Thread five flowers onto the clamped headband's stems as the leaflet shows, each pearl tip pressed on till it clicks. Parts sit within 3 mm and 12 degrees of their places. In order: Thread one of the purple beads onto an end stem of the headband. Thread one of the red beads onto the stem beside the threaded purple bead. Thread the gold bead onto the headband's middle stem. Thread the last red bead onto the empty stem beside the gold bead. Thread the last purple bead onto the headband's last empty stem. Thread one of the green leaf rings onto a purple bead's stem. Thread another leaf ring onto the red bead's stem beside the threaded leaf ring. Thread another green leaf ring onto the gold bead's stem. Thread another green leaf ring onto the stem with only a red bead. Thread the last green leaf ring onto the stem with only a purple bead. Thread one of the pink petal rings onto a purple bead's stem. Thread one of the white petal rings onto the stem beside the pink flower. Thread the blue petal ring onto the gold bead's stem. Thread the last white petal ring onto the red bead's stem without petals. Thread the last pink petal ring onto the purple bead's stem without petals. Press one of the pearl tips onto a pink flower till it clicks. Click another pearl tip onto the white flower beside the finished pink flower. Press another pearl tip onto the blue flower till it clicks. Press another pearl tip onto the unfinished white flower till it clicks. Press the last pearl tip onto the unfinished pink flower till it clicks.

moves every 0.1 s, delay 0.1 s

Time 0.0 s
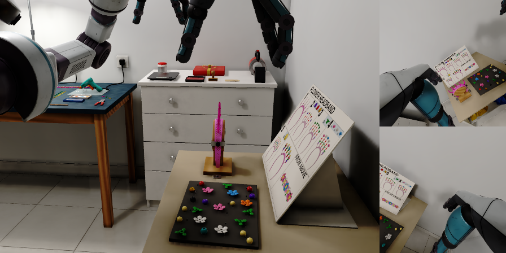C518 R517515392500600500599500485119t521486652i530630654m506630655e440498299 L477505541501600500401501515119t521514652i530370654m506370654e407536607

hold
Li499500500m500502500
Li497500500m500524498
Li494500500m500554482
Li493500499m502567454
Lm503549448
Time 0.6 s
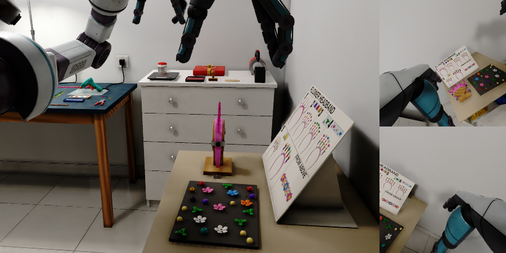C518 R517515392500600500599500485119t521486652i530630654m506630655e440498299 L477505541501600500401501515102t521514652i525371653m505411645e407536607

Lm502521463
hold
Lm500502492
Li499501500m500500494
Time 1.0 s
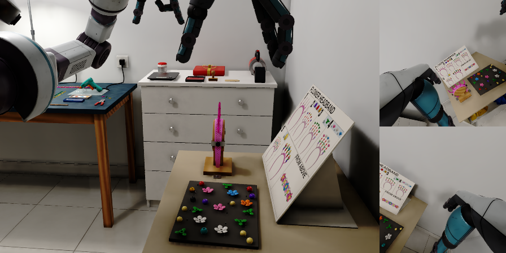C518 R517515392500600500599500485119t521486652i530630654m506630655e440498299 L477505541501600500401501515083t521514652i522374654m508445598e407536607

L500501500t500497501i499504500
Lt500493501i500507500
L500501500t500490501i500507499
L500501500t500489501i500507499
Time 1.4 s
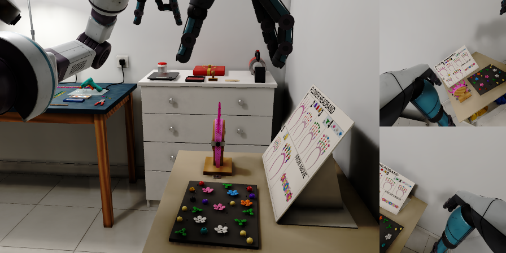C518 R517515392500600500599500485119t521486652i530630654m506630655e440498299 L477506541501600500401501515074t522509653i521383656m508445593e407537607

Lt500490500i500507499
Lt500490500i500508500
Lt500489500i500510496
Lt500490499i501511491
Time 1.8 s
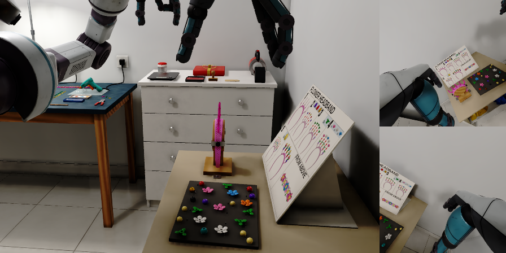C518 R517515392500600500599500485119t521486652i530630654m506630655e440498299 L477506541501600500401501515056t522496653i522393654m508445593e407537607

Lt500490493i502510485 B498500498
Lt502490486i503509484 B489499491
Lt502490483i502509490 B474499481
Lt502494487i502509496 B460499471
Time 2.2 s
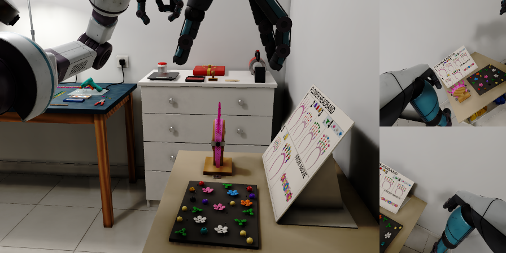C518 R516516391499600500599501484119t521486652i530630654m506630655e436498298 L478506540500600499401501516037t522483647i524406639m508445593e407537607

Lt500493492i501509499 B449498463
Lt500492497i501505500 B442498458
Lt500490499i500503500 B441499457
Lt500500501i500503499m500500499 B444499459
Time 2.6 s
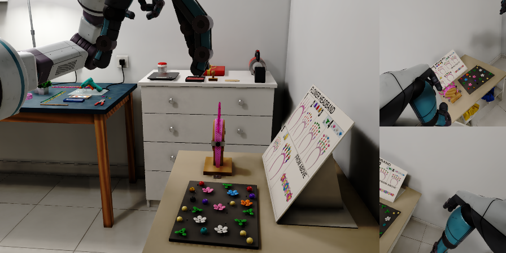C518 R483515374500600500596500472119t521486652i530630654m506630655e400498293 L464506527501600500404501528021t524472633i526417635m508445593e404537603

Lt500502500i500501500m500501500 B452499464
Lt500500499 B463499472
Lt500496499m500500501 B477499482
Lt500495500
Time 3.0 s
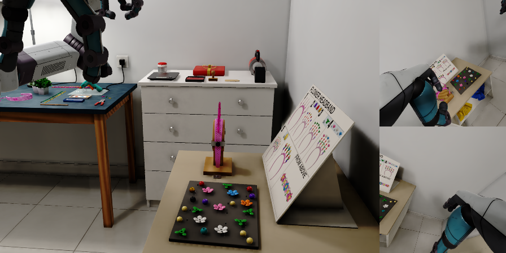C518 R456515365500600500593500463119t521486652i530630654m506630655e363498291 L452505519501600499407501538018t524470633i526418635m508446593e400537599

Lt501496499i501504498m500500499
Lt501492497i501509496m500501496
Lt500499500i500499500m501500500
Lm500500501
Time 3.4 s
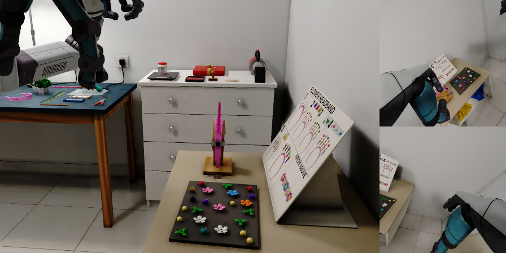C518 R457516364499600501593501462119t521486652i530630654m506630655e359498292 L454506518500600499408501538008t525463631i527423633m508446591e400537599

Lm500499502
hold
hold
hold
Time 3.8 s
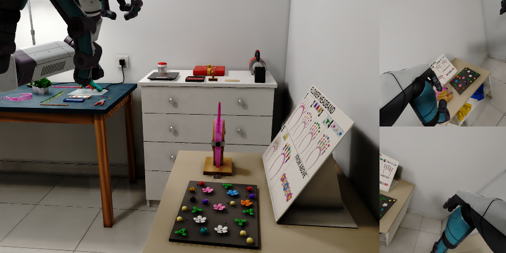C518 R456515364500600500593500462119t521486652i530630654m506630655e359498292 L452506518501600499408501538014t524466633i526418635m508446593e400537599

hold
L506506497
L515514494
L525522491500499500500
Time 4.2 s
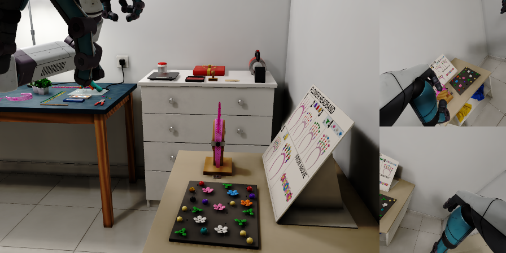C518 R456515364500600500593500462119t521486652i530630654m506630655e359498292 L454508517501600499408501538014t524466633i526418635m508446593e400537599

L532528489500498500500
L536532488500497499500
L538533487500496498500
L538534486499495498500
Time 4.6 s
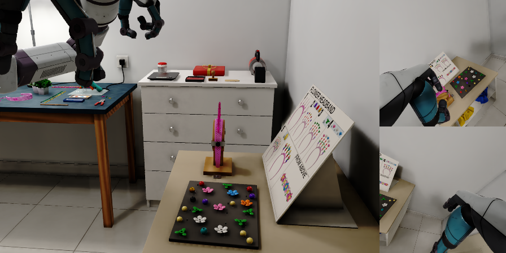C518 R456515364500600500593500462119t521486652i530630654m506630655e359498292 L469520513500600500406500535014t524466633i526418635m508446593e401539599

L539535485499495498500
L539536486500495498500
L539535486500494498500
L539535486499494498500
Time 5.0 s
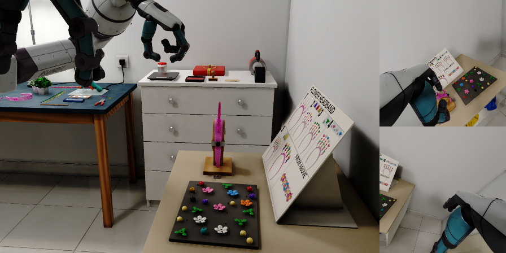C518 R456515364500600500593500462119t521486652i530630654m506630655e359498292 L486535506501600500404501528014t524466633i526418635m508446593e403536598

L539535485499495498500
L540535486499495498500
L540535486499495498500
L538535486499496498500e517481487
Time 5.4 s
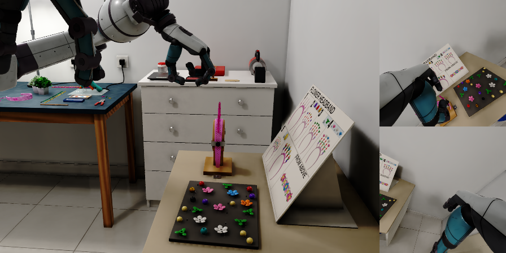C518 R456515364500600500593500462119t521486652i530630654m506630655e359498292 L503550500502600500402502520014t524466633i526418635m508446593e407526595

L534536487e516483487
L524536492500499498500e512492491
L514532496
L505525498
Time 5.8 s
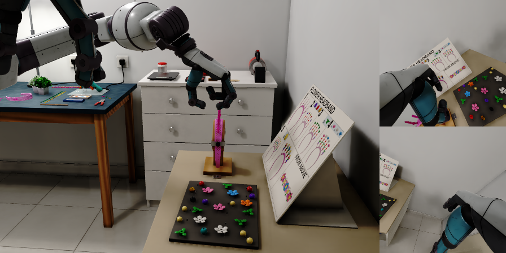C518 R456516364500600500593501462119t521486652i530630654m506630655e359498292 L515564496502600500401502517014t524466633i526418635m508446593e414518589

L501516499
L500507500
L500503500
hold
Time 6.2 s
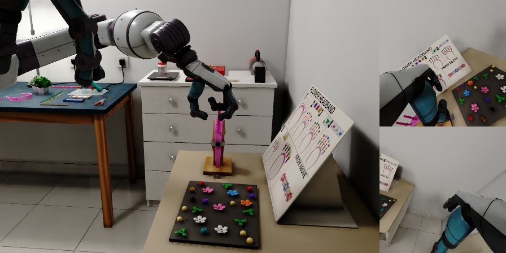C518 R456515364500600500593500462119t521486652i530630654m506630655e359498292 L517571495503600500401503517014t524466633i526418635m508446593e415519589

hold
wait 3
L500490500
L501482499500499500500
L506485495500497500500
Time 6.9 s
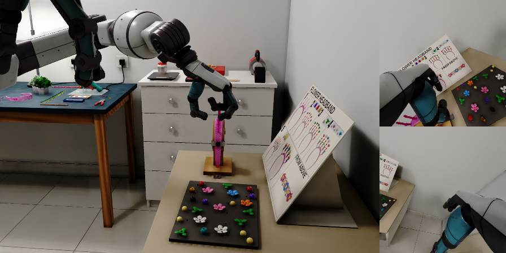C518 R456515364500600500593500462119t521486652i530630654m506630655e359498292 L517570495504600500401504517014t524466633i526418635m508446593e415519589

L512497490500494500500
L518517486500491500500
L522535483500489500500
L523544482500488500500
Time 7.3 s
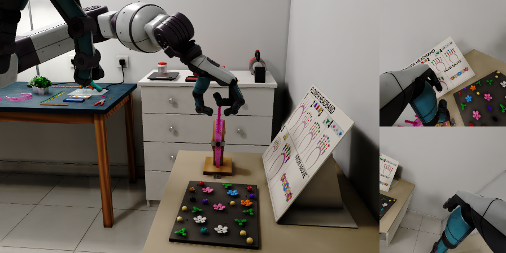C518 R456515364500600500593500462119t521486652i530630654m506630655e359498292 L522569492503600500400503508014t524466633i526418635m508446593e420511583

L523545482500487499500e532487466
L522544482500487499500e533492464
L523544482500487499500e534497462
L523543483500488499500
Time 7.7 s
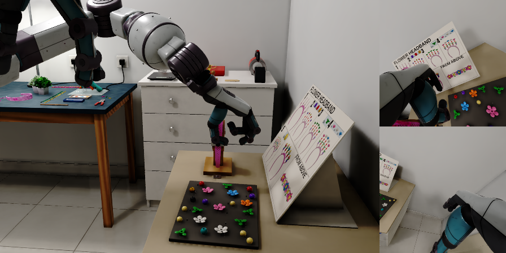C518 R456515364500600500593500462119t521486652i530630654m506630655e359498292 L532588484503600500401503489014t524466633i526418635m508446593e433505568

L521543484500490499500
L516538487500494499500
L510532491500497499500
L505522496
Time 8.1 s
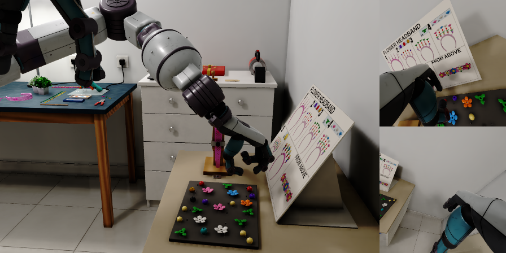C518 R456516364500600500593500462119t521486652i530630654m506630655e359498292 L541606476502600501403503475014t524466633i526418635m508446593e446506552

L502514499
L500507500
L500504500
L500501500
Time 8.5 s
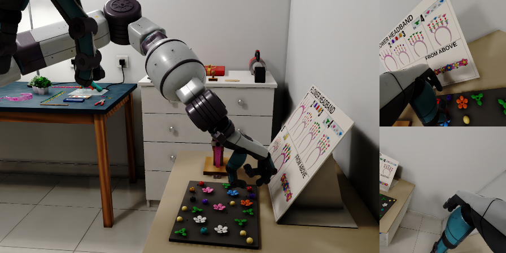C518 R456515364500600500593500462119t521486652i530630654m506630655e359498292 L542613475503600501403503474014t524466633i526418635m508446593e449508549

hold
hold
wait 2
L502506496
L503512493
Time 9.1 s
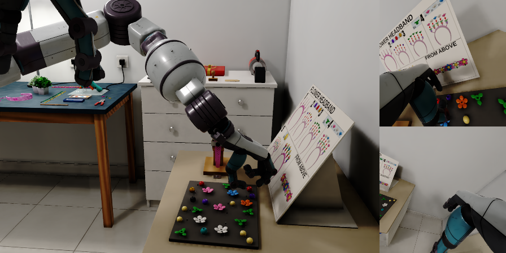C518 R456515364500600500593500462119t521486652i530630654m506630655e359498292 L542613475503600501403504474014t524466633i526418635m508446593e449509549

L503514493
L502512497
L500509499
L500506500
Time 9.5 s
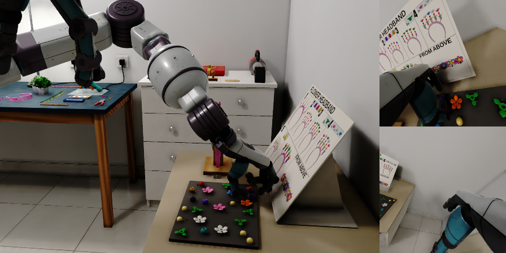C518 R456516364500600500593501462119t521486652i530630654m506630655e359498292 L543619473503600501403503474014t524466633i526418635m508446593e452510546

L500504500
L500504500
L500503500
hold
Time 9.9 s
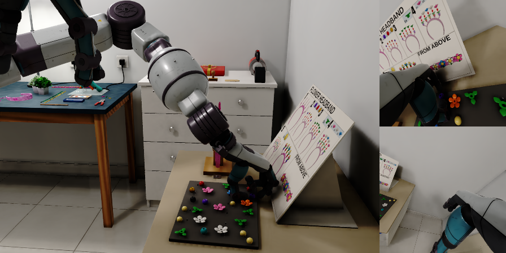C518 R456515364500600500593500462119t521486652i530630654m506630655e359498292 L543621473503600501403504474014t524466633i526418635m508446593e453511545

hold
L500499501t500501501
L501497501
hold
hold
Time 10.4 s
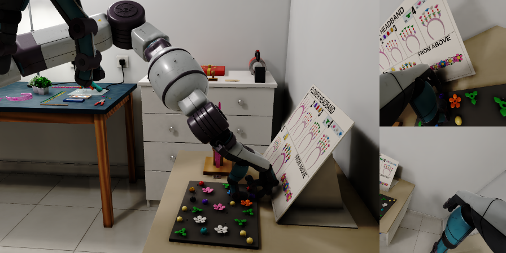C518 R456515364500600500593500462119t521486652i530630654m506630655e359498292 L544620473503600501403503474015t524466634i526418635m508446593e452511545

hold
Lt500496500i500503501
Lt500494500i500504501
Li500505500
Li500506500
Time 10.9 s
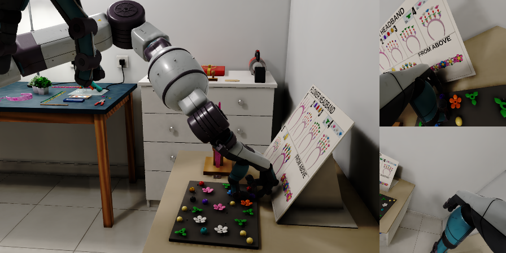C518 R456515364500600500593500462119t521486652i530630654m506630655e359498292 L544620473503600501403503474012t524465634i526419635m508446593e452511545

Li501506500
Li500505500
Lt500498500i501506500
Lt500496500i501505500
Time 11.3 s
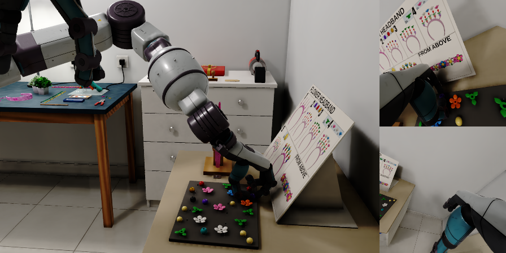C518 R456515364500600500593500462119t521486652i530630654m506630655e359498292 L544620473503600501403504474004t524461634i527426636m508446593e452511545

Lt500495500i501505500
Lt500499499i500501499
L500500500t501499498i500502498m500500497
Lm500501496
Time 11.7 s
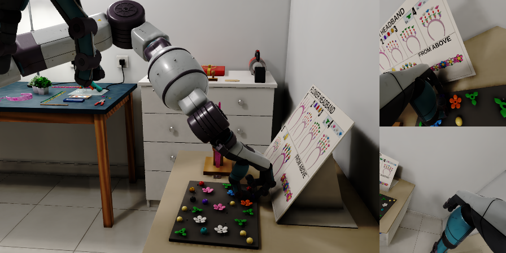C518 R456515364500600500593500462119t521486652i530630654m506630655e359498292 L544620473503600501403504474001t524459634i527430637m508446593e452511545

L500499500t501496499i501503499
L500496500m500500496
L500491500
L500486500
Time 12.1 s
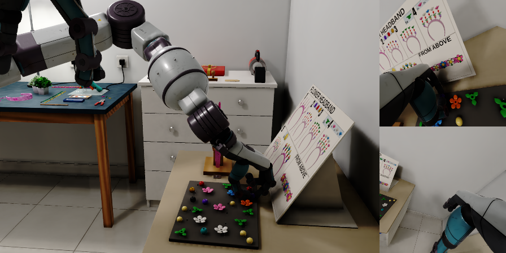C518 R456515364500600500593500462119t521486652i530630654m506630655e359498292 L544619473503600501403503474001t524459633i527430636m508446589e452511545

L499478503
L498467508500502500500
L496460516500505500500
L494457524500509500500
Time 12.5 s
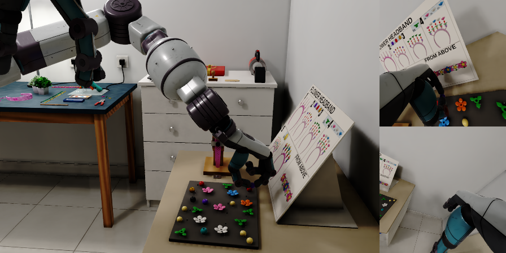C518 R456516364500600501593501462119t521486652i530630654m506630655e359498292 L543610475504600501403504476001t524459634i528430636m509446586e449507549

L493457530500511501500
L493457531500512501500e468503541
L493458530500512501500e469507538
L494458530500512501500e470510535
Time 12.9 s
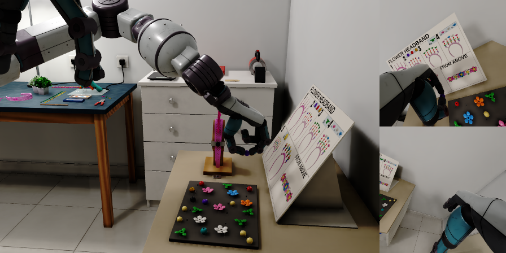C518 R456515364500600501593500462119t521486652i530630654m506630655e359498292 L540590486504600500401504491001t524459634i528430636m509446586e436505566

L494458531500511500500
L493459533500510500500
L491464537500508501500
L490470541500504501500
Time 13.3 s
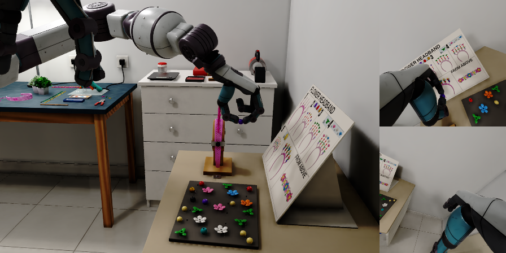C518 R456515364500600501593501462119t521486652i530630654m506630655e359498291 L537572500504600500400504508001t524459634i528430636m509446586e423510580

L490478546500502501500
L489487549
L489494550
L489498550
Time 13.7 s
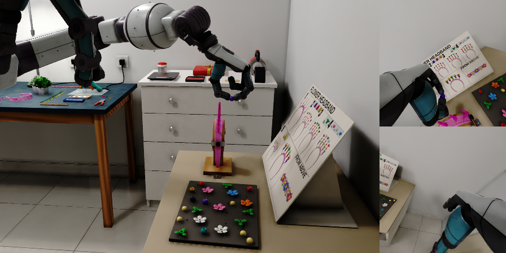C518 R456515364500600501593500462119t521486652i530630654m506630655e359498292 L532562520504600499401504513001t524459634i528430636m509446586e412523591

L489500547
L490501540
L493501530
L496502520
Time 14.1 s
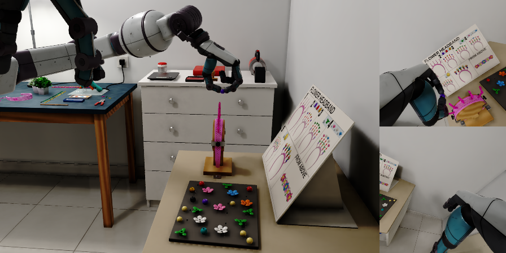C518 R456515364500600500593500462119t521486652i530630654m506630655e359498292 L527561540504600499401504513001t524459634i528430636m509446586e403541598

L498502511
L499502504
hold
hold
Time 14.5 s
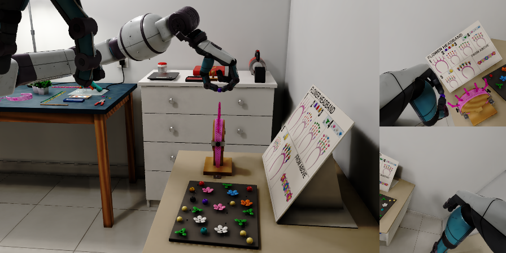C518 R456515364500600500593500462119t521486652i530630654m506630655e359498292 L526562545503600499401504512001t524459634i528430636m509446586e401546598

hold
hold
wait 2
L501510503
L501519505
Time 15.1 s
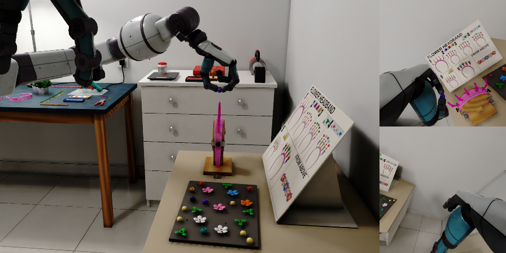C518 R456515364500600500593500462119t521486652i530630654m506630655e359498292 L526562545503600500401503512001t524459634i528430636m509446586e401545598

L501521504
L501516502
L500513500
L499510500
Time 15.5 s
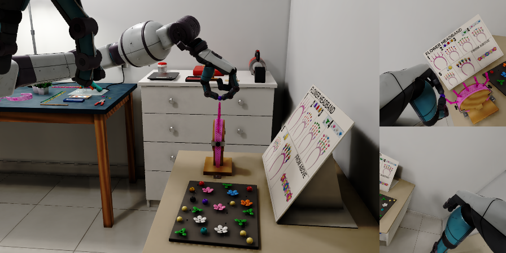C518 R456515364500600500593500462119t521486652i530630654m506630655e359498292 L527570547503600500401503512001t524459634i528430636m509446586e400549599

hold
L500502500
hold
L500500500
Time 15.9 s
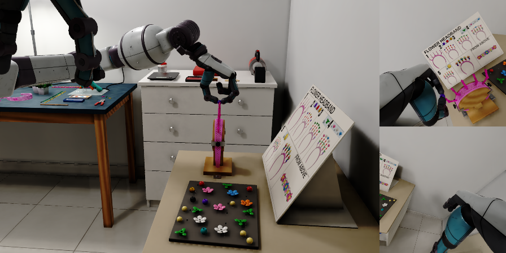C518 R456515364500600500593500462119t521486652i530630654m506630655e359498292 L526573547503600500401503512001t524459634i528430636m509446586e400551599

L500500500
L500503500
L500508500
L500510500
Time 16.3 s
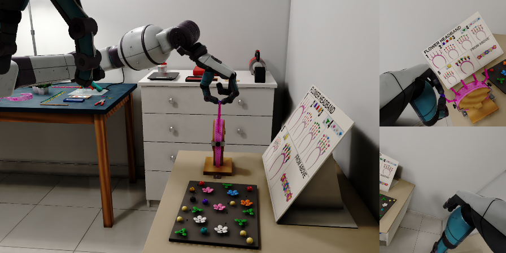C518 R456515364500600500593500462119t521486652i530630654m506630655e359498292 L526573547503600500401503512001t524459634i528430636m509446586e399551599

L500510500
L500509500
L500510500e497503501
L500510500e497503501
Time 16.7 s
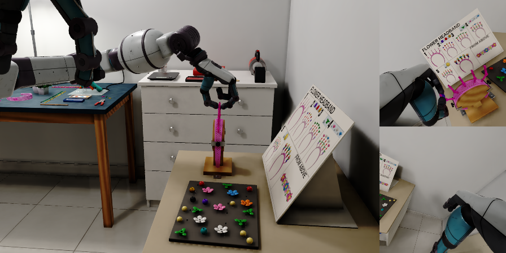C518 R456515364500600500593500462119t521486652i530630654m506630655e359498292 L526578547503600500401503512001t524459634i528430636m509446586e399553599

L500508500e497503501
L500505500e497503501
Le498500501
hold
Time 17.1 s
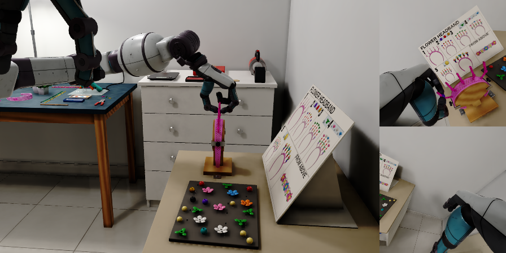C518 R456515364500600500593500462119t521486652i530630654m506630655e359498292 L526581547503600500401503512001t524459634i528430636m509446586e398554599

hold
Lt501498499m500500499
Lt500499500i500501500
Lt500501500i500499500m500500501
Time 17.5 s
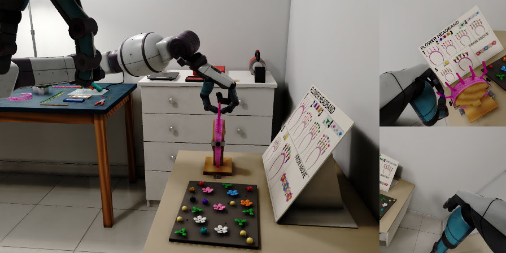C518 R456515364500600500593500462119t521486652i530630654m506630655e359498292 L526581547503600500401503512001t524459634i528430636m509446586e398553599

Lm500500501
Lt500501500i500499500
Lt500501500i500499500
Lt500503500i500497500
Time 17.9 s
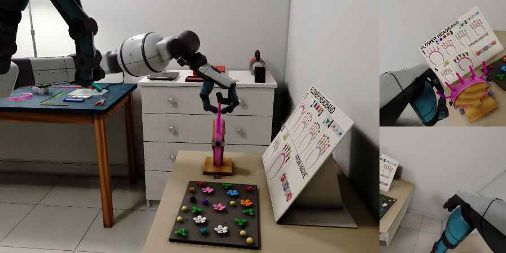C518 R456515364500600500593500462119t521486652i530630654m506630655e359498292 L526581547503600500401503512002t524460634i528428636m509446587e398553599

Lt500506499i499491499m500500502
Lt500509501i498490499m500500504
Lt500505500m500500505
Lt500501500
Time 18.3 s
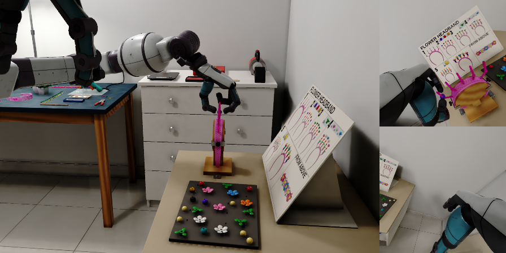C518 R456515364500600500593500462119t521486652i530630654m506630655e359498292 L526581547503600500401503512012t524465634i527420636m508446589e398553599

Lm500500502
Lm500500501
Lm500500501
L500498500
L500489500
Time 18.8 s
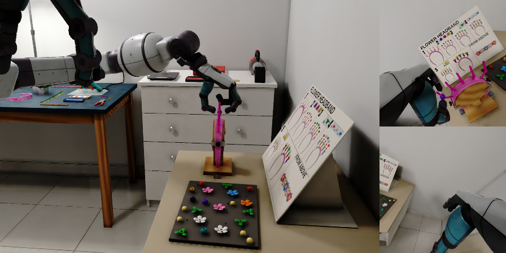C518 R456515364500600500593500462119t521486652i530630654m506630655e359498292 L526581547503600500401503512015t524467634i526417635m508446593e398553599

L500478500
L501466499
L502460494
L506467477
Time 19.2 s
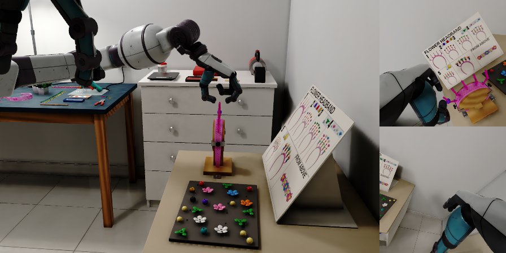C518 R456515364500600500593500462119t521486652i530630654m506630655e359498292 L527570547503600500401504512015t524467634i526417635m508446593e400550599

L511481459
L514493450
L515499447
L515503447e525454478
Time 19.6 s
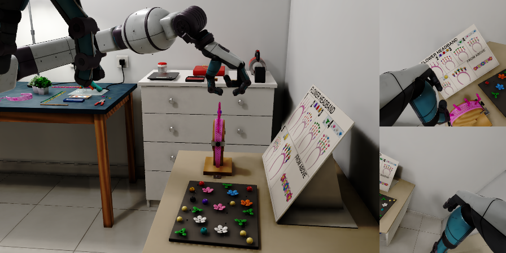C518 R456515364500600500593500462119t521486652i530630654m506630655e359498292 L531563529503600500401503512015t524467634i526417635m508446593e407531595

L515506447499499499500e527462475
L514516450
L513525454499499499500
L510537462
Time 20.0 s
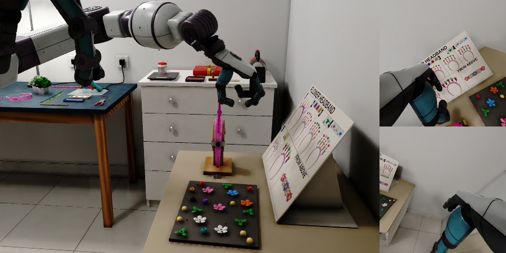C518 R456515364500600500593500462119t521486652i530630654m506630655e359498292 L538567507503600500401503511015t524467634i526417635m508446593e419513584

L508546470499499499500
L506551477
L505552480
L505553482499499500500
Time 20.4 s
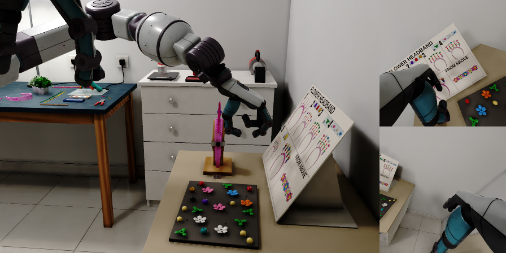C518 R456515364500600500593500462119t521486652i530630654m506630655e359498292 L541586493503600500401503510015t524467634i526417635m508446593e429508574

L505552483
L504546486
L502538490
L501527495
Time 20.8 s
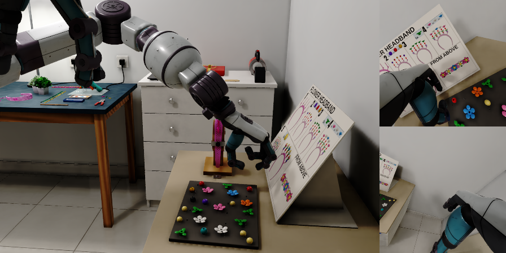C518 R456516364500600500593500462119t521486652i530630654m506630655e359498292 L544607486503600500400503509015t524467634i526417635m508446593e438510565

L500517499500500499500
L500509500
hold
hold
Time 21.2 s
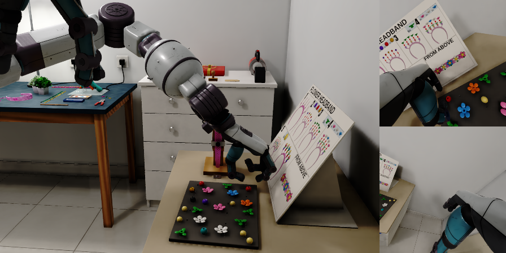C518 R456515364500600500593500462119t521486652i530630654m506630655e359498292 L544614485503600500400503509015t524467634i526417635m508446593e441512563

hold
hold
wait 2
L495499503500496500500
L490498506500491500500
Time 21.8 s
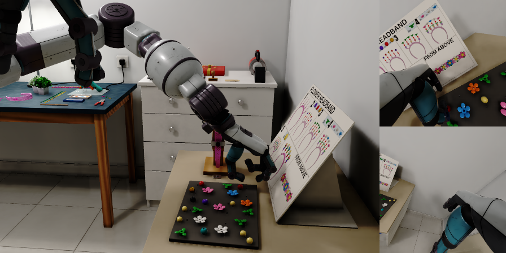C518 R456515364500600500593500462119t521486652i530630654m506630655e359498292 L544614485504600500400504509015t524467634i526417635m508446593e441512563

L488499507500488500500
L489501506500487500500
L490502504500490500500e498504504
L492501503501495500500
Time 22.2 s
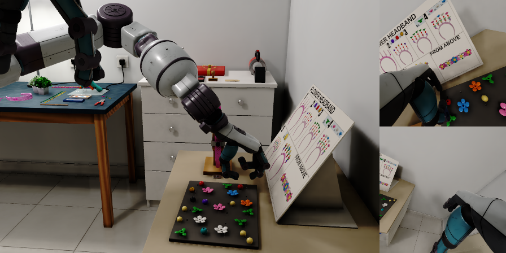C518 R456515364500600500593500462119t521486652i530630654m506630655e359498292 L539613488504600500400504493015t524467634i526417635m508446593e439513565

L495501503
hold
hold
L500501500
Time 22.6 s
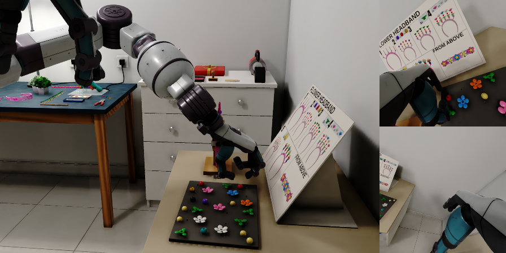C518 R456515364500600500593500462119t521486652i530630654m506630655e359498292 L537613489504600501401504488015t524467634i526417635m508446593e439514566

hold
hold
hold
L501507496
L502513492
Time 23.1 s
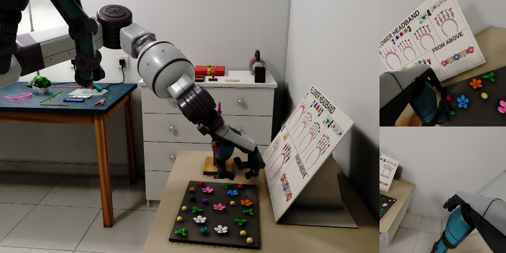C518 R456515364500600500593500462119t521486652i530630654m506630655e359498292 L537614489504600501401504488015t524467634i526417635m508446593e439514566

L502514494
L501510497
L500506499
hold
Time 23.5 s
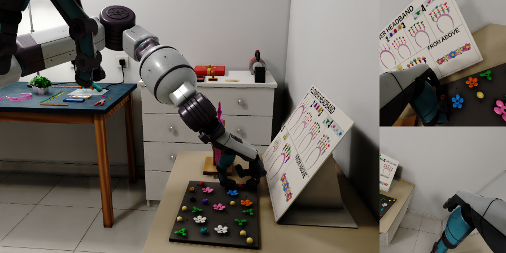C518 R456516364500600500593501462119t521486652i530630654m506630655e359498292 L538619487503600501401504488015t524467634i526417635m508446593e442515563

hold
hold
Lt500499500i500502500
Lt500495500i500505500
hold
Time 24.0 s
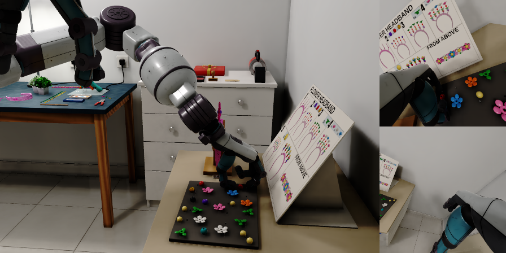C518 R456515364500600500593500462119t521486652i530630654m506630655e359498292 L538619487504600501401504488014t524466633i526418635m508446593e442515563

Li500501500
Li500500499
hold
Lt500499500
Lt500497500
hold
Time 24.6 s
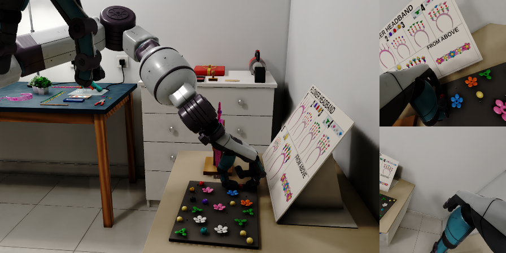C518 R456515364500600500593500462119t521486652i530630654m506630655e359498292 L538619487504600501401504488008t524461634i526419635m508446593e442515563

Lt500497500
Lt500498500
Lt500498500
Lt500498500
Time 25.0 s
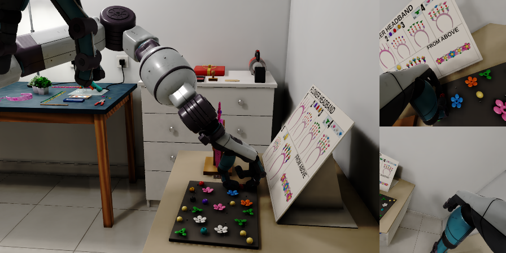C518 R456515364500600500593500462119t521486652i530630654m506630655e359498292 L538619487504600501401504488005t524458634i526419635m508446593e442515563

Lt500498500
Lt500498500
Lt500498499
Lt500498499
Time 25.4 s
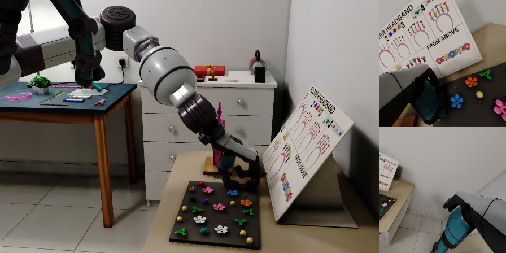C518 R456515364500600500593500462119t521486652i530630654m506630655e359498292 L538619487504600501401504488003t524456634i526419635m508446593e442515563

Lt500498500
Lt500498500
Lt500498500
Lt500498500
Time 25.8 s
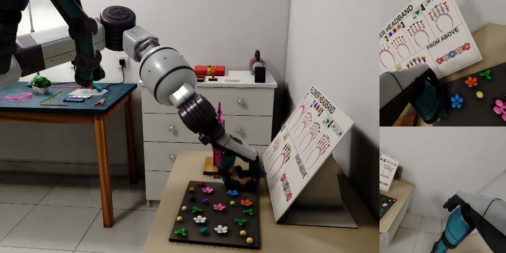C518 R456515364500600500593500462119t521486652i530630654m506630655e359498292 L538619487504600501401504488001t524454633i526419635m508446593e442515563

Lt500498500
Lt500498500
Lt500498500
Lt500498500
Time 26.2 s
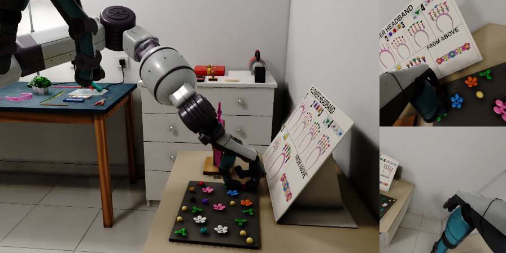C518 R456515364500600500593500462119t521486652i530630654m506630655e359498292 L538619487504600501401504488000t524452633i526419635m508446593e442515563

Lt500498500
Lt500501499i500501499
Li500502499m500500497
Lt500501499i500503499m500501496
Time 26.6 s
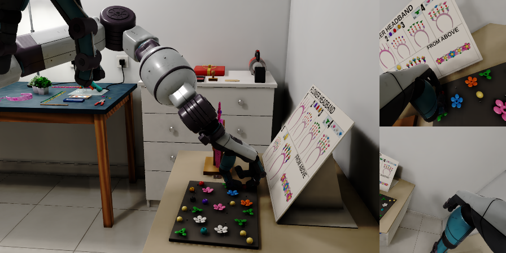C518 R456515364500600500593500462119t521486652i530630654m506630655e359498292 L538619487504600501401504488000t524450633i526419635m508446593e442515563

L500498500i500502500
L500494500t500502501i500500501m500500503
L500489500t500498501i500503501
L500482501i501504501m500499503
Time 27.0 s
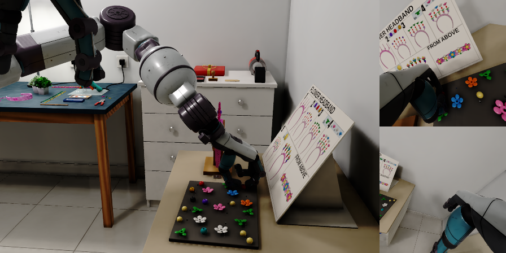C518 R456515364500600500593500462119t521486652i530630654m506630655e359498292 L538619487504600501401504488000t524451632i526421634m509447589e442514563

L499471503500501500500i501505500
L499460505500503500500t500498500i501505500
L498455509500505500500i500505500
L498470508i500505500
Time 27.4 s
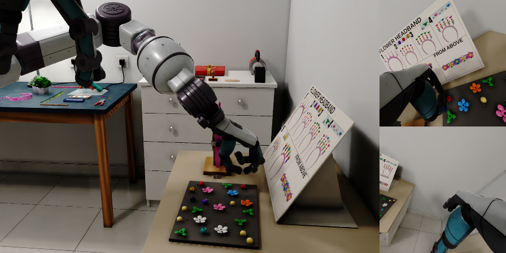C518 R456516364500600501593501462119t521486652i530630654m506630655e359498292 L537606488504600500401504490000t524449633i527426635m509446593e437511567

L500490503500501501500i501505500
L501501500i501505500
Li500501499
Lt500497498i500502498m500500497
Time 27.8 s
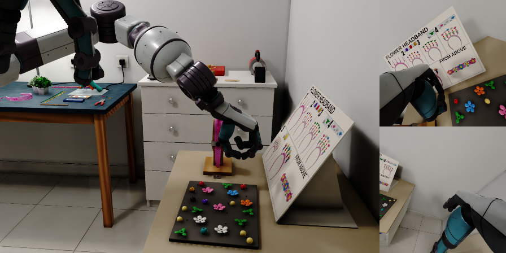C518 R456515364500600500593500462119t521486652i530630654m506630655e359498292 L537598490504600500400504494000t524449634i528431636m509446593e434510570

Lm500501496
L499501500500498500500t500498499i500502499m500500497
L500506499500494500500t500504500i500497500m500501500
L500509498500489500500t500513502i499490500m500500503
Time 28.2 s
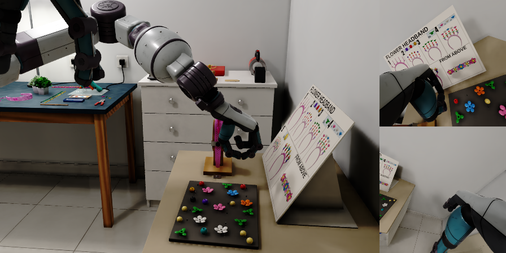C518 R456515364500600500593500462119t521486652i530630654m506630655e359498292 L537599490503600500400503492000t524448633i527431635m509446589e434509570

L500509498500485500500t500517501i498487500
L499507498501482500500t500514501i498489500
L499506499501481500500m500499501
L500505498501481500500t500503499i500498500
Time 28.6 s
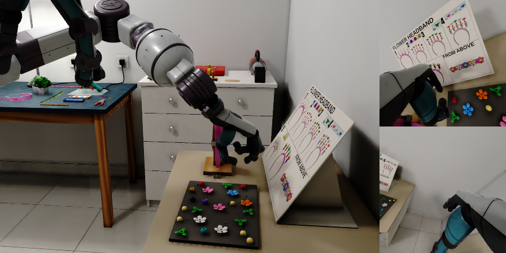C518 R456515364500600500593500462119t521486652i530630654m506630655e359498292 L536602490503600501404503471010t524463634i526419635m509446592e438508564

L500505499501481500500
L501505499501482500500
L500505499501482500500
L500505499501481500500
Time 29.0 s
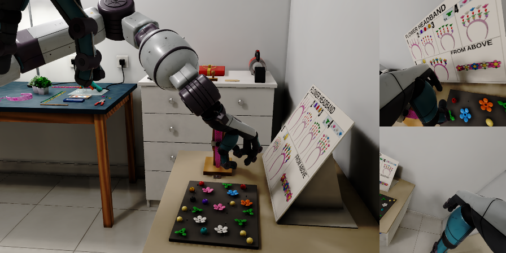C518 R456515364500600500593500462119t521486652i530630654m506630655e359498292 L536605489503600501416503446014t524466633i526417635m509445593e444506556

L500504499501481500500
L500505499501482500500
L500505499501482500500
L500506499501481500500
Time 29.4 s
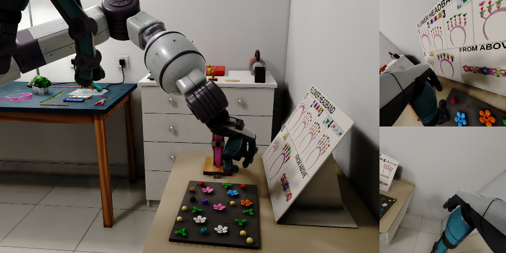C518 R456515364500600500593500462119t521486652i530630654m506630655e359498292 L536607489503600502435503424014t524466633i526417635m509445593e449505547

L500505498501481500500
L500506498500482500500
L500506499500482500500
L500507499501483501500
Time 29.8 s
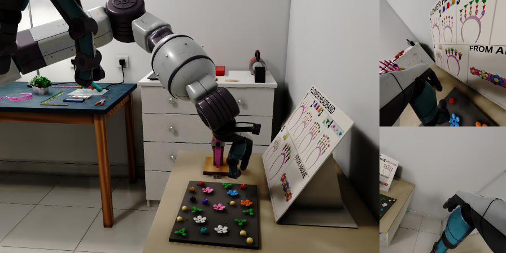C518 R456515364500600500593500462119t521486652i530630654m506630655e359498292 L536609488502600503459503409014t524466633i526417635m509445593e454506538

L500509498501489501500
L500510498501495500500
L500506500
L500502500500500500500
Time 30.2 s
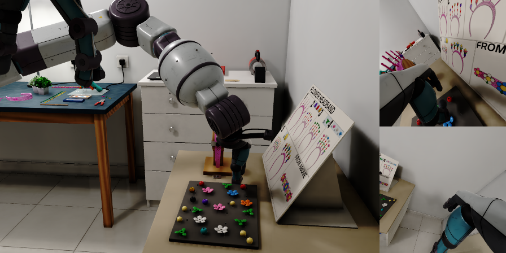C518 R456516364500600500593500462119t521486652i530630654m506630655e359498292 L536613487501600504476504403014t524466633i526417635m509445593e458508532

hold
hold
L500500500
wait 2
L504507498
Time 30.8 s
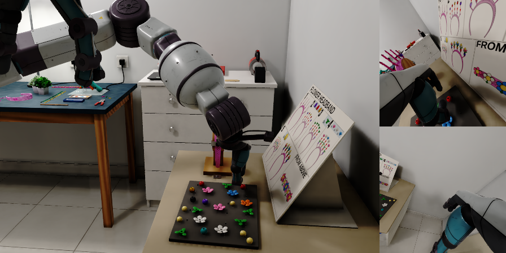C518 R456515364500600500593500462119t521486652i530630654m506630655e359498292 L536614487501600504476504403014t524466633i526417635m509445593e458509532

L507514497
L505516497
L503512499
L500506500
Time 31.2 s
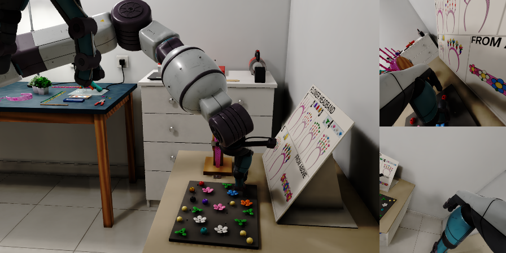C518 R456515364500600500593500462119t521486652i530630654m506630655e359498292 L538618487501600504476504403014t524466633i526417635m509445593e460511529

L500501500
hold
L500500500
hold
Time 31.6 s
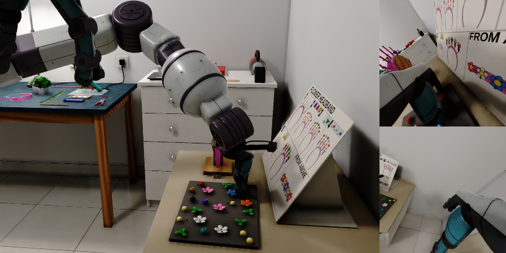C518 R456515364500600500593500462119t521486652i530630654m506630655e359498292 L538620486501600504476504403014t524466633i526417635m509445593e460512528

hold
hold
hold
hold
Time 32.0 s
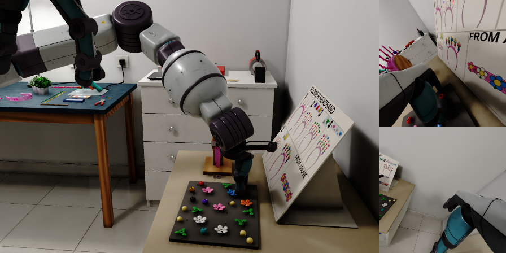C518 R456515364500600500593500462119t521486652i530630654m506630655e359498292 L538620486501600504476504403014t524466633i526417635m509445593e460512528

hold
Lt500497500i500503500
Lt500495500i500505500
hold
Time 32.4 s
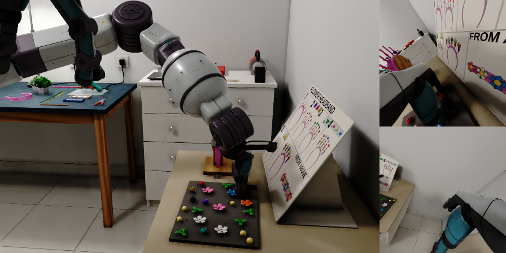C518 R456515364500600500593500462119t521486652i530630654m506630655e359498292 L538620486501600504476504403014t524466633i526418635m509445593e460512528

Li501505500
Li501505500
Lt500499500i501505500
Lt500498500i500505500
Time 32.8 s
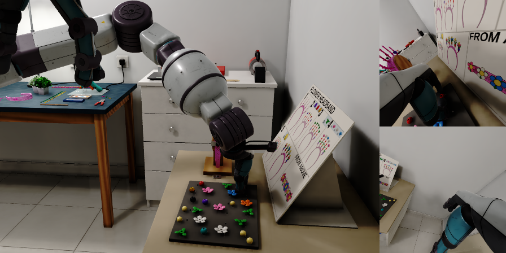C518 R456515364500600500593500462119t521486652i530630654m506630655e359498292 L538620486501600504476504403006t524461633i527424635m509445593e460512528

Lt500497500i500505500
Lt500496500i500505500
Lt500500499i500501500
Lt500499499i500501499m500500498
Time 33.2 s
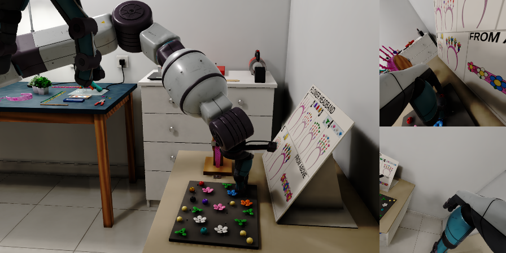C518 R456515364500600500593500462119t521486652i530630654m506630655e359498292 L538620487501600504476504403002t524460633i527429636m509445593e460512529

Lm500501496
Lt501497500i501503499
Lm500500496
L500499500m500500497
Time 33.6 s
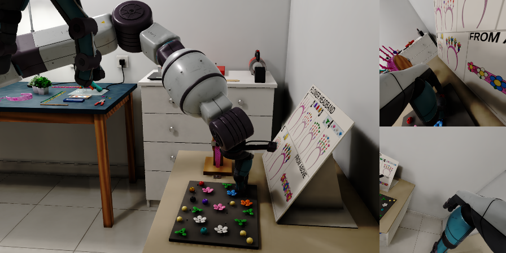C518 R456515364500600500593500462119t521486652i530630654m506630655e359498292 L538620486501600504476504403001t524459633i527429635m509446589e460512529

L500498500m500499497
L500494500i500502499
L500487500
L500480501500502500500e495494509
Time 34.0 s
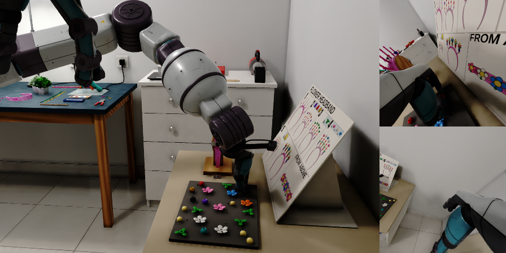C518 R456515364500600500593500462119t521486652i530630654m506630655e359498292 L538619486501600504476504403001t524459634i528430636m509446586e460511529

L499474502500507500500e491489515
L499471504500512500500
L499472505500515500500
L498477506500517500500
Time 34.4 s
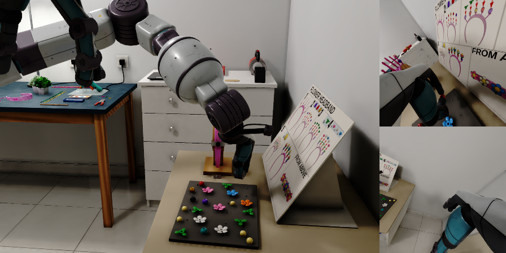C518 R456515364500600500593501462119t521486652i530630654m506630655e359498292 L538608487501600504466504406001t524459634i527430636m509445586e456506534

L498479506499518500500
L499480506499518501500
L499481506500518500500
L499482506500518500500
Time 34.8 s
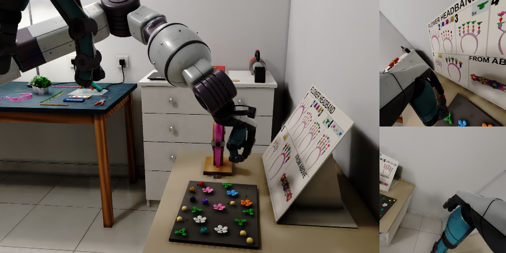C518 R456515364500600501593501462119t521486652i530630654m506630655e359498291 L537599490502600503445504416001t524459634i527430636m509445586e449502546

L498482506499518500500
L498483506499518500500
L499483506500518500500
L499483505500518500500
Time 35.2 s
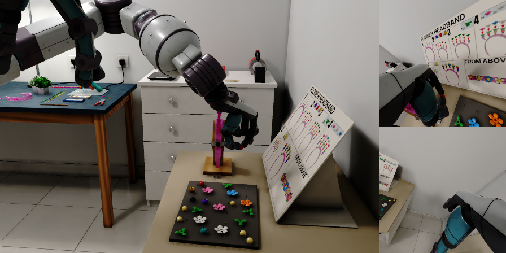C518 R456515364500600501593501462119t521486652i530630654m506630655e359498291 L536590493503600503422504437001t524459634i527430636m509445586e441501557

L499482505499518500500
L498482505499518500500
L499482506499518500500e482512525
L499482506499518500500
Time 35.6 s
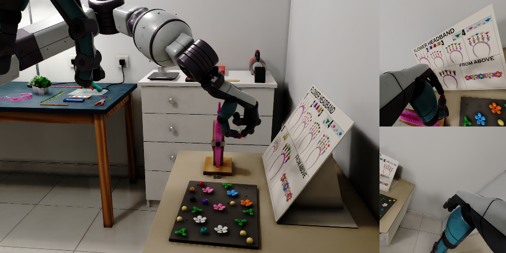C518 R456515364500600501593501462119t521486652i530630654m506630655e359498291 L536582495503600502408504461001t524459634i527430636m509445586e433503567

L499481507499518500500
L498480507499518500500
L498479508499518500500
L497477512499517500500
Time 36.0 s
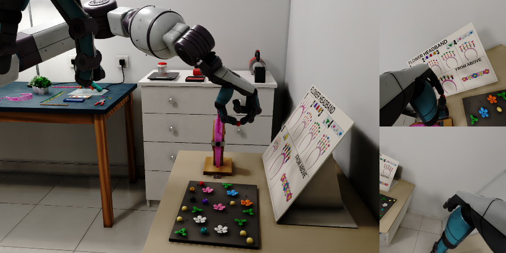C518 R456515364500600501593500462119t521486652i530630654m506630655e359498292 L535574498504600501401504488001t524459634i527430636m509445586e426508577

L496475519500514501500
L494474528500510501500
L491477539499505500500
L488484547
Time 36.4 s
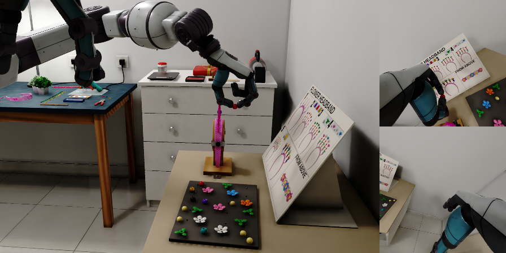C518 R456515364500600501593500462119t521486652i530630654m506630655e359498291 L533563506504600500400504509001t524459634i527430636m509445586e418513585

L488493550
L489498548
L490500541501500501500
L492500532
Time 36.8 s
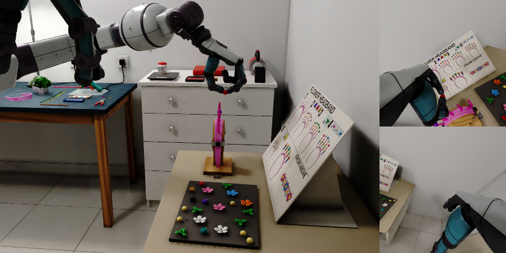C518 R456515364500600500593500462119t521486652i530630654m506630655e359498292 L528559527504600499401505511001t524459634i527430636m509445586e407530595

L495500522
L497500513
L499500506
L500500502
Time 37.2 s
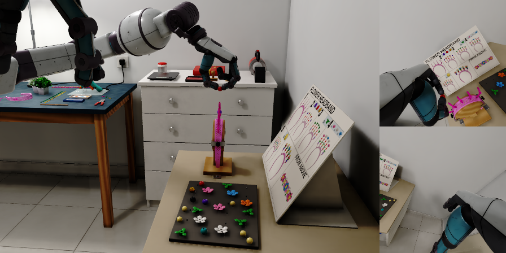C518 R456515364500600500593500462119t521486652i530630654m506630655e359498291 L525559537504600499401504511001t524459634i527430636m509445586e403540598

hold
hold
hold
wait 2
L500509500
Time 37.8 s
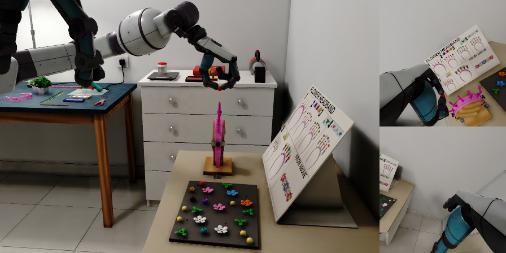C518 R456515364500600500593500462119t521486652i530630654m506630655e359498292 L525559538504600500401504511001t524459634i527430636m509445586e403540598

L500518500
L501520500t501497498
L501517500
L500513500
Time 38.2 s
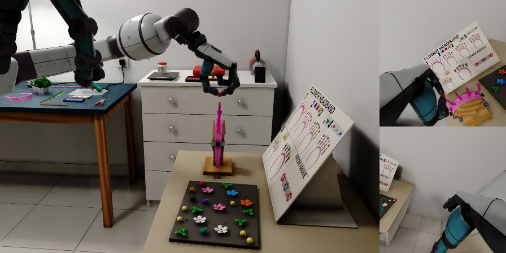C518 R456515364500600500593500462119t521486652i530630654m506630655e359498292 L525564538504600500401503511001t524459634i527430636m509445586e403542598

L499511500
L500510500
L500510500
L500510500
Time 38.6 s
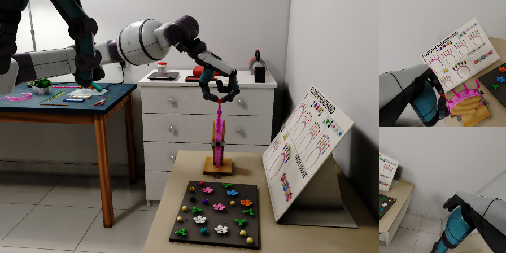C518 R456515364500600500593500462119t521486652i530630654m506630655e359498292 L526570538504600500401504511001t525459633i527430636m509445586e402544598

L500510500
L500509500
L500509500
L500510500
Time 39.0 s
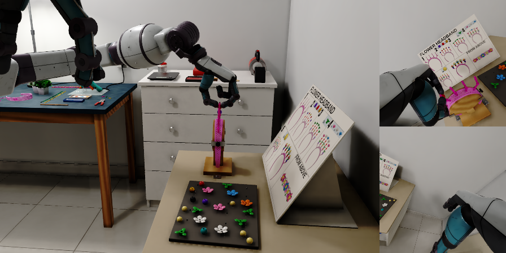C518 R456515364500600500593500462119t521486652i530630654m506630655e359498292 L526574538504600500401503511001t525459633i527430636m509445586e401546598

L500509500
L500505500
hold
hold
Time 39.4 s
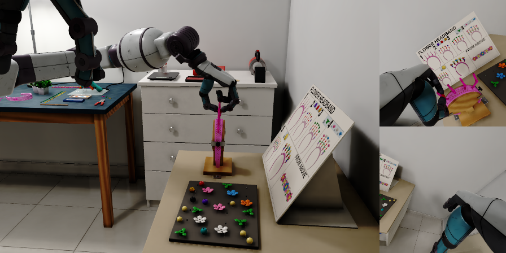C518 R456515364500600500593500462119t521486652i530630654m506630655e359498292 L526578538504600500401504511001t525459633i527430636m509445586e401547599

Lt500498499i500501499
Lt500499500i500501500
Lt500501500i500499500
hold
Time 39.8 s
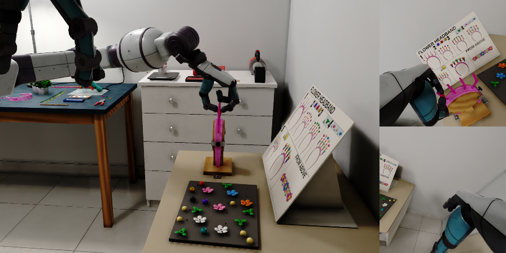C518 R456515364500600500593500462119t521486652i530630654m506630655e359498292 L526578538504600500401504511001t525459633i527430636m509445586e401547599

Lt500502500i500499500
Li500499500
Lt500503500i499497500
Lt500506500i499491500m500500502
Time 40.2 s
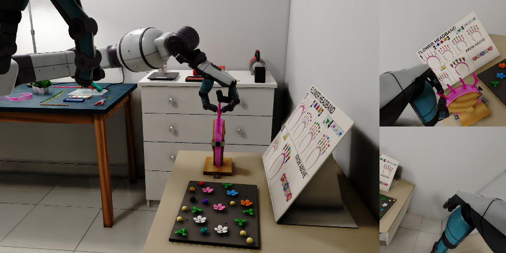C518 R456515364500600500593500462119t521486652i530630654m506630655e359498292 L526578538504600500401504511003t524461633i527429636m509445586e401547599

Lt500508500i499489499m500500505
Lt500505500m500500506
Lt500501500
hold
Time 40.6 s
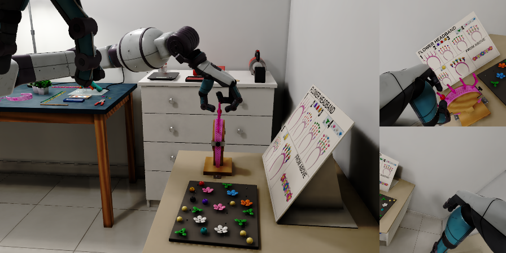C518 R456515364500600500593500462119t521486652i530630654m506630655e359498292 L526578538504600500401504511016t524468633i526417635m509445591e401547599

Lm500500501
hold
L500499500
L500491500
L499480499
L498469496
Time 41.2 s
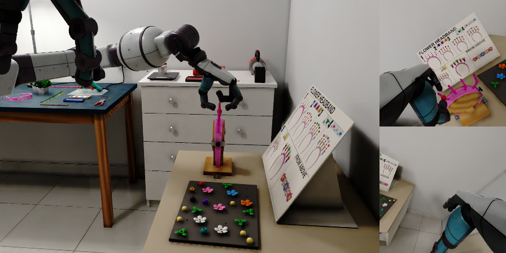C518 R456515364500600500593500462119t521486652i530630654m506630655e359498292 L526576538504600500401504511015t524467633i526417635m509445592e401547599

L496464490
L489474475
L482489460
L478498453500498500500
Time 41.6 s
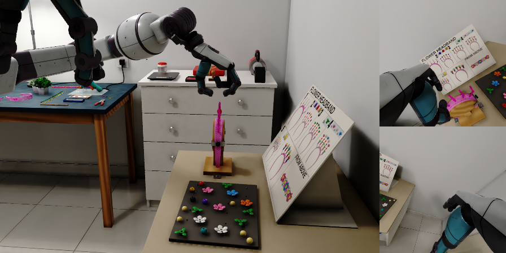C518 R456515364500600500593500462119t521486652i530630654m506630655e359498292 L523563532504600500401504511015t524467633i526417635m509445592e403541598

L477500452500494500500
L477504453500490501500e513474492
L478508454499487501500
L481519457500485500500
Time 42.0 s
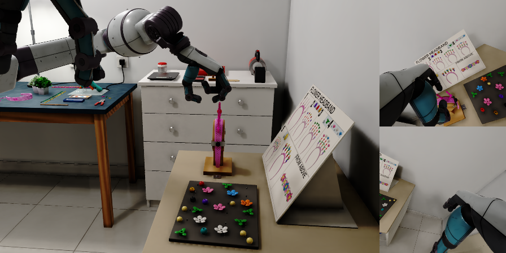C518 R456515364500600500593500462119t521486652i530630654m506630655e359498292 L512564509504600500400504499015t524467633i526417635m509445592e407532595

L483528463500483500500
L486539471500482500500
L489545479500483500500
L492548483499483500500
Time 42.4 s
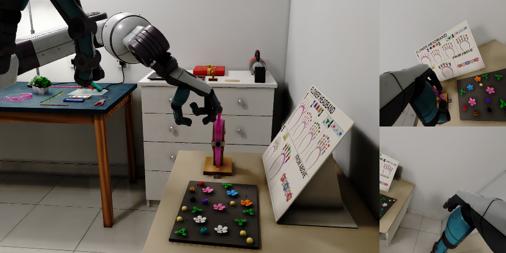C518 R456515364500600500593500462119t521486652i530630654m506630655e359498292 L506575496504600501403504477015t524467633i526417635m509445592e416517587

L493549485499484501500
L493548486500486501500e531491470
L493547487501488500500
L495542490500493500500
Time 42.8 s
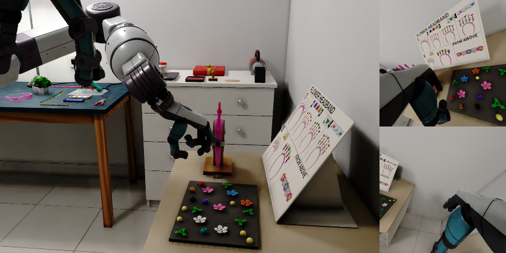C518 R456515364500600500593500462119t521486652i530630654m506630655e359498292 L503596489503600502411503454015t524467633i526417635m509445592e429510576

L496534493
L497524497
L499515499
L500507500
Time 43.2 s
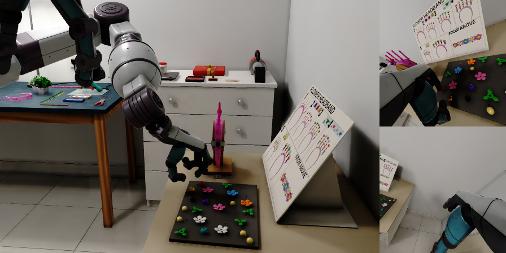C518 R456515364500600500593500462119t521486652i530630654m506630655e359498292 L501613485503600502414503449015t524467633i526417635m509445592e436511568

L500503500
hold
hold
hold
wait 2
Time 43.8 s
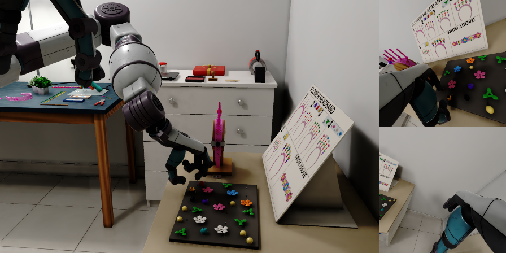C518 R456515364500600500593500462119t521486652i530630654m506630655e359498292 L501614485503600502414503449015t524467633i526417635m509445592e437512567

L503507496
L505514493
L505516494
L502512497
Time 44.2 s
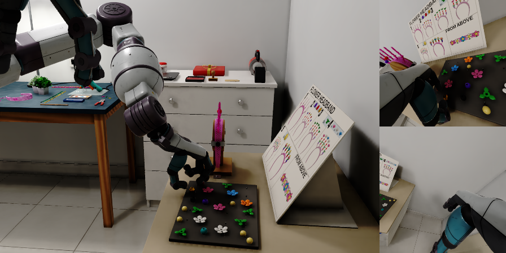C518 R456515364500600500593500462119t521486652i530630654m506630655e359498292 L502618483503600502414503449015t524467633i526417635m509445592e439512565

L500506499
hold
hold
hold
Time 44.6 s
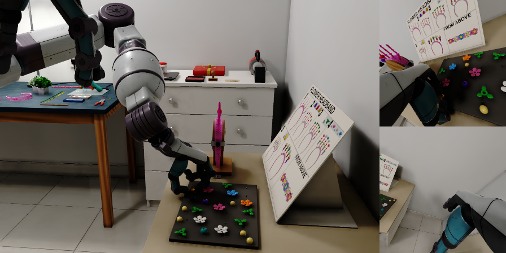C518 R456515364500600500593500462119t521486652i530630654m506630655e359498292 L503620483503600502414503449015t524467633i526417635m509445592e441512563

Lt500499500i500501500
Lt500495500i500504501
L501500500
Li500505500
Li501505500
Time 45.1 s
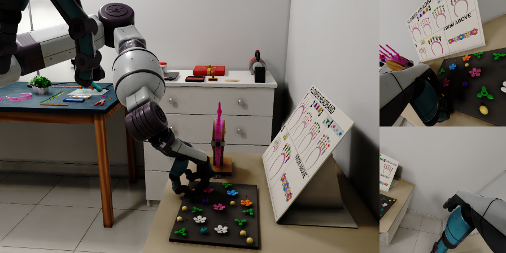C518 R456515364500600500593500462119t521486652i530630654m506630655e359498292 L503620483503600502414503449010t524463633i526420636m509445592e441512563

Li501505500
Lt500499500i501505500
Lt499498500i500505500
Lt499496500i500505500
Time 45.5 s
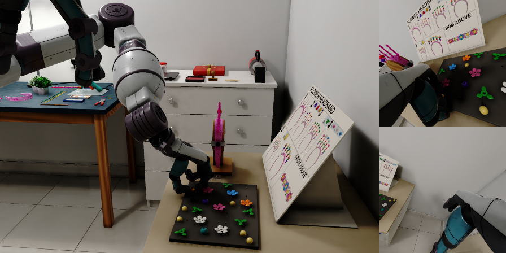C518 R456515364500600500593500462119t521486652i530630654m506630655e359498292 L503620483503600502414503449005t524461633i527427636m509445592e441512563

Lt500496500i500505500
Lt501500500i500501500
Lt501499499i501502499m500500499
Lm500500496
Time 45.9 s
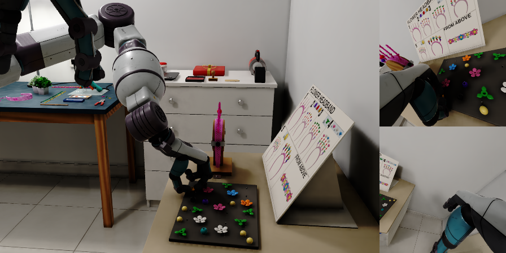C518 R456515364500600500593500462119t521486652i530630654m506630655e359498292 L503620483503600502414503449002t524460634i527429636m509445592e441512563

Lt500497499i501503499
Lm500500496
L499498500m500500497
L499495500
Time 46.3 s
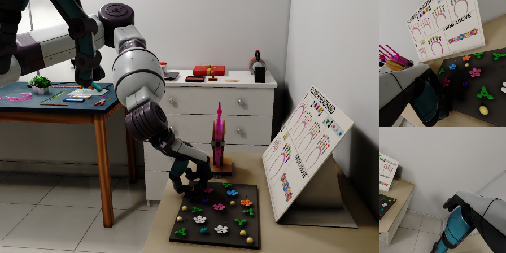C518 R456515364500600500593500462119t521486652i530630654m506630655e359498292 L503620483503600502414503449001t524459633i528430636m509445588e441512563

L500490500
L501484501
L501473503500504500500
L502464505500508500500
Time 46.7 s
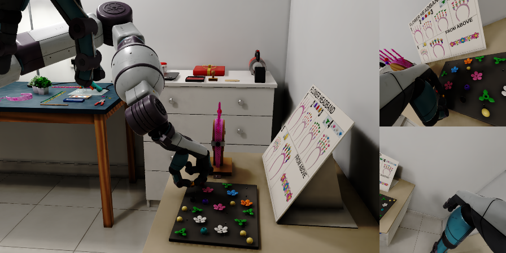C518 R456515364500600500593501462119t521486652i530630654m506630655e359498292 L503614483503600502414503450001t524459633i528430636m509445586e440511564

L504459509500512500500
L506459512500515500500
L507462513500517500500
L507464512500517500500
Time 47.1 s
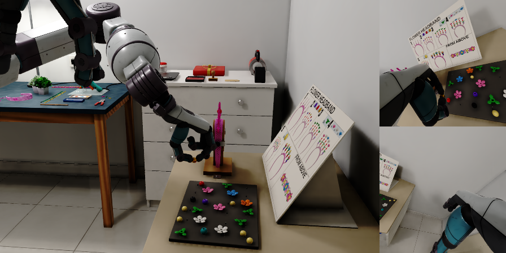C518 R456515364500600501593500462119t521486652i530630654m506630655e359498291 L504599487503600501407504464001t524459633i528430636m509445586e428511576

L506464511500517500500e473522528
L506464511499517500500e475525525
L507463514499517500500
L508459515500517500500
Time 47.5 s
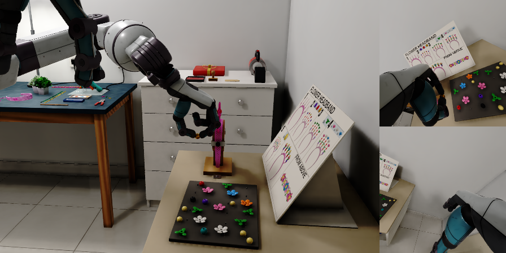C518 R456515364500600501593500462119t521486652i530630654m506630655e359498291 L507583492504600501401504490001t524459633i528430636m509445586e417519587

L510458519500513500500
L512460524500509500500
L516467532
L519476539
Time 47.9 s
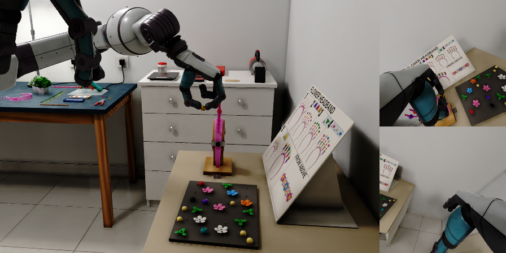C518 R456515364500600501593500462119t521486652i530630654m506630655e359498291 L512563502504600500401504511001t524459633i528430636m509445586e410525593

L520487543
L521494542500500500500
L518498537
L515500530
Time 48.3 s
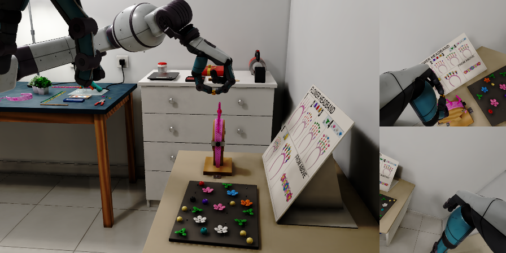C518 R456515364500600500593500462119t521486652i530630654m506630655e359498291 L521558520503600499401504511001t524459633i528430636m509445586e407531595

L510501521
L506500513
L503499506
hold
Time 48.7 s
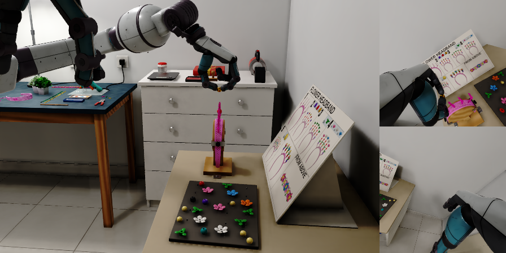C518 R456515364500600500593500462119t521486652i530630654m506630655e359498292 L524558528504600499401504511001t524459633i528430636m509445586e406534596

L500500501
hold
hold
hold
hold
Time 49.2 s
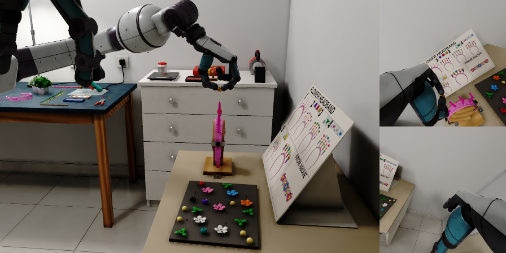C518 R456515364500600500593500462119t521486652i530630654m506630655e359498292 L524558529504600500401504511001t524459633i528430636m509445586e405534596

L501509499
L501518499
L500521500
L500517500
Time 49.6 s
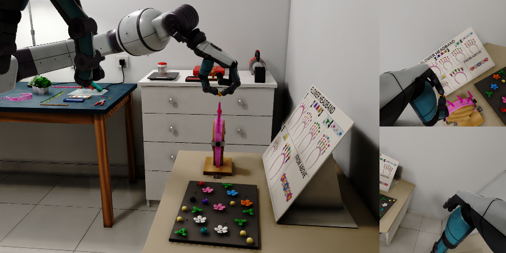C518 R456515364500600500593500462119t521486652i530630654m506630655e359498292 L525562529504600500401504511001t524459633i528430636m509445586e405535596

L500513500
L499510500
L499510500
L500510500
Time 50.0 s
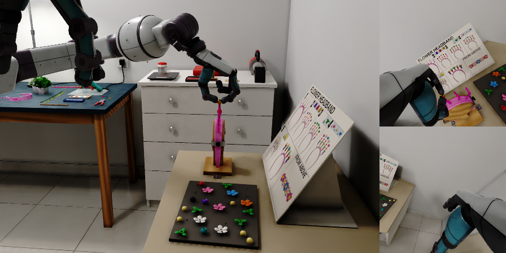C518 R456515364500600500593500462119t521486652i530630654m506630655e359498292 L525568529504600500401504511001t524459633i528430636m509445586e404538597

L500510500
L500510500
L500510500
L500510500
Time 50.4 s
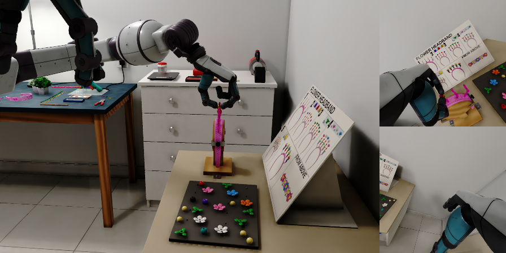C518 R456515364500600500593500462119t521486652i530630654m506630655e359498292 L525573529504600500401504511001t524459633i528430636m509445586e404540597

L500509500
L500509500
hold
L500502500
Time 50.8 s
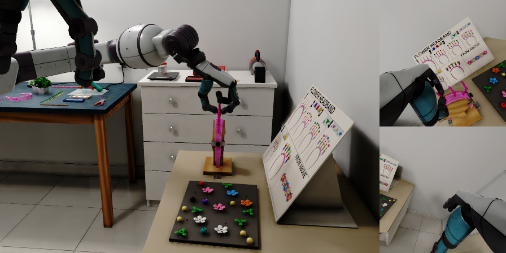C518 R456515364500600500593500462119t521486652i530630654m506630655e359498292 L525576529504600500401504511001t524459633i528430636m509445586e404541597

hold
hold
Lt500499500i500502499
Lt500501500i500501500
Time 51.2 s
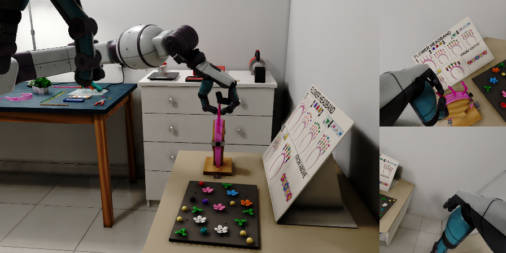C518 R456515364500600500593500462119t521486652i530630654m506630655e359498292 L525576529504600500401504511001t524459633i528430636m509445586e403541598

Li500499500
Lt500501500
Lt500501500i500498500
Lt500502500i500498500
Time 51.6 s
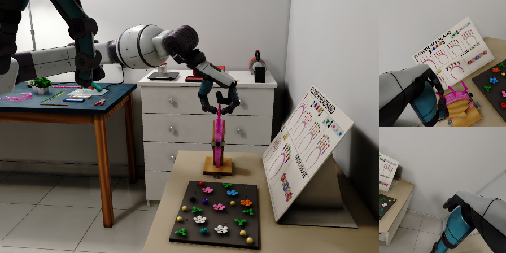C518 R456515364500600500593500462119t521486652i530630654m506630655e359498292 L525576529504600500401504511003t524461634i528429636m509445586e403541598

Lt500505500i499495500
Lt500508500i498490499m500500503
Lt500507501i498490499m500500505
Lt500503500m500500505
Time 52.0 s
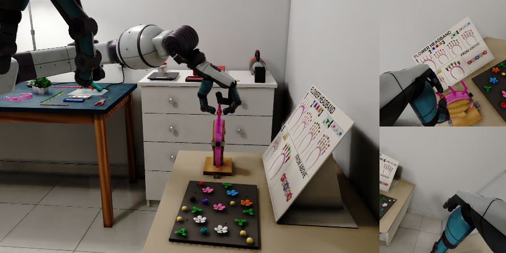C518 R456515364500600500593500462119t521486652i530630654m506630655e359498292 L525577529504600500401504511013t524467633i526421636m509445588e403541598

Lt500499500m500500504
Lt500498499
hold
hold
L500495500
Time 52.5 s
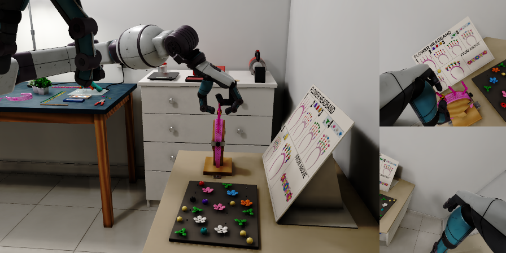C518 R456515364500600500593500462119t521486652i530630654m506630655e359498292 L525577529504600500401504511015t524467633i526417635m509445593e403541598

L500485500
L499474497
L496467491
L489471479
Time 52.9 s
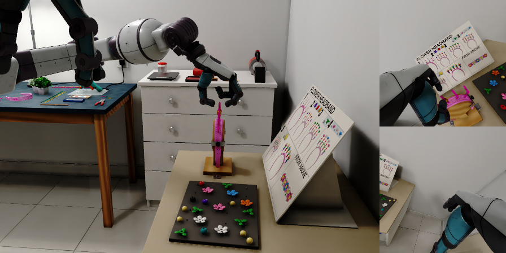C518 R456515364500600500593500462119t521486652i530630654m506630655e359498292 L524569528504600500401504511015t524467633i526417635m509445593e404539597

L481485465
L478496459500497500500
L479500461500492500500e510482493
L482501467500487501500e512477491
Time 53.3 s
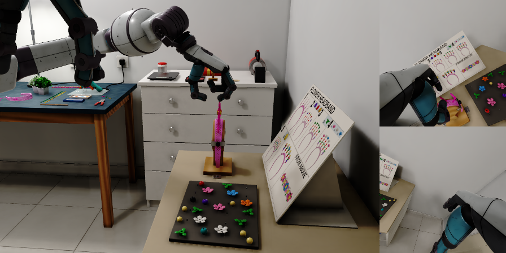C518 R456515364500600500593501462119t521486652i530630654m506630655e359498292 L516563513504600500400504507015t524467633i526417635m509445593e406532596

L485503472500484501500e514471488
L487504476500482500500
L488508479500482500500
L490511482500482500500
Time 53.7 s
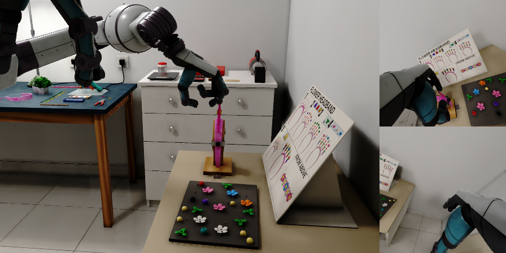C518 R456515364500600500593500462119t521486652i530630654m506630655e359498292 L510564501504600501402504482015t524467633i526417635m509445593e412521591

L492513485500482500500
L493514487501482500500
L494516488501483501500
L495518490500483501500
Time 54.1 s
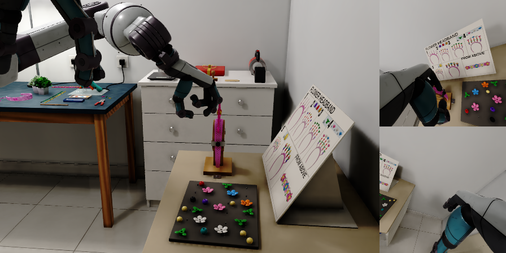C518 R456515364500600500593500462119t521486652i530630654m506630655e359498292 L506570495504600502410504456015t524467633i526417635m509445593e419509583

L497519493500482500500
L498519495501482500500
L498520496501482500500
L498521497500482500500
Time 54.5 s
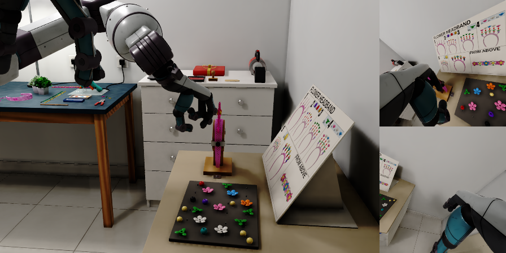C518 R456515364500600500593500462119t521486652i530630654m506630655e359498292 L505579492503600503425504434015t524467633i526417635m509445593e428501573

L498521498500482501500
L499521498501482501500
L499522498501483500500
L499523497500483500500
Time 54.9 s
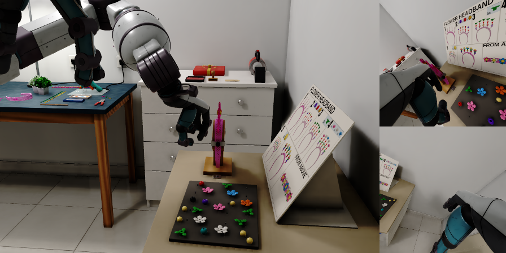C518 R456515364500600500593500462119t521486652i530630654m506630655e359498292 L504588491502600503446504416015t524467633i526417635m509445593e436498563

L498524497500482500500
L499526498500482500500
L501530500501482500500e518510480
L503532503501486501500e516514484
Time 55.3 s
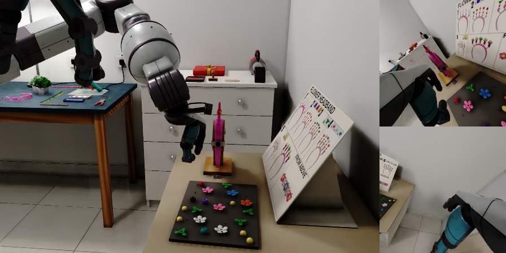C518 R456515364500600500593500462119t521486652i530630654m506630655e359498292 L504598490502600503467503406015t524467633i526417635m509445593e443500553

L506532506500493501500e511515492
L506527507
L504519506
L502510504500500499500
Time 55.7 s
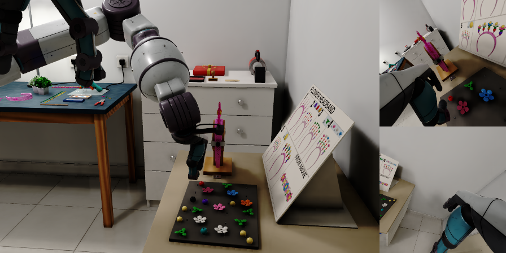C518 R456515364500600500593500462119t521486652i530630654m506630655e359498292 L506612492500600504480503402015t524467633i526417635m509445593e449506549

L502503502
L501501500
hold
hold
hold
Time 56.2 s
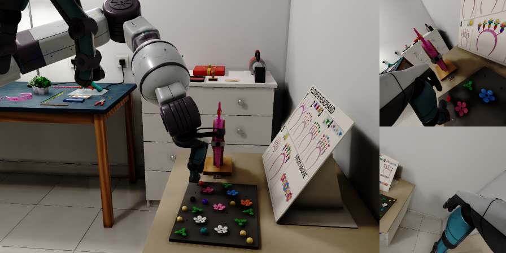C518 R456515364500600500593500462119t521486652i530630654m506630655e359498292 L507614493501600504480504402015t524467633i526417635m509445593e449507549

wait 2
L504507499
L507514498
L506516498
L503512499
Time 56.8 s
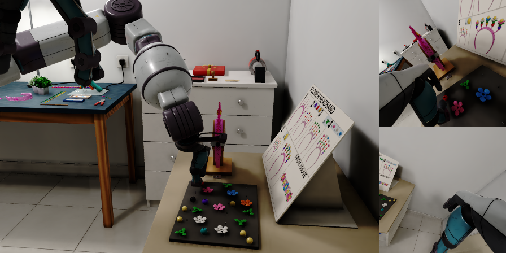C518 R456515364500600500593500462119t521486652i530630654m506630655e359498292 L508618492501600504480504402015t524467633i526417635m509445593e451508547

L501506500
L499502500
hold
hold
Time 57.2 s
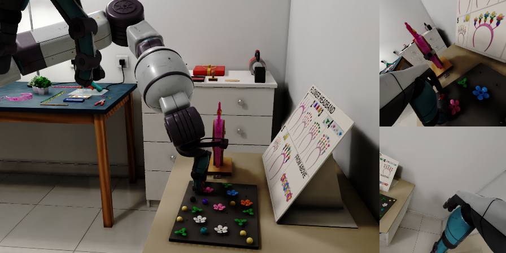C518 R456515364500600500593500462119t521486652i530630654m506630655e359498292 L509620492501600504480504402015t524467633i526417635m509445593e452509545

Lt500499500i500502500
Lt500496500i500505500
hold
Lt500496500i500505500
Li500505500
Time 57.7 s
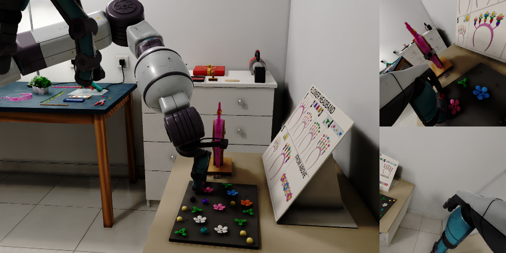C518 R456515364500600500593500462119t521486652i530630654m506630655e359498292 L509620492501600504480504402012t524465633i526420635m509445593e452509545

Li500505500
Lt500498500i501505500
Lt500497500i501505500
Lt500496500i501505500
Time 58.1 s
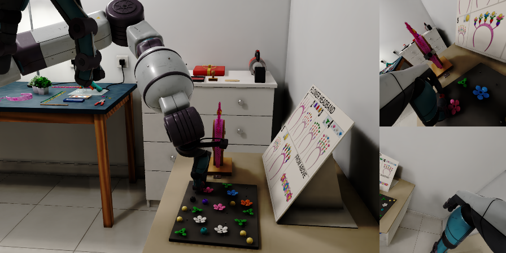C518 R456515364500600500593500462119t521486652i530630654m506630655e359498292 L509620492501600504480504402005t524461633i527426636m509445593e452509545

Lt500496500i500505500
Lt500500499i500501499
Lt500499499i500501498m500500497
L500500500m500501496
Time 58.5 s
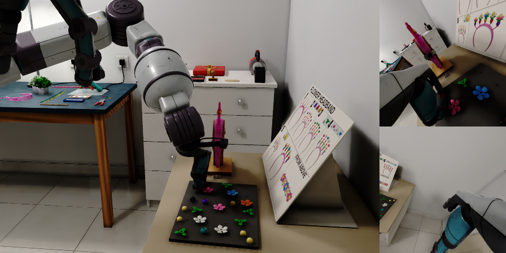C518 R456515364500600500593500462119t521486652i530630654m506630655e359498292 L509620492501600504480504402001t524459634i527430636m509445593e452509546

L500498500t501496499i501503499
L500494500m500500496
L500488499
L499483497500501500500i500503499m500499497
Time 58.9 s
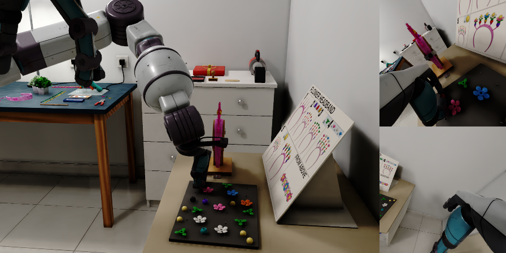C518 R456515364500600500593500462119t521486652i530630654m506630655e359498292 L509620492501600504480504402001t524459633i527430635m509446589e451509546

L495477493500506500500
L492474488500511501500
L491475487500515501500
L491478488500517500500
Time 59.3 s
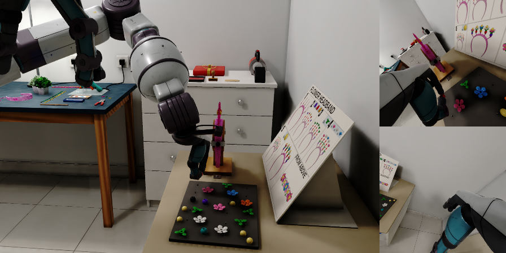C518 R456515364500600500593501462119t521486652i530630654m506630655e359498292 L507610489501600503472504404001t524459633i527430636m509445586e449504548

L493480491500518500500e488494515
L495480493500519500500
L497481495499519500500
L498481497499519500500
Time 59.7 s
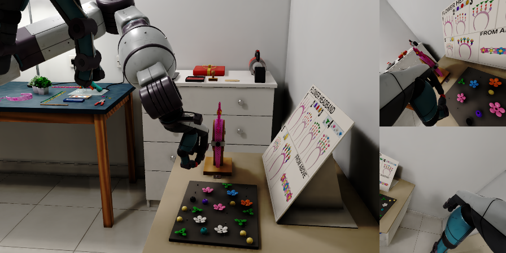C518 R456515364500600501593501462119t521486652i530630654m506630655e359498291 L504600485502600504447504415001t524459633i527430636m509445586e443500553

L499481499500518500500
L499481499500518500500
L500482500499519500500
L500482500499519500500
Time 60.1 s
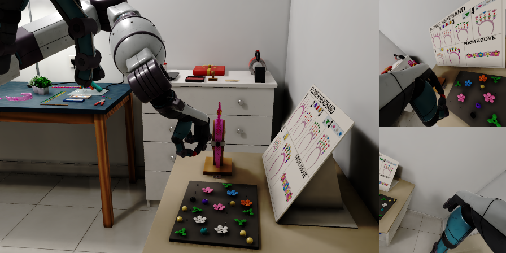C518 R456515364500600501593500462119t521486652i530630654m506630655e359498292 L503593484503600503428504431001t524459633i527430636m509445586e436499562

L500481500499518500500
L500481500499518500500
L500481500499519500500
L500481500500519500500
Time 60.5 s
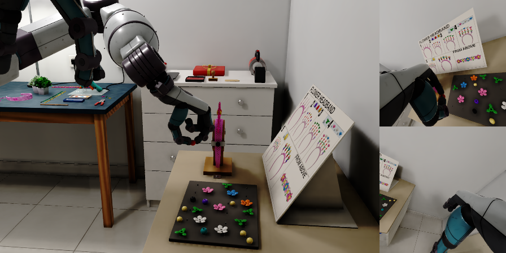C518 R456515364500600501593500462119t521486652i530630654m506630655e359498292 L503584484503600502410504457001t524459633i527430636m509445586e428502572

L500480501500518500500e483517521
L501479501499518500500
L502477502499519500500
L503476505499518500500
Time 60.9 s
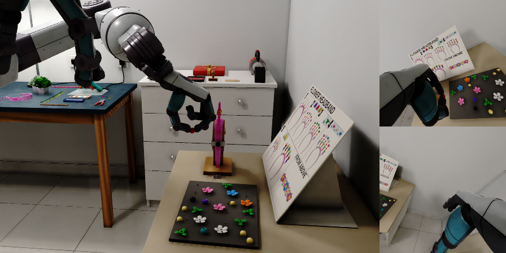C518 R456516364500600501593501462119t521486652i530630654m506630655e359498292 L503575484504600501401504484001t524459633i527430636m509445586e421509581

L506474512499516501500
L512472520499513501500
L519477531500508500500
L524485542
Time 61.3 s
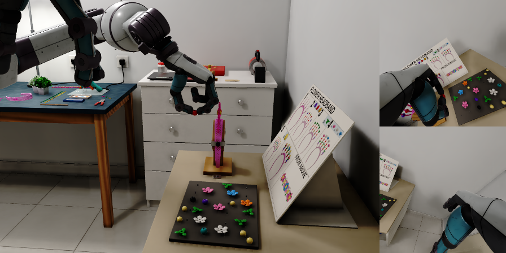C518 R456515364500600501593500462119t521486652i530630654m506630655e359498292 L506563489503600500400503509001t524459633i527430636m509445586e414516588

L527494547
L527499546
L523501541
L519500534
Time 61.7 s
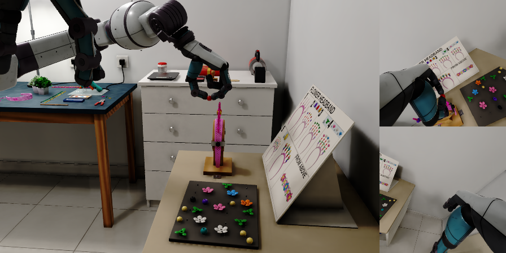C518 R456515364500600500593500462119t521486652i530630654m506630655e359498292 L517559508503600500401503511001t524459633i527430636m509445586e409525593

L513500523
L508500514
L504500507
L502500503
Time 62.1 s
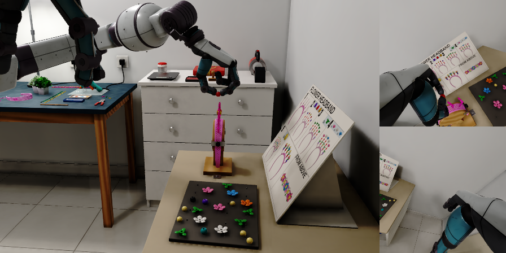C518 R456515364500600500593500462119t521486652i530630654m506630655e359498292 L523559519503600500401503511001t524459633i527430636m509445586e408528594

hold
hold
hold
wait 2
L500509499
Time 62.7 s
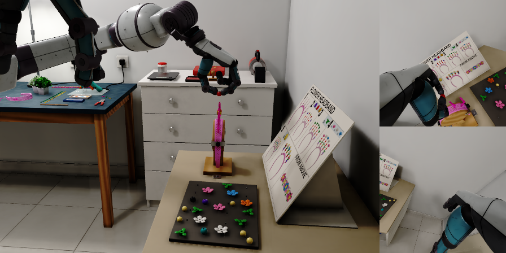C518 R456515364500600500593500462119t521486652i530630654m506630655e359498292 L524559520504600500401504511001t524459633i527430636m509445586e408528594

L500518499
L500520500t500498499
L501516501
L500513500
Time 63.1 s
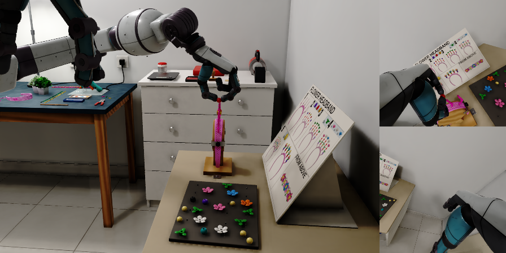C518 R456515364500600500593500462119t521486652i530630654m506630655e359498292 L524565520503600500401503511001t524459633i527430636m509445586e407531595

L499511500
L500510500
L500509500
L500510500
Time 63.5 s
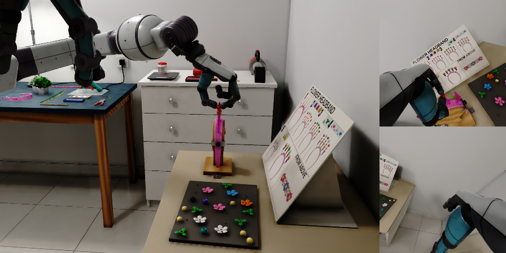C518 R456515364500600500593500462119t521486652i530630654m506630655e359498292 L524570520504600500401503511001t524459633i527430636m509445586e407532595

L500510500499500500500
L500510500
L500510500
L500510500
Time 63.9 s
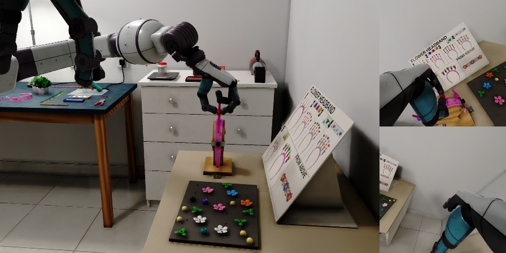C518 R456515364500600500593500462119t521486652i530630654m506630655e359498292 L524574520504600499401504511001t524459633i527430636m509445586e407534596

L500509500
hold
hold
hold
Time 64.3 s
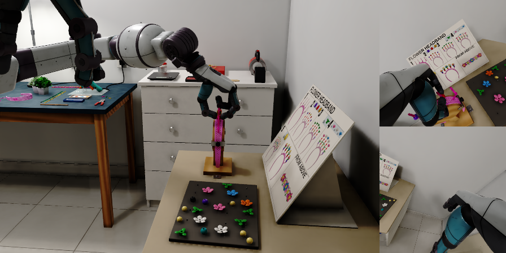C518 R456515364500600500593500462119t521486652i530630654m506630655e359498292 L524578520504600499401504511001t524459633i527430636m509445586e406535596

hold
Lt500499500i500501500
Lt500501500i500499500
hold
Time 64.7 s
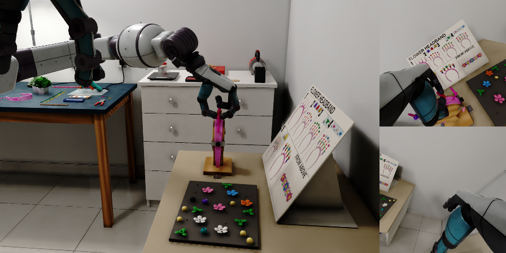C518 R456515364500600500593500462119t521486652i530630654m506630655e359498292 L524578520504600499401504511001t524459633i527430636m509445586e406535596

Lt500501500i500499500
Lt500502500i500499500
Lt500504500i499496500
Lt500507500i499491499m500500502
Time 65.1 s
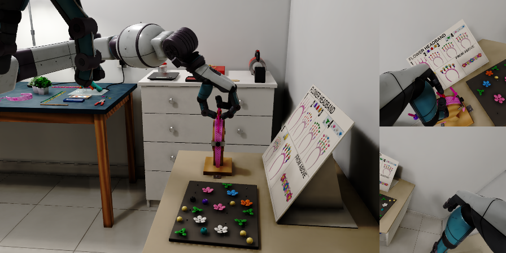C518 R456515364500600500593500462119t521486652i530630654m506630655e359498292 L524578520504600499401504511003t524460633i527429636m509445586e406535596

Lt500508501i499489499m500500505
Lt500504500m500500506
Lt500501500
Lt500498499m500500503
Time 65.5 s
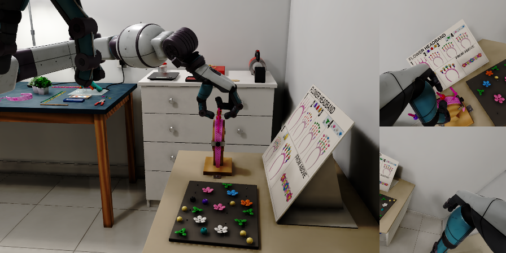C518 R456515364500600500593500462119t521486652i530630654m506630655e359498292 L524578520504600499401504511016t524468634i526418635m509445590e406535596

hold
Lt500499500
L500499500
L500491500
L500480499
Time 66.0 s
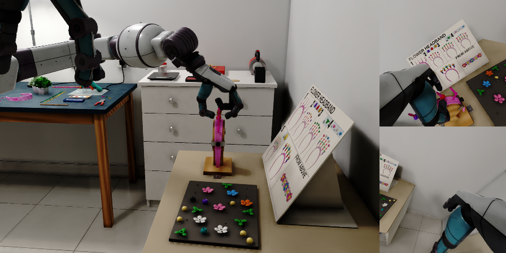C518 R456515364500600500593500462119t521486652i530630654m506630655e359498292 L524577520503600499401503511015t524466633i526417635m509445593e406535596

L500469496
L498465490
L495474474e510477492
L492489459
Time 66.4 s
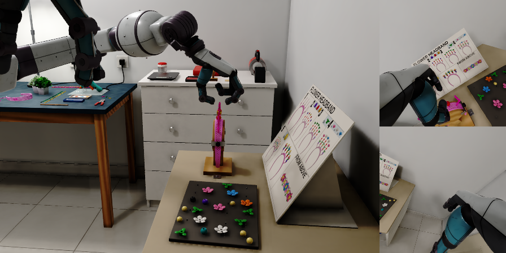C518 R456515364500600500593500462119t521486652i530630654m506630655e359498292 L523564517504600499401504511015t524466633i526417635m509445593e408530595

L492503454501506500500i500501500
L493509458500512500500
L494515467499515500500
L495518475499517500500
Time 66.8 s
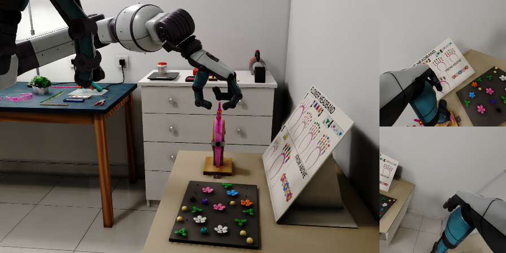C518 R456516364500600500593501462119t521486652i530630654m506630655e359498292 L520566498504600500403503522014t524466633i526418635m509445593e414519589

L496519480499518500500
L496520482499518500500
L497521484499518500500
L498521486498518500500
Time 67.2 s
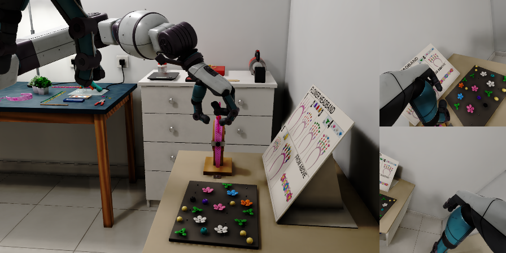C518 R456515364500600500593500462119t521486652i530630654m506630655e359498292 L518574488504600499412503547014t524466633i526418635m509445593e416518587

L498521487498517501500
L498521488499517501500
L498521488499518500500
L497522487499518500500
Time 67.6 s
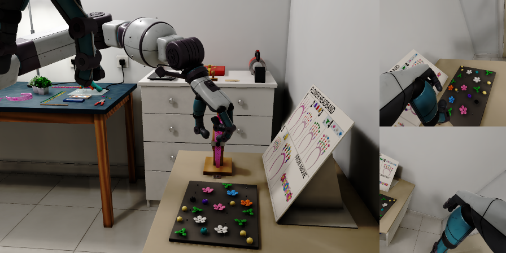C518 R456515364500600500593500462119t521486652i530630654m506630655e359498292 L517583482502600498427503569014t524466633i526418635m509445593e420518585

L497522487499518500500
L498522487499518500500
L498523486499517500500
L497525485500517500500
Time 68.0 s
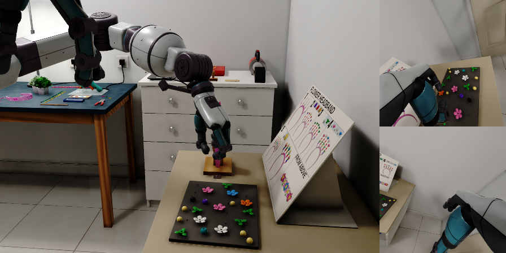C518 R456515364500600500593500462119t521486652i530630654m506630655e359498292 L516593476502600497449504586014t524466633i526418635m509445593e425518581

L496527482500518500500
L497530481499516500500
L497531484499510501500
L497530488500504501500
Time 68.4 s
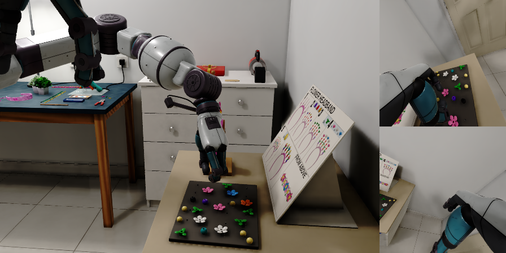C518 R456515364500600500593500462119t521486652i530630654m506630655e359498292 L514605468501600497471504596014t524466633i526418635m509445593e433520574

L498523493500501500500
L499514497
L500507500
hold
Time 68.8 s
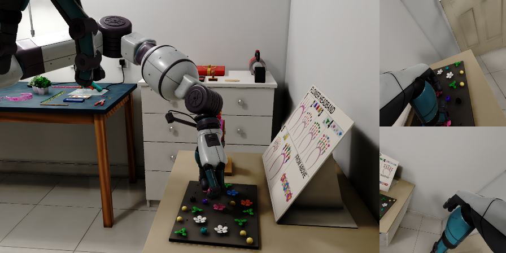C518 R456515364500600500593500462119t521486652i530630654m506630655e359498292 L514613466500600497473503596014t524466633i526418635m509445593e437522570

hold
L500500500
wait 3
L497508498
L495515497
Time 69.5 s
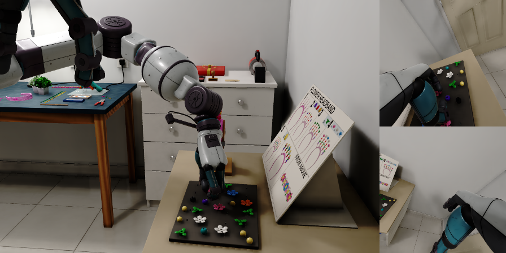C518 R456515364500600500593500462119t521486652i530630654m506630655e359498292 L514614466501600497473504596014t524466633i526418635m509445593e437522570

L496515498
L498511499
L499506499
hold
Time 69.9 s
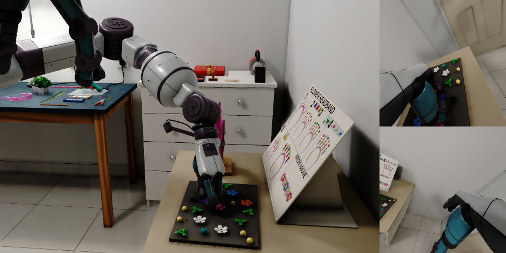C518 R456515364500600500593500462119t521486652i530630654m506630655e359498292 L512620465501600497473503596014t524466633i526418635m509445593e438524570

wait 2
Lt500497500i500503500
L500500501t500496500i500505500
Lt500496500
Lt500497500i500505500
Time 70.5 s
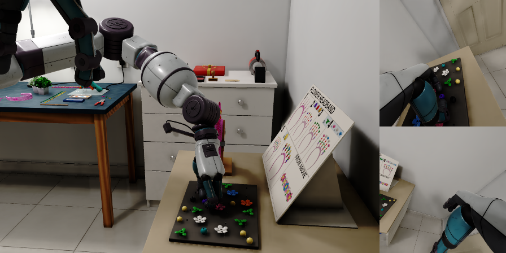C518 R456515364500600500593500462119t521486652i530630654m506630655e359498292 L512620465501600497473503596012t524465633i526419635m509445593e438524570

Li500505500
Lt500498500
Lt500498500i500505500
Lt500497500i500505500
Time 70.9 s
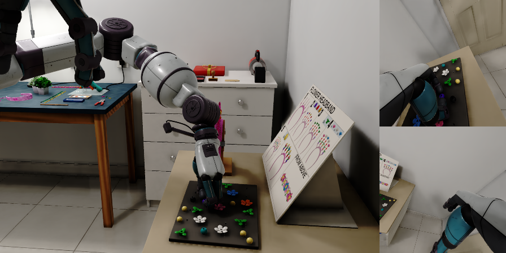C518 R456515364500600500593500462119t521486652i530630654m506630655e359498292 L512620465501600497473503596005t524461633i527425635m509445593e438524570

Lt500496500
Lt500500499i500500499
Lt500499499i500501499m500500498
Lm500501496
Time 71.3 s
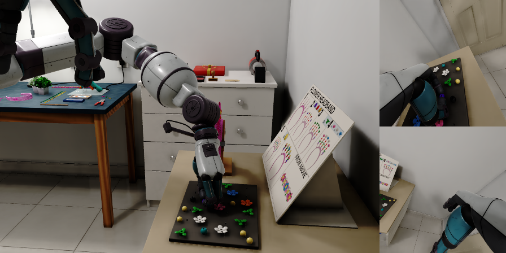C518 R456515364500600500593500462119t521486652i530630654m506630655e359498292 L512620465501600497473503596002t524459634i527429636m509445593e438524570

Lt501497499i501503499
Lm500500496
L500499500m500500497
L500497500m500500497
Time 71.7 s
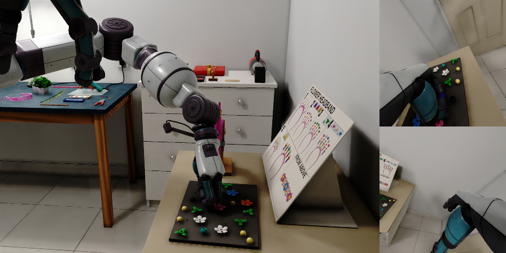C518 R456515364500600500593500462119t521486652i530630654m506630655e359498292 L512620465501600497473503596001t524459633i527429635m509446589e438524570

L500492500m500500498
L500487500
L501480501500497500500
L501474503500491500500
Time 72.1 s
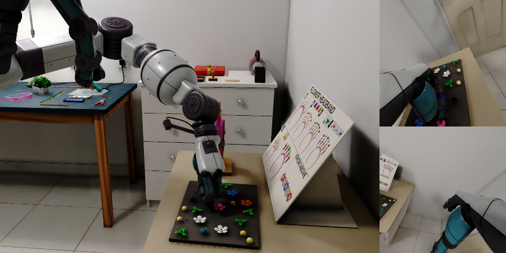C518 R456515364500600500593500462119t521486652i530630654m506630655e359498292 L512618465501600497473503596001t524459633i528430635m509446586e437523570

L501473506500487500500
L502475509500484500500
L503479511500482500500
L503482511500482500500e486489510
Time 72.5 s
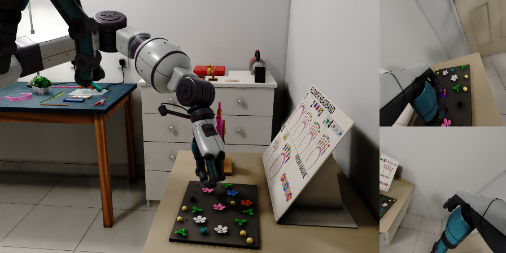C518 R456515364500600501593500462119t521486652i530630654m506630655e359498292 L513606467501600497456504590001t524459633i528430635m509446586e432517574

L503484510501483499500
L502484510501483499500
L502484509501482500500
L502485509501482500500
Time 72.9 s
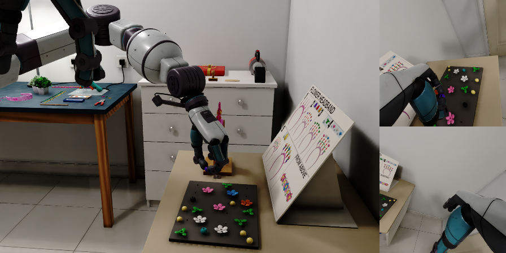C518 R456515364500600501593501462119t521486652i530630654m506630655e359498292 L514598472503600497434504575001t524459633i528430635m509446586e427512578

L502485509501483500500
L502484510500483500500
L502484510500482500500
L503483510501482500500
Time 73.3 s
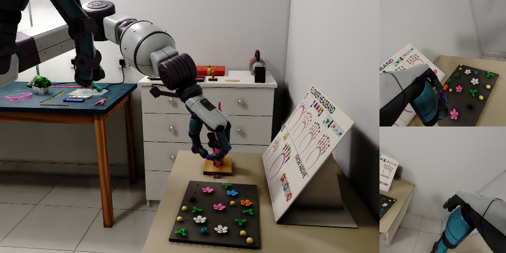C518 R456515364500600501593501462119t521486652i530630654m506630655e359498292 L515592476503600498416504555001t524459633i528430635m509446586e423509580

L503483510501482500500
L503483510501482500500
L503481512501483500500
L503478514501483500500
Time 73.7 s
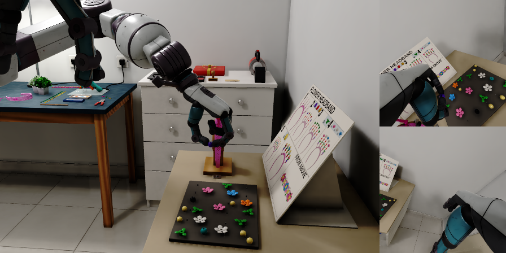C518 R456515364500600500593501462119t521486652i530630654m506630655e359498292 L516584481503600498405504530001t524459633i528430635m509446586e421506580

L504472518501486500500
L505465524
L507463531
L509467537
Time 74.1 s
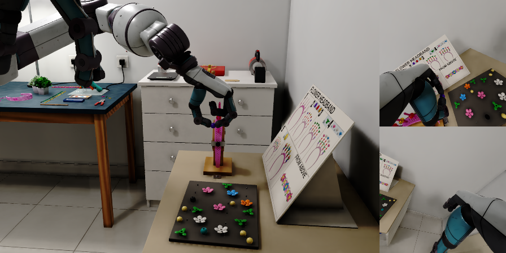C518 R456515364500600501593501462119t521486652i530630654m506630655e359498292 L518574488504600499401504511001t524459633i528430635m509446586e417504583

L509478538
L509490535
L507498528
L504502518
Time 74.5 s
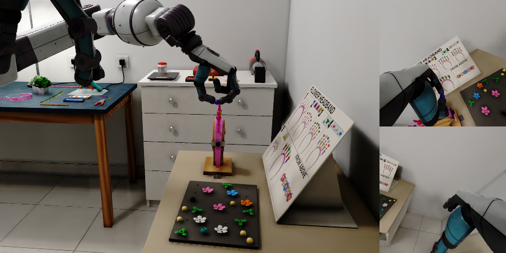C518 R456515364500600500593500462119t521486652i530630654m506630655e359498292 L522562505504600499401504512001t524459633i528430635m509446586e410512590

L502502510
L501502504
hold
hold
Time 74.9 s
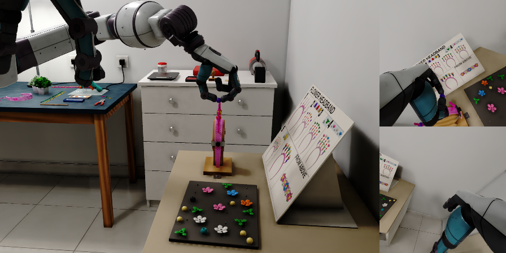C518 R456515364500600500593500462119t521486652i530630654m506630655e359498292 L523562511503600499401504511001t524459633i528430635m509446586e409517592

hold
hold
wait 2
L500509500
L500518500
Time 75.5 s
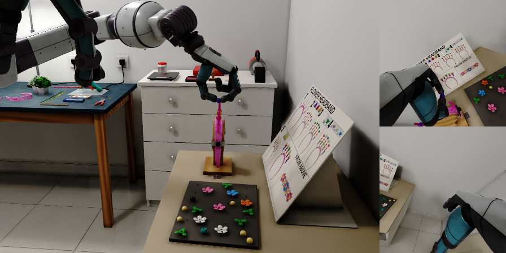C518 R456515364500600500593500462119t521486652i530630654m506630655e359498292 L523563511503600500401503511001t524459633i528430635m509446586e409517592

L500520500
L500516500
L500513500
L500511500
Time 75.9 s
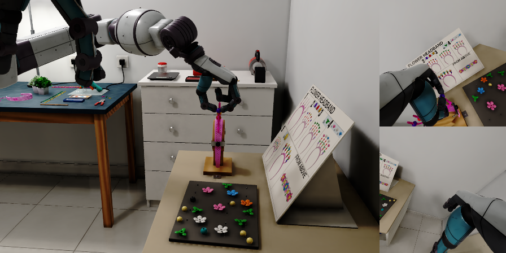C518 R456515364500600500593500462119t521486652i530630654m506630655e359498292 L523571511503600500401503511001t524459633i528430635m509446586e409519592

L500510500
L500510500
L500510500
L500510500
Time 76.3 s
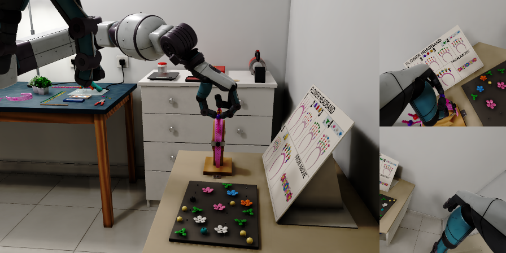C518 R456515364500600500593500462119t521486652i530630654m506630655e359498292 L523575511503600500401503511001t524459633i528430635m509446586e409521592

L499509500
L499509500
L500510500
L500509500
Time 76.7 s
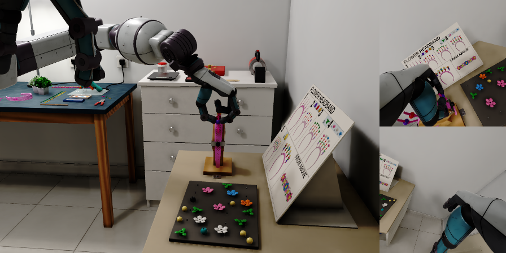C518 R456515364500600500593500462119t521486652i530630654m506630655e359498292 L523579511503600500401503511001t524459633i528430635m509446586e409522593

L500505500
L500502500
hold
hold
Li500501500
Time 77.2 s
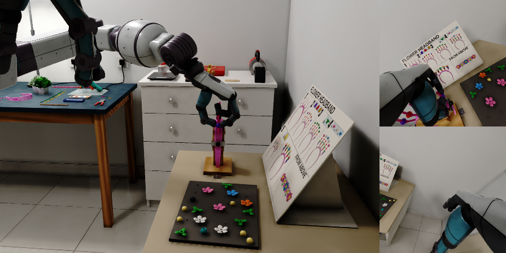C518 R456515364500600500593500462119t521486652i530630654m506630655e359498292 L523581511503600500401503511001t524459633i528430635m509446586e410522593

Lt500499500
Lt500501500i500499500
hold
Lt500501500i500499500
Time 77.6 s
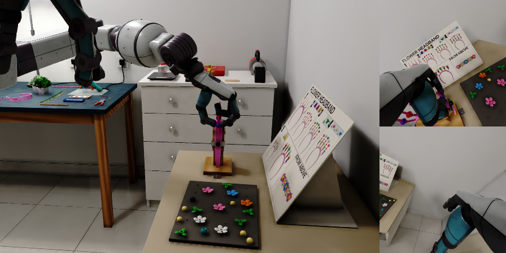C518 R456515364500600500593500462119t521486652i530630654m506630655e359498292 L523581511503600500401504511001t524459633i528429635m509446586e410523593

L500500500t500501500i500499500
Lt500504500i499497500
Lt500507500i499491500m500500502
Lt500507500i498490500m500500505
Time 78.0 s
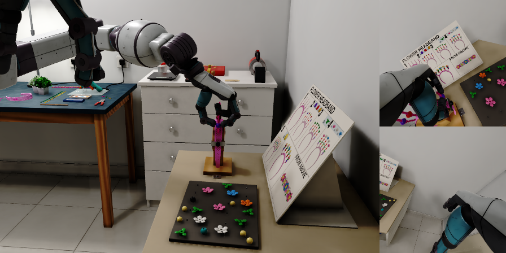C518 R456515364500600500593500462119t521486652i530630654m506630655e359498292 L523581511503600500401503511003t524461633i528428635m509446586e410523593

Lt500504500m500500506
Lt501500500
Lt500499500m500500503
Lt500499500
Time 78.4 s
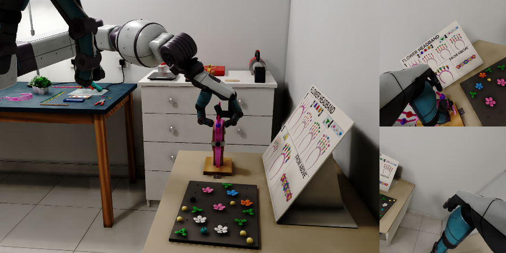C518 R456515364500600500593500462119t521486652i530630654m506630655e359498292 L523581511503600500401503511015t524467633i526417635m509446592e410523593

hold
L500498500
L500490500
L500480500
L500468499e500494499
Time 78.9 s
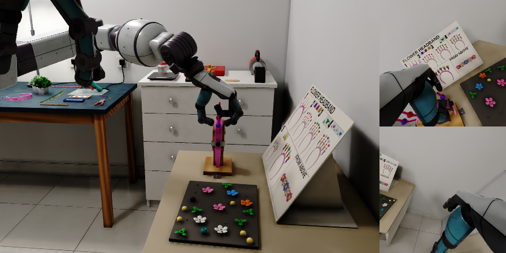C518 R456515364500600500593500462119t521486652i530630654m506630655e359498292 L523580511503600499401504511014t524466633i526417635m509446593e410522593

L501461495e502486496
L502468480e509466486
L503481464500499500500
L504500455500495500500
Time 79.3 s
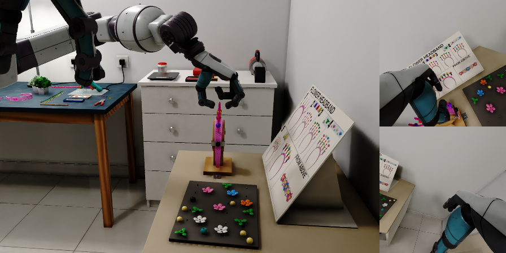C518 R456515364500600500593500462119t521486652i530630654m506630655e359498292 L523567509504600499401504511014t524466633i526417635m509446593e411515590

L504516454500491500500
L504524460500487500500
L503525467500484500500
L502524471500482499500
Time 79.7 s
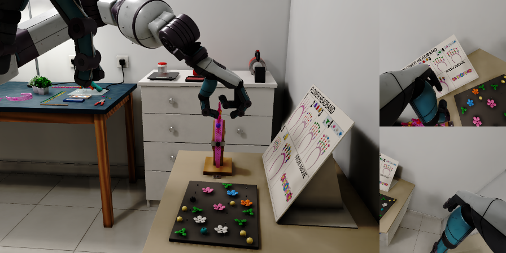C518 R456515364500600500593500462119t521486652i530630654m506630655e359498292 L524568490503600500400503502014t524466633i526417635m509446593e422496575

L501523474500482499500
L502522475500482499500
L502521476500482500500
L502521476501482500500
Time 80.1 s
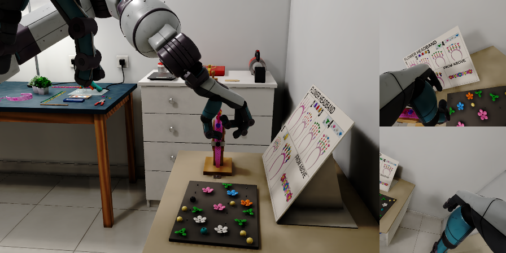C518 R456515364500600500593500462119t521486652i530630654m506630655e359498292 L526580476503600501404504472014t524466633i526417635m509446593e434488557

L502521476501482500500
L502521476500482499500e526504459
L502522475500483499500e527518467
L503523474501483500500e529529469
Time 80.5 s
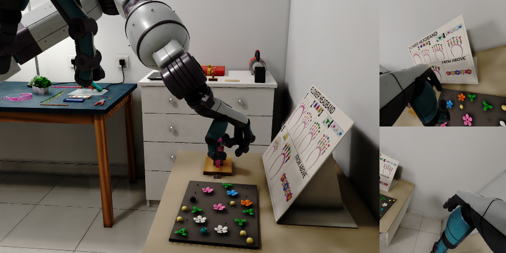C518 R456515364500600500593500462119t521486652i530630654m506630655e359498292 L526589466503600502416503446014t524466633i526417635m509446593e445486538

L503525473501482500500e529536470
L503527469500482500500e528542471
L502530467500484500500e527548469
L502531473500491500500e520542476
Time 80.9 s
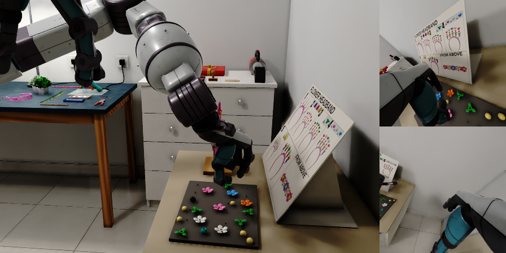C518 R456515364500600500593500462119t521486652i530630654m506630655e359498292 L528600453502600502433503426014t524466633i526417635m509446593e458501525

L502529480e513530482
L501521489e507519491
L500514496e504515498
L499508500e502512503
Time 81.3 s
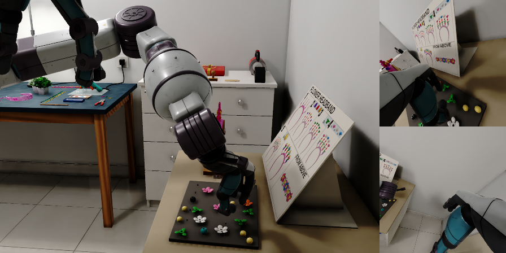C518 R456515364500600500593500462119t521486652i530630654m506630655e359498292 L528611444502600503440503420014t524466633i526417635m509446593e464515516

L500503500500500500500e501508503
Le501506501
hold
hold
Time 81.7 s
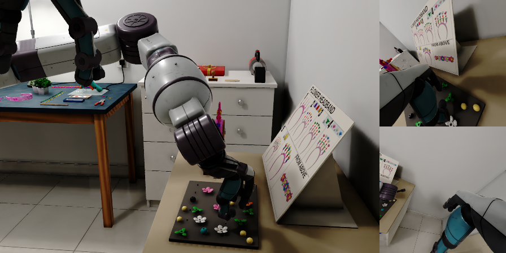C518 R456515364500600500593500462119t521486652i530630654m506630655e359498292 L528614444502600503440504420014t524466633i526417635m509446593e465519517

hold
hold
L500508500t500499500i500502500
L500514499t500498500i500501500
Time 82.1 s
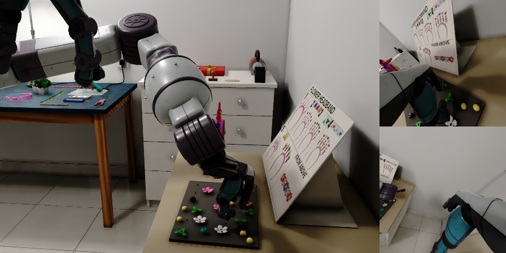C518 R456515364500600500593500462119t521486652i530630654m506630655e359498292 L528614444502600503439504420014t524466633i526417635m509446593e465519517

L500515499t501496499i501504499m500500499
L500510500t500499500i500501500m499500500
L500505500t500499500
L500501500t500496498i501506498m500500498
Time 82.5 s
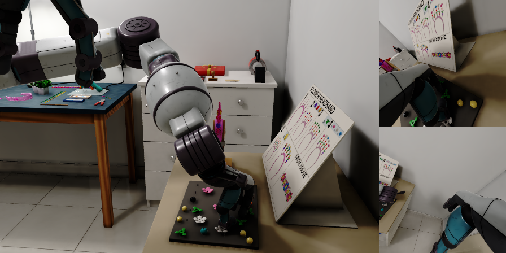C518 R456516364500600500593500462119t521486652i530630654m506630655e359498292 L528620444502600503439503421010t524464633i526420635m509446592e466522516

Lt501489496i502512495m501501496
Lt501487495i502514494
Lt501491497i501508497m500500496
Lt499508504i498491505m500500503
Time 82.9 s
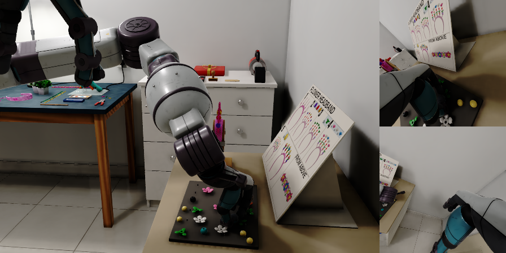C518 R456515364500600500593500462119t521486652i530630654m506630655e359498292 L528620444502600503439503420000t525453629i528432630m509447589e466522516

Lm500500503
Lt499509504i498488505m500500503
Li499495501m500499502
Li500499500
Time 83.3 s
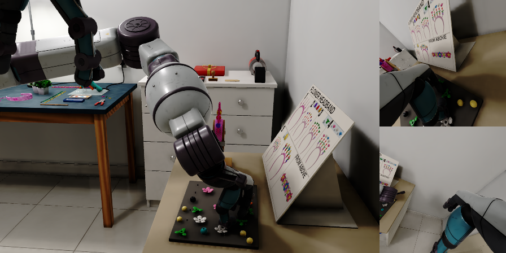C518 R456515364500600500593500462119t521486652i530630654m506630655e359498292 L528620444502600503439503420007t524462633i526421636m509447591e466522516

Lt500495500i500503500
Lt500493500i501505500
Lt500495500i501505500
L501500500t500497500i501505500
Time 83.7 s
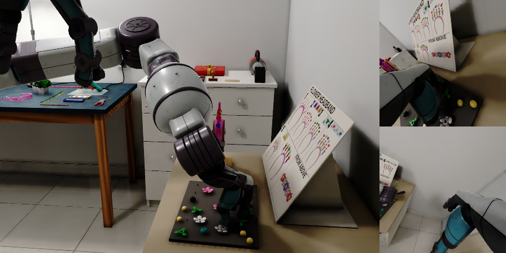C518 R456515364500600500593500462119t521486652i530630654m506630655e359498292 L528620444502600503439503420003t524458633i526423636m509446593e466522516

Li500505500
L500500500t500498500i500505500
Lt500497500i501505500
Lt500496500i501505500
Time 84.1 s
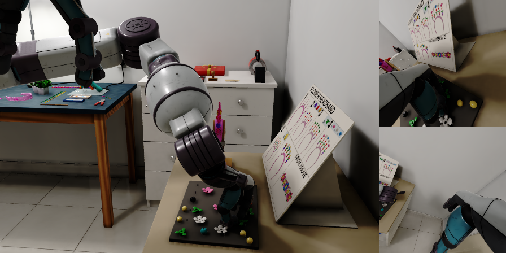C518 R456515364500600500593500462119t521486652i530630654m506630655e359498292 L528620444502600503439503421000t524455634i527430636m509446593e466522516

Lt500496500i501504500
Lt500496500i500501500
Lt500499499i500502499
Li500502498m500500498
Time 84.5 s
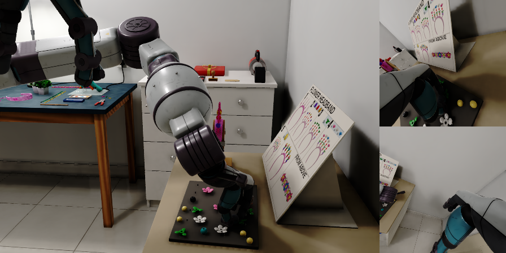C518 R456515364500600500593500462119t521486652i530630654m506630655e359498292 L528620444502600503439503420000t524452634i528432637m509446593e466522516

Lm500500497
Lm500500497
L500500500m500500497
L500498500
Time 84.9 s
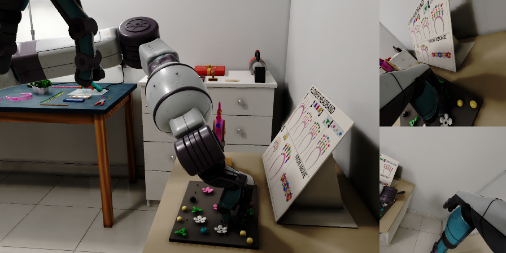C518 R456515364500600500593500462119t521486652i530630654m506630655e359498292 L528620444502600503439503420000t524453633i528433635m509446590e466522516

L500494500
L500488500
L500482501500501500500
L499477505500506500500
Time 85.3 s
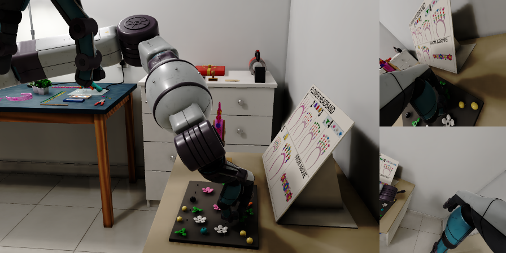C518 R456515364500600500593501462119t521486652i530630654m506630655e359498292 L529616444502600503439504421000t524453633i528434635m509446588e465521516

L499474509500511500500
L499476513500514500500e489491531
L499481515500517500500e487493535
L499486516500518500500
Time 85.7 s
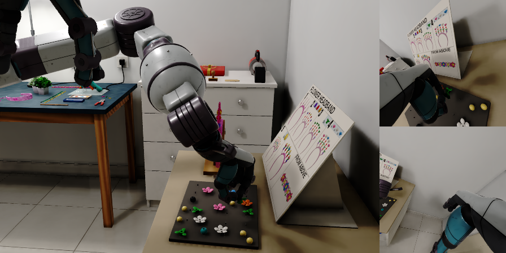C518 R456515364500600501593500462119t521486652i530630654m506630655e359498291 L528606448503600503426504432000t524453633i528434635m509446588e462515525

L499487514499518500500
L499488514499518501500
L499488514499518501500
L500488514499518500500
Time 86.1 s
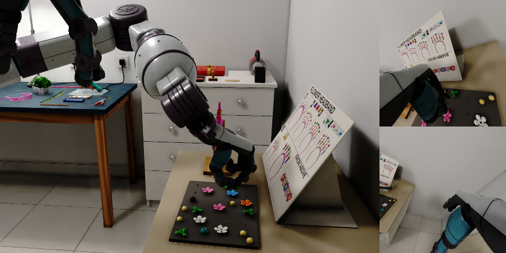C518 R456515364500600501593500462119t521486652i530630654m506630655e359498291 L528600454503600502411504455000t524453633i528434635m509446588e456513540

L499488513499518500500
L499488513500518500500
L500489513500518500500
L500489512499518500500e482508529
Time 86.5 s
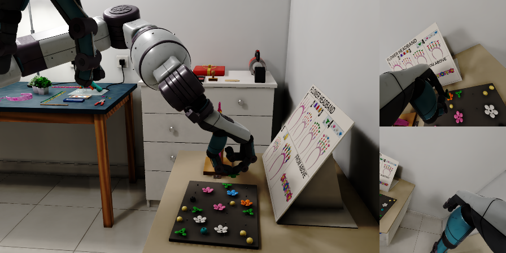C518 R456515364500600501593500462119t521486652i530630654m506630655e359498292 L528595460504600502402504482000t524453633i528434635m509446588e448513553

L499489513499518500500e482511528
L499489514499517500500
L500488513499517501500
L500488513499518501500
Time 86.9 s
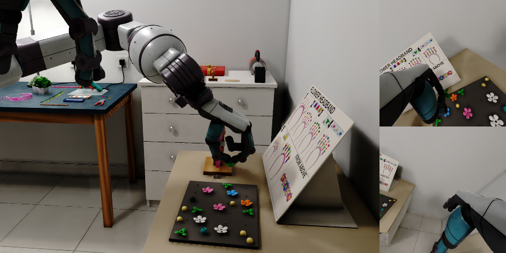C518 R456515364500600500593500462119t521486652i530630654m506630655e359498292 L527590466504600500400504508000t524453633i528434635m509446588e441516565

L500487513499518500500
L499487514499518500500
L499487515499518501500
L500486517499518501500
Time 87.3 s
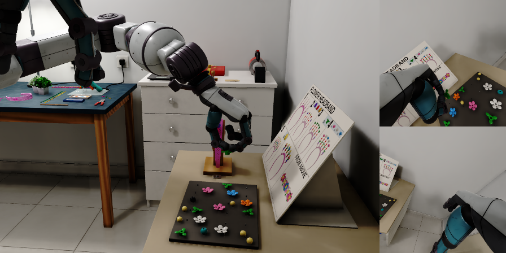C518 R456515364500600501593500462119t521486652i530630654m506630655e359498291 L527585471504600499405504532000t524453633i528434635m509446588e433519574

L500484518499517501500
L500479522500514500500
L499474528500511500500
L498470535500506501500
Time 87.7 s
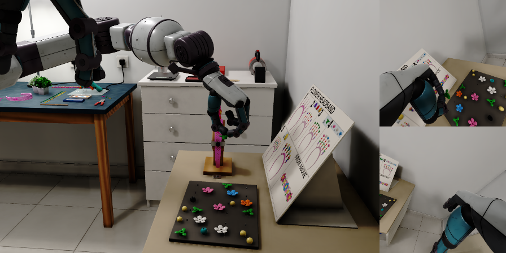C518 R456515364500600500593500462119t521486652i530630654m506630655e359498292 L527576480504600498417504556000t524453633i528434635m509446588e427521580

L498469541
L499472545
L498478545
L498488541
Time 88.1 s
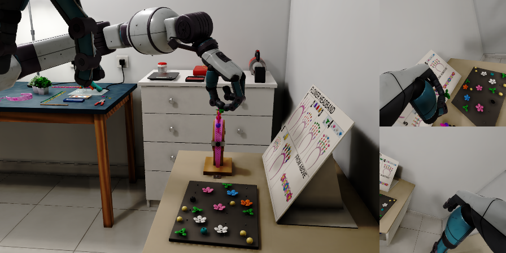C518 R456515364500600501593500462119t521486652i530630654m506630655e359498292 L526565496503600498420504559000t524453633i528434635m509446588e418525587

L498497535
L499501525
L500502515
L500501506
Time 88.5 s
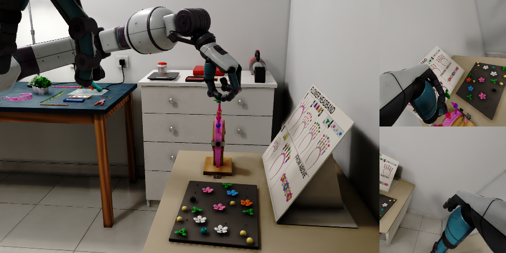C518 R456515364500600500593500462119t521486652i530630654m506630655e359498292 L525562512503600498419504559000t524453633i528434635m509446588e412530592

L500501502
hold
hold
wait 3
L500506499506497499500
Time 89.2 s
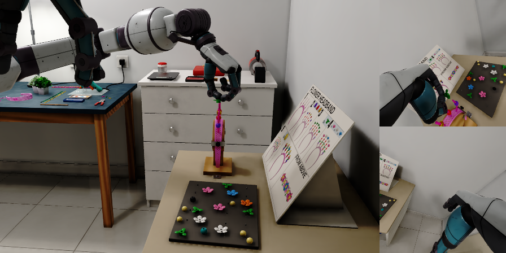C518 R456515364500600500593500462119t521486652i530630654m506630655e359498292 L525562513503600498419503559000t524453633i528434635m509446588e411531593

L499511499511495498500
L499514499511495498500
L499515499508496499500
L500514500e503504499
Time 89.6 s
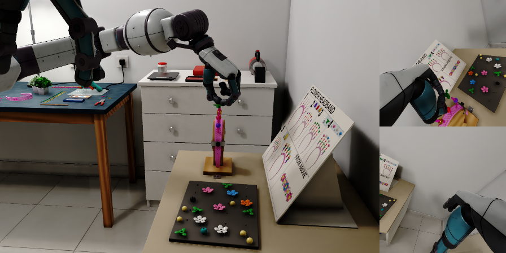C518 R456515364500600500593500462119t521486652i530630654m506630655e359498292 L525566513504599510416498554000t524453633i528434635m509446588e413530592

L500511500
L500511501
L500509500
L500510500
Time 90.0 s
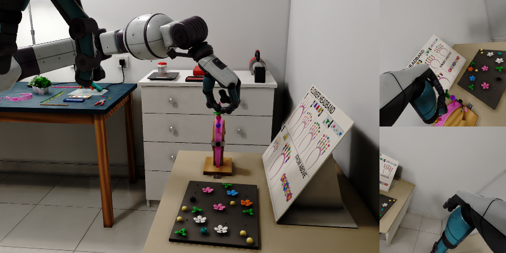C518 R456515364500600500593500462119t521486652i530630654m506630655e359498292 L525571513504599513415497553000t524453633i528434635m509446588e413531592

L500510500
L500510500
L500509500
hold
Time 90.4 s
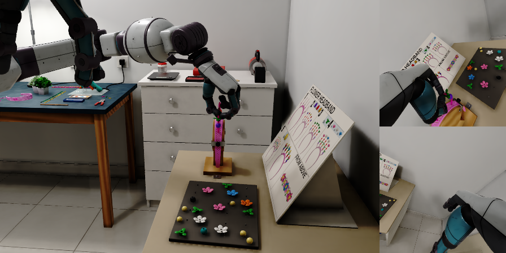C518 R456515364500600500593500462119t521486652i530630654m506630655e359498292 L525575513504599513415497553000t524453633i528434635m509446588e413532592

hold
L500500500
hold
Li500501500
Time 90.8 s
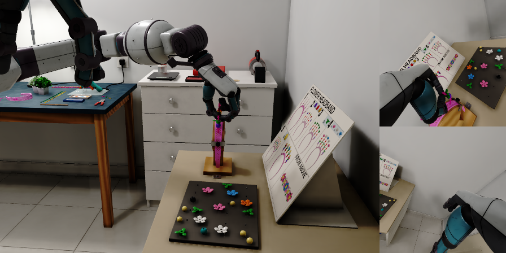C518 R456515364500600500593500462119t521486652i530630654m506630655e359498292 L525577513504599513415497553000t524453633i528434635m509446588e413532592

Lt500502499i499498500m500500501
Lt500506500i499492500m500500503
Lt500509500i498488500m500501504
Lm499500503
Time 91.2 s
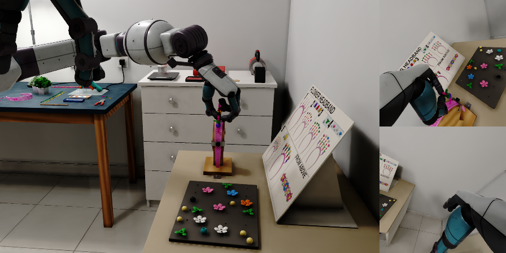C518 R456515364500600500593500462119t521486652i530630654m506630655e359498292 L525577513504599513415497553000t524456633i527429635m509446590e413532592

Lm499500502
Lt500502500i500498500
hold
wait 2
L500498500
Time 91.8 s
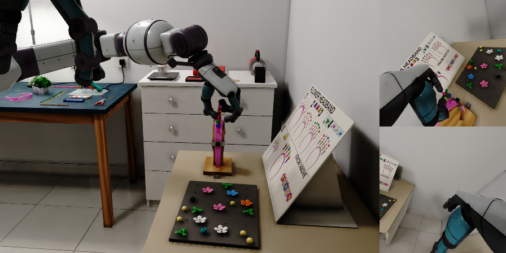C518 R456515364500600500593500462119t521486652i530630654m506630655e359498292 L525577513504599513415497553008t524462633i526421635m508446593e413532592

L500490500
L500480500
L499470497
L497467491
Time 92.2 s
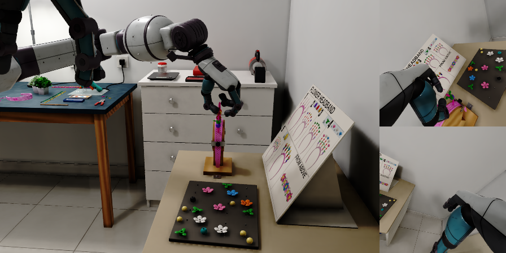C518 R456515364500600500593500462119t521486652i530630654m506630655e359498292 L525571513504599513415497553008t524462633i526421635m508446593e413531592

L492477475
L487493460
L485506453
L485516453e514491489
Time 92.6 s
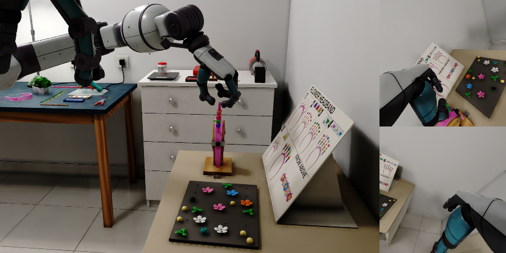C518 R456515364500600500593500462119t521486652i530630654m506630655e359498292 L521564501505599513415497553008t524462633i526421635m508446593e416526589

L485523456498500500500e514496489
L485526459497500500500
L486528461496501500500
L486529460496501501500
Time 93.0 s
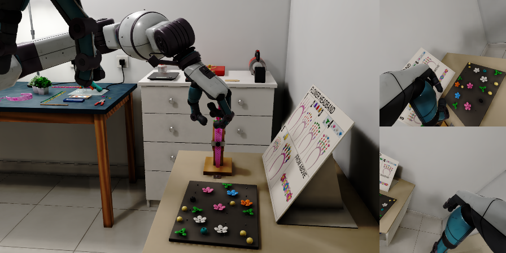C518 R456515364500600500593500462119t521486652i530630654m506630655e359498292 L514574481505599511415498553008t524462633i526421635m508446593e423522584

L486530460496501501500
L486529461495501500500e516501486
L486530461495501500500
L486530462495500500500
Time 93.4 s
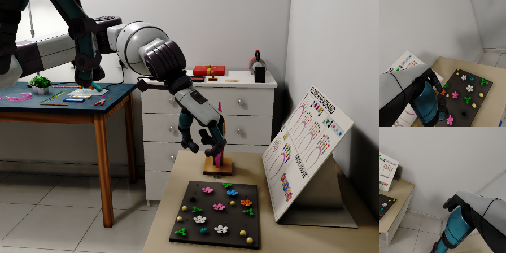C518 R456515364500600500593500462119t521486652i530630654m506630655e359498292 L508586464504600506416500554008t524462633i526421635m508446593e430521578

L486530461496501500500
L487530461496501500500
L487529461496500500500e522504476
L487528464497500500500e522505474
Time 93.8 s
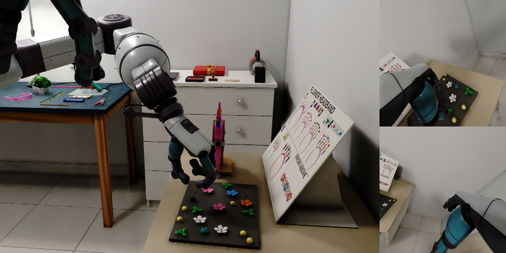C518 R456515364500600500593500462119t521486652i530630654m506630655e359498292 L502599446503600500416503554008t524462633i526421635m508446593e439519568

L490528471e519506478
L493525480e515509482
L496520490e509508489
L499513496
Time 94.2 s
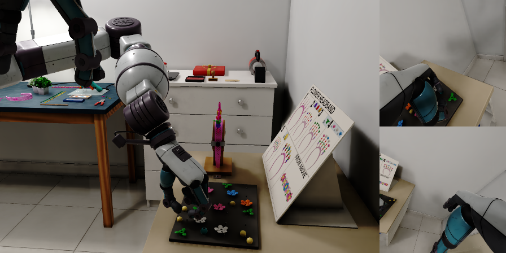C518 R456515364500600500593500462119t521486652i530630654m506630655e359498292 L498611435503600499416503554008t524462633i526421635m508446593e447522558

L500507500
L500502501
hold
L500500500
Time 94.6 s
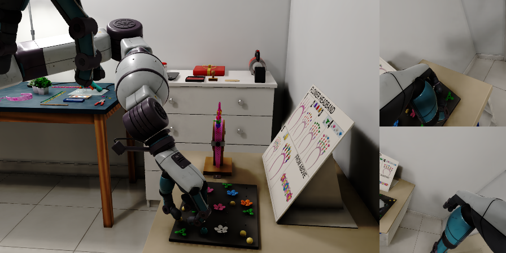C518 R456515364500600500593500462119t521486652i530630654m506630655e359498292 L498614434503600498416504554008t524462633i526421635m508446593e448524557

hold
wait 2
L501508499
L502515498
L502515498
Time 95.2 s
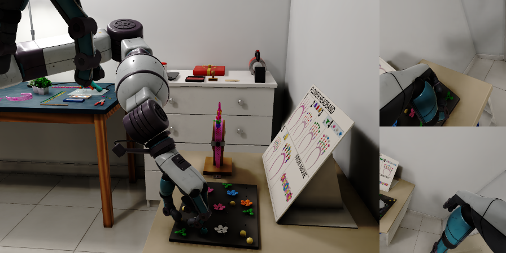C518 R456515364500600500593500462119t521486652i530630654m506630655e359498292 L499616434503600498416504554008t524462633i526421635m508446593e449524556

L500511499
L499506500
hold
hold
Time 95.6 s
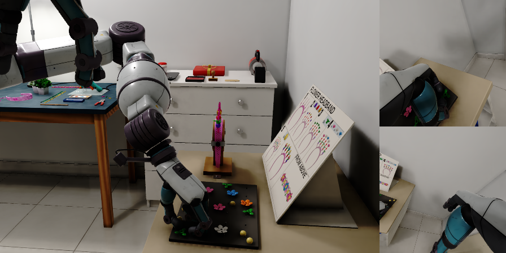C518 R456515364500600500593500462119t521486652i530630654m506630655e359498292 L499620434503600498416504554008t524462633i526421635m508446593e450526555

hold
Lt500497500i500501500
L501500499t500494500i500505500
hold
Li500505500
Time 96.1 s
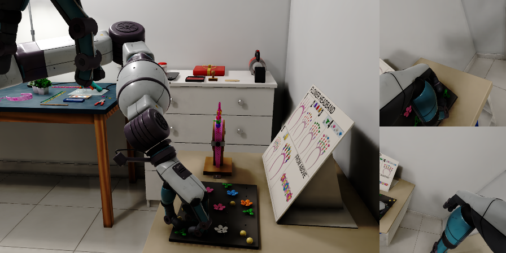C518 R456515364500600500593500462119t521486652i530630654m506630655e359498292 L499620434503600498416504554007t524461633i526422635m508446593e450526555

Lt500498500i500505500
Lt500498500i500505500
Lt500497500i500505500
Lt500501500i500505500
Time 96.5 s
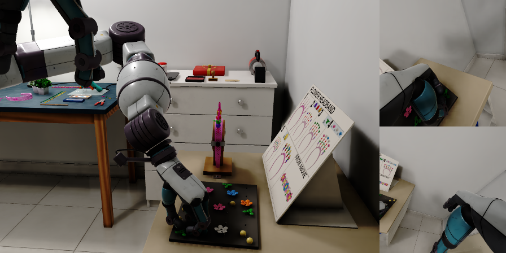C518 R456515364500600500593500462119t521486652i530630654m506630655e359498292 L499620433503600498416504554000t524456633i527429635m508446593e450526554

Lt500501500i500502500
Lt500499499i500500499m500500499
Lt500497499i500501499m500500497
Lt500498500i500502500m500500501
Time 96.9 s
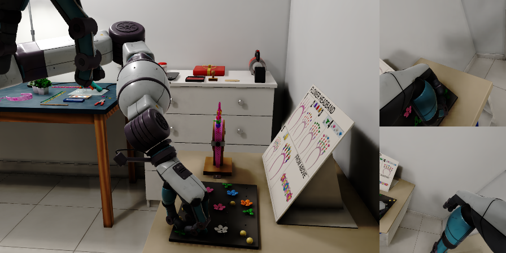C518 R456515364500600500593500462119t521486652i530630654m506630655e359498292 L499620433503600498416504554000t524456633i527432635m508446592e450526555

Li500501500m500500501
L500498500t501499499m501500500
L500495500t500498499i500501499m500499497
L500489500i500501500m500500497
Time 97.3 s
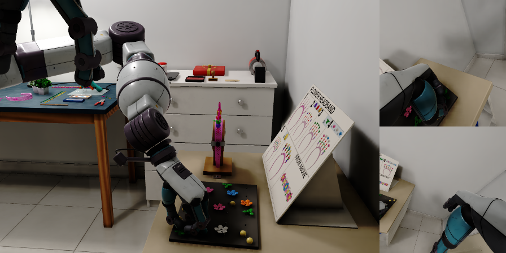C518 R456515364500600500593500462119t521486652i530630654m506630655e359498292 L499620433503600498416504554000t524455633i528433635m508446592e450526555

L500483502t500499500m500500497
L502474508
L505466517t500499500e484491521
L509464528500501500500e478495528
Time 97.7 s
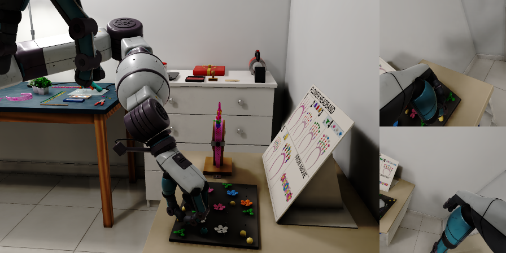C518 R456515364500600500593501462119t521486652i530630654m506630655e359498292 L499612435503600498416504554000t524454633i528434635m509446588e448522557

L512466536500502501500e474497532
L513468539i500501500
L513468540500501500500
L512468540500502500500
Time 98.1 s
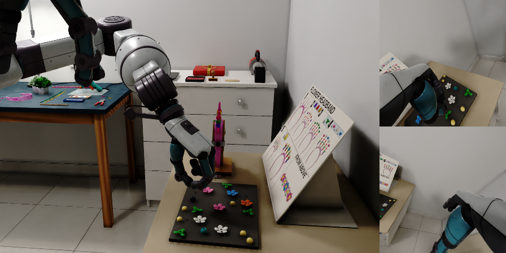C518 R456515364500600500593500462119t521486652i530630654m506630655e359498292 L504597449503600498417504556000t524453633i528434635m509446588e437521570

L513467540t500499500
L512471535501501501500
L506484518
L502496504
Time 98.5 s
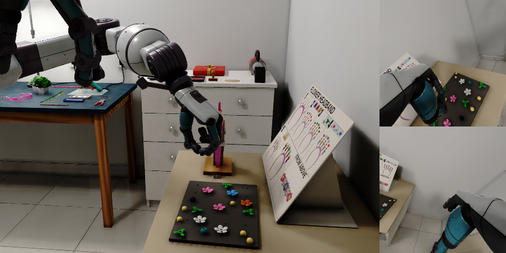C518 R456515364500600500593500462119t521486652i530630654m506630655e359498291 L509583466503600498419504558000t524453633i528434635m509446588e426523581

hold
L500501498500500500500
L496505494500499500500t501502500i500497500m500500501
L492510488500497500500t500506501i499491500m500500503
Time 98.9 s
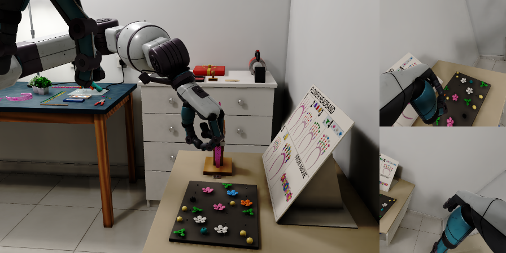C518 R456516364500600500593501462119t521486652i530630654m506630655e359498291 L509582467503600498419503558000t524453633i528434635m509446588e426523581

L492511485500491500500t500509500i498488500
L493510485500484500500i499490500m500500503
L494509487500482500500m500500503
L494508489500482500500i500498500
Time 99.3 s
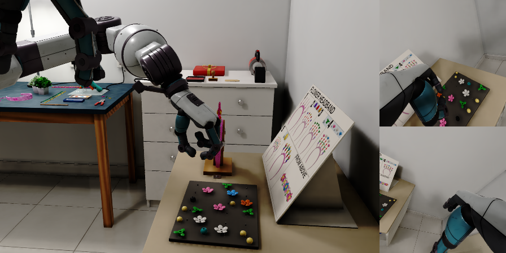C518 R456515364500600500593500462119t521486652i530630654m506630655e359498292 L507586462503600498413503550003t524459633i526425635m509446591e429520578

L495507490501482499500
L495507490501481499500
L496507490501481500500e518493479
L496506490501482500500
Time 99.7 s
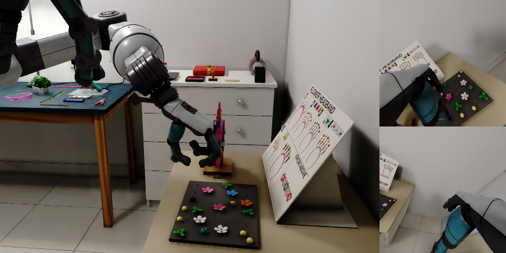C518 R456515364500600500593500462119t521486652i530630654m506630655e359498292 L504590457503600499402504520008t524462633i526421635m509446593e436516570

L495506491501482500500
L495506492501482500500
L496506492501482500500
L496506491501482500500
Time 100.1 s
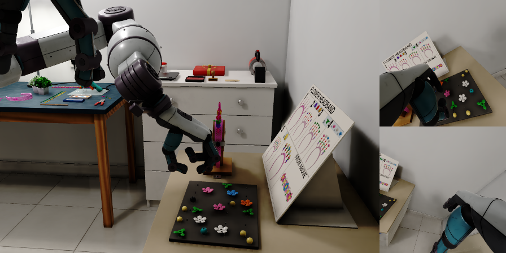C518 R456515364500600500593500462119t521486652i530630654m506630655e359498292 L502592454503600499400503496008t524462633i526421635m509446593e443513561

L496506491501482500500
L496506491501482500500
L496506492501481500500
L496506492501481500500e515498472
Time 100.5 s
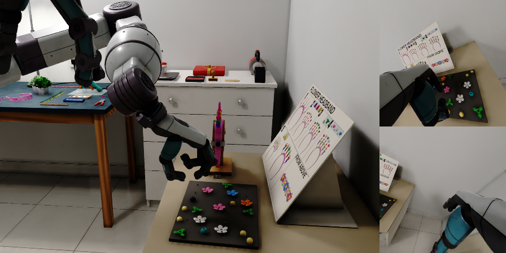C518 R456515364500600500593500462119t521486652i530630654m506630655e359498292 L500595450503600500406503465008t524462633i526421635m509446593e450510549

L496506492501482500500e514500473
L496506491501482500500e514501471
L497506491501482501500
L496506491501482501500
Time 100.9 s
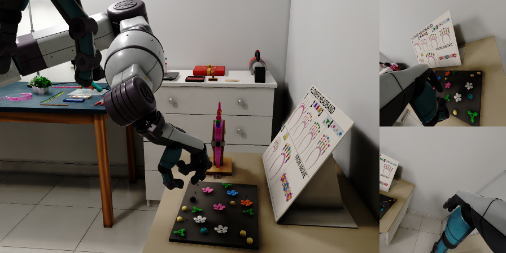C518 R456515364500600500593500462119t521486652i530630654m506630655e359498292 L499597447503600501418503443008t524462633i526421635m509446593e456509537

L496506491501482500500
L496506491501482500500
L496507491500482500500
L496507491500482500500
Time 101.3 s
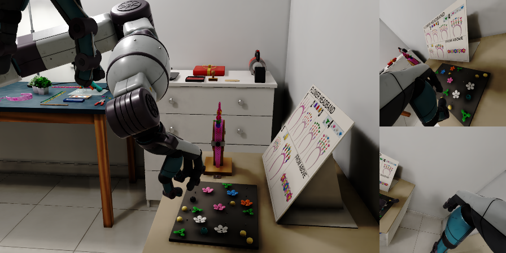C518 R456515364500600500593500462119t521486652i530630654m506630655e359498292 L497600442502600502439503421008t524462633i526421635m509446593e461510525

L496507491501481500500
L495507489501482500500e508510477
L494509488501482501500
L494510488500483501500
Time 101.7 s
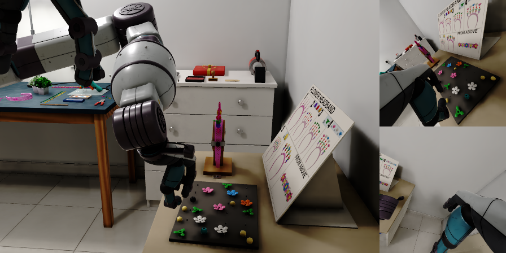C518 R456515364500600500593500462119t521486652i530630654m506630655e359498292 L495604438502600503463503407008t524462633i526421635m509446593e464513515

L494515487500487500500
Re500500500 L493519487500492500500e506517483
Re500500500 L495519491e505519490
L498514496500499500500e503515497
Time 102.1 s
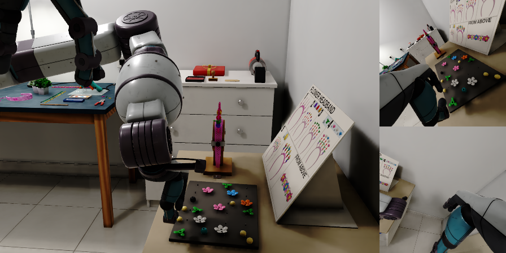C518 R456515364500600500593500462119t521486652i530630654m506630655e359498292 L492610432501600503483503402008t524462633i526421635m509446593e467519506

L500508499
hold
L500500500
hold
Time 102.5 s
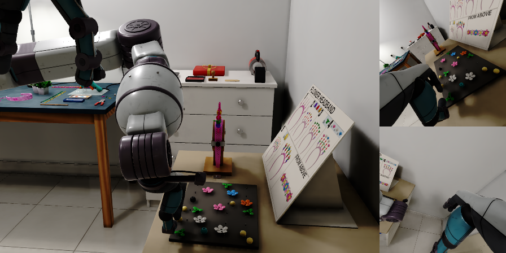C518 R456515364500600500593500462119t521486652i530630654m506630655e359498292 L491614431501600503484504401008t524462633i526421635m509446593e468523505

hold
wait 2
L501508500
L501515500e502513499
L501515501e502514499
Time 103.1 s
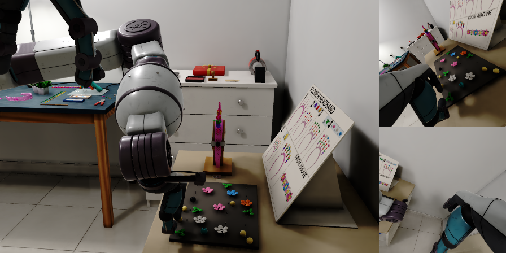C518 R456515364500600500593500462119t521486652i530630654m506630655e359498292 L491615431501600503484503401008t524462633i526421635m509446593e468523505

L501511501e501509501
L500505500
L499502500
hold
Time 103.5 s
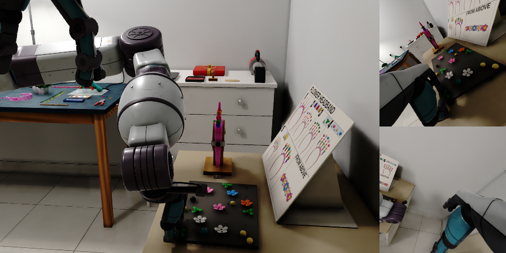C518 R456515364500600500593500462119t521486652i530630654m506630655e359498292 L492620432501600503484503401008t524462633i526421635m509446593e468527505

hold
Lt500497500i500502500
Lt500494500i500505500
hold
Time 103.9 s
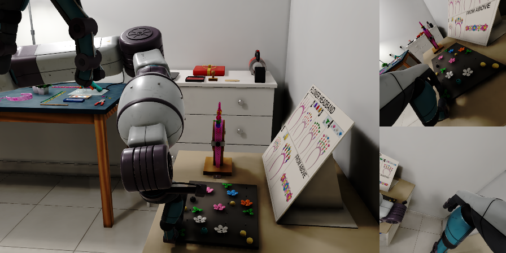C518 R456515364500600500593500462119t521486652i530630654m506630655e359498292 L492620432501600503484503401006t524461633i526422635m509446593e468527505

Li500505500
Lt500498500i500505500
Lt500498500i500505500
Lt500497500i501505500
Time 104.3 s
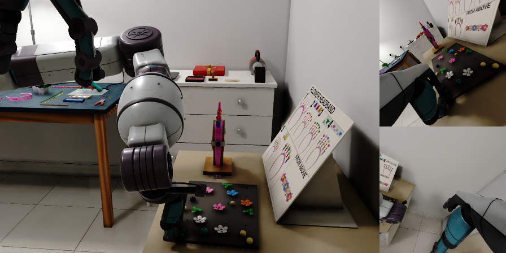C518 R456515364500600500593500462119t521486652i530630654m506630655e359498292 L492620432501600503484503401000t524456633i527429636m509446593e468527505

Lt500497500i501505500
Lt500496500
Lt500500499i500501499m500500499
Lm500500497
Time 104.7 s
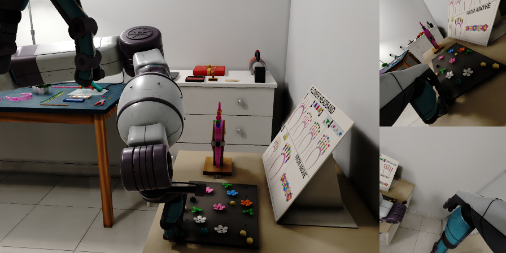C518 R456515364500600500593500462119t521486652i530630654m506630655e359498292 L492620432501600503484503401000t524453634i528433636m509446593e468527505

L500501500
Lt501498500i500502500m500500497
L500498500m500500498
L500494500m500500498
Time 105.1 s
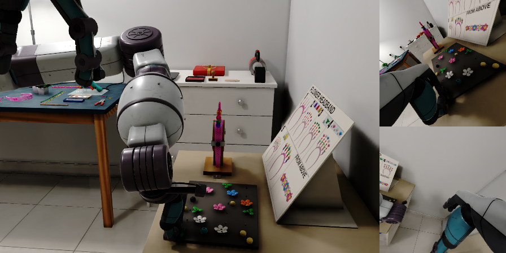C518 R456515364500600500593500462119t521486652i530630654m506630655e359498292 L492620432501600503484503401000t524454633i528433635m509446590e468527505

L500488500
L501483501500501500500
L503476506500504500500
L505472512500508500500e495485519
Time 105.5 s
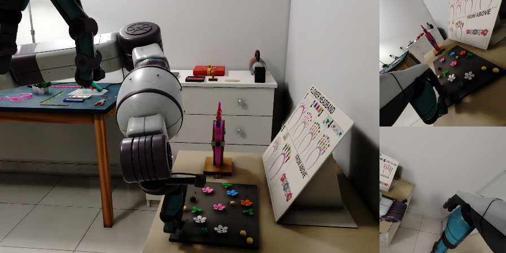C518 R456515364500600500593501462119t521486652i530630654m506630655e359498292 L492614432501600503482503402000t524454634i528434635m509446588e468525506

L506475516500513500500e493486526
L506482517500517501500e492487528
L506486517500518501500e491488529
L506487516500518500500e491491528
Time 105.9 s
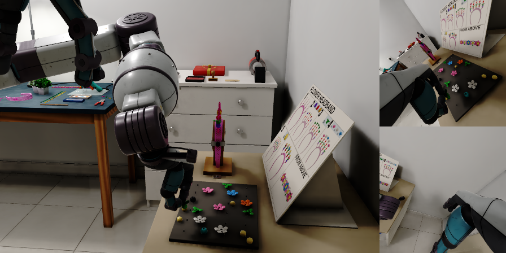C518 R456515364500600500593500462119t521486652i530630654m506630655e359499292 L494604439501600503462503408000t524454634i528434635m509446588e465518516

L505488515500519500500
L505489514500519500500
L505490515500518500500
L506489514499518500500
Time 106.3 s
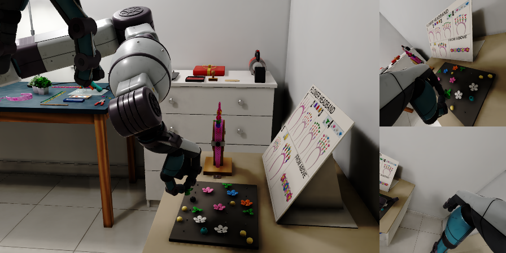C518 R456515364500600500593500462119t521486652i530630654m506630655e359498291 L497599445501600503437503422000t524454634i528434635m509446588e461514528

L505489513499518499500
L504490513499518499500e485501532
L504490513500519500500
L505490513500519500500
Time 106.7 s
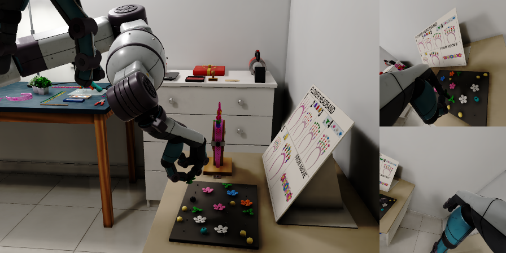C518 R456515364500600501593500462119t521486652i530630654m506630655e359498291 L499595450503600502421504439000t524454634i528434635m509446588e455512541

L505490513499518500500
L504491513499518500500
L504490513499518500500
L505490513499518500500
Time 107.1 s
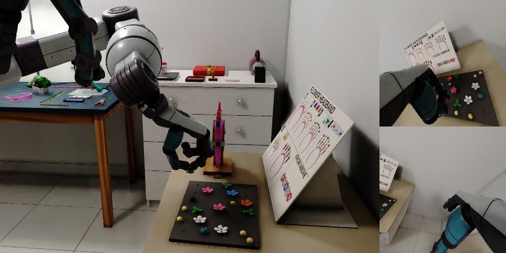C518 R456515364500600501593500462119t521486652i530630654m506630655e359498291 L501590457503600502405504468000t524454634i528434635m509446588e447513555

L505491513499518500500e478512533
L505490513499519500500e478514530
L505490513499519500500
L505490514499518500500
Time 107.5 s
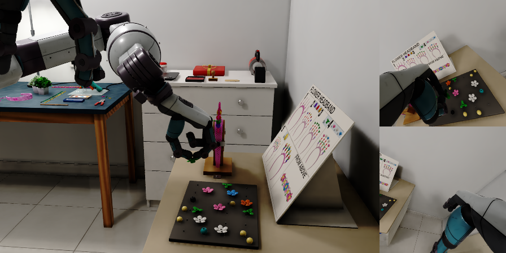C518 R456516364500600500593500462119t521486652i530630654m506630655e359498291 L503586462504600501400504496000t524454634i528434635m509446588e438517568

L506489514499518501500
L506489514499518501500
L506489515499518500500
L506489516499518500500
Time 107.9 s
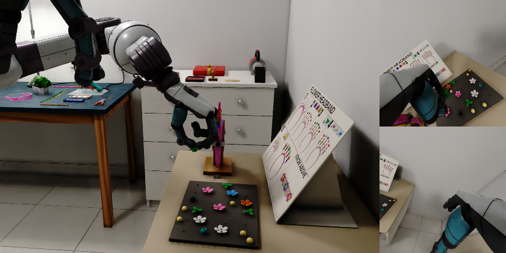C518 R456515364500600500593500462119t521486652i530630654m506630655e359498291 L506581468503600500403503523000t524454634i528434635m509446588e429521578

L506488516499518500500
L507486517499519500500
L508484520499518501500
L510482524500516501500
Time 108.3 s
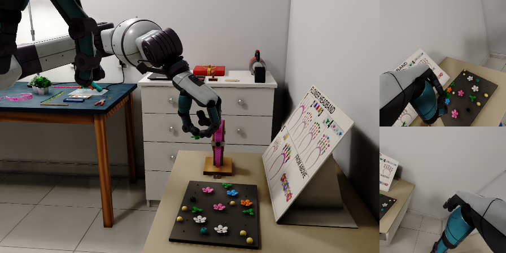C518 R456515364500600500593500462119t521486652i530630654m506630655e359498292 L508575476503600499413504549000t524454634i528434635m509446588e421526585

L513477532500509500500
L516472540
L517473545
L518479547500500501500
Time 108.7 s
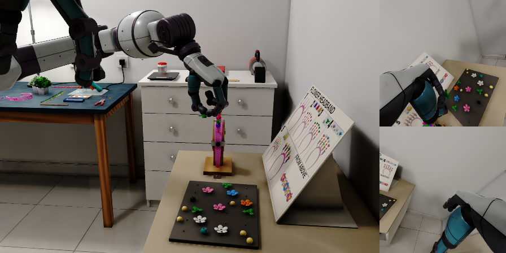C518 R456515364500600500593500462119t521486652i530630654m506630655e359498291 L514565491503600498419504559000t524454634i528434635m509446588e416529590

L519486548
L519491548
L517496543
L514499536
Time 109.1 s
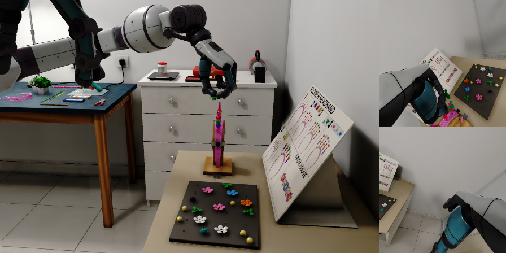C518 R456515364500600500593500462119t521486652i530630654m506630655e359498291 L522559512502600497419503559000t524454634i528434635m509446588e411531593

L510500525
L506500516
L503499507
L501500502
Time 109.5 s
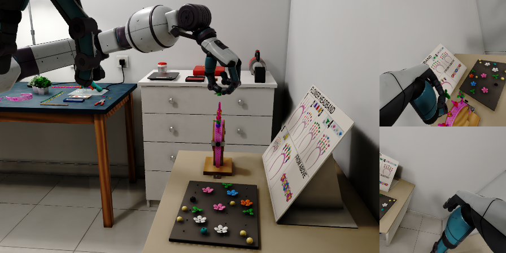C518 R456515364500600500593500462119t521486652i530630654m506630655e359498292 L526559522502600498419503559000t524454634i528434635m509446588e410533594

L500500500
hold
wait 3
L500505499506500502500
L500511499511500504500e512493493
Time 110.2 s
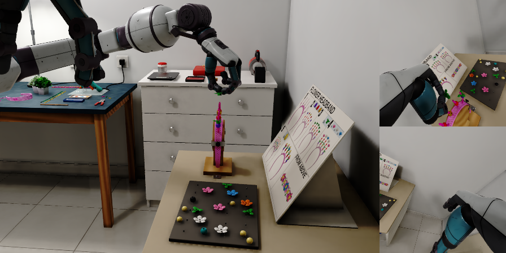C518 R456515364500600500593500462119t521486652i530630654m506630655e359498292 L526559522502600499419502559000t524454634i528434635m509446588e410533594

L500514498511500504500
L500517499509500503500
L500513499506501501500
L500511500
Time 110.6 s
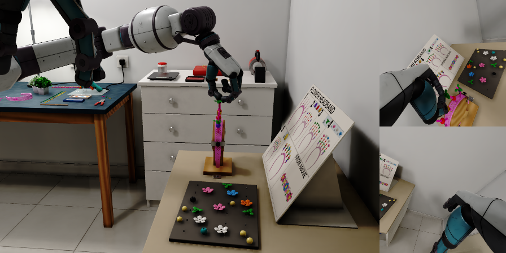C518 R456516364500600500593501462119t521486652i530630654m506630655e359498292 L526565522497599514420489559000t524454634i528434635m509446588e414530591

L500509501500500500500
L500508501
hold
hold
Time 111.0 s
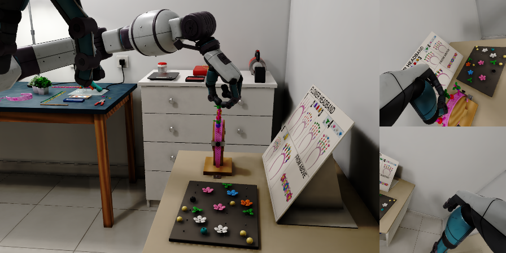C518 R456515364500600500593500462119t521486652i530630654m506630655e359498292 L526569522497599515420489559000t524454634i528434635m509446588e414530591

hold
L499503500
L500507500
L500509500
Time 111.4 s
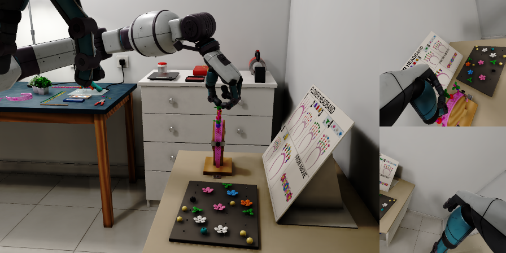C518 R456515364500600500593500462119t521486652i530630654m506630655e359498292 L526570522497599515420489559000t525453634i528434635m509446588e414531591

L500508500
L500507500
L500507500
hold
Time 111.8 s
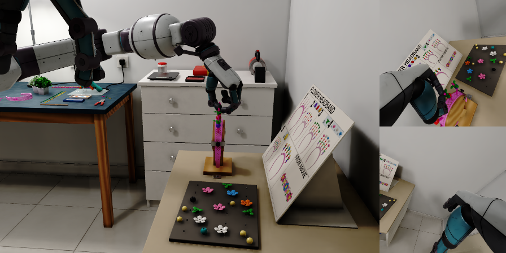C518 R456515364500600500593500462119t521486652i530630654m506630655e359498292 L526573522497599515420489559000t525453634i528434635m509446588e414531591

hold
hold
Lt500500499i500500499
Lt499503500i499495500m500500502
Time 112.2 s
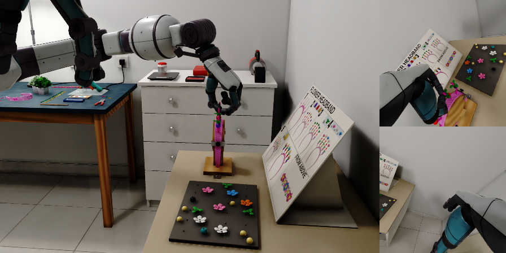C518 R456515364500600500593500462119t521486652i530630654m506630655e359498292 L526574522497599515420489559000t525453634i528434635m509446588e413532591

Lt500508501i499489500m500500503
Lt500508500i499488500
Li499492500m500500503
hold
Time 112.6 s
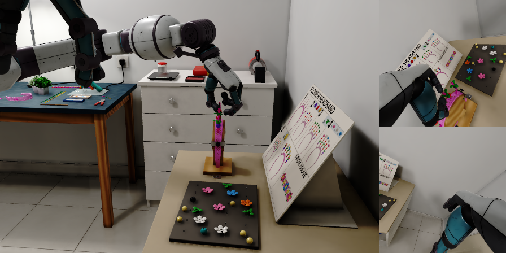C518 R456515364500600500593500462119t521486652i530630654m506630655e359498292 L526574522497599515420489559006t524461634i527423635m509446591e413532592

hold
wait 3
L500495500
L500484500
L498476493
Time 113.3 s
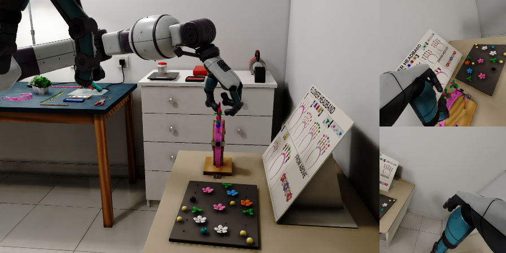C518 R456515364500600500593500462119t521486652i530630654m506630655e359498292 L526573522497599514420489559008t524462633i526421635m509446593e413531591

L496474482
L493480469
L489491456e514489489
L488504449499503500500e514491489
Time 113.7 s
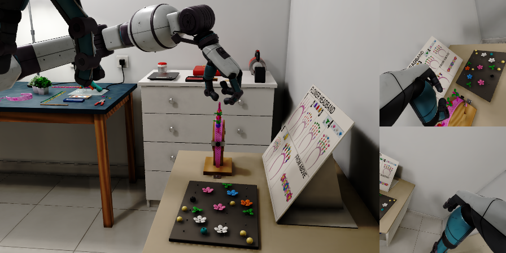C518 R456515364500600500593500462119t521486652i530630654m506630655e359498292 L524564517497599514420489559008t524462633i526421635m509446593e416527589

L488514450497508500500e513495490
L488520456496513500500
L490524464495516500500
L492526471493518500500
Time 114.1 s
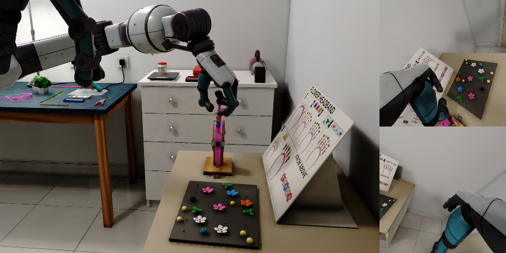C518 R456515364500600500593501462119t521486652i530630654m506630655e359498292 L519568493499599512427491567008t524462633i526421635m509446593e422524585

L493527475493518500500
L494526477493518500500
L494526478493518500500
L494526478493518499500
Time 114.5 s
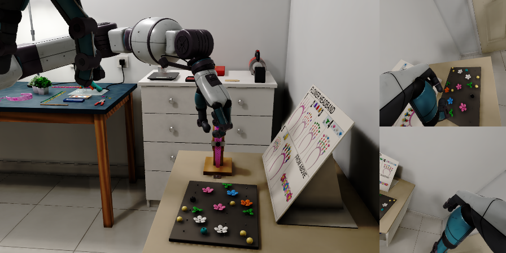C518 R456515364500600500593500462119t521486652i530630654m506630655e359498292 L516579481501600504447497585008t524462633i526421635m509446593e425526583

L495526479494518499500
L495527478494518500500
L494528476493518500500e516510487
L494531474493518500500e518513486
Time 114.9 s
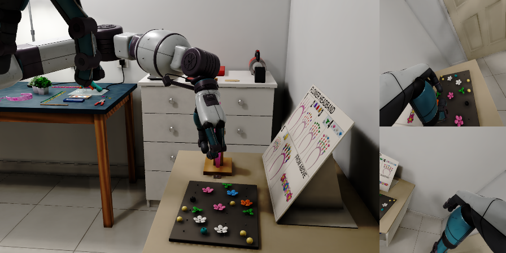C518 R456515364500600500593500462119t521486652i530630654m506630655e359498292 L513590470502600496472505596008t524462633i526421635m509446593e430528579

L493534472494518500500e519513482
L494534473495514500500
L494534477
L496528484499502500500
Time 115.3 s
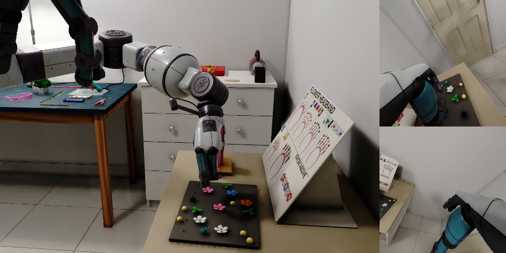C518 R456515364500600500593500462119t521486652i530630654m506630655e359498292 L510604458500599487497513599008t524462633i526421635m509446593e438533571

L497520493
L499512499
L500505500
hold
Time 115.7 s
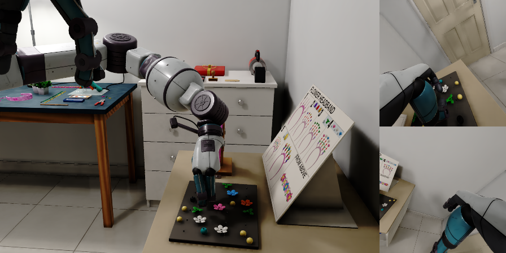C518 R456515364500600500593500462119t521486652i530630654m506630655e359498292 L509614454500599486499514599008t524462633i526421635m509446593e441535568

hold
hold
hold
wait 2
L500507501
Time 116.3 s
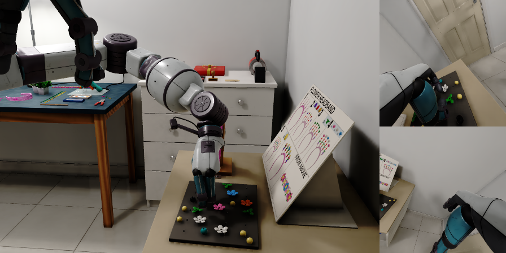C518 R456515364500600500593500462119t521486652i530630654m506630655e359498292 L509614454500599486499514599008t524462633i526421635m509446593e441535568

L500514502
L500515501
L500511500
hold
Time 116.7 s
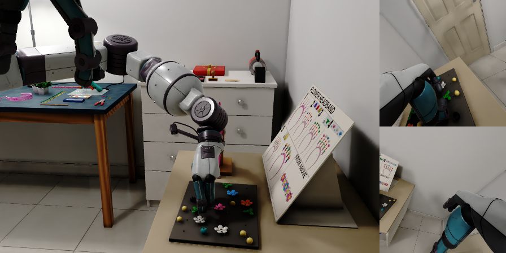C518 R456515364500600500593500462119t521486652i530630654m506630655e359498292 L509618454500599486499514599008t524462633i526421635m509446593e441537568

hold
L500500501
hold
hold
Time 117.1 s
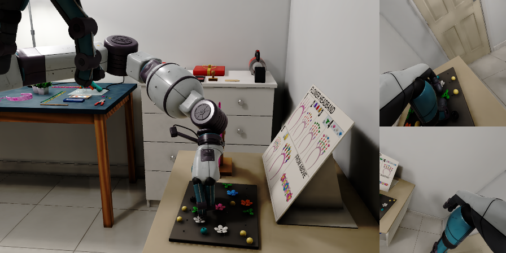C518 R456515364500600500593500462119t521486652i530630654m506630655e359498292 L509620454500599486499514599008t524462633i526421635m509446593e441537568

hold
Lt500495500i500503500
L500500499t500494500i501505500
hold
Lt500497500i501505500
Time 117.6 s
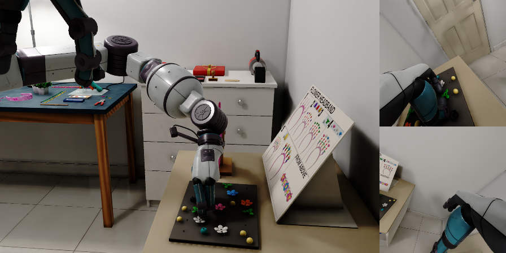C518 R456515364500600500593500462119t521486652i530630654m506630655e359498292 L509620454500599486499514599003t524459633i526424635m509446593e442537568

Lt500498500i500505500
Lt500498500i500505500
Lt500497500i500505500
Lt500496500i501505500
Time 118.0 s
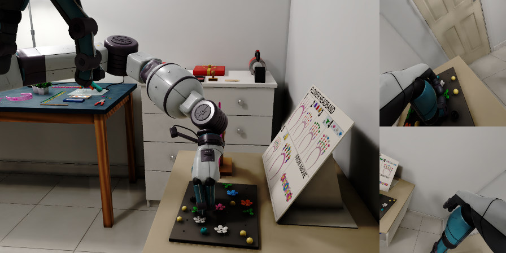C518 R456515364500600500593500462119t521486652i530630654m506630655e359498292 L509620454500599486499514599000t524455633i527430635m509446593e442537568

Lt500496500i500501500
Lt500500499i500501499m500500499
Lm500500497
hold
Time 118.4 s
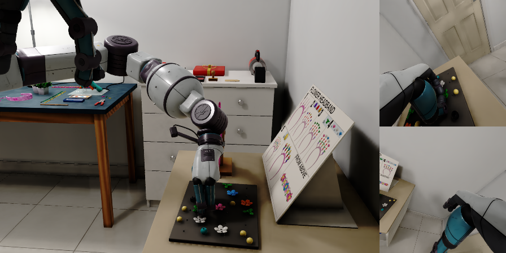C518 R456515364500600500593500462119t521486652i530630654m506630655e359498292 L509620454500599486499514599000t524453634i527431636m509446593e442537568

L500499500t500499500i500502500m500500497
L500496500i500502500m500500498
L500492501
L500486501t500499500m500500499
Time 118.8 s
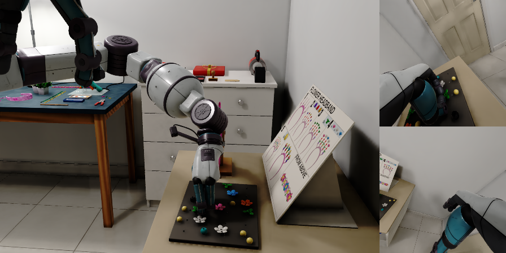C518 R456515364500600500593500462119t521486652i530630654m506630655e359498292 L509619454500599486499514599000t524453633i528433635m509446589e441537568

L501477503500498500500
L503466509501494500500
L504462516501489500500
L505464522502485501500
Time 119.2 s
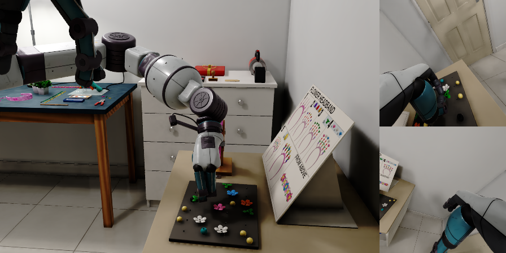C518 R456516364500600500593501462119t521486652i530630654m506630655e359498292 L510609456501599487495513599000t524453633i528434635m509446588e439534571

L505469523502483501500
L505472522502482501500e480495518
L505473521502482501500e482499516
L505474520502482501500
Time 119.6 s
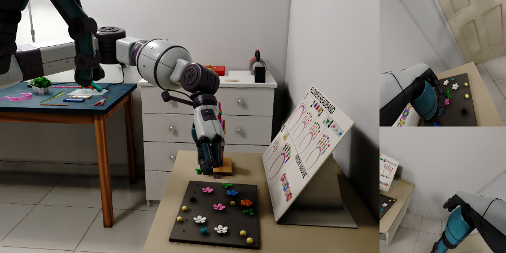C518 R456515364500600501593500462119t521486652i530630654m506630655e359498292 L512595466502599489470511595000t524453633i528434635m509446588e430530579

L505474519502482500500
L505475519503482501500
L505473520503482501500
L505473521503482501500
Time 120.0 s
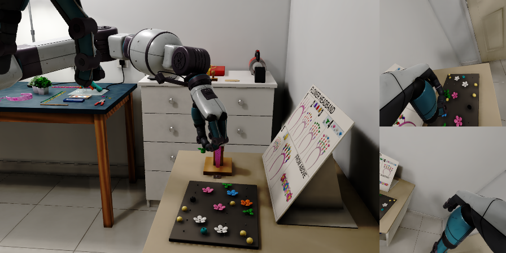C518 R456515364500600500593500462119t521486652i530630654m506630655e359498291 L514584475503600493445508583000t524453633i528434635m509446588e423529584

L506471523503482501500
L507468526502482501500
L508466531502485500500
L509467537502492500500
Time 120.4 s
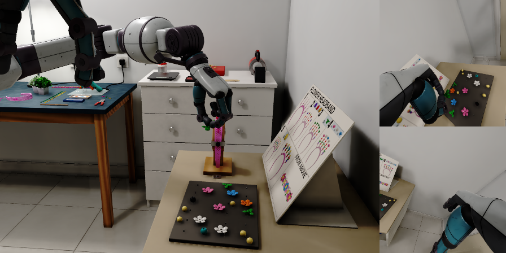C518 R456515364500600501593501462119t521486652i530630654m506630655e359498291 L516571485502600496425504565000t524453633i528434635m509446588e418528588

L511473544501497500500
L512480549501499500500
L512488551
L512494551
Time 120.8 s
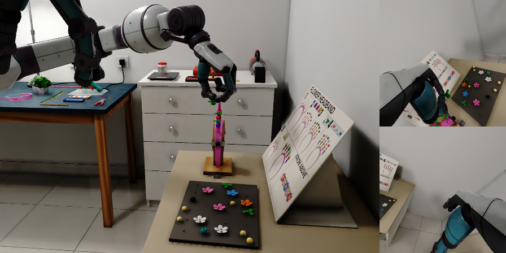C518 R456515364500600501593500462119t521486652i530630654m506630655e359498291 L520560501503600497420504559000t524453633i528434635m509446588e413530592

L511498547
L510499541
L508500531
L505501520
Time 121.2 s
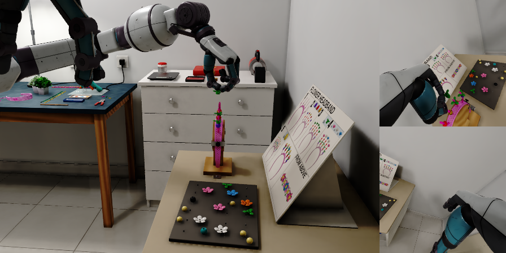C518 R456515364500600500593500462119t521486652i530630654m506630655e359498291 L525557525503600498420504559000t524453633i528434635m509446588e408534595

L503500511
L501500505
hold
hold
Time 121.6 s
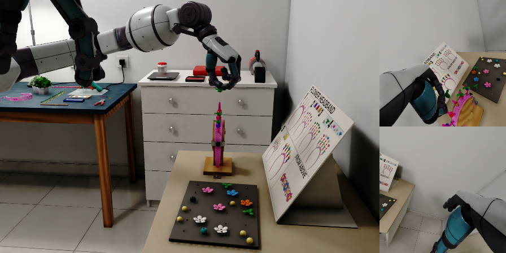C518 R456515364500600500593500462119t521486652i530630654m506630655e359498291 L527558531503600498420504559000t524453633i528434635m509446588e407534595

hold
hold
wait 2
L500506501497497496500
L499513502493494493500
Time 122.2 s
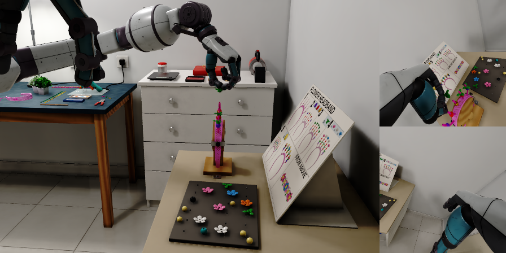C518 R456515364500600500593500462119t521486652i530630654m506630655e359498292 L527558531503600498420503559000t524453633i528434635m509446588e407534595

L498517503493494493500
L498517502496496495500
L499515500
L500512499
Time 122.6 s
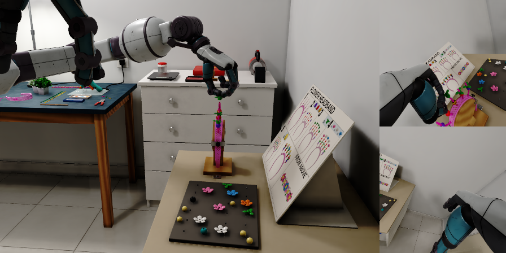C518 R456515364500600500593500462119t521486652i530630654m506630655e359498292 L527564532512599491416515552000t524453633i528434635m509446588e401542599

L500510500
L500510500
L500510500
L500510500
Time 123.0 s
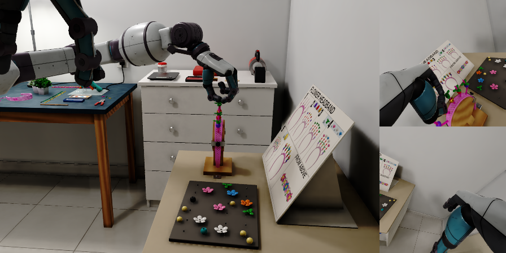C518 R456515364500600500593500462119t521486652i530630654m506630655e359498291 L527569531513599491416516552000t524453633i528433635m509446588e400544599

L500509500
L500508500
L500505500
hold
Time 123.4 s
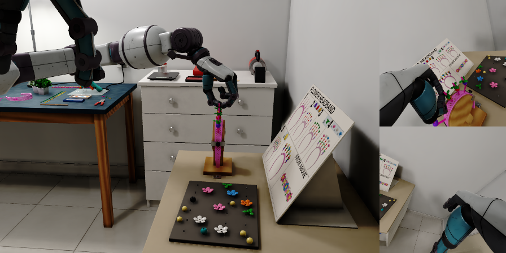C518 R456515364500600500593500462119t521486652i530630654m506630655e359498291 L527573531513599491416516552000t524453633i528434635m509446588e399544600

hold
hold
Lt501502500i500498500m500500501
Lt500506501i499492500m500500503
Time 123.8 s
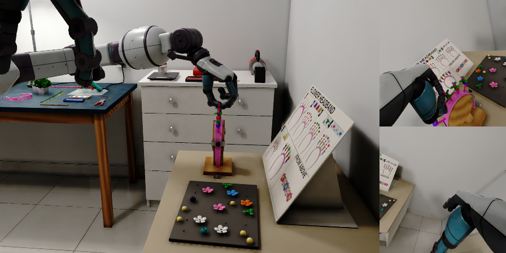C518 R456515364500600500593500462119t521486652i530630654m506630655e359498292 L527573531513599491416516552000t524453633i528433635m509446588e399544600

Lt500509500i499488500
Lt500508500i499490500m499500504
hold
hold
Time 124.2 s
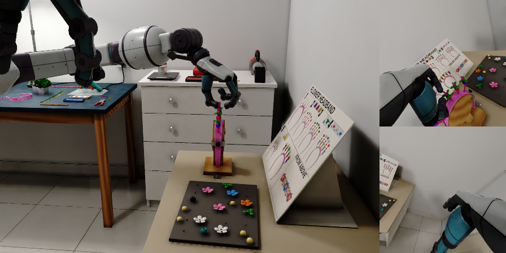C518 R456515364500600500593500462119t521486652i530630654m506630655e359498292 L527573531513599491416516552007t524461633i527422635m508446592e399544600

hold
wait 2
L500498500
L500489500
L500480498
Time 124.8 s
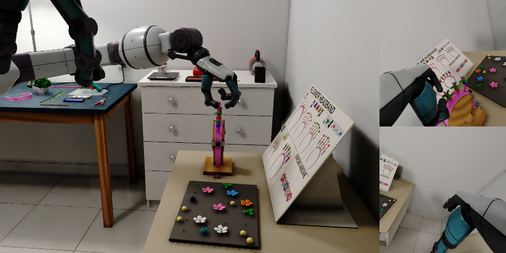C518 R456515364500600500593500462119t521486652i530630654m506630655e359498291 L527572531513599491416516552009t524463633i526421635m508446593e399544600

L503477486
L505480472
L508487457500500500500
L510496449e525478487
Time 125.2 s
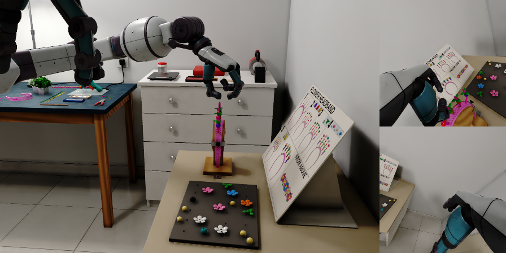C518 R456515364500600500593500462119t521486652i530630654m506630655e359498292 L528563523513599491416516552009t524463633i526421635m508446593e403540598

L510501445e529479483
L510503445500499501500e530479480
L510505446501498501500
L509510447501498501500
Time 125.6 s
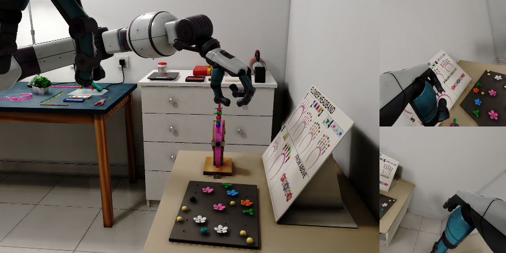C518 R456515364500600500593500462119t521486652i530630654m506630655e359498292 L533563499511599491415514551009t524463633i526421635m508446593e415530590

L508520450502498502500
L508530455502497502500
L508538462502497502500
L506544468502497502500e525499476
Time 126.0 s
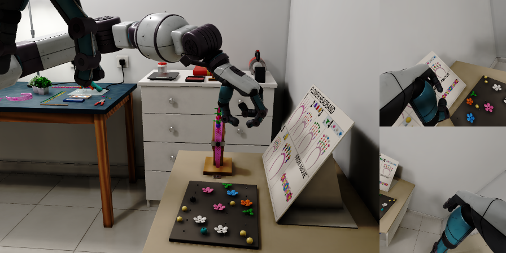C518 R456515364500600500593500462119t521486652i530630654m506630655e359498292 L536573478508600495413509548009t524463633i526421635m508446593e429521578

L505547471501497502500
L505548472501497502500
L506547472501498502500
L505546473501498501500
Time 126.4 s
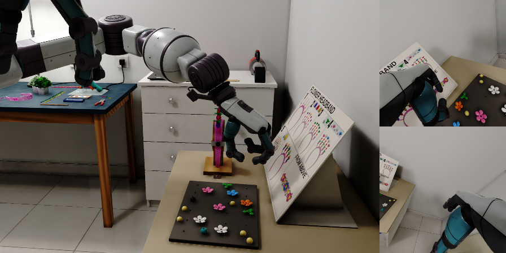C518 R456515364500600500593500462119t521486652i530630654m506630655e359498292 L539594465504600498411504544009t524463633i526421635m508446593e440520567

L504542479501499500500
L502536486e513512485
L501526493
L501516499
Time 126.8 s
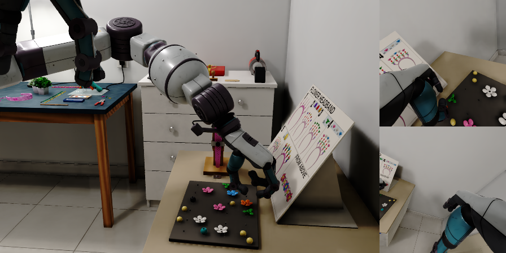C518 R456516364500600500593500462119t521486652i530630654m506630655e359498292 L540609456503600499410503544009t524463633i526421635m508446593e448523557

L501507501
hold
hold
hold
hold
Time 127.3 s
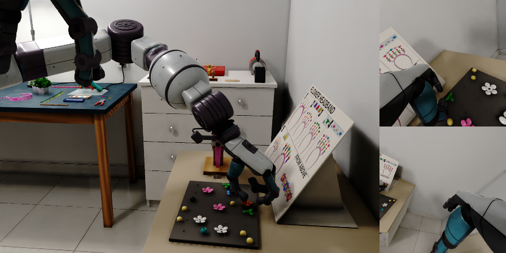C518 R456515364500600500593500462119t521486652i530630654m506630655e359498292 L541614456503600499410503544009t524463633i526421635m508446593e449524556

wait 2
L499508499
L499515498
L500515498
L500510499
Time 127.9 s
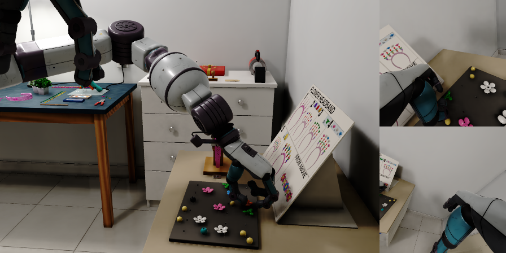C518 R456515364500600500593500462119t521486652i530630654m506630655e359498292 L540616456503600499410503544009t524463633i526421635m508446593e450525555

L500505500
hold
hold
hold
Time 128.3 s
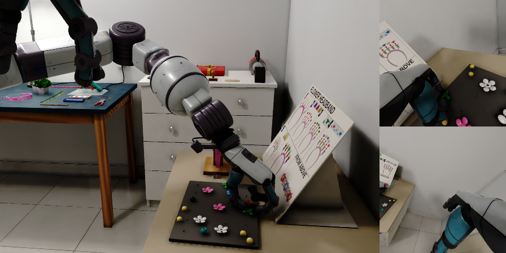C518 R456515364500600500593500462119t521486652i530630654m506630655e359498292 L541619456503600499410503544008t524462633i526421635m508446593e450526554

Lt500497500i500502500
Lt499494500i500505500
L500502500
Lt500496500i501505500
L500500500i501505500
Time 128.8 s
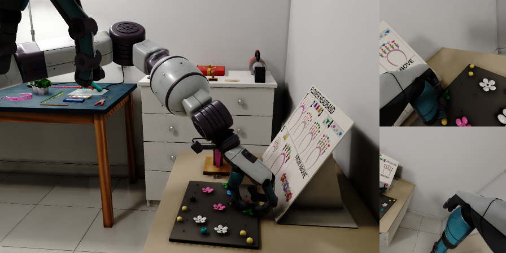C518 R456515364500600500593500462119t521486652i530630654m506630655e359498292 L541620456503600499410503544002t524458633i526425635m508446593e450526554

Lt500498500i500505500
Lt500497500i500505500
Lt500497500i500505500
Lt500496500i500501500
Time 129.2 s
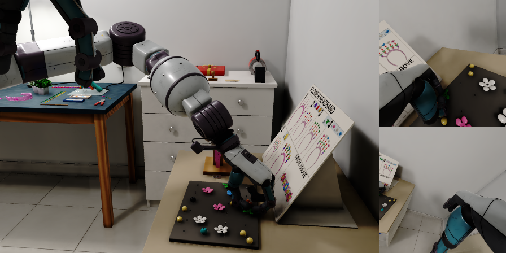C518 R456515364500600500593500462119t521486652i530630654m506630655e359498292 L541620456503600499410503544000t524455633i527430636m508446593e450526554

Lt500500499i500501499m500500499
Lt500500499i500502499m500500497
Lt500499499
Lm500500497
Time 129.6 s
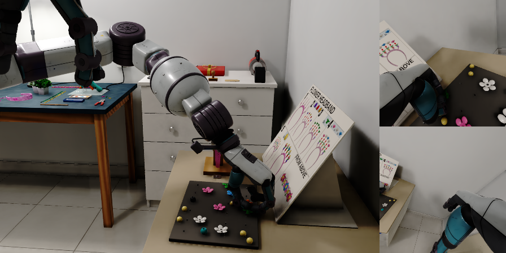C518 R456515364500600500593500462119t521486652i530630654m506630655e359498292 L541620456503600499410503544000t524454633i527432635m508446592e450526554

L500497500m500500497
L500494500
L500489500
L500483501
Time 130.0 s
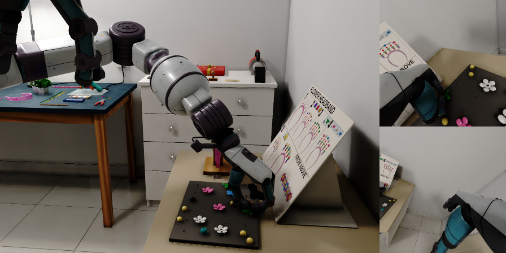C518 R456515364500600500593500462119t521486652i530630654m506630655e359498292 L541619456503600499410503544000t524453633i528434635m508446588e450526555

L499473506
L498466513500501500500e489492514
L497461523500503500500e482493523
L496461531500504501500e478497528
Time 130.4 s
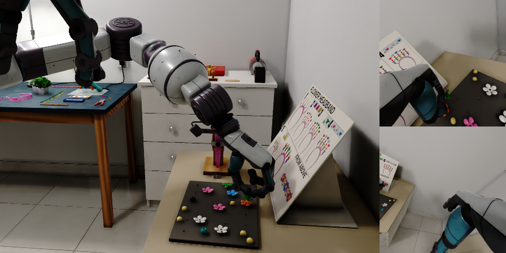C518 R456515364500600501593501462119t521486652i530630654m506630655e359498292 L540608458504600499410504544000t524453633i528434635m508446588e447522559

L495461534500505501500
L496462535500505501500
L496462535500505501500
L496461534500505501500
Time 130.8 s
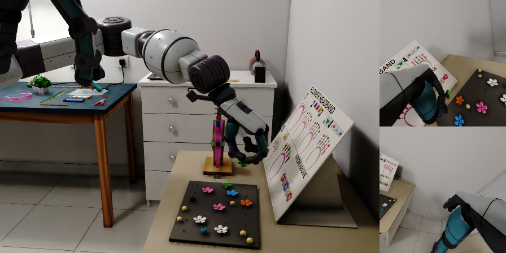C518 R456515364500600500593500462119t521486652i530630654m506630655e359498291 L538591473503600498414504550000t524453633i528434635m508446588e437521571

L495461535500505501500
L495462536500505500500
L495463537500504500500
L495465538501503501500
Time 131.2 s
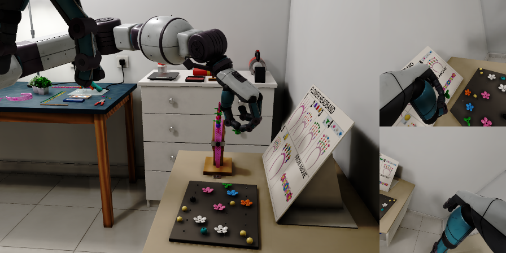C518 R456515364500600501593500462119t521486652i530630654m506630655e359498291 L536574488504600498418504557000t524453633i528434635m508446588e427522580

L495471542
L494477546
L493485549
L493491550
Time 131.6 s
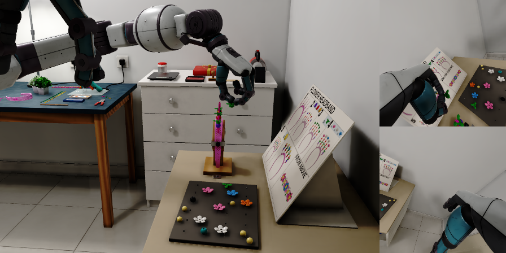C518 R456516364500600501593501462119t521486652i530630654m506630655e359498291 L533561506503600498419504559000t524453633i528434635m508446588e419525587

L493496550
L493498548
L494500543
L496500535
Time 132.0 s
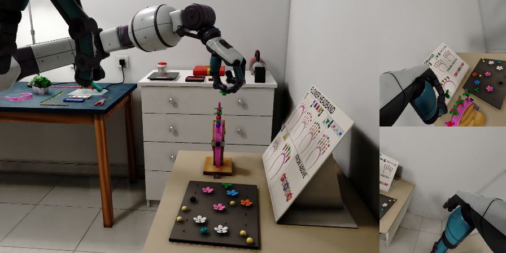C518 R456515364500600500593500462119t521486652i530630654m506630655e359498291 L529559528503600498419504559000t524453633i528434635m508446588e410532594

L497501524
L498500514
L499500507
hold
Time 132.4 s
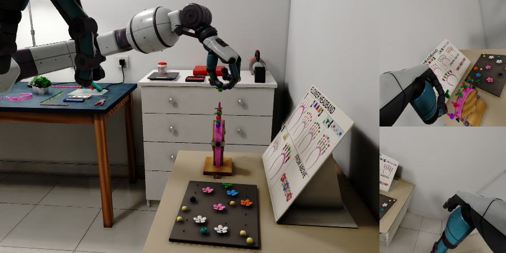C518 R456515364500600500593500462119t521486652i530630654m506630655e359498291 L528559539503600498419503559000t524453633i528434635m508446588e406536596

hold
hold
L500500500
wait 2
L499505501497496495500
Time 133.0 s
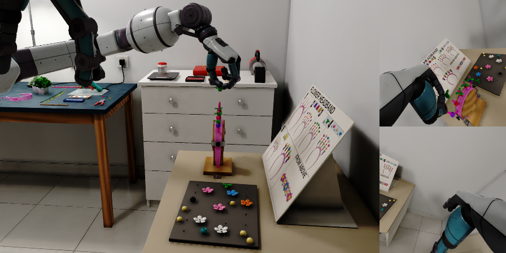C518 R456515364500600500593500462119t521486652i530630654m506630655e359498291 L528559540503600498419503559000t524453633i528434635m508446588e406536596

L498511502494492491500
L497516503494492491500
L498516502495494493500
L499515500
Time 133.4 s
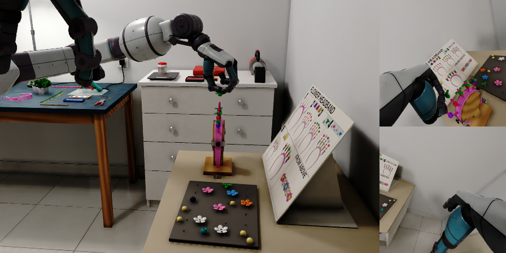C518 R456515364500600500593500462119t521486652i530630654m506630655e359498291 L528564540514599492415516550000t524453633i528434635m508446588e399544599

L500512499
L500511500
L500511500
L500510500
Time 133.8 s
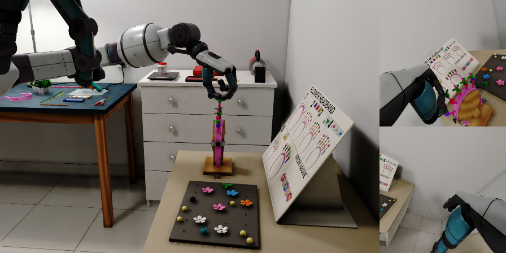C518 R456515364500600500593500462119t521486652i530630654m506630655e359498291 L528569540516598491414518549000t524452632i528433636m508446588e396547601

L500510500
L500510500e497499502
L500509500
hold
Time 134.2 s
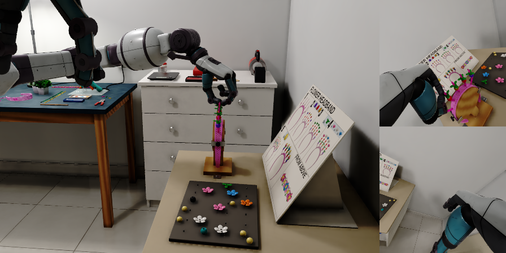C518 R456516364500600500593500462119t521486652i530630654m506630655e359498292 L528574540516598491414518549000t524452632i528433635m508446588e395547601

L500500500
hold
hold
hold
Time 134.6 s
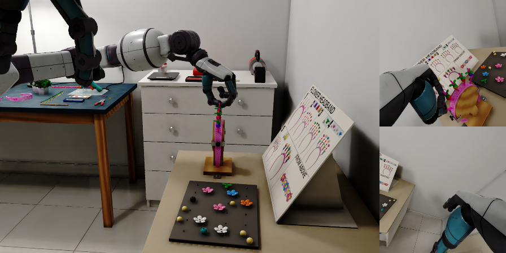C518 R456515364500600500593500462119t521486652i530630654m506630655e359498292 L528574540516598491414518549000t524452632i528433635m508446588e395547601

Lt501500500
Lt501502501i500498500m500500501
Lt500507501i499492500m500500503
Lt500509501i499488500
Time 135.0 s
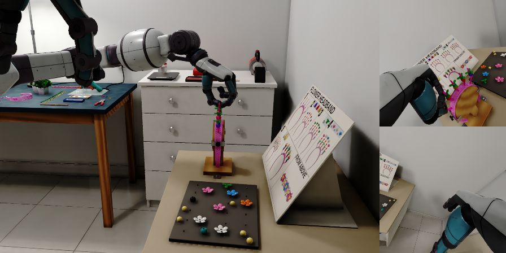C518 R456515364500600500593500462119t521486652i530630654m506630655e359498292 L528574540516598491414518549000t524453633i528433635m508446588e395547601

Lt500508500i499490500m500500503
Lm500500503
hold
hold
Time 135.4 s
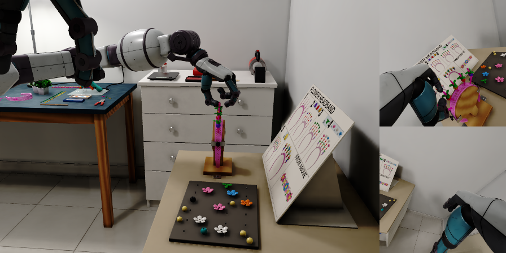C518 R456515364500600500593500462119t521486652i530630654m506630655e359498292 L528574540516598491414518549008t524462633i526421635m508446593e395547601

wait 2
L500499500
L500490500
L500481498
L500474490
L499474479
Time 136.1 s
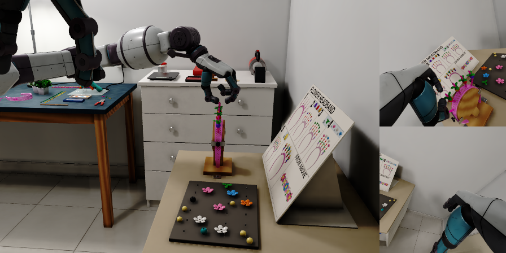C518 R456515364500600500593500462119t521486652i530630654m506630655e359498292 L528570540516598491414518549009t524463633i526421635m508446593e396547601

L498484464
L498495453500499500500
L498501450501495501500
L498500453501491501500
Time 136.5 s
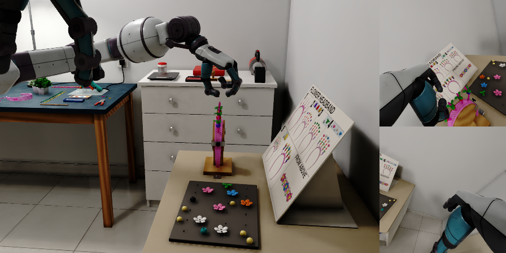C518 R456515364500600500593500462119t521486652i530630654m506630655e359498292 L527563528516598491414518548009t524463633i526421635m508446593e401542599

L498500459501487501500
L498501465502484502500
L498503469502482502500
L499505472502482502500
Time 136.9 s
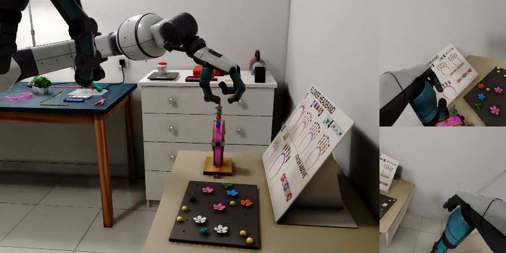C518 R456515364500600500593500462119t521486652i530630654m506630655e359498292 L526563508514599496406514531009t524463633i526421635m508446593e410533594

L500509475502483502500e525484482
L500512477502483502500e525486481
L499517482502482502500e523483480
L500518485502482502500e523484479
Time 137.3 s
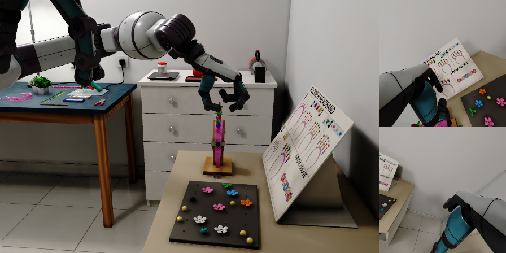C518 R456515364500600500593500462119t521486652i530630654m506630655e359498292 L526566498511599501401511509009t524463633i526421635m508446593e420526586

L500520489502483502500
L500523492503483502500
L500525496503482502500
L501524498502482503500
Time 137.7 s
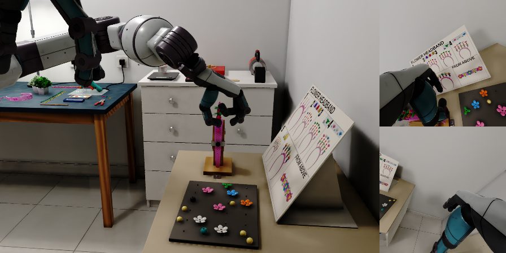C518 R456515364500600500593500462119t521486652i530630654m506630655e359498292 L526574492507600506402508482009t524463633i526421635m508446593e429520578

L501525499502483503500
L500526500503483502500
L500528500503483502500
L501530500502482503500
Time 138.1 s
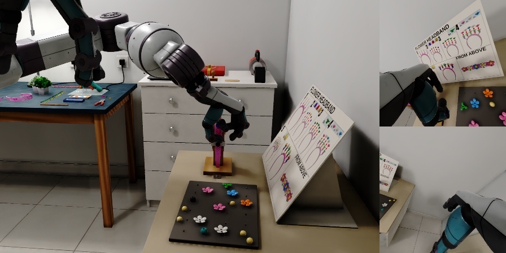C518 R456515364500600500593500462119t521486652i530630654m506630655e359498292 L526587491500599510411505454009t524463633i526421635m508446593e437517569

L501534500502482503500e521504475
L501536499503484502500e519509478
L500537499502490501500
L500533500
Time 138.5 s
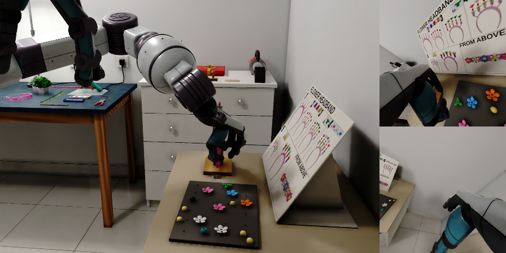C518 R456515364500600500593500462119t521486652i530630654m506630655e359498292 L526602491494599512426503433009t524463633i526421635m508446593e446519559

L500523501
L499515501
L499508500
hold
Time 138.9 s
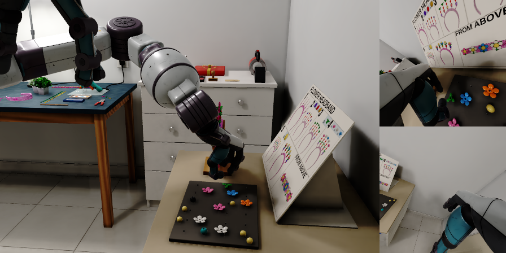C518 R456515364500600500593500462119t521486652i530630654m506630655e359498292 L526613491493599512428504430009t524463633i526421635m508446593e449522556

hold
hold
L500500500
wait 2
L500508501
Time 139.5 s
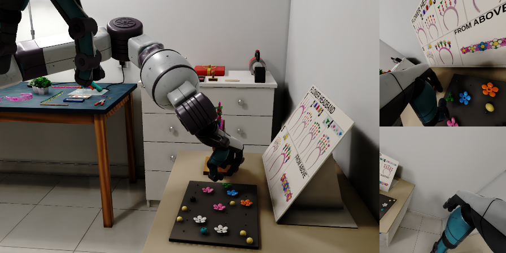C518 R456515364500600500593500462119t521486652i530630654m506630655e359498292 L526613491493599512428504431009t524463633i526421635m508446593e449523556

L499516502
L499516501
L500510500
L500505500
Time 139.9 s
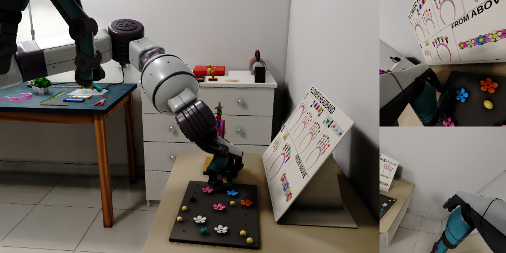C518 R456515364500600500593500462119t521486652i530630654m506630655e359498292 L525619492493599512428504431009t524463633i526421635m508446593e449524555

hold
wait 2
Lt500497500i500502500
Lt500494500i500505500
hold
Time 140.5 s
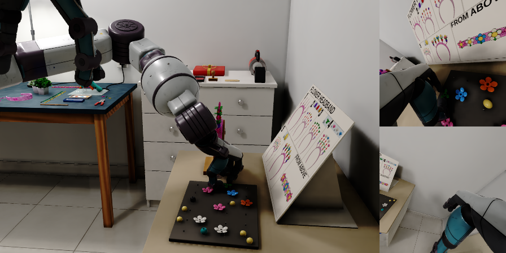C518 R456515364500600500593500462119t521486652i530630654m506630655e359498292 L525620492493599512428504431007t524461633i526422635m508446593e450525555

Li501505500
Lt500498500i501505500
Lt500498500i501505500
Lt500497500i500505500
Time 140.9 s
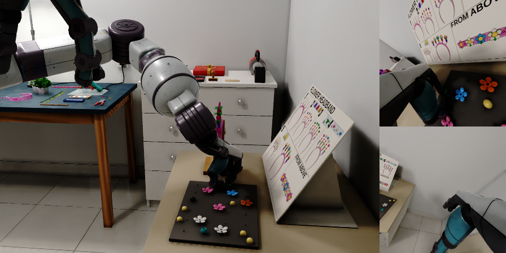C518 R456515364500600500593500462119t521486652i530630654m506630655e359498292 L525620492493599512428504431000t524456633i527428635m508446593e450525555

Lt500496500i500505500
Lt500496500i500504500
Lt500500499i500501499m500500499
Lm500500497
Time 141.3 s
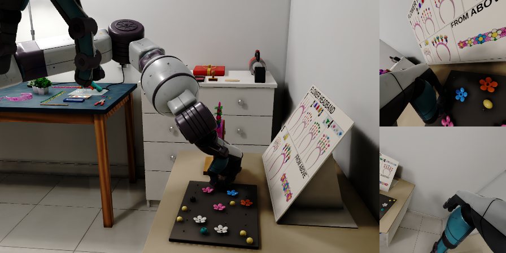C518 R456515364500600500593500462119t521486652i530630654m506630655e359498292 L525620492493599512428504431000t524454634i527432636m508446593e450525555

L500499500
L500495500t500498500i500502500m500500497
L501488499m500500498
L501482498500501500500m500500498
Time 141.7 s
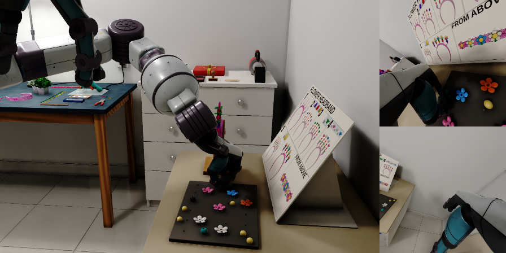C518 R456515364500600500593500462119t521486652i530630654m506630655e359498292 L525619492493599512428504431000t524454633i528433635m508446590e449524555

L501474492500505501500e497494503
L502468488500509501500
L502468490500514500500i500501500
L501470495500517500500
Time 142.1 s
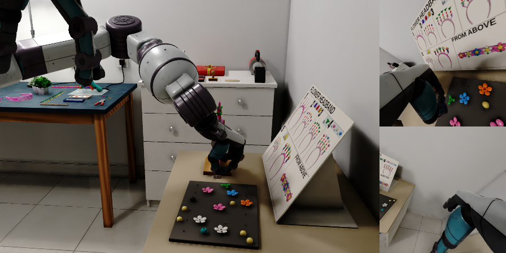C518 R456515364500600500593500462119t521486652i530630654m506630655e359498291 L526608489493599513423503436000t524453633i528434635m508446588e448521557

L500473500500518500500
L500474502499519500500i500501499
L500476503499519500500
L500477503499519500500
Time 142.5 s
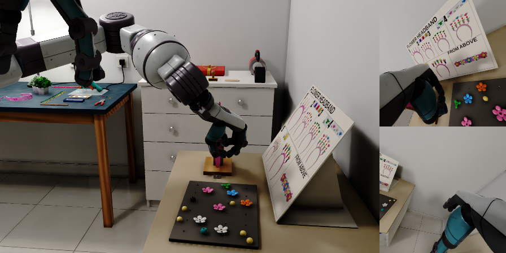C518 R456515364500600501593500462119t521486652i530630654m506630655e359498291 L526594488498599515407503462000t524453633i528434635m508446588e442518564

L500478503499519500500t500499500
L500478503499518500500
L500478503500518500500e484508518
L500478503500518500500e484507517
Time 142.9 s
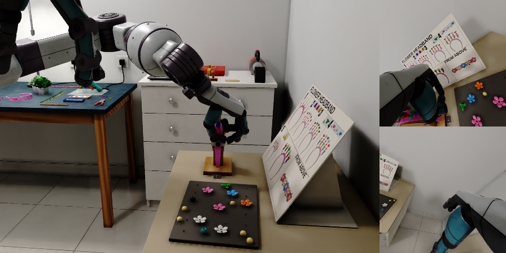C518 R456515364500600501593500462119t521486652i530630654m506630655e359498291 L526584489502599515401504490000t524452633i528435635m508446588e434518573

L500479504499518501500e484505516
L500478504499519501500e485506515
L500478506499519500500
L500479508499518500500
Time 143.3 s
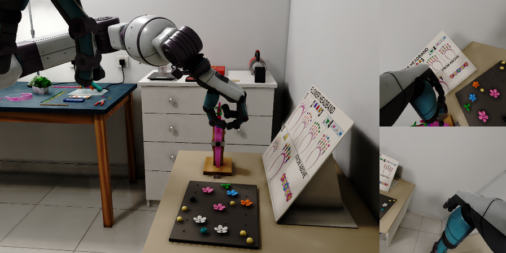C518 R456515364500600500593500462119t521486652i530630654m506630655e359498292 L526575491506599514402503518000t524452633i528434635m508446588e428521580

L500479512499518500500
L501480516499518500500
L501483522499518501500
L501485529500518501500
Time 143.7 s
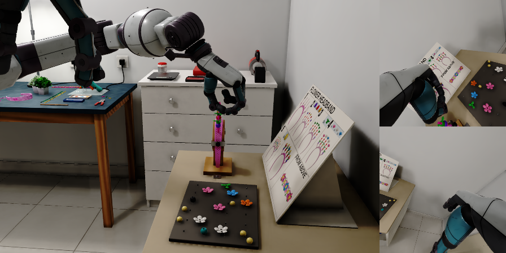C518 R456515364500600500593500462119t521486652i530630654m506630655e359498291 L526566497510599511411504545000t524452633i528434635m508446588e421524585

L502489538500513500500
L503493547499507500500
L503498553500503501500
L502500555500501501500
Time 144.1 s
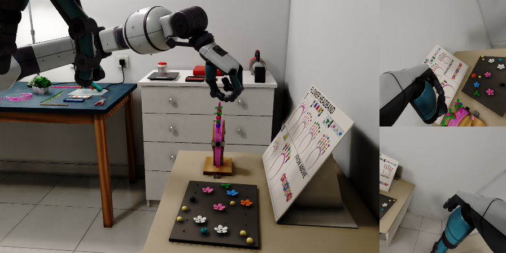C518 R456515364500600501593500462119t521486652i530630654m506630655e359498291 L527562514512599509419504559000t524452633i528434635m508446588e413530592

L502500555
L503500553
L503500546
L502500538
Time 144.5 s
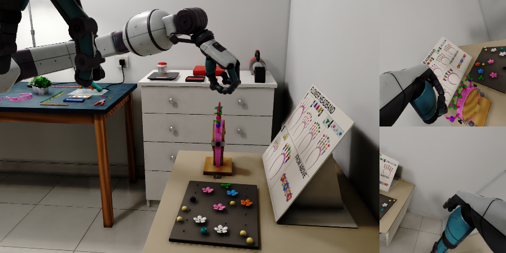C518 R456515364500600500593500462119t521486652i530630654m506630655e359498291 L528562538511599509420504560000t524452633i528434635m508446588e405537597

L501500527
L501500517
L501500508
L500500503
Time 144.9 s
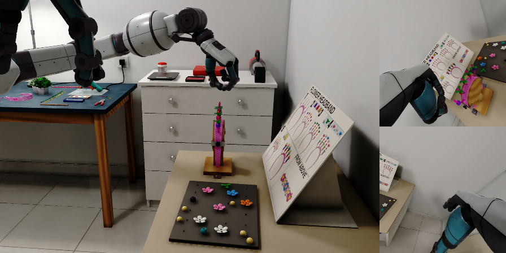C518 R456515364500600500593500462119t521486652i530630654m506630655e359498291 L529562548511599509420504559000t524452633i528434635m508446588e402540598

hold
hold
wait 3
L499500489t500500499i500499500
L498500477t500504500i499495500m500500502
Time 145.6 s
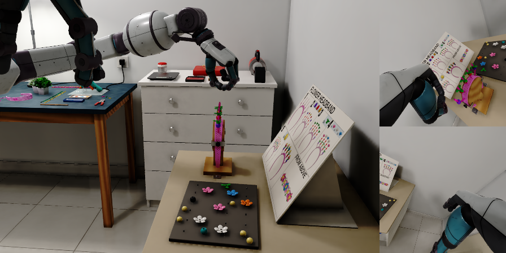C518 R456515364500600500593500462119t521486652i530630654m506630655e359498292 L529562548511599509420503559000t524452633i528434635m508446588e402540598

L498499465t500508500i498489500m500500503
L497499457t500509500i498488500
L496500450i499492500m500500503
L496501447500499500500t500503500
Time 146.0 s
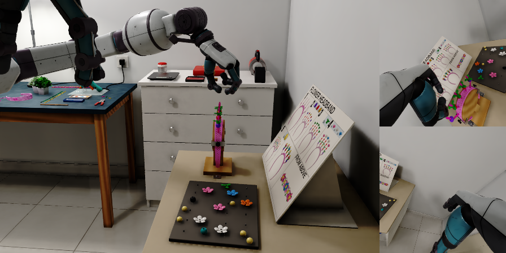C518 R456515364500600500593500462119t521486652i530630654m506630655e359498292 L528562532511599510420503559005t524460633i526423635m508446591e405537596

L496500451499495499500e515489492
L496500458499490499500
L497501466499485499500
L498500472498483498500
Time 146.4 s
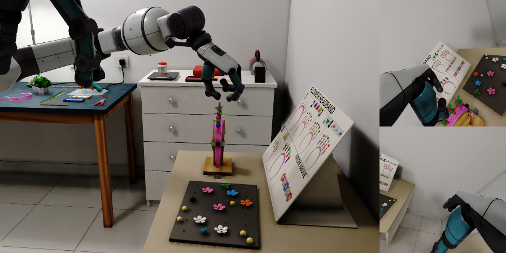C518 R456516364500600500593501462119t521486652i530630654m506630655e359498292 L526562514510599510415503553008t524462633i526422635m508446593e412531593

L498502475498482498500
L498504478498482499500
L499506479499482499500
L499508481499481499500
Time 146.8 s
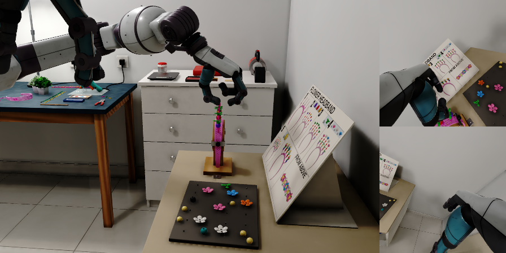C518 R456515364500600500593500462119t521486652i530630654m506630655e359498292 L525563502509599510403506524008t524462633i526422635m508446593e417526588

L499509482499481499500e517491486
L498511484499482499500e517491485
L499514486499482499500e518490483
L499514488499482498500
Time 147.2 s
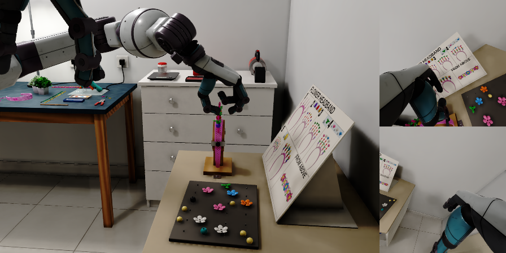C518 R456515364500600500593500462119t521486652i530630654m506630655e359498292 L525567494507599510400508496008t524462633i526422635m508446593e424521582

L499516490499482499500
L499517492500481499500
L500517494500481499500
L500518495499482499500
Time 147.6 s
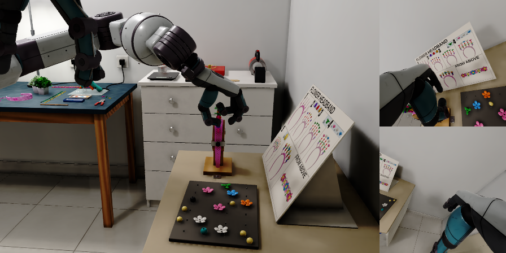C518 R456515364500600500593500462119t521486652i530630654m506630655e359498292 L524574490507599510406510468008t524462633i526422635m508446593e432517575

L500519496499482499500
L500519497499482499500
L500519497499482499500
L500520497500482499500e517502480
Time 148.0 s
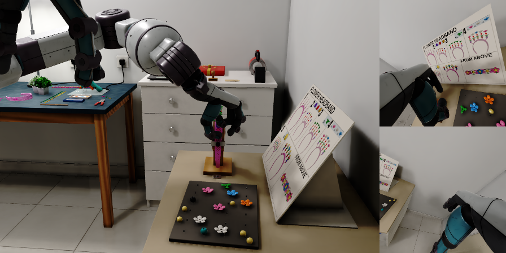C518 R456515364500600500593500462119t521486652i530630654m506630655e359498292 L524583488505599509418510443008t524462633i526422635m508446593e439515567

L500521496500481499500
L500522496499481499500
L500522496499482499500
L500523497499482499500
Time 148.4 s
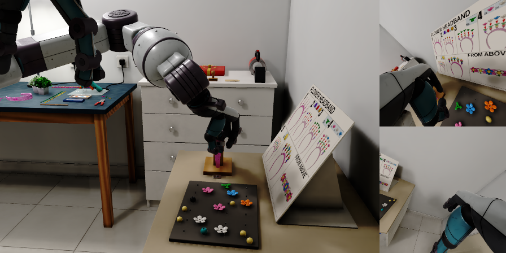C518 R456515364500600500593500462119t521486652i530630654m506630655e359498292 L524592487504600509438509422008t524462633i526422635m508446593e446516558

L499526499499482499500
L499530501499483500500
L499532505500489500500e508515492
L499532509500495500500
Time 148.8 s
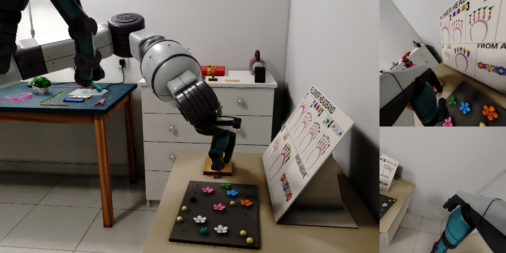C518 R456515364500600500593500462119t521486652i530630654m506630655e359498292 L524604486503600508460508409008t524462633i526422635m508446593e452519550

L499524510
L499515507
L499507503
hold
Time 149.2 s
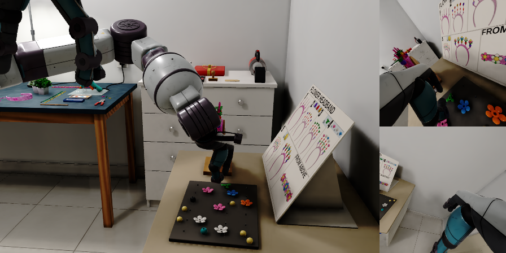C518 R456515364500600500593500462119t521486652i530630654m506630655e359498292 L524614490503600508462508408008t524462633i526422635m508446593e452524550

L500500500
hold
hold
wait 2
L500508500
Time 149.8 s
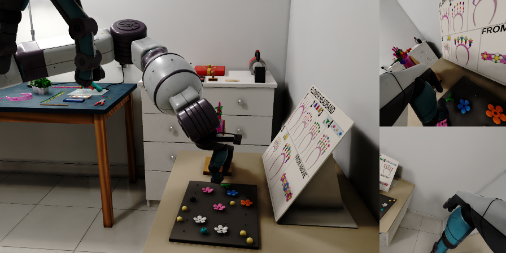C518 R456515364500600500593500462119t521486652i530630654m506630655e359498292 L524614490503600508462508408008t524462633i526422635m508446593e452524551

L501515500
L501516500
L500511500
L500506500
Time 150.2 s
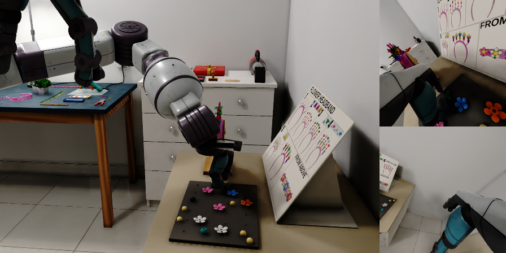C518 R456515364500600500593500462119t521486652i530630654m506630655e359498292 L524619490503600508462508408008t524462633i526422635m508446593e453526549

hold
hold
hold
Lt500497500i500501500
Lt500494500i500505500
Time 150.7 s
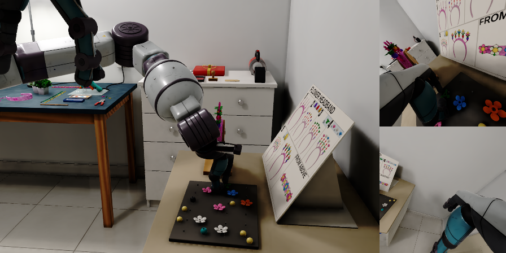C518 R456515364500600500593500462119t521486652i530630654m506630655e359498292 L524620490503600508462508408008t524462633i526422635m508446593e454526549

L499499500
Li500505500
Lt500498500i500505500
Lt500498500i500505500
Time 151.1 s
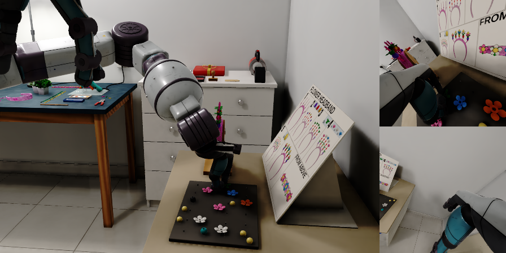C518 R456515364500600500593500462119t521486652i530630654m506630655e359498292 L524620490503600508462508408000t524456633i527427635m508446593e453526549

Lt500498500i500505500
Lt500497500i500505500
Lt500496500i500504500
Lt500496500
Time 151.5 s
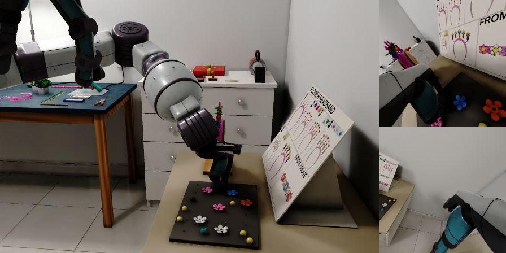C518 R456515364500600500593500462119t521486652i530630654m506630655e359498292 L524620490503600508462508408000t524454633i527432636m508446593e453526549

Lt500501500i500501499
Lt501500499i501502498m500500498
Lt501499499i501503498m500500497
Lm500500497
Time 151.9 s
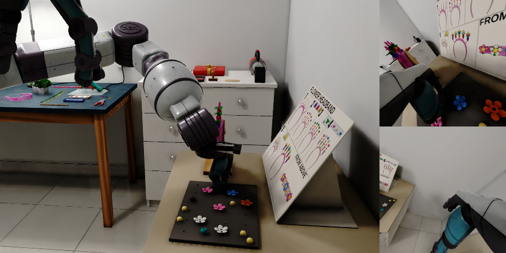C518 R456515364500600500593500462119t521486652i530630654m506630655e359498292 L524620490503600508462508408000t524453633i528433635m509446592e453526549

Li500502500m500500497
L501498500
L501495500
L500489499
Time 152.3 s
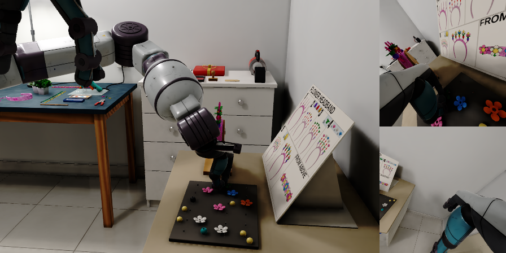C518 R456515364500600500593500462119t521486652i530630654m506630655e359498292 L524619490503600508462508408000t524453633i528434636m509446588e453526549

L500483498500501500500
L501476493500505500500
L501472489500509500500e495491506
L501472491500514501500
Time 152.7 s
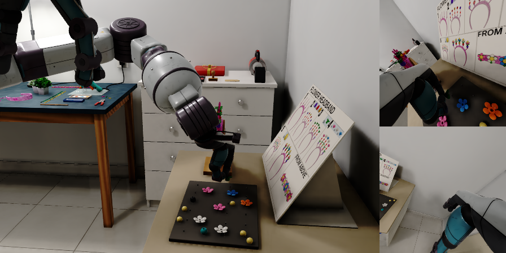C518 R456515364500600500593501462119t521486652i530630654m506630655e359498292 L524611488504600507457508410000t524453633i528434636m509446588e452523550

L501476495500517501500
L501478499500518501500
L500479501499519501500
L500480502499519500500
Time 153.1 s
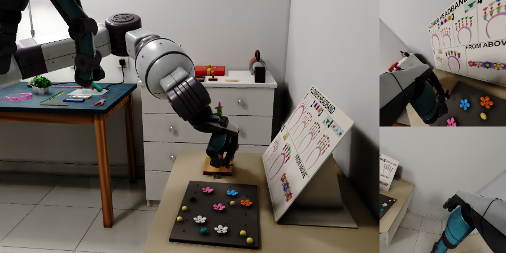C518 R456515364500600500593500462119t521486652i530630654m506630655e359498291 L524601486504600507438508422000t524453633i528434636m509446588e448519556

L500481503499518500500
L500482503499518501500
L500483504499519501500
L500483504499519500500e481507523
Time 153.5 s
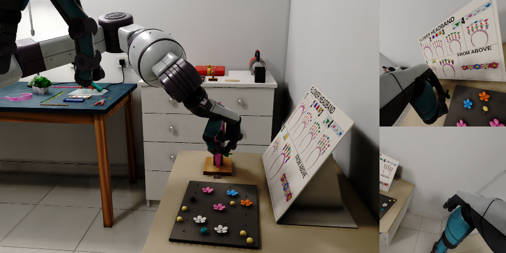C518 R456515364500600501593500462119t521486652i530630654m506630655e359498291 L524593487505600506419507442000t524453633i528434636m509446588e441518565

L500483504499518500500e482508521
L500484503499518501500e483507519
L501483502499518501500
L501483503499518501500
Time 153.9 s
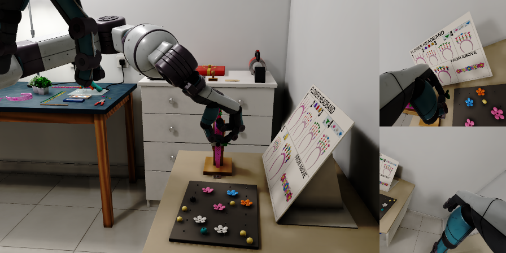C518 R456515364500600500593500462119t521486652i530630654m506630655e359498292 L524584488505600504405506470000t524453633i528434636m509446588e433520574

L500484504499519501500
L500483504499519500500
L501483504499518500500
L501483506498518501500
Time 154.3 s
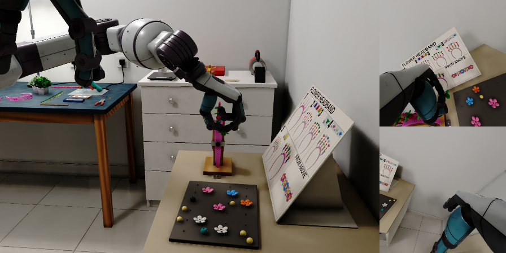C518 R456515364500600500593500462119t521486652i530630654m506630655e359498291 L525577490505600502400505498000t524453633i528434636m509446588e426523581

L501483507499518501500
L501483509499518501500
L501484510499518501500
L501485514499518501500
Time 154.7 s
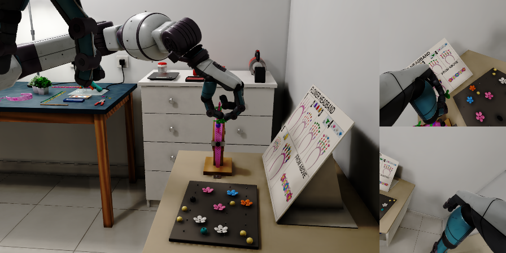C518 R456515364500600500593500462119t521486652i530630654m506630655e359498292 L525569493505600500403504526000t524453633i528434636m509446588e421525585

L502486516499519501500
L502488520499519501500
L502489525499517501500
L503492535500512501500
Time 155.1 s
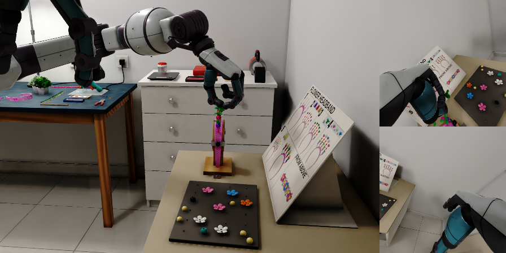C518 R456515364500600500593500462119t521486652i530630654m506630655e359498291 L525564501504600499415504552000t524453633i528434636m509446588e417527589

L504496545500507501500
L504498552
L504499555
L504500554
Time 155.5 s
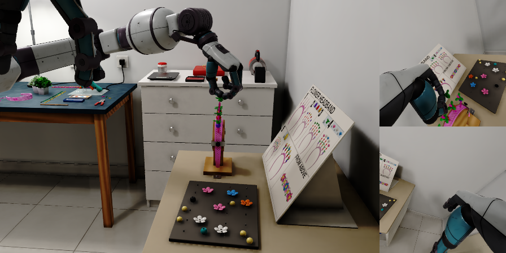C518 R456515364500600500593500462119t521486652i530630654m506630655e359498291 L527562521503600498420504560000t524453633i528434636m509446588e411532593

L504500552
L504500546
L503501538
L502501526
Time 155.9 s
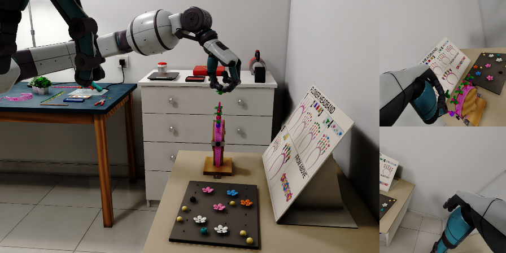C518 R456515364500600500593500462119t521486652i530630654m506630655e359498291 L528562542503600498420504559000t524453633i528434636m509446588e405537596

L501501516
L500501508
hold
hold
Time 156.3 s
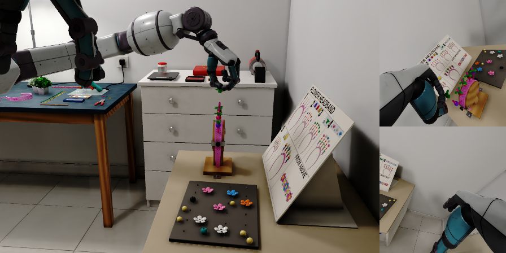C518 R456515364500600500593500462119t521486652i530630654m506630655e359498292 L529562549503600498420503559000t524453633i528434636m509446588e404539597

hold
hold
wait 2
L500506501497497495500
L499512502494494490500
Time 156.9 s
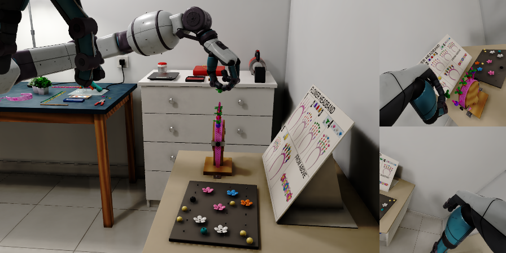C518 R456515364500600500593500462119t521486652i530630654m506630655e359498292 L529562548504600498419504559000t524453633i528434636m509446588e404539597

L498515503494494489500e475523511
L498515502496496491500e478516509
L499514500498498495500
L500514500499499499500
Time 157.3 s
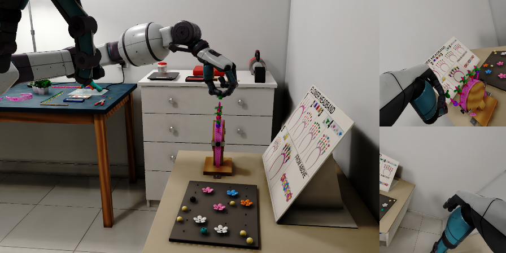C518 R456515365500600500593500462119t521486652i530630654m506630655e359498292 L529568549517598492417519552000t524453633i528434636m509446588e395547601

L501510499
L500511500
L499510500
L499511500
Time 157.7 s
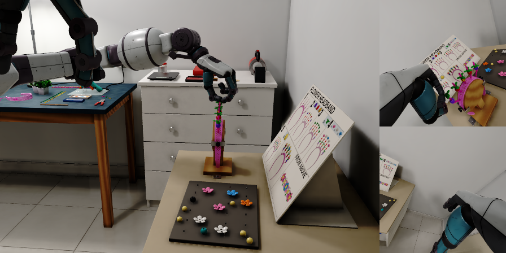C518 R456515364500600500593500462119t521486652i530630654m506630655e359498292 L529573549518598491416520551000t524453633i528434636m509446588e393548602

L500510500
L500509500
hold
hold
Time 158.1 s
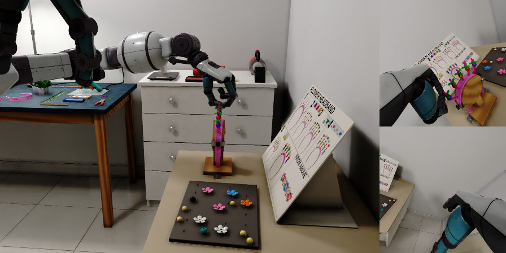C518 R456515364500600500593500462119t521486652i530630654m506630655e359498292 L529577549518598491416520551000t524453633i528434636m509446588e393549602

hold
L500501500t500499500
Lt500504501i500496500m500500501
Lt500511501i498486500m500500503
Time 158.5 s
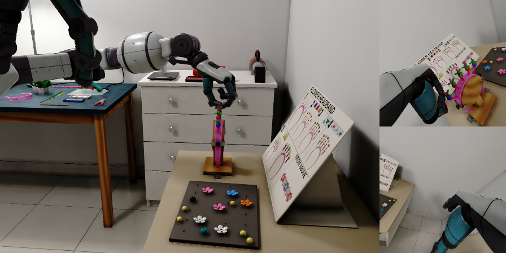C518 R456515364500600500593500462119t521486652i530630654m506630655e359498292 L529577549518598491416520551000t524453633i528434636m509446588e393549602

Lt500514499i498482500
Lt500514500i498484499m500500504
Li499491500
Li499496500
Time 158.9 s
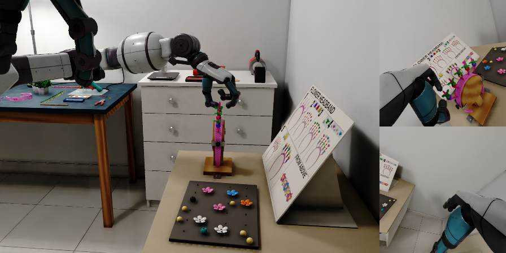C518 R456515364500600500593500462119t521486652i530630654m506630655e359498292 L529578549518598491416520551016t524468633i526416635m509446592e393549602

hold
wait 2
L500498500
L500490500
L500479499
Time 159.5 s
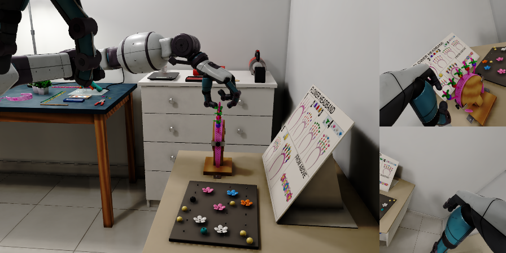C518 R456515364500600500593500462119t521486652i530630654m506630655e359498292 L529577549518598491416520551020t524470634i525414635m509446593e393549602

L500468495
L499465488
L496477471
L494491454
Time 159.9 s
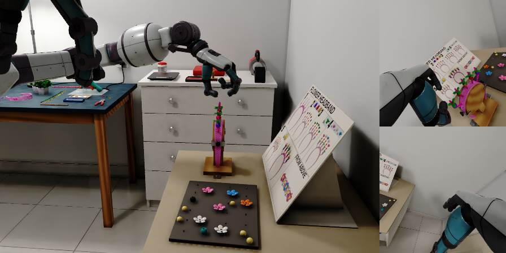C518 R456515364500600500593500462119t521486652i530630654m506630655e359498292 L529565547518598491416520551020t524470634i525414635m509446593e395547601

L494499447
L494500447500498500500
L494500452499492501500
L494500458499486501500
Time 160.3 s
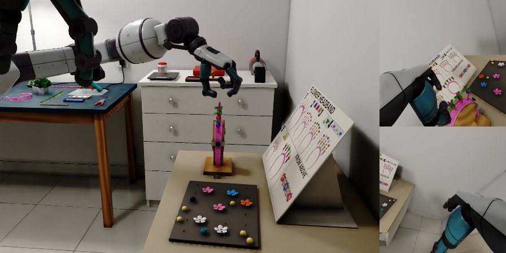C518 R456515364500600500593501462119t521486652i530630654m506630655e359498292 L526563525518598492416520550020t524470634i525413635m509446593e400543599

L495501463499483501500
L495502467499482502500
L496504470499482502500
L497505472500482502500
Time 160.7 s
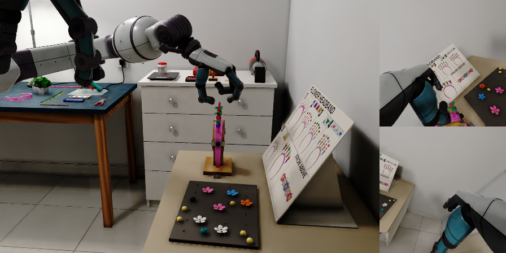C518 R456515364500600500593500462119t521486652i530630654m506630655e359498292 L524563509517598494406518528020t524470634i525413635m509446593e406537596

L497508474500482502500e524484485
L497509475500482502500
L497512477500482502500
L497512478500482501500
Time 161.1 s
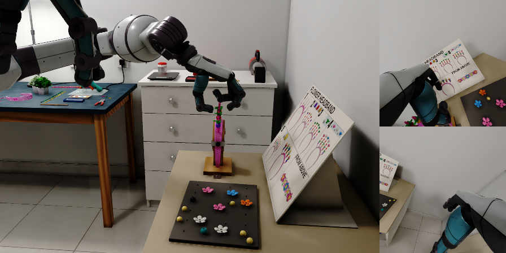C518 R456515364500600500593500462119t521486652i530630654m506630655e359498292 L522567498515599498401515501020t524470634i525413635m509446593e416529590

L497514480500482501500
L498515481500482502500
L499517482500482502500
L499518483500482502500
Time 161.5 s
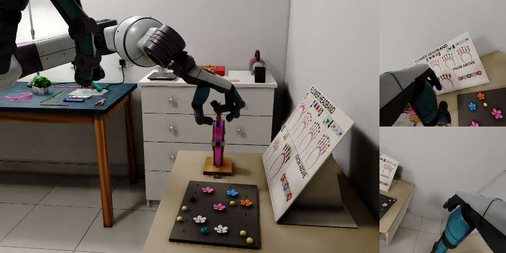C518 R456515364500600500593500462119t521486652i530630654m506630655e359498292 L521573489513599500404512474020t524470634i525413635m509446593e427522580

L498519484500482502500
L498519484500482502500
L498520484500482502500
L498520483500482502500e525498469
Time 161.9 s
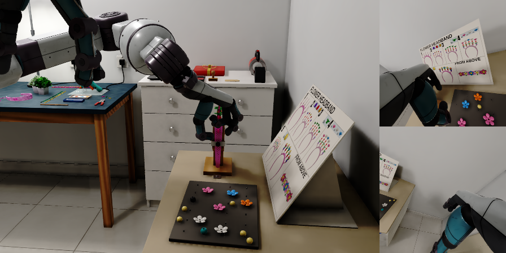C518 R456515364500600500593500462119t521486652i530630654m506630655e359498292 L520580482510599502413510452020t524470634i525413635m509446593e438517568

L499521483500482502500
L499523482500482503500
L498524481500482503500
L497525479500482502500
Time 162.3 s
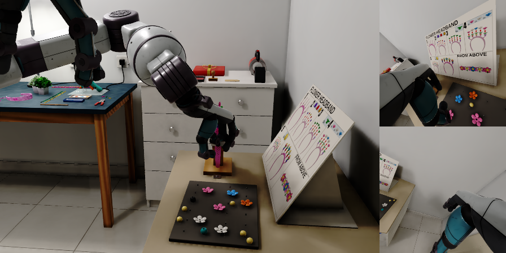C518 R456515364500600500593500462119t521486652i530630654m506630655e359498292 L520590474505600503432506427020t524470634i525413635m509446593e448516554

L497528477500484502500
L497531476500486502500
L498532479500492501500
L498531483e511515481
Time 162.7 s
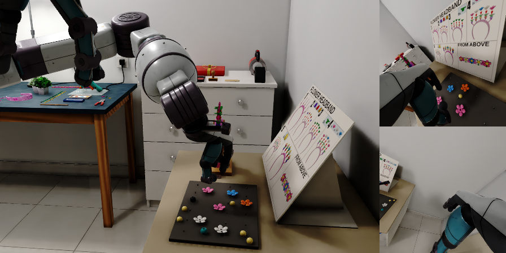C518 R456515364500600500593500462119t521486652i530630654m506630655e359498292 L518603464502600503452504412020t524470634i525413635m509446593e458519538

L498523491
L499515497
L500508500
hold
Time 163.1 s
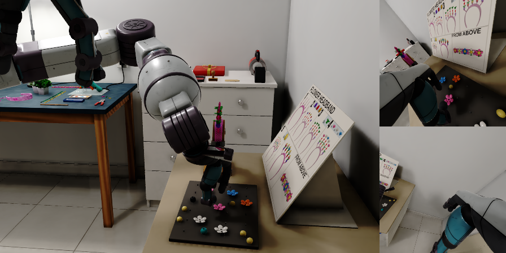C518 R456515364500600500593500462119t521486652i530630654m506630655e359498292 L518613459501600504453504412020t524470634i525413635m509446593e461523532

hold
hold
hold
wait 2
L505507497
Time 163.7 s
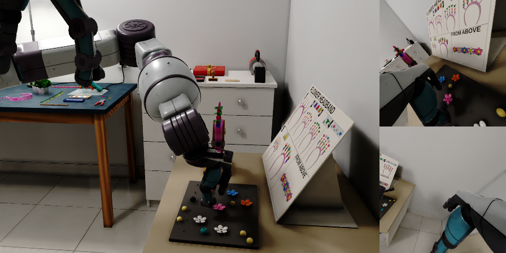C518 R456515364500600500593500462119t521486652i530630654m506630655e359498292 L518614459501600503453504412020t524470634i525413635m509446593e461524532

L509513495
L507514496
L503511498
L500506500
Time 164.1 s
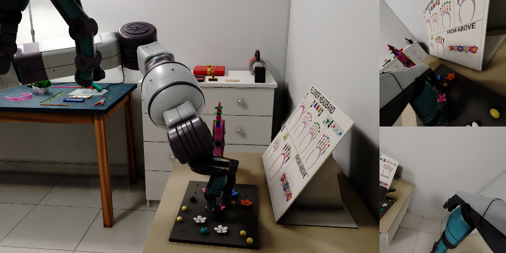C518 R456515364500600500593500462119t521486652i530630654m506630655e359498292 L520618458501600503453503412020t524470634i525413635m509446593e462525529

hold
L500500500
hold
hold
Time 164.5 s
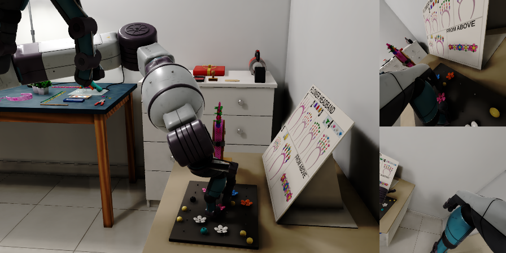C518 R456515364500600500593500462119t521486652i530630654m506630655e359498292 L520620458501600503453504412020t524470634i525413635m509446593e463526529

hold
Lt500496500i501504500
L501499500t500495500i501505500
Li501505500
Li500505500
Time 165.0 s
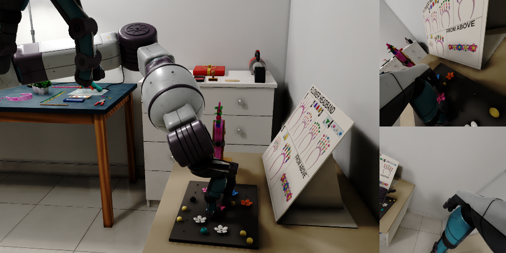C518 R456515364500600500593500462119t521486652i530630654m506630655e359498292 L520620458501600503453504412016t524467634i526417635m509446593e463526529

Lt500499500i500505500
Lt500498500i501505500
Lt500497500i501505500
Lt500497500i501505500
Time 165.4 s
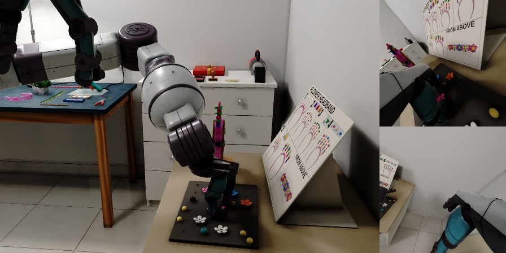C518 R456515364500600500593500462119t521486652i530630654m506630655e359498292 L520620458501600503453504412010t524465634i526423635m509446593e463526529

Lt500497500i500505500
Lt500501499i500501499
Lt500499498i500502498m500500498
Lm500501496
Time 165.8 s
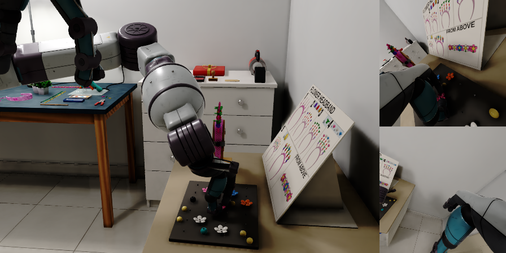C518 R456515364500600500593500462119t521486652i530630654m506630655e359498292 L521619458501600503453504412006t524463634i527426636m509446593e463526529

Li500502500
Lt500499500m500500496
L500499500m500500497
L499497500t500498500i500502499m500499497
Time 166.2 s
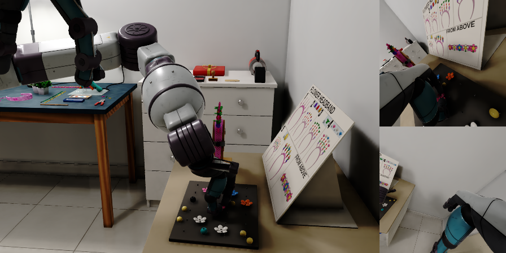C518 R456515364500600500593500462119t521486652i530630654m506630655e359498292 L521620458501600503453504412005t524462632i527427635m509447589e463526529

L499492500t500497500i500502499m500499498
L500487500
L500481502500503500500
L500476504500508500500e493491515
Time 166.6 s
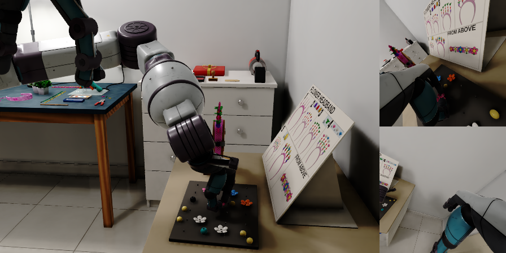C518 R456515364500600500593500462119t521486652i530630654m506630655e359498292 L520616458501600503453504412005t524462633i527428635m509446586e462524529

L500475507500513500500
L500480510500516500500
L501483511499517500500
L501485511499518501500t500497499i500503499m500500499
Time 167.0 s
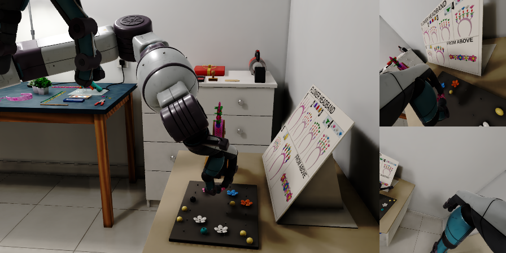C518 R456515364500600501593500462119t521486652i530630654m506630655e359498292 L520607460502600503441504419005t524462633i527428635m509445586e458520538

L500486511500518500500
L500487511500518500500t500496499m500500498
L500487510499517500500i501504499m500500497
L501487510499517500500
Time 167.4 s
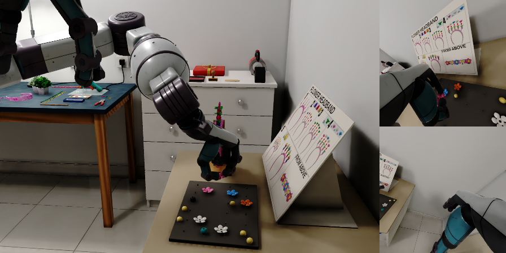C518 R456515364500600501593500462119t521486652i530630654m506630655e359498292 L521600466503600503419504441005t524462634i527428635m509445585e451518550

L501488510500518500500t501496498m500499498e482504528
L500488510499518500500t501495498i501505498m500499498e481506528
L500488510499517500500e481507527
L501487510499517500500
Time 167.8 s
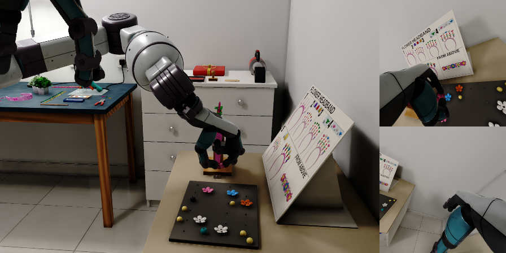C518 R456515364500600501593500462119t521486652i530630654m506630655e359498291 L521595470503600502407504465005t524462634i527428636m509445582e444519562

L501488510499518500500
L500488510499518500500
L500487510499517500500
L501487511499517500500
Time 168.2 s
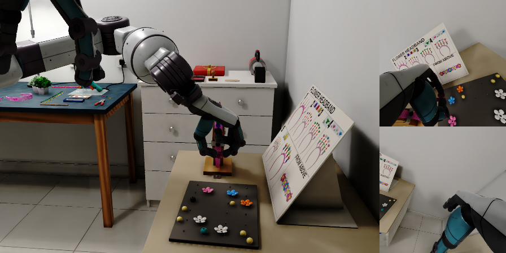C518 R456515364500600500593500462119t521486652i530630654m506630655e359498291 L521590473504600501401504487005t524462634i527429636m509444581e436521572

L501486511499518500500
L501485512499518501500
L501483514499517501500
L501480516499516500500
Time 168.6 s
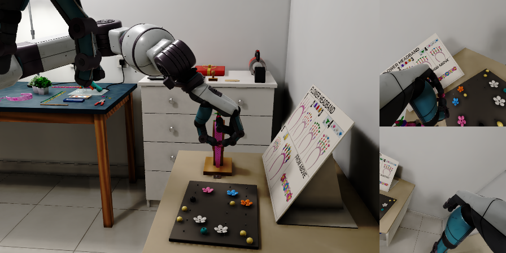C518 R456515364500600500593500462119t521486652i530630654m506630655e359498291 L521583479503600500402503518005t524462634i527429636m509444581e428524580

L502475521500513500500
L502467528
L502464535
L502468540i500504498
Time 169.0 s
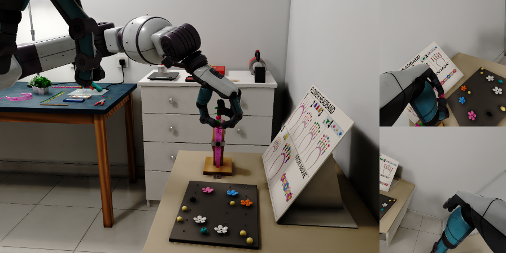C518 R456515364500600500593500462119t521486652i530630654m506630655e359498291 L522572488504600499406504535005t524462634i527429636m509444581e421526586

L503479540t500495498
L502490537
L502498529
L501501519t501496498m500500501
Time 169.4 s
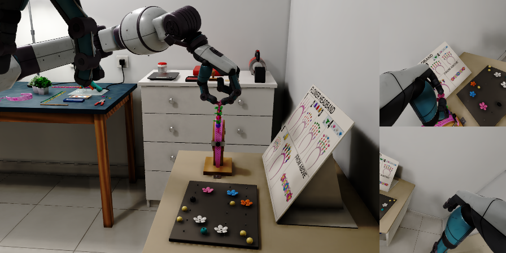C518 R456515364500600500593500462119t521486652i530630654m506630655e359498291 L523562505503600499406504535005t524462634i527429636m509444581e413530591

L501501511i501503499m500501502
Lm500501503
L500501501
Lm500500502
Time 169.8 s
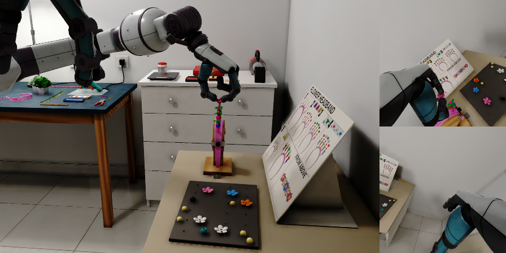C518 R456515364500600500593500462119t521486652i530630654m506630655e359498291 L523562511503600499406503535004t524461634i527428636m509445583e411532593

hold
hold
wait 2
L500506498495498503500
L500512497490497505500
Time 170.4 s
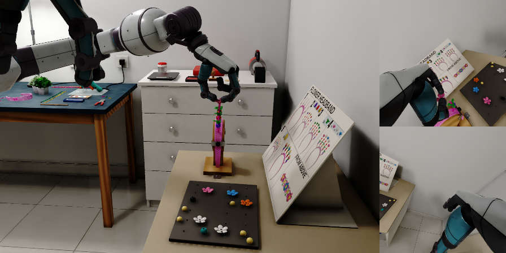C518 R456515364500600500593500462119t521486652i530630654m506630655e359498292 L523562511503600499406503535004t524461634i527428636m509445585e411532593

L500516498491497505500
L500517498494498503500
L500514498
L500511499499500500500
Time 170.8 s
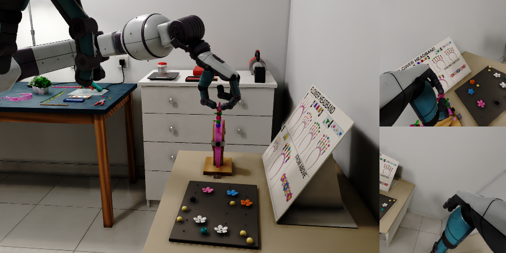C518 R456515364500600500593500462119t521486652i530630654m506630655e359498292 L523569509497599488405501531004t524461634i527428636m509445585e410534594

L500510500
L500510501
L500510501
L500508500
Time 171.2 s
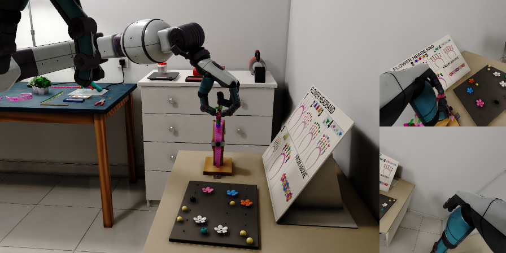C518 R456515364500600500593500462119t521486652i530630654m506630655e359498292 L523573509497599487405501531004t524462634i527429636m509445585e409535594

hold
L500502500
L500502500
hold
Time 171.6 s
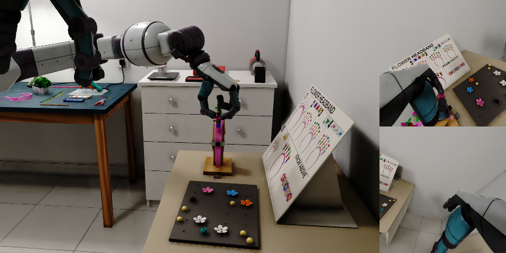C518 R456515364500600500593500462119t521486652i530630654m506630655e359498292 L523575509497599487405501531004t524462634i528429636m509445585e409535594

Lt500496499m500500501
Lt500499499i499498499m500500503
Lt500504500i498491499m500500506
Lt500508500i498486500m500500507
Lt500508500i498487500m500500503
Lt500506500m500500503
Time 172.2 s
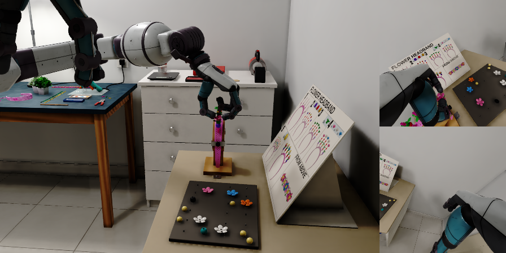C518 R456515364500600500593500462119t521486652i530630654m506630655e359498292 L523575509497599487405501531011t524465633i526421635m509446590e409535594

Lt500502500
hold
hold
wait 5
L500498500
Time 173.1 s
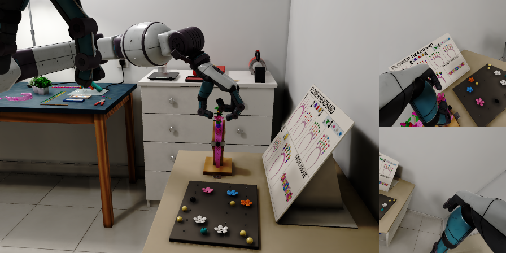C518 R456515364500600500593500462119t521486652i530630654m506630655e359498292 L523575509497599487405501531020t524470633i525413635m509446593e409535594

L500490500
L500481499
L500473493
L500471485e511491494
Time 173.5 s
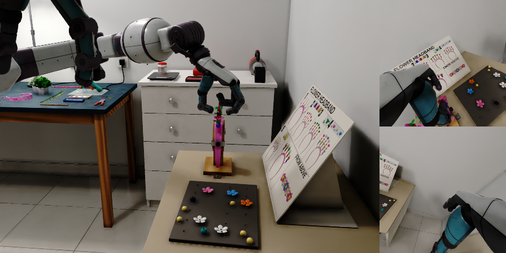C518 R456515364500600500593500462119t521486652i530630654m506630655e359498292 L523570509497599487405501531020t524470633i525413635m509446593e409534594

L499484470
L497505457
L497518452501498500500
L497525454501494500500
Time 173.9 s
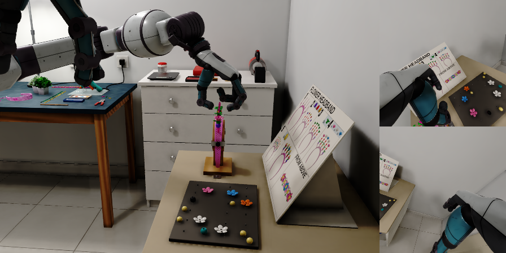C518 R456515364500600500593500462119t521486652i530630654m506630655e359498292 L522566494497599487405501530020t524470633i525413635m509446593e416529590

L497529456502490499500
L497531458503487499500e527489477
L497531458503485499500
L497531458504484499500
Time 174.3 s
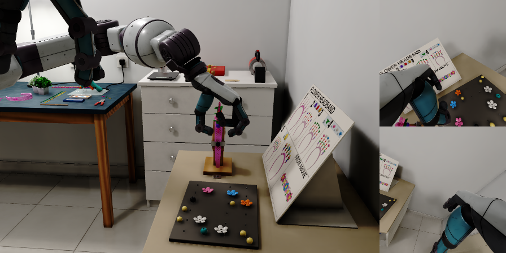C518 R456515364500600500593500462119t521486652i530630654m506630655e359498292 L521577477499599490402500517020t524470633i525413635m509446593e426523581

L497530459504483499500
L497530459504483499500
L497530459504483499500e539492447
L497531458505484499500
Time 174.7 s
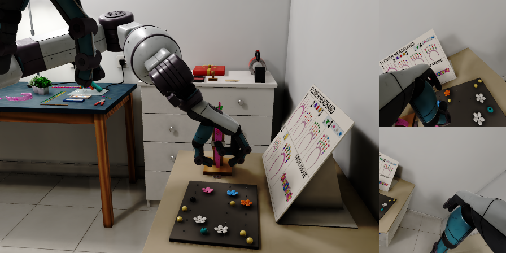C518 R456515364500600500593500462119t521486652i530630654m506630655e359498292 L520590460501600495400501492020t524470633i525413635m509446593e442517563

L498532458504486499500
L498530460503489499500
L498528469502493499500
L498526478
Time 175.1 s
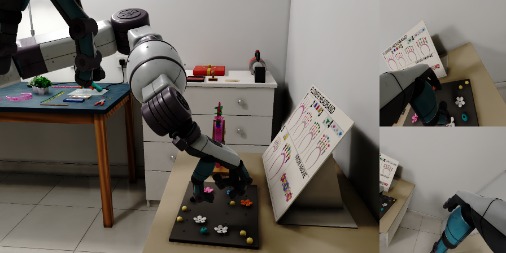C518 R456516364500600500593501462119t521486652i530630654m506630655e359498292 L519606440503600501405503470020t524470633i525413635m509446593e457516539

L499521489
L499514497
L500507500e501508502
L500502500e500505503
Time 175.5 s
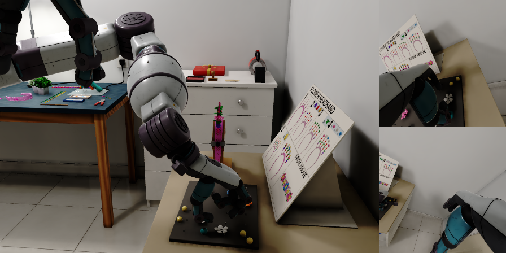C518 R456515364500600500593500462119t521486652i530630654m506630655e359498292 L518614436503600501405503469020t524470633i525413635m509446593e461519530

hold
hold
hold
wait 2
L502507495
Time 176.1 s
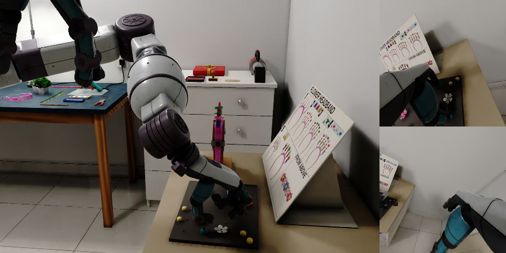C518 R456515364500600500593500462119t521486652i530630654m506630655e359498291 L518614436503600501405503469020t524470633i525413635m509446593e461520531

L504513490
L504515492
L502511496
L500506499
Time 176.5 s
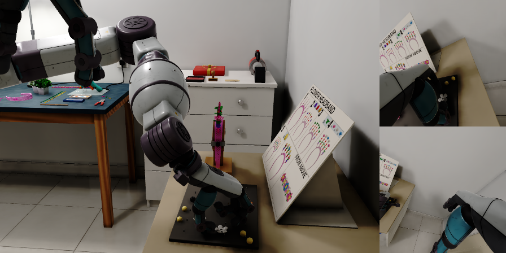C518 R456515364500600500593500462119t521486652i530630654m506630655e359498292 L520617433503600501405503469020t524470633i525413635m509446593e463522527

L499502501
hold
hold
hold
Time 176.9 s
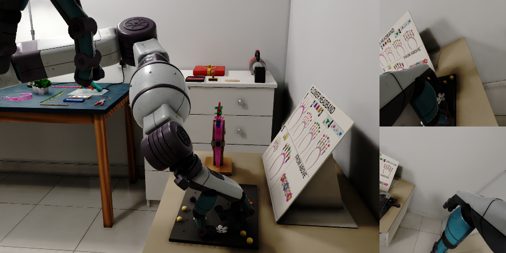C518 R456515364500600500593500462119t521486652i530630654m506630655e359498292 L520619432503600501405503469020t525470633i525413635m509446593e463522526

Lt498501500
Lt499499500i500502500
Lt499495500i501505500
Lt499496500
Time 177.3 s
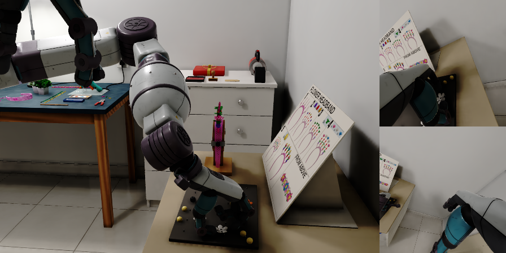C518 R456515364500600500593500462119t521486652i530630654m506630655e359498292 L520619432503600501405503469020t525470633i525413635m509446593e463522526

Li501505500
Lt499498500i500505500
Li500505500
Lt499498500i501505500
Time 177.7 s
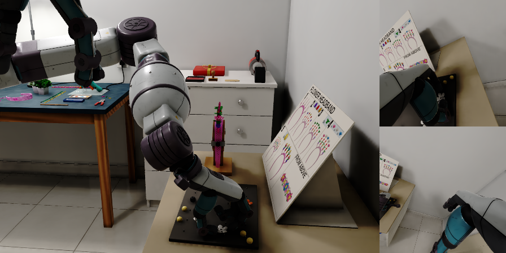C518 R456515364500600500593500462119t521486652i530630654m506630655e359498292 L520619432503600501405503469013t525466633i526420635m509446593e463522526

Lt499497500i501505500
Lt499496500i501505500
Lt499496500i500505500
Lt499501500i499500500
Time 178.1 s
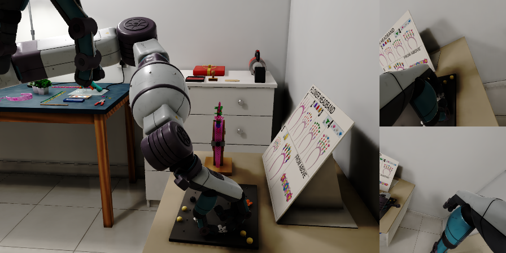C518 R456515364500600500593500462119t521486652i530630654m506630655e359498292 L520619432503600501405503469008t525464633i527425635m509446593e463522526

Lt499499499i500502499m500500498
L500502500t500498498i501502498m500501496
Lt500497499i501504499
L500501500m500500496
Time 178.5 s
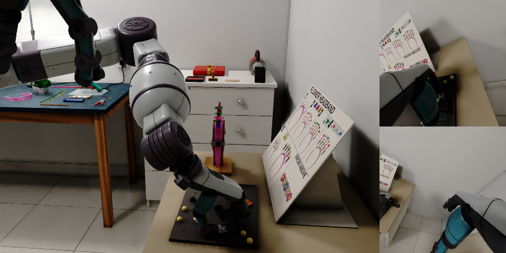C518 R456515364500600500593500462119t521486652i530630654m506630655e359498292 L520619433503600501405503469006t525463633i527427635m509446591e463522527

L500499500t500497500m500500496
L500496500m500500496
L500489500t500496499i500504498m500500496
L500482501500501500500
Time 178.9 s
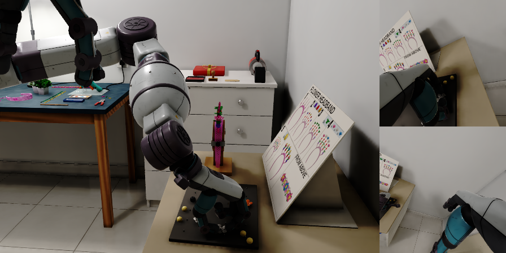C518 R456515364500600500593500462119t521486652i530630654m506630655e359498292 L520619433503600501405503469005t525462633i527428635m509446586e463522527

L501473507500503500500t500496499m500500497
L501466516500505500500
L501465528500510500500i501504499m500499498e480489543
L502467537500515500500e474495553
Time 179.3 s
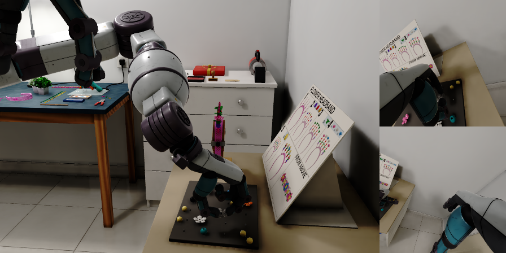C518 R456516364500600501593501462119t521486652i530630654m506630655e359498291 L520610435503600501404504472004t524462633i527428635m509446583e459517533

L502469539499517501500e470500556
L502470537499517501500
L503471536500517500500t500495498i500504498m500500499
L502471535500518500500
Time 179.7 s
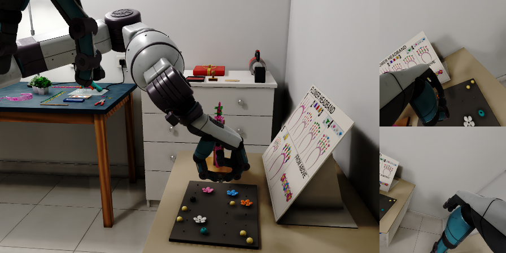C518 R456515364500600500593500462119t521486652i530630654m506630655e359498292 L521596450503600500400503494005t524462634i527429636m509445581e447516556

L502470537499518501500
L503469539499517501500
L503468541500515501500
L503468541500512500500
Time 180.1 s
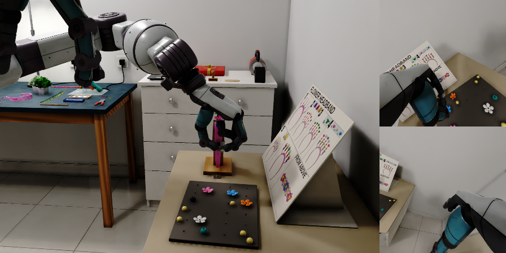C518 R456515364500600501593500462119t521486652i530630654m506630655e359498291 L522581468504600500403504524005t524462634i527429636m509445581e433518573

L503468541500507500500e475515525
L503469542
L503474544500500501500
L503478547
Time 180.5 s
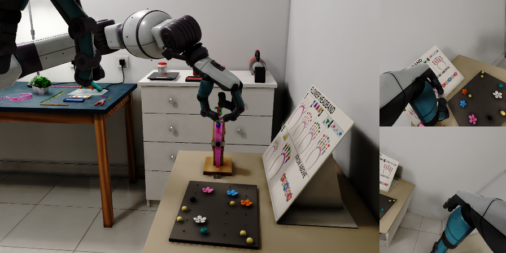C518 R456515364500600500593500462119t521486652i530630654m506630655e359498291 L523567487504600499406504535005t524462634i527429636m509445580e422524585

L503484548
L503490548
L503495542
L503498535
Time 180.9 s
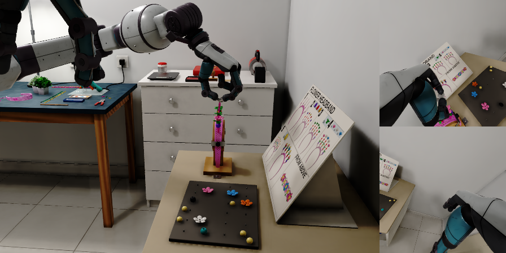C518 R456515364500600500593500462119t521486652i530630654m506630655e359498291 L524560507503600499406504535005t524462634i527429636m509445580e413530592

L502500524
L501500515
L500499507m500500501
L500500503t500496499i500503499m500500502
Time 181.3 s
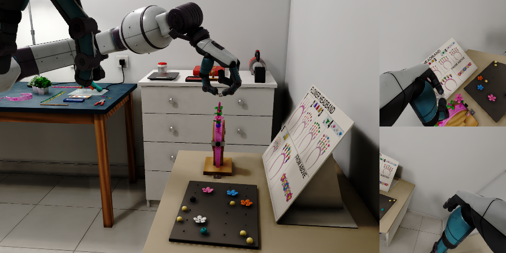C518 R456515364500600500593500462119t521486652i530630654m506630655e359498291 L524559518503600499406504535005t524462634i527429636m509445580e409533595

Lm500500503
Lm500500503
hold
hold
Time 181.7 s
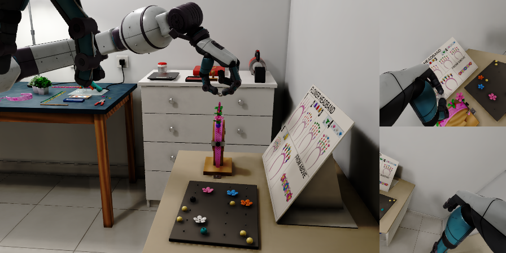C518 R456515364500600500593500462119t521486652i530630654m506630655e359498291 L524559520503600499406503535004t524462634i527428636m509445583e408534595

hold
L499509497498500506500
L499518495496501510500
L500520496496501508500
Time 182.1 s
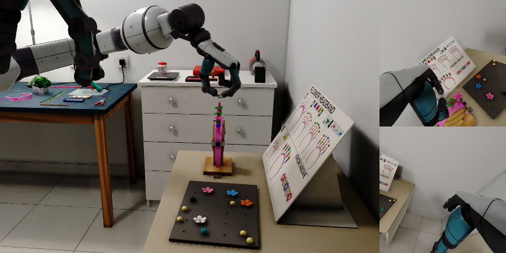C518 R456515364500600500593500462119t521486652i530630654m506630655e359498292 L524562519498600497406499535004t524462634i527428636m509445584e409533594

L500517498
L500514500
L499512500
L500511500
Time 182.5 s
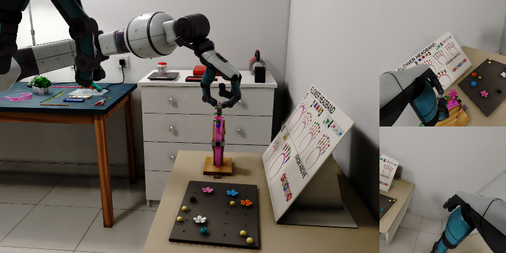C518 R456515364500600500593500462119t521486652i530630654m506630655e359498292 L524569518493600494407495536004t524462634i527429636m509445584e410533594

L501510500
L500506500
hold
L500502501
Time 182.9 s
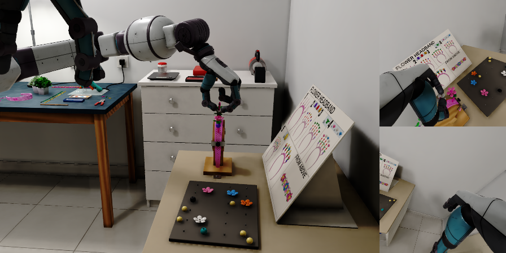C518 R456515364500600500593500462119t521486652i530630654m506630655e359498291 L524572518493600495407495536005t524462634i527429636m509445584e410534594

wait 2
Lt501495498i501504498
Lt500497498i500501499m500500501
Lt500502499i499493500m500500503
Lt500507499i498486500m500500507
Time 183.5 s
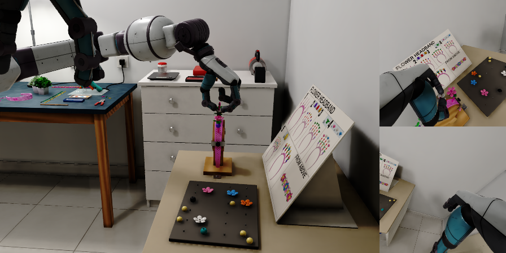C518 R456515364500600500593500462119t521486652i530630654m506630655e359498291 L524572518493600494407495536005t524462634i527429636m509445584e410534594

Li498485500
Lt500507500m500500505
Li500497500
hold
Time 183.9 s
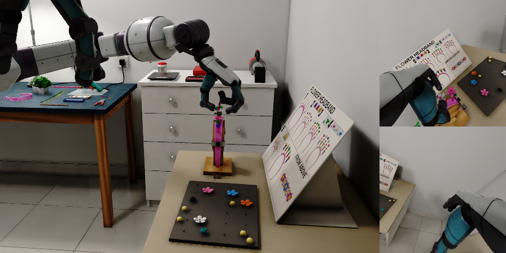C518 R456515364500600500593500462119t521486652i530630654m506630655e359498291 L524572518493600494407495536017t524468633i525415635m509445591e410534594

hold
hold
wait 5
L500493500
L500483499
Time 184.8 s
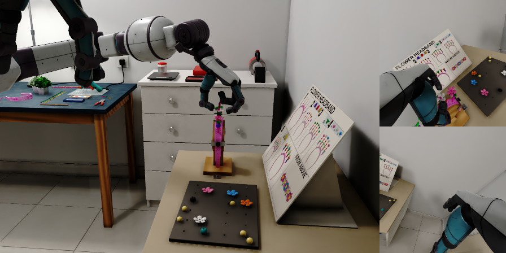C518 R456515364500600500593500462119t521486652i530630654m506630655e359498291 L524572518493600494407495536021t524470633i525413635m509445592e410534594

L502478490
L504480478
L506489465501499500500e519486487
L507501456501498500500e523485483
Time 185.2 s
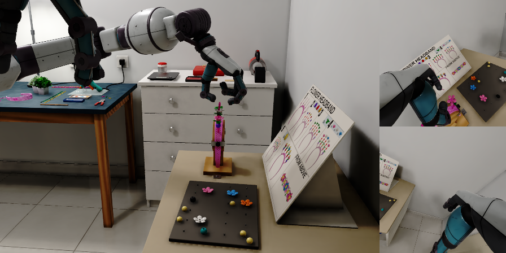C518 R456515364500600500593500462119t521486652i530630654m506630655e359498292 L525563512493600494407495535021t524471633i525414635m509445592e413530592

L506513458501493499500
L504519467501486498500
L502523477501483498500
L502524483501483498500
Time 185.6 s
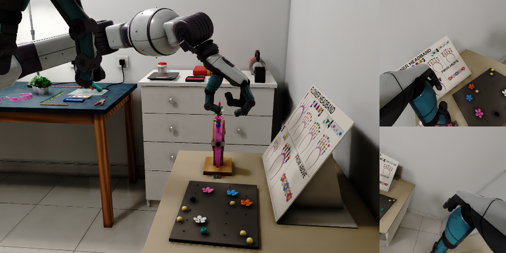C518 R456516364500600500593501462119t521486652i530630654m506630655e359498292 L527569495495600495402496521021t524471633i525414635m509445592e421524585

L501525487502483498500
L501525489502482498500
L501523490502482498500
L500523491502483498500
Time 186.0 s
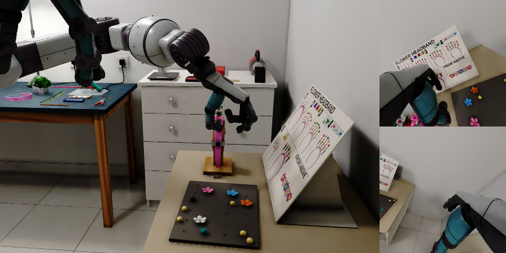C518 R456515364500600500593500462119t521486652i530630654m506630655e359498292 L528580490498600496400498494021t524471633i525414635m509445592e427521580

L501524491502483499500
L501524491502482499500
L501524491502482498500e520499479
L501526490502483498500
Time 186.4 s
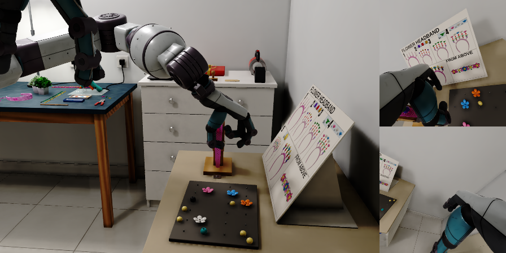C518 R456515364500600500593500462119t521486652i530630654m506630655e359498292 L529589486500600498404499471021t524471633i525414635m509445592e434518573

L501529489502483499500
L501530489503483499500
L501532490502486499500
L501533491501492500500
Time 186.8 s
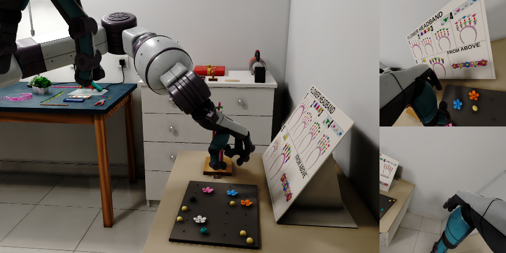C518 R456515364500600500593500462119t521486652i530630654m506630655e359498292 L529601482502600501415502447021t524471633i525414635m509445592e444518562

L500527494501497500500
L500518498
L500509500
hold
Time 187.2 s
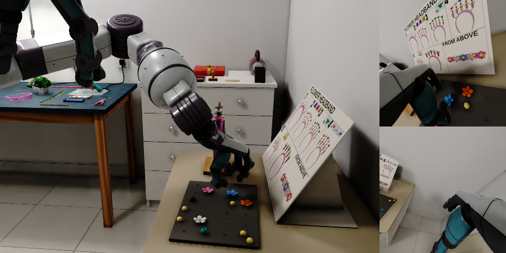C518 R456515364500600500593500462119t521486652i530630654m506630655e359498292 L530613479502600502419503441021t524471633i525414635m509445592e449520555

hold
L500500500
hold
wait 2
L501503497500492500500
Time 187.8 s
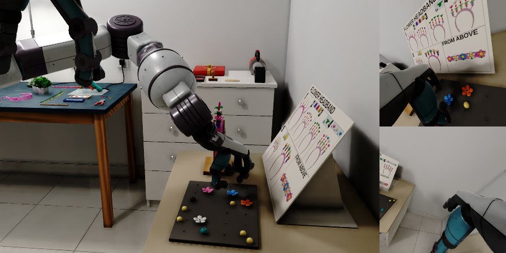C518 R456515364500600500593500462119t521486652i530630654m506630655e359498292 L530614479503600502419503441021t524471633i525414635m509445592e449521555

L503505494500484500500
L504507493500481500500
L503509494501483500500e513506479
L501510497501489500500
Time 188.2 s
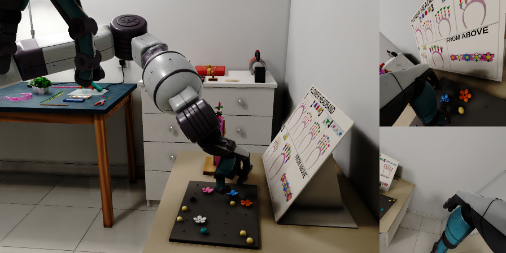C518 R456515364500600500593500462119t521486652i530630654m506630655e359498292 L531616477502600502434503425021t524471633i525414635m509445592e453521548

L501511499
L500507500
hold
hold
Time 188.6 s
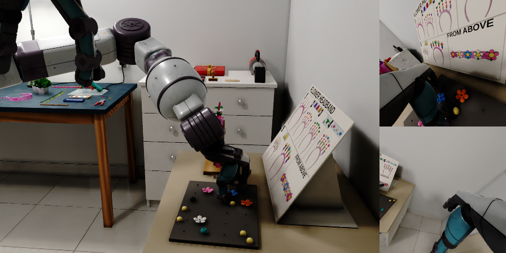C518 R456515364500600500593500462119t521486652i530630654m506630655e359498292 L531620477502600503439503421021t524471633i525414635m509445592e456523543

hold
Lt500497500i500504500
Lt500495500i500505500
Li500505500
Li501505500
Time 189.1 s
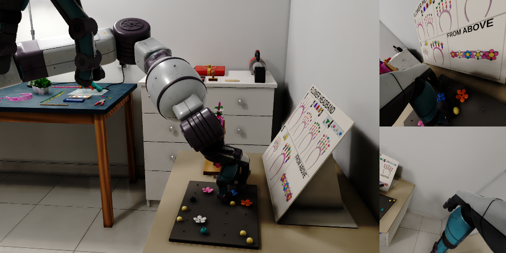C518 R456515364500600500593500462119t521486652i530630654m506630655e359498292 L531620477502600503439503421016t524467633i526417635m509445592e456523544

Lt500498500i501505500
Li501505500
Lt500498500i500505500
Lt500497500i500505500
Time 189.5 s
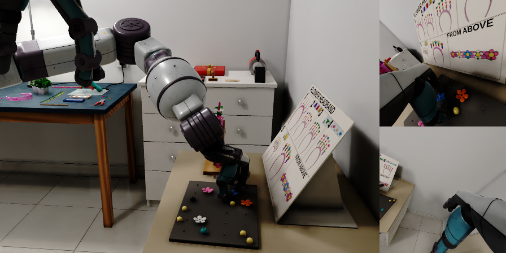C518 R456515364500600500593500462119t521486652i530630654m506630655e359498292 L531620477502600503439503421010t524465633i527423636m509445592e456523544

Lt500496500i500505500
Lt500501500i500501500
Lt500499499i500502498m500500499
Lt501498499i501503498m500501496
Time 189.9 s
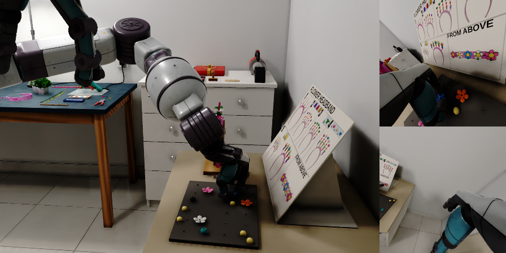C518 R456515364500600500593500462119t521486652i530630654m506630655e359498292 L531619477502600503439503421007t524463633i527426636m509445592e456523544

L500499500t500497499
L500497500m500500496
L500493500m500500497
L500487500i500502500m500500497
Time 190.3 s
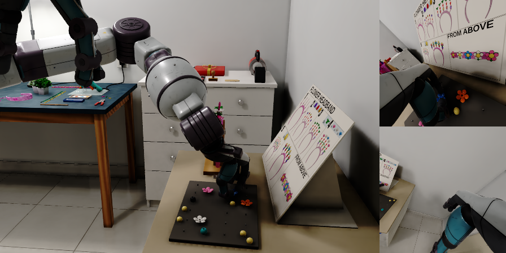C518 R456515364500600500593500462119t521486652i530630654m506630655e359498292 L531619477502600503439503421005t524462633i527428635m509446588e456523544

L500479501500503500500m500500498
L500471503500508500500t500498500i500503500
L500469505500513500500
L499472507500516500500
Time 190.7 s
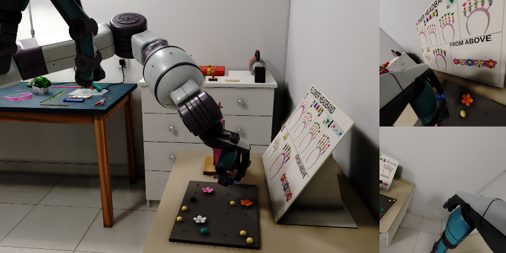C518 R456515364500600501593501462119t521486652i530630654m506630655e359498292 L531609478502600503433504426005t524462633i527428636m509446585e453519547

L499476508500517500500t501496499i501503499
L499478509499518500500
L499480508499518500500t501495498i501504498m500500499
L500481508499518500500m500499498e481504526
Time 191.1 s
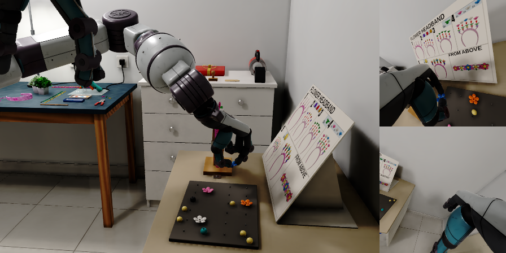C518 R456515364500600501593501462119t521486652i530630654m506630655e359498292 L530598481503600502416504446004t524462634i527429636m509446585e446516558

L500481507499518500500t500495498i500505498m500499497e481505525
L499481507499517500500e481506524
L499482508500517500500m500500498
L499483508500518501500
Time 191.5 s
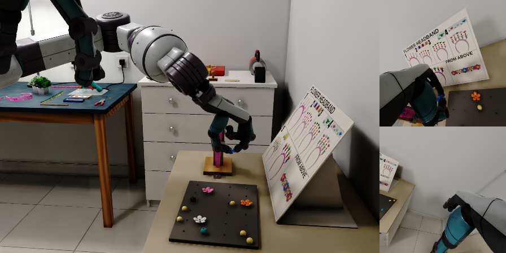C518 R456515364500600500593500462119t521486652i530630654m506630655e359498291 L530590484503600501405504470005t524462634i527429636m509445582e438518569

L500481507499518501500
L500481507499518500500
L499480508499518500500
L499480509499517500500
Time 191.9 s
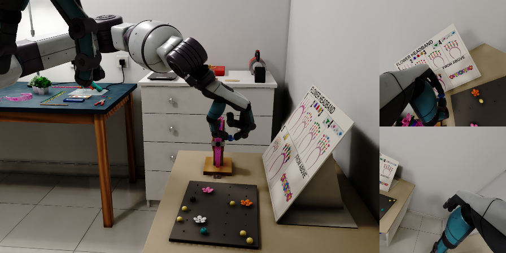C518 R456515364500600501593500462119t521486652i530630654m506630655e359498291 L530582488503600501400503498005t524462634i527429636m509445582e430520577

L499479509499517500500
L500477509499518500500
L499475513499516501500
L498471519499513501500
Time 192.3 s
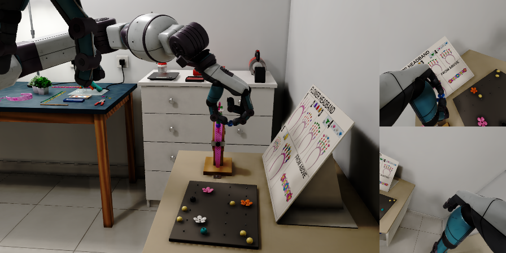C518 R456515364500600500593500462119t521486652i530630654m506630655e359498291 L529572492504600500403504524005t524462634i527429636m509445582e424522583

L498470528500509500500
L497472538500504500500
L495480545
L495489549
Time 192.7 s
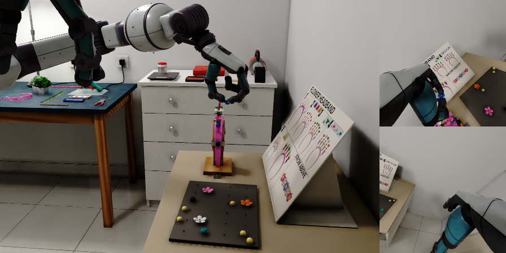C518 R456515364500600501593500462119t521486652i530630654m506630655e359498291 L528560505504600499406504535005t524462634i527429636m509445582e417525588

L495496547500500501500
L496499540
L497500530
L498500519
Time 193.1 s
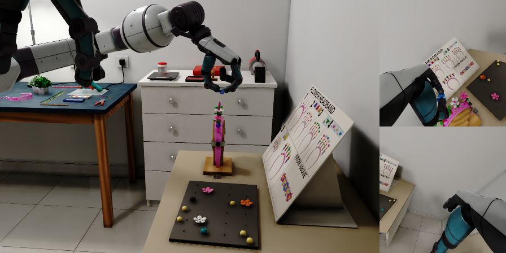C518 R456515364500600500593500462119t521486652i530630654m506630655e359498291 L526558524503600498406504535005t524462634i527429636m509445582e408533595

L499500511t501496498i501504498
L500499505i501503498m500500501
Lm500500502
Lm500500503
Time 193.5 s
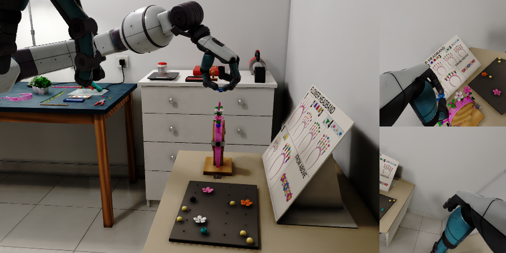C518 R456515364500600500593500462119t521486652i530630654m506630655e359498291 L525558529503600499406503535005t524462634i527429636m509445582e406536596

Lt500496499
hold
hold
hold
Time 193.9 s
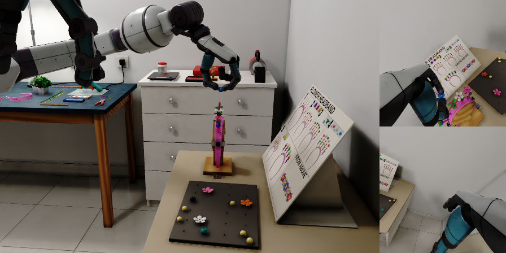C518 R456515364500600500593500462119t521486652i530630654m506630655e359498292 L525558529503600499406503535005t524462634i527429636m509445585e406536596

L499510498496500504500
L498519496493500507500
L499521497495500505500
L500518498
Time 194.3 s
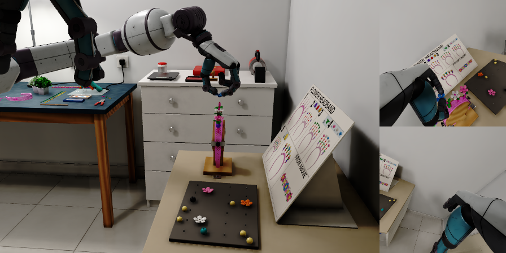C518 R456515364500600500593500462119t521486652i530630654m506630655e359498292 L525563527497600493406499535005t524462634i527429636m509445585e406536596

L500514499
L500511500
L500511501
L500511500
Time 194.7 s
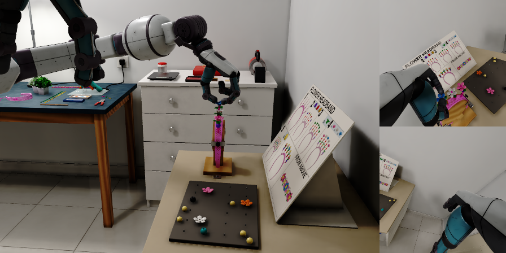C518 R456515364500600500593500462119t521486652i530630654m506630655e359498292 L525569527496600492406499535005t524462634i527429636m509445585e406537596

L500506500499501500500
hold
L500502500500500500500
hold
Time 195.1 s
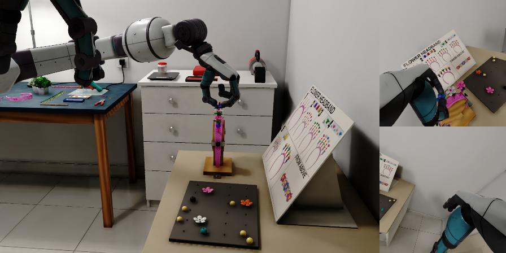C518 R456515364500600500593500462119t521486652i530630654m506630655e359498292 L525570527496600492406499535005t524462634i527429636m509445585e405538597

Li500504499
Lt501496498
Lt501499499i500499499m500501502
Lt501504501i499491500m500501505
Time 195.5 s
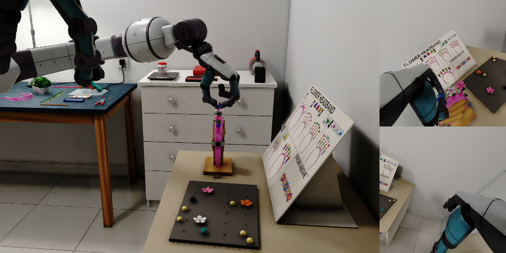C518 R456515364500600500593500462119t521486652i530630654m506630655e359498292 L525570527496600492406499535005t524462634i527429636m509445585e405538597

Lt500507500i498485500m500500507
Lt500508500i498486500m500500506
Lt500507500
Lt500503500i500498500
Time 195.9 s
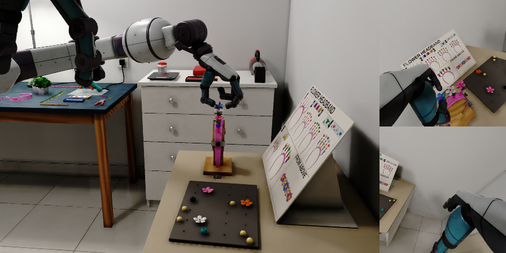C518 R456515364500600500593500462119t521486652i530630654m506630655e359498292 L525571527496600492406499535018t524469634i525414635m509446592e405538597

hold
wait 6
L500498500
L500489500
L500481497
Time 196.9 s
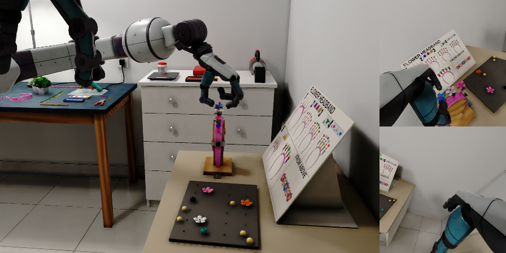C518 R456515364500600500593500462119t521486652i530630654m506630655e359498292 L525571527496600492406499535021t524471634i525414635m509446593e405538597

L496481482
L492487465
L489495453e512488493
L488500448500499500500e514489492
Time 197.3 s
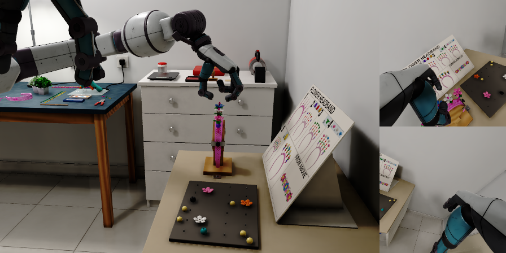C518 R456515364500600500593500462119t521486652i530630654m506630655e359498292 L523564519496600492406499535021t524471634i525414635m509446593e408534595

L487508448500495500500e515489490
L488514450501491500500
L489519457501486500500
L490520463501483499500
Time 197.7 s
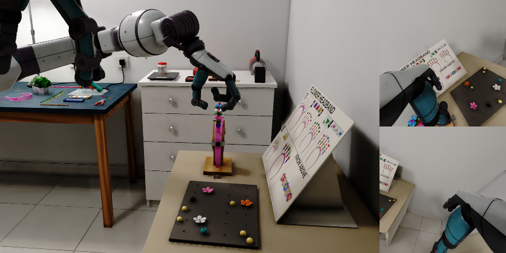C518 R456515364500600500593501462119t521486652i530630654m506630655e359498292 L518566497497600493404499528021t524471634i525414635m509446593e415529590

L492522468502482499500
L493522472502482499500
L494522474502481499500e524487479
L494522475502481500500
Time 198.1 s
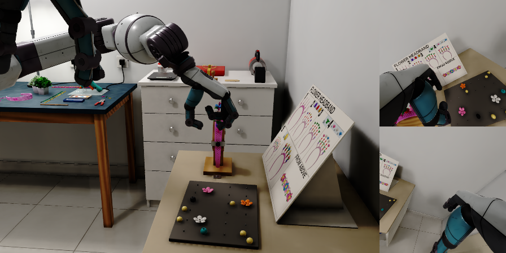C518 R456515364500600500593500462119t521486652i530630654m506630655e359498292 L514576483499600495400500502021t524471634i525414635m509446593e423521583

L494523475502482500500
L494522475502482499500
L494522475502481499500
L493522475502481500500
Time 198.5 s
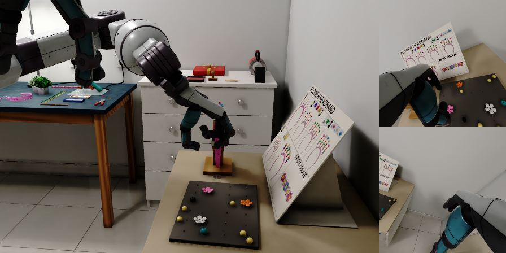C518 R456515364500600500593500462119t521486652i530630654m506630655e359498292 L512586472501600497404500473021t524471634i525414635m509446593e435515570

L493524474503481500500
L494525472503482499500
L493529468502482499500e532500447
L492531466502483500500e531507445
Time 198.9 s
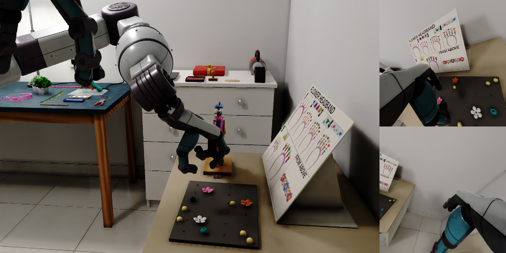C518 R456515364500600500593500462119t521486652i530630654m506630655e359498292 L509594462502600500413502450021t524471634i525414635m509446593e449510551

L493531470502489500500
L495529477
L497523488
L498516496
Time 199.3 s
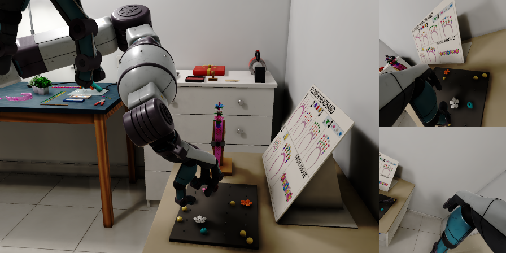C518 R456516364500600500593501462119t521486652i530630654m506630655e359498292 L506609447503600503425504434021t524471634i525414635m509446593e459514532

L499508500
L500503500
hold
hold
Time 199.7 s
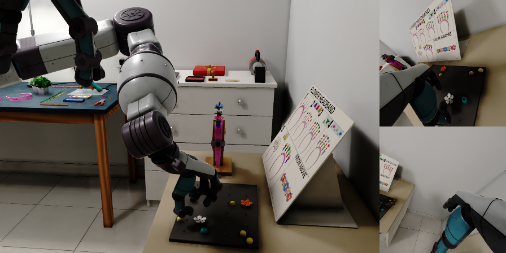C518 R456515364500600500593500462119t521486652i530630654m506630655e359498292 L506614446503600502425504434021t524471634i525414635m509446593e460516530

hold
hold
hold
L500507499
L501514498
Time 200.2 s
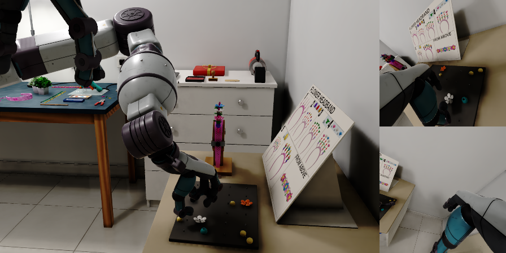C518 R456515364500600500593500462119t521486652i530630654m506630655e359498292 L506614446503600502425504434021t524471634i525414635m509446593e461516530

L501515498
L500511499
L500506500
hold
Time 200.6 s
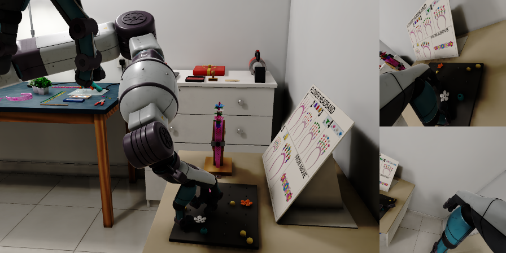C518 R456516364500600500593500462119t521486652i530630654m506630655e359498292 L506619446503600502425504434021t524471634i525414635m509446593e462518528

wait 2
Lt500498500i500502500
Lt500494500i500505500
L500500499i500505500
Li501505500
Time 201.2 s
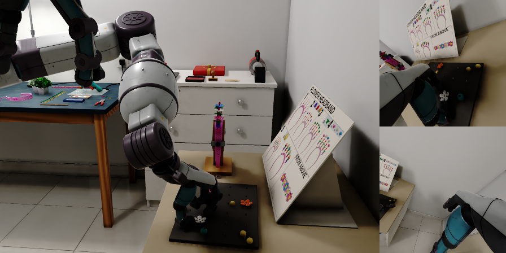C518 R456515364500600500593500462119t521486652i530630654m506630655e359498292 L506620446503600502425504434016t524467634i525417635m509446593e462518528

Lt500498499i501505500
Li501505500
Lt500498500i500505500
Lt500497500i500505500
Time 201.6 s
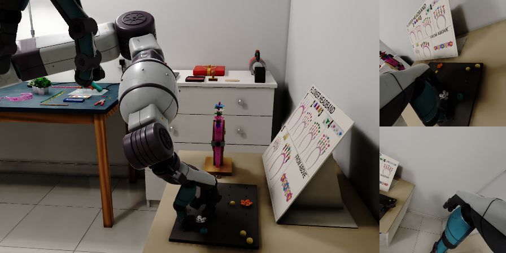C518 R456515364500600500593500462119t521486652i530630654m506630655e359498292 L506620445503600502425504434009t524464633i527423636m509446593e462518527

Lt500497500i500505500
Lt500501500i500501500
Lt500499499i500502498m500500499
Lt501498498i501503497m500501496
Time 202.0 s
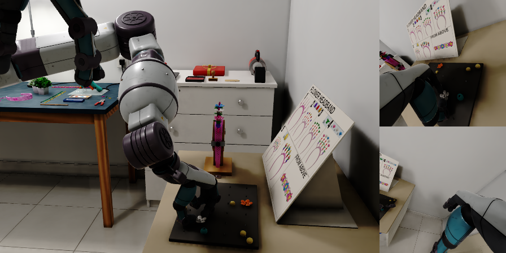C518 R456515364500600500593500462119t521486652i530630654m506630655e359498292 L506620446503600502425504434007t524463634i526426636m509446593e462518527

Li501503498
Lt501496499i501503499m500500496
L500500500t500498500i500502500m500500496
L500498500
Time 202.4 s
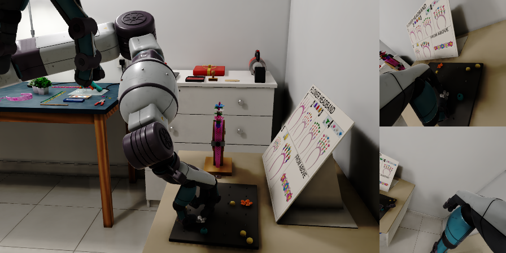C518 R456515364500600500593500462119t521486652i530630654m506630655e359498292 L506620445503600502425504434005t525462632i527427634m509446588e462518527

L500495501t500499500i500501500m500499497
L500489501t500498500i500502500
L500482502m500499500e496493508
L502471508500501500500e492491516
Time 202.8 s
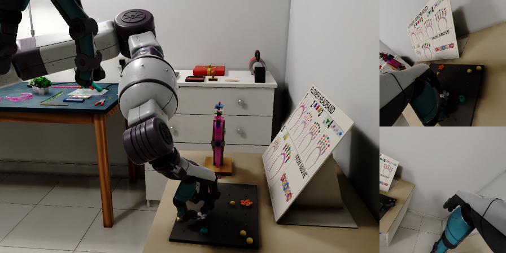C518 R456515364500600500593501462119t521486652i530630654m506630655e359498292 L506616446503600502425504434005t524462633i527427635m509445585e461517528

L504463517500504501500
L506460528500507501500t500497499i500503499
L507460536500510500500
L508461540500512500500
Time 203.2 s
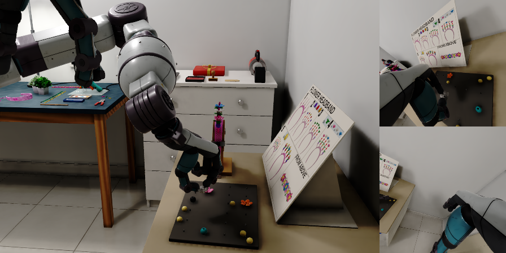C518 R456515364500600501593501462119t521486652i530630654m506630655e359498291 L508600455502600502420503440005t524462633i527427636m509445585e455511539

L508462539500513500500i501504498
L508462539500514500500t501496499m500500499e465506552
L508462539500514500500m500500498e465511548
L509462539500513500500i501505498m500500497e465512544
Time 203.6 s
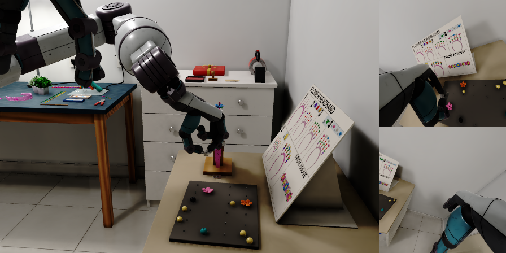C518 R456515364500600501593500462119t521486652i530630654m506630655e359498291 L511583472503600502409504458005t524461633i527428636m509445585e441510562

L509462539499512500500
L509464540499510500500m500500498
L509467543500508500500
L510473546
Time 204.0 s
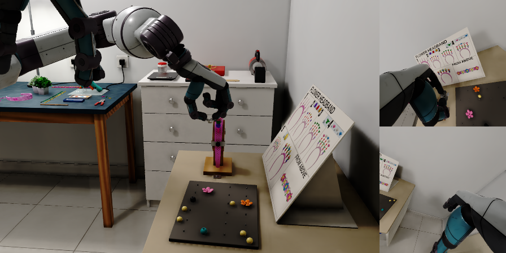C518 R456515364500600501593500462119t521486652i530630654m506630655e359498291 L515567490503600501404503474005t525462634i527428636m509445582e426516579

L511480549
L511488552
L511494554
L511497554
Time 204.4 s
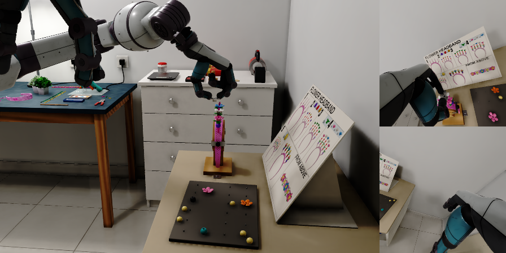C518 R456515364500600501593500462119t521486652i530630654m506630655e359498291 L519560509503600500403503476005t525462634i527428636m509445581e416524589

L511499552
L510500546501500500500
L508500538
L505500526
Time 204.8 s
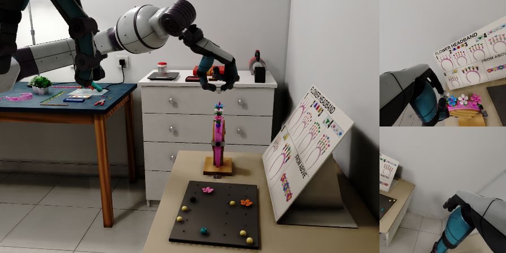C518 R456515364500600500593500462119t521486652i530630654m506630655e359498291 L524559534503600501403503476005t525462634i527428636m509445581e408533595

L503501516
L502500508
hold
hold
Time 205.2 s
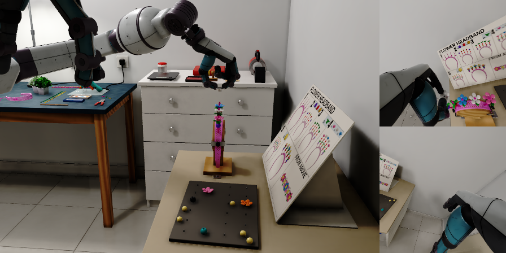C518 R456515364500600500593500462119t521486652i530630654m506630655e359498292 L525559540503600501403503476005t525462634i527428636m509445581e406536596

hold
hold
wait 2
L500511500
L499520500
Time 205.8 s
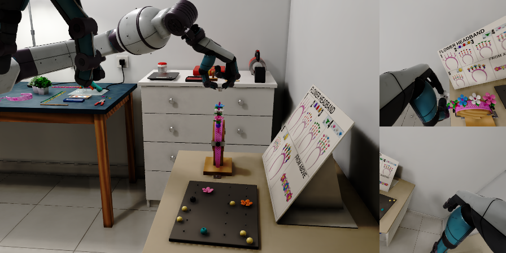C518 R456515364500600500593500462119t521486652i530630654m506630655e359498292 L525559540503600501403503476005t525462634i527428636m509445581e406536596

L499521500
L500516500
L500513500
L499512500
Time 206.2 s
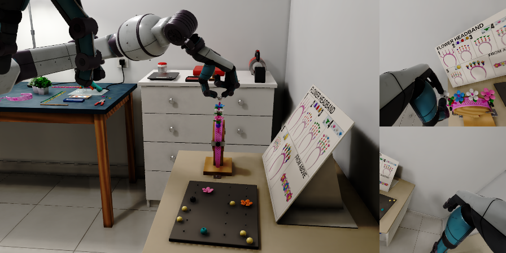C518 R456515364500600500593500462119t521486652i530630654m506630655e359498292 L525567540503600501403503476005t525462634i527428636m509445581e404539597

L499511500
L500510501
hold
hold
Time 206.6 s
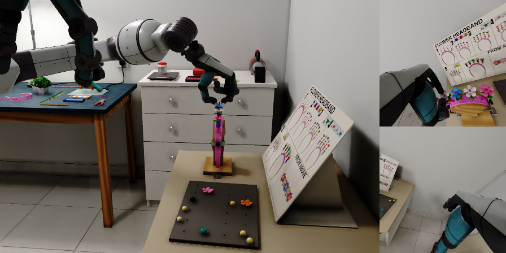C518 R456515364500600500593500462119t521486652i530630654m506630655e359498292 L525572540503600501403503476005t525461634i527428636m509445581e404540597

hold
Lt500497499i500503498
Lt500499500i500501500
Lt500501500i500499500
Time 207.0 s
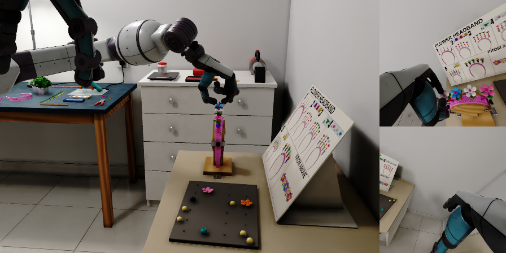C518 R456515364500600500593500462119t521486652i530630654m506630655e359498292 L525572540503600501403503476005t525462633i527428636m509445581e404540597

hold
Lt500502500i500499500
Lt500502500i500498500
L500501500t500504500i500496500
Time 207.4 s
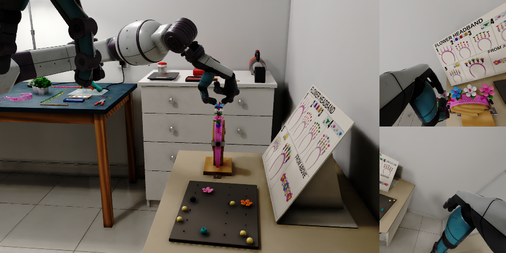C518 R456515364500600500593500462119t521486652i530630654m506630655e359498292 L525572540503600501403503476006t525463633i527427636m509445581e403540598

Lt500508501i499490500m500500503
Lt500508500i498488499m500501507
Lm500500508
Lm500500507
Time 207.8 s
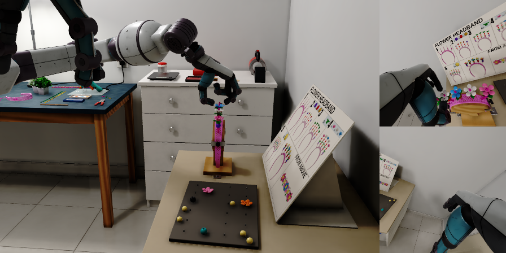C518 R456515364500600500593500462119t521486652i530630654m506630655e359498292 L525572540503600501403503476019t525471634i526416635m509446586e403540598

Lt500499500m500500505
hold
hold
hold
hold
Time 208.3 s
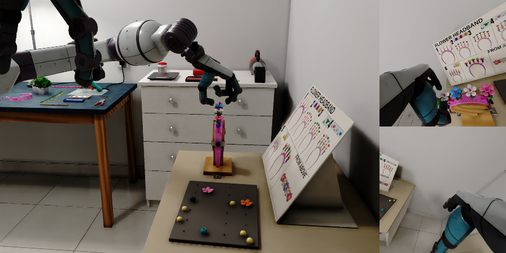C518 R456515364500600500593500462119t521486652i530630654m506630655e359498292 L525572540503600501403503476020t525470633i525413635m509446593e403540598

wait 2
L500499500
L500491500
L500482498
L498479488
L495482476
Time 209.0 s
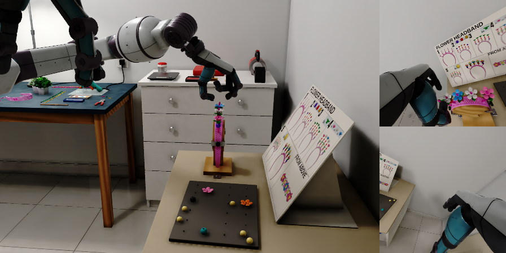C518 R456515364500600500593500462119t521486652i530630654m506630655e359498292 L525567539503600501403504476020t525470633i525413635m509446593e404539597

L492489463
L490496454e516484491
L489500450
L488502450500498500500
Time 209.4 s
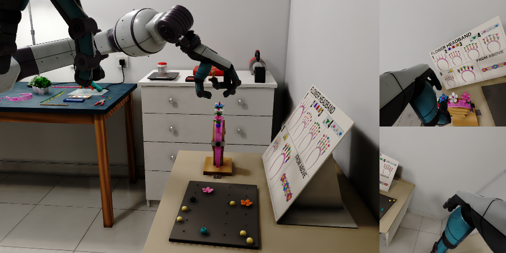C518 R456515364500600500593500462119t521486652i530630654m506630655e359498292 L522563525504600501403504476020t525470633i525413635m509446593e409532594

L488502451499496500500
L489508452499495501500
L490519456500494501500
L492530462500493500500e525487478
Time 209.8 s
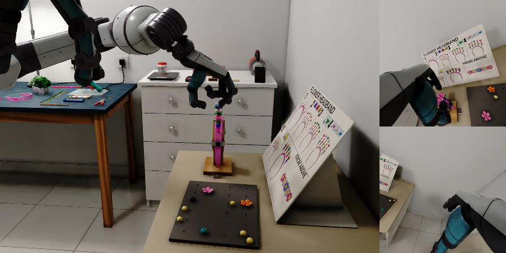C518 R456515364500600500593500462119t521486652i530630654m506630655e359498292 L516566501503600501405503470020t525470633i525413635m509446593e419522587

L494540472500493500500
L495546481500494500500
L496549487499494500500
L497549490499494500500
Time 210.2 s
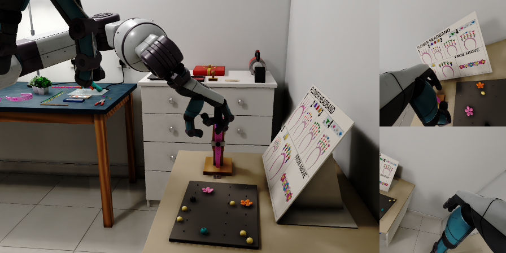C518 R456515364500600500593501462119t521486652i530630654m506630655e359498292 L514584489503600502408504460020t525470633i525413635m509446593e428518578

L497549491500495500500e517507485
L497547491500496500500e516507486
L498541493e513507488
L499533496500499500500e509508493
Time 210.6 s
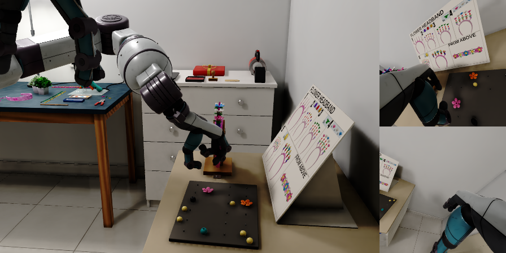C518 R456515364500600500593500462119t521486652i530630654m506630655e359498292 L513605485503600502412503453020t525470633i525413635m509446593e435520572

L499523498
L499514500
L499506500
L500502500
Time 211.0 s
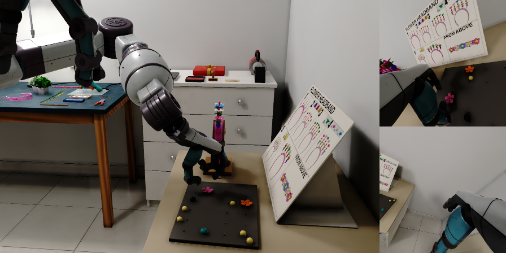C518 R456515364500600500593500462119t521486652i530630654m506630655e359498292 L512614485503600502412503453020t525470633i525413635m509446593e439523569

L500501500
hold
hold
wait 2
L501507498
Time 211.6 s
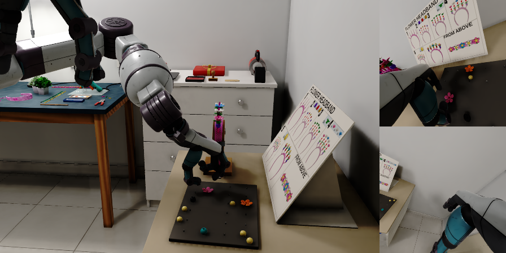C518 R456515364500600500593500462119t521486652i530630654m506630655e359498292 L512614484503600502412503453020t525470633i525413635m509446593e439523569

L502514497
L502515497
L501510499
L500505500
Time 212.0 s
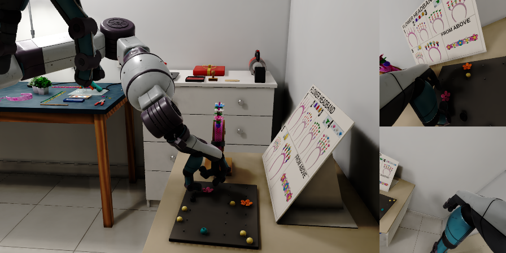C518 R456515364500600500593500462119t521486652i530630654m506630655e359498292 L513619483503600502412503453020t525470633i525413635m509446593e440523567

hold
hold
hold
Lt499498500i500501501
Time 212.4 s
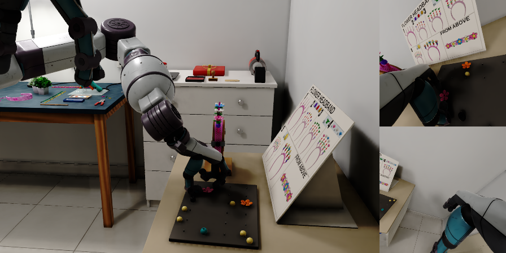C518 R456515364500600500593500462119t521486652i530630654m506630655e359498292 L513620483503600502412503453020t525470633i525413635m509446593e441524567

Lt500495500i501505501
hold
Li501506500
Lt500498500i501506500
Li500506500
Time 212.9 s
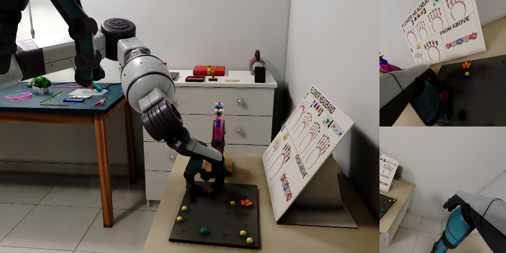C518 R456515364500600500593500462119t521486652i530630654m506630655e359498292 L513620483503600502412503453012t525465634i526420636m509446593e441524567

Lt499498500i500506500
Lt499497500i500506500
Lt500497500i501506500
Lt500500499i500502499
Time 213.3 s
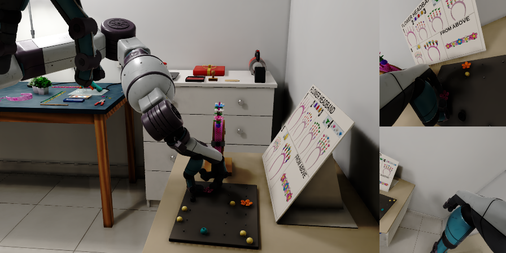C518 R456515364500600500593500462119t521486652i530630654m506630655e359498292 L513620483503600502412503453007t524463634i526426636m509446593e441524567

Lt501498498i501503497m500500498
Lm500501496
Lt501496499i501504499
L500498500m500500496
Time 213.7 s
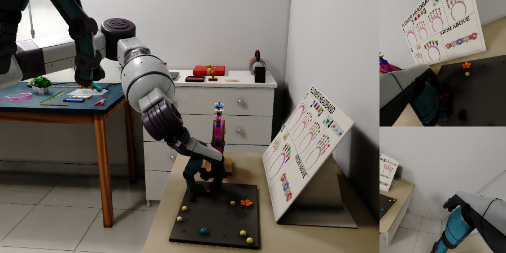C518 R456515364500600500593500462119t521486652i530630654m506630655e359498292 L513620484503600502412503453005t524463633i527428634m509446590e441524567

L500495500i500503500m500500496
L500489500t500496499i500504499m500500496
L501482500m500500496
L501470502500501500500
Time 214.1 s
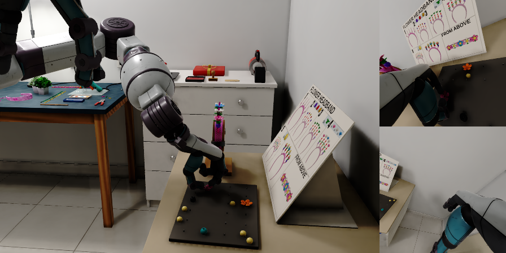C518 R456515364500600500593501462119t521486652i530630654m506630655e359498292 L513616484503600502412503453004t524462633i527429636m509447585e440523567

L501460505500502500500m500499497
L502452509500504500500
L503449513500506500500e478498522
L504448515500508500500
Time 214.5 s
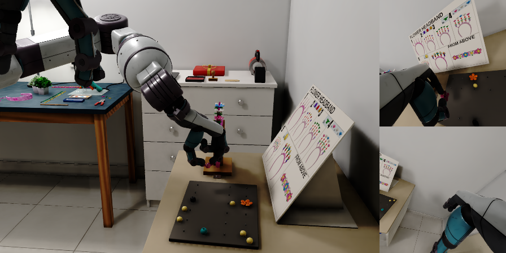C518 R456515364500600501593501462119t521486652i530630654m506630655e359498291 L513601486503600502410504456005t524462634i527429636m509446582e435519572

L504449515500508501500
L504449516500508501500
L504451519500508500500
L506457527500507500500
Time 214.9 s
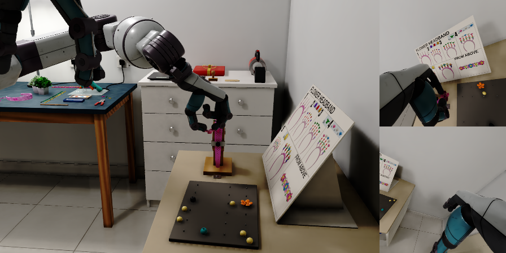C518 R456515364500600501593501462119t521486652i530630654m506630655e359498292 L515575494503600501405503469005t524462634i527429636m509446582e425519581

L508465537500506500500
L510478545
L510488550500501500500
L511496552
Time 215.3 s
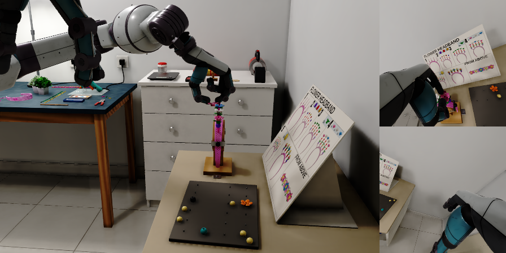C518 R456515364500600501593500462119t521486652i530630654m506630655e359498291 L518562511503600501403503476005t524462634i527429636m509446582e416524589

L511499553
L510500552
L510500550
L509501544
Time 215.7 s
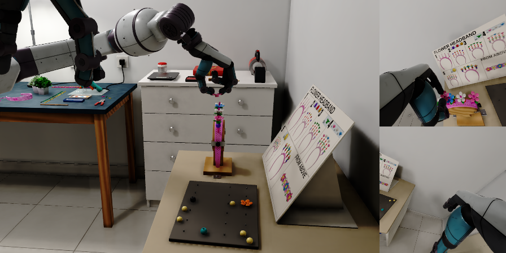C518 R456515364500600500593500462119t521486652i530630654m506630655e359498291 L523562534503600500403503476005t524462634i527429636m509446582e407534595

L507500536
L505500525
L503501515
L502501507
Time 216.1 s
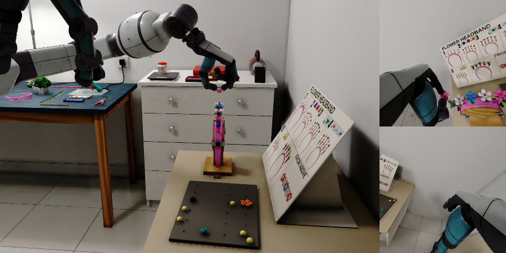C518 R456515364500600500593500462119t521486652i530630654m506630655e359498292 L526562548503600500403503476005t524462634i527429636m509446582e403540598

hold
hold
hold
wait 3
L500506499505499502500
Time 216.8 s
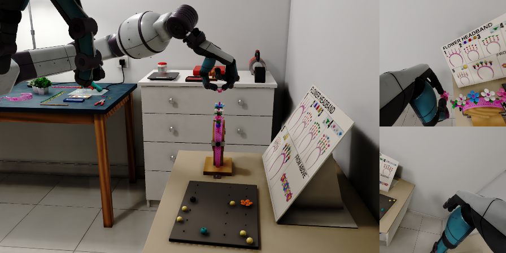C518 R456515364500600500593500462119t521486652i530630654m506630655e359498292 L526562549503600501403503476005t524462634i527429636m509446582e402541598

L501513499510497504500
L501516498509497504500
L500517499506498503500
L500513500
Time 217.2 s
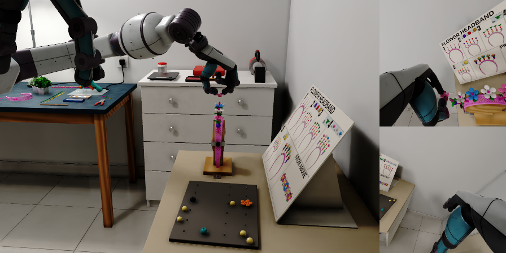C518 R456515364500600500593500462119t521486652i530630654m506630655e359498292 L526567549499599511404502473005t524462634i527429636m509446582e405537596

L500510500
L499510500
L499510500
L500509500
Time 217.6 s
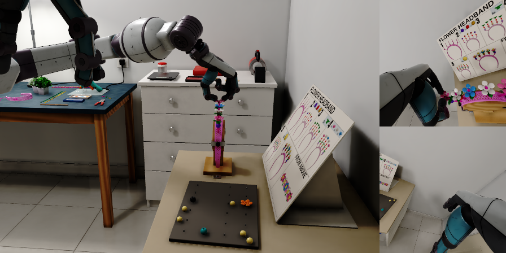C518 R456515364500600500593500462119t521486652i530630654m506630655e359498292 L526572549498599513404501472004t524462634i527429636m509446582e406537596

L500508500
L500505500
hold
hold
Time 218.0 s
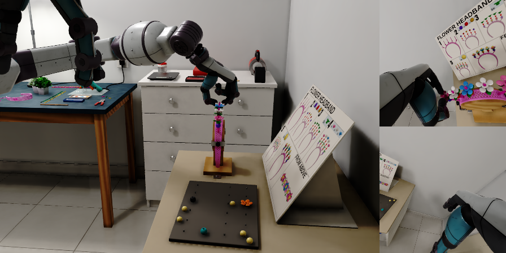C518 R456515364500600500593500462119t521486652i530630654m506630655e359498292 L526575549498599513404501472004t524462634i527429636m509446582e405538596

Li500502498m500499500
Lt500502501i499495499m500500504
Lt500506501i498487500m500501509
Lt500507499i498485500m500501510
Lt500507499m499500507
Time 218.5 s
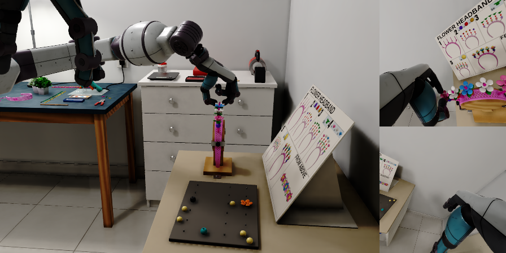C518 R456515364500600500593500462119t521486652i530630654m506630655e359498292 L526575549498599513404501472008t524464634i526424635m509446586e405538596

hold
Li500499500
hold
hold
hold
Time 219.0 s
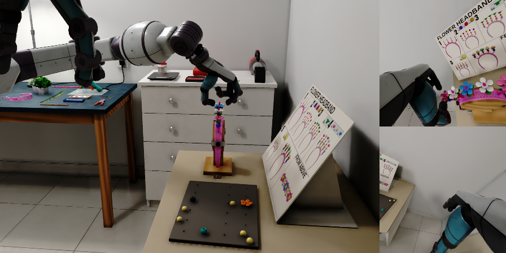C518 R456515364500600500593500462119t521486652i530630654m506630655e359498292 L526575549498599513404501472020t524470633i525413635m508446592e405538596

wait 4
L500494500
L500485500
L500476495
L501472486
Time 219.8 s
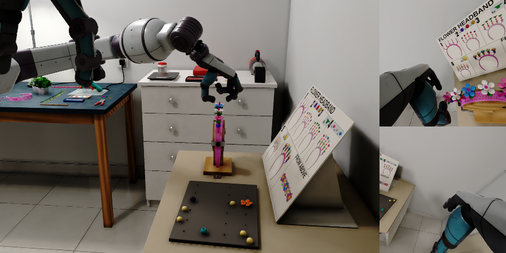C518 R456515364500600500593500462119t521486652i530630654m506630655e359498292 L526571549498599513404501472020t524470633i525413635m508446592e406537596

L502476473e516482491
L502488458
L503500448
L504500445
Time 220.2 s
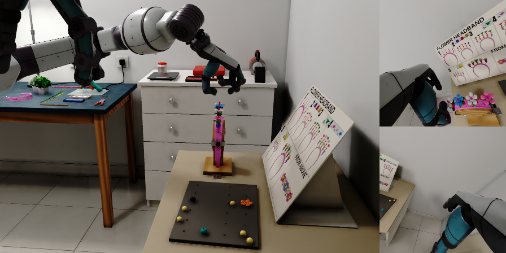C518 R456515364500600500593500462119t521486652i530630654m506630655e359498292 L527563535498599513404501472020t524470633i525413635m508446592e412530592

L503500445500501500500
L502501446499502500500
L502504447498504500500e523481477
L502508448498506500500e522487478
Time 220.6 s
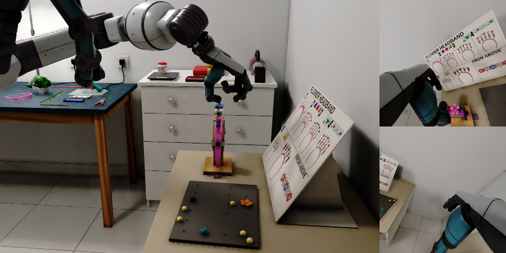C518 R456515364500600500593500462119t521486652i530630654m506630655e359498292 L528563510498599513403501474020t524470633i525413635m508446592e423518583

L503514449497507499500
L503519450496507499500
L502524453497508500500
L501528455497509499500
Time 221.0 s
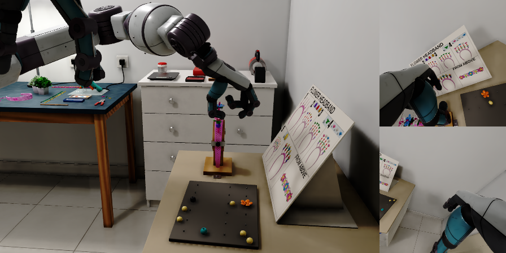C518 R456515364500600500593500462119t521486652i530630654m506630655e359498292 L529570488499600510401501484020t524470633i525413635m508446592e432512573

L501531456496509499500e517505483
L502532457496509499500
L502531457496509499500
L502531457496508499500
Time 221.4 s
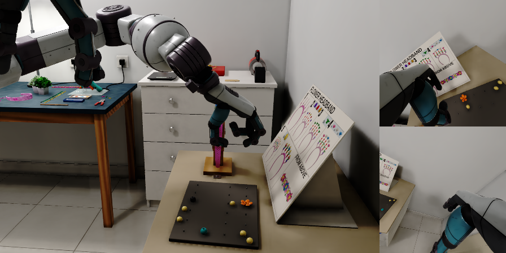C518 R456515364500600500593500462119t521486652i530630654m506630655e359498292 L530582471501600506400501496020t524470633i525413635m508446592e441512563

L502531457496508499500
L502531457497508499500
L502531457497506499500e521510470
L503531457497505499500
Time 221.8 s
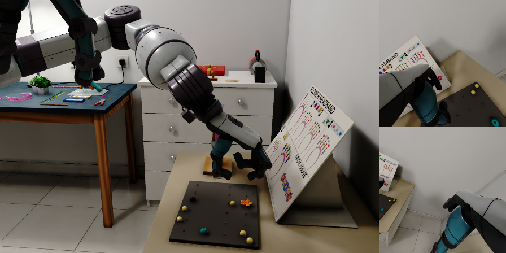C518 R456515364500600500593500462119t521486652i530630654m506630655e359498292 L531597449502600502400502509020t524470633i525413635m508446592e449513551

L503531462498503499500
L502529471
L501524482
L501518493
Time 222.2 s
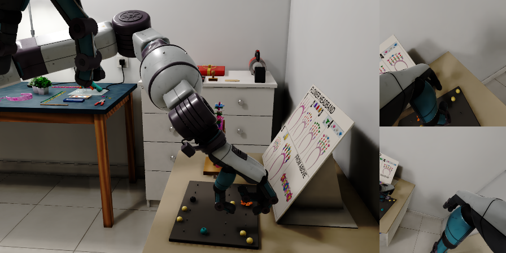C518 R456516364500600500593500462119t521486652i530630654m506630655e359498292 L532610433503600500401503512020t524470633i525413635m508446593e458517538

L500511499
hold
L500501500
hold
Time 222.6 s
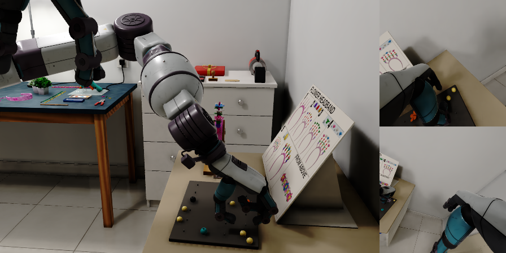C518 R456515364500600500593500462119t521486652i530630654m506630655e359498292 L532614433503600500401503512020t524470633i525413635m508446593e459519535

hold
hold
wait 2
L500507496t500497500i500503500
L500514493t500495500i500505500
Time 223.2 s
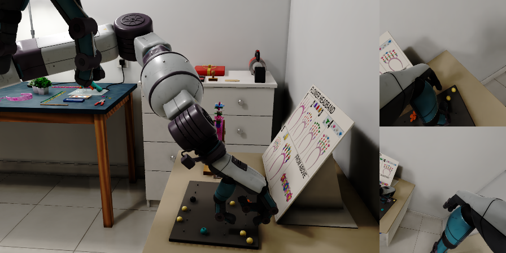C518 R456515364500600500593500462119t521486652i530630654m506630655e359498292 L532614433503600500401503512020t524470633i525413635m508446592e459520535

L500515494
L500511498i500503500
L500506500i500502500
Lt500499500
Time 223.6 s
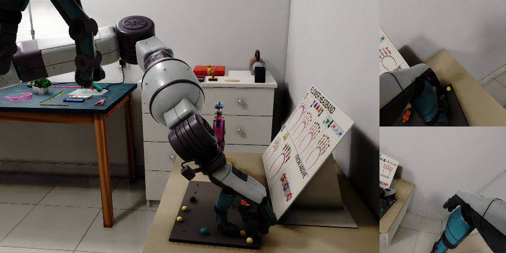C518 R456516364500600500593501462119t521486652i530630654m506630655e359498292 L532620430503600500401503512013t524466633i526418635m508446592e461522532

Lt500501499i500502499
Lt500496498i501506498m501500497
Lt500498500i500502500m500500501
Lt500497501i500504501m500500501
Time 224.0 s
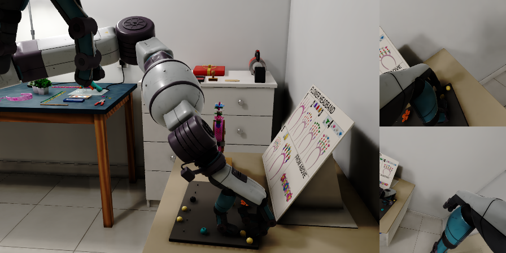C518 R456515364500600500593500462119t521486652i530630654m506630655e359498292 L532620430503600500401503512012t524465633i526420635m508446592e461522532

Lt500498501i500503501
Lt500497501i501504501
Lt500497500i501505500
Lt500496500i501505500
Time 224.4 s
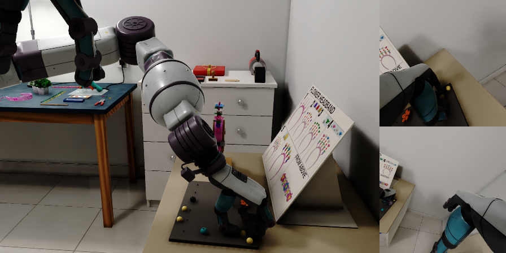C518 R456515364500600500593500462119t521486652i530630654m506630655e359498292 L532620430503600500401503512006t524462633i526425635m508446593e461522532

Lt500496500i500505500
Lt500496500i500505500
Lt500500499i500501499
L500501500t500499498i500502498m500500498
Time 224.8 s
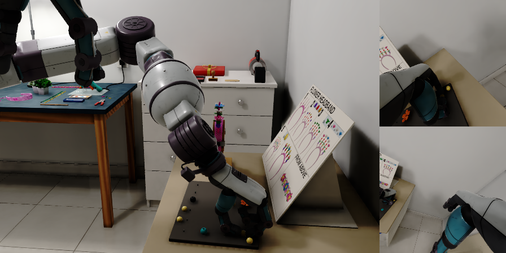C518 R456515364500600500593500462119t521486652i530630654m506630655e359498292 L532620430503600500401503512000t524458634i527430636m508446593e461522532

Lm500500496
Lt500497499i500503499
Lm500500496
L500497500m500500496
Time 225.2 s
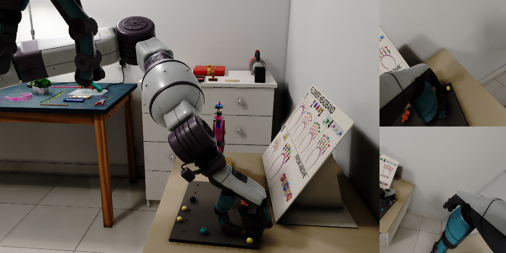C518 R456515364500600500593500462119t521486652i530630654m506630655e359498292 L532620430503600500401503512000t524458633i527431635m508446589e461522532

L500494500e499502504
L500489500m500500497e498498504
L500484502
L499474509
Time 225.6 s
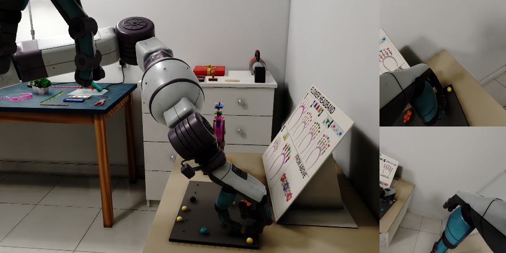C518 R456515364500600500593500462119t521486652i530630654m506630655e359498291 L532617430503600500401503512000t524458633i527431635m508446585e460522533

L498466518
L497465529
L496468538
L495469542e476495541
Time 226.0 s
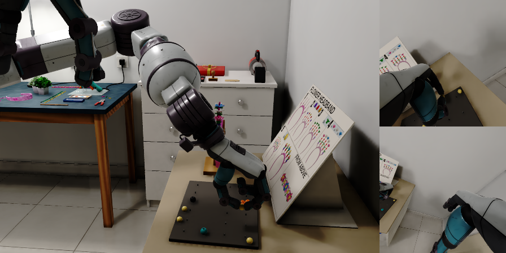C518 R456515364500600501593501462119t521486652i530630654m506630655e359498292 L531606436504600500401504512000t524458633i527431635m508446584e455516542

L495469543500499501500e475498540
L496469542e475500537
L495469542
L495469542
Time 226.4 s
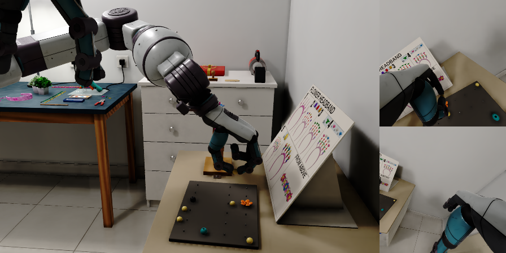C518 R456515364500600500593500462119t521486652i530630654m506630655e359498291 L529591456504600499401504511000t524458633i527431635m508446584e445515559

L496468542
L496468542501499500500
L496469542
L495470542
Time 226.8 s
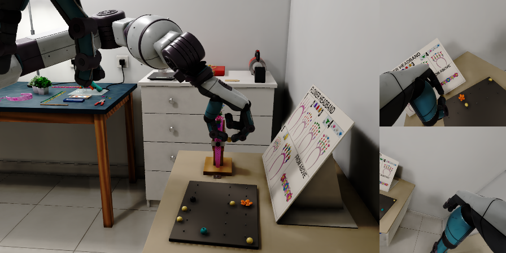C518 R456515364500600501593500462119t521486652i530630654m506630655e359498291 L527577475504600500401504511000t524458633i527431635m508446584e432516574

L495471544500500501500
L495475545
L496481545
L496489541
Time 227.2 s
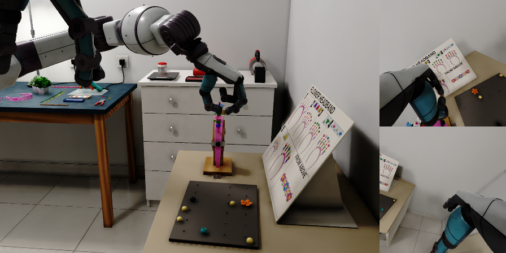C518 R456515364500600501593500462119t521486652i530630654m506630655e359498291 L525566492504600499401504511000t524458633i527431635m508446584e421521585

L497497535
L498501524
L499502514
L499502506
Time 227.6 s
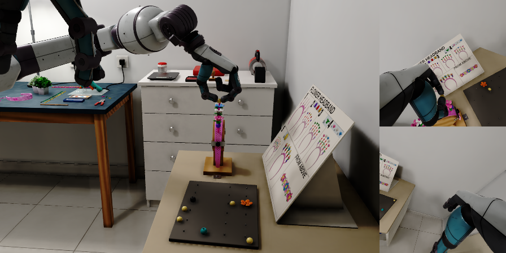C518 R456515364500600500593500462119t521486652i530630654m506630655e359498291 L523562509503600499401503511000t524458633i527431635m508446584e413529592

L500501502
hold
L500500500
hold
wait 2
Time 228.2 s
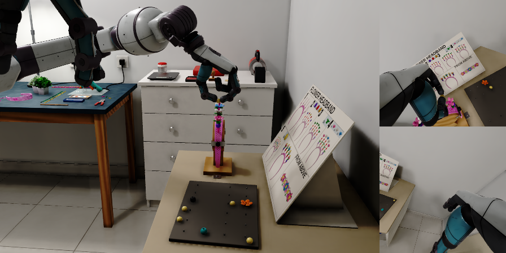C518 R456515364500600500593500462119t521486652i530630654m506630655e359498292 L523563511503600500401503511000t524458633i527431635m508446584e412530592

L500510499
L501520498
L501522499
L501517500
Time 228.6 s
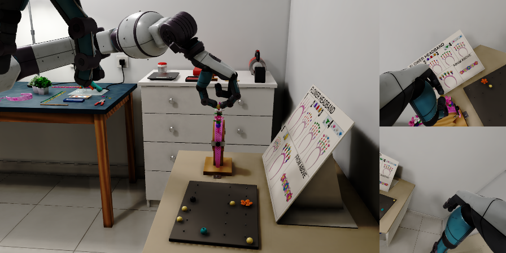C518 R456515364500600500593500462119t521486652i530630654m506630655e359498292 L523568511503600500401503511000t524458633i527431635m508446584e412530592

L500513500
L499509500
L500505500
hold
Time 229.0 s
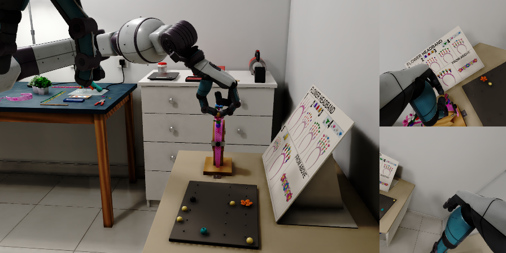C518 R456515364500600500593500462119t521486652i530630654m506630655e359498292 L523573511503600500401503511000t524458633i527431635m508446584e411532593

L500500500
hold
Lt502496499i501504498
Lt502491497i502509495
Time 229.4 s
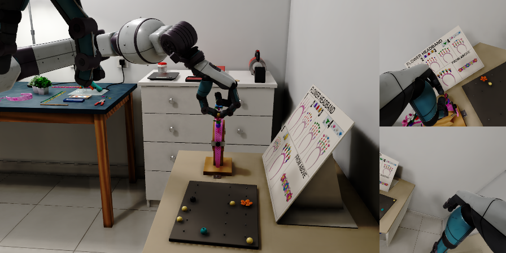C518 R456515364500600500593500462119t521486652i530630654m506630655e359498292 L523573511503600500401503511000t524458633i527431635m508446584e411532593

Lt503486494i503514492m500499499
L500502500t502484492i503516490m500499497
L500505500t502487494i502513492m500500496
L500507499i501514492m500500496
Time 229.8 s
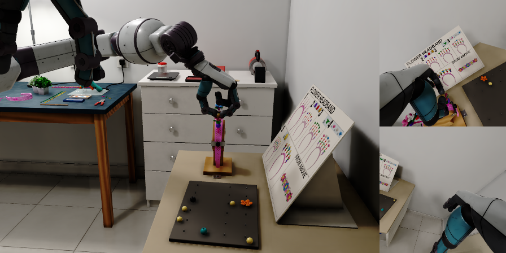C518 R456515364500600500593500462119t521486652i530630654m506630655e359498292 L523573511503600500401503511000t525457633i529431636m508445582e411532593

L500509500t501485493i501515491m500499497
L500510500t502484493i500516490
L501511500
L501511500i500516490
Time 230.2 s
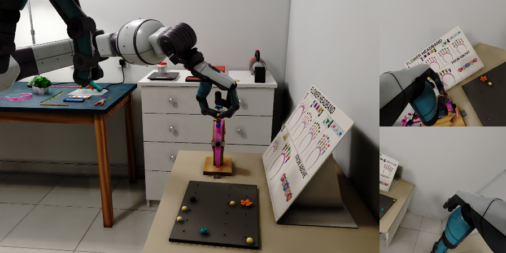C518 R455515364500600500593500462119t521486652i530630654m506630655e359498292 L523574511504600499401504511000t524457632i531432635m508444579e411532593

hold
hold
hold
L501510501
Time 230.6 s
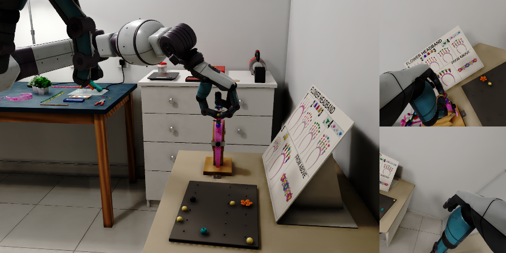C518 R455515364500600500593500462119t521486652i530630654m506630655e359498292 L523574510504600499401504511000t523457632i529431635m508444579e411532593

L501509501
L501505501
L501501501
L501499501
L501497501
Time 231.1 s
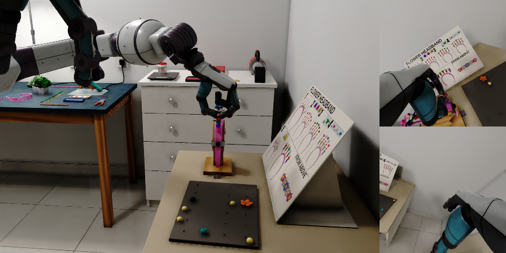C518 R456515364500600500593500462119t521486652i530630654m506630655e359498291 L523574510503600499401503511000t523457632i529432636m508444579e411532593

Lt505484493
L501497500
hold
hold
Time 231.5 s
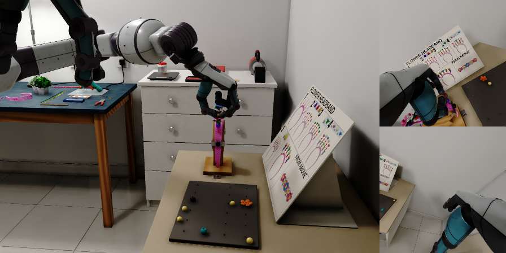C518 R456515364500600500593500462119t521486652i530630654m506630655e359498292 L523574511503600500401503511000t524457633i529432636m508444579e411532593

Lt503488495i501512493
Lt501497499i500504498
Lt500501500i501500500
L500498501i501499500
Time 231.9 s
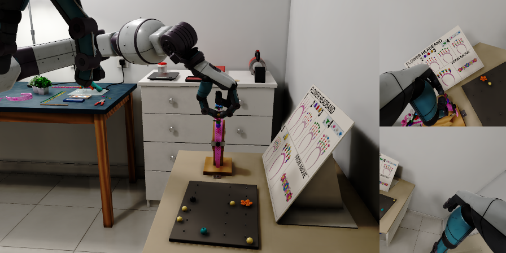C518 R456515364500600500593500462119t521486652i530630654m506630655e359498292 L523574510503600500401503511000t524458634i527431636m508444579e411532593

Lt500501499
Li500498500
Lt500503500i500496500
Lt500506500i499491499m500501505
Lt500508500i498490499m500500507
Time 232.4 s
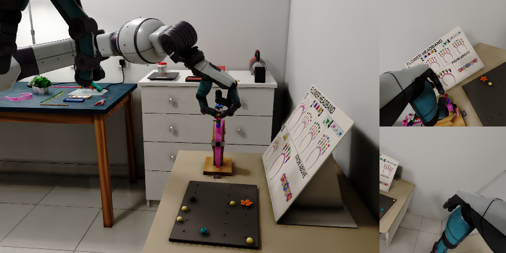C518 R456515364500600500593500462119t521486652i530630654m506630655e359498292 L523573511503600500401503511004t524460633i528428636m508444579e411532593

Lt500505500m500500507
Lt500501500m500500507
Lm500501506
Lm500501506
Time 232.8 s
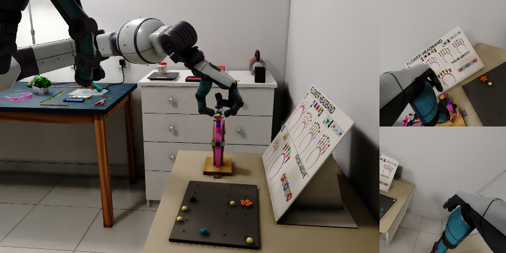C518 R456515364500600500593500462119t521486652i530630654m506630655e359498292 L523573511503600500401503511013t524465633i526419636m508445588e411532593

hold
L500498500
L500489500
L501479497e504497498
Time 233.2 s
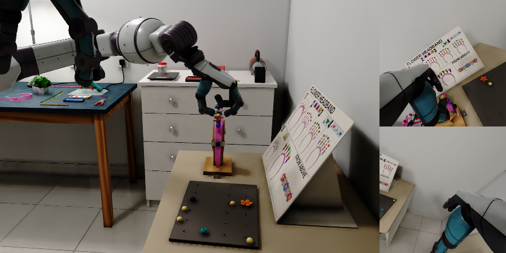C518 R456515364500600500593500462119t521486652i530630654m506630655e359498292 L523573511503600500401503511012t524465633i526419636m508446593e411532593

L502476486
L504481473
L507493459
L507509451
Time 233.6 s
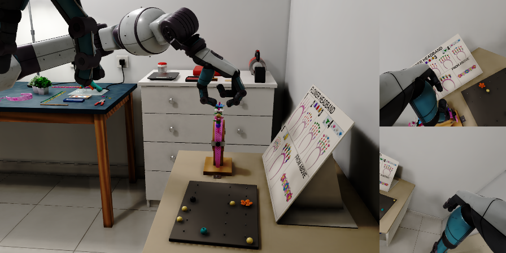C518 R456515364500600500593500462119t521486652i530630654m506630655e359498292 L524564503503600499401503511012t524465633i526419636m508446593e415527590

L507521449
L507526451e529486473
L507528453
L506530454
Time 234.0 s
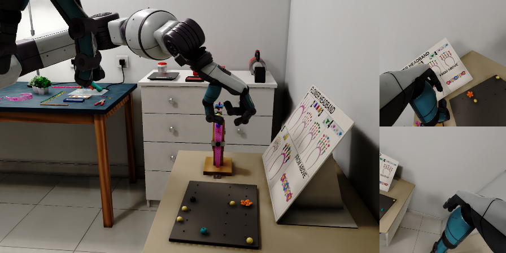C518 R456515364500600500593500462119t521486652i530630654m506630655e359498292 L527573481503600500401503511012t524465633i526419636m508446593e428518578

L506530454500501499500
L506531454
L506530454
L507530454e527502464
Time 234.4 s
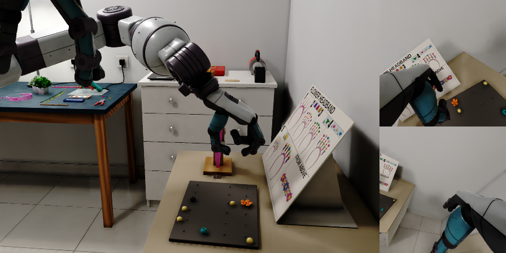C518 R456515364500600500593500462119t521486652i530630654m506630655e359498292 L530584463503600501401503511012t524465633i526419636m508446593e441513563

L507530454499501499500
L507531455
L506530455
L506529457
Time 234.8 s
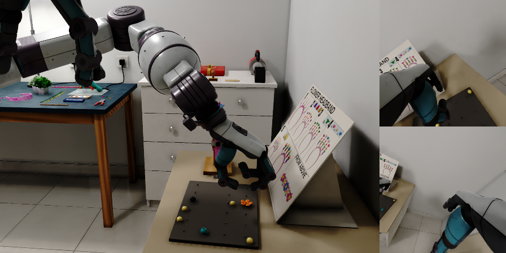C518 R456515364500600500593500462119t521486652i530630654m506630655e359498292 L533597443503600500401503512012t524465633i526419636m508446593e453514545

L505528465
L504526475
L502521487
L501514496
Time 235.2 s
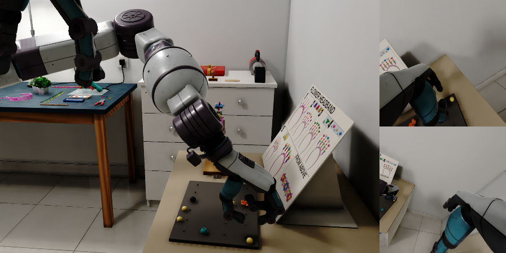C518 R456516364500600500593500462119t521486652i530630654m506630655e359498292 L535611426503600500401503512012t524465633i526419636m508446593e461517529

L500507500
L500502500
hold
hold
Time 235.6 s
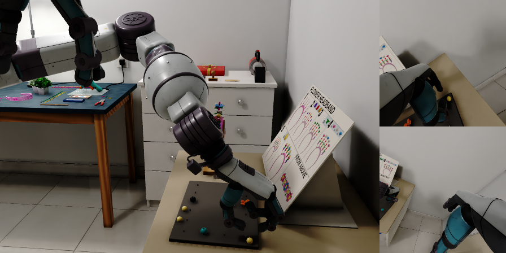C518 R456515364500600500593500462119t521486652i530630654m506630655e359498292 L535614426504600500401504512012t524465633i526419636m508446593e462519528

hold
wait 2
L499508496e502507498
L499515493
L499517495
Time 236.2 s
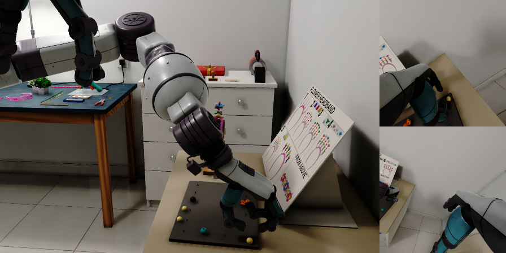C518 R456515364500600500593500462119t521486652i530630654m506630655e359498292 L535614426504600500401504512012t524465633i526419636m508446593e462520527

L500511498
L500506500
hold
hold
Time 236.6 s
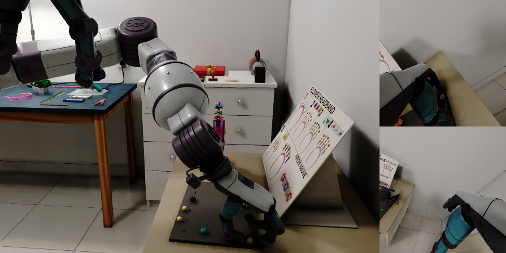C518 R456515364500600500593500462119t521486652i530630654m506630655e359498292 L535620423504600500401504512012t524465633i526419636m508446593e463522525

hold
Lt500499501i500502500
Lt500495501i500505500
Lt500496500i500505500
Lt500496500i500505500
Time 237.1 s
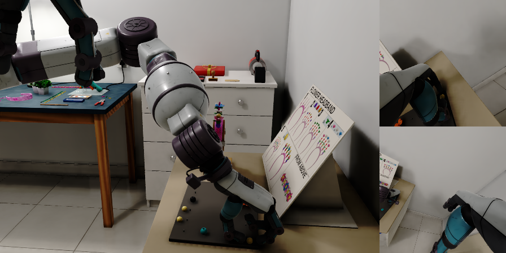C518 R456515364500600500593500462119t521486652i530630654m506630655e359498292 L535620424504600500401504512008t524462634i526422636m508446593e463522525

Li501505500
Li501505500
Lt500497500i501505500
Lt500496500i501505500
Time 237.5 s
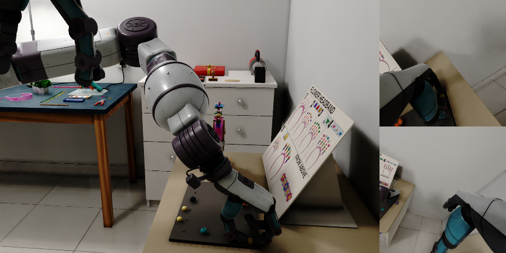C518 R456515364500600500593500462119t521486652i530630654m506630655e359498292 L535620424504600500401504512002t524460634i527428636m508446593e463522525

Lt500499500i500501500
Lt500499498i500502498m500500499
Lt500499498m500500496
L500501500t500497498i500504498
L500500500m500500496
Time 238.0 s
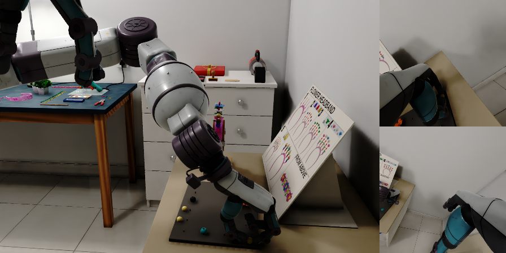C518 R456515364500600500593500462119t521486652i530630654m506630655e359498292 L535620424504600500401504512001t524459633i527430635m508446591e463522525

L500497500m500500496
L500494500m500500496
L500489500
L500483502
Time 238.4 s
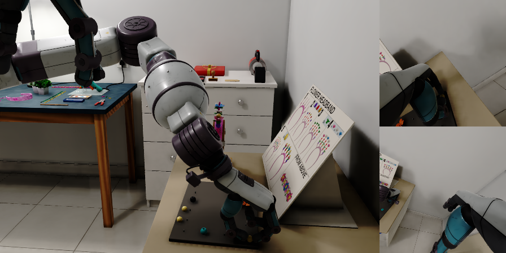C518 R456515364500600500593500462119t521486652i530630654m506630655e359498292 L535618424504600500401504512000t524459633i527431635m509445585e463522525

L499473510
L498466520
L496465531
L495468540500500501500e480492542
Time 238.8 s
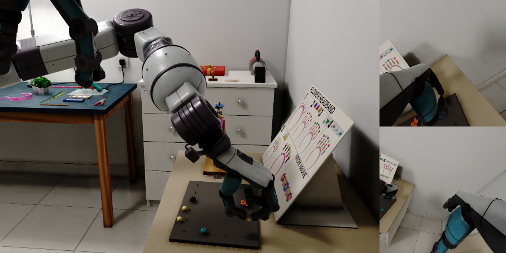C518 R456515364500600501593501462119t521486652i530630654m506630655e359499292 L534606430504600500401504512000t524459633i527431635m509445585e460516531

L495469544
L496470545
L496470544
L496469544501499501500
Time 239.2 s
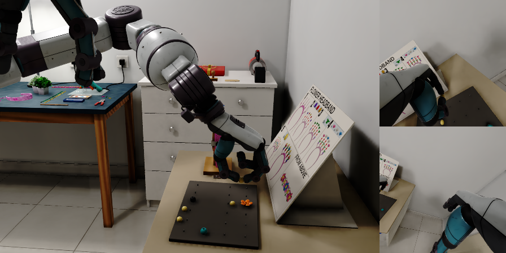C518 R456515364500600500593500462119t521486652i530630654m506630655e359498292 L532594446504600499401504512000t524459633i527431635m509445585e450513550

L495469544
L495469544500499500500e473505536
L495469544e473508534
L496469544e474507530
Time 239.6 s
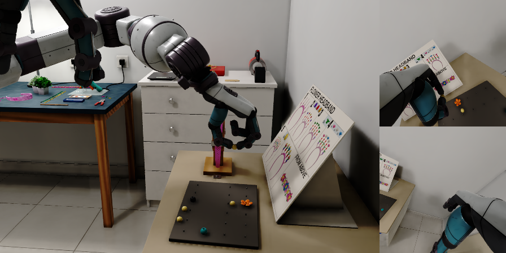C518 R456515364500600501593500462119t521486652i530630654m506630655e359498291 L529579468504600499401504511000t524459633i527431635m509445585e439513566

L496470544e474508528
L496470545e474511527
L495474547e475515525
L495478549
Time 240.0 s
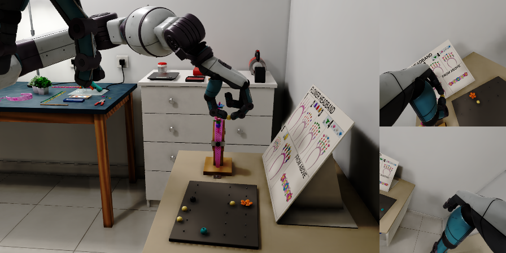C518 R456515364500600501593501462119t521486652i530630654m506630655e359498291 L528568485504600499401504511000t524459633i527431635m509445585e427518579

L495484550
L495489549
L496494544
L497497537
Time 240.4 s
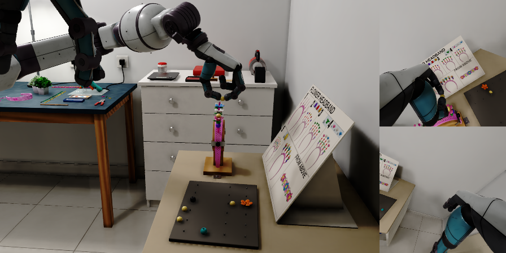C518 R456515364500600500593500462119t521486652i530630654m506630655e359498291 L525560510504600499401504511000t524459633i527431635m509445585e415526590

L498499525
L498500515
L499500507
L500500503
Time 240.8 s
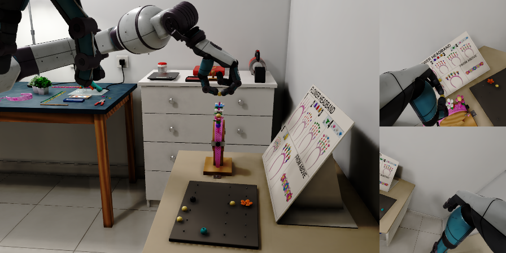C518 R456515364500600500593500462119t521486652i530630654m506630655e359498291 L524559520504600499401504511000t524459633i527431635m509445585e409532594

hold
hold
hold
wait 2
L500510500
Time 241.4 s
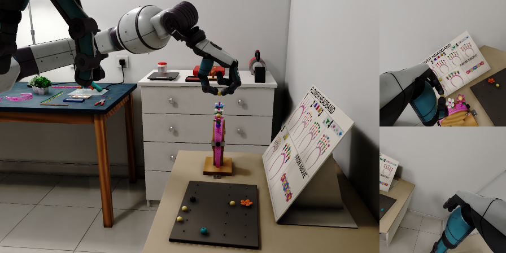C518 R456515364500600500593500462119t521486652i530630654m506630655e359498292 L524559520504600500401504511000t524459633i527431635m509445585e409532594

L499520499
L499521500
L500516500
L500513500
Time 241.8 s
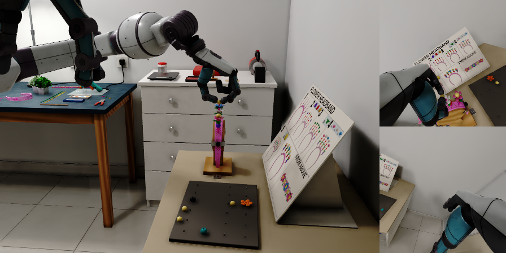C518 R456515364500600500593500462119t521486652i530630654m506630655e359498292 L524567520504600500401504511000t524459633i527431635m509445585e408534595

L499510500
L500505500
hold
hold
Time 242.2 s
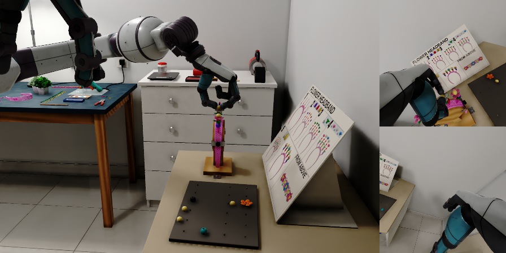C518 R456515364500600500593500462119t521486652i530630654m506630655e359498292 L524570520503600500401503511000t524459633i527431635m509445585e408535595

hold
Lt501496499
L500500500m500500502
L500502500
L500505500t501496499m500500502
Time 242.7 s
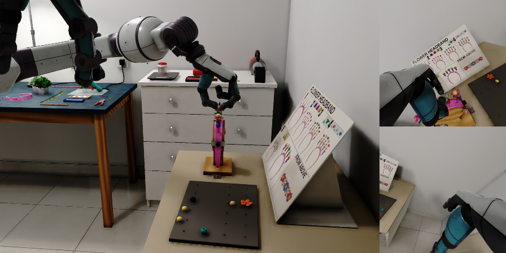C518 R456515364500600500593500462119t521486652i530630654m506630655e359498292 L524570520504600500401504511000t524458633i527431635m509446586e408535595

L500506500i501504499m500500502
L500508500
L500510500
L500511501
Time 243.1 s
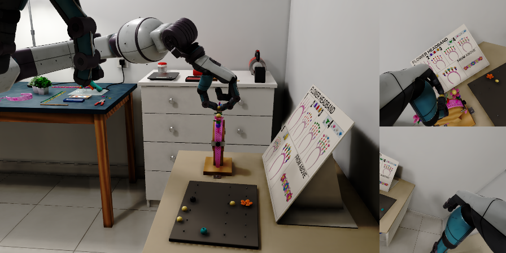C518 R456515364500600500593500462119t521486652i530630654m506630655e359498292 L524571520504600500401504511000t524458633i528431635m509446588e407536595

hold
Lt501495499i500505498m500500499
hold
hold
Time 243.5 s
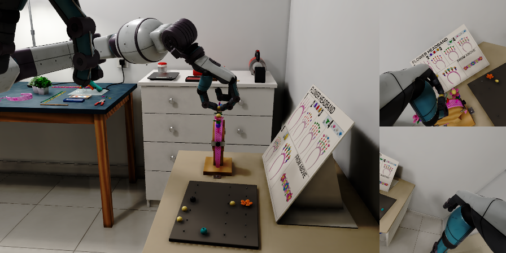C518 R455515364500600500593500462119t521486652i530630654m506630655e359498291 L524571520504600499401504511000t524458632i527431635m509446588e407536595

Lt502493499i501506498m500500499
L501508501
L501503501
L501500501t502492498i501507497m500500498
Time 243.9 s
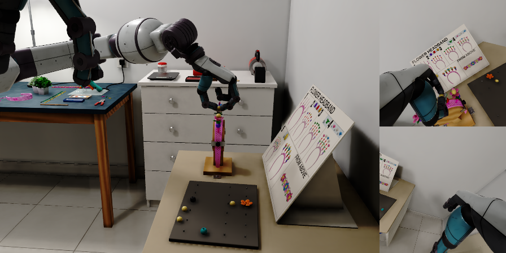C518 R455515364500600500593500462119t521486652i530630654m506630655e359498291 L524571520504600499401504511000t524458632i527431635m509446587e407536595

L500499500
L500498500t502491497i502509496m500500498
hold
Lt501490496i502510494m500500498
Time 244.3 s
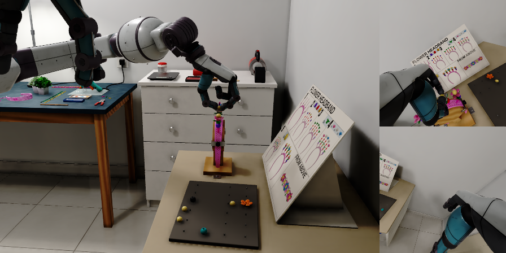C518 R456515364500600500593500462119t521486652i530630654m506630655e359498292 L524570520503600500401504511000t525457633i528431636m509446585e407535595

hold
Li502511493
L500502500t501489495i502512493
L500504500i502511493m500499498
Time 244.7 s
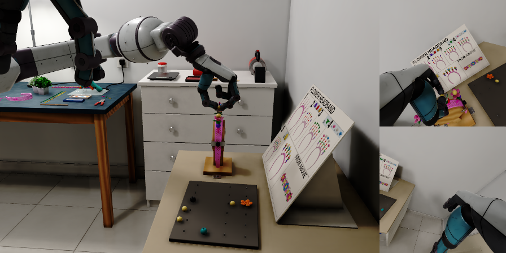C518 R456515364500600500593500462119t521486652i530630654m506630655e359498292 L524570520504600500401504511000t525457633i528431636m509446583e407535595

L500506500t501493497i502508496m500499497
L500509500i502508495
L500511500t502491496i502510494m500500498
L500512501t502489496i502511494
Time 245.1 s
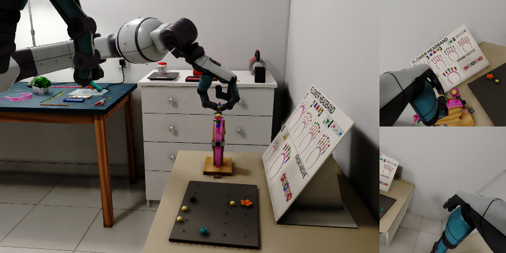C518 R456515364500600500593500462119t521486652i530630654m506630655e359498292 L524571520504600500401504511000t524457632i528431635m509445580e407536595

L500513501t502487496i502512494
Lt502486495i502514493
Lt502485494i502515492
hold
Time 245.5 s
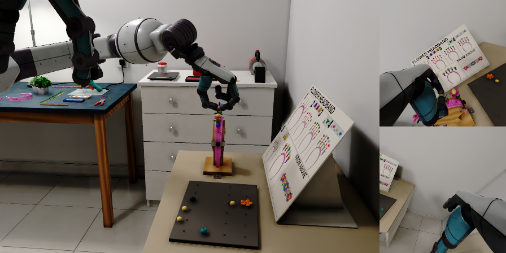C518 R455515364500600500593500462119t521486652i530630654m506630655e359498291 L524571520505600499401505511000t524457632i528431634m509445579e407536595

Lt502485494m500499499
hold
L501510501
L501505501
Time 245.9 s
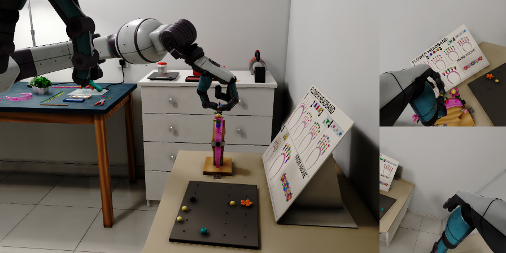C518 R455515364500600500593500462119t521486652i530630654m506630655e359498291 L523572520505600499401505511000t521456631i532433633m509444578e407536596

L502501501
L502498501
L501497501
hold
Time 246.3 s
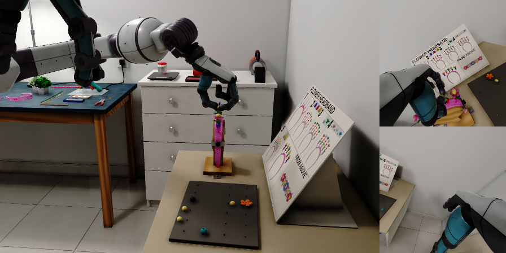C518 R456515364500600500593500462119t521486652i530630654m506630655e359498292 L524571520504600500401504511000t521456632i532433635m509444578e407536595

hold
hold
Lt503492497i498508496
Lt500499500i499501500
Lt500501500i501500500
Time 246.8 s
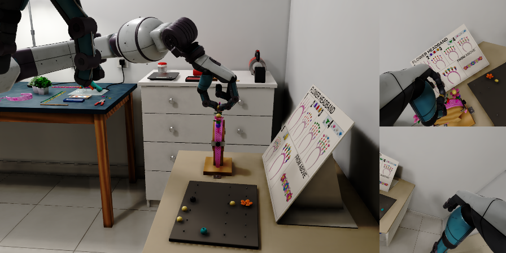C518 R456515364500600500593500462119t521486652i530630654m506630655e359498292 L523571520504600500401504511000t521456632i531433635m509444578e407535595

L501500501i502500499
Lt501500499i501500499
Lt500501499i500499499
Lt501504500i500494500m500501502
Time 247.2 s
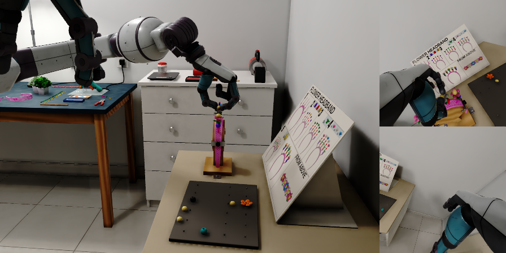C518 R456515364500600500593500462119t521486652i530630654m506630655e359498292 L524571520504600500401504511000t521458632i532432635m509444578e407535595

Lt502509501i497488500m500501507
Lt503509501i496487500
Lt502504501i495493500m500500507
Lt501499500m500500507
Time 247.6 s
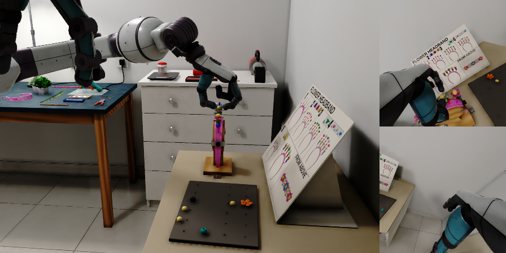C518 R456515364500600500593500462119t521486652i530630654m506630655e359498292 L524570520504600500401504511012t523466633i530421635m509445584e407535595

Lt500497500i498501500m500501506
Lm500501505
hold
hold
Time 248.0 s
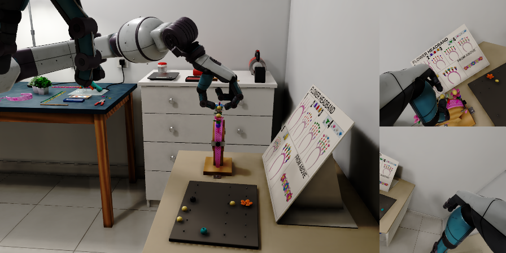C518 R456515364500600500593500462119t521486652i530630654m506630655e359498292 L524570520504600500401504511012t524464633i526419635m509446592e407535595

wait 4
L500501501
hold
hold
hold
L500499500t500498500i500503500
Lt500497500i500505500
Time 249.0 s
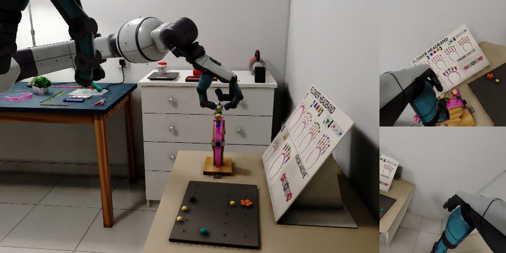C518 R456515364500600500593500462119t521486652i530630654m506630655e359498292 L524571520504600500401504511011t524464633i526419635m509446593e407536595

L501499500t500497500
L501499501t500497500i500505500
L500497500i500505500
L500494500t500497500
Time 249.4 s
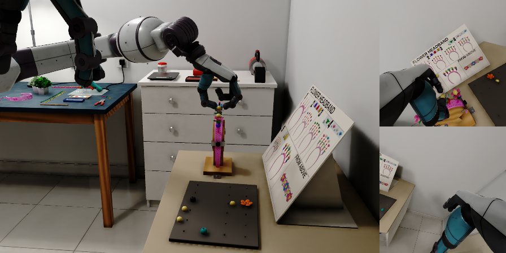C518 R456515364500600500593500462119t521486652i530630654m506630655e359498292 L524570520504600500401504511005t524461633i527424635m509446593e407535595

L500492500t500497500i500505500
L500493500t500496500i500505500
L500496500t500496500
Lt500496500i500505500
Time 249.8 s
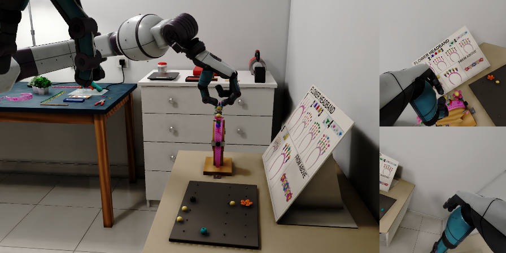C518 R456515364500600500593500462119t521486652i530630654m506630655e359498292 L524567520504600500401504511000t524458633i527430635m509446593e408535595

Lt500496500i500503500
Lt500496500
Lt500496500i500501500
Lt500496500
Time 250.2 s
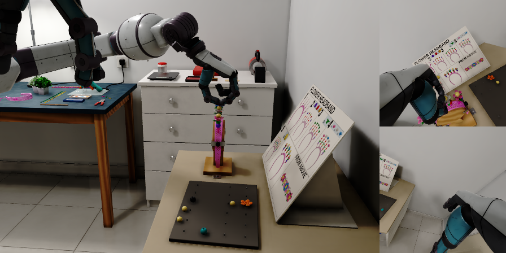C518 R456515364500600500593500462119t521486652i530630654m506630655e359498292 L524567520504600500401504511000t524454633i528434636m509446593e408535595

Lt500499499i500502499
Lt501499499i501503499m500500497
Lt501499499m500500496
hold
Lt500498499i500502499m500500496
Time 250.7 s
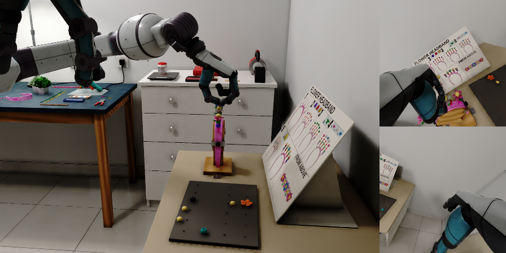C518 R456515364500600500593500462119t521486652i530630654m506630655e359498292 L524567520504600500401504511000t524452633i528435636m509446590e408535595

L499502500
L498504500m500500497
L499505500
L500506500
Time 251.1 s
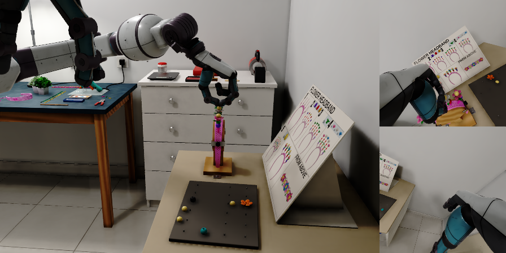C518 R456515364500600500593500462119t521486652i530630654m506630655e359498292 L524568520504600500401504511000t524452633i528435636m509446587e407535595

L500508501t501496498i501504498
L500510501t502490495i502509495
L500512501t503484492i503515492m500499498
L500513501i502514492m500500496
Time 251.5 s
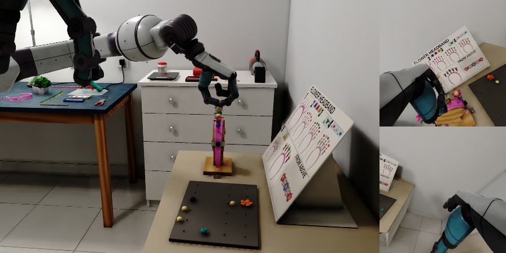C518 R456515364500600500593500462119t521486652i530630654m506630655e359498291 L524568520504600499401504511000t524451632i529436634m509446586e407535595

hold
L500512501t503485493m500500496
Lm500499497
hold
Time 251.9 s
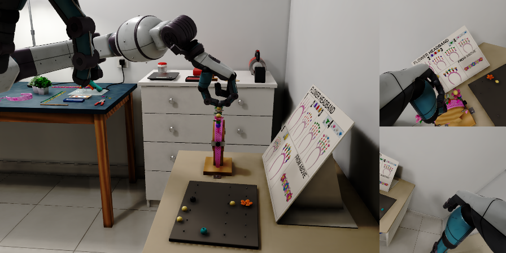C518 R455515364500600500593500462119t521486652i530630654m506630655e359498291 L523569520504600499401504511000t524450631i529437633m509446581e407536596

hold
L501507501m500499499
L501503501
L501500501
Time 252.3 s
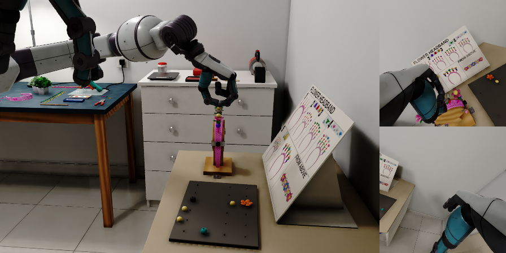C518 R456515364500600500593500462119t521486652i530630654m506630655e359498291 L523569520504600499401504511000t524450632i529437633m509444579e407535595

L500498500
L500497500
L500498500
hold
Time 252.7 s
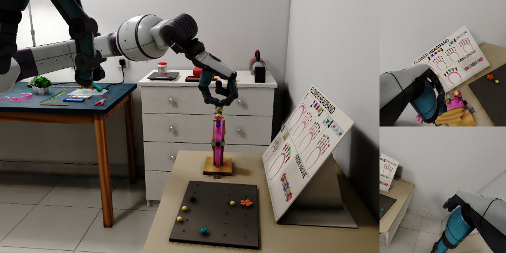C518 R456515364500600500593500462119t521486652i530630654m506630655e359498292 L523568520503600500401503511000t524450632i529437634m509444579e407535595

hold
Lt503488493i502511493m500500499
Lt502495495i501504496m500501502
Lt501507500i499490500m500501507
Lt500515501i498483501m500501509
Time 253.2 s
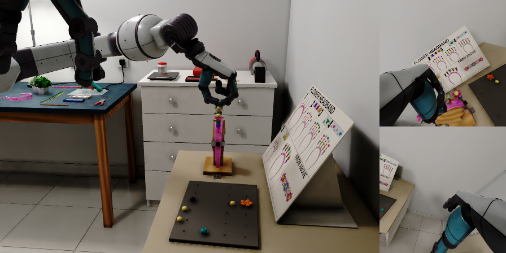C518 R456515364500600500593500462119t521486652i530630654m506630655e359498292 L523568520504600500401504511000t523450632i528437634m509444578e407535595

Lt499516503i498482503m500500507
Lt499511501i498489502m500500507
Lt500504500m500501506
Lt501500500
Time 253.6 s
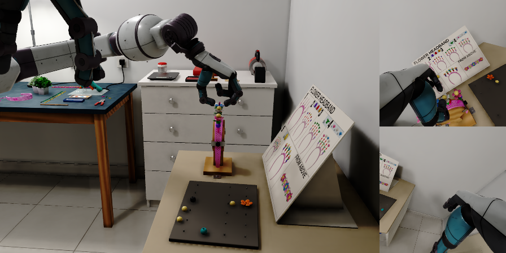C518 R456515364500600500593500462119t521486652i530630654m506630655e359498292 L523568520504600500401504511013t523466633i527418635m509445588e407535595

Li500501500m500500502
hold
Lt500499500
hold
Lt500499500i500501500
L501503500
L501505499
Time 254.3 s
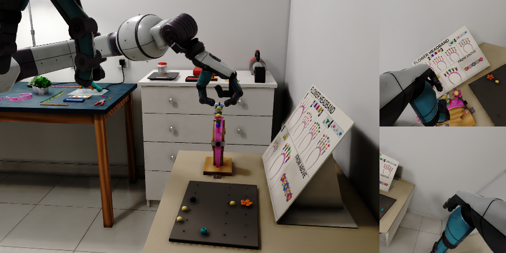C518 R456515364500600500593500462119t521486652i530630654m506630655e359498292 L523568520504600500401504511013t524465633i526419636m509446593e407535595

L501507499
L501506500
hold
L500501500
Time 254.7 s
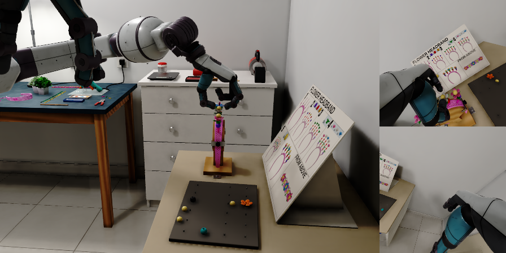C518 R456515364500600500593500462119t521486652i530630654m506630655e359498292 L524570520503600500401503511012t524465633i526419635m509446593e407535595

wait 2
Lt500499500i500502500
Lt500496500i500505500
Li500505500
Lt500496500i501505500
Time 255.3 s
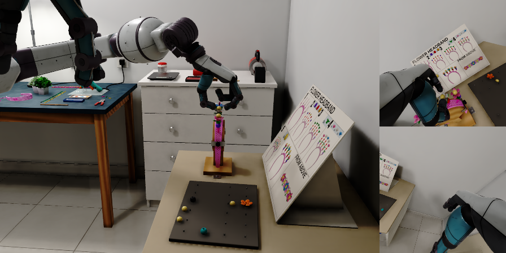C518 R456515364500600500593500462119t521486652i530630654m506630655e359498292 L524571520504600500401504511010t524464633i526421636m509446593e407535595

Li501505500
Lt500498500i501505500
Lt500497500i500505500
Lt500501500i500505500
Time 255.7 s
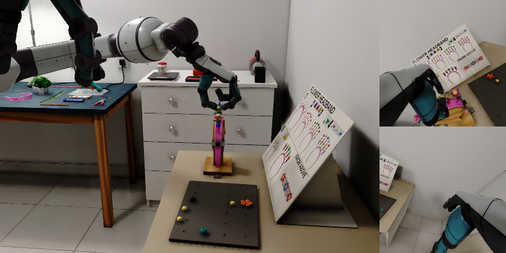C518 R456515364500600500593500462119t521486652i530630654m506630655e359498292 L524571520504600500401504511003t524460634i527428636m509446593e407535595

Li501505500
Lt500497498i500502498
Lt501493497i501505496m500500497
Lt501489495i501508494m500501496
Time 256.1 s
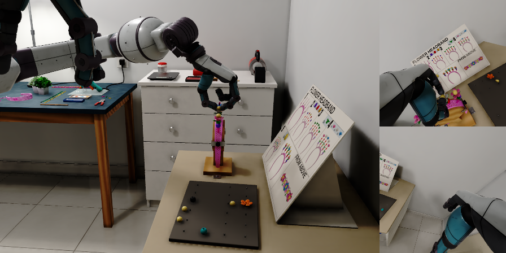C518 R456515364500600500593500462119t521486652i530630654m506630655e359498292 L524571520504600500401504511001t524460633i528432636m509446593e407535595

Lt501490496
L500498500t501490496i502509495m500500496
L500497500m500500496
Lt501489496i502510495m500500496
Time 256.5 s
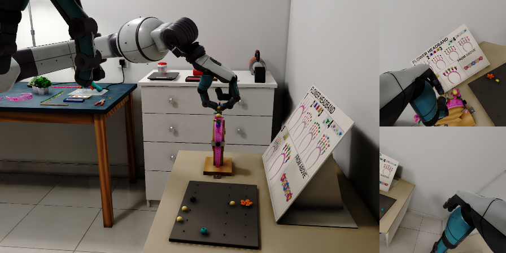C518 R456515364500600500593500462119t521486652i530630654m506630655e359498292 L524571520503600500401503511000t524458633i527432635m509446589e407535595

Lm500500496
hold
L500498500m500500496
Lt501492496i502508496m500500498
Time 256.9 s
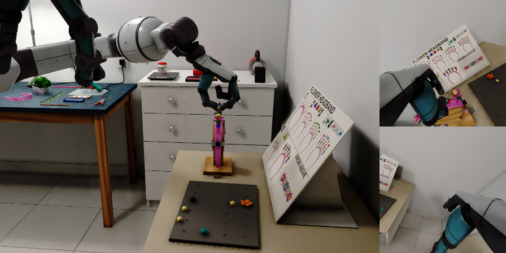C518 R456515364500600500593500462119t521486652i530630654m506630655e359498292 L524570520504600500401504511000t524458634i528432636m509446583e407535595

Lt500497499i500503499m500500501
Lt500501500i500499500
hold
Lt500501500i500498500
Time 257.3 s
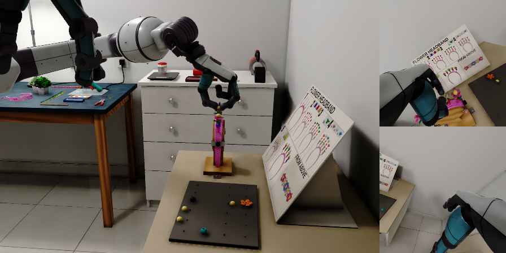C518 R456515364500600500593500462119t521486652i530630654m506630655e359498292 L524570520504600500401504511000t524458634i528432636m509446583e407535595

Lt500501500
Lt500503500i499497500
Lt500506499i499492499m500500503
Lt500507499i499490499m500500506
Lt500504500m500500507
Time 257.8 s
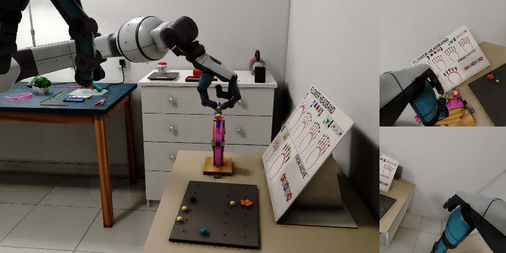C518 R456515364500600500593500462119t521486652i530630654m506630655e359498292 L524570520504600500401504511004t524461634i527427636m509446584e407535595

Lt500501500i499496500m500500506
Lt500499500
hold
hold
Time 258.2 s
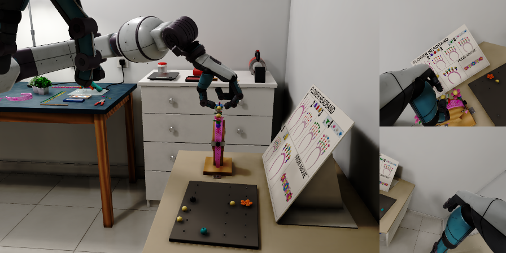C518 R456515364500600500593500462119t521486652i530630654m506630655e359498292 L524570520504600500401504511012t524465633i526419635m509446592e407535595

L500498500
L500490500
L499483497
L494483484m500499501
L489489470e510490494
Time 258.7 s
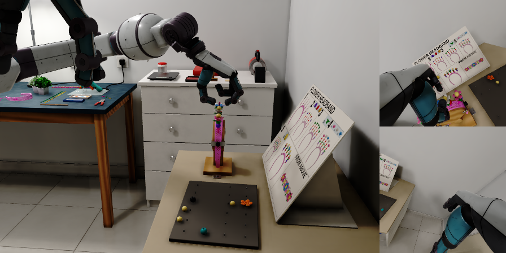C518 R456515364500600500593500462119t521486652i530630654m506630655e359498292 L524566520504600500401504511011t524465633i526419635m509446592e408534595

L485497459e514490491
L483504454
L482512453500501500500
L483518455500503500500
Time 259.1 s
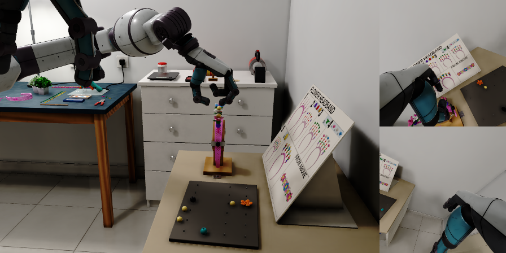C518 R456515364500600500593500462119t521486652i530630654m506630655e359498292 L518564503504600500401504511012t524465633i526419635m509445593e413529592

L484525459500505501500
L485530461499507501500
L485533462499509500500
L486533463499509500500
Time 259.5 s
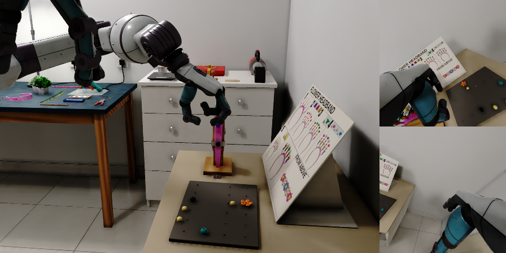C518 R456515364500600500593500462119t521486652i530630654m506630655e359498292 L511574485503600500402503517012t524464633i526419635m509445593e419524587

L486534463499509500500
L486534463499510500500e518500485
L485534464499510500500
L486534464499509500500
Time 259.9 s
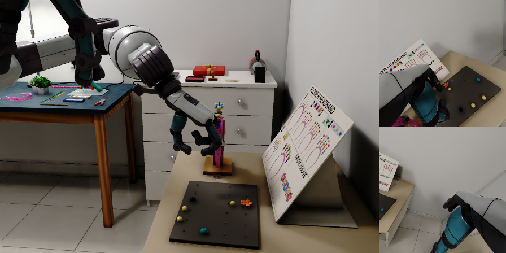C518 R456515364500600500593500462119t521486652i530630654m506630655e359498292 L505589468503600500405503531012t524464633i526419635m509445593e427522580

L487533464499507500500
L487533466499506500500
L489531473
L493527482
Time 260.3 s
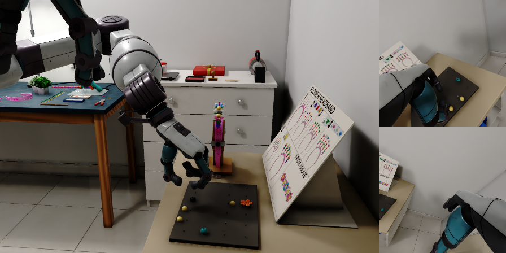C518 R456515364500600500593500462119t521486652i530630654m506630655e359498292 L499604453503600499409503542012t524464633i526419635m509445593e437521570

L496520491e509509492
L498514497e504508497
L500507500
L501503500
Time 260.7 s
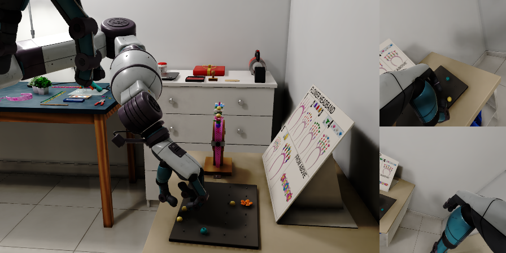C518 R456515364500600500593500462119t521486652i530630654m506630655e359498292 L497612447503600499409503542012t524464633i526419635m509445593e442523566

hold
hold
hold
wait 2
L498507497
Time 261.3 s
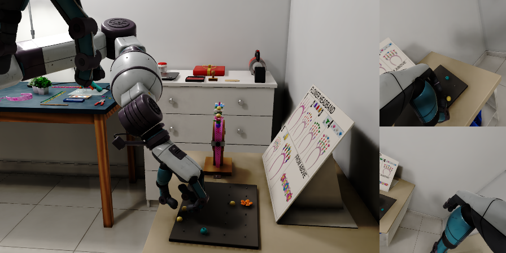C518 R456515364500600500593500462119t521486652i530630654m506630655e359498292 L497614447503600498409504542012t524464633i526419635m509445593e442523565

L497515494
L498516495
L499512498
L499506500
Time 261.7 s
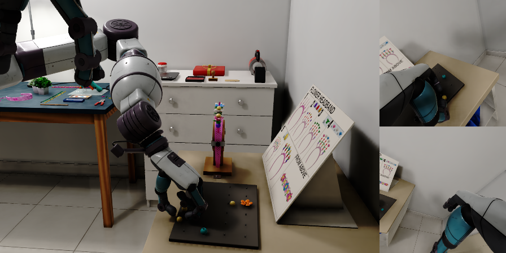C518 R456515364500600500593500462119t521486652i530630654m506630655e359498292 L496618446503600498409504542012t524464633i526419635m509445593e444524563

hold
L500500500
hold
Lt500499500i500502500
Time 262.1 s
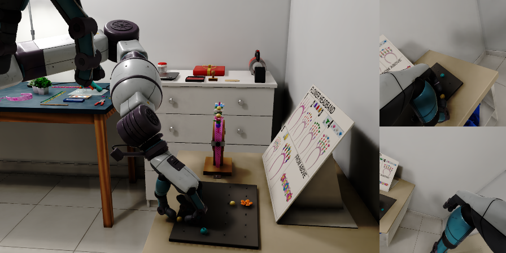C518 R456515364500600500593500462119t521486652i530630654m506630655e359498292 L496620445503600498409504542012t524464633i526419635m509445593e444525563

Lt500495500i500505500
hold
Li501505500
L501500500i501505500
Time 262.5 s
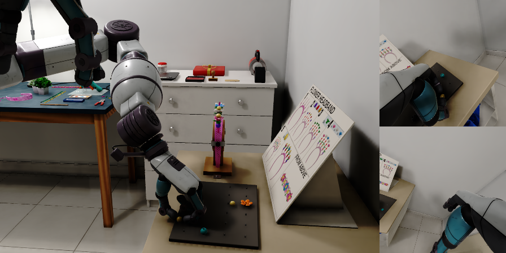C518 R456515364500600500593500462119t521486652i530630654m506630655e359498292 L496620445503600498409504542005t524460633i526424635m509445593e444525563

Lt500499500i501505500
Lt500498500i500505500
Lt500497500i500505500
Lt500496500i500505500
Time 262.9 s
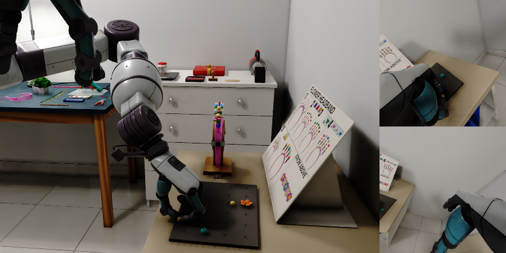C518 R456515364500600500593500462119t521486652i530630654m506630655e359498292 L496620445503600498409504542001t524459633i527429635m509445593e444525563

Lt500499499i500501499m500500499
Lt500499499i500501498m500500496
hold
Lt501496499i501503499m500500496
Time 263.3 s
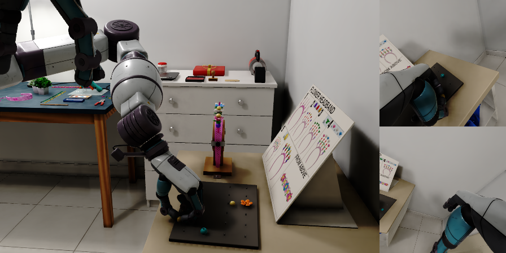C518 R456515364500600500593500462119t521486652i530630654m506630655e359498292 L496620445503600498409504542000t524458633i527430635m509445591e444525563

L499497500m500500496
L499494500m500500496
L500489500m500500497
L501483502
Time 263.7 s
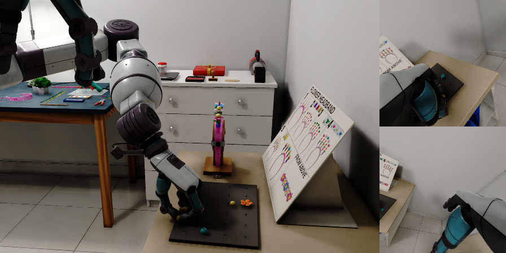C518 R456515364500600500593500462119t521486652i530630654m506630655e359498292 L496619445503600498409504542000t524457633i528430636m509445586e444525563

L503474507t500498499m500500499
L505466514500498500500e485492516
L508463524501495501500e481495521
L511463533501493501500e477500525
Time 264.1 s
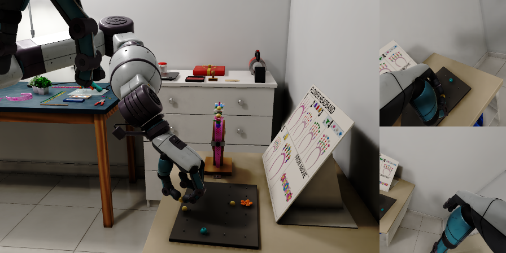C518 R456515364500600501593500462119t521486652i530630654m506630655e359498292 L497606450504600498409504540000t524457633i528431636m509445585e440521567

L513464536500491500500e476500524
L514464536500491500500e477501522
L514464536501491500500
L513464536501490500500
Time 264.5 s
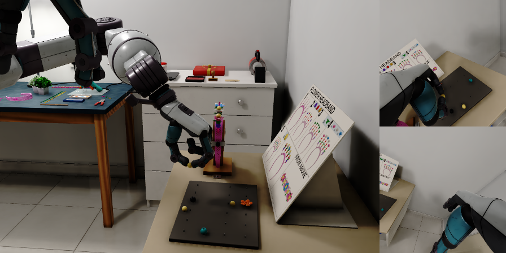C518 R456515364500600500593500462119t521486652i530630654m506630655e359498292 L502592464503600498405504530000t524457633i528431636m509445585e429522578

L513464536501490500500
L513464536501491500500
L514465536501492500500
L514465537501494500500
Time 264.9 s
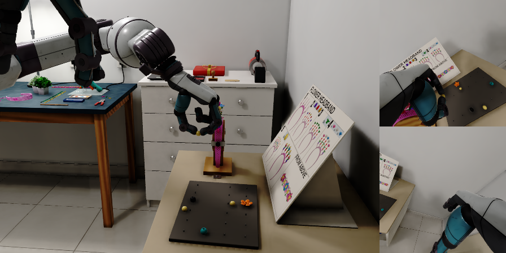C518 R456515364500600501593500462119t521486652i530630654m506630655e359498291 L508575482504600499401504515000t524457633i528431636m509445585e421523585

L515468539
L515472542
L516478545
L517485547
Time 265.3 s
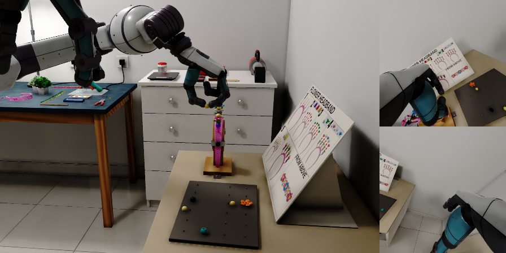C518 R456515364500600501593500462119t521486652i530630654m506630655e359498291 L514563497503600499401504511000t524457633i528431636m509445585e414526590

L517492548
L517496547
L514499541
L512500533
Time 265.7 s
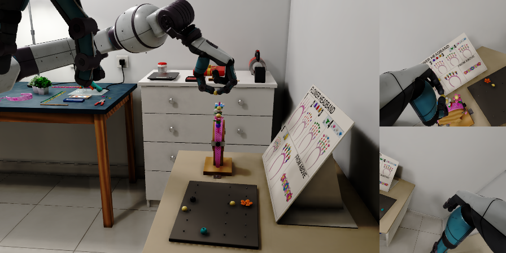C518 R456515364500600500593500462119t521486652i530630654m506630655e359498291 L522558520503600499401503511000t524457633i528431636m509445585e408532595

L508500523
L505500514
L503500507
Lt502497499i500503499
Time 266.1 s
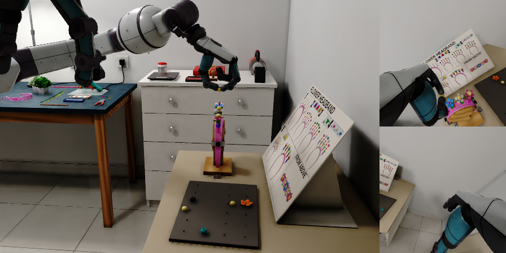C518 R456515364500600500593500462119t521486652i530630654m506630655e359498292 L525558529503600500401503511000t524457633i528431636m509445585e406535596

hold
hold
hold
hold
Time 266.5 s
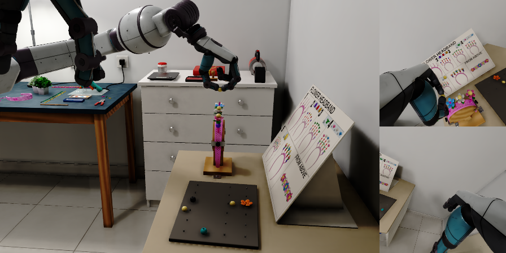C518 R456515364500600500593500462119t521486652i530630654m506630655e359498292 L525558529503600500401503511000t525457633i527431636m509445585e406535596

hold
L499510500
L499520501
L500521501
L500517500
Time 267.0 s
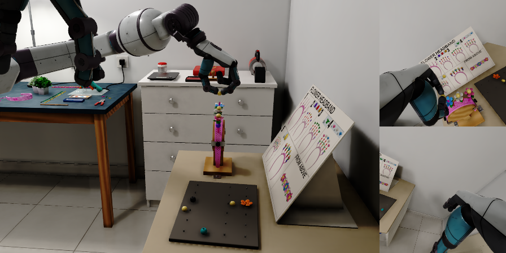C518 R456515364500600500593500462119t521486652i530630654m506630655e359498292 L525562529504600500401504511000t525457633i527431636m509445585e405537597

L499512499
L499509500
L500505500
hold
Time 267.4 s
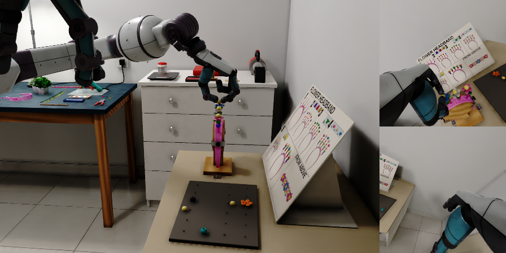C518 R456515364500600500593500462119t521486652i530630654m506630655e359498292 L525568529503600500401503511000t525457633i527431636m509445585e404539597

hold
hold
Lt500494497i501507496
Lt501488494i502512493
L500502500t501485493i503514491m500500498
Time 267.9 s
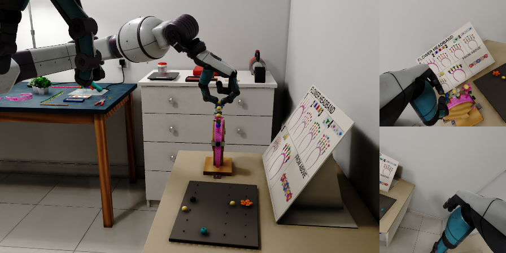C518 R456515364500600500593500462119t521486652i530630654m506630655e359498292 L525568529503600500401503511000t525457633i527431636m509445585e404539597

L500505500i503515491m500500497
L500507500t501484493m500500496
L500508500i503516490
L500510500t502483492i501517490m500499498
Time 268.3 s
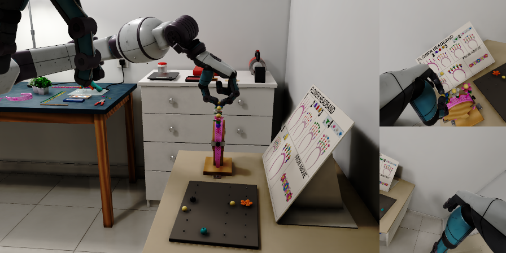C518 R456515364500600500593500462119t521486652i530630654m506630655e359498292 L525569529504600500401504511000t524457633i530431636m509445582e404539597

L500512500
hold
hold
hold
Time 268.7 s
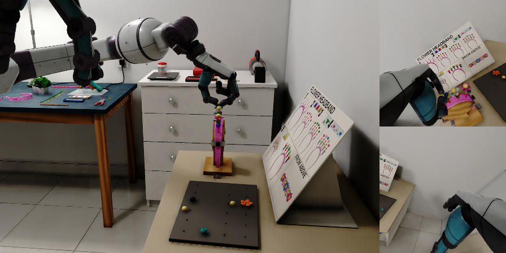C518 R455515364500600500593500462119t521486652i530630654m506630655e359498292 L524570529504600500401504511000t523456632i528431636m509444580e404539597

L501506501
L501501501
L501499500
L500497500
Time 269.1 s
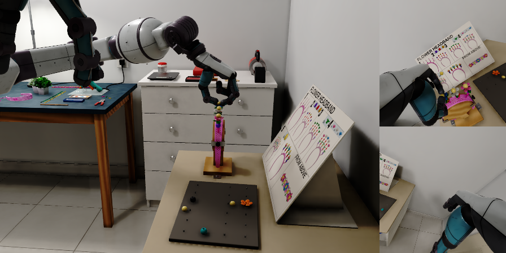C518 R456515364500600500593500462119t521486652i530630654m506630655e359498291 L525570529504600500401504511000t523456633i528431636m509444580e404539597

L500496500
hold
hold
hold
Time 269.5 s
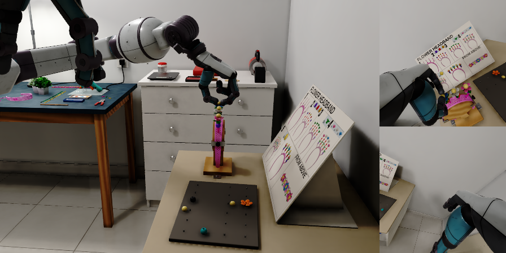C518 R456515364500600500593501462119t521486652i530630654m506630655e359498292 L525569529503600500401503511000t523456634i528431636m509444580e404539597

Lt502491496i501509495
Lt500500499i500501500
Lt500501500i500499500
hold
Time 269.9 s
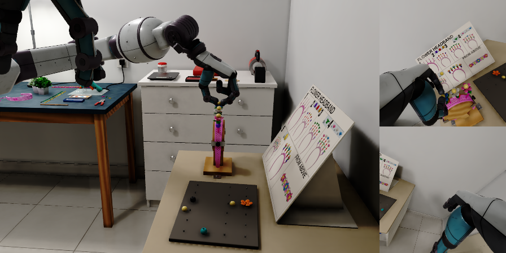C518 R456515364500600500593500462119t521486652i530630654m506630655e359498292 L525569529504600500401504511000t524457634i528431637m509444580e404539597

Lt500501500i500499500
Lt500502500i500498500
Lt500505500i500495500m500500501
Lt501507500i499490499m500501506
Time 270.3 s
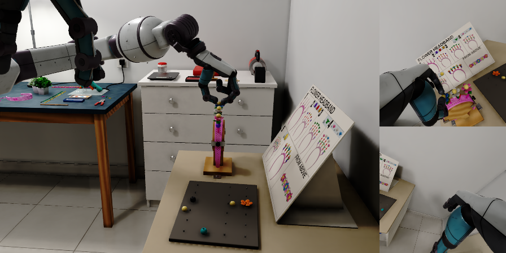C518 R456515364500600500593500462119t521486652i530630654m506630655e359498292 L525568529504600500401504511002t523459634i528429637m509444580e404539597

Lt500507500i498490498m500500507
Lt500504500i498494499m500500507
Lt500500499m500500507
Lt500499500m500501506
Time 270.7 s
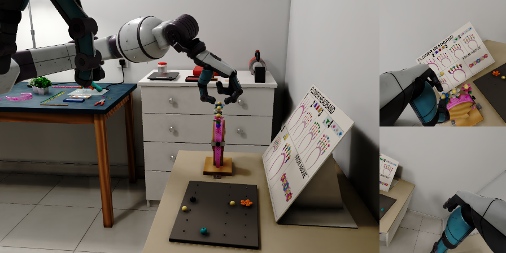C518 R456515364500600500593500462119t521486652i530630654m506630655e359498292 L525569529504600500401504511013t524466634i526419635m509445587e404539597

hold
hold
L500495500
L500486500
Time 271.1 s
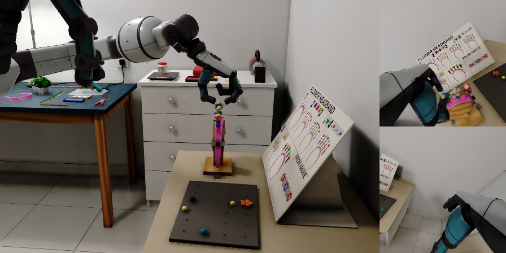C518 R456515364500600500593500462119t521486652i530630654m506630655e359498292 L525568529503600500401503511012t524465634i526419636m509446592e404539597

L501482490
L501486473
L502492458e520479488
L502498451e524478484
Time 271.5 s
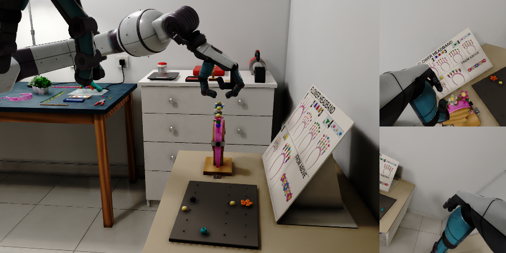C518 R456515364500600500593500462119t521486652i530630654m506630655e359498292 L525562522504600500401504511012t524465634i526419636m509446592e407534595

L502505449500497500500e525477482
L502510450500491500500e527475479
L501517456500487500500
L501521463500484500500
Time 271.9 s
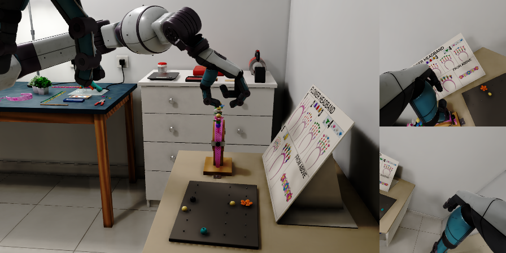C518 R456515364500600500593500462119t521486652i530630654m506630655e359498292 L526564502503600500400503505012t524465634i526419636m509446592e418524587

L501524471500482499500
L501526476500482499500
L501527479500483500500
L501527481500483500500
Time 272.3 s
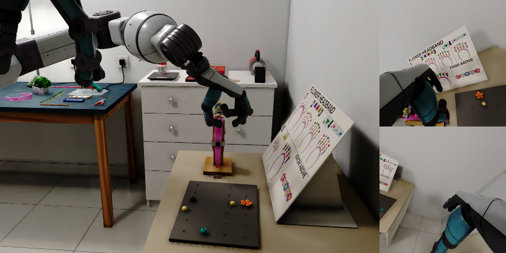C518 R456515364500600500593500462119t521486652i530630654m506630655e359498292 L526576487503600501403503476012t524465634i526419636m509446592e430516576

L500527482501482500500
L500527482501482500500
L501528481500482499500
L501530481500482499500e526501465
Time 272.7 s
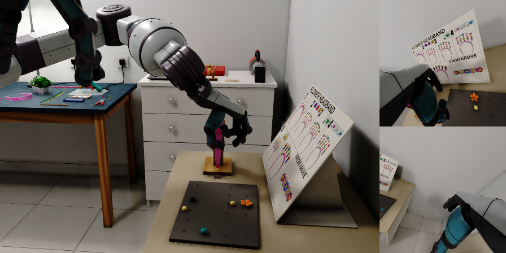C518 R456515364500600500593500462119t521486652i530630654m506630655e359498292 L526588479503600501413503451012t524465634i526419636m509446592e440512564

L501532479501483500500e527504462
L501536477501483501500
L501536478500487500500
L500534483500493500500
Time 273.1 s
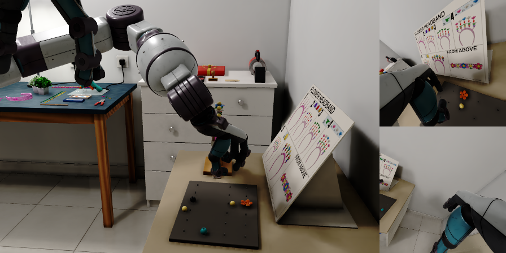C518 R456515364500600500593500462119t521486652i530630654m506630655e359498292 L527600471502600502427503432012t524465634i526419636m509446592e452513548

L500527490
L500519495
L500511499
hold
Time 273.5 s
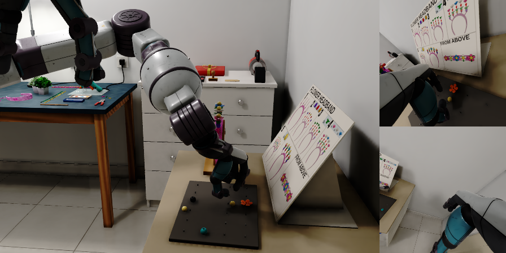C518 R456515364500600500593500462119t521486652i530630654m506630655e359498292 L527613466502600502431503427012t524465634i526419636m509446592e457517539

L500501500
hold
hold
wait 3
L502508497
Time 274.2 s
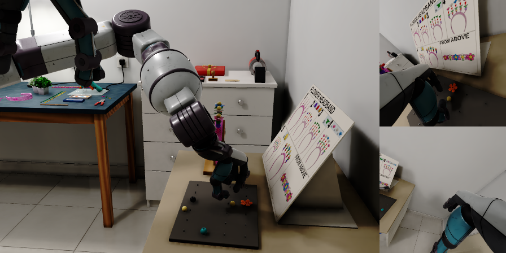C518 R456515364500600500593500462119t521486652i530630654m506630655e359498292 L527614466502600502431503427012t524465634i526419636m509446592e457517539

L504515495
L503516496
L502511498
L500506499
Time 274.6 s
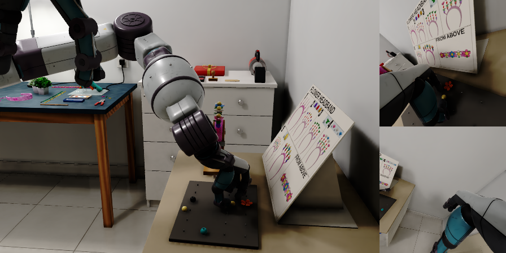C518 R456516364500600500593501462119t521486652i530630654m506630655e359498292 L528619464502600502431503427012t524465634i526419636m509446592e459519536

L500502500
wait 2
Lt500499500i500502500
Lt500496500i500505500
L500499500i500505500
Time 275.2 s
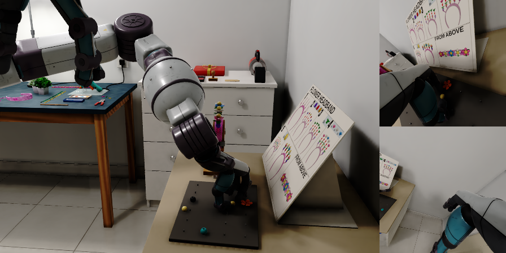C518 R456515364500600500593500462119t521486652i530630654m506630655e359498292 L529620464502600502431503427012t524465634i526420636m509446592e459520536

Li501505500e500502501
Lt501498500i501505500
Lt501497500i501505500
Lt500497500i500505500
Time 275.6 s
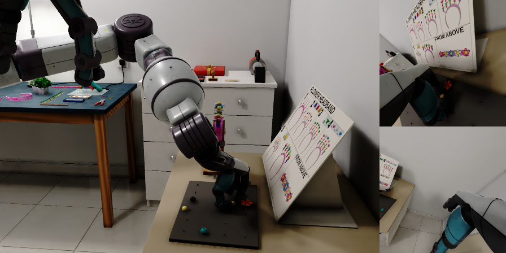C518 R456515364500600500593500462119t521486652i530630654m506630655e359498292 L528620464502600502431503427005t524461634i527426636m509446592e459520536

Lt500496500i500505500
Lt500500499i500501499
Lt500498498i500502498m500500498
Lm500501496
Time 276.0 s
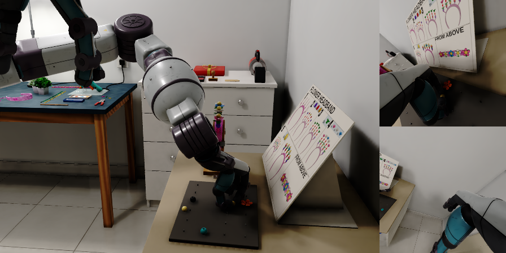C518 R456515364500600500593500462119t521486652i530630654m506630655e359498291 L529620464502600502431503427000t524458634i527430636m509446592e459520536

Lt500497499i500503499
Lm500500496
L500498500m500500497
L500494500m500500497
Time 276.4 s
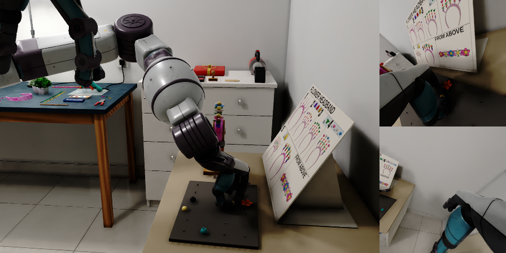C518 R456515364500600500593500462119t521486652i530630654m506630655e359498291 L529620464502600502431503427000t524458633i527430635m509446589e459520536

L500489500t501497499m500499497
L500483501
L500472505500504500500
L500463511500508500500
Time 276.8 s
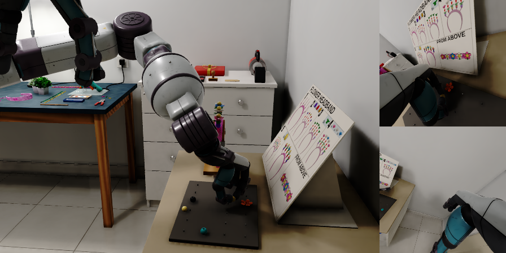C518 R456515364500600500593500462119t521486652i530630654m506630655e359498291 L529616464502600502431503427000t524458633i527430635m509445584e458518537

L499462517500513500500e481490532
L498465520500516500500e477495539
L499469520500518500500
L500471519500518500500
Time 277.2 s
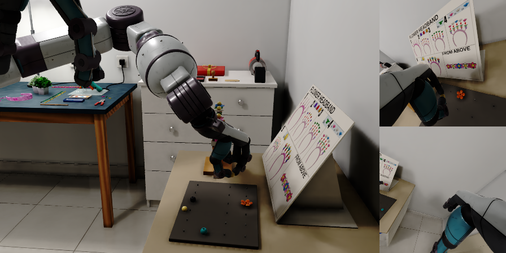C518 R456515364500600501593500462119t521486652i530630654m506630655e359498291 L528600471503600502419503441000t524458633i527430635m509445584e450513550

L499473518500518501500
L500473517499518501500
L500473517499518500500
L499473518499518500500
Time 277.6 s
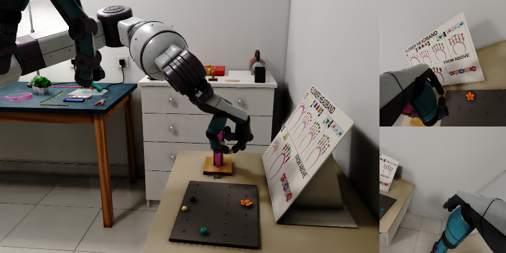C518 R456515364500600501593500462119t521486652i530630654m506630655e359498291 L528587479503600502406503466000t524458633i527430635m509445584e440513565

L499472519499518500500
L500471520499518500500
L500469523500518500500
L499468528500517500500e476516524
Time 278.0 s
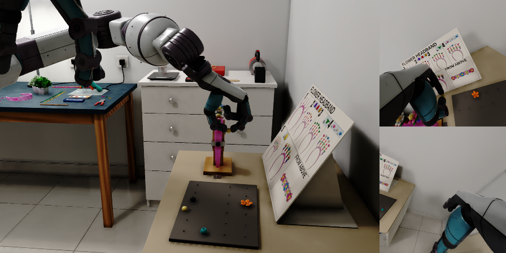C518 R456515364500600501593500462119t521486652i530630654m506630655e359498291 L528575487504600501400504493000t524458633i527430635m509445584e429516577

L499470536499511501500e476518523
L499474544499506501500
L499482549
L498490552
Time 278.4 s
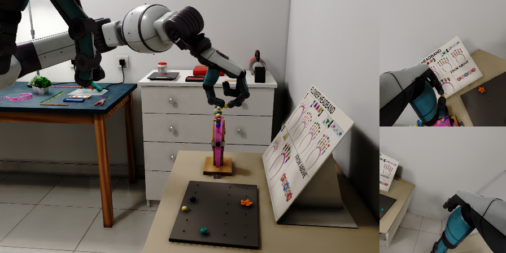C518 R456515364500600501593500462119t521486652i530630654m506630655e359498291 L527562502503600500401503511000t524458633i527430635m509445584e418523587

L498496552
L499499551
L499500545
L499500537
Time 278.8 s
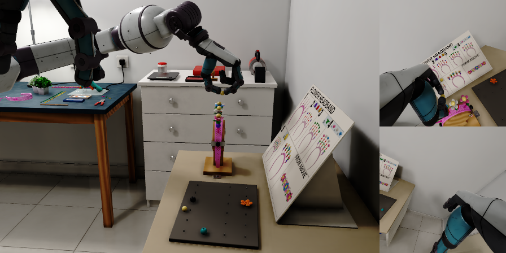C518 R456515364500600500593500462119t521486652i530630654m506630655e359498291 L526559525503600499401503511000t524458633i527430635m509445584e408533595

L499500525i500502500
L500500515t500499500i500502500
L500500507t500498501i500502501m499501509
Lt499496501
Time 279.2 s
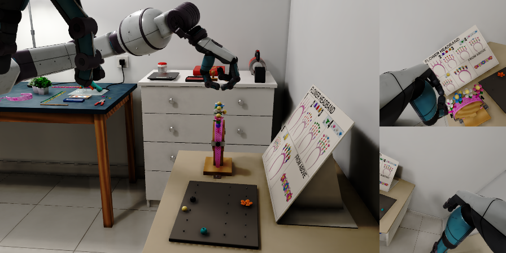C518 R456515364500600500593500462119t521486652i530630654m506630655e359498292 L526559537503600499401503511000t525456632i528433635m509445584e404539597

L500500500t499496501
L500500500t500495500i500501500
Lt500500499
Lt501498498i501504498m500500498
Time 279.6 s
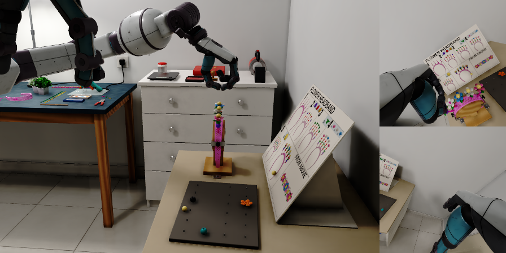C518 R456515364500600500593500462119t521486652i530630654m506630655e359498292 L526559538503600499401503511000t524452634i528434636m508446593e403539597

Lt501499499i501503499m500500496
hold
Li500502499m501500496
Lm501500497
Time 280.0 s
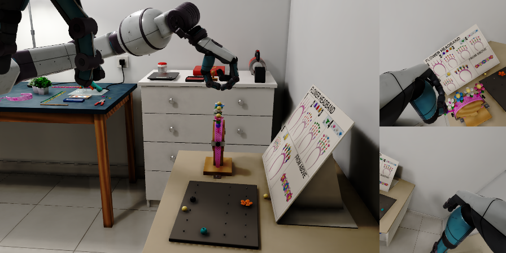C518 R456515364500600500593500462119t521486652i530630654m506630655e359498292 L526559538503600500401503511000t524452633i528435636m508446589e403539597

Lt500498499m500500497
hold
hold
L504500491
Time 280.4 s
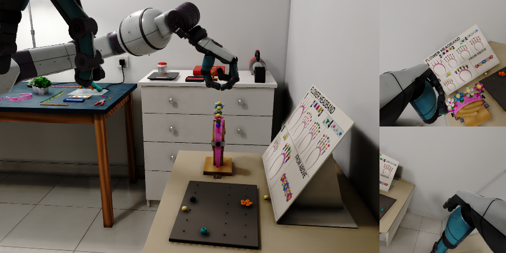C518 R456515364500600500593500462119t521486652i530630654m506630655e359498292 L526559538503600500401503511000t524452633i528435635m509446586e403539597

L508500480t500502500i500497500m500500501
L513500468t500508501i499490500m500500503
L516502460t500512501i498485500m500498505
L518506454i498487500
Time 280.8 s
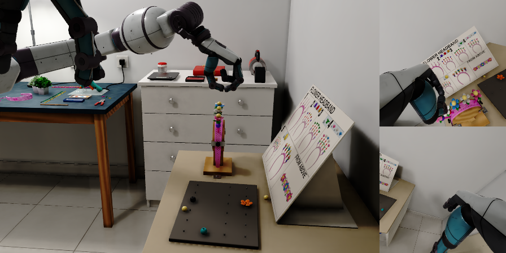C518 R456515364500600500593500462119t521486652i530630654m506630655e359498292 L529560530503600500401503511000t524454633i528432635m508446587e408533595

L518512454500499500500t500506500m500500503
L516516461500493499500m500500502
L512518469500487499500m500501502
L509518476500483500500
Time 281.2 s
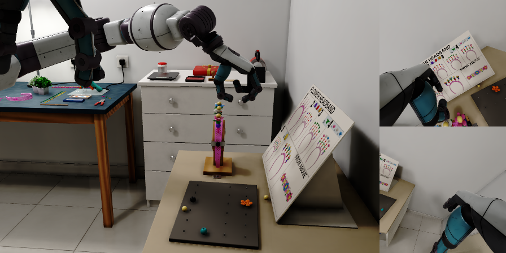C518 R456515364500600500593500462119t521486652i530630654m506630655e359498292 L537564511502600500400502507011t524464634i526419635m508445591e420521586

L507517481501482500500e521489480
L506518485501482499500e520491480
L506518487501481499500e519489479
L505517488501481500500
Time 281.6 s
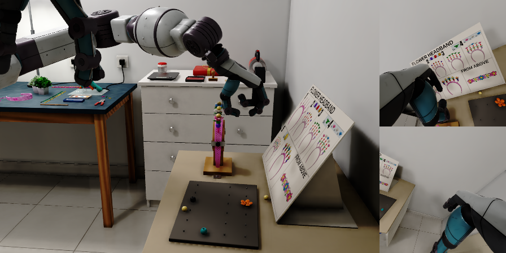C518 R456515364500600500593500462119t521486652i530630654m506630655e359498292 L540572502502600501402502480012t524465634i526419635m508445593e429515577

L504517488501482501500
L505516488501482500500
L505516488502482500500
L505516489502482500500
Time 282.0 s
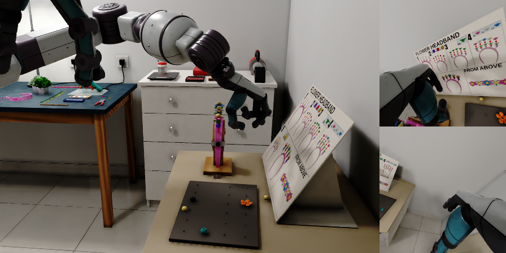C518 R456515364500600500593500462119t521486652i530630654m506630655e359498292 L542578497501600502410502457012t524465634i526419635m508445593e438510566

L504516489501482500500
L504516489501482501500
L505516489501482501500
L505516489501482500500
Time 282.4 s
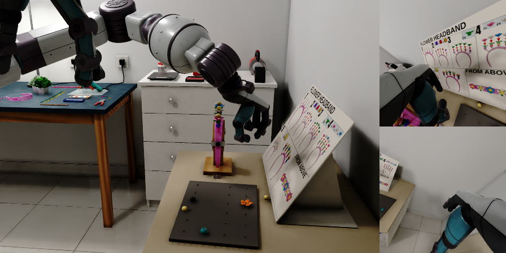C518 R456515364500600500593500462119t521486652i530630654m506630655e359498292 L544586492500600503428502431012t524465634i526419635m508445593e446508553

L505516488502482500500e519505469
L505517488502482500500
L505518488501482501500
L505519487501482501500
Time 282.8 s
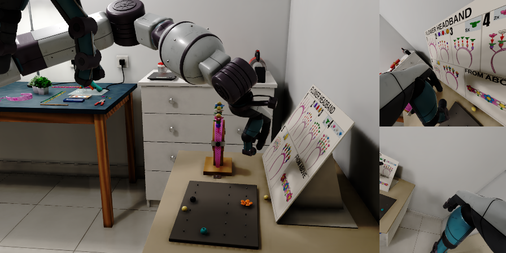C518 R456515364500600500593500462119t521486652i530630654m506630655e359498292 L546594487498600504449503414012t524465634i526419635m508445593e455509540

L506519486501482500500
L506522485501482500500
L507524484501483500500
L506528485501488500500
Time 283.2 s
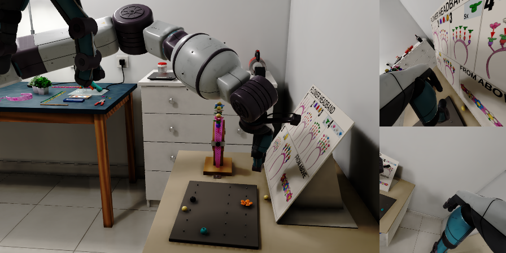C518 R456515364500600500593500462119t521486652i530630654m506630655e359498292 L548602481496600504475503403012t524465634i526419635m508445593e462514525

L505529487501494500500
L503523492
L501515497
L500508500
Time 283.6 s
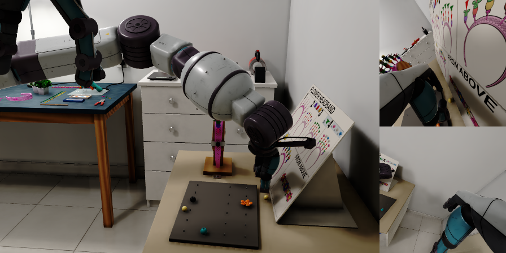C518 R456516364500600500593500462119t521486652i530630654m506630655e359498292 L551614475495600504487504401012t524465634i526419635m508445593e466522514

hold
hold
hold
hold
hold
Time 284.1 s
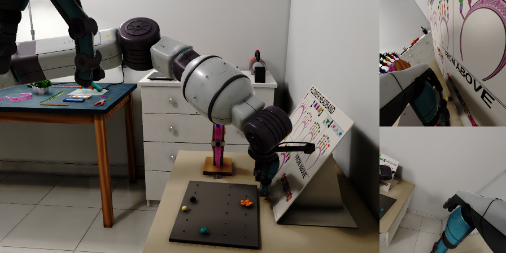C518 R456515364500600500593500462119t521486652i530630654m506630655e359498292 L551616475496600504487504401012t524465634i526419635m508445593e466523513

hold
L502508499
L505515498
L504517498
L502512499
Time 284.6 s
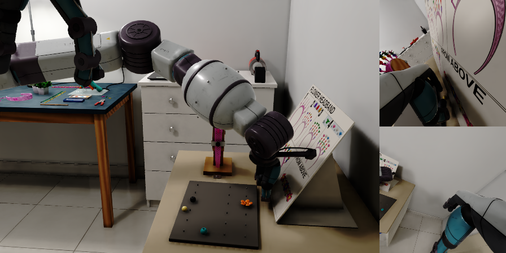C518 R456515364500600500593500462119t521486652i530630654m506630655e359498292 L552620475495600504487504401012t524465634i526419635m508445593e467525512

L500506500
hold
hold
hold
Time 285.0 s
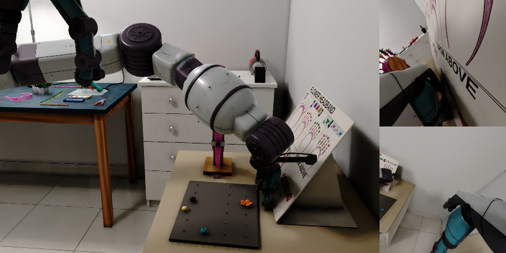C518 R456515364500600500593500462119t521486652i530630654m506630655e359498292 L552622475496600504487504401012t524465634i526419635m508445593e467527511

Lt500498500i500502500
Lt500495500i501505500
L500500501
Li501505500
Lt500498500i500505500
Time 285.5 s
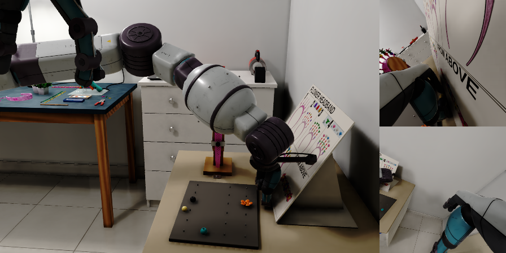C518 R456515364500600500593500462119t521486652i530630654m506630655e359498292 L552622475496600504487504401005t524460634i527423635m508445593e467527511

Lt500498500i500505500
Lt500497500i500505500
Lt500496500i501505500
Lt500500499i500501499
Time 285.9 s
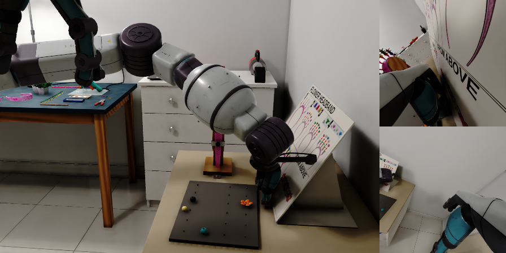C518 R456515364500600500593500462119t521486652i530630654m506630655e359498292 L552622475496600504487504401001t524459634i527428636m508446593e467527511

L500500500t500499498i500501498m500500497
Li500501498m500501496
Lt501496499i501503499
Lm500500496
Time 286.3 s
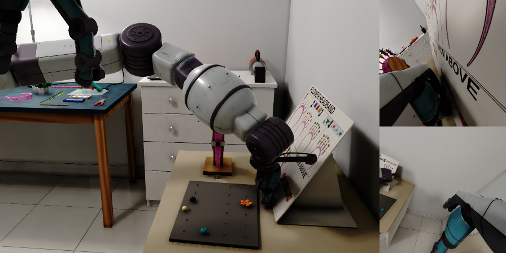C518 R456515364500600500593500462119t521486652i530630654m506630655e359498292 L552622475496600504487504401000t524458633i527429635m509446590e467527511

L500497500m500500496
L500494500i500503499
L498488500m500500498
L496483500
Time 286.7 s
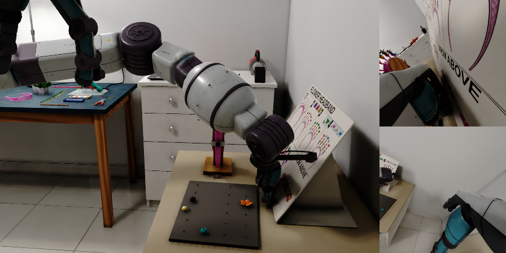C518 R456515364500600500593500462119t521486652i530630654m506630655e359498292 L552621475496600504487504401000t524457633i528429635m509446586e467526511

L490478500499501496500e494486521
L483479500498502491500
L478487500497502486500
L476496499497503484500
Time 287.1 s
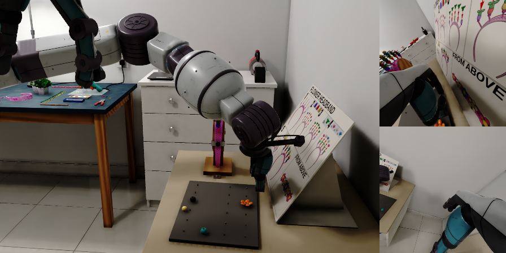C518 R456515364500600501593501462119t521486652i530630654m506630655e359498291 L547612475506600502485503401000t524457633i527429635m509446585e465520519

L476501498496503484500
L478502498496503484500
L479502499496503484500
L479502499496503483500
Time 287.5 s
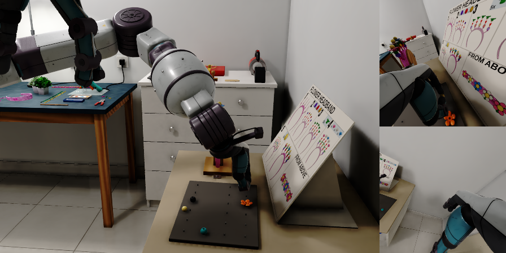C518 R456515364500600501593501462119t521486652i530630654m506630655e359498291 L538612474531595497481503402000t524457633i527430635m509446585e459516533

L478502499496503483500e491506523
L478503497496503484500e492521526
Re500500500 L481504496497503487500e493542529
L485504498498502489500e491554531
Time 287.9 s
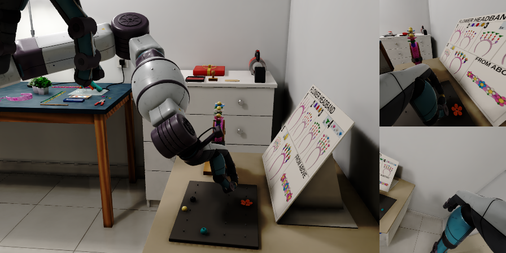C518 R456515364500600501593500462119t521486652i530630654m506630655e359498291 L530612472553584490477502403000t524457633i527430635m509446585e455520544

L487502500498502490500e489554527
L486504501498501490500e488550523
L485508500498501490500e488547518
L484513499498502492500e488546513
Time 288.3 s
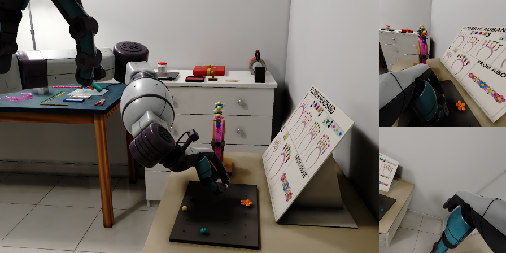C518 R456515364500600500593500462119t521486652i530630654m506630655e359498292 L525612472563577486475503403000t524457633i527429636m509446585e451541555

L490514500499501494500e491535508
L497515501e495522504
L501513501e499510499
L501508500500500501500
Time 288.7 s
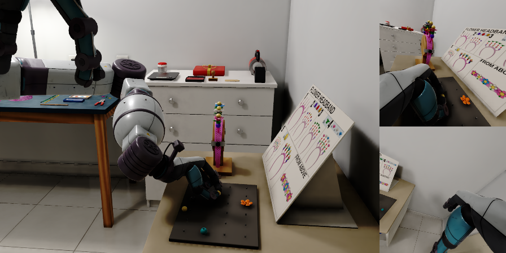C518 R456515364500600500593500462119t521486652i530630654m506630655e359498292 L520618472569571484474504403000t524457633i527429636m509446585e448556559

L500504500
hold
hold
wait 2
Lt500498499
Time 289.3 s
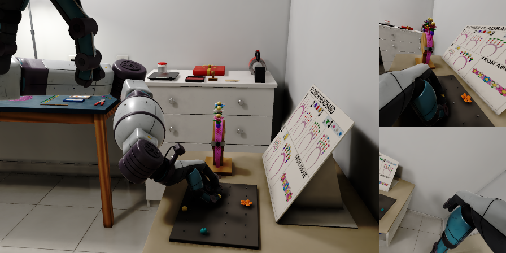C518 R456515364500600500593500462119t521486652i530630654m506630655e359498292 L521620472568571484474503403000t524457633i527429636m509446585e448557558

Lt500499500i500501500
Lt500501500i500499500
hold
Lt500501500
Lt500501500i500499500
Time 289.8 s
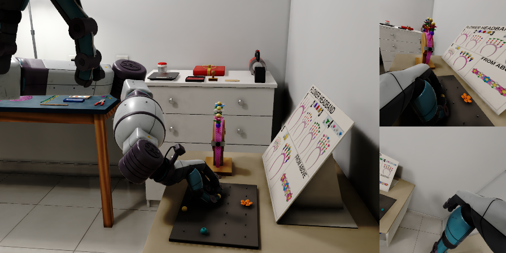C518 R456515364500600500593500462119t521486652i530630654m506630655e359498292 L521620472568571484474503403001t524459634i527428636m509446585e448557558

Lt500503500i499497500
Lt500506500i499492500m500500502
Lt500506500i499492500m500500505
Lt500503500m500500506
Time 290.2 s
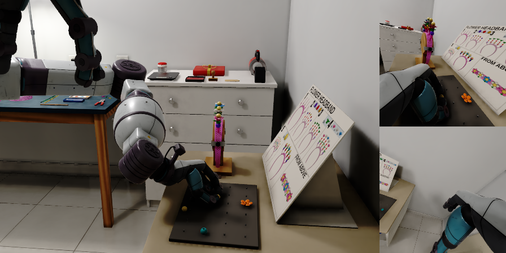C518 R456515364500600500593500462119t521486652i530630654m506630655e359498292 L521620472568571484474503403006t524461634i526425636m509446585e448557558

Lm500500505
Lm500500503
hold
Lm500500501
L500499500
L500494500
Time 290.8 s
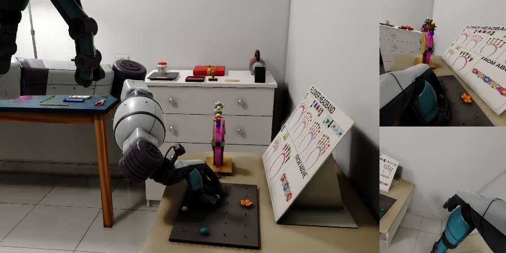C518 R456515364500600500593500462119t521486652i530630654m506630655e359498292 L521620472568571484474503403011t524464634i526419636m509446592e448557558

L500487500501500502500e502487500
L500487500502500507500e505479496
L500491499503499513500e507476494
L501494500504499516500e508476491
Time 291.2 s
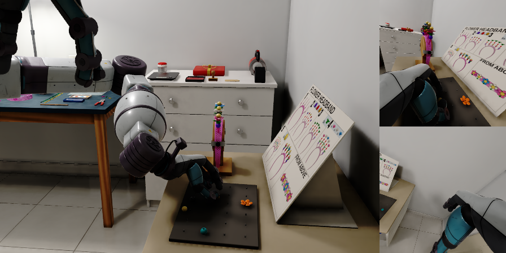C518 R456515364500600500593500462119t521486652i530630654m506630655e359498292 L520616472565574485474504403011t524464634i526419636m509446592e449552558

L501495500505499517500e509476488
L500496500505499517500e509475487
L499497500505500517500e508478487
L499497500504500517500e508478485
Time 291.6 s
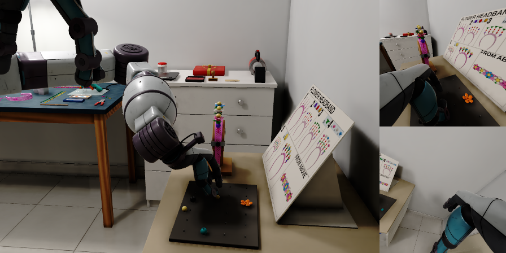C518 R456515364500600500593500462119t521486652i530630654m506630655e359498292 L520615472546588491475504403011t524464634i526419636m509446592e452542553

L500498500504499517500e508478485
L500498500505499516500e509478481
L500498500505499516500e508478482
L500497500504499516500
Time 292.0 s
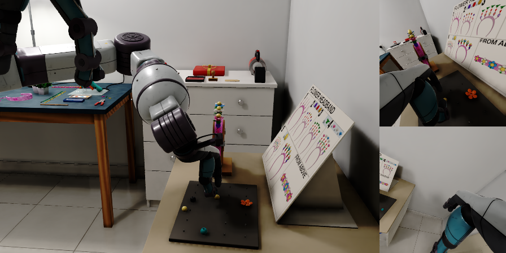C518 R456515364500600500593501462119t521486652i530630654m506630655e359498292 L518614473523597498474504403011t524464634i526419636m509446592e455532547

L498499501504499516500e507488483
L499499500503500511500
Le503490492
hold
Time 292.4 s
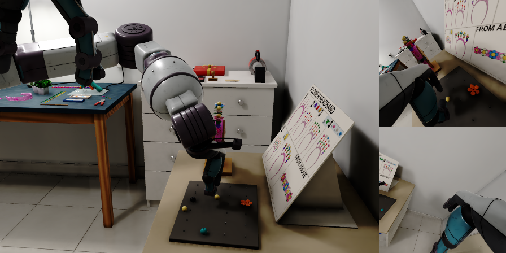C518 R456515364500600500593500462119t521486652i530630654m506630655e359498292 L517614473502600503475503403011t524464634i526419636m509446592e458526540

L500499500500500500500
hold
hold
hold
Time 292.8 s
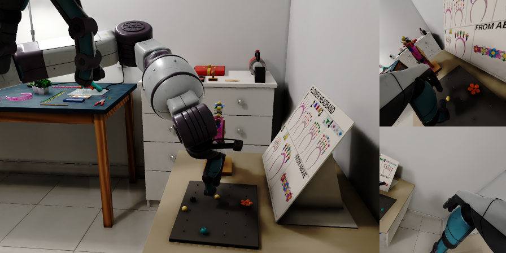C518 R456515364500600500593500462119t521486652i530630654m506630655e359498292 L517614473501600503474503403011t524464634i526419636m509446592e458525539

L501499501500507500500
L501498501500514500500
L500498501500518500500
L500499501500519500500
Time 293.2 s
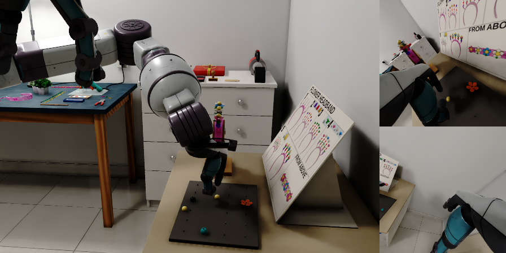C518 R456515364500600500593501462119t521486652i530630654m506630655e359498292 L517613473501600503461504408011t524464634i526419636m509446592e457524541

L501500501500518500500
L501500501499518500500
L501501501499519500500
L501500502499519500500
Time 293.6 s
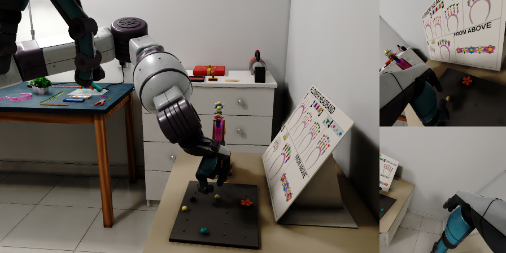C518 R456515364500600501593500462119t521486652i530630654m506630655e359498291 L517613473502600503440504420011t524464634i526419636m509446592e454523548

L500500501499518500500
L501501501499518500500
L501500501499519499500
L501500501499519499500e486507522
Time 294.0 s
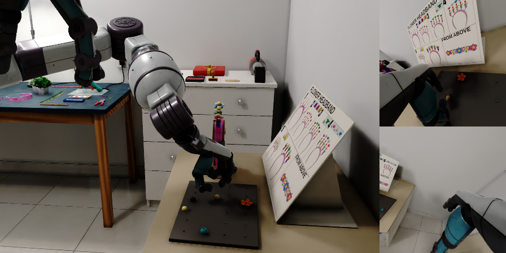C518 R456515364500600501593500462119t521486652i530630654m506630655e359498291 L518614474502600502418503443011t524464634i526419636m509446592e449522555

L500501502499518500500
L501501502499518500500
L502500501499516500500
L502501502499512500500
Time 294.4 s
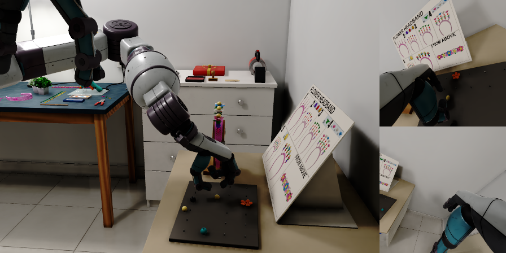C518 R456515364500600500593500462119t521486652i530630654m506630655e359498291 L518614474503600502405504468011t524464634i526419636m509446592e444524563

L501501502499507500500
hold
hold
hold
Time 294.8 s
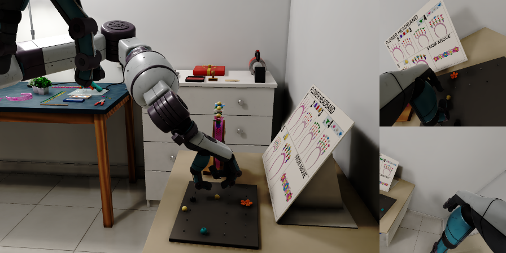C518 R456515364500600500593500462119t521486652i530630654m506630655e359498291 L519614475503600501403503476011t524464634i526419636m509446592e441525567

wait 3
L502508496
L504515493
L503516494
L501512498
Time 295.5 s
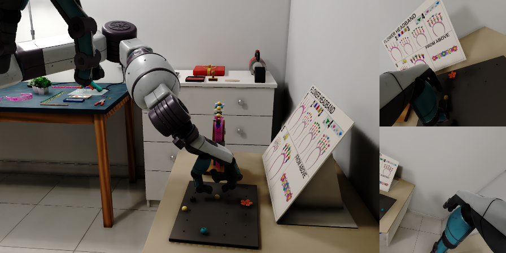C518 R456515364500600500593500462119t521486652i530630654m506630655e359498292 L520617473503600501403503476011t524464634i526419636m509446592e443526565

L500506500
hold
hold
hold
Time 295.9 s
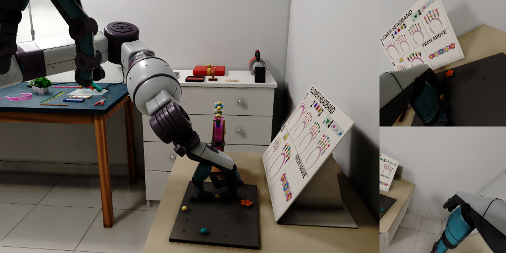C518 R456515364500600500593500462119t521486652i530630654m506630655e359498292 L520620473503600501403503476011t524464634i526419636m509446592e444526564

Lt500499500i500503500
Lt500495500i501506500
hold
Li501506500
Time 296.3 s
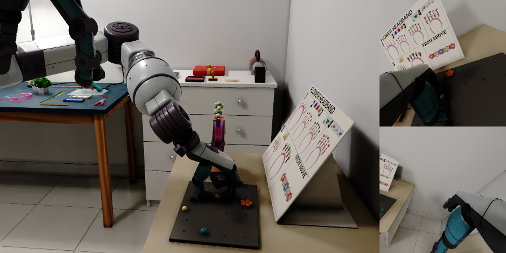C518 R456515364500600500593500462119t521486652i530630654m506630655e359498291 L520620473503600501403503476007t524462634i526423636m509446592e444526564

L500500499t500498500i500506500
Lt500498500i500506500
Lt500497500i501506500
Lt500500499i500501499
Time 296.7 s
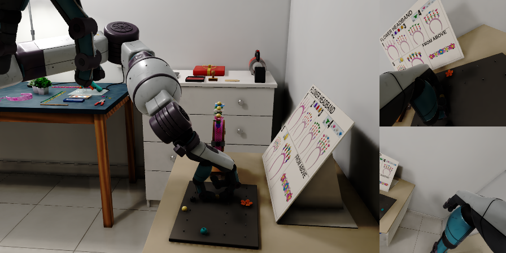C518 R456515364500600500593500462119t521486652i530630654m506630655e359498291 L520620473503600501403503476001t524459634i527430636m509446592e444526564

Lt501498498i501502498m500500499
Lm500500496
Lt501497499i501503499
Li500503499m500500496
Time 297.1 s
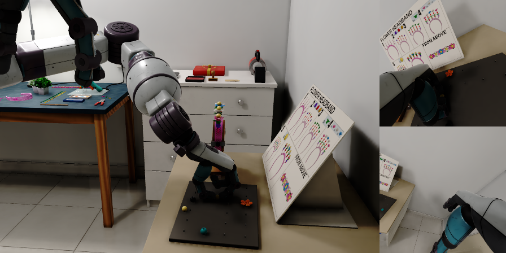C518 R456515364500600500593500462119t521486652i530630654m506630655e359498291 L520620473503600501403503476000t524459633i528430635m509446591e444526564

L500499500m500500496
L500497501
L500495501
L500490500
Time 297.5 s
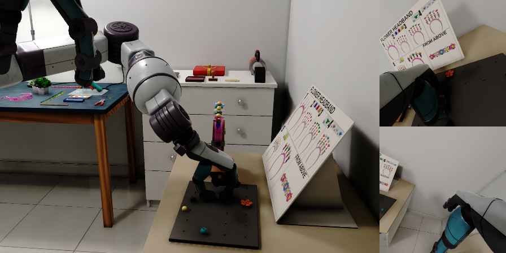C518 R456515364500600500593500462119t521486652i530630654m506630655e359498291 L520620473503600501403503476000t524458633i527431636m509446586e444526564

L500483500
L501472503500502500500e492494508
L501463507500504500500e486494515
L501456514500506500500e480494521
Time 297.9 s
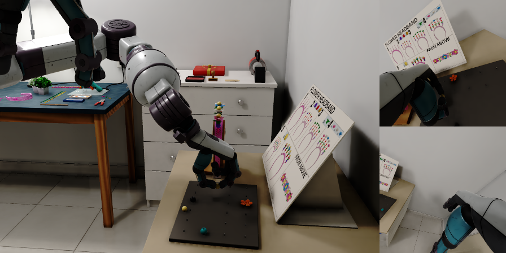C518 R456516364500600501593501462119t521486652i530630654m506630655e359498291 L520610474504600501403504478000t524458633i527431636m509446585e442524566

L502453519500508500500e476497525
L503452522500510500500e475501525
L503453522500511501500
L503453521500511501500
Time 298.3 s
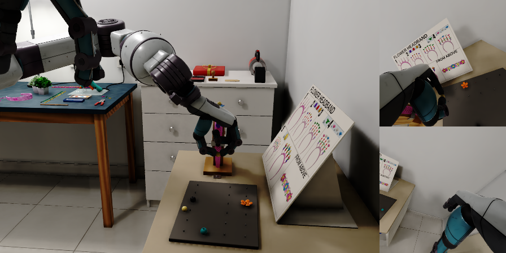C518 R456515364500600500593500462119t521486652i530630654m506630655e359498292 L521590482504600500400504491000t524458633i527431636m509446585e432523576

L503453522500511500500
L503456525500510500500
L503459530500509500500
L504465537500506501500
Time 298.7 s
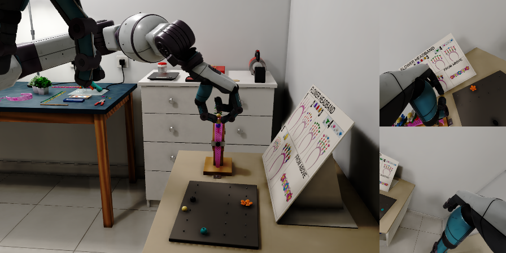C518 R456515364500600501593500462119t521486652i530630654m506630655e359498291 L522570493504600500400504507000t524458633i527431636m509446585e422524584

L504474543
L505485547
L505493550500500500500
L505497551
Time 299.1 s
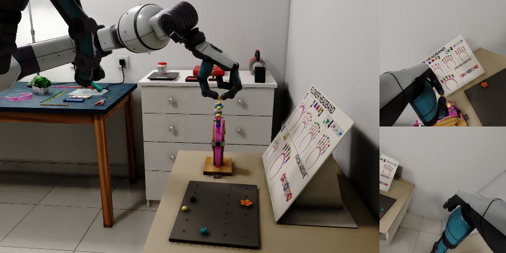C518 R456515364500600501593500462119t521486652i530630654m506630655e359498292 L523560512503600499401503511000t524458633i527431636m509446585e413529591

L505499549
L504500542
L503501534
L502500524
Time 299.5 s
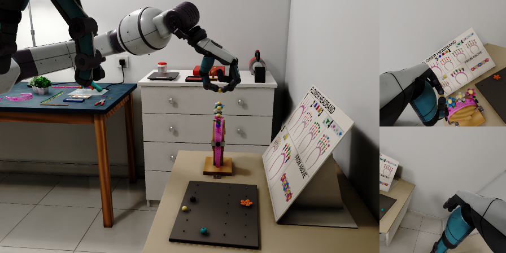C518 R456515364500600500593500462119t521486652i530630654m506630655e359498292 L525559530503600499401503511000t524458633i527431636m509446585e406536596

L502500515
L501500507
L500500502
L500500500
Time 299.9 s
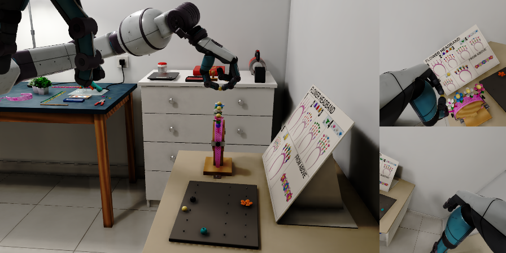C518 R456515364500600500593500462119t521486652i530630654m506630655e359498292 L526559538503600499401503511000t524458633i527431635m509446585e404539597

hold
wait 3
L499510500
L499520500
L499521500
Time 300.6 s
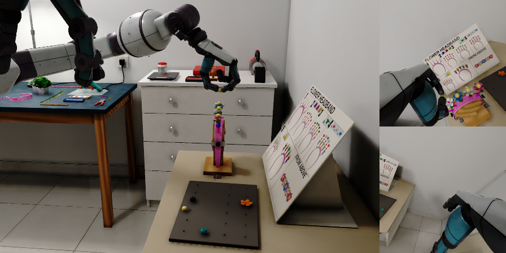C518 R456515364500600500593500462119t521486652i530630654m506630655e359498292 L526562538503600500401503511000t524458633i527431635m509446585e403539598

L500516500
L500513500
L500510500
hold
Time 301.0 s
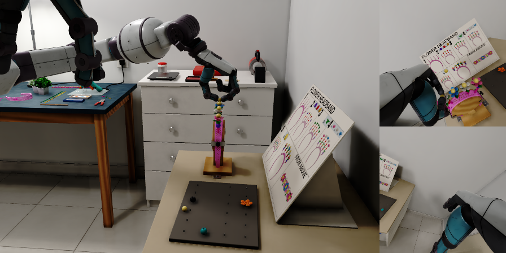C518 R456515364500600500593500462119t521486652i530630654m506630655e359498292 L526569538503600500401503511000t524458633i527431635m509446585e402542598

L500501500
hold
hold
Lt500496499i501504499
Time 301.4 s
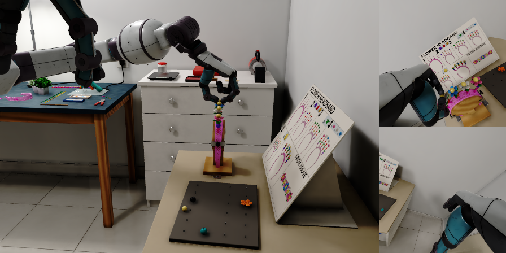C518 R456515364500600500593500462119t521486652i530630654m506630655e359498292 L526570538503600500401503511000t524458633i527431636m509446585e402542598

L500500500m500500501
L500503500i501504498m500500502
L500505500
L500506500t501496498
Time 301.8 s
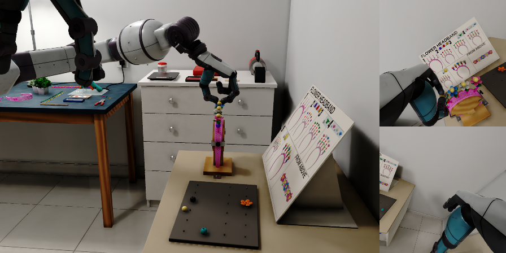C518 R456515364500600500593500462119t521486652i530630654m506630655e359498292 L526570538503600500401503511000t524458633i528431636m509446587e401542598

L500508500m500500501
L500510501
L500511501
hold
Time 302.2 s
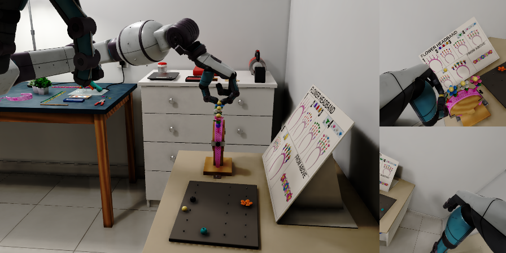C518 R456515364500600500593500462119t521486652i530630654m506630655e359498292 L526571538504600499401504511000t524458632i528431635m509446588e401543599

Lt501495500i500506499m500500499
hold
Lt502494499i501507498
hold
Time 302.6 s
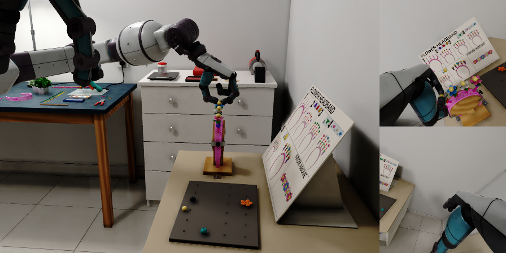C518 R456515364500600500593500462119t521486652i530630654m506630655e359498292 L526571537504600499401504511000t523458632i527431635m509446587e401543599

L500506501t502492498i501507497m500499499
L500502501
L500499500t502492498i501508497m500500498
L500498500t502491497i502509496m500500498
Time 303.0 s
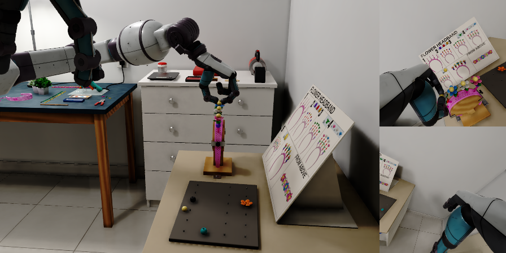C518 R456515364500600500593500462119t521486652i530630654m506630655e359498292 L526571538503600499401503511000t524457632i527431635m509445586e401543599

L500498500
Lt502490496i502510495m500500498
Lt502491496m500500497
Lm500500496
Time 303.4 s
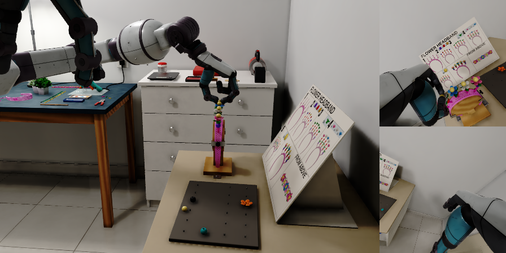C518 R456515364500600500593500462119t521486652i530630654m506630655e359498292 L526570538503600500401503511000t524457633i528431636m509445584e401542599

Lt501493497i501507496m500500498
Lt500498499i500502499m500500501
L500500500t500501500i500499500m500500503
hold
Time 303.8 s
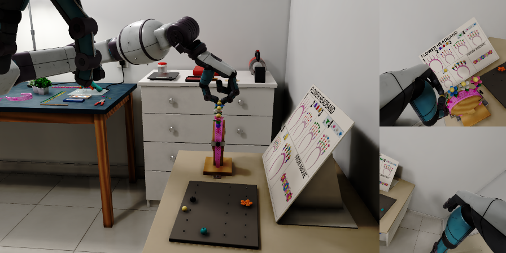C518 R456515364500600500593500462119t521486652i530630654m506630655e359498292 L526570538503600500401503511000t524457633i527431636m509445582e401542599

Lt500501500i500499500
Lt500501500i500499500
Lt500503500i500497500
Lt500506500i499492499m500500503
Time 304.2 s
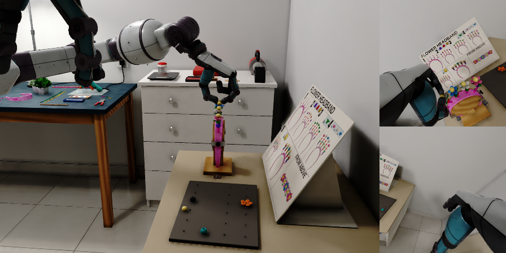C518 R456515364500600500593500462119t521486652i530630654m506630655e359498292 L526570538503600500401503511001t524459633i527429636m509445584e401542599

Lt500504500i499493499m500500506
Lt500501500i499496499m500500507
Lt501498500m500500505
Lm500500503
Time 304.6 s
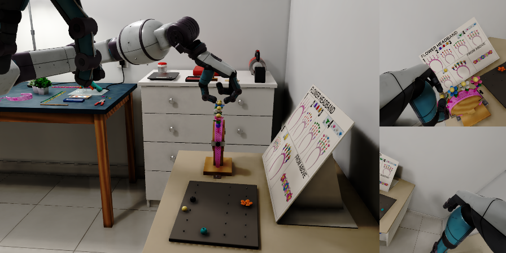C518 R456515364500600500593500462119t521486652i530630654m506630655e359498292 L526570538503600500401503511009t524463633i526422635m509446590e401542599

Lt500498500m500500502
L500497500
L500494500
L499492501
L499493502
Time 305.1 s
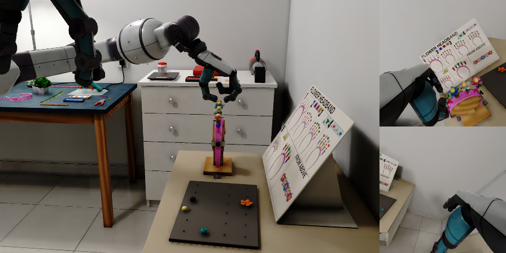C518 R456515364500600500593500462119t521486652i530630654m506630655e359498292 L526569538503600500401503511006t524461633i526422635m509446592e402542598

L499496501
hold
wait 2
Lt500498500i500503500
Lt500496500i500505500
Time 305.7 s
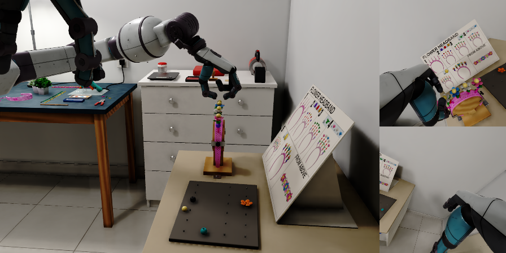C518 R456515364500600500593500462119t521486652i530630654m506630655e359498292 L525567538503600500401503511006t524461633i526422635m509446592e402542598

hold
Lt500497500i500505500
Lt500497500i500505500
Li500505500
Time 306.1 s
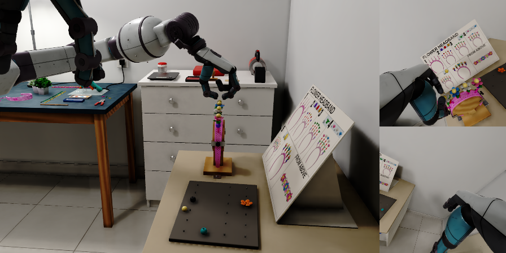C518 R456515364500600500593500462119t521486652i530630654m506630655e359498292 L525567538503600500401503511001t524457633i527427635m509446592e402542598

Lt500497500i500505500
Lt500496500i500504500
Lt500496500i500503500
Lt500496500i500502500
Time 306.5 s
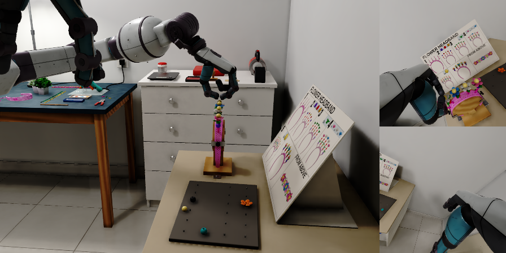C518 R456515364500600500593500462119t521486652i530630654m506630655e359498292 L525567538503600500401503511000t524454633i528433636m509446592e402542598

L500501500t500501500i500501500
L500503500t501496498i501505498m500500499
L500505500t501498499i501503499m500501496
L500506500t501492496i501507496
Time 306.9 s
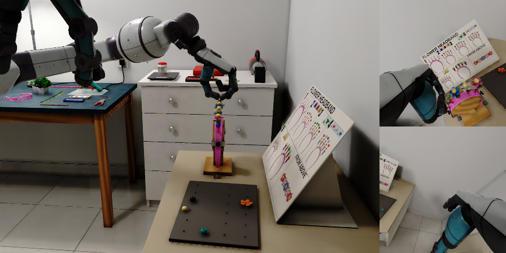C518 R456515364500600500593500462119t521486652i530630654m506630655e359498292 L525568538503600500401503511000t524452633i528435636m509446592e401542598

L500507500t501496498i501504498m500500496
L500508500m500500496
L500510501t502490495i502509495m500500496
L500512501t502485492i502514492m500500496
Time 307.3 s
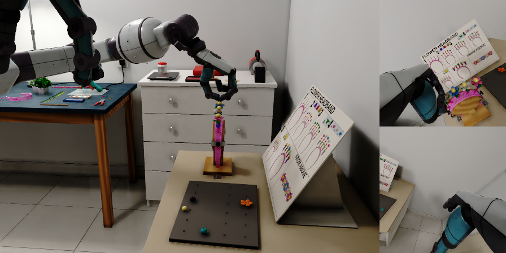C518 R456515364500600500593500462119t521486652i530630654m506630655e359498292 L525568538504600499401504511000t524451632i528436634m509446587e401542599

L500512501i502514492m500500496
Lm500500496
L501511501t503485493
Lm500499498
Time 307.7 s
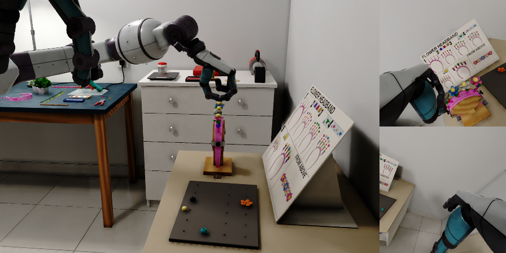C518 R455515364500600500593500462119t521486652i530630654m506630655e359498292 L525569538504600499401504511000t523450631i529437633m509446582e401543599

Lm500499498
L501509501m500498498
L501504501
L501501501
L501498501
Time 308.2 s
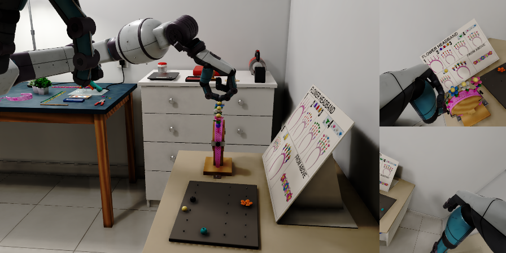C518 R456515364500600500593500462119t521486652i530630654m506630655e359498292 L525569538504600499401504511000t523450632i529437633m509444579e401543599

L501497501
L500497500
hold
hold
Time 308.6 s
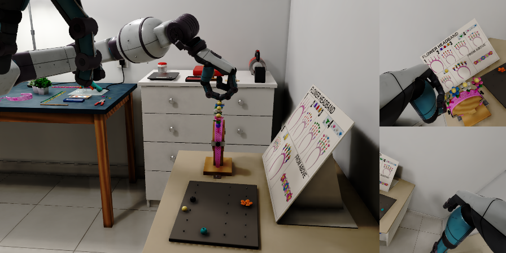C518 R456515364500600500593500462119t521486652i530630654m506630655e359498292 L525568538503600500401503511000t523450632i529437634m509444579e401542598

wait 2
Lt503488494i502510494m500500498
Lt502492496i501506497m500499497
Lt502497498i501502499m500499497
Lt501499498i501500499m500500499
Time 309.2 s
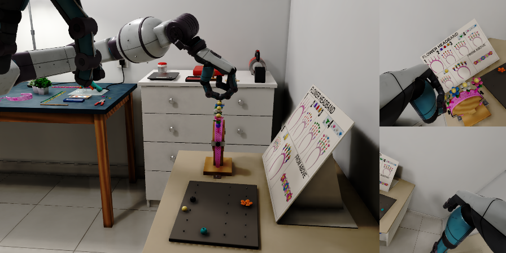C518 R456515364500600500593500462119t521486652i530630654m506630655e359498292 L525568538503600500401503511000t523451633i528437634m509443576e401542598

Lt501504499i500494500m500502505
Lt500511500i499486501m500504510
Lt500513501i499484501m500501512
Li498489501m500500508
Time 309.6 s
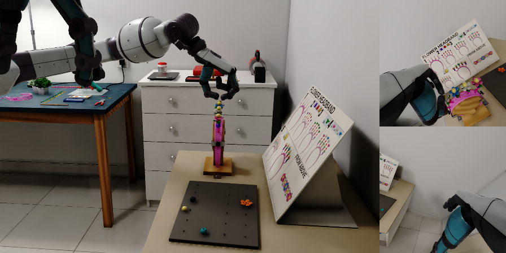C518 R456515364500600500593500462119t521486652i530630654m506630655e359498292 L525568538503600500401503511000t524457632i528427635m509446583e401542598

Lt500504501m500499508
hold
Li499500500
Lt500499500
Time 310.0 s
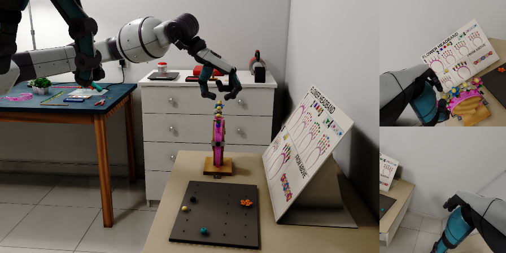C518 R456515364500600500593500462119t521486652i530630654m506630655e359498292 L525568538503600500401503511011t524464633i526419635m509446593e401542598

Li500501500
L500501500
L501504500
L501506499i500501500
L501507500
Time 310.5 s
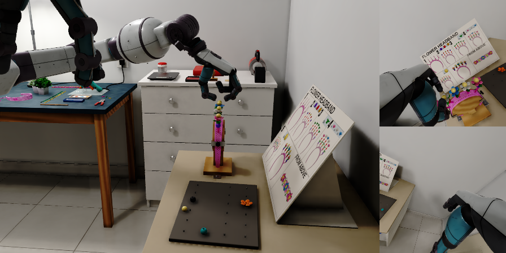C518 R456515364500600500593500462119t521486652i530630654m506630655e359498292 L525569538503600500401503511010t524463633i526420635m509446593e401542599

L500506500
L500503500
hold
hold
Li500501500
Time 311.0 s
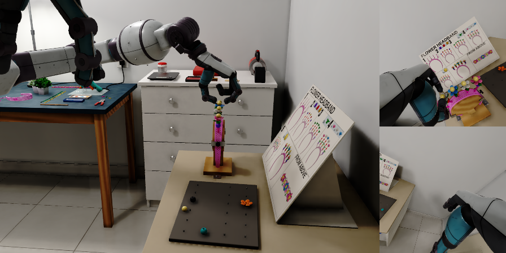C518 R456515364500600500593500462119t521486652i530630654m506630655e359498292 L526571538503600500401503511009t524463633i526421635m509446593e401543599

Lt500496500i500504500
Li500505500
Li500505500
Lt501497500i501505500
Li501505500
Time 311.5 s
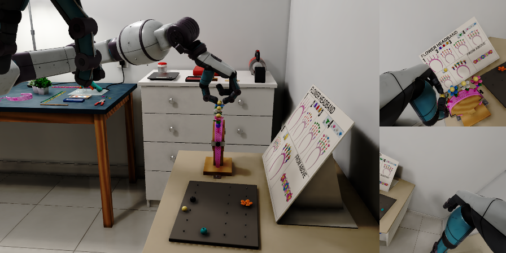C518 R456515364500600500593500462119t521486652i530630654m506630655e359498292 L526571538503600500401503511003t524459633i527426635m509446593e401543599

Lt500497500i500505500
Lt500502500i500505500
Lt500498499i500502499
Lt501494497i501505496m500500496
Lt502490495i502508494
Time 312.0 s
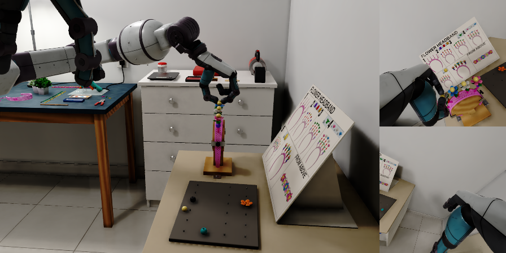C518 R456515364500600500593500462119t521486652i530630654m506630655e359498292 L526570538503600500401503511000t524458633i527431636m509446593e401542599

L500499500m500501496
L500497500t501490496i502510495m500500496
Lm500500496
Lt501489496m500500496
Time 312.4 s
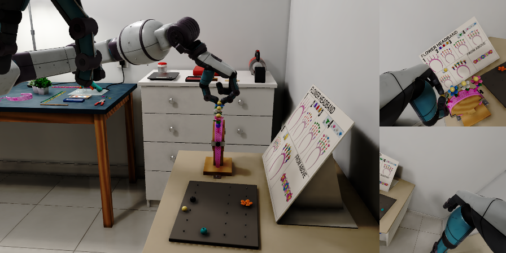C518 R456515364500600500593500462119t521486652i530630654m506630655e359498292 L526571538503600500401503511000t524458633i528431635m509446588e401542599

Lt501489495m500500496
hold
Lt501491495i501509495m500500497
Lt500496498i500504498m500500501
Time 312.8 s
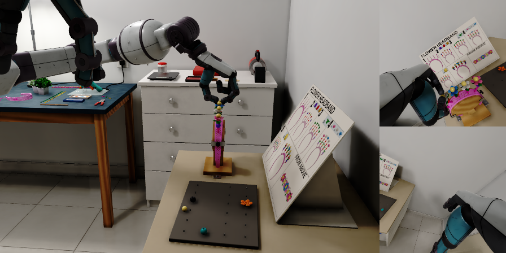C518 R456515364500600500593500462119t521486652i530630654m506630655e359498292 L526570538503600500401503511000t524457634i527431636m509446582e401542599

Lt500501500i501500500m500500502
Li500499500
Lt500501500
Lt500501500i499498500
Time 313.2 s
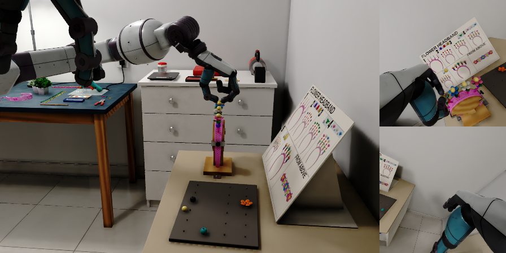C518 R456515364500600500593500462119t521486652i530630654m506630655e359498292 L526570538504600500401504511000t524458634i528431636m509446584e401542599

Lt500504500i499494500m500500504
Lt500506500i499491500m500500506
Lt500507500i499491499m500500507
Lt500504500
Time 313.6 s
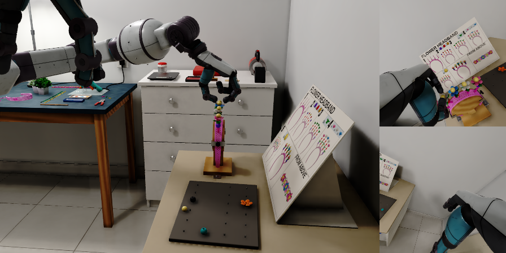C518 R456515364500600500593500462119t521486652i530630654m506630655e359498292 L526570538503600500401503511007t524462633i526423636m509446589e401542598

Lt500501500m500500503
Li500499500
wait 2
L500499500
L500492500
L500483499
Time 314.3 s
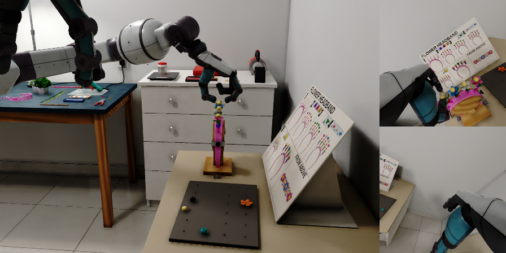C518 R456515364500600500593500462119t521486652i530630654m506630655e359498292 L526570538503600500401503511012t524465633i526419635m509446593e401542598

L496482487
L491488472
L487494460
L485498453
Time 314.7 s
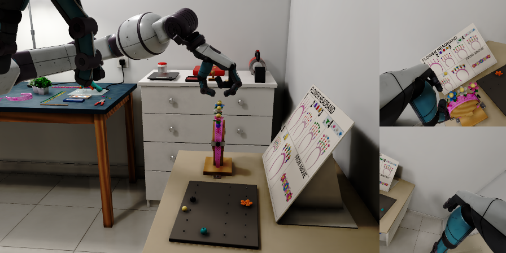C518 R456515364500600500593500462119t521486652i530630654m506630655e359498292 L524563532503600499401504511012t524465633i526419635m509446593e403540598

L484501450500501500500
Re500500500 L484502450500503500500e514488492
L485508452500507500500
L485515452499512501500
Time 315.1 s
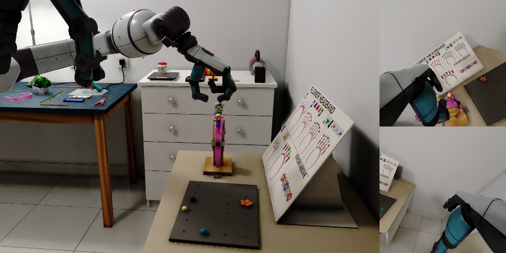C518 R456515364500600500593501462119t521486652i530630654m506630655e359498292 L517563511504600500401504513012t524465633i526419635m509446593e409534595

L486520456499516501500
L487526461499517500500
L488530465499518500500
L489532469499518500500
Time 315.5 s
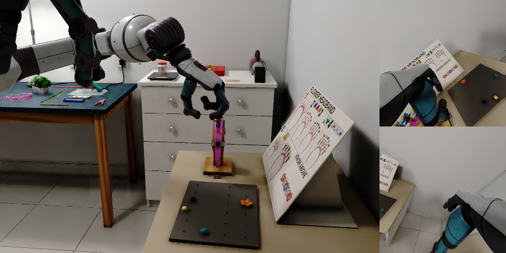C518 R456515364500600500593500462119t521486652i530630654m506630655e359498292 L511572492503600500406503533012t524465633i526419635m509446593e413530591

L490534471498518500500
L491535471498518501500e511501493
L490536469499518501500e515501490
L490537468499517500500
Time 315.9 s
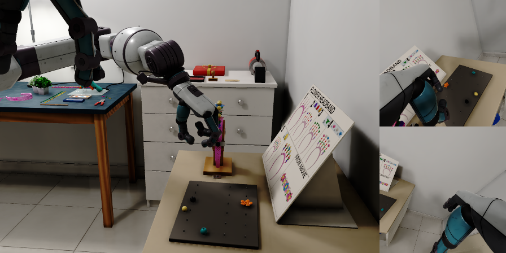C518 R456515364500600500593500462119t521486652i530630654m506630655e359498292 L507584480503600499416503554012t524465633i526419635m509446593e418530588

L490537468499515500500
L490537469499512500500
L492535475499507500500
L494531483
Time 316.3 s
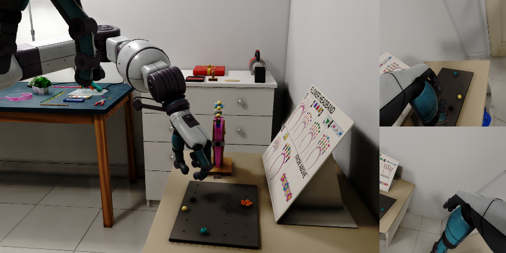C518 R456515364500600500593500462119t521486652i530630654m506630655e359498292 L502602464502600499433502574012t524465633i526419635m509446593e427528582

L497523491499501499500
L499515496
L500508499
L500504500
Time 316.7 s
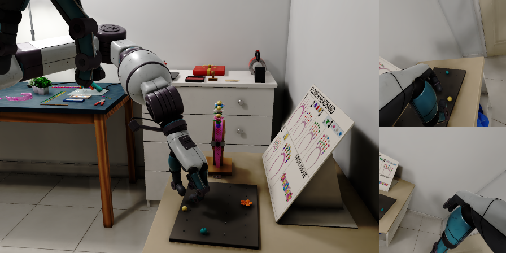C518 R456515364500600500593500462119t521486652i530630654m506630655e359498292 L500612459502600498435503576012t524465633i526419635m509446593e431528578

hold
hold
hold
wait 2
L497508498
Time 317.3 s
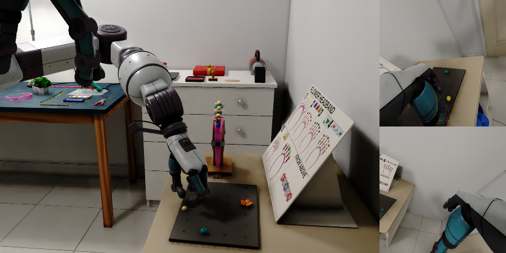C518 R456515364500600500593500462119t521486652i530630654m506630655e359498292 L500614459503600498435504576012t524465633i526419635m509446593e431529578

L495515495
L496515496e504505497
L499511498e503506498
L499507500
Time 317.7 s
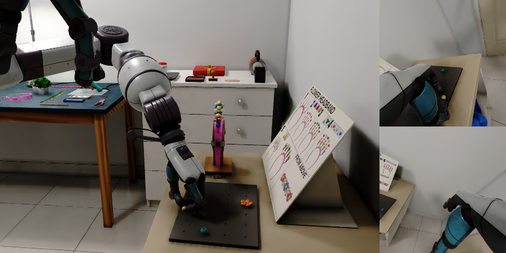C518 R456516364500600500593501462119t521486652i530630654m506630655e359498292 L499619457503600498435503576012t524465633i526419635m509446593e433530576

hold
hold
hold
L501500500t500498500i500501500
Lt500495500i500505501
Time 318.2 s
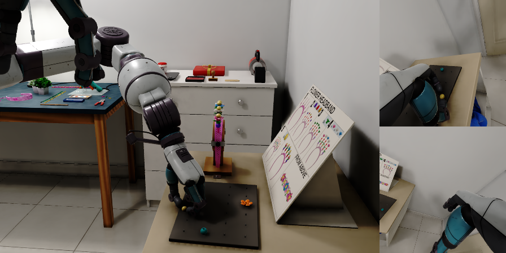C518 R456515364500600500593500462119t521486652i530630654m506630655e359498292 L499620457503600498435504576012t524465633i526419635m509446593e433531576

hold
Li500505500
Lt500498500i501506500
Lt500498500i501506500
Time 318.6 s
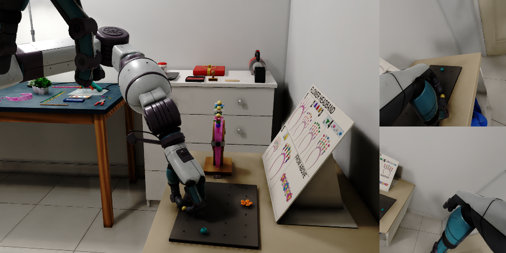C518 R456515364500600500593500462119t521486652i530630654m506630655e359498292 L499620457503600498435504576005t524460633i526424636m509446593e433531576

Lt500497500i501505500
Lt500496500i501506500
Lt500500499i500502499
Lt500499498i500502498m500500497
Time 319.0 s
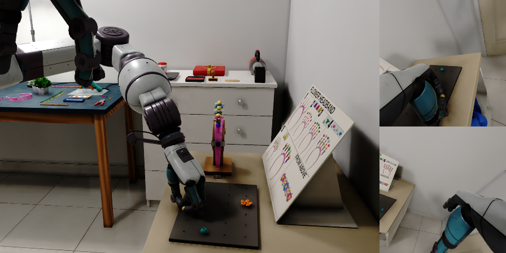C518 R456515364500600500593500462119t521486652i530630654m506630655e359498292 L499620457503600497435504576000t524458634i527430636m509446593e433531576

Lt501499498m500501496
Lt501496499i501504499
Lm500500496
L500497500
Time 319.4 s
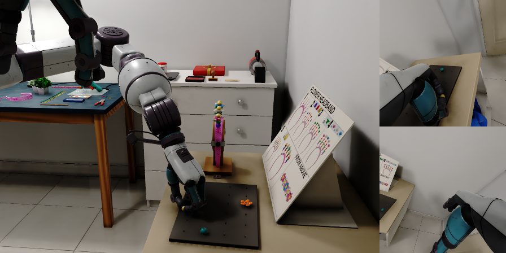C518 R456515364500600500593500462119t521486652i530630654m506630655e359498292 L499620457503600498435504576000t524458633i527431635m509447589e433531576

L500494500m500500497
L500490500m500499498
L500484501
L502473506500498500500
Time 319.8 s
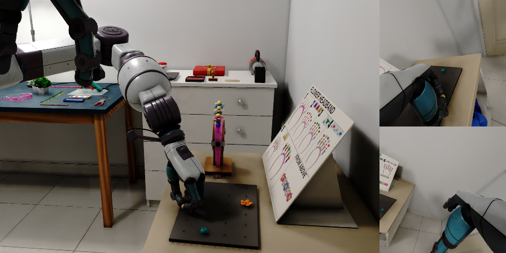C518 R456515364500600500593500462119t521486652i530630654m506630655e359498292 L499618457503600498435504576000t524458634i528431636m509446585e432530577

L505464513500495501500
L508460523500490500500
L510461530500486500500
L510464531500484500500
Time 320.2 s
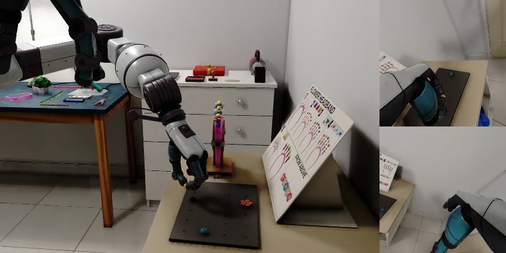C518 R456515364500600501593501462119t521486652i530630654m506630655e359498291 L501604463503600497429504570000t524458634i528431636m509445585e426528582

L510466530501483500500
L510467529501482500500
L510467528501482500500e489504508
L510467528501482500500
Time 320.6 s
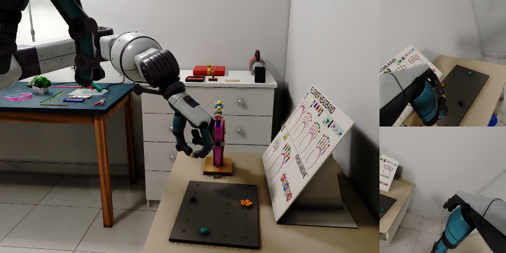C518 R456515364500600500593500462119t521486652i530630654m506630655e359498291 L504590475503600498415504553000t524458634i528431636m509445585e418530588

L510467530501482500500
L511466532501482500500
L511466535501483500500
L513470539502487500500
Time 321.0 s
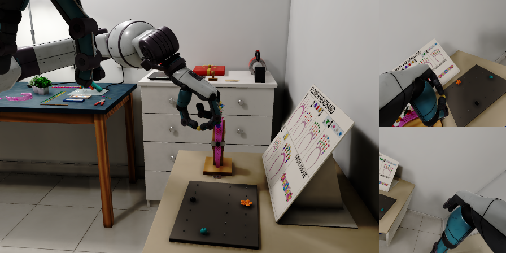C518 R456515364500600500593500462119t521486652i530630654m506630655e359498292 L509574490504600498403504525000t524458634i528431636m509445585e414531591

L515475543502491500500
L515483547501495500500
L516489549
L516495550
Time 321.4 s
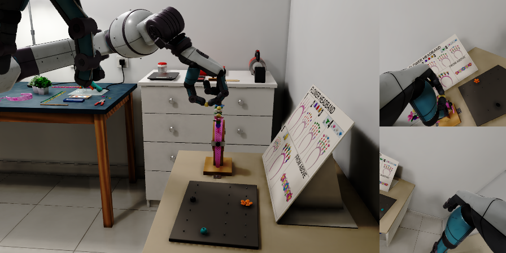C518 R456515364500600501593500462119t521486652i530630654m506630655e359498292 L515563508504600499401504511000t524458634i528431636m509445585e409534594

L516499550
L516500550
L515500547
L513501541
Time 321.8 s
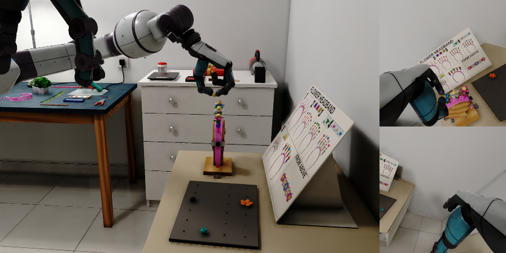C518 R456515364500600500593500462119t521486652i530630654m506630655e359498292 L521562530503600499401504511000t524458634i528431636m509445585e403540598

L510500534
L507501524
L504502514
L502502506
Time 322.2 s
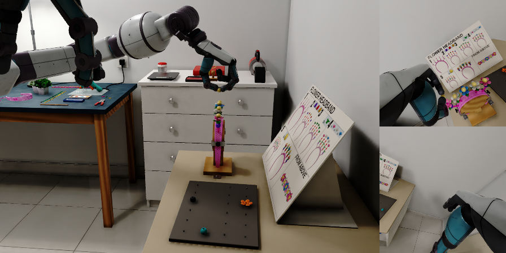C518 R456515364500600500593500462119t521486652i530630654m506630655e359498292 L526562545503600499401504511000t524458634i528431636m509445585e401543599

L501501501
hold
hold
hold
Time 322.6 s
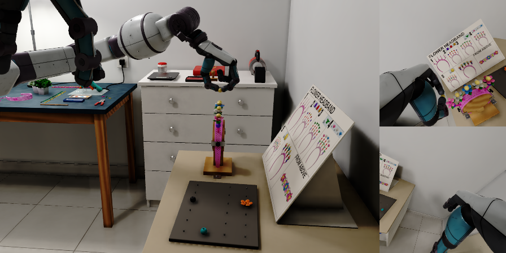C518 R456515364500600500593500462119t521486652i530630654m506630655e359498292 L527563547504600500401504511000t524458634i528431636m509445585e400543599

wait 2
L500510500
L500520500e496502503
L500522501
L500517501
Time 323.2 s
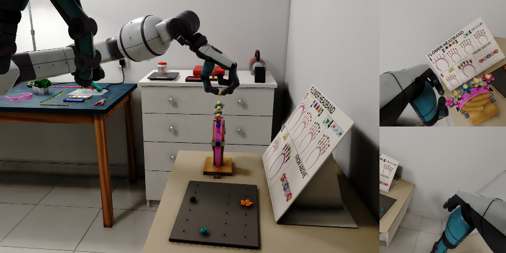C518 R456515364500600500593500462119t521486652i530630654m506630655e359498292 L527565547504600500401504511000t524458634i528431636m509445585e400544599

L500513500
L500509499
L500505500
hold
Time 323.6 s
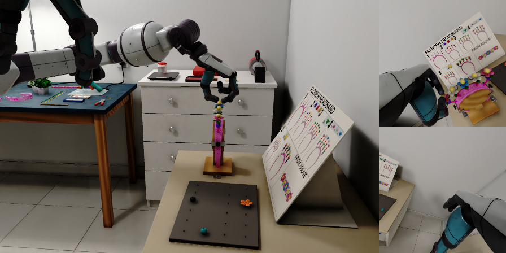C518 R456515364500600500593500462119t521486652i530630654m506630655e359498291 L527572547504600500401504511000t524458634i528431636m509445585e398545600

hold
hold
Lt502493497i501506496
Lt502487494i502511493m500500499
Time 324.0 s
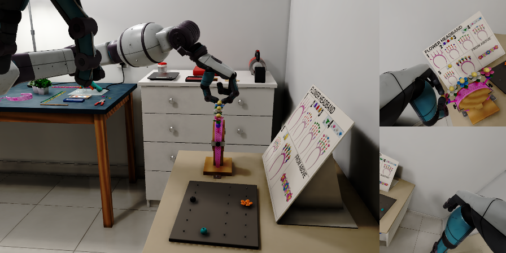C518 R456515364500600500593500462119t521486652i530630654m506630655e359498291 L527573547504600500401504511000t524458634i528431636m509445585e398545600

L500502500t503482491i503516490m500500497
L500505500m500500496
L500507500
L500509500t502482491m500499497
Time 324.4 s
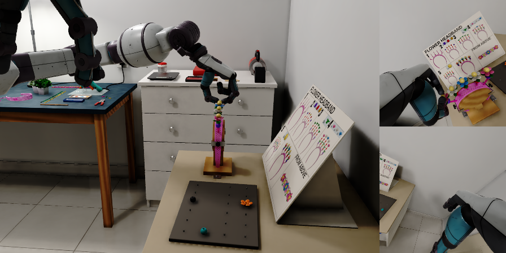C518 R456515364500600500593500462119t521486652i530630654m506630655e359498291 L527573547504600500401504511000t525458634i527431636m509445582e398545600

L500512500
L500513500
L500512500
hold
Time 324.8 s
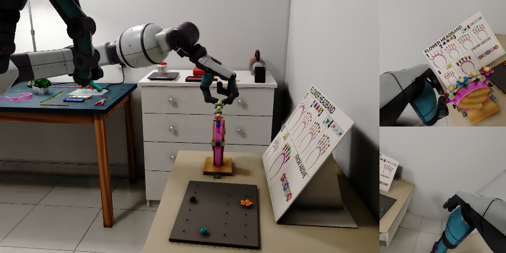C518 R455515364500600500593500462119t521486652i530630654m506630655e359498292 L527574547504600499401504511000t525457633i527431636m509444579e398545600

L501511500
hold
L501510500
L501506500
L501502500
L501499500
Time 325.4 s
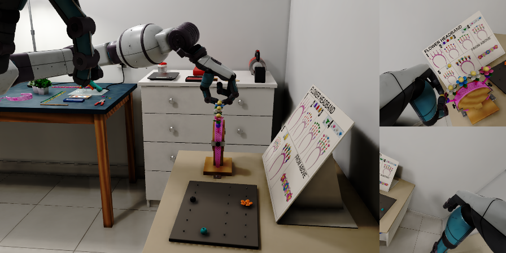C518 R455515364500600500593500462119t521486652i530630654m506630655e359498291 L526574547504600499401504511000t524457632i527431636m509444579e398545600

L501497500
L501497500
hold
hold
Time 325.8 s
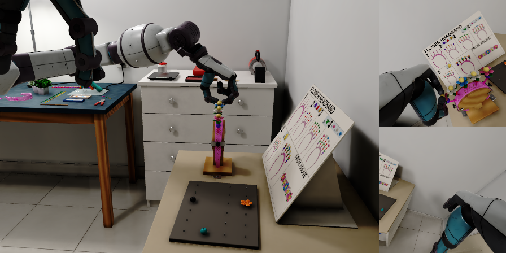C518 R456515364500600500593500462119t521486652i530630654m506630655e359498291 L527574547503600500401503511000t524457633i527431636m509444579e398545600

Lt501491496i502509495
Lt500501500i500501500
Li500499500
hold
L500500500t500501500i500498500
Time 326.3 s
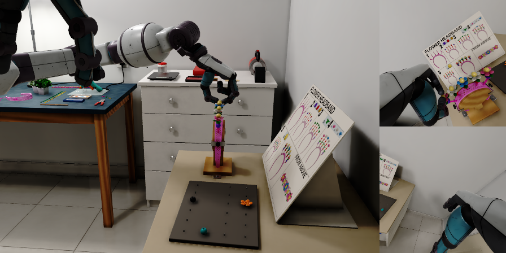C518 R456515364500600500593500462119t521486652i530630654m506630655e359498291 L527573547504600500401504511000t524458634i527431637m509444579e398545600

hold
Lt500505500i499495500m500500501
Lt500508500i499490499m500501506
Lt500510501i499488499m500502509
Lt500510500i499488499m500502509
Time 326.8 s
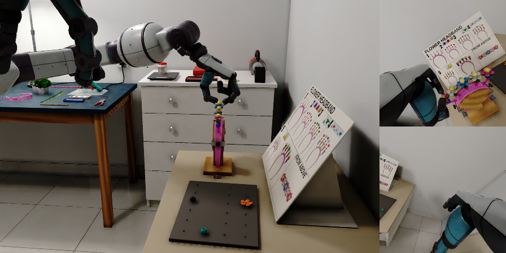C518 R456515364500600500593500462119t521486652i530630654m506630655e359498291 L527573547504600500401504511005t524461634i527427636m509444580e398545600

Lt500506501m499500507
Lt500502499m499499505
Lt500499499
hold
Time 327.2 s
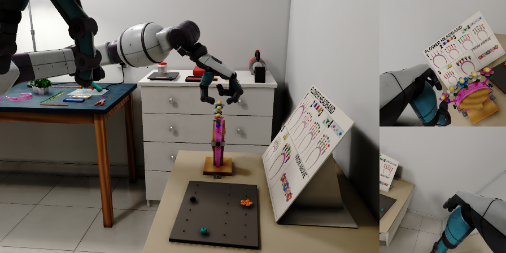C518 R456515364500600500593500462119t521486652i530630654m506630655e359498291 L527573547504600500401504511021t524472634i526414635m508446590e398545600

hold
hold
L500495500
L500486500500501500500
L500478495500504500500
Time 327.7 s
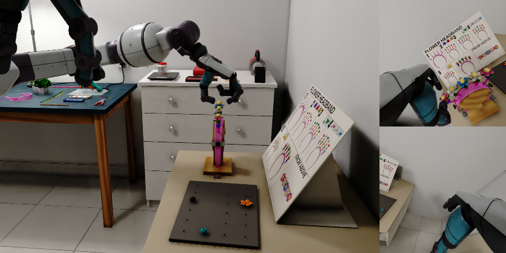C518 R456515364500600500593500462119t521486652i530630654m506630655e359498291 L527573547504600500401504511021t524470633i526413635m508445593e398545600

L499475486500508500500
L498479473500511500500
L496489460500513501500
L496497457500512501500
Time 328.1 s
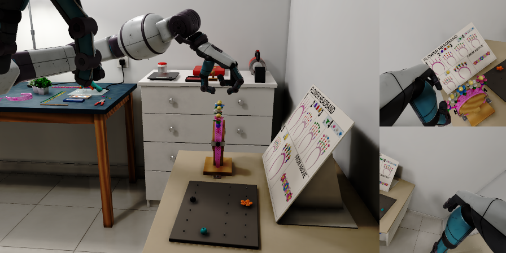C518 R456515364500600500593500462119t521486652i530630654m506630655e359498292 L526563541504600499402504521021t524470633i525413635m508445593e401541598

L497499462500509500500
L498500472499505500500
L498500481
L498500490
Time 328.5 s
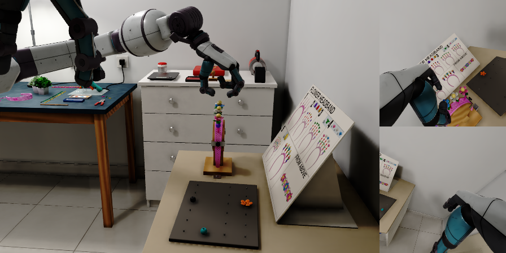C518 R456515364500600500593501462119t521486652i530630654m506630655e359498291 L525562524503600500406503535021t524470633i525413635m508445593e406535596

L499500495
hold
hold
hold
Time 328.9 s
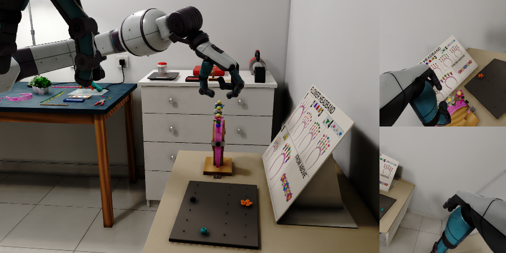C518 R456515364500600500593500462119t521486652i530630654m506630655e359498292 L524562521503600499406503535021t524470633i525413635m508445593e407535595

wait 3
L499500497500508500500
L498501494500515500500
L498508493500513500500
L498516494500509500500
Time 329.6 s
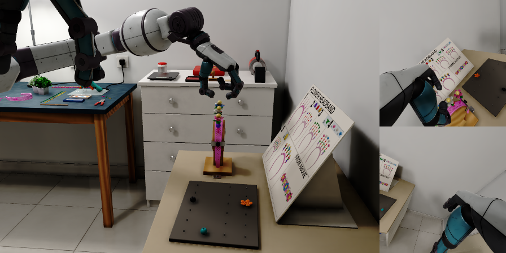C518 R456515364500600500593500462119t521486652i530630654m506630655e359498291 L524562520503600499411503545021t524470633i525413635m508445593e407534595

L498519496500505500500
L499517499
L499514500
L500510500
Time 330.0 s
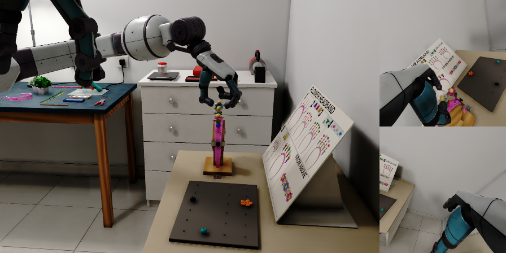C518 R456515364500600500593500462119t521486652i530630654m506630655e359498291 L523569518503600499415503553021t524470633i525413635m508445593e407536596

L500505500
hold
hold
hold
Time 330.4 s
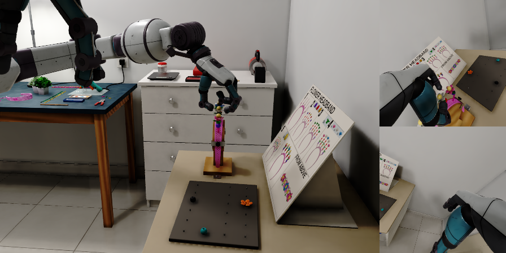C518 R456515364500600500593500462119t521486652i530630654m506630655e359498291 L523572518503600498415503552021t524470633i525413635m508445593e406536596

Lt500497500i500504500
Lt500495500i500505500
Li500505500
Li501505500
Li501505500
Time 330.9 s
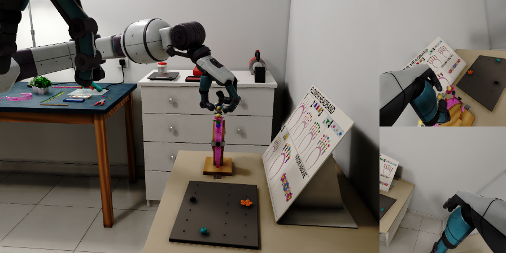C518 R456515364500600500593500462119t521486652i530630654m506630655e359498291 L523572518503600498415504552014t524466633i526418635m508445593e406536596

Lt500499500i501505500
Lt500498500i500505500
Lt500497500i500505500
Lt500496500i500505500
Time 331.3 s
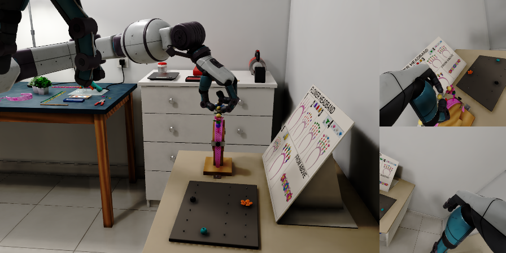C518 R456515364500600500593500462119t521486652i530630654m506630655e359498291 L523572518503600498415504552009t524464633i527424635m508445593e406536596

Lt500496500i501505500
Lt500500499i500501499
Lt500499499i500503498m501501497
Lm501501496
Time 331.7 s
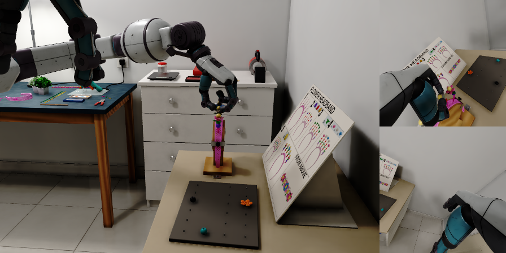C518 R456515364500600500593500462119t521486652i530630654m506630655e359498291 L523572518503600498415504552005t524462633i527427636m508445593e406536596

Lt501497499i501504498
L500501501500497500500i501504499m500500496
L500501501500493500500m500500496
L500500500500491500500m500500496
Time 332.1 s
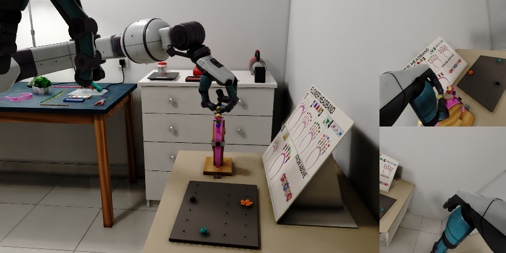C518 R456515364500600500593500462119t521486652i530630654m506630655e359498291 L523572518503600498413503550005t524462633i527427635m509446587e406536596

L500500500500491500500t500496499i500505498m500500496
L500500500500493499500
Lm500499497
hold
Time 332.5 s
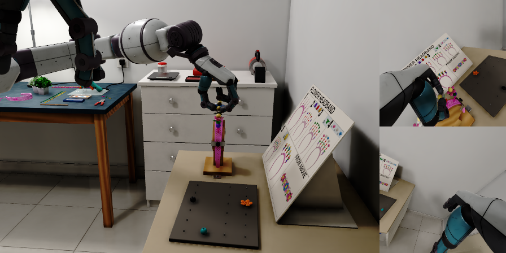C518 R456515364500600500593500462119t521486652i530630654m506630655e359498291 L523572518504600499408504539004t524462633i527428636m509446583e406537596

hold
hold
hold
hold
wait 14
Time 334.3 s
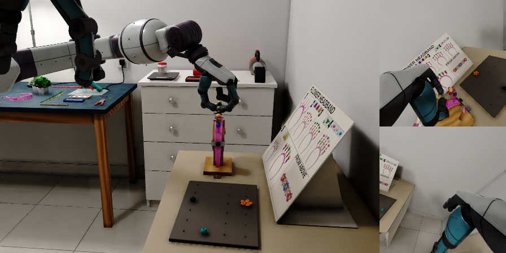C518 R456515364500600500593500462119t521486652i530630654m506630655e359498291 L523572518504600499408504539004t524461633i527428636m509445581e406537596

hold
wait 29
Lt500497501i500503500
Lt500505509i499495507m500500504
Lt499516515i496478515m500501509
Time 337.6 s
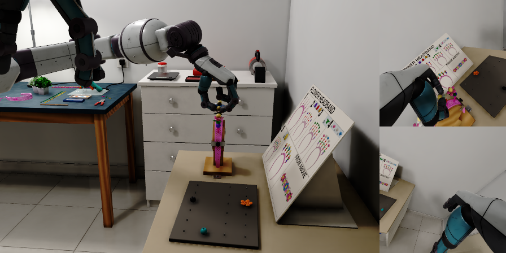C518 R456515364500600500593500462119t521486652i530630654m506630655e359498291 L523572518504600499408504539004t524461634i527428636m509445581e406537596

Lt498522516i495471515m500502510
L501504501t498522511m499500507
Lt498512504i498488503
Lt499505501m500499502
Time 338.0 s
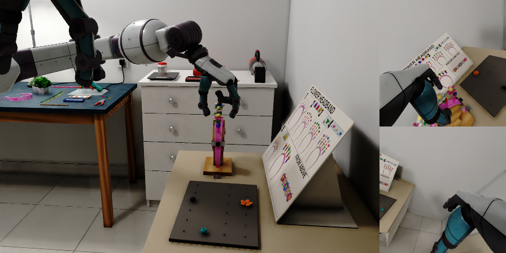C518 R456516364500600500593500462119t521486652i530630654m506630655e359498291 L523572519504600499408504539041t522484651i522400652m508446592e406537596

hold
Lt500501500
hold
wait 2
L500500500500500501500
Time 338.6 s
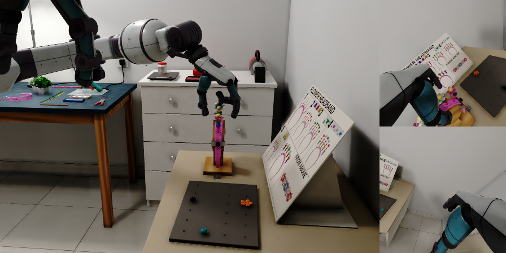C518 R456515364500600500593500462119t521486652i530630654m506630655e359498291 L523572518504600499408504539046t521487652i521396653m509446593e406537596

hold
L500496500
L500487500
L500476500
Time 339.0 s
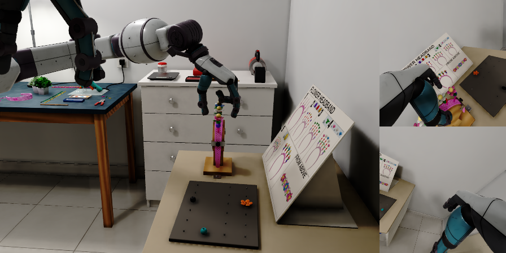C518 R456515364500600500593500462119t521486652i530630654m506630655e359498291 L523571518503600499408503539046t521487652i521396653m509446593e406536596

L500466501
L497463507500498500500
L491470521500494500500
L486478535500490500500
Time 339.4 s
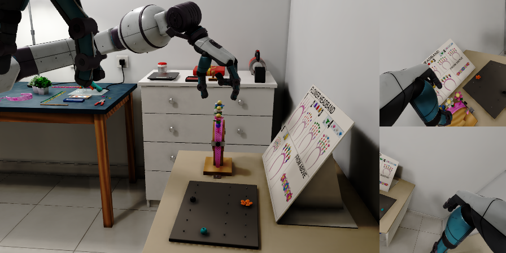C518 R456515364500600501593501462119t521486652i530630654m506630655e359498291 L522557521503600498407504537046t521487652i521396653m509446593e407534595

L484486542500487500500
L484490542501485500500
L485492537501486501500
L488493530501490501500
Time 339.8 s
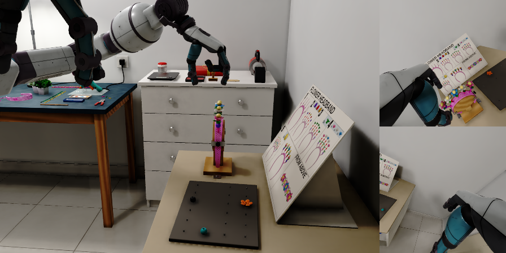C518 R456515364500600500593500462119t521486652i530630654m506630655e359498291 L516551537504600499402504521046t521487652i521396653m509446593e400543599

L491495523501495500500
L494497515501498500500
L498499508
L500500503
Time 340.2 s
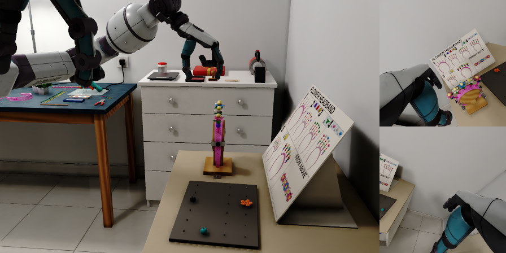C518 R456515364500600500593500462119t521486652i530630654m506630655e359498291 L512549547504600499401504511046t521487652i521396653m509446593e396549601

hold
hold
hold
hold
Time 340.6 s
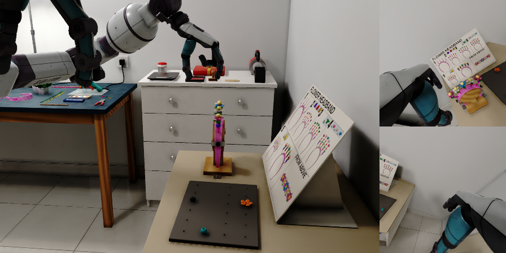C518 R456515364500600500593500462119t521486652i530630654m506630655e359498291 L512549547504600500401504511046t521487652i521396653m509446593e396549601

hold
hold
hold
hold
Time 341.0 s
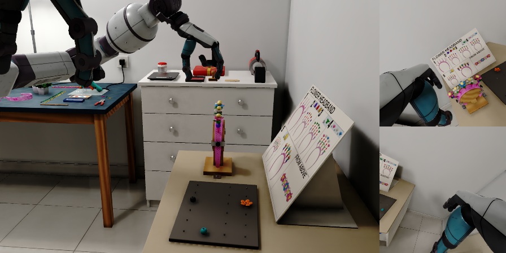C518 R456515364500600500593500462119t521486652i530630654m506630655e359498291 L512549548504600500401504511046t521487652i521396653m509446593e396549601

hold
hold
hold
hold
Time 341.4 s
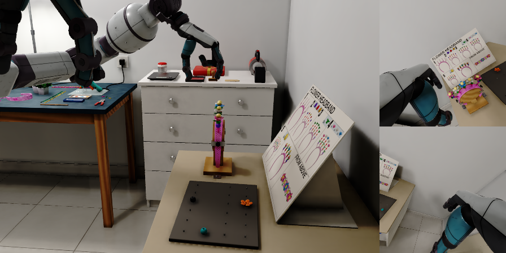C518 R456515364500600500593500462119t521486652i530630654m506630655e359498291 L512549548504600500401504511046t521487652i521396653m509446593e396549601

done
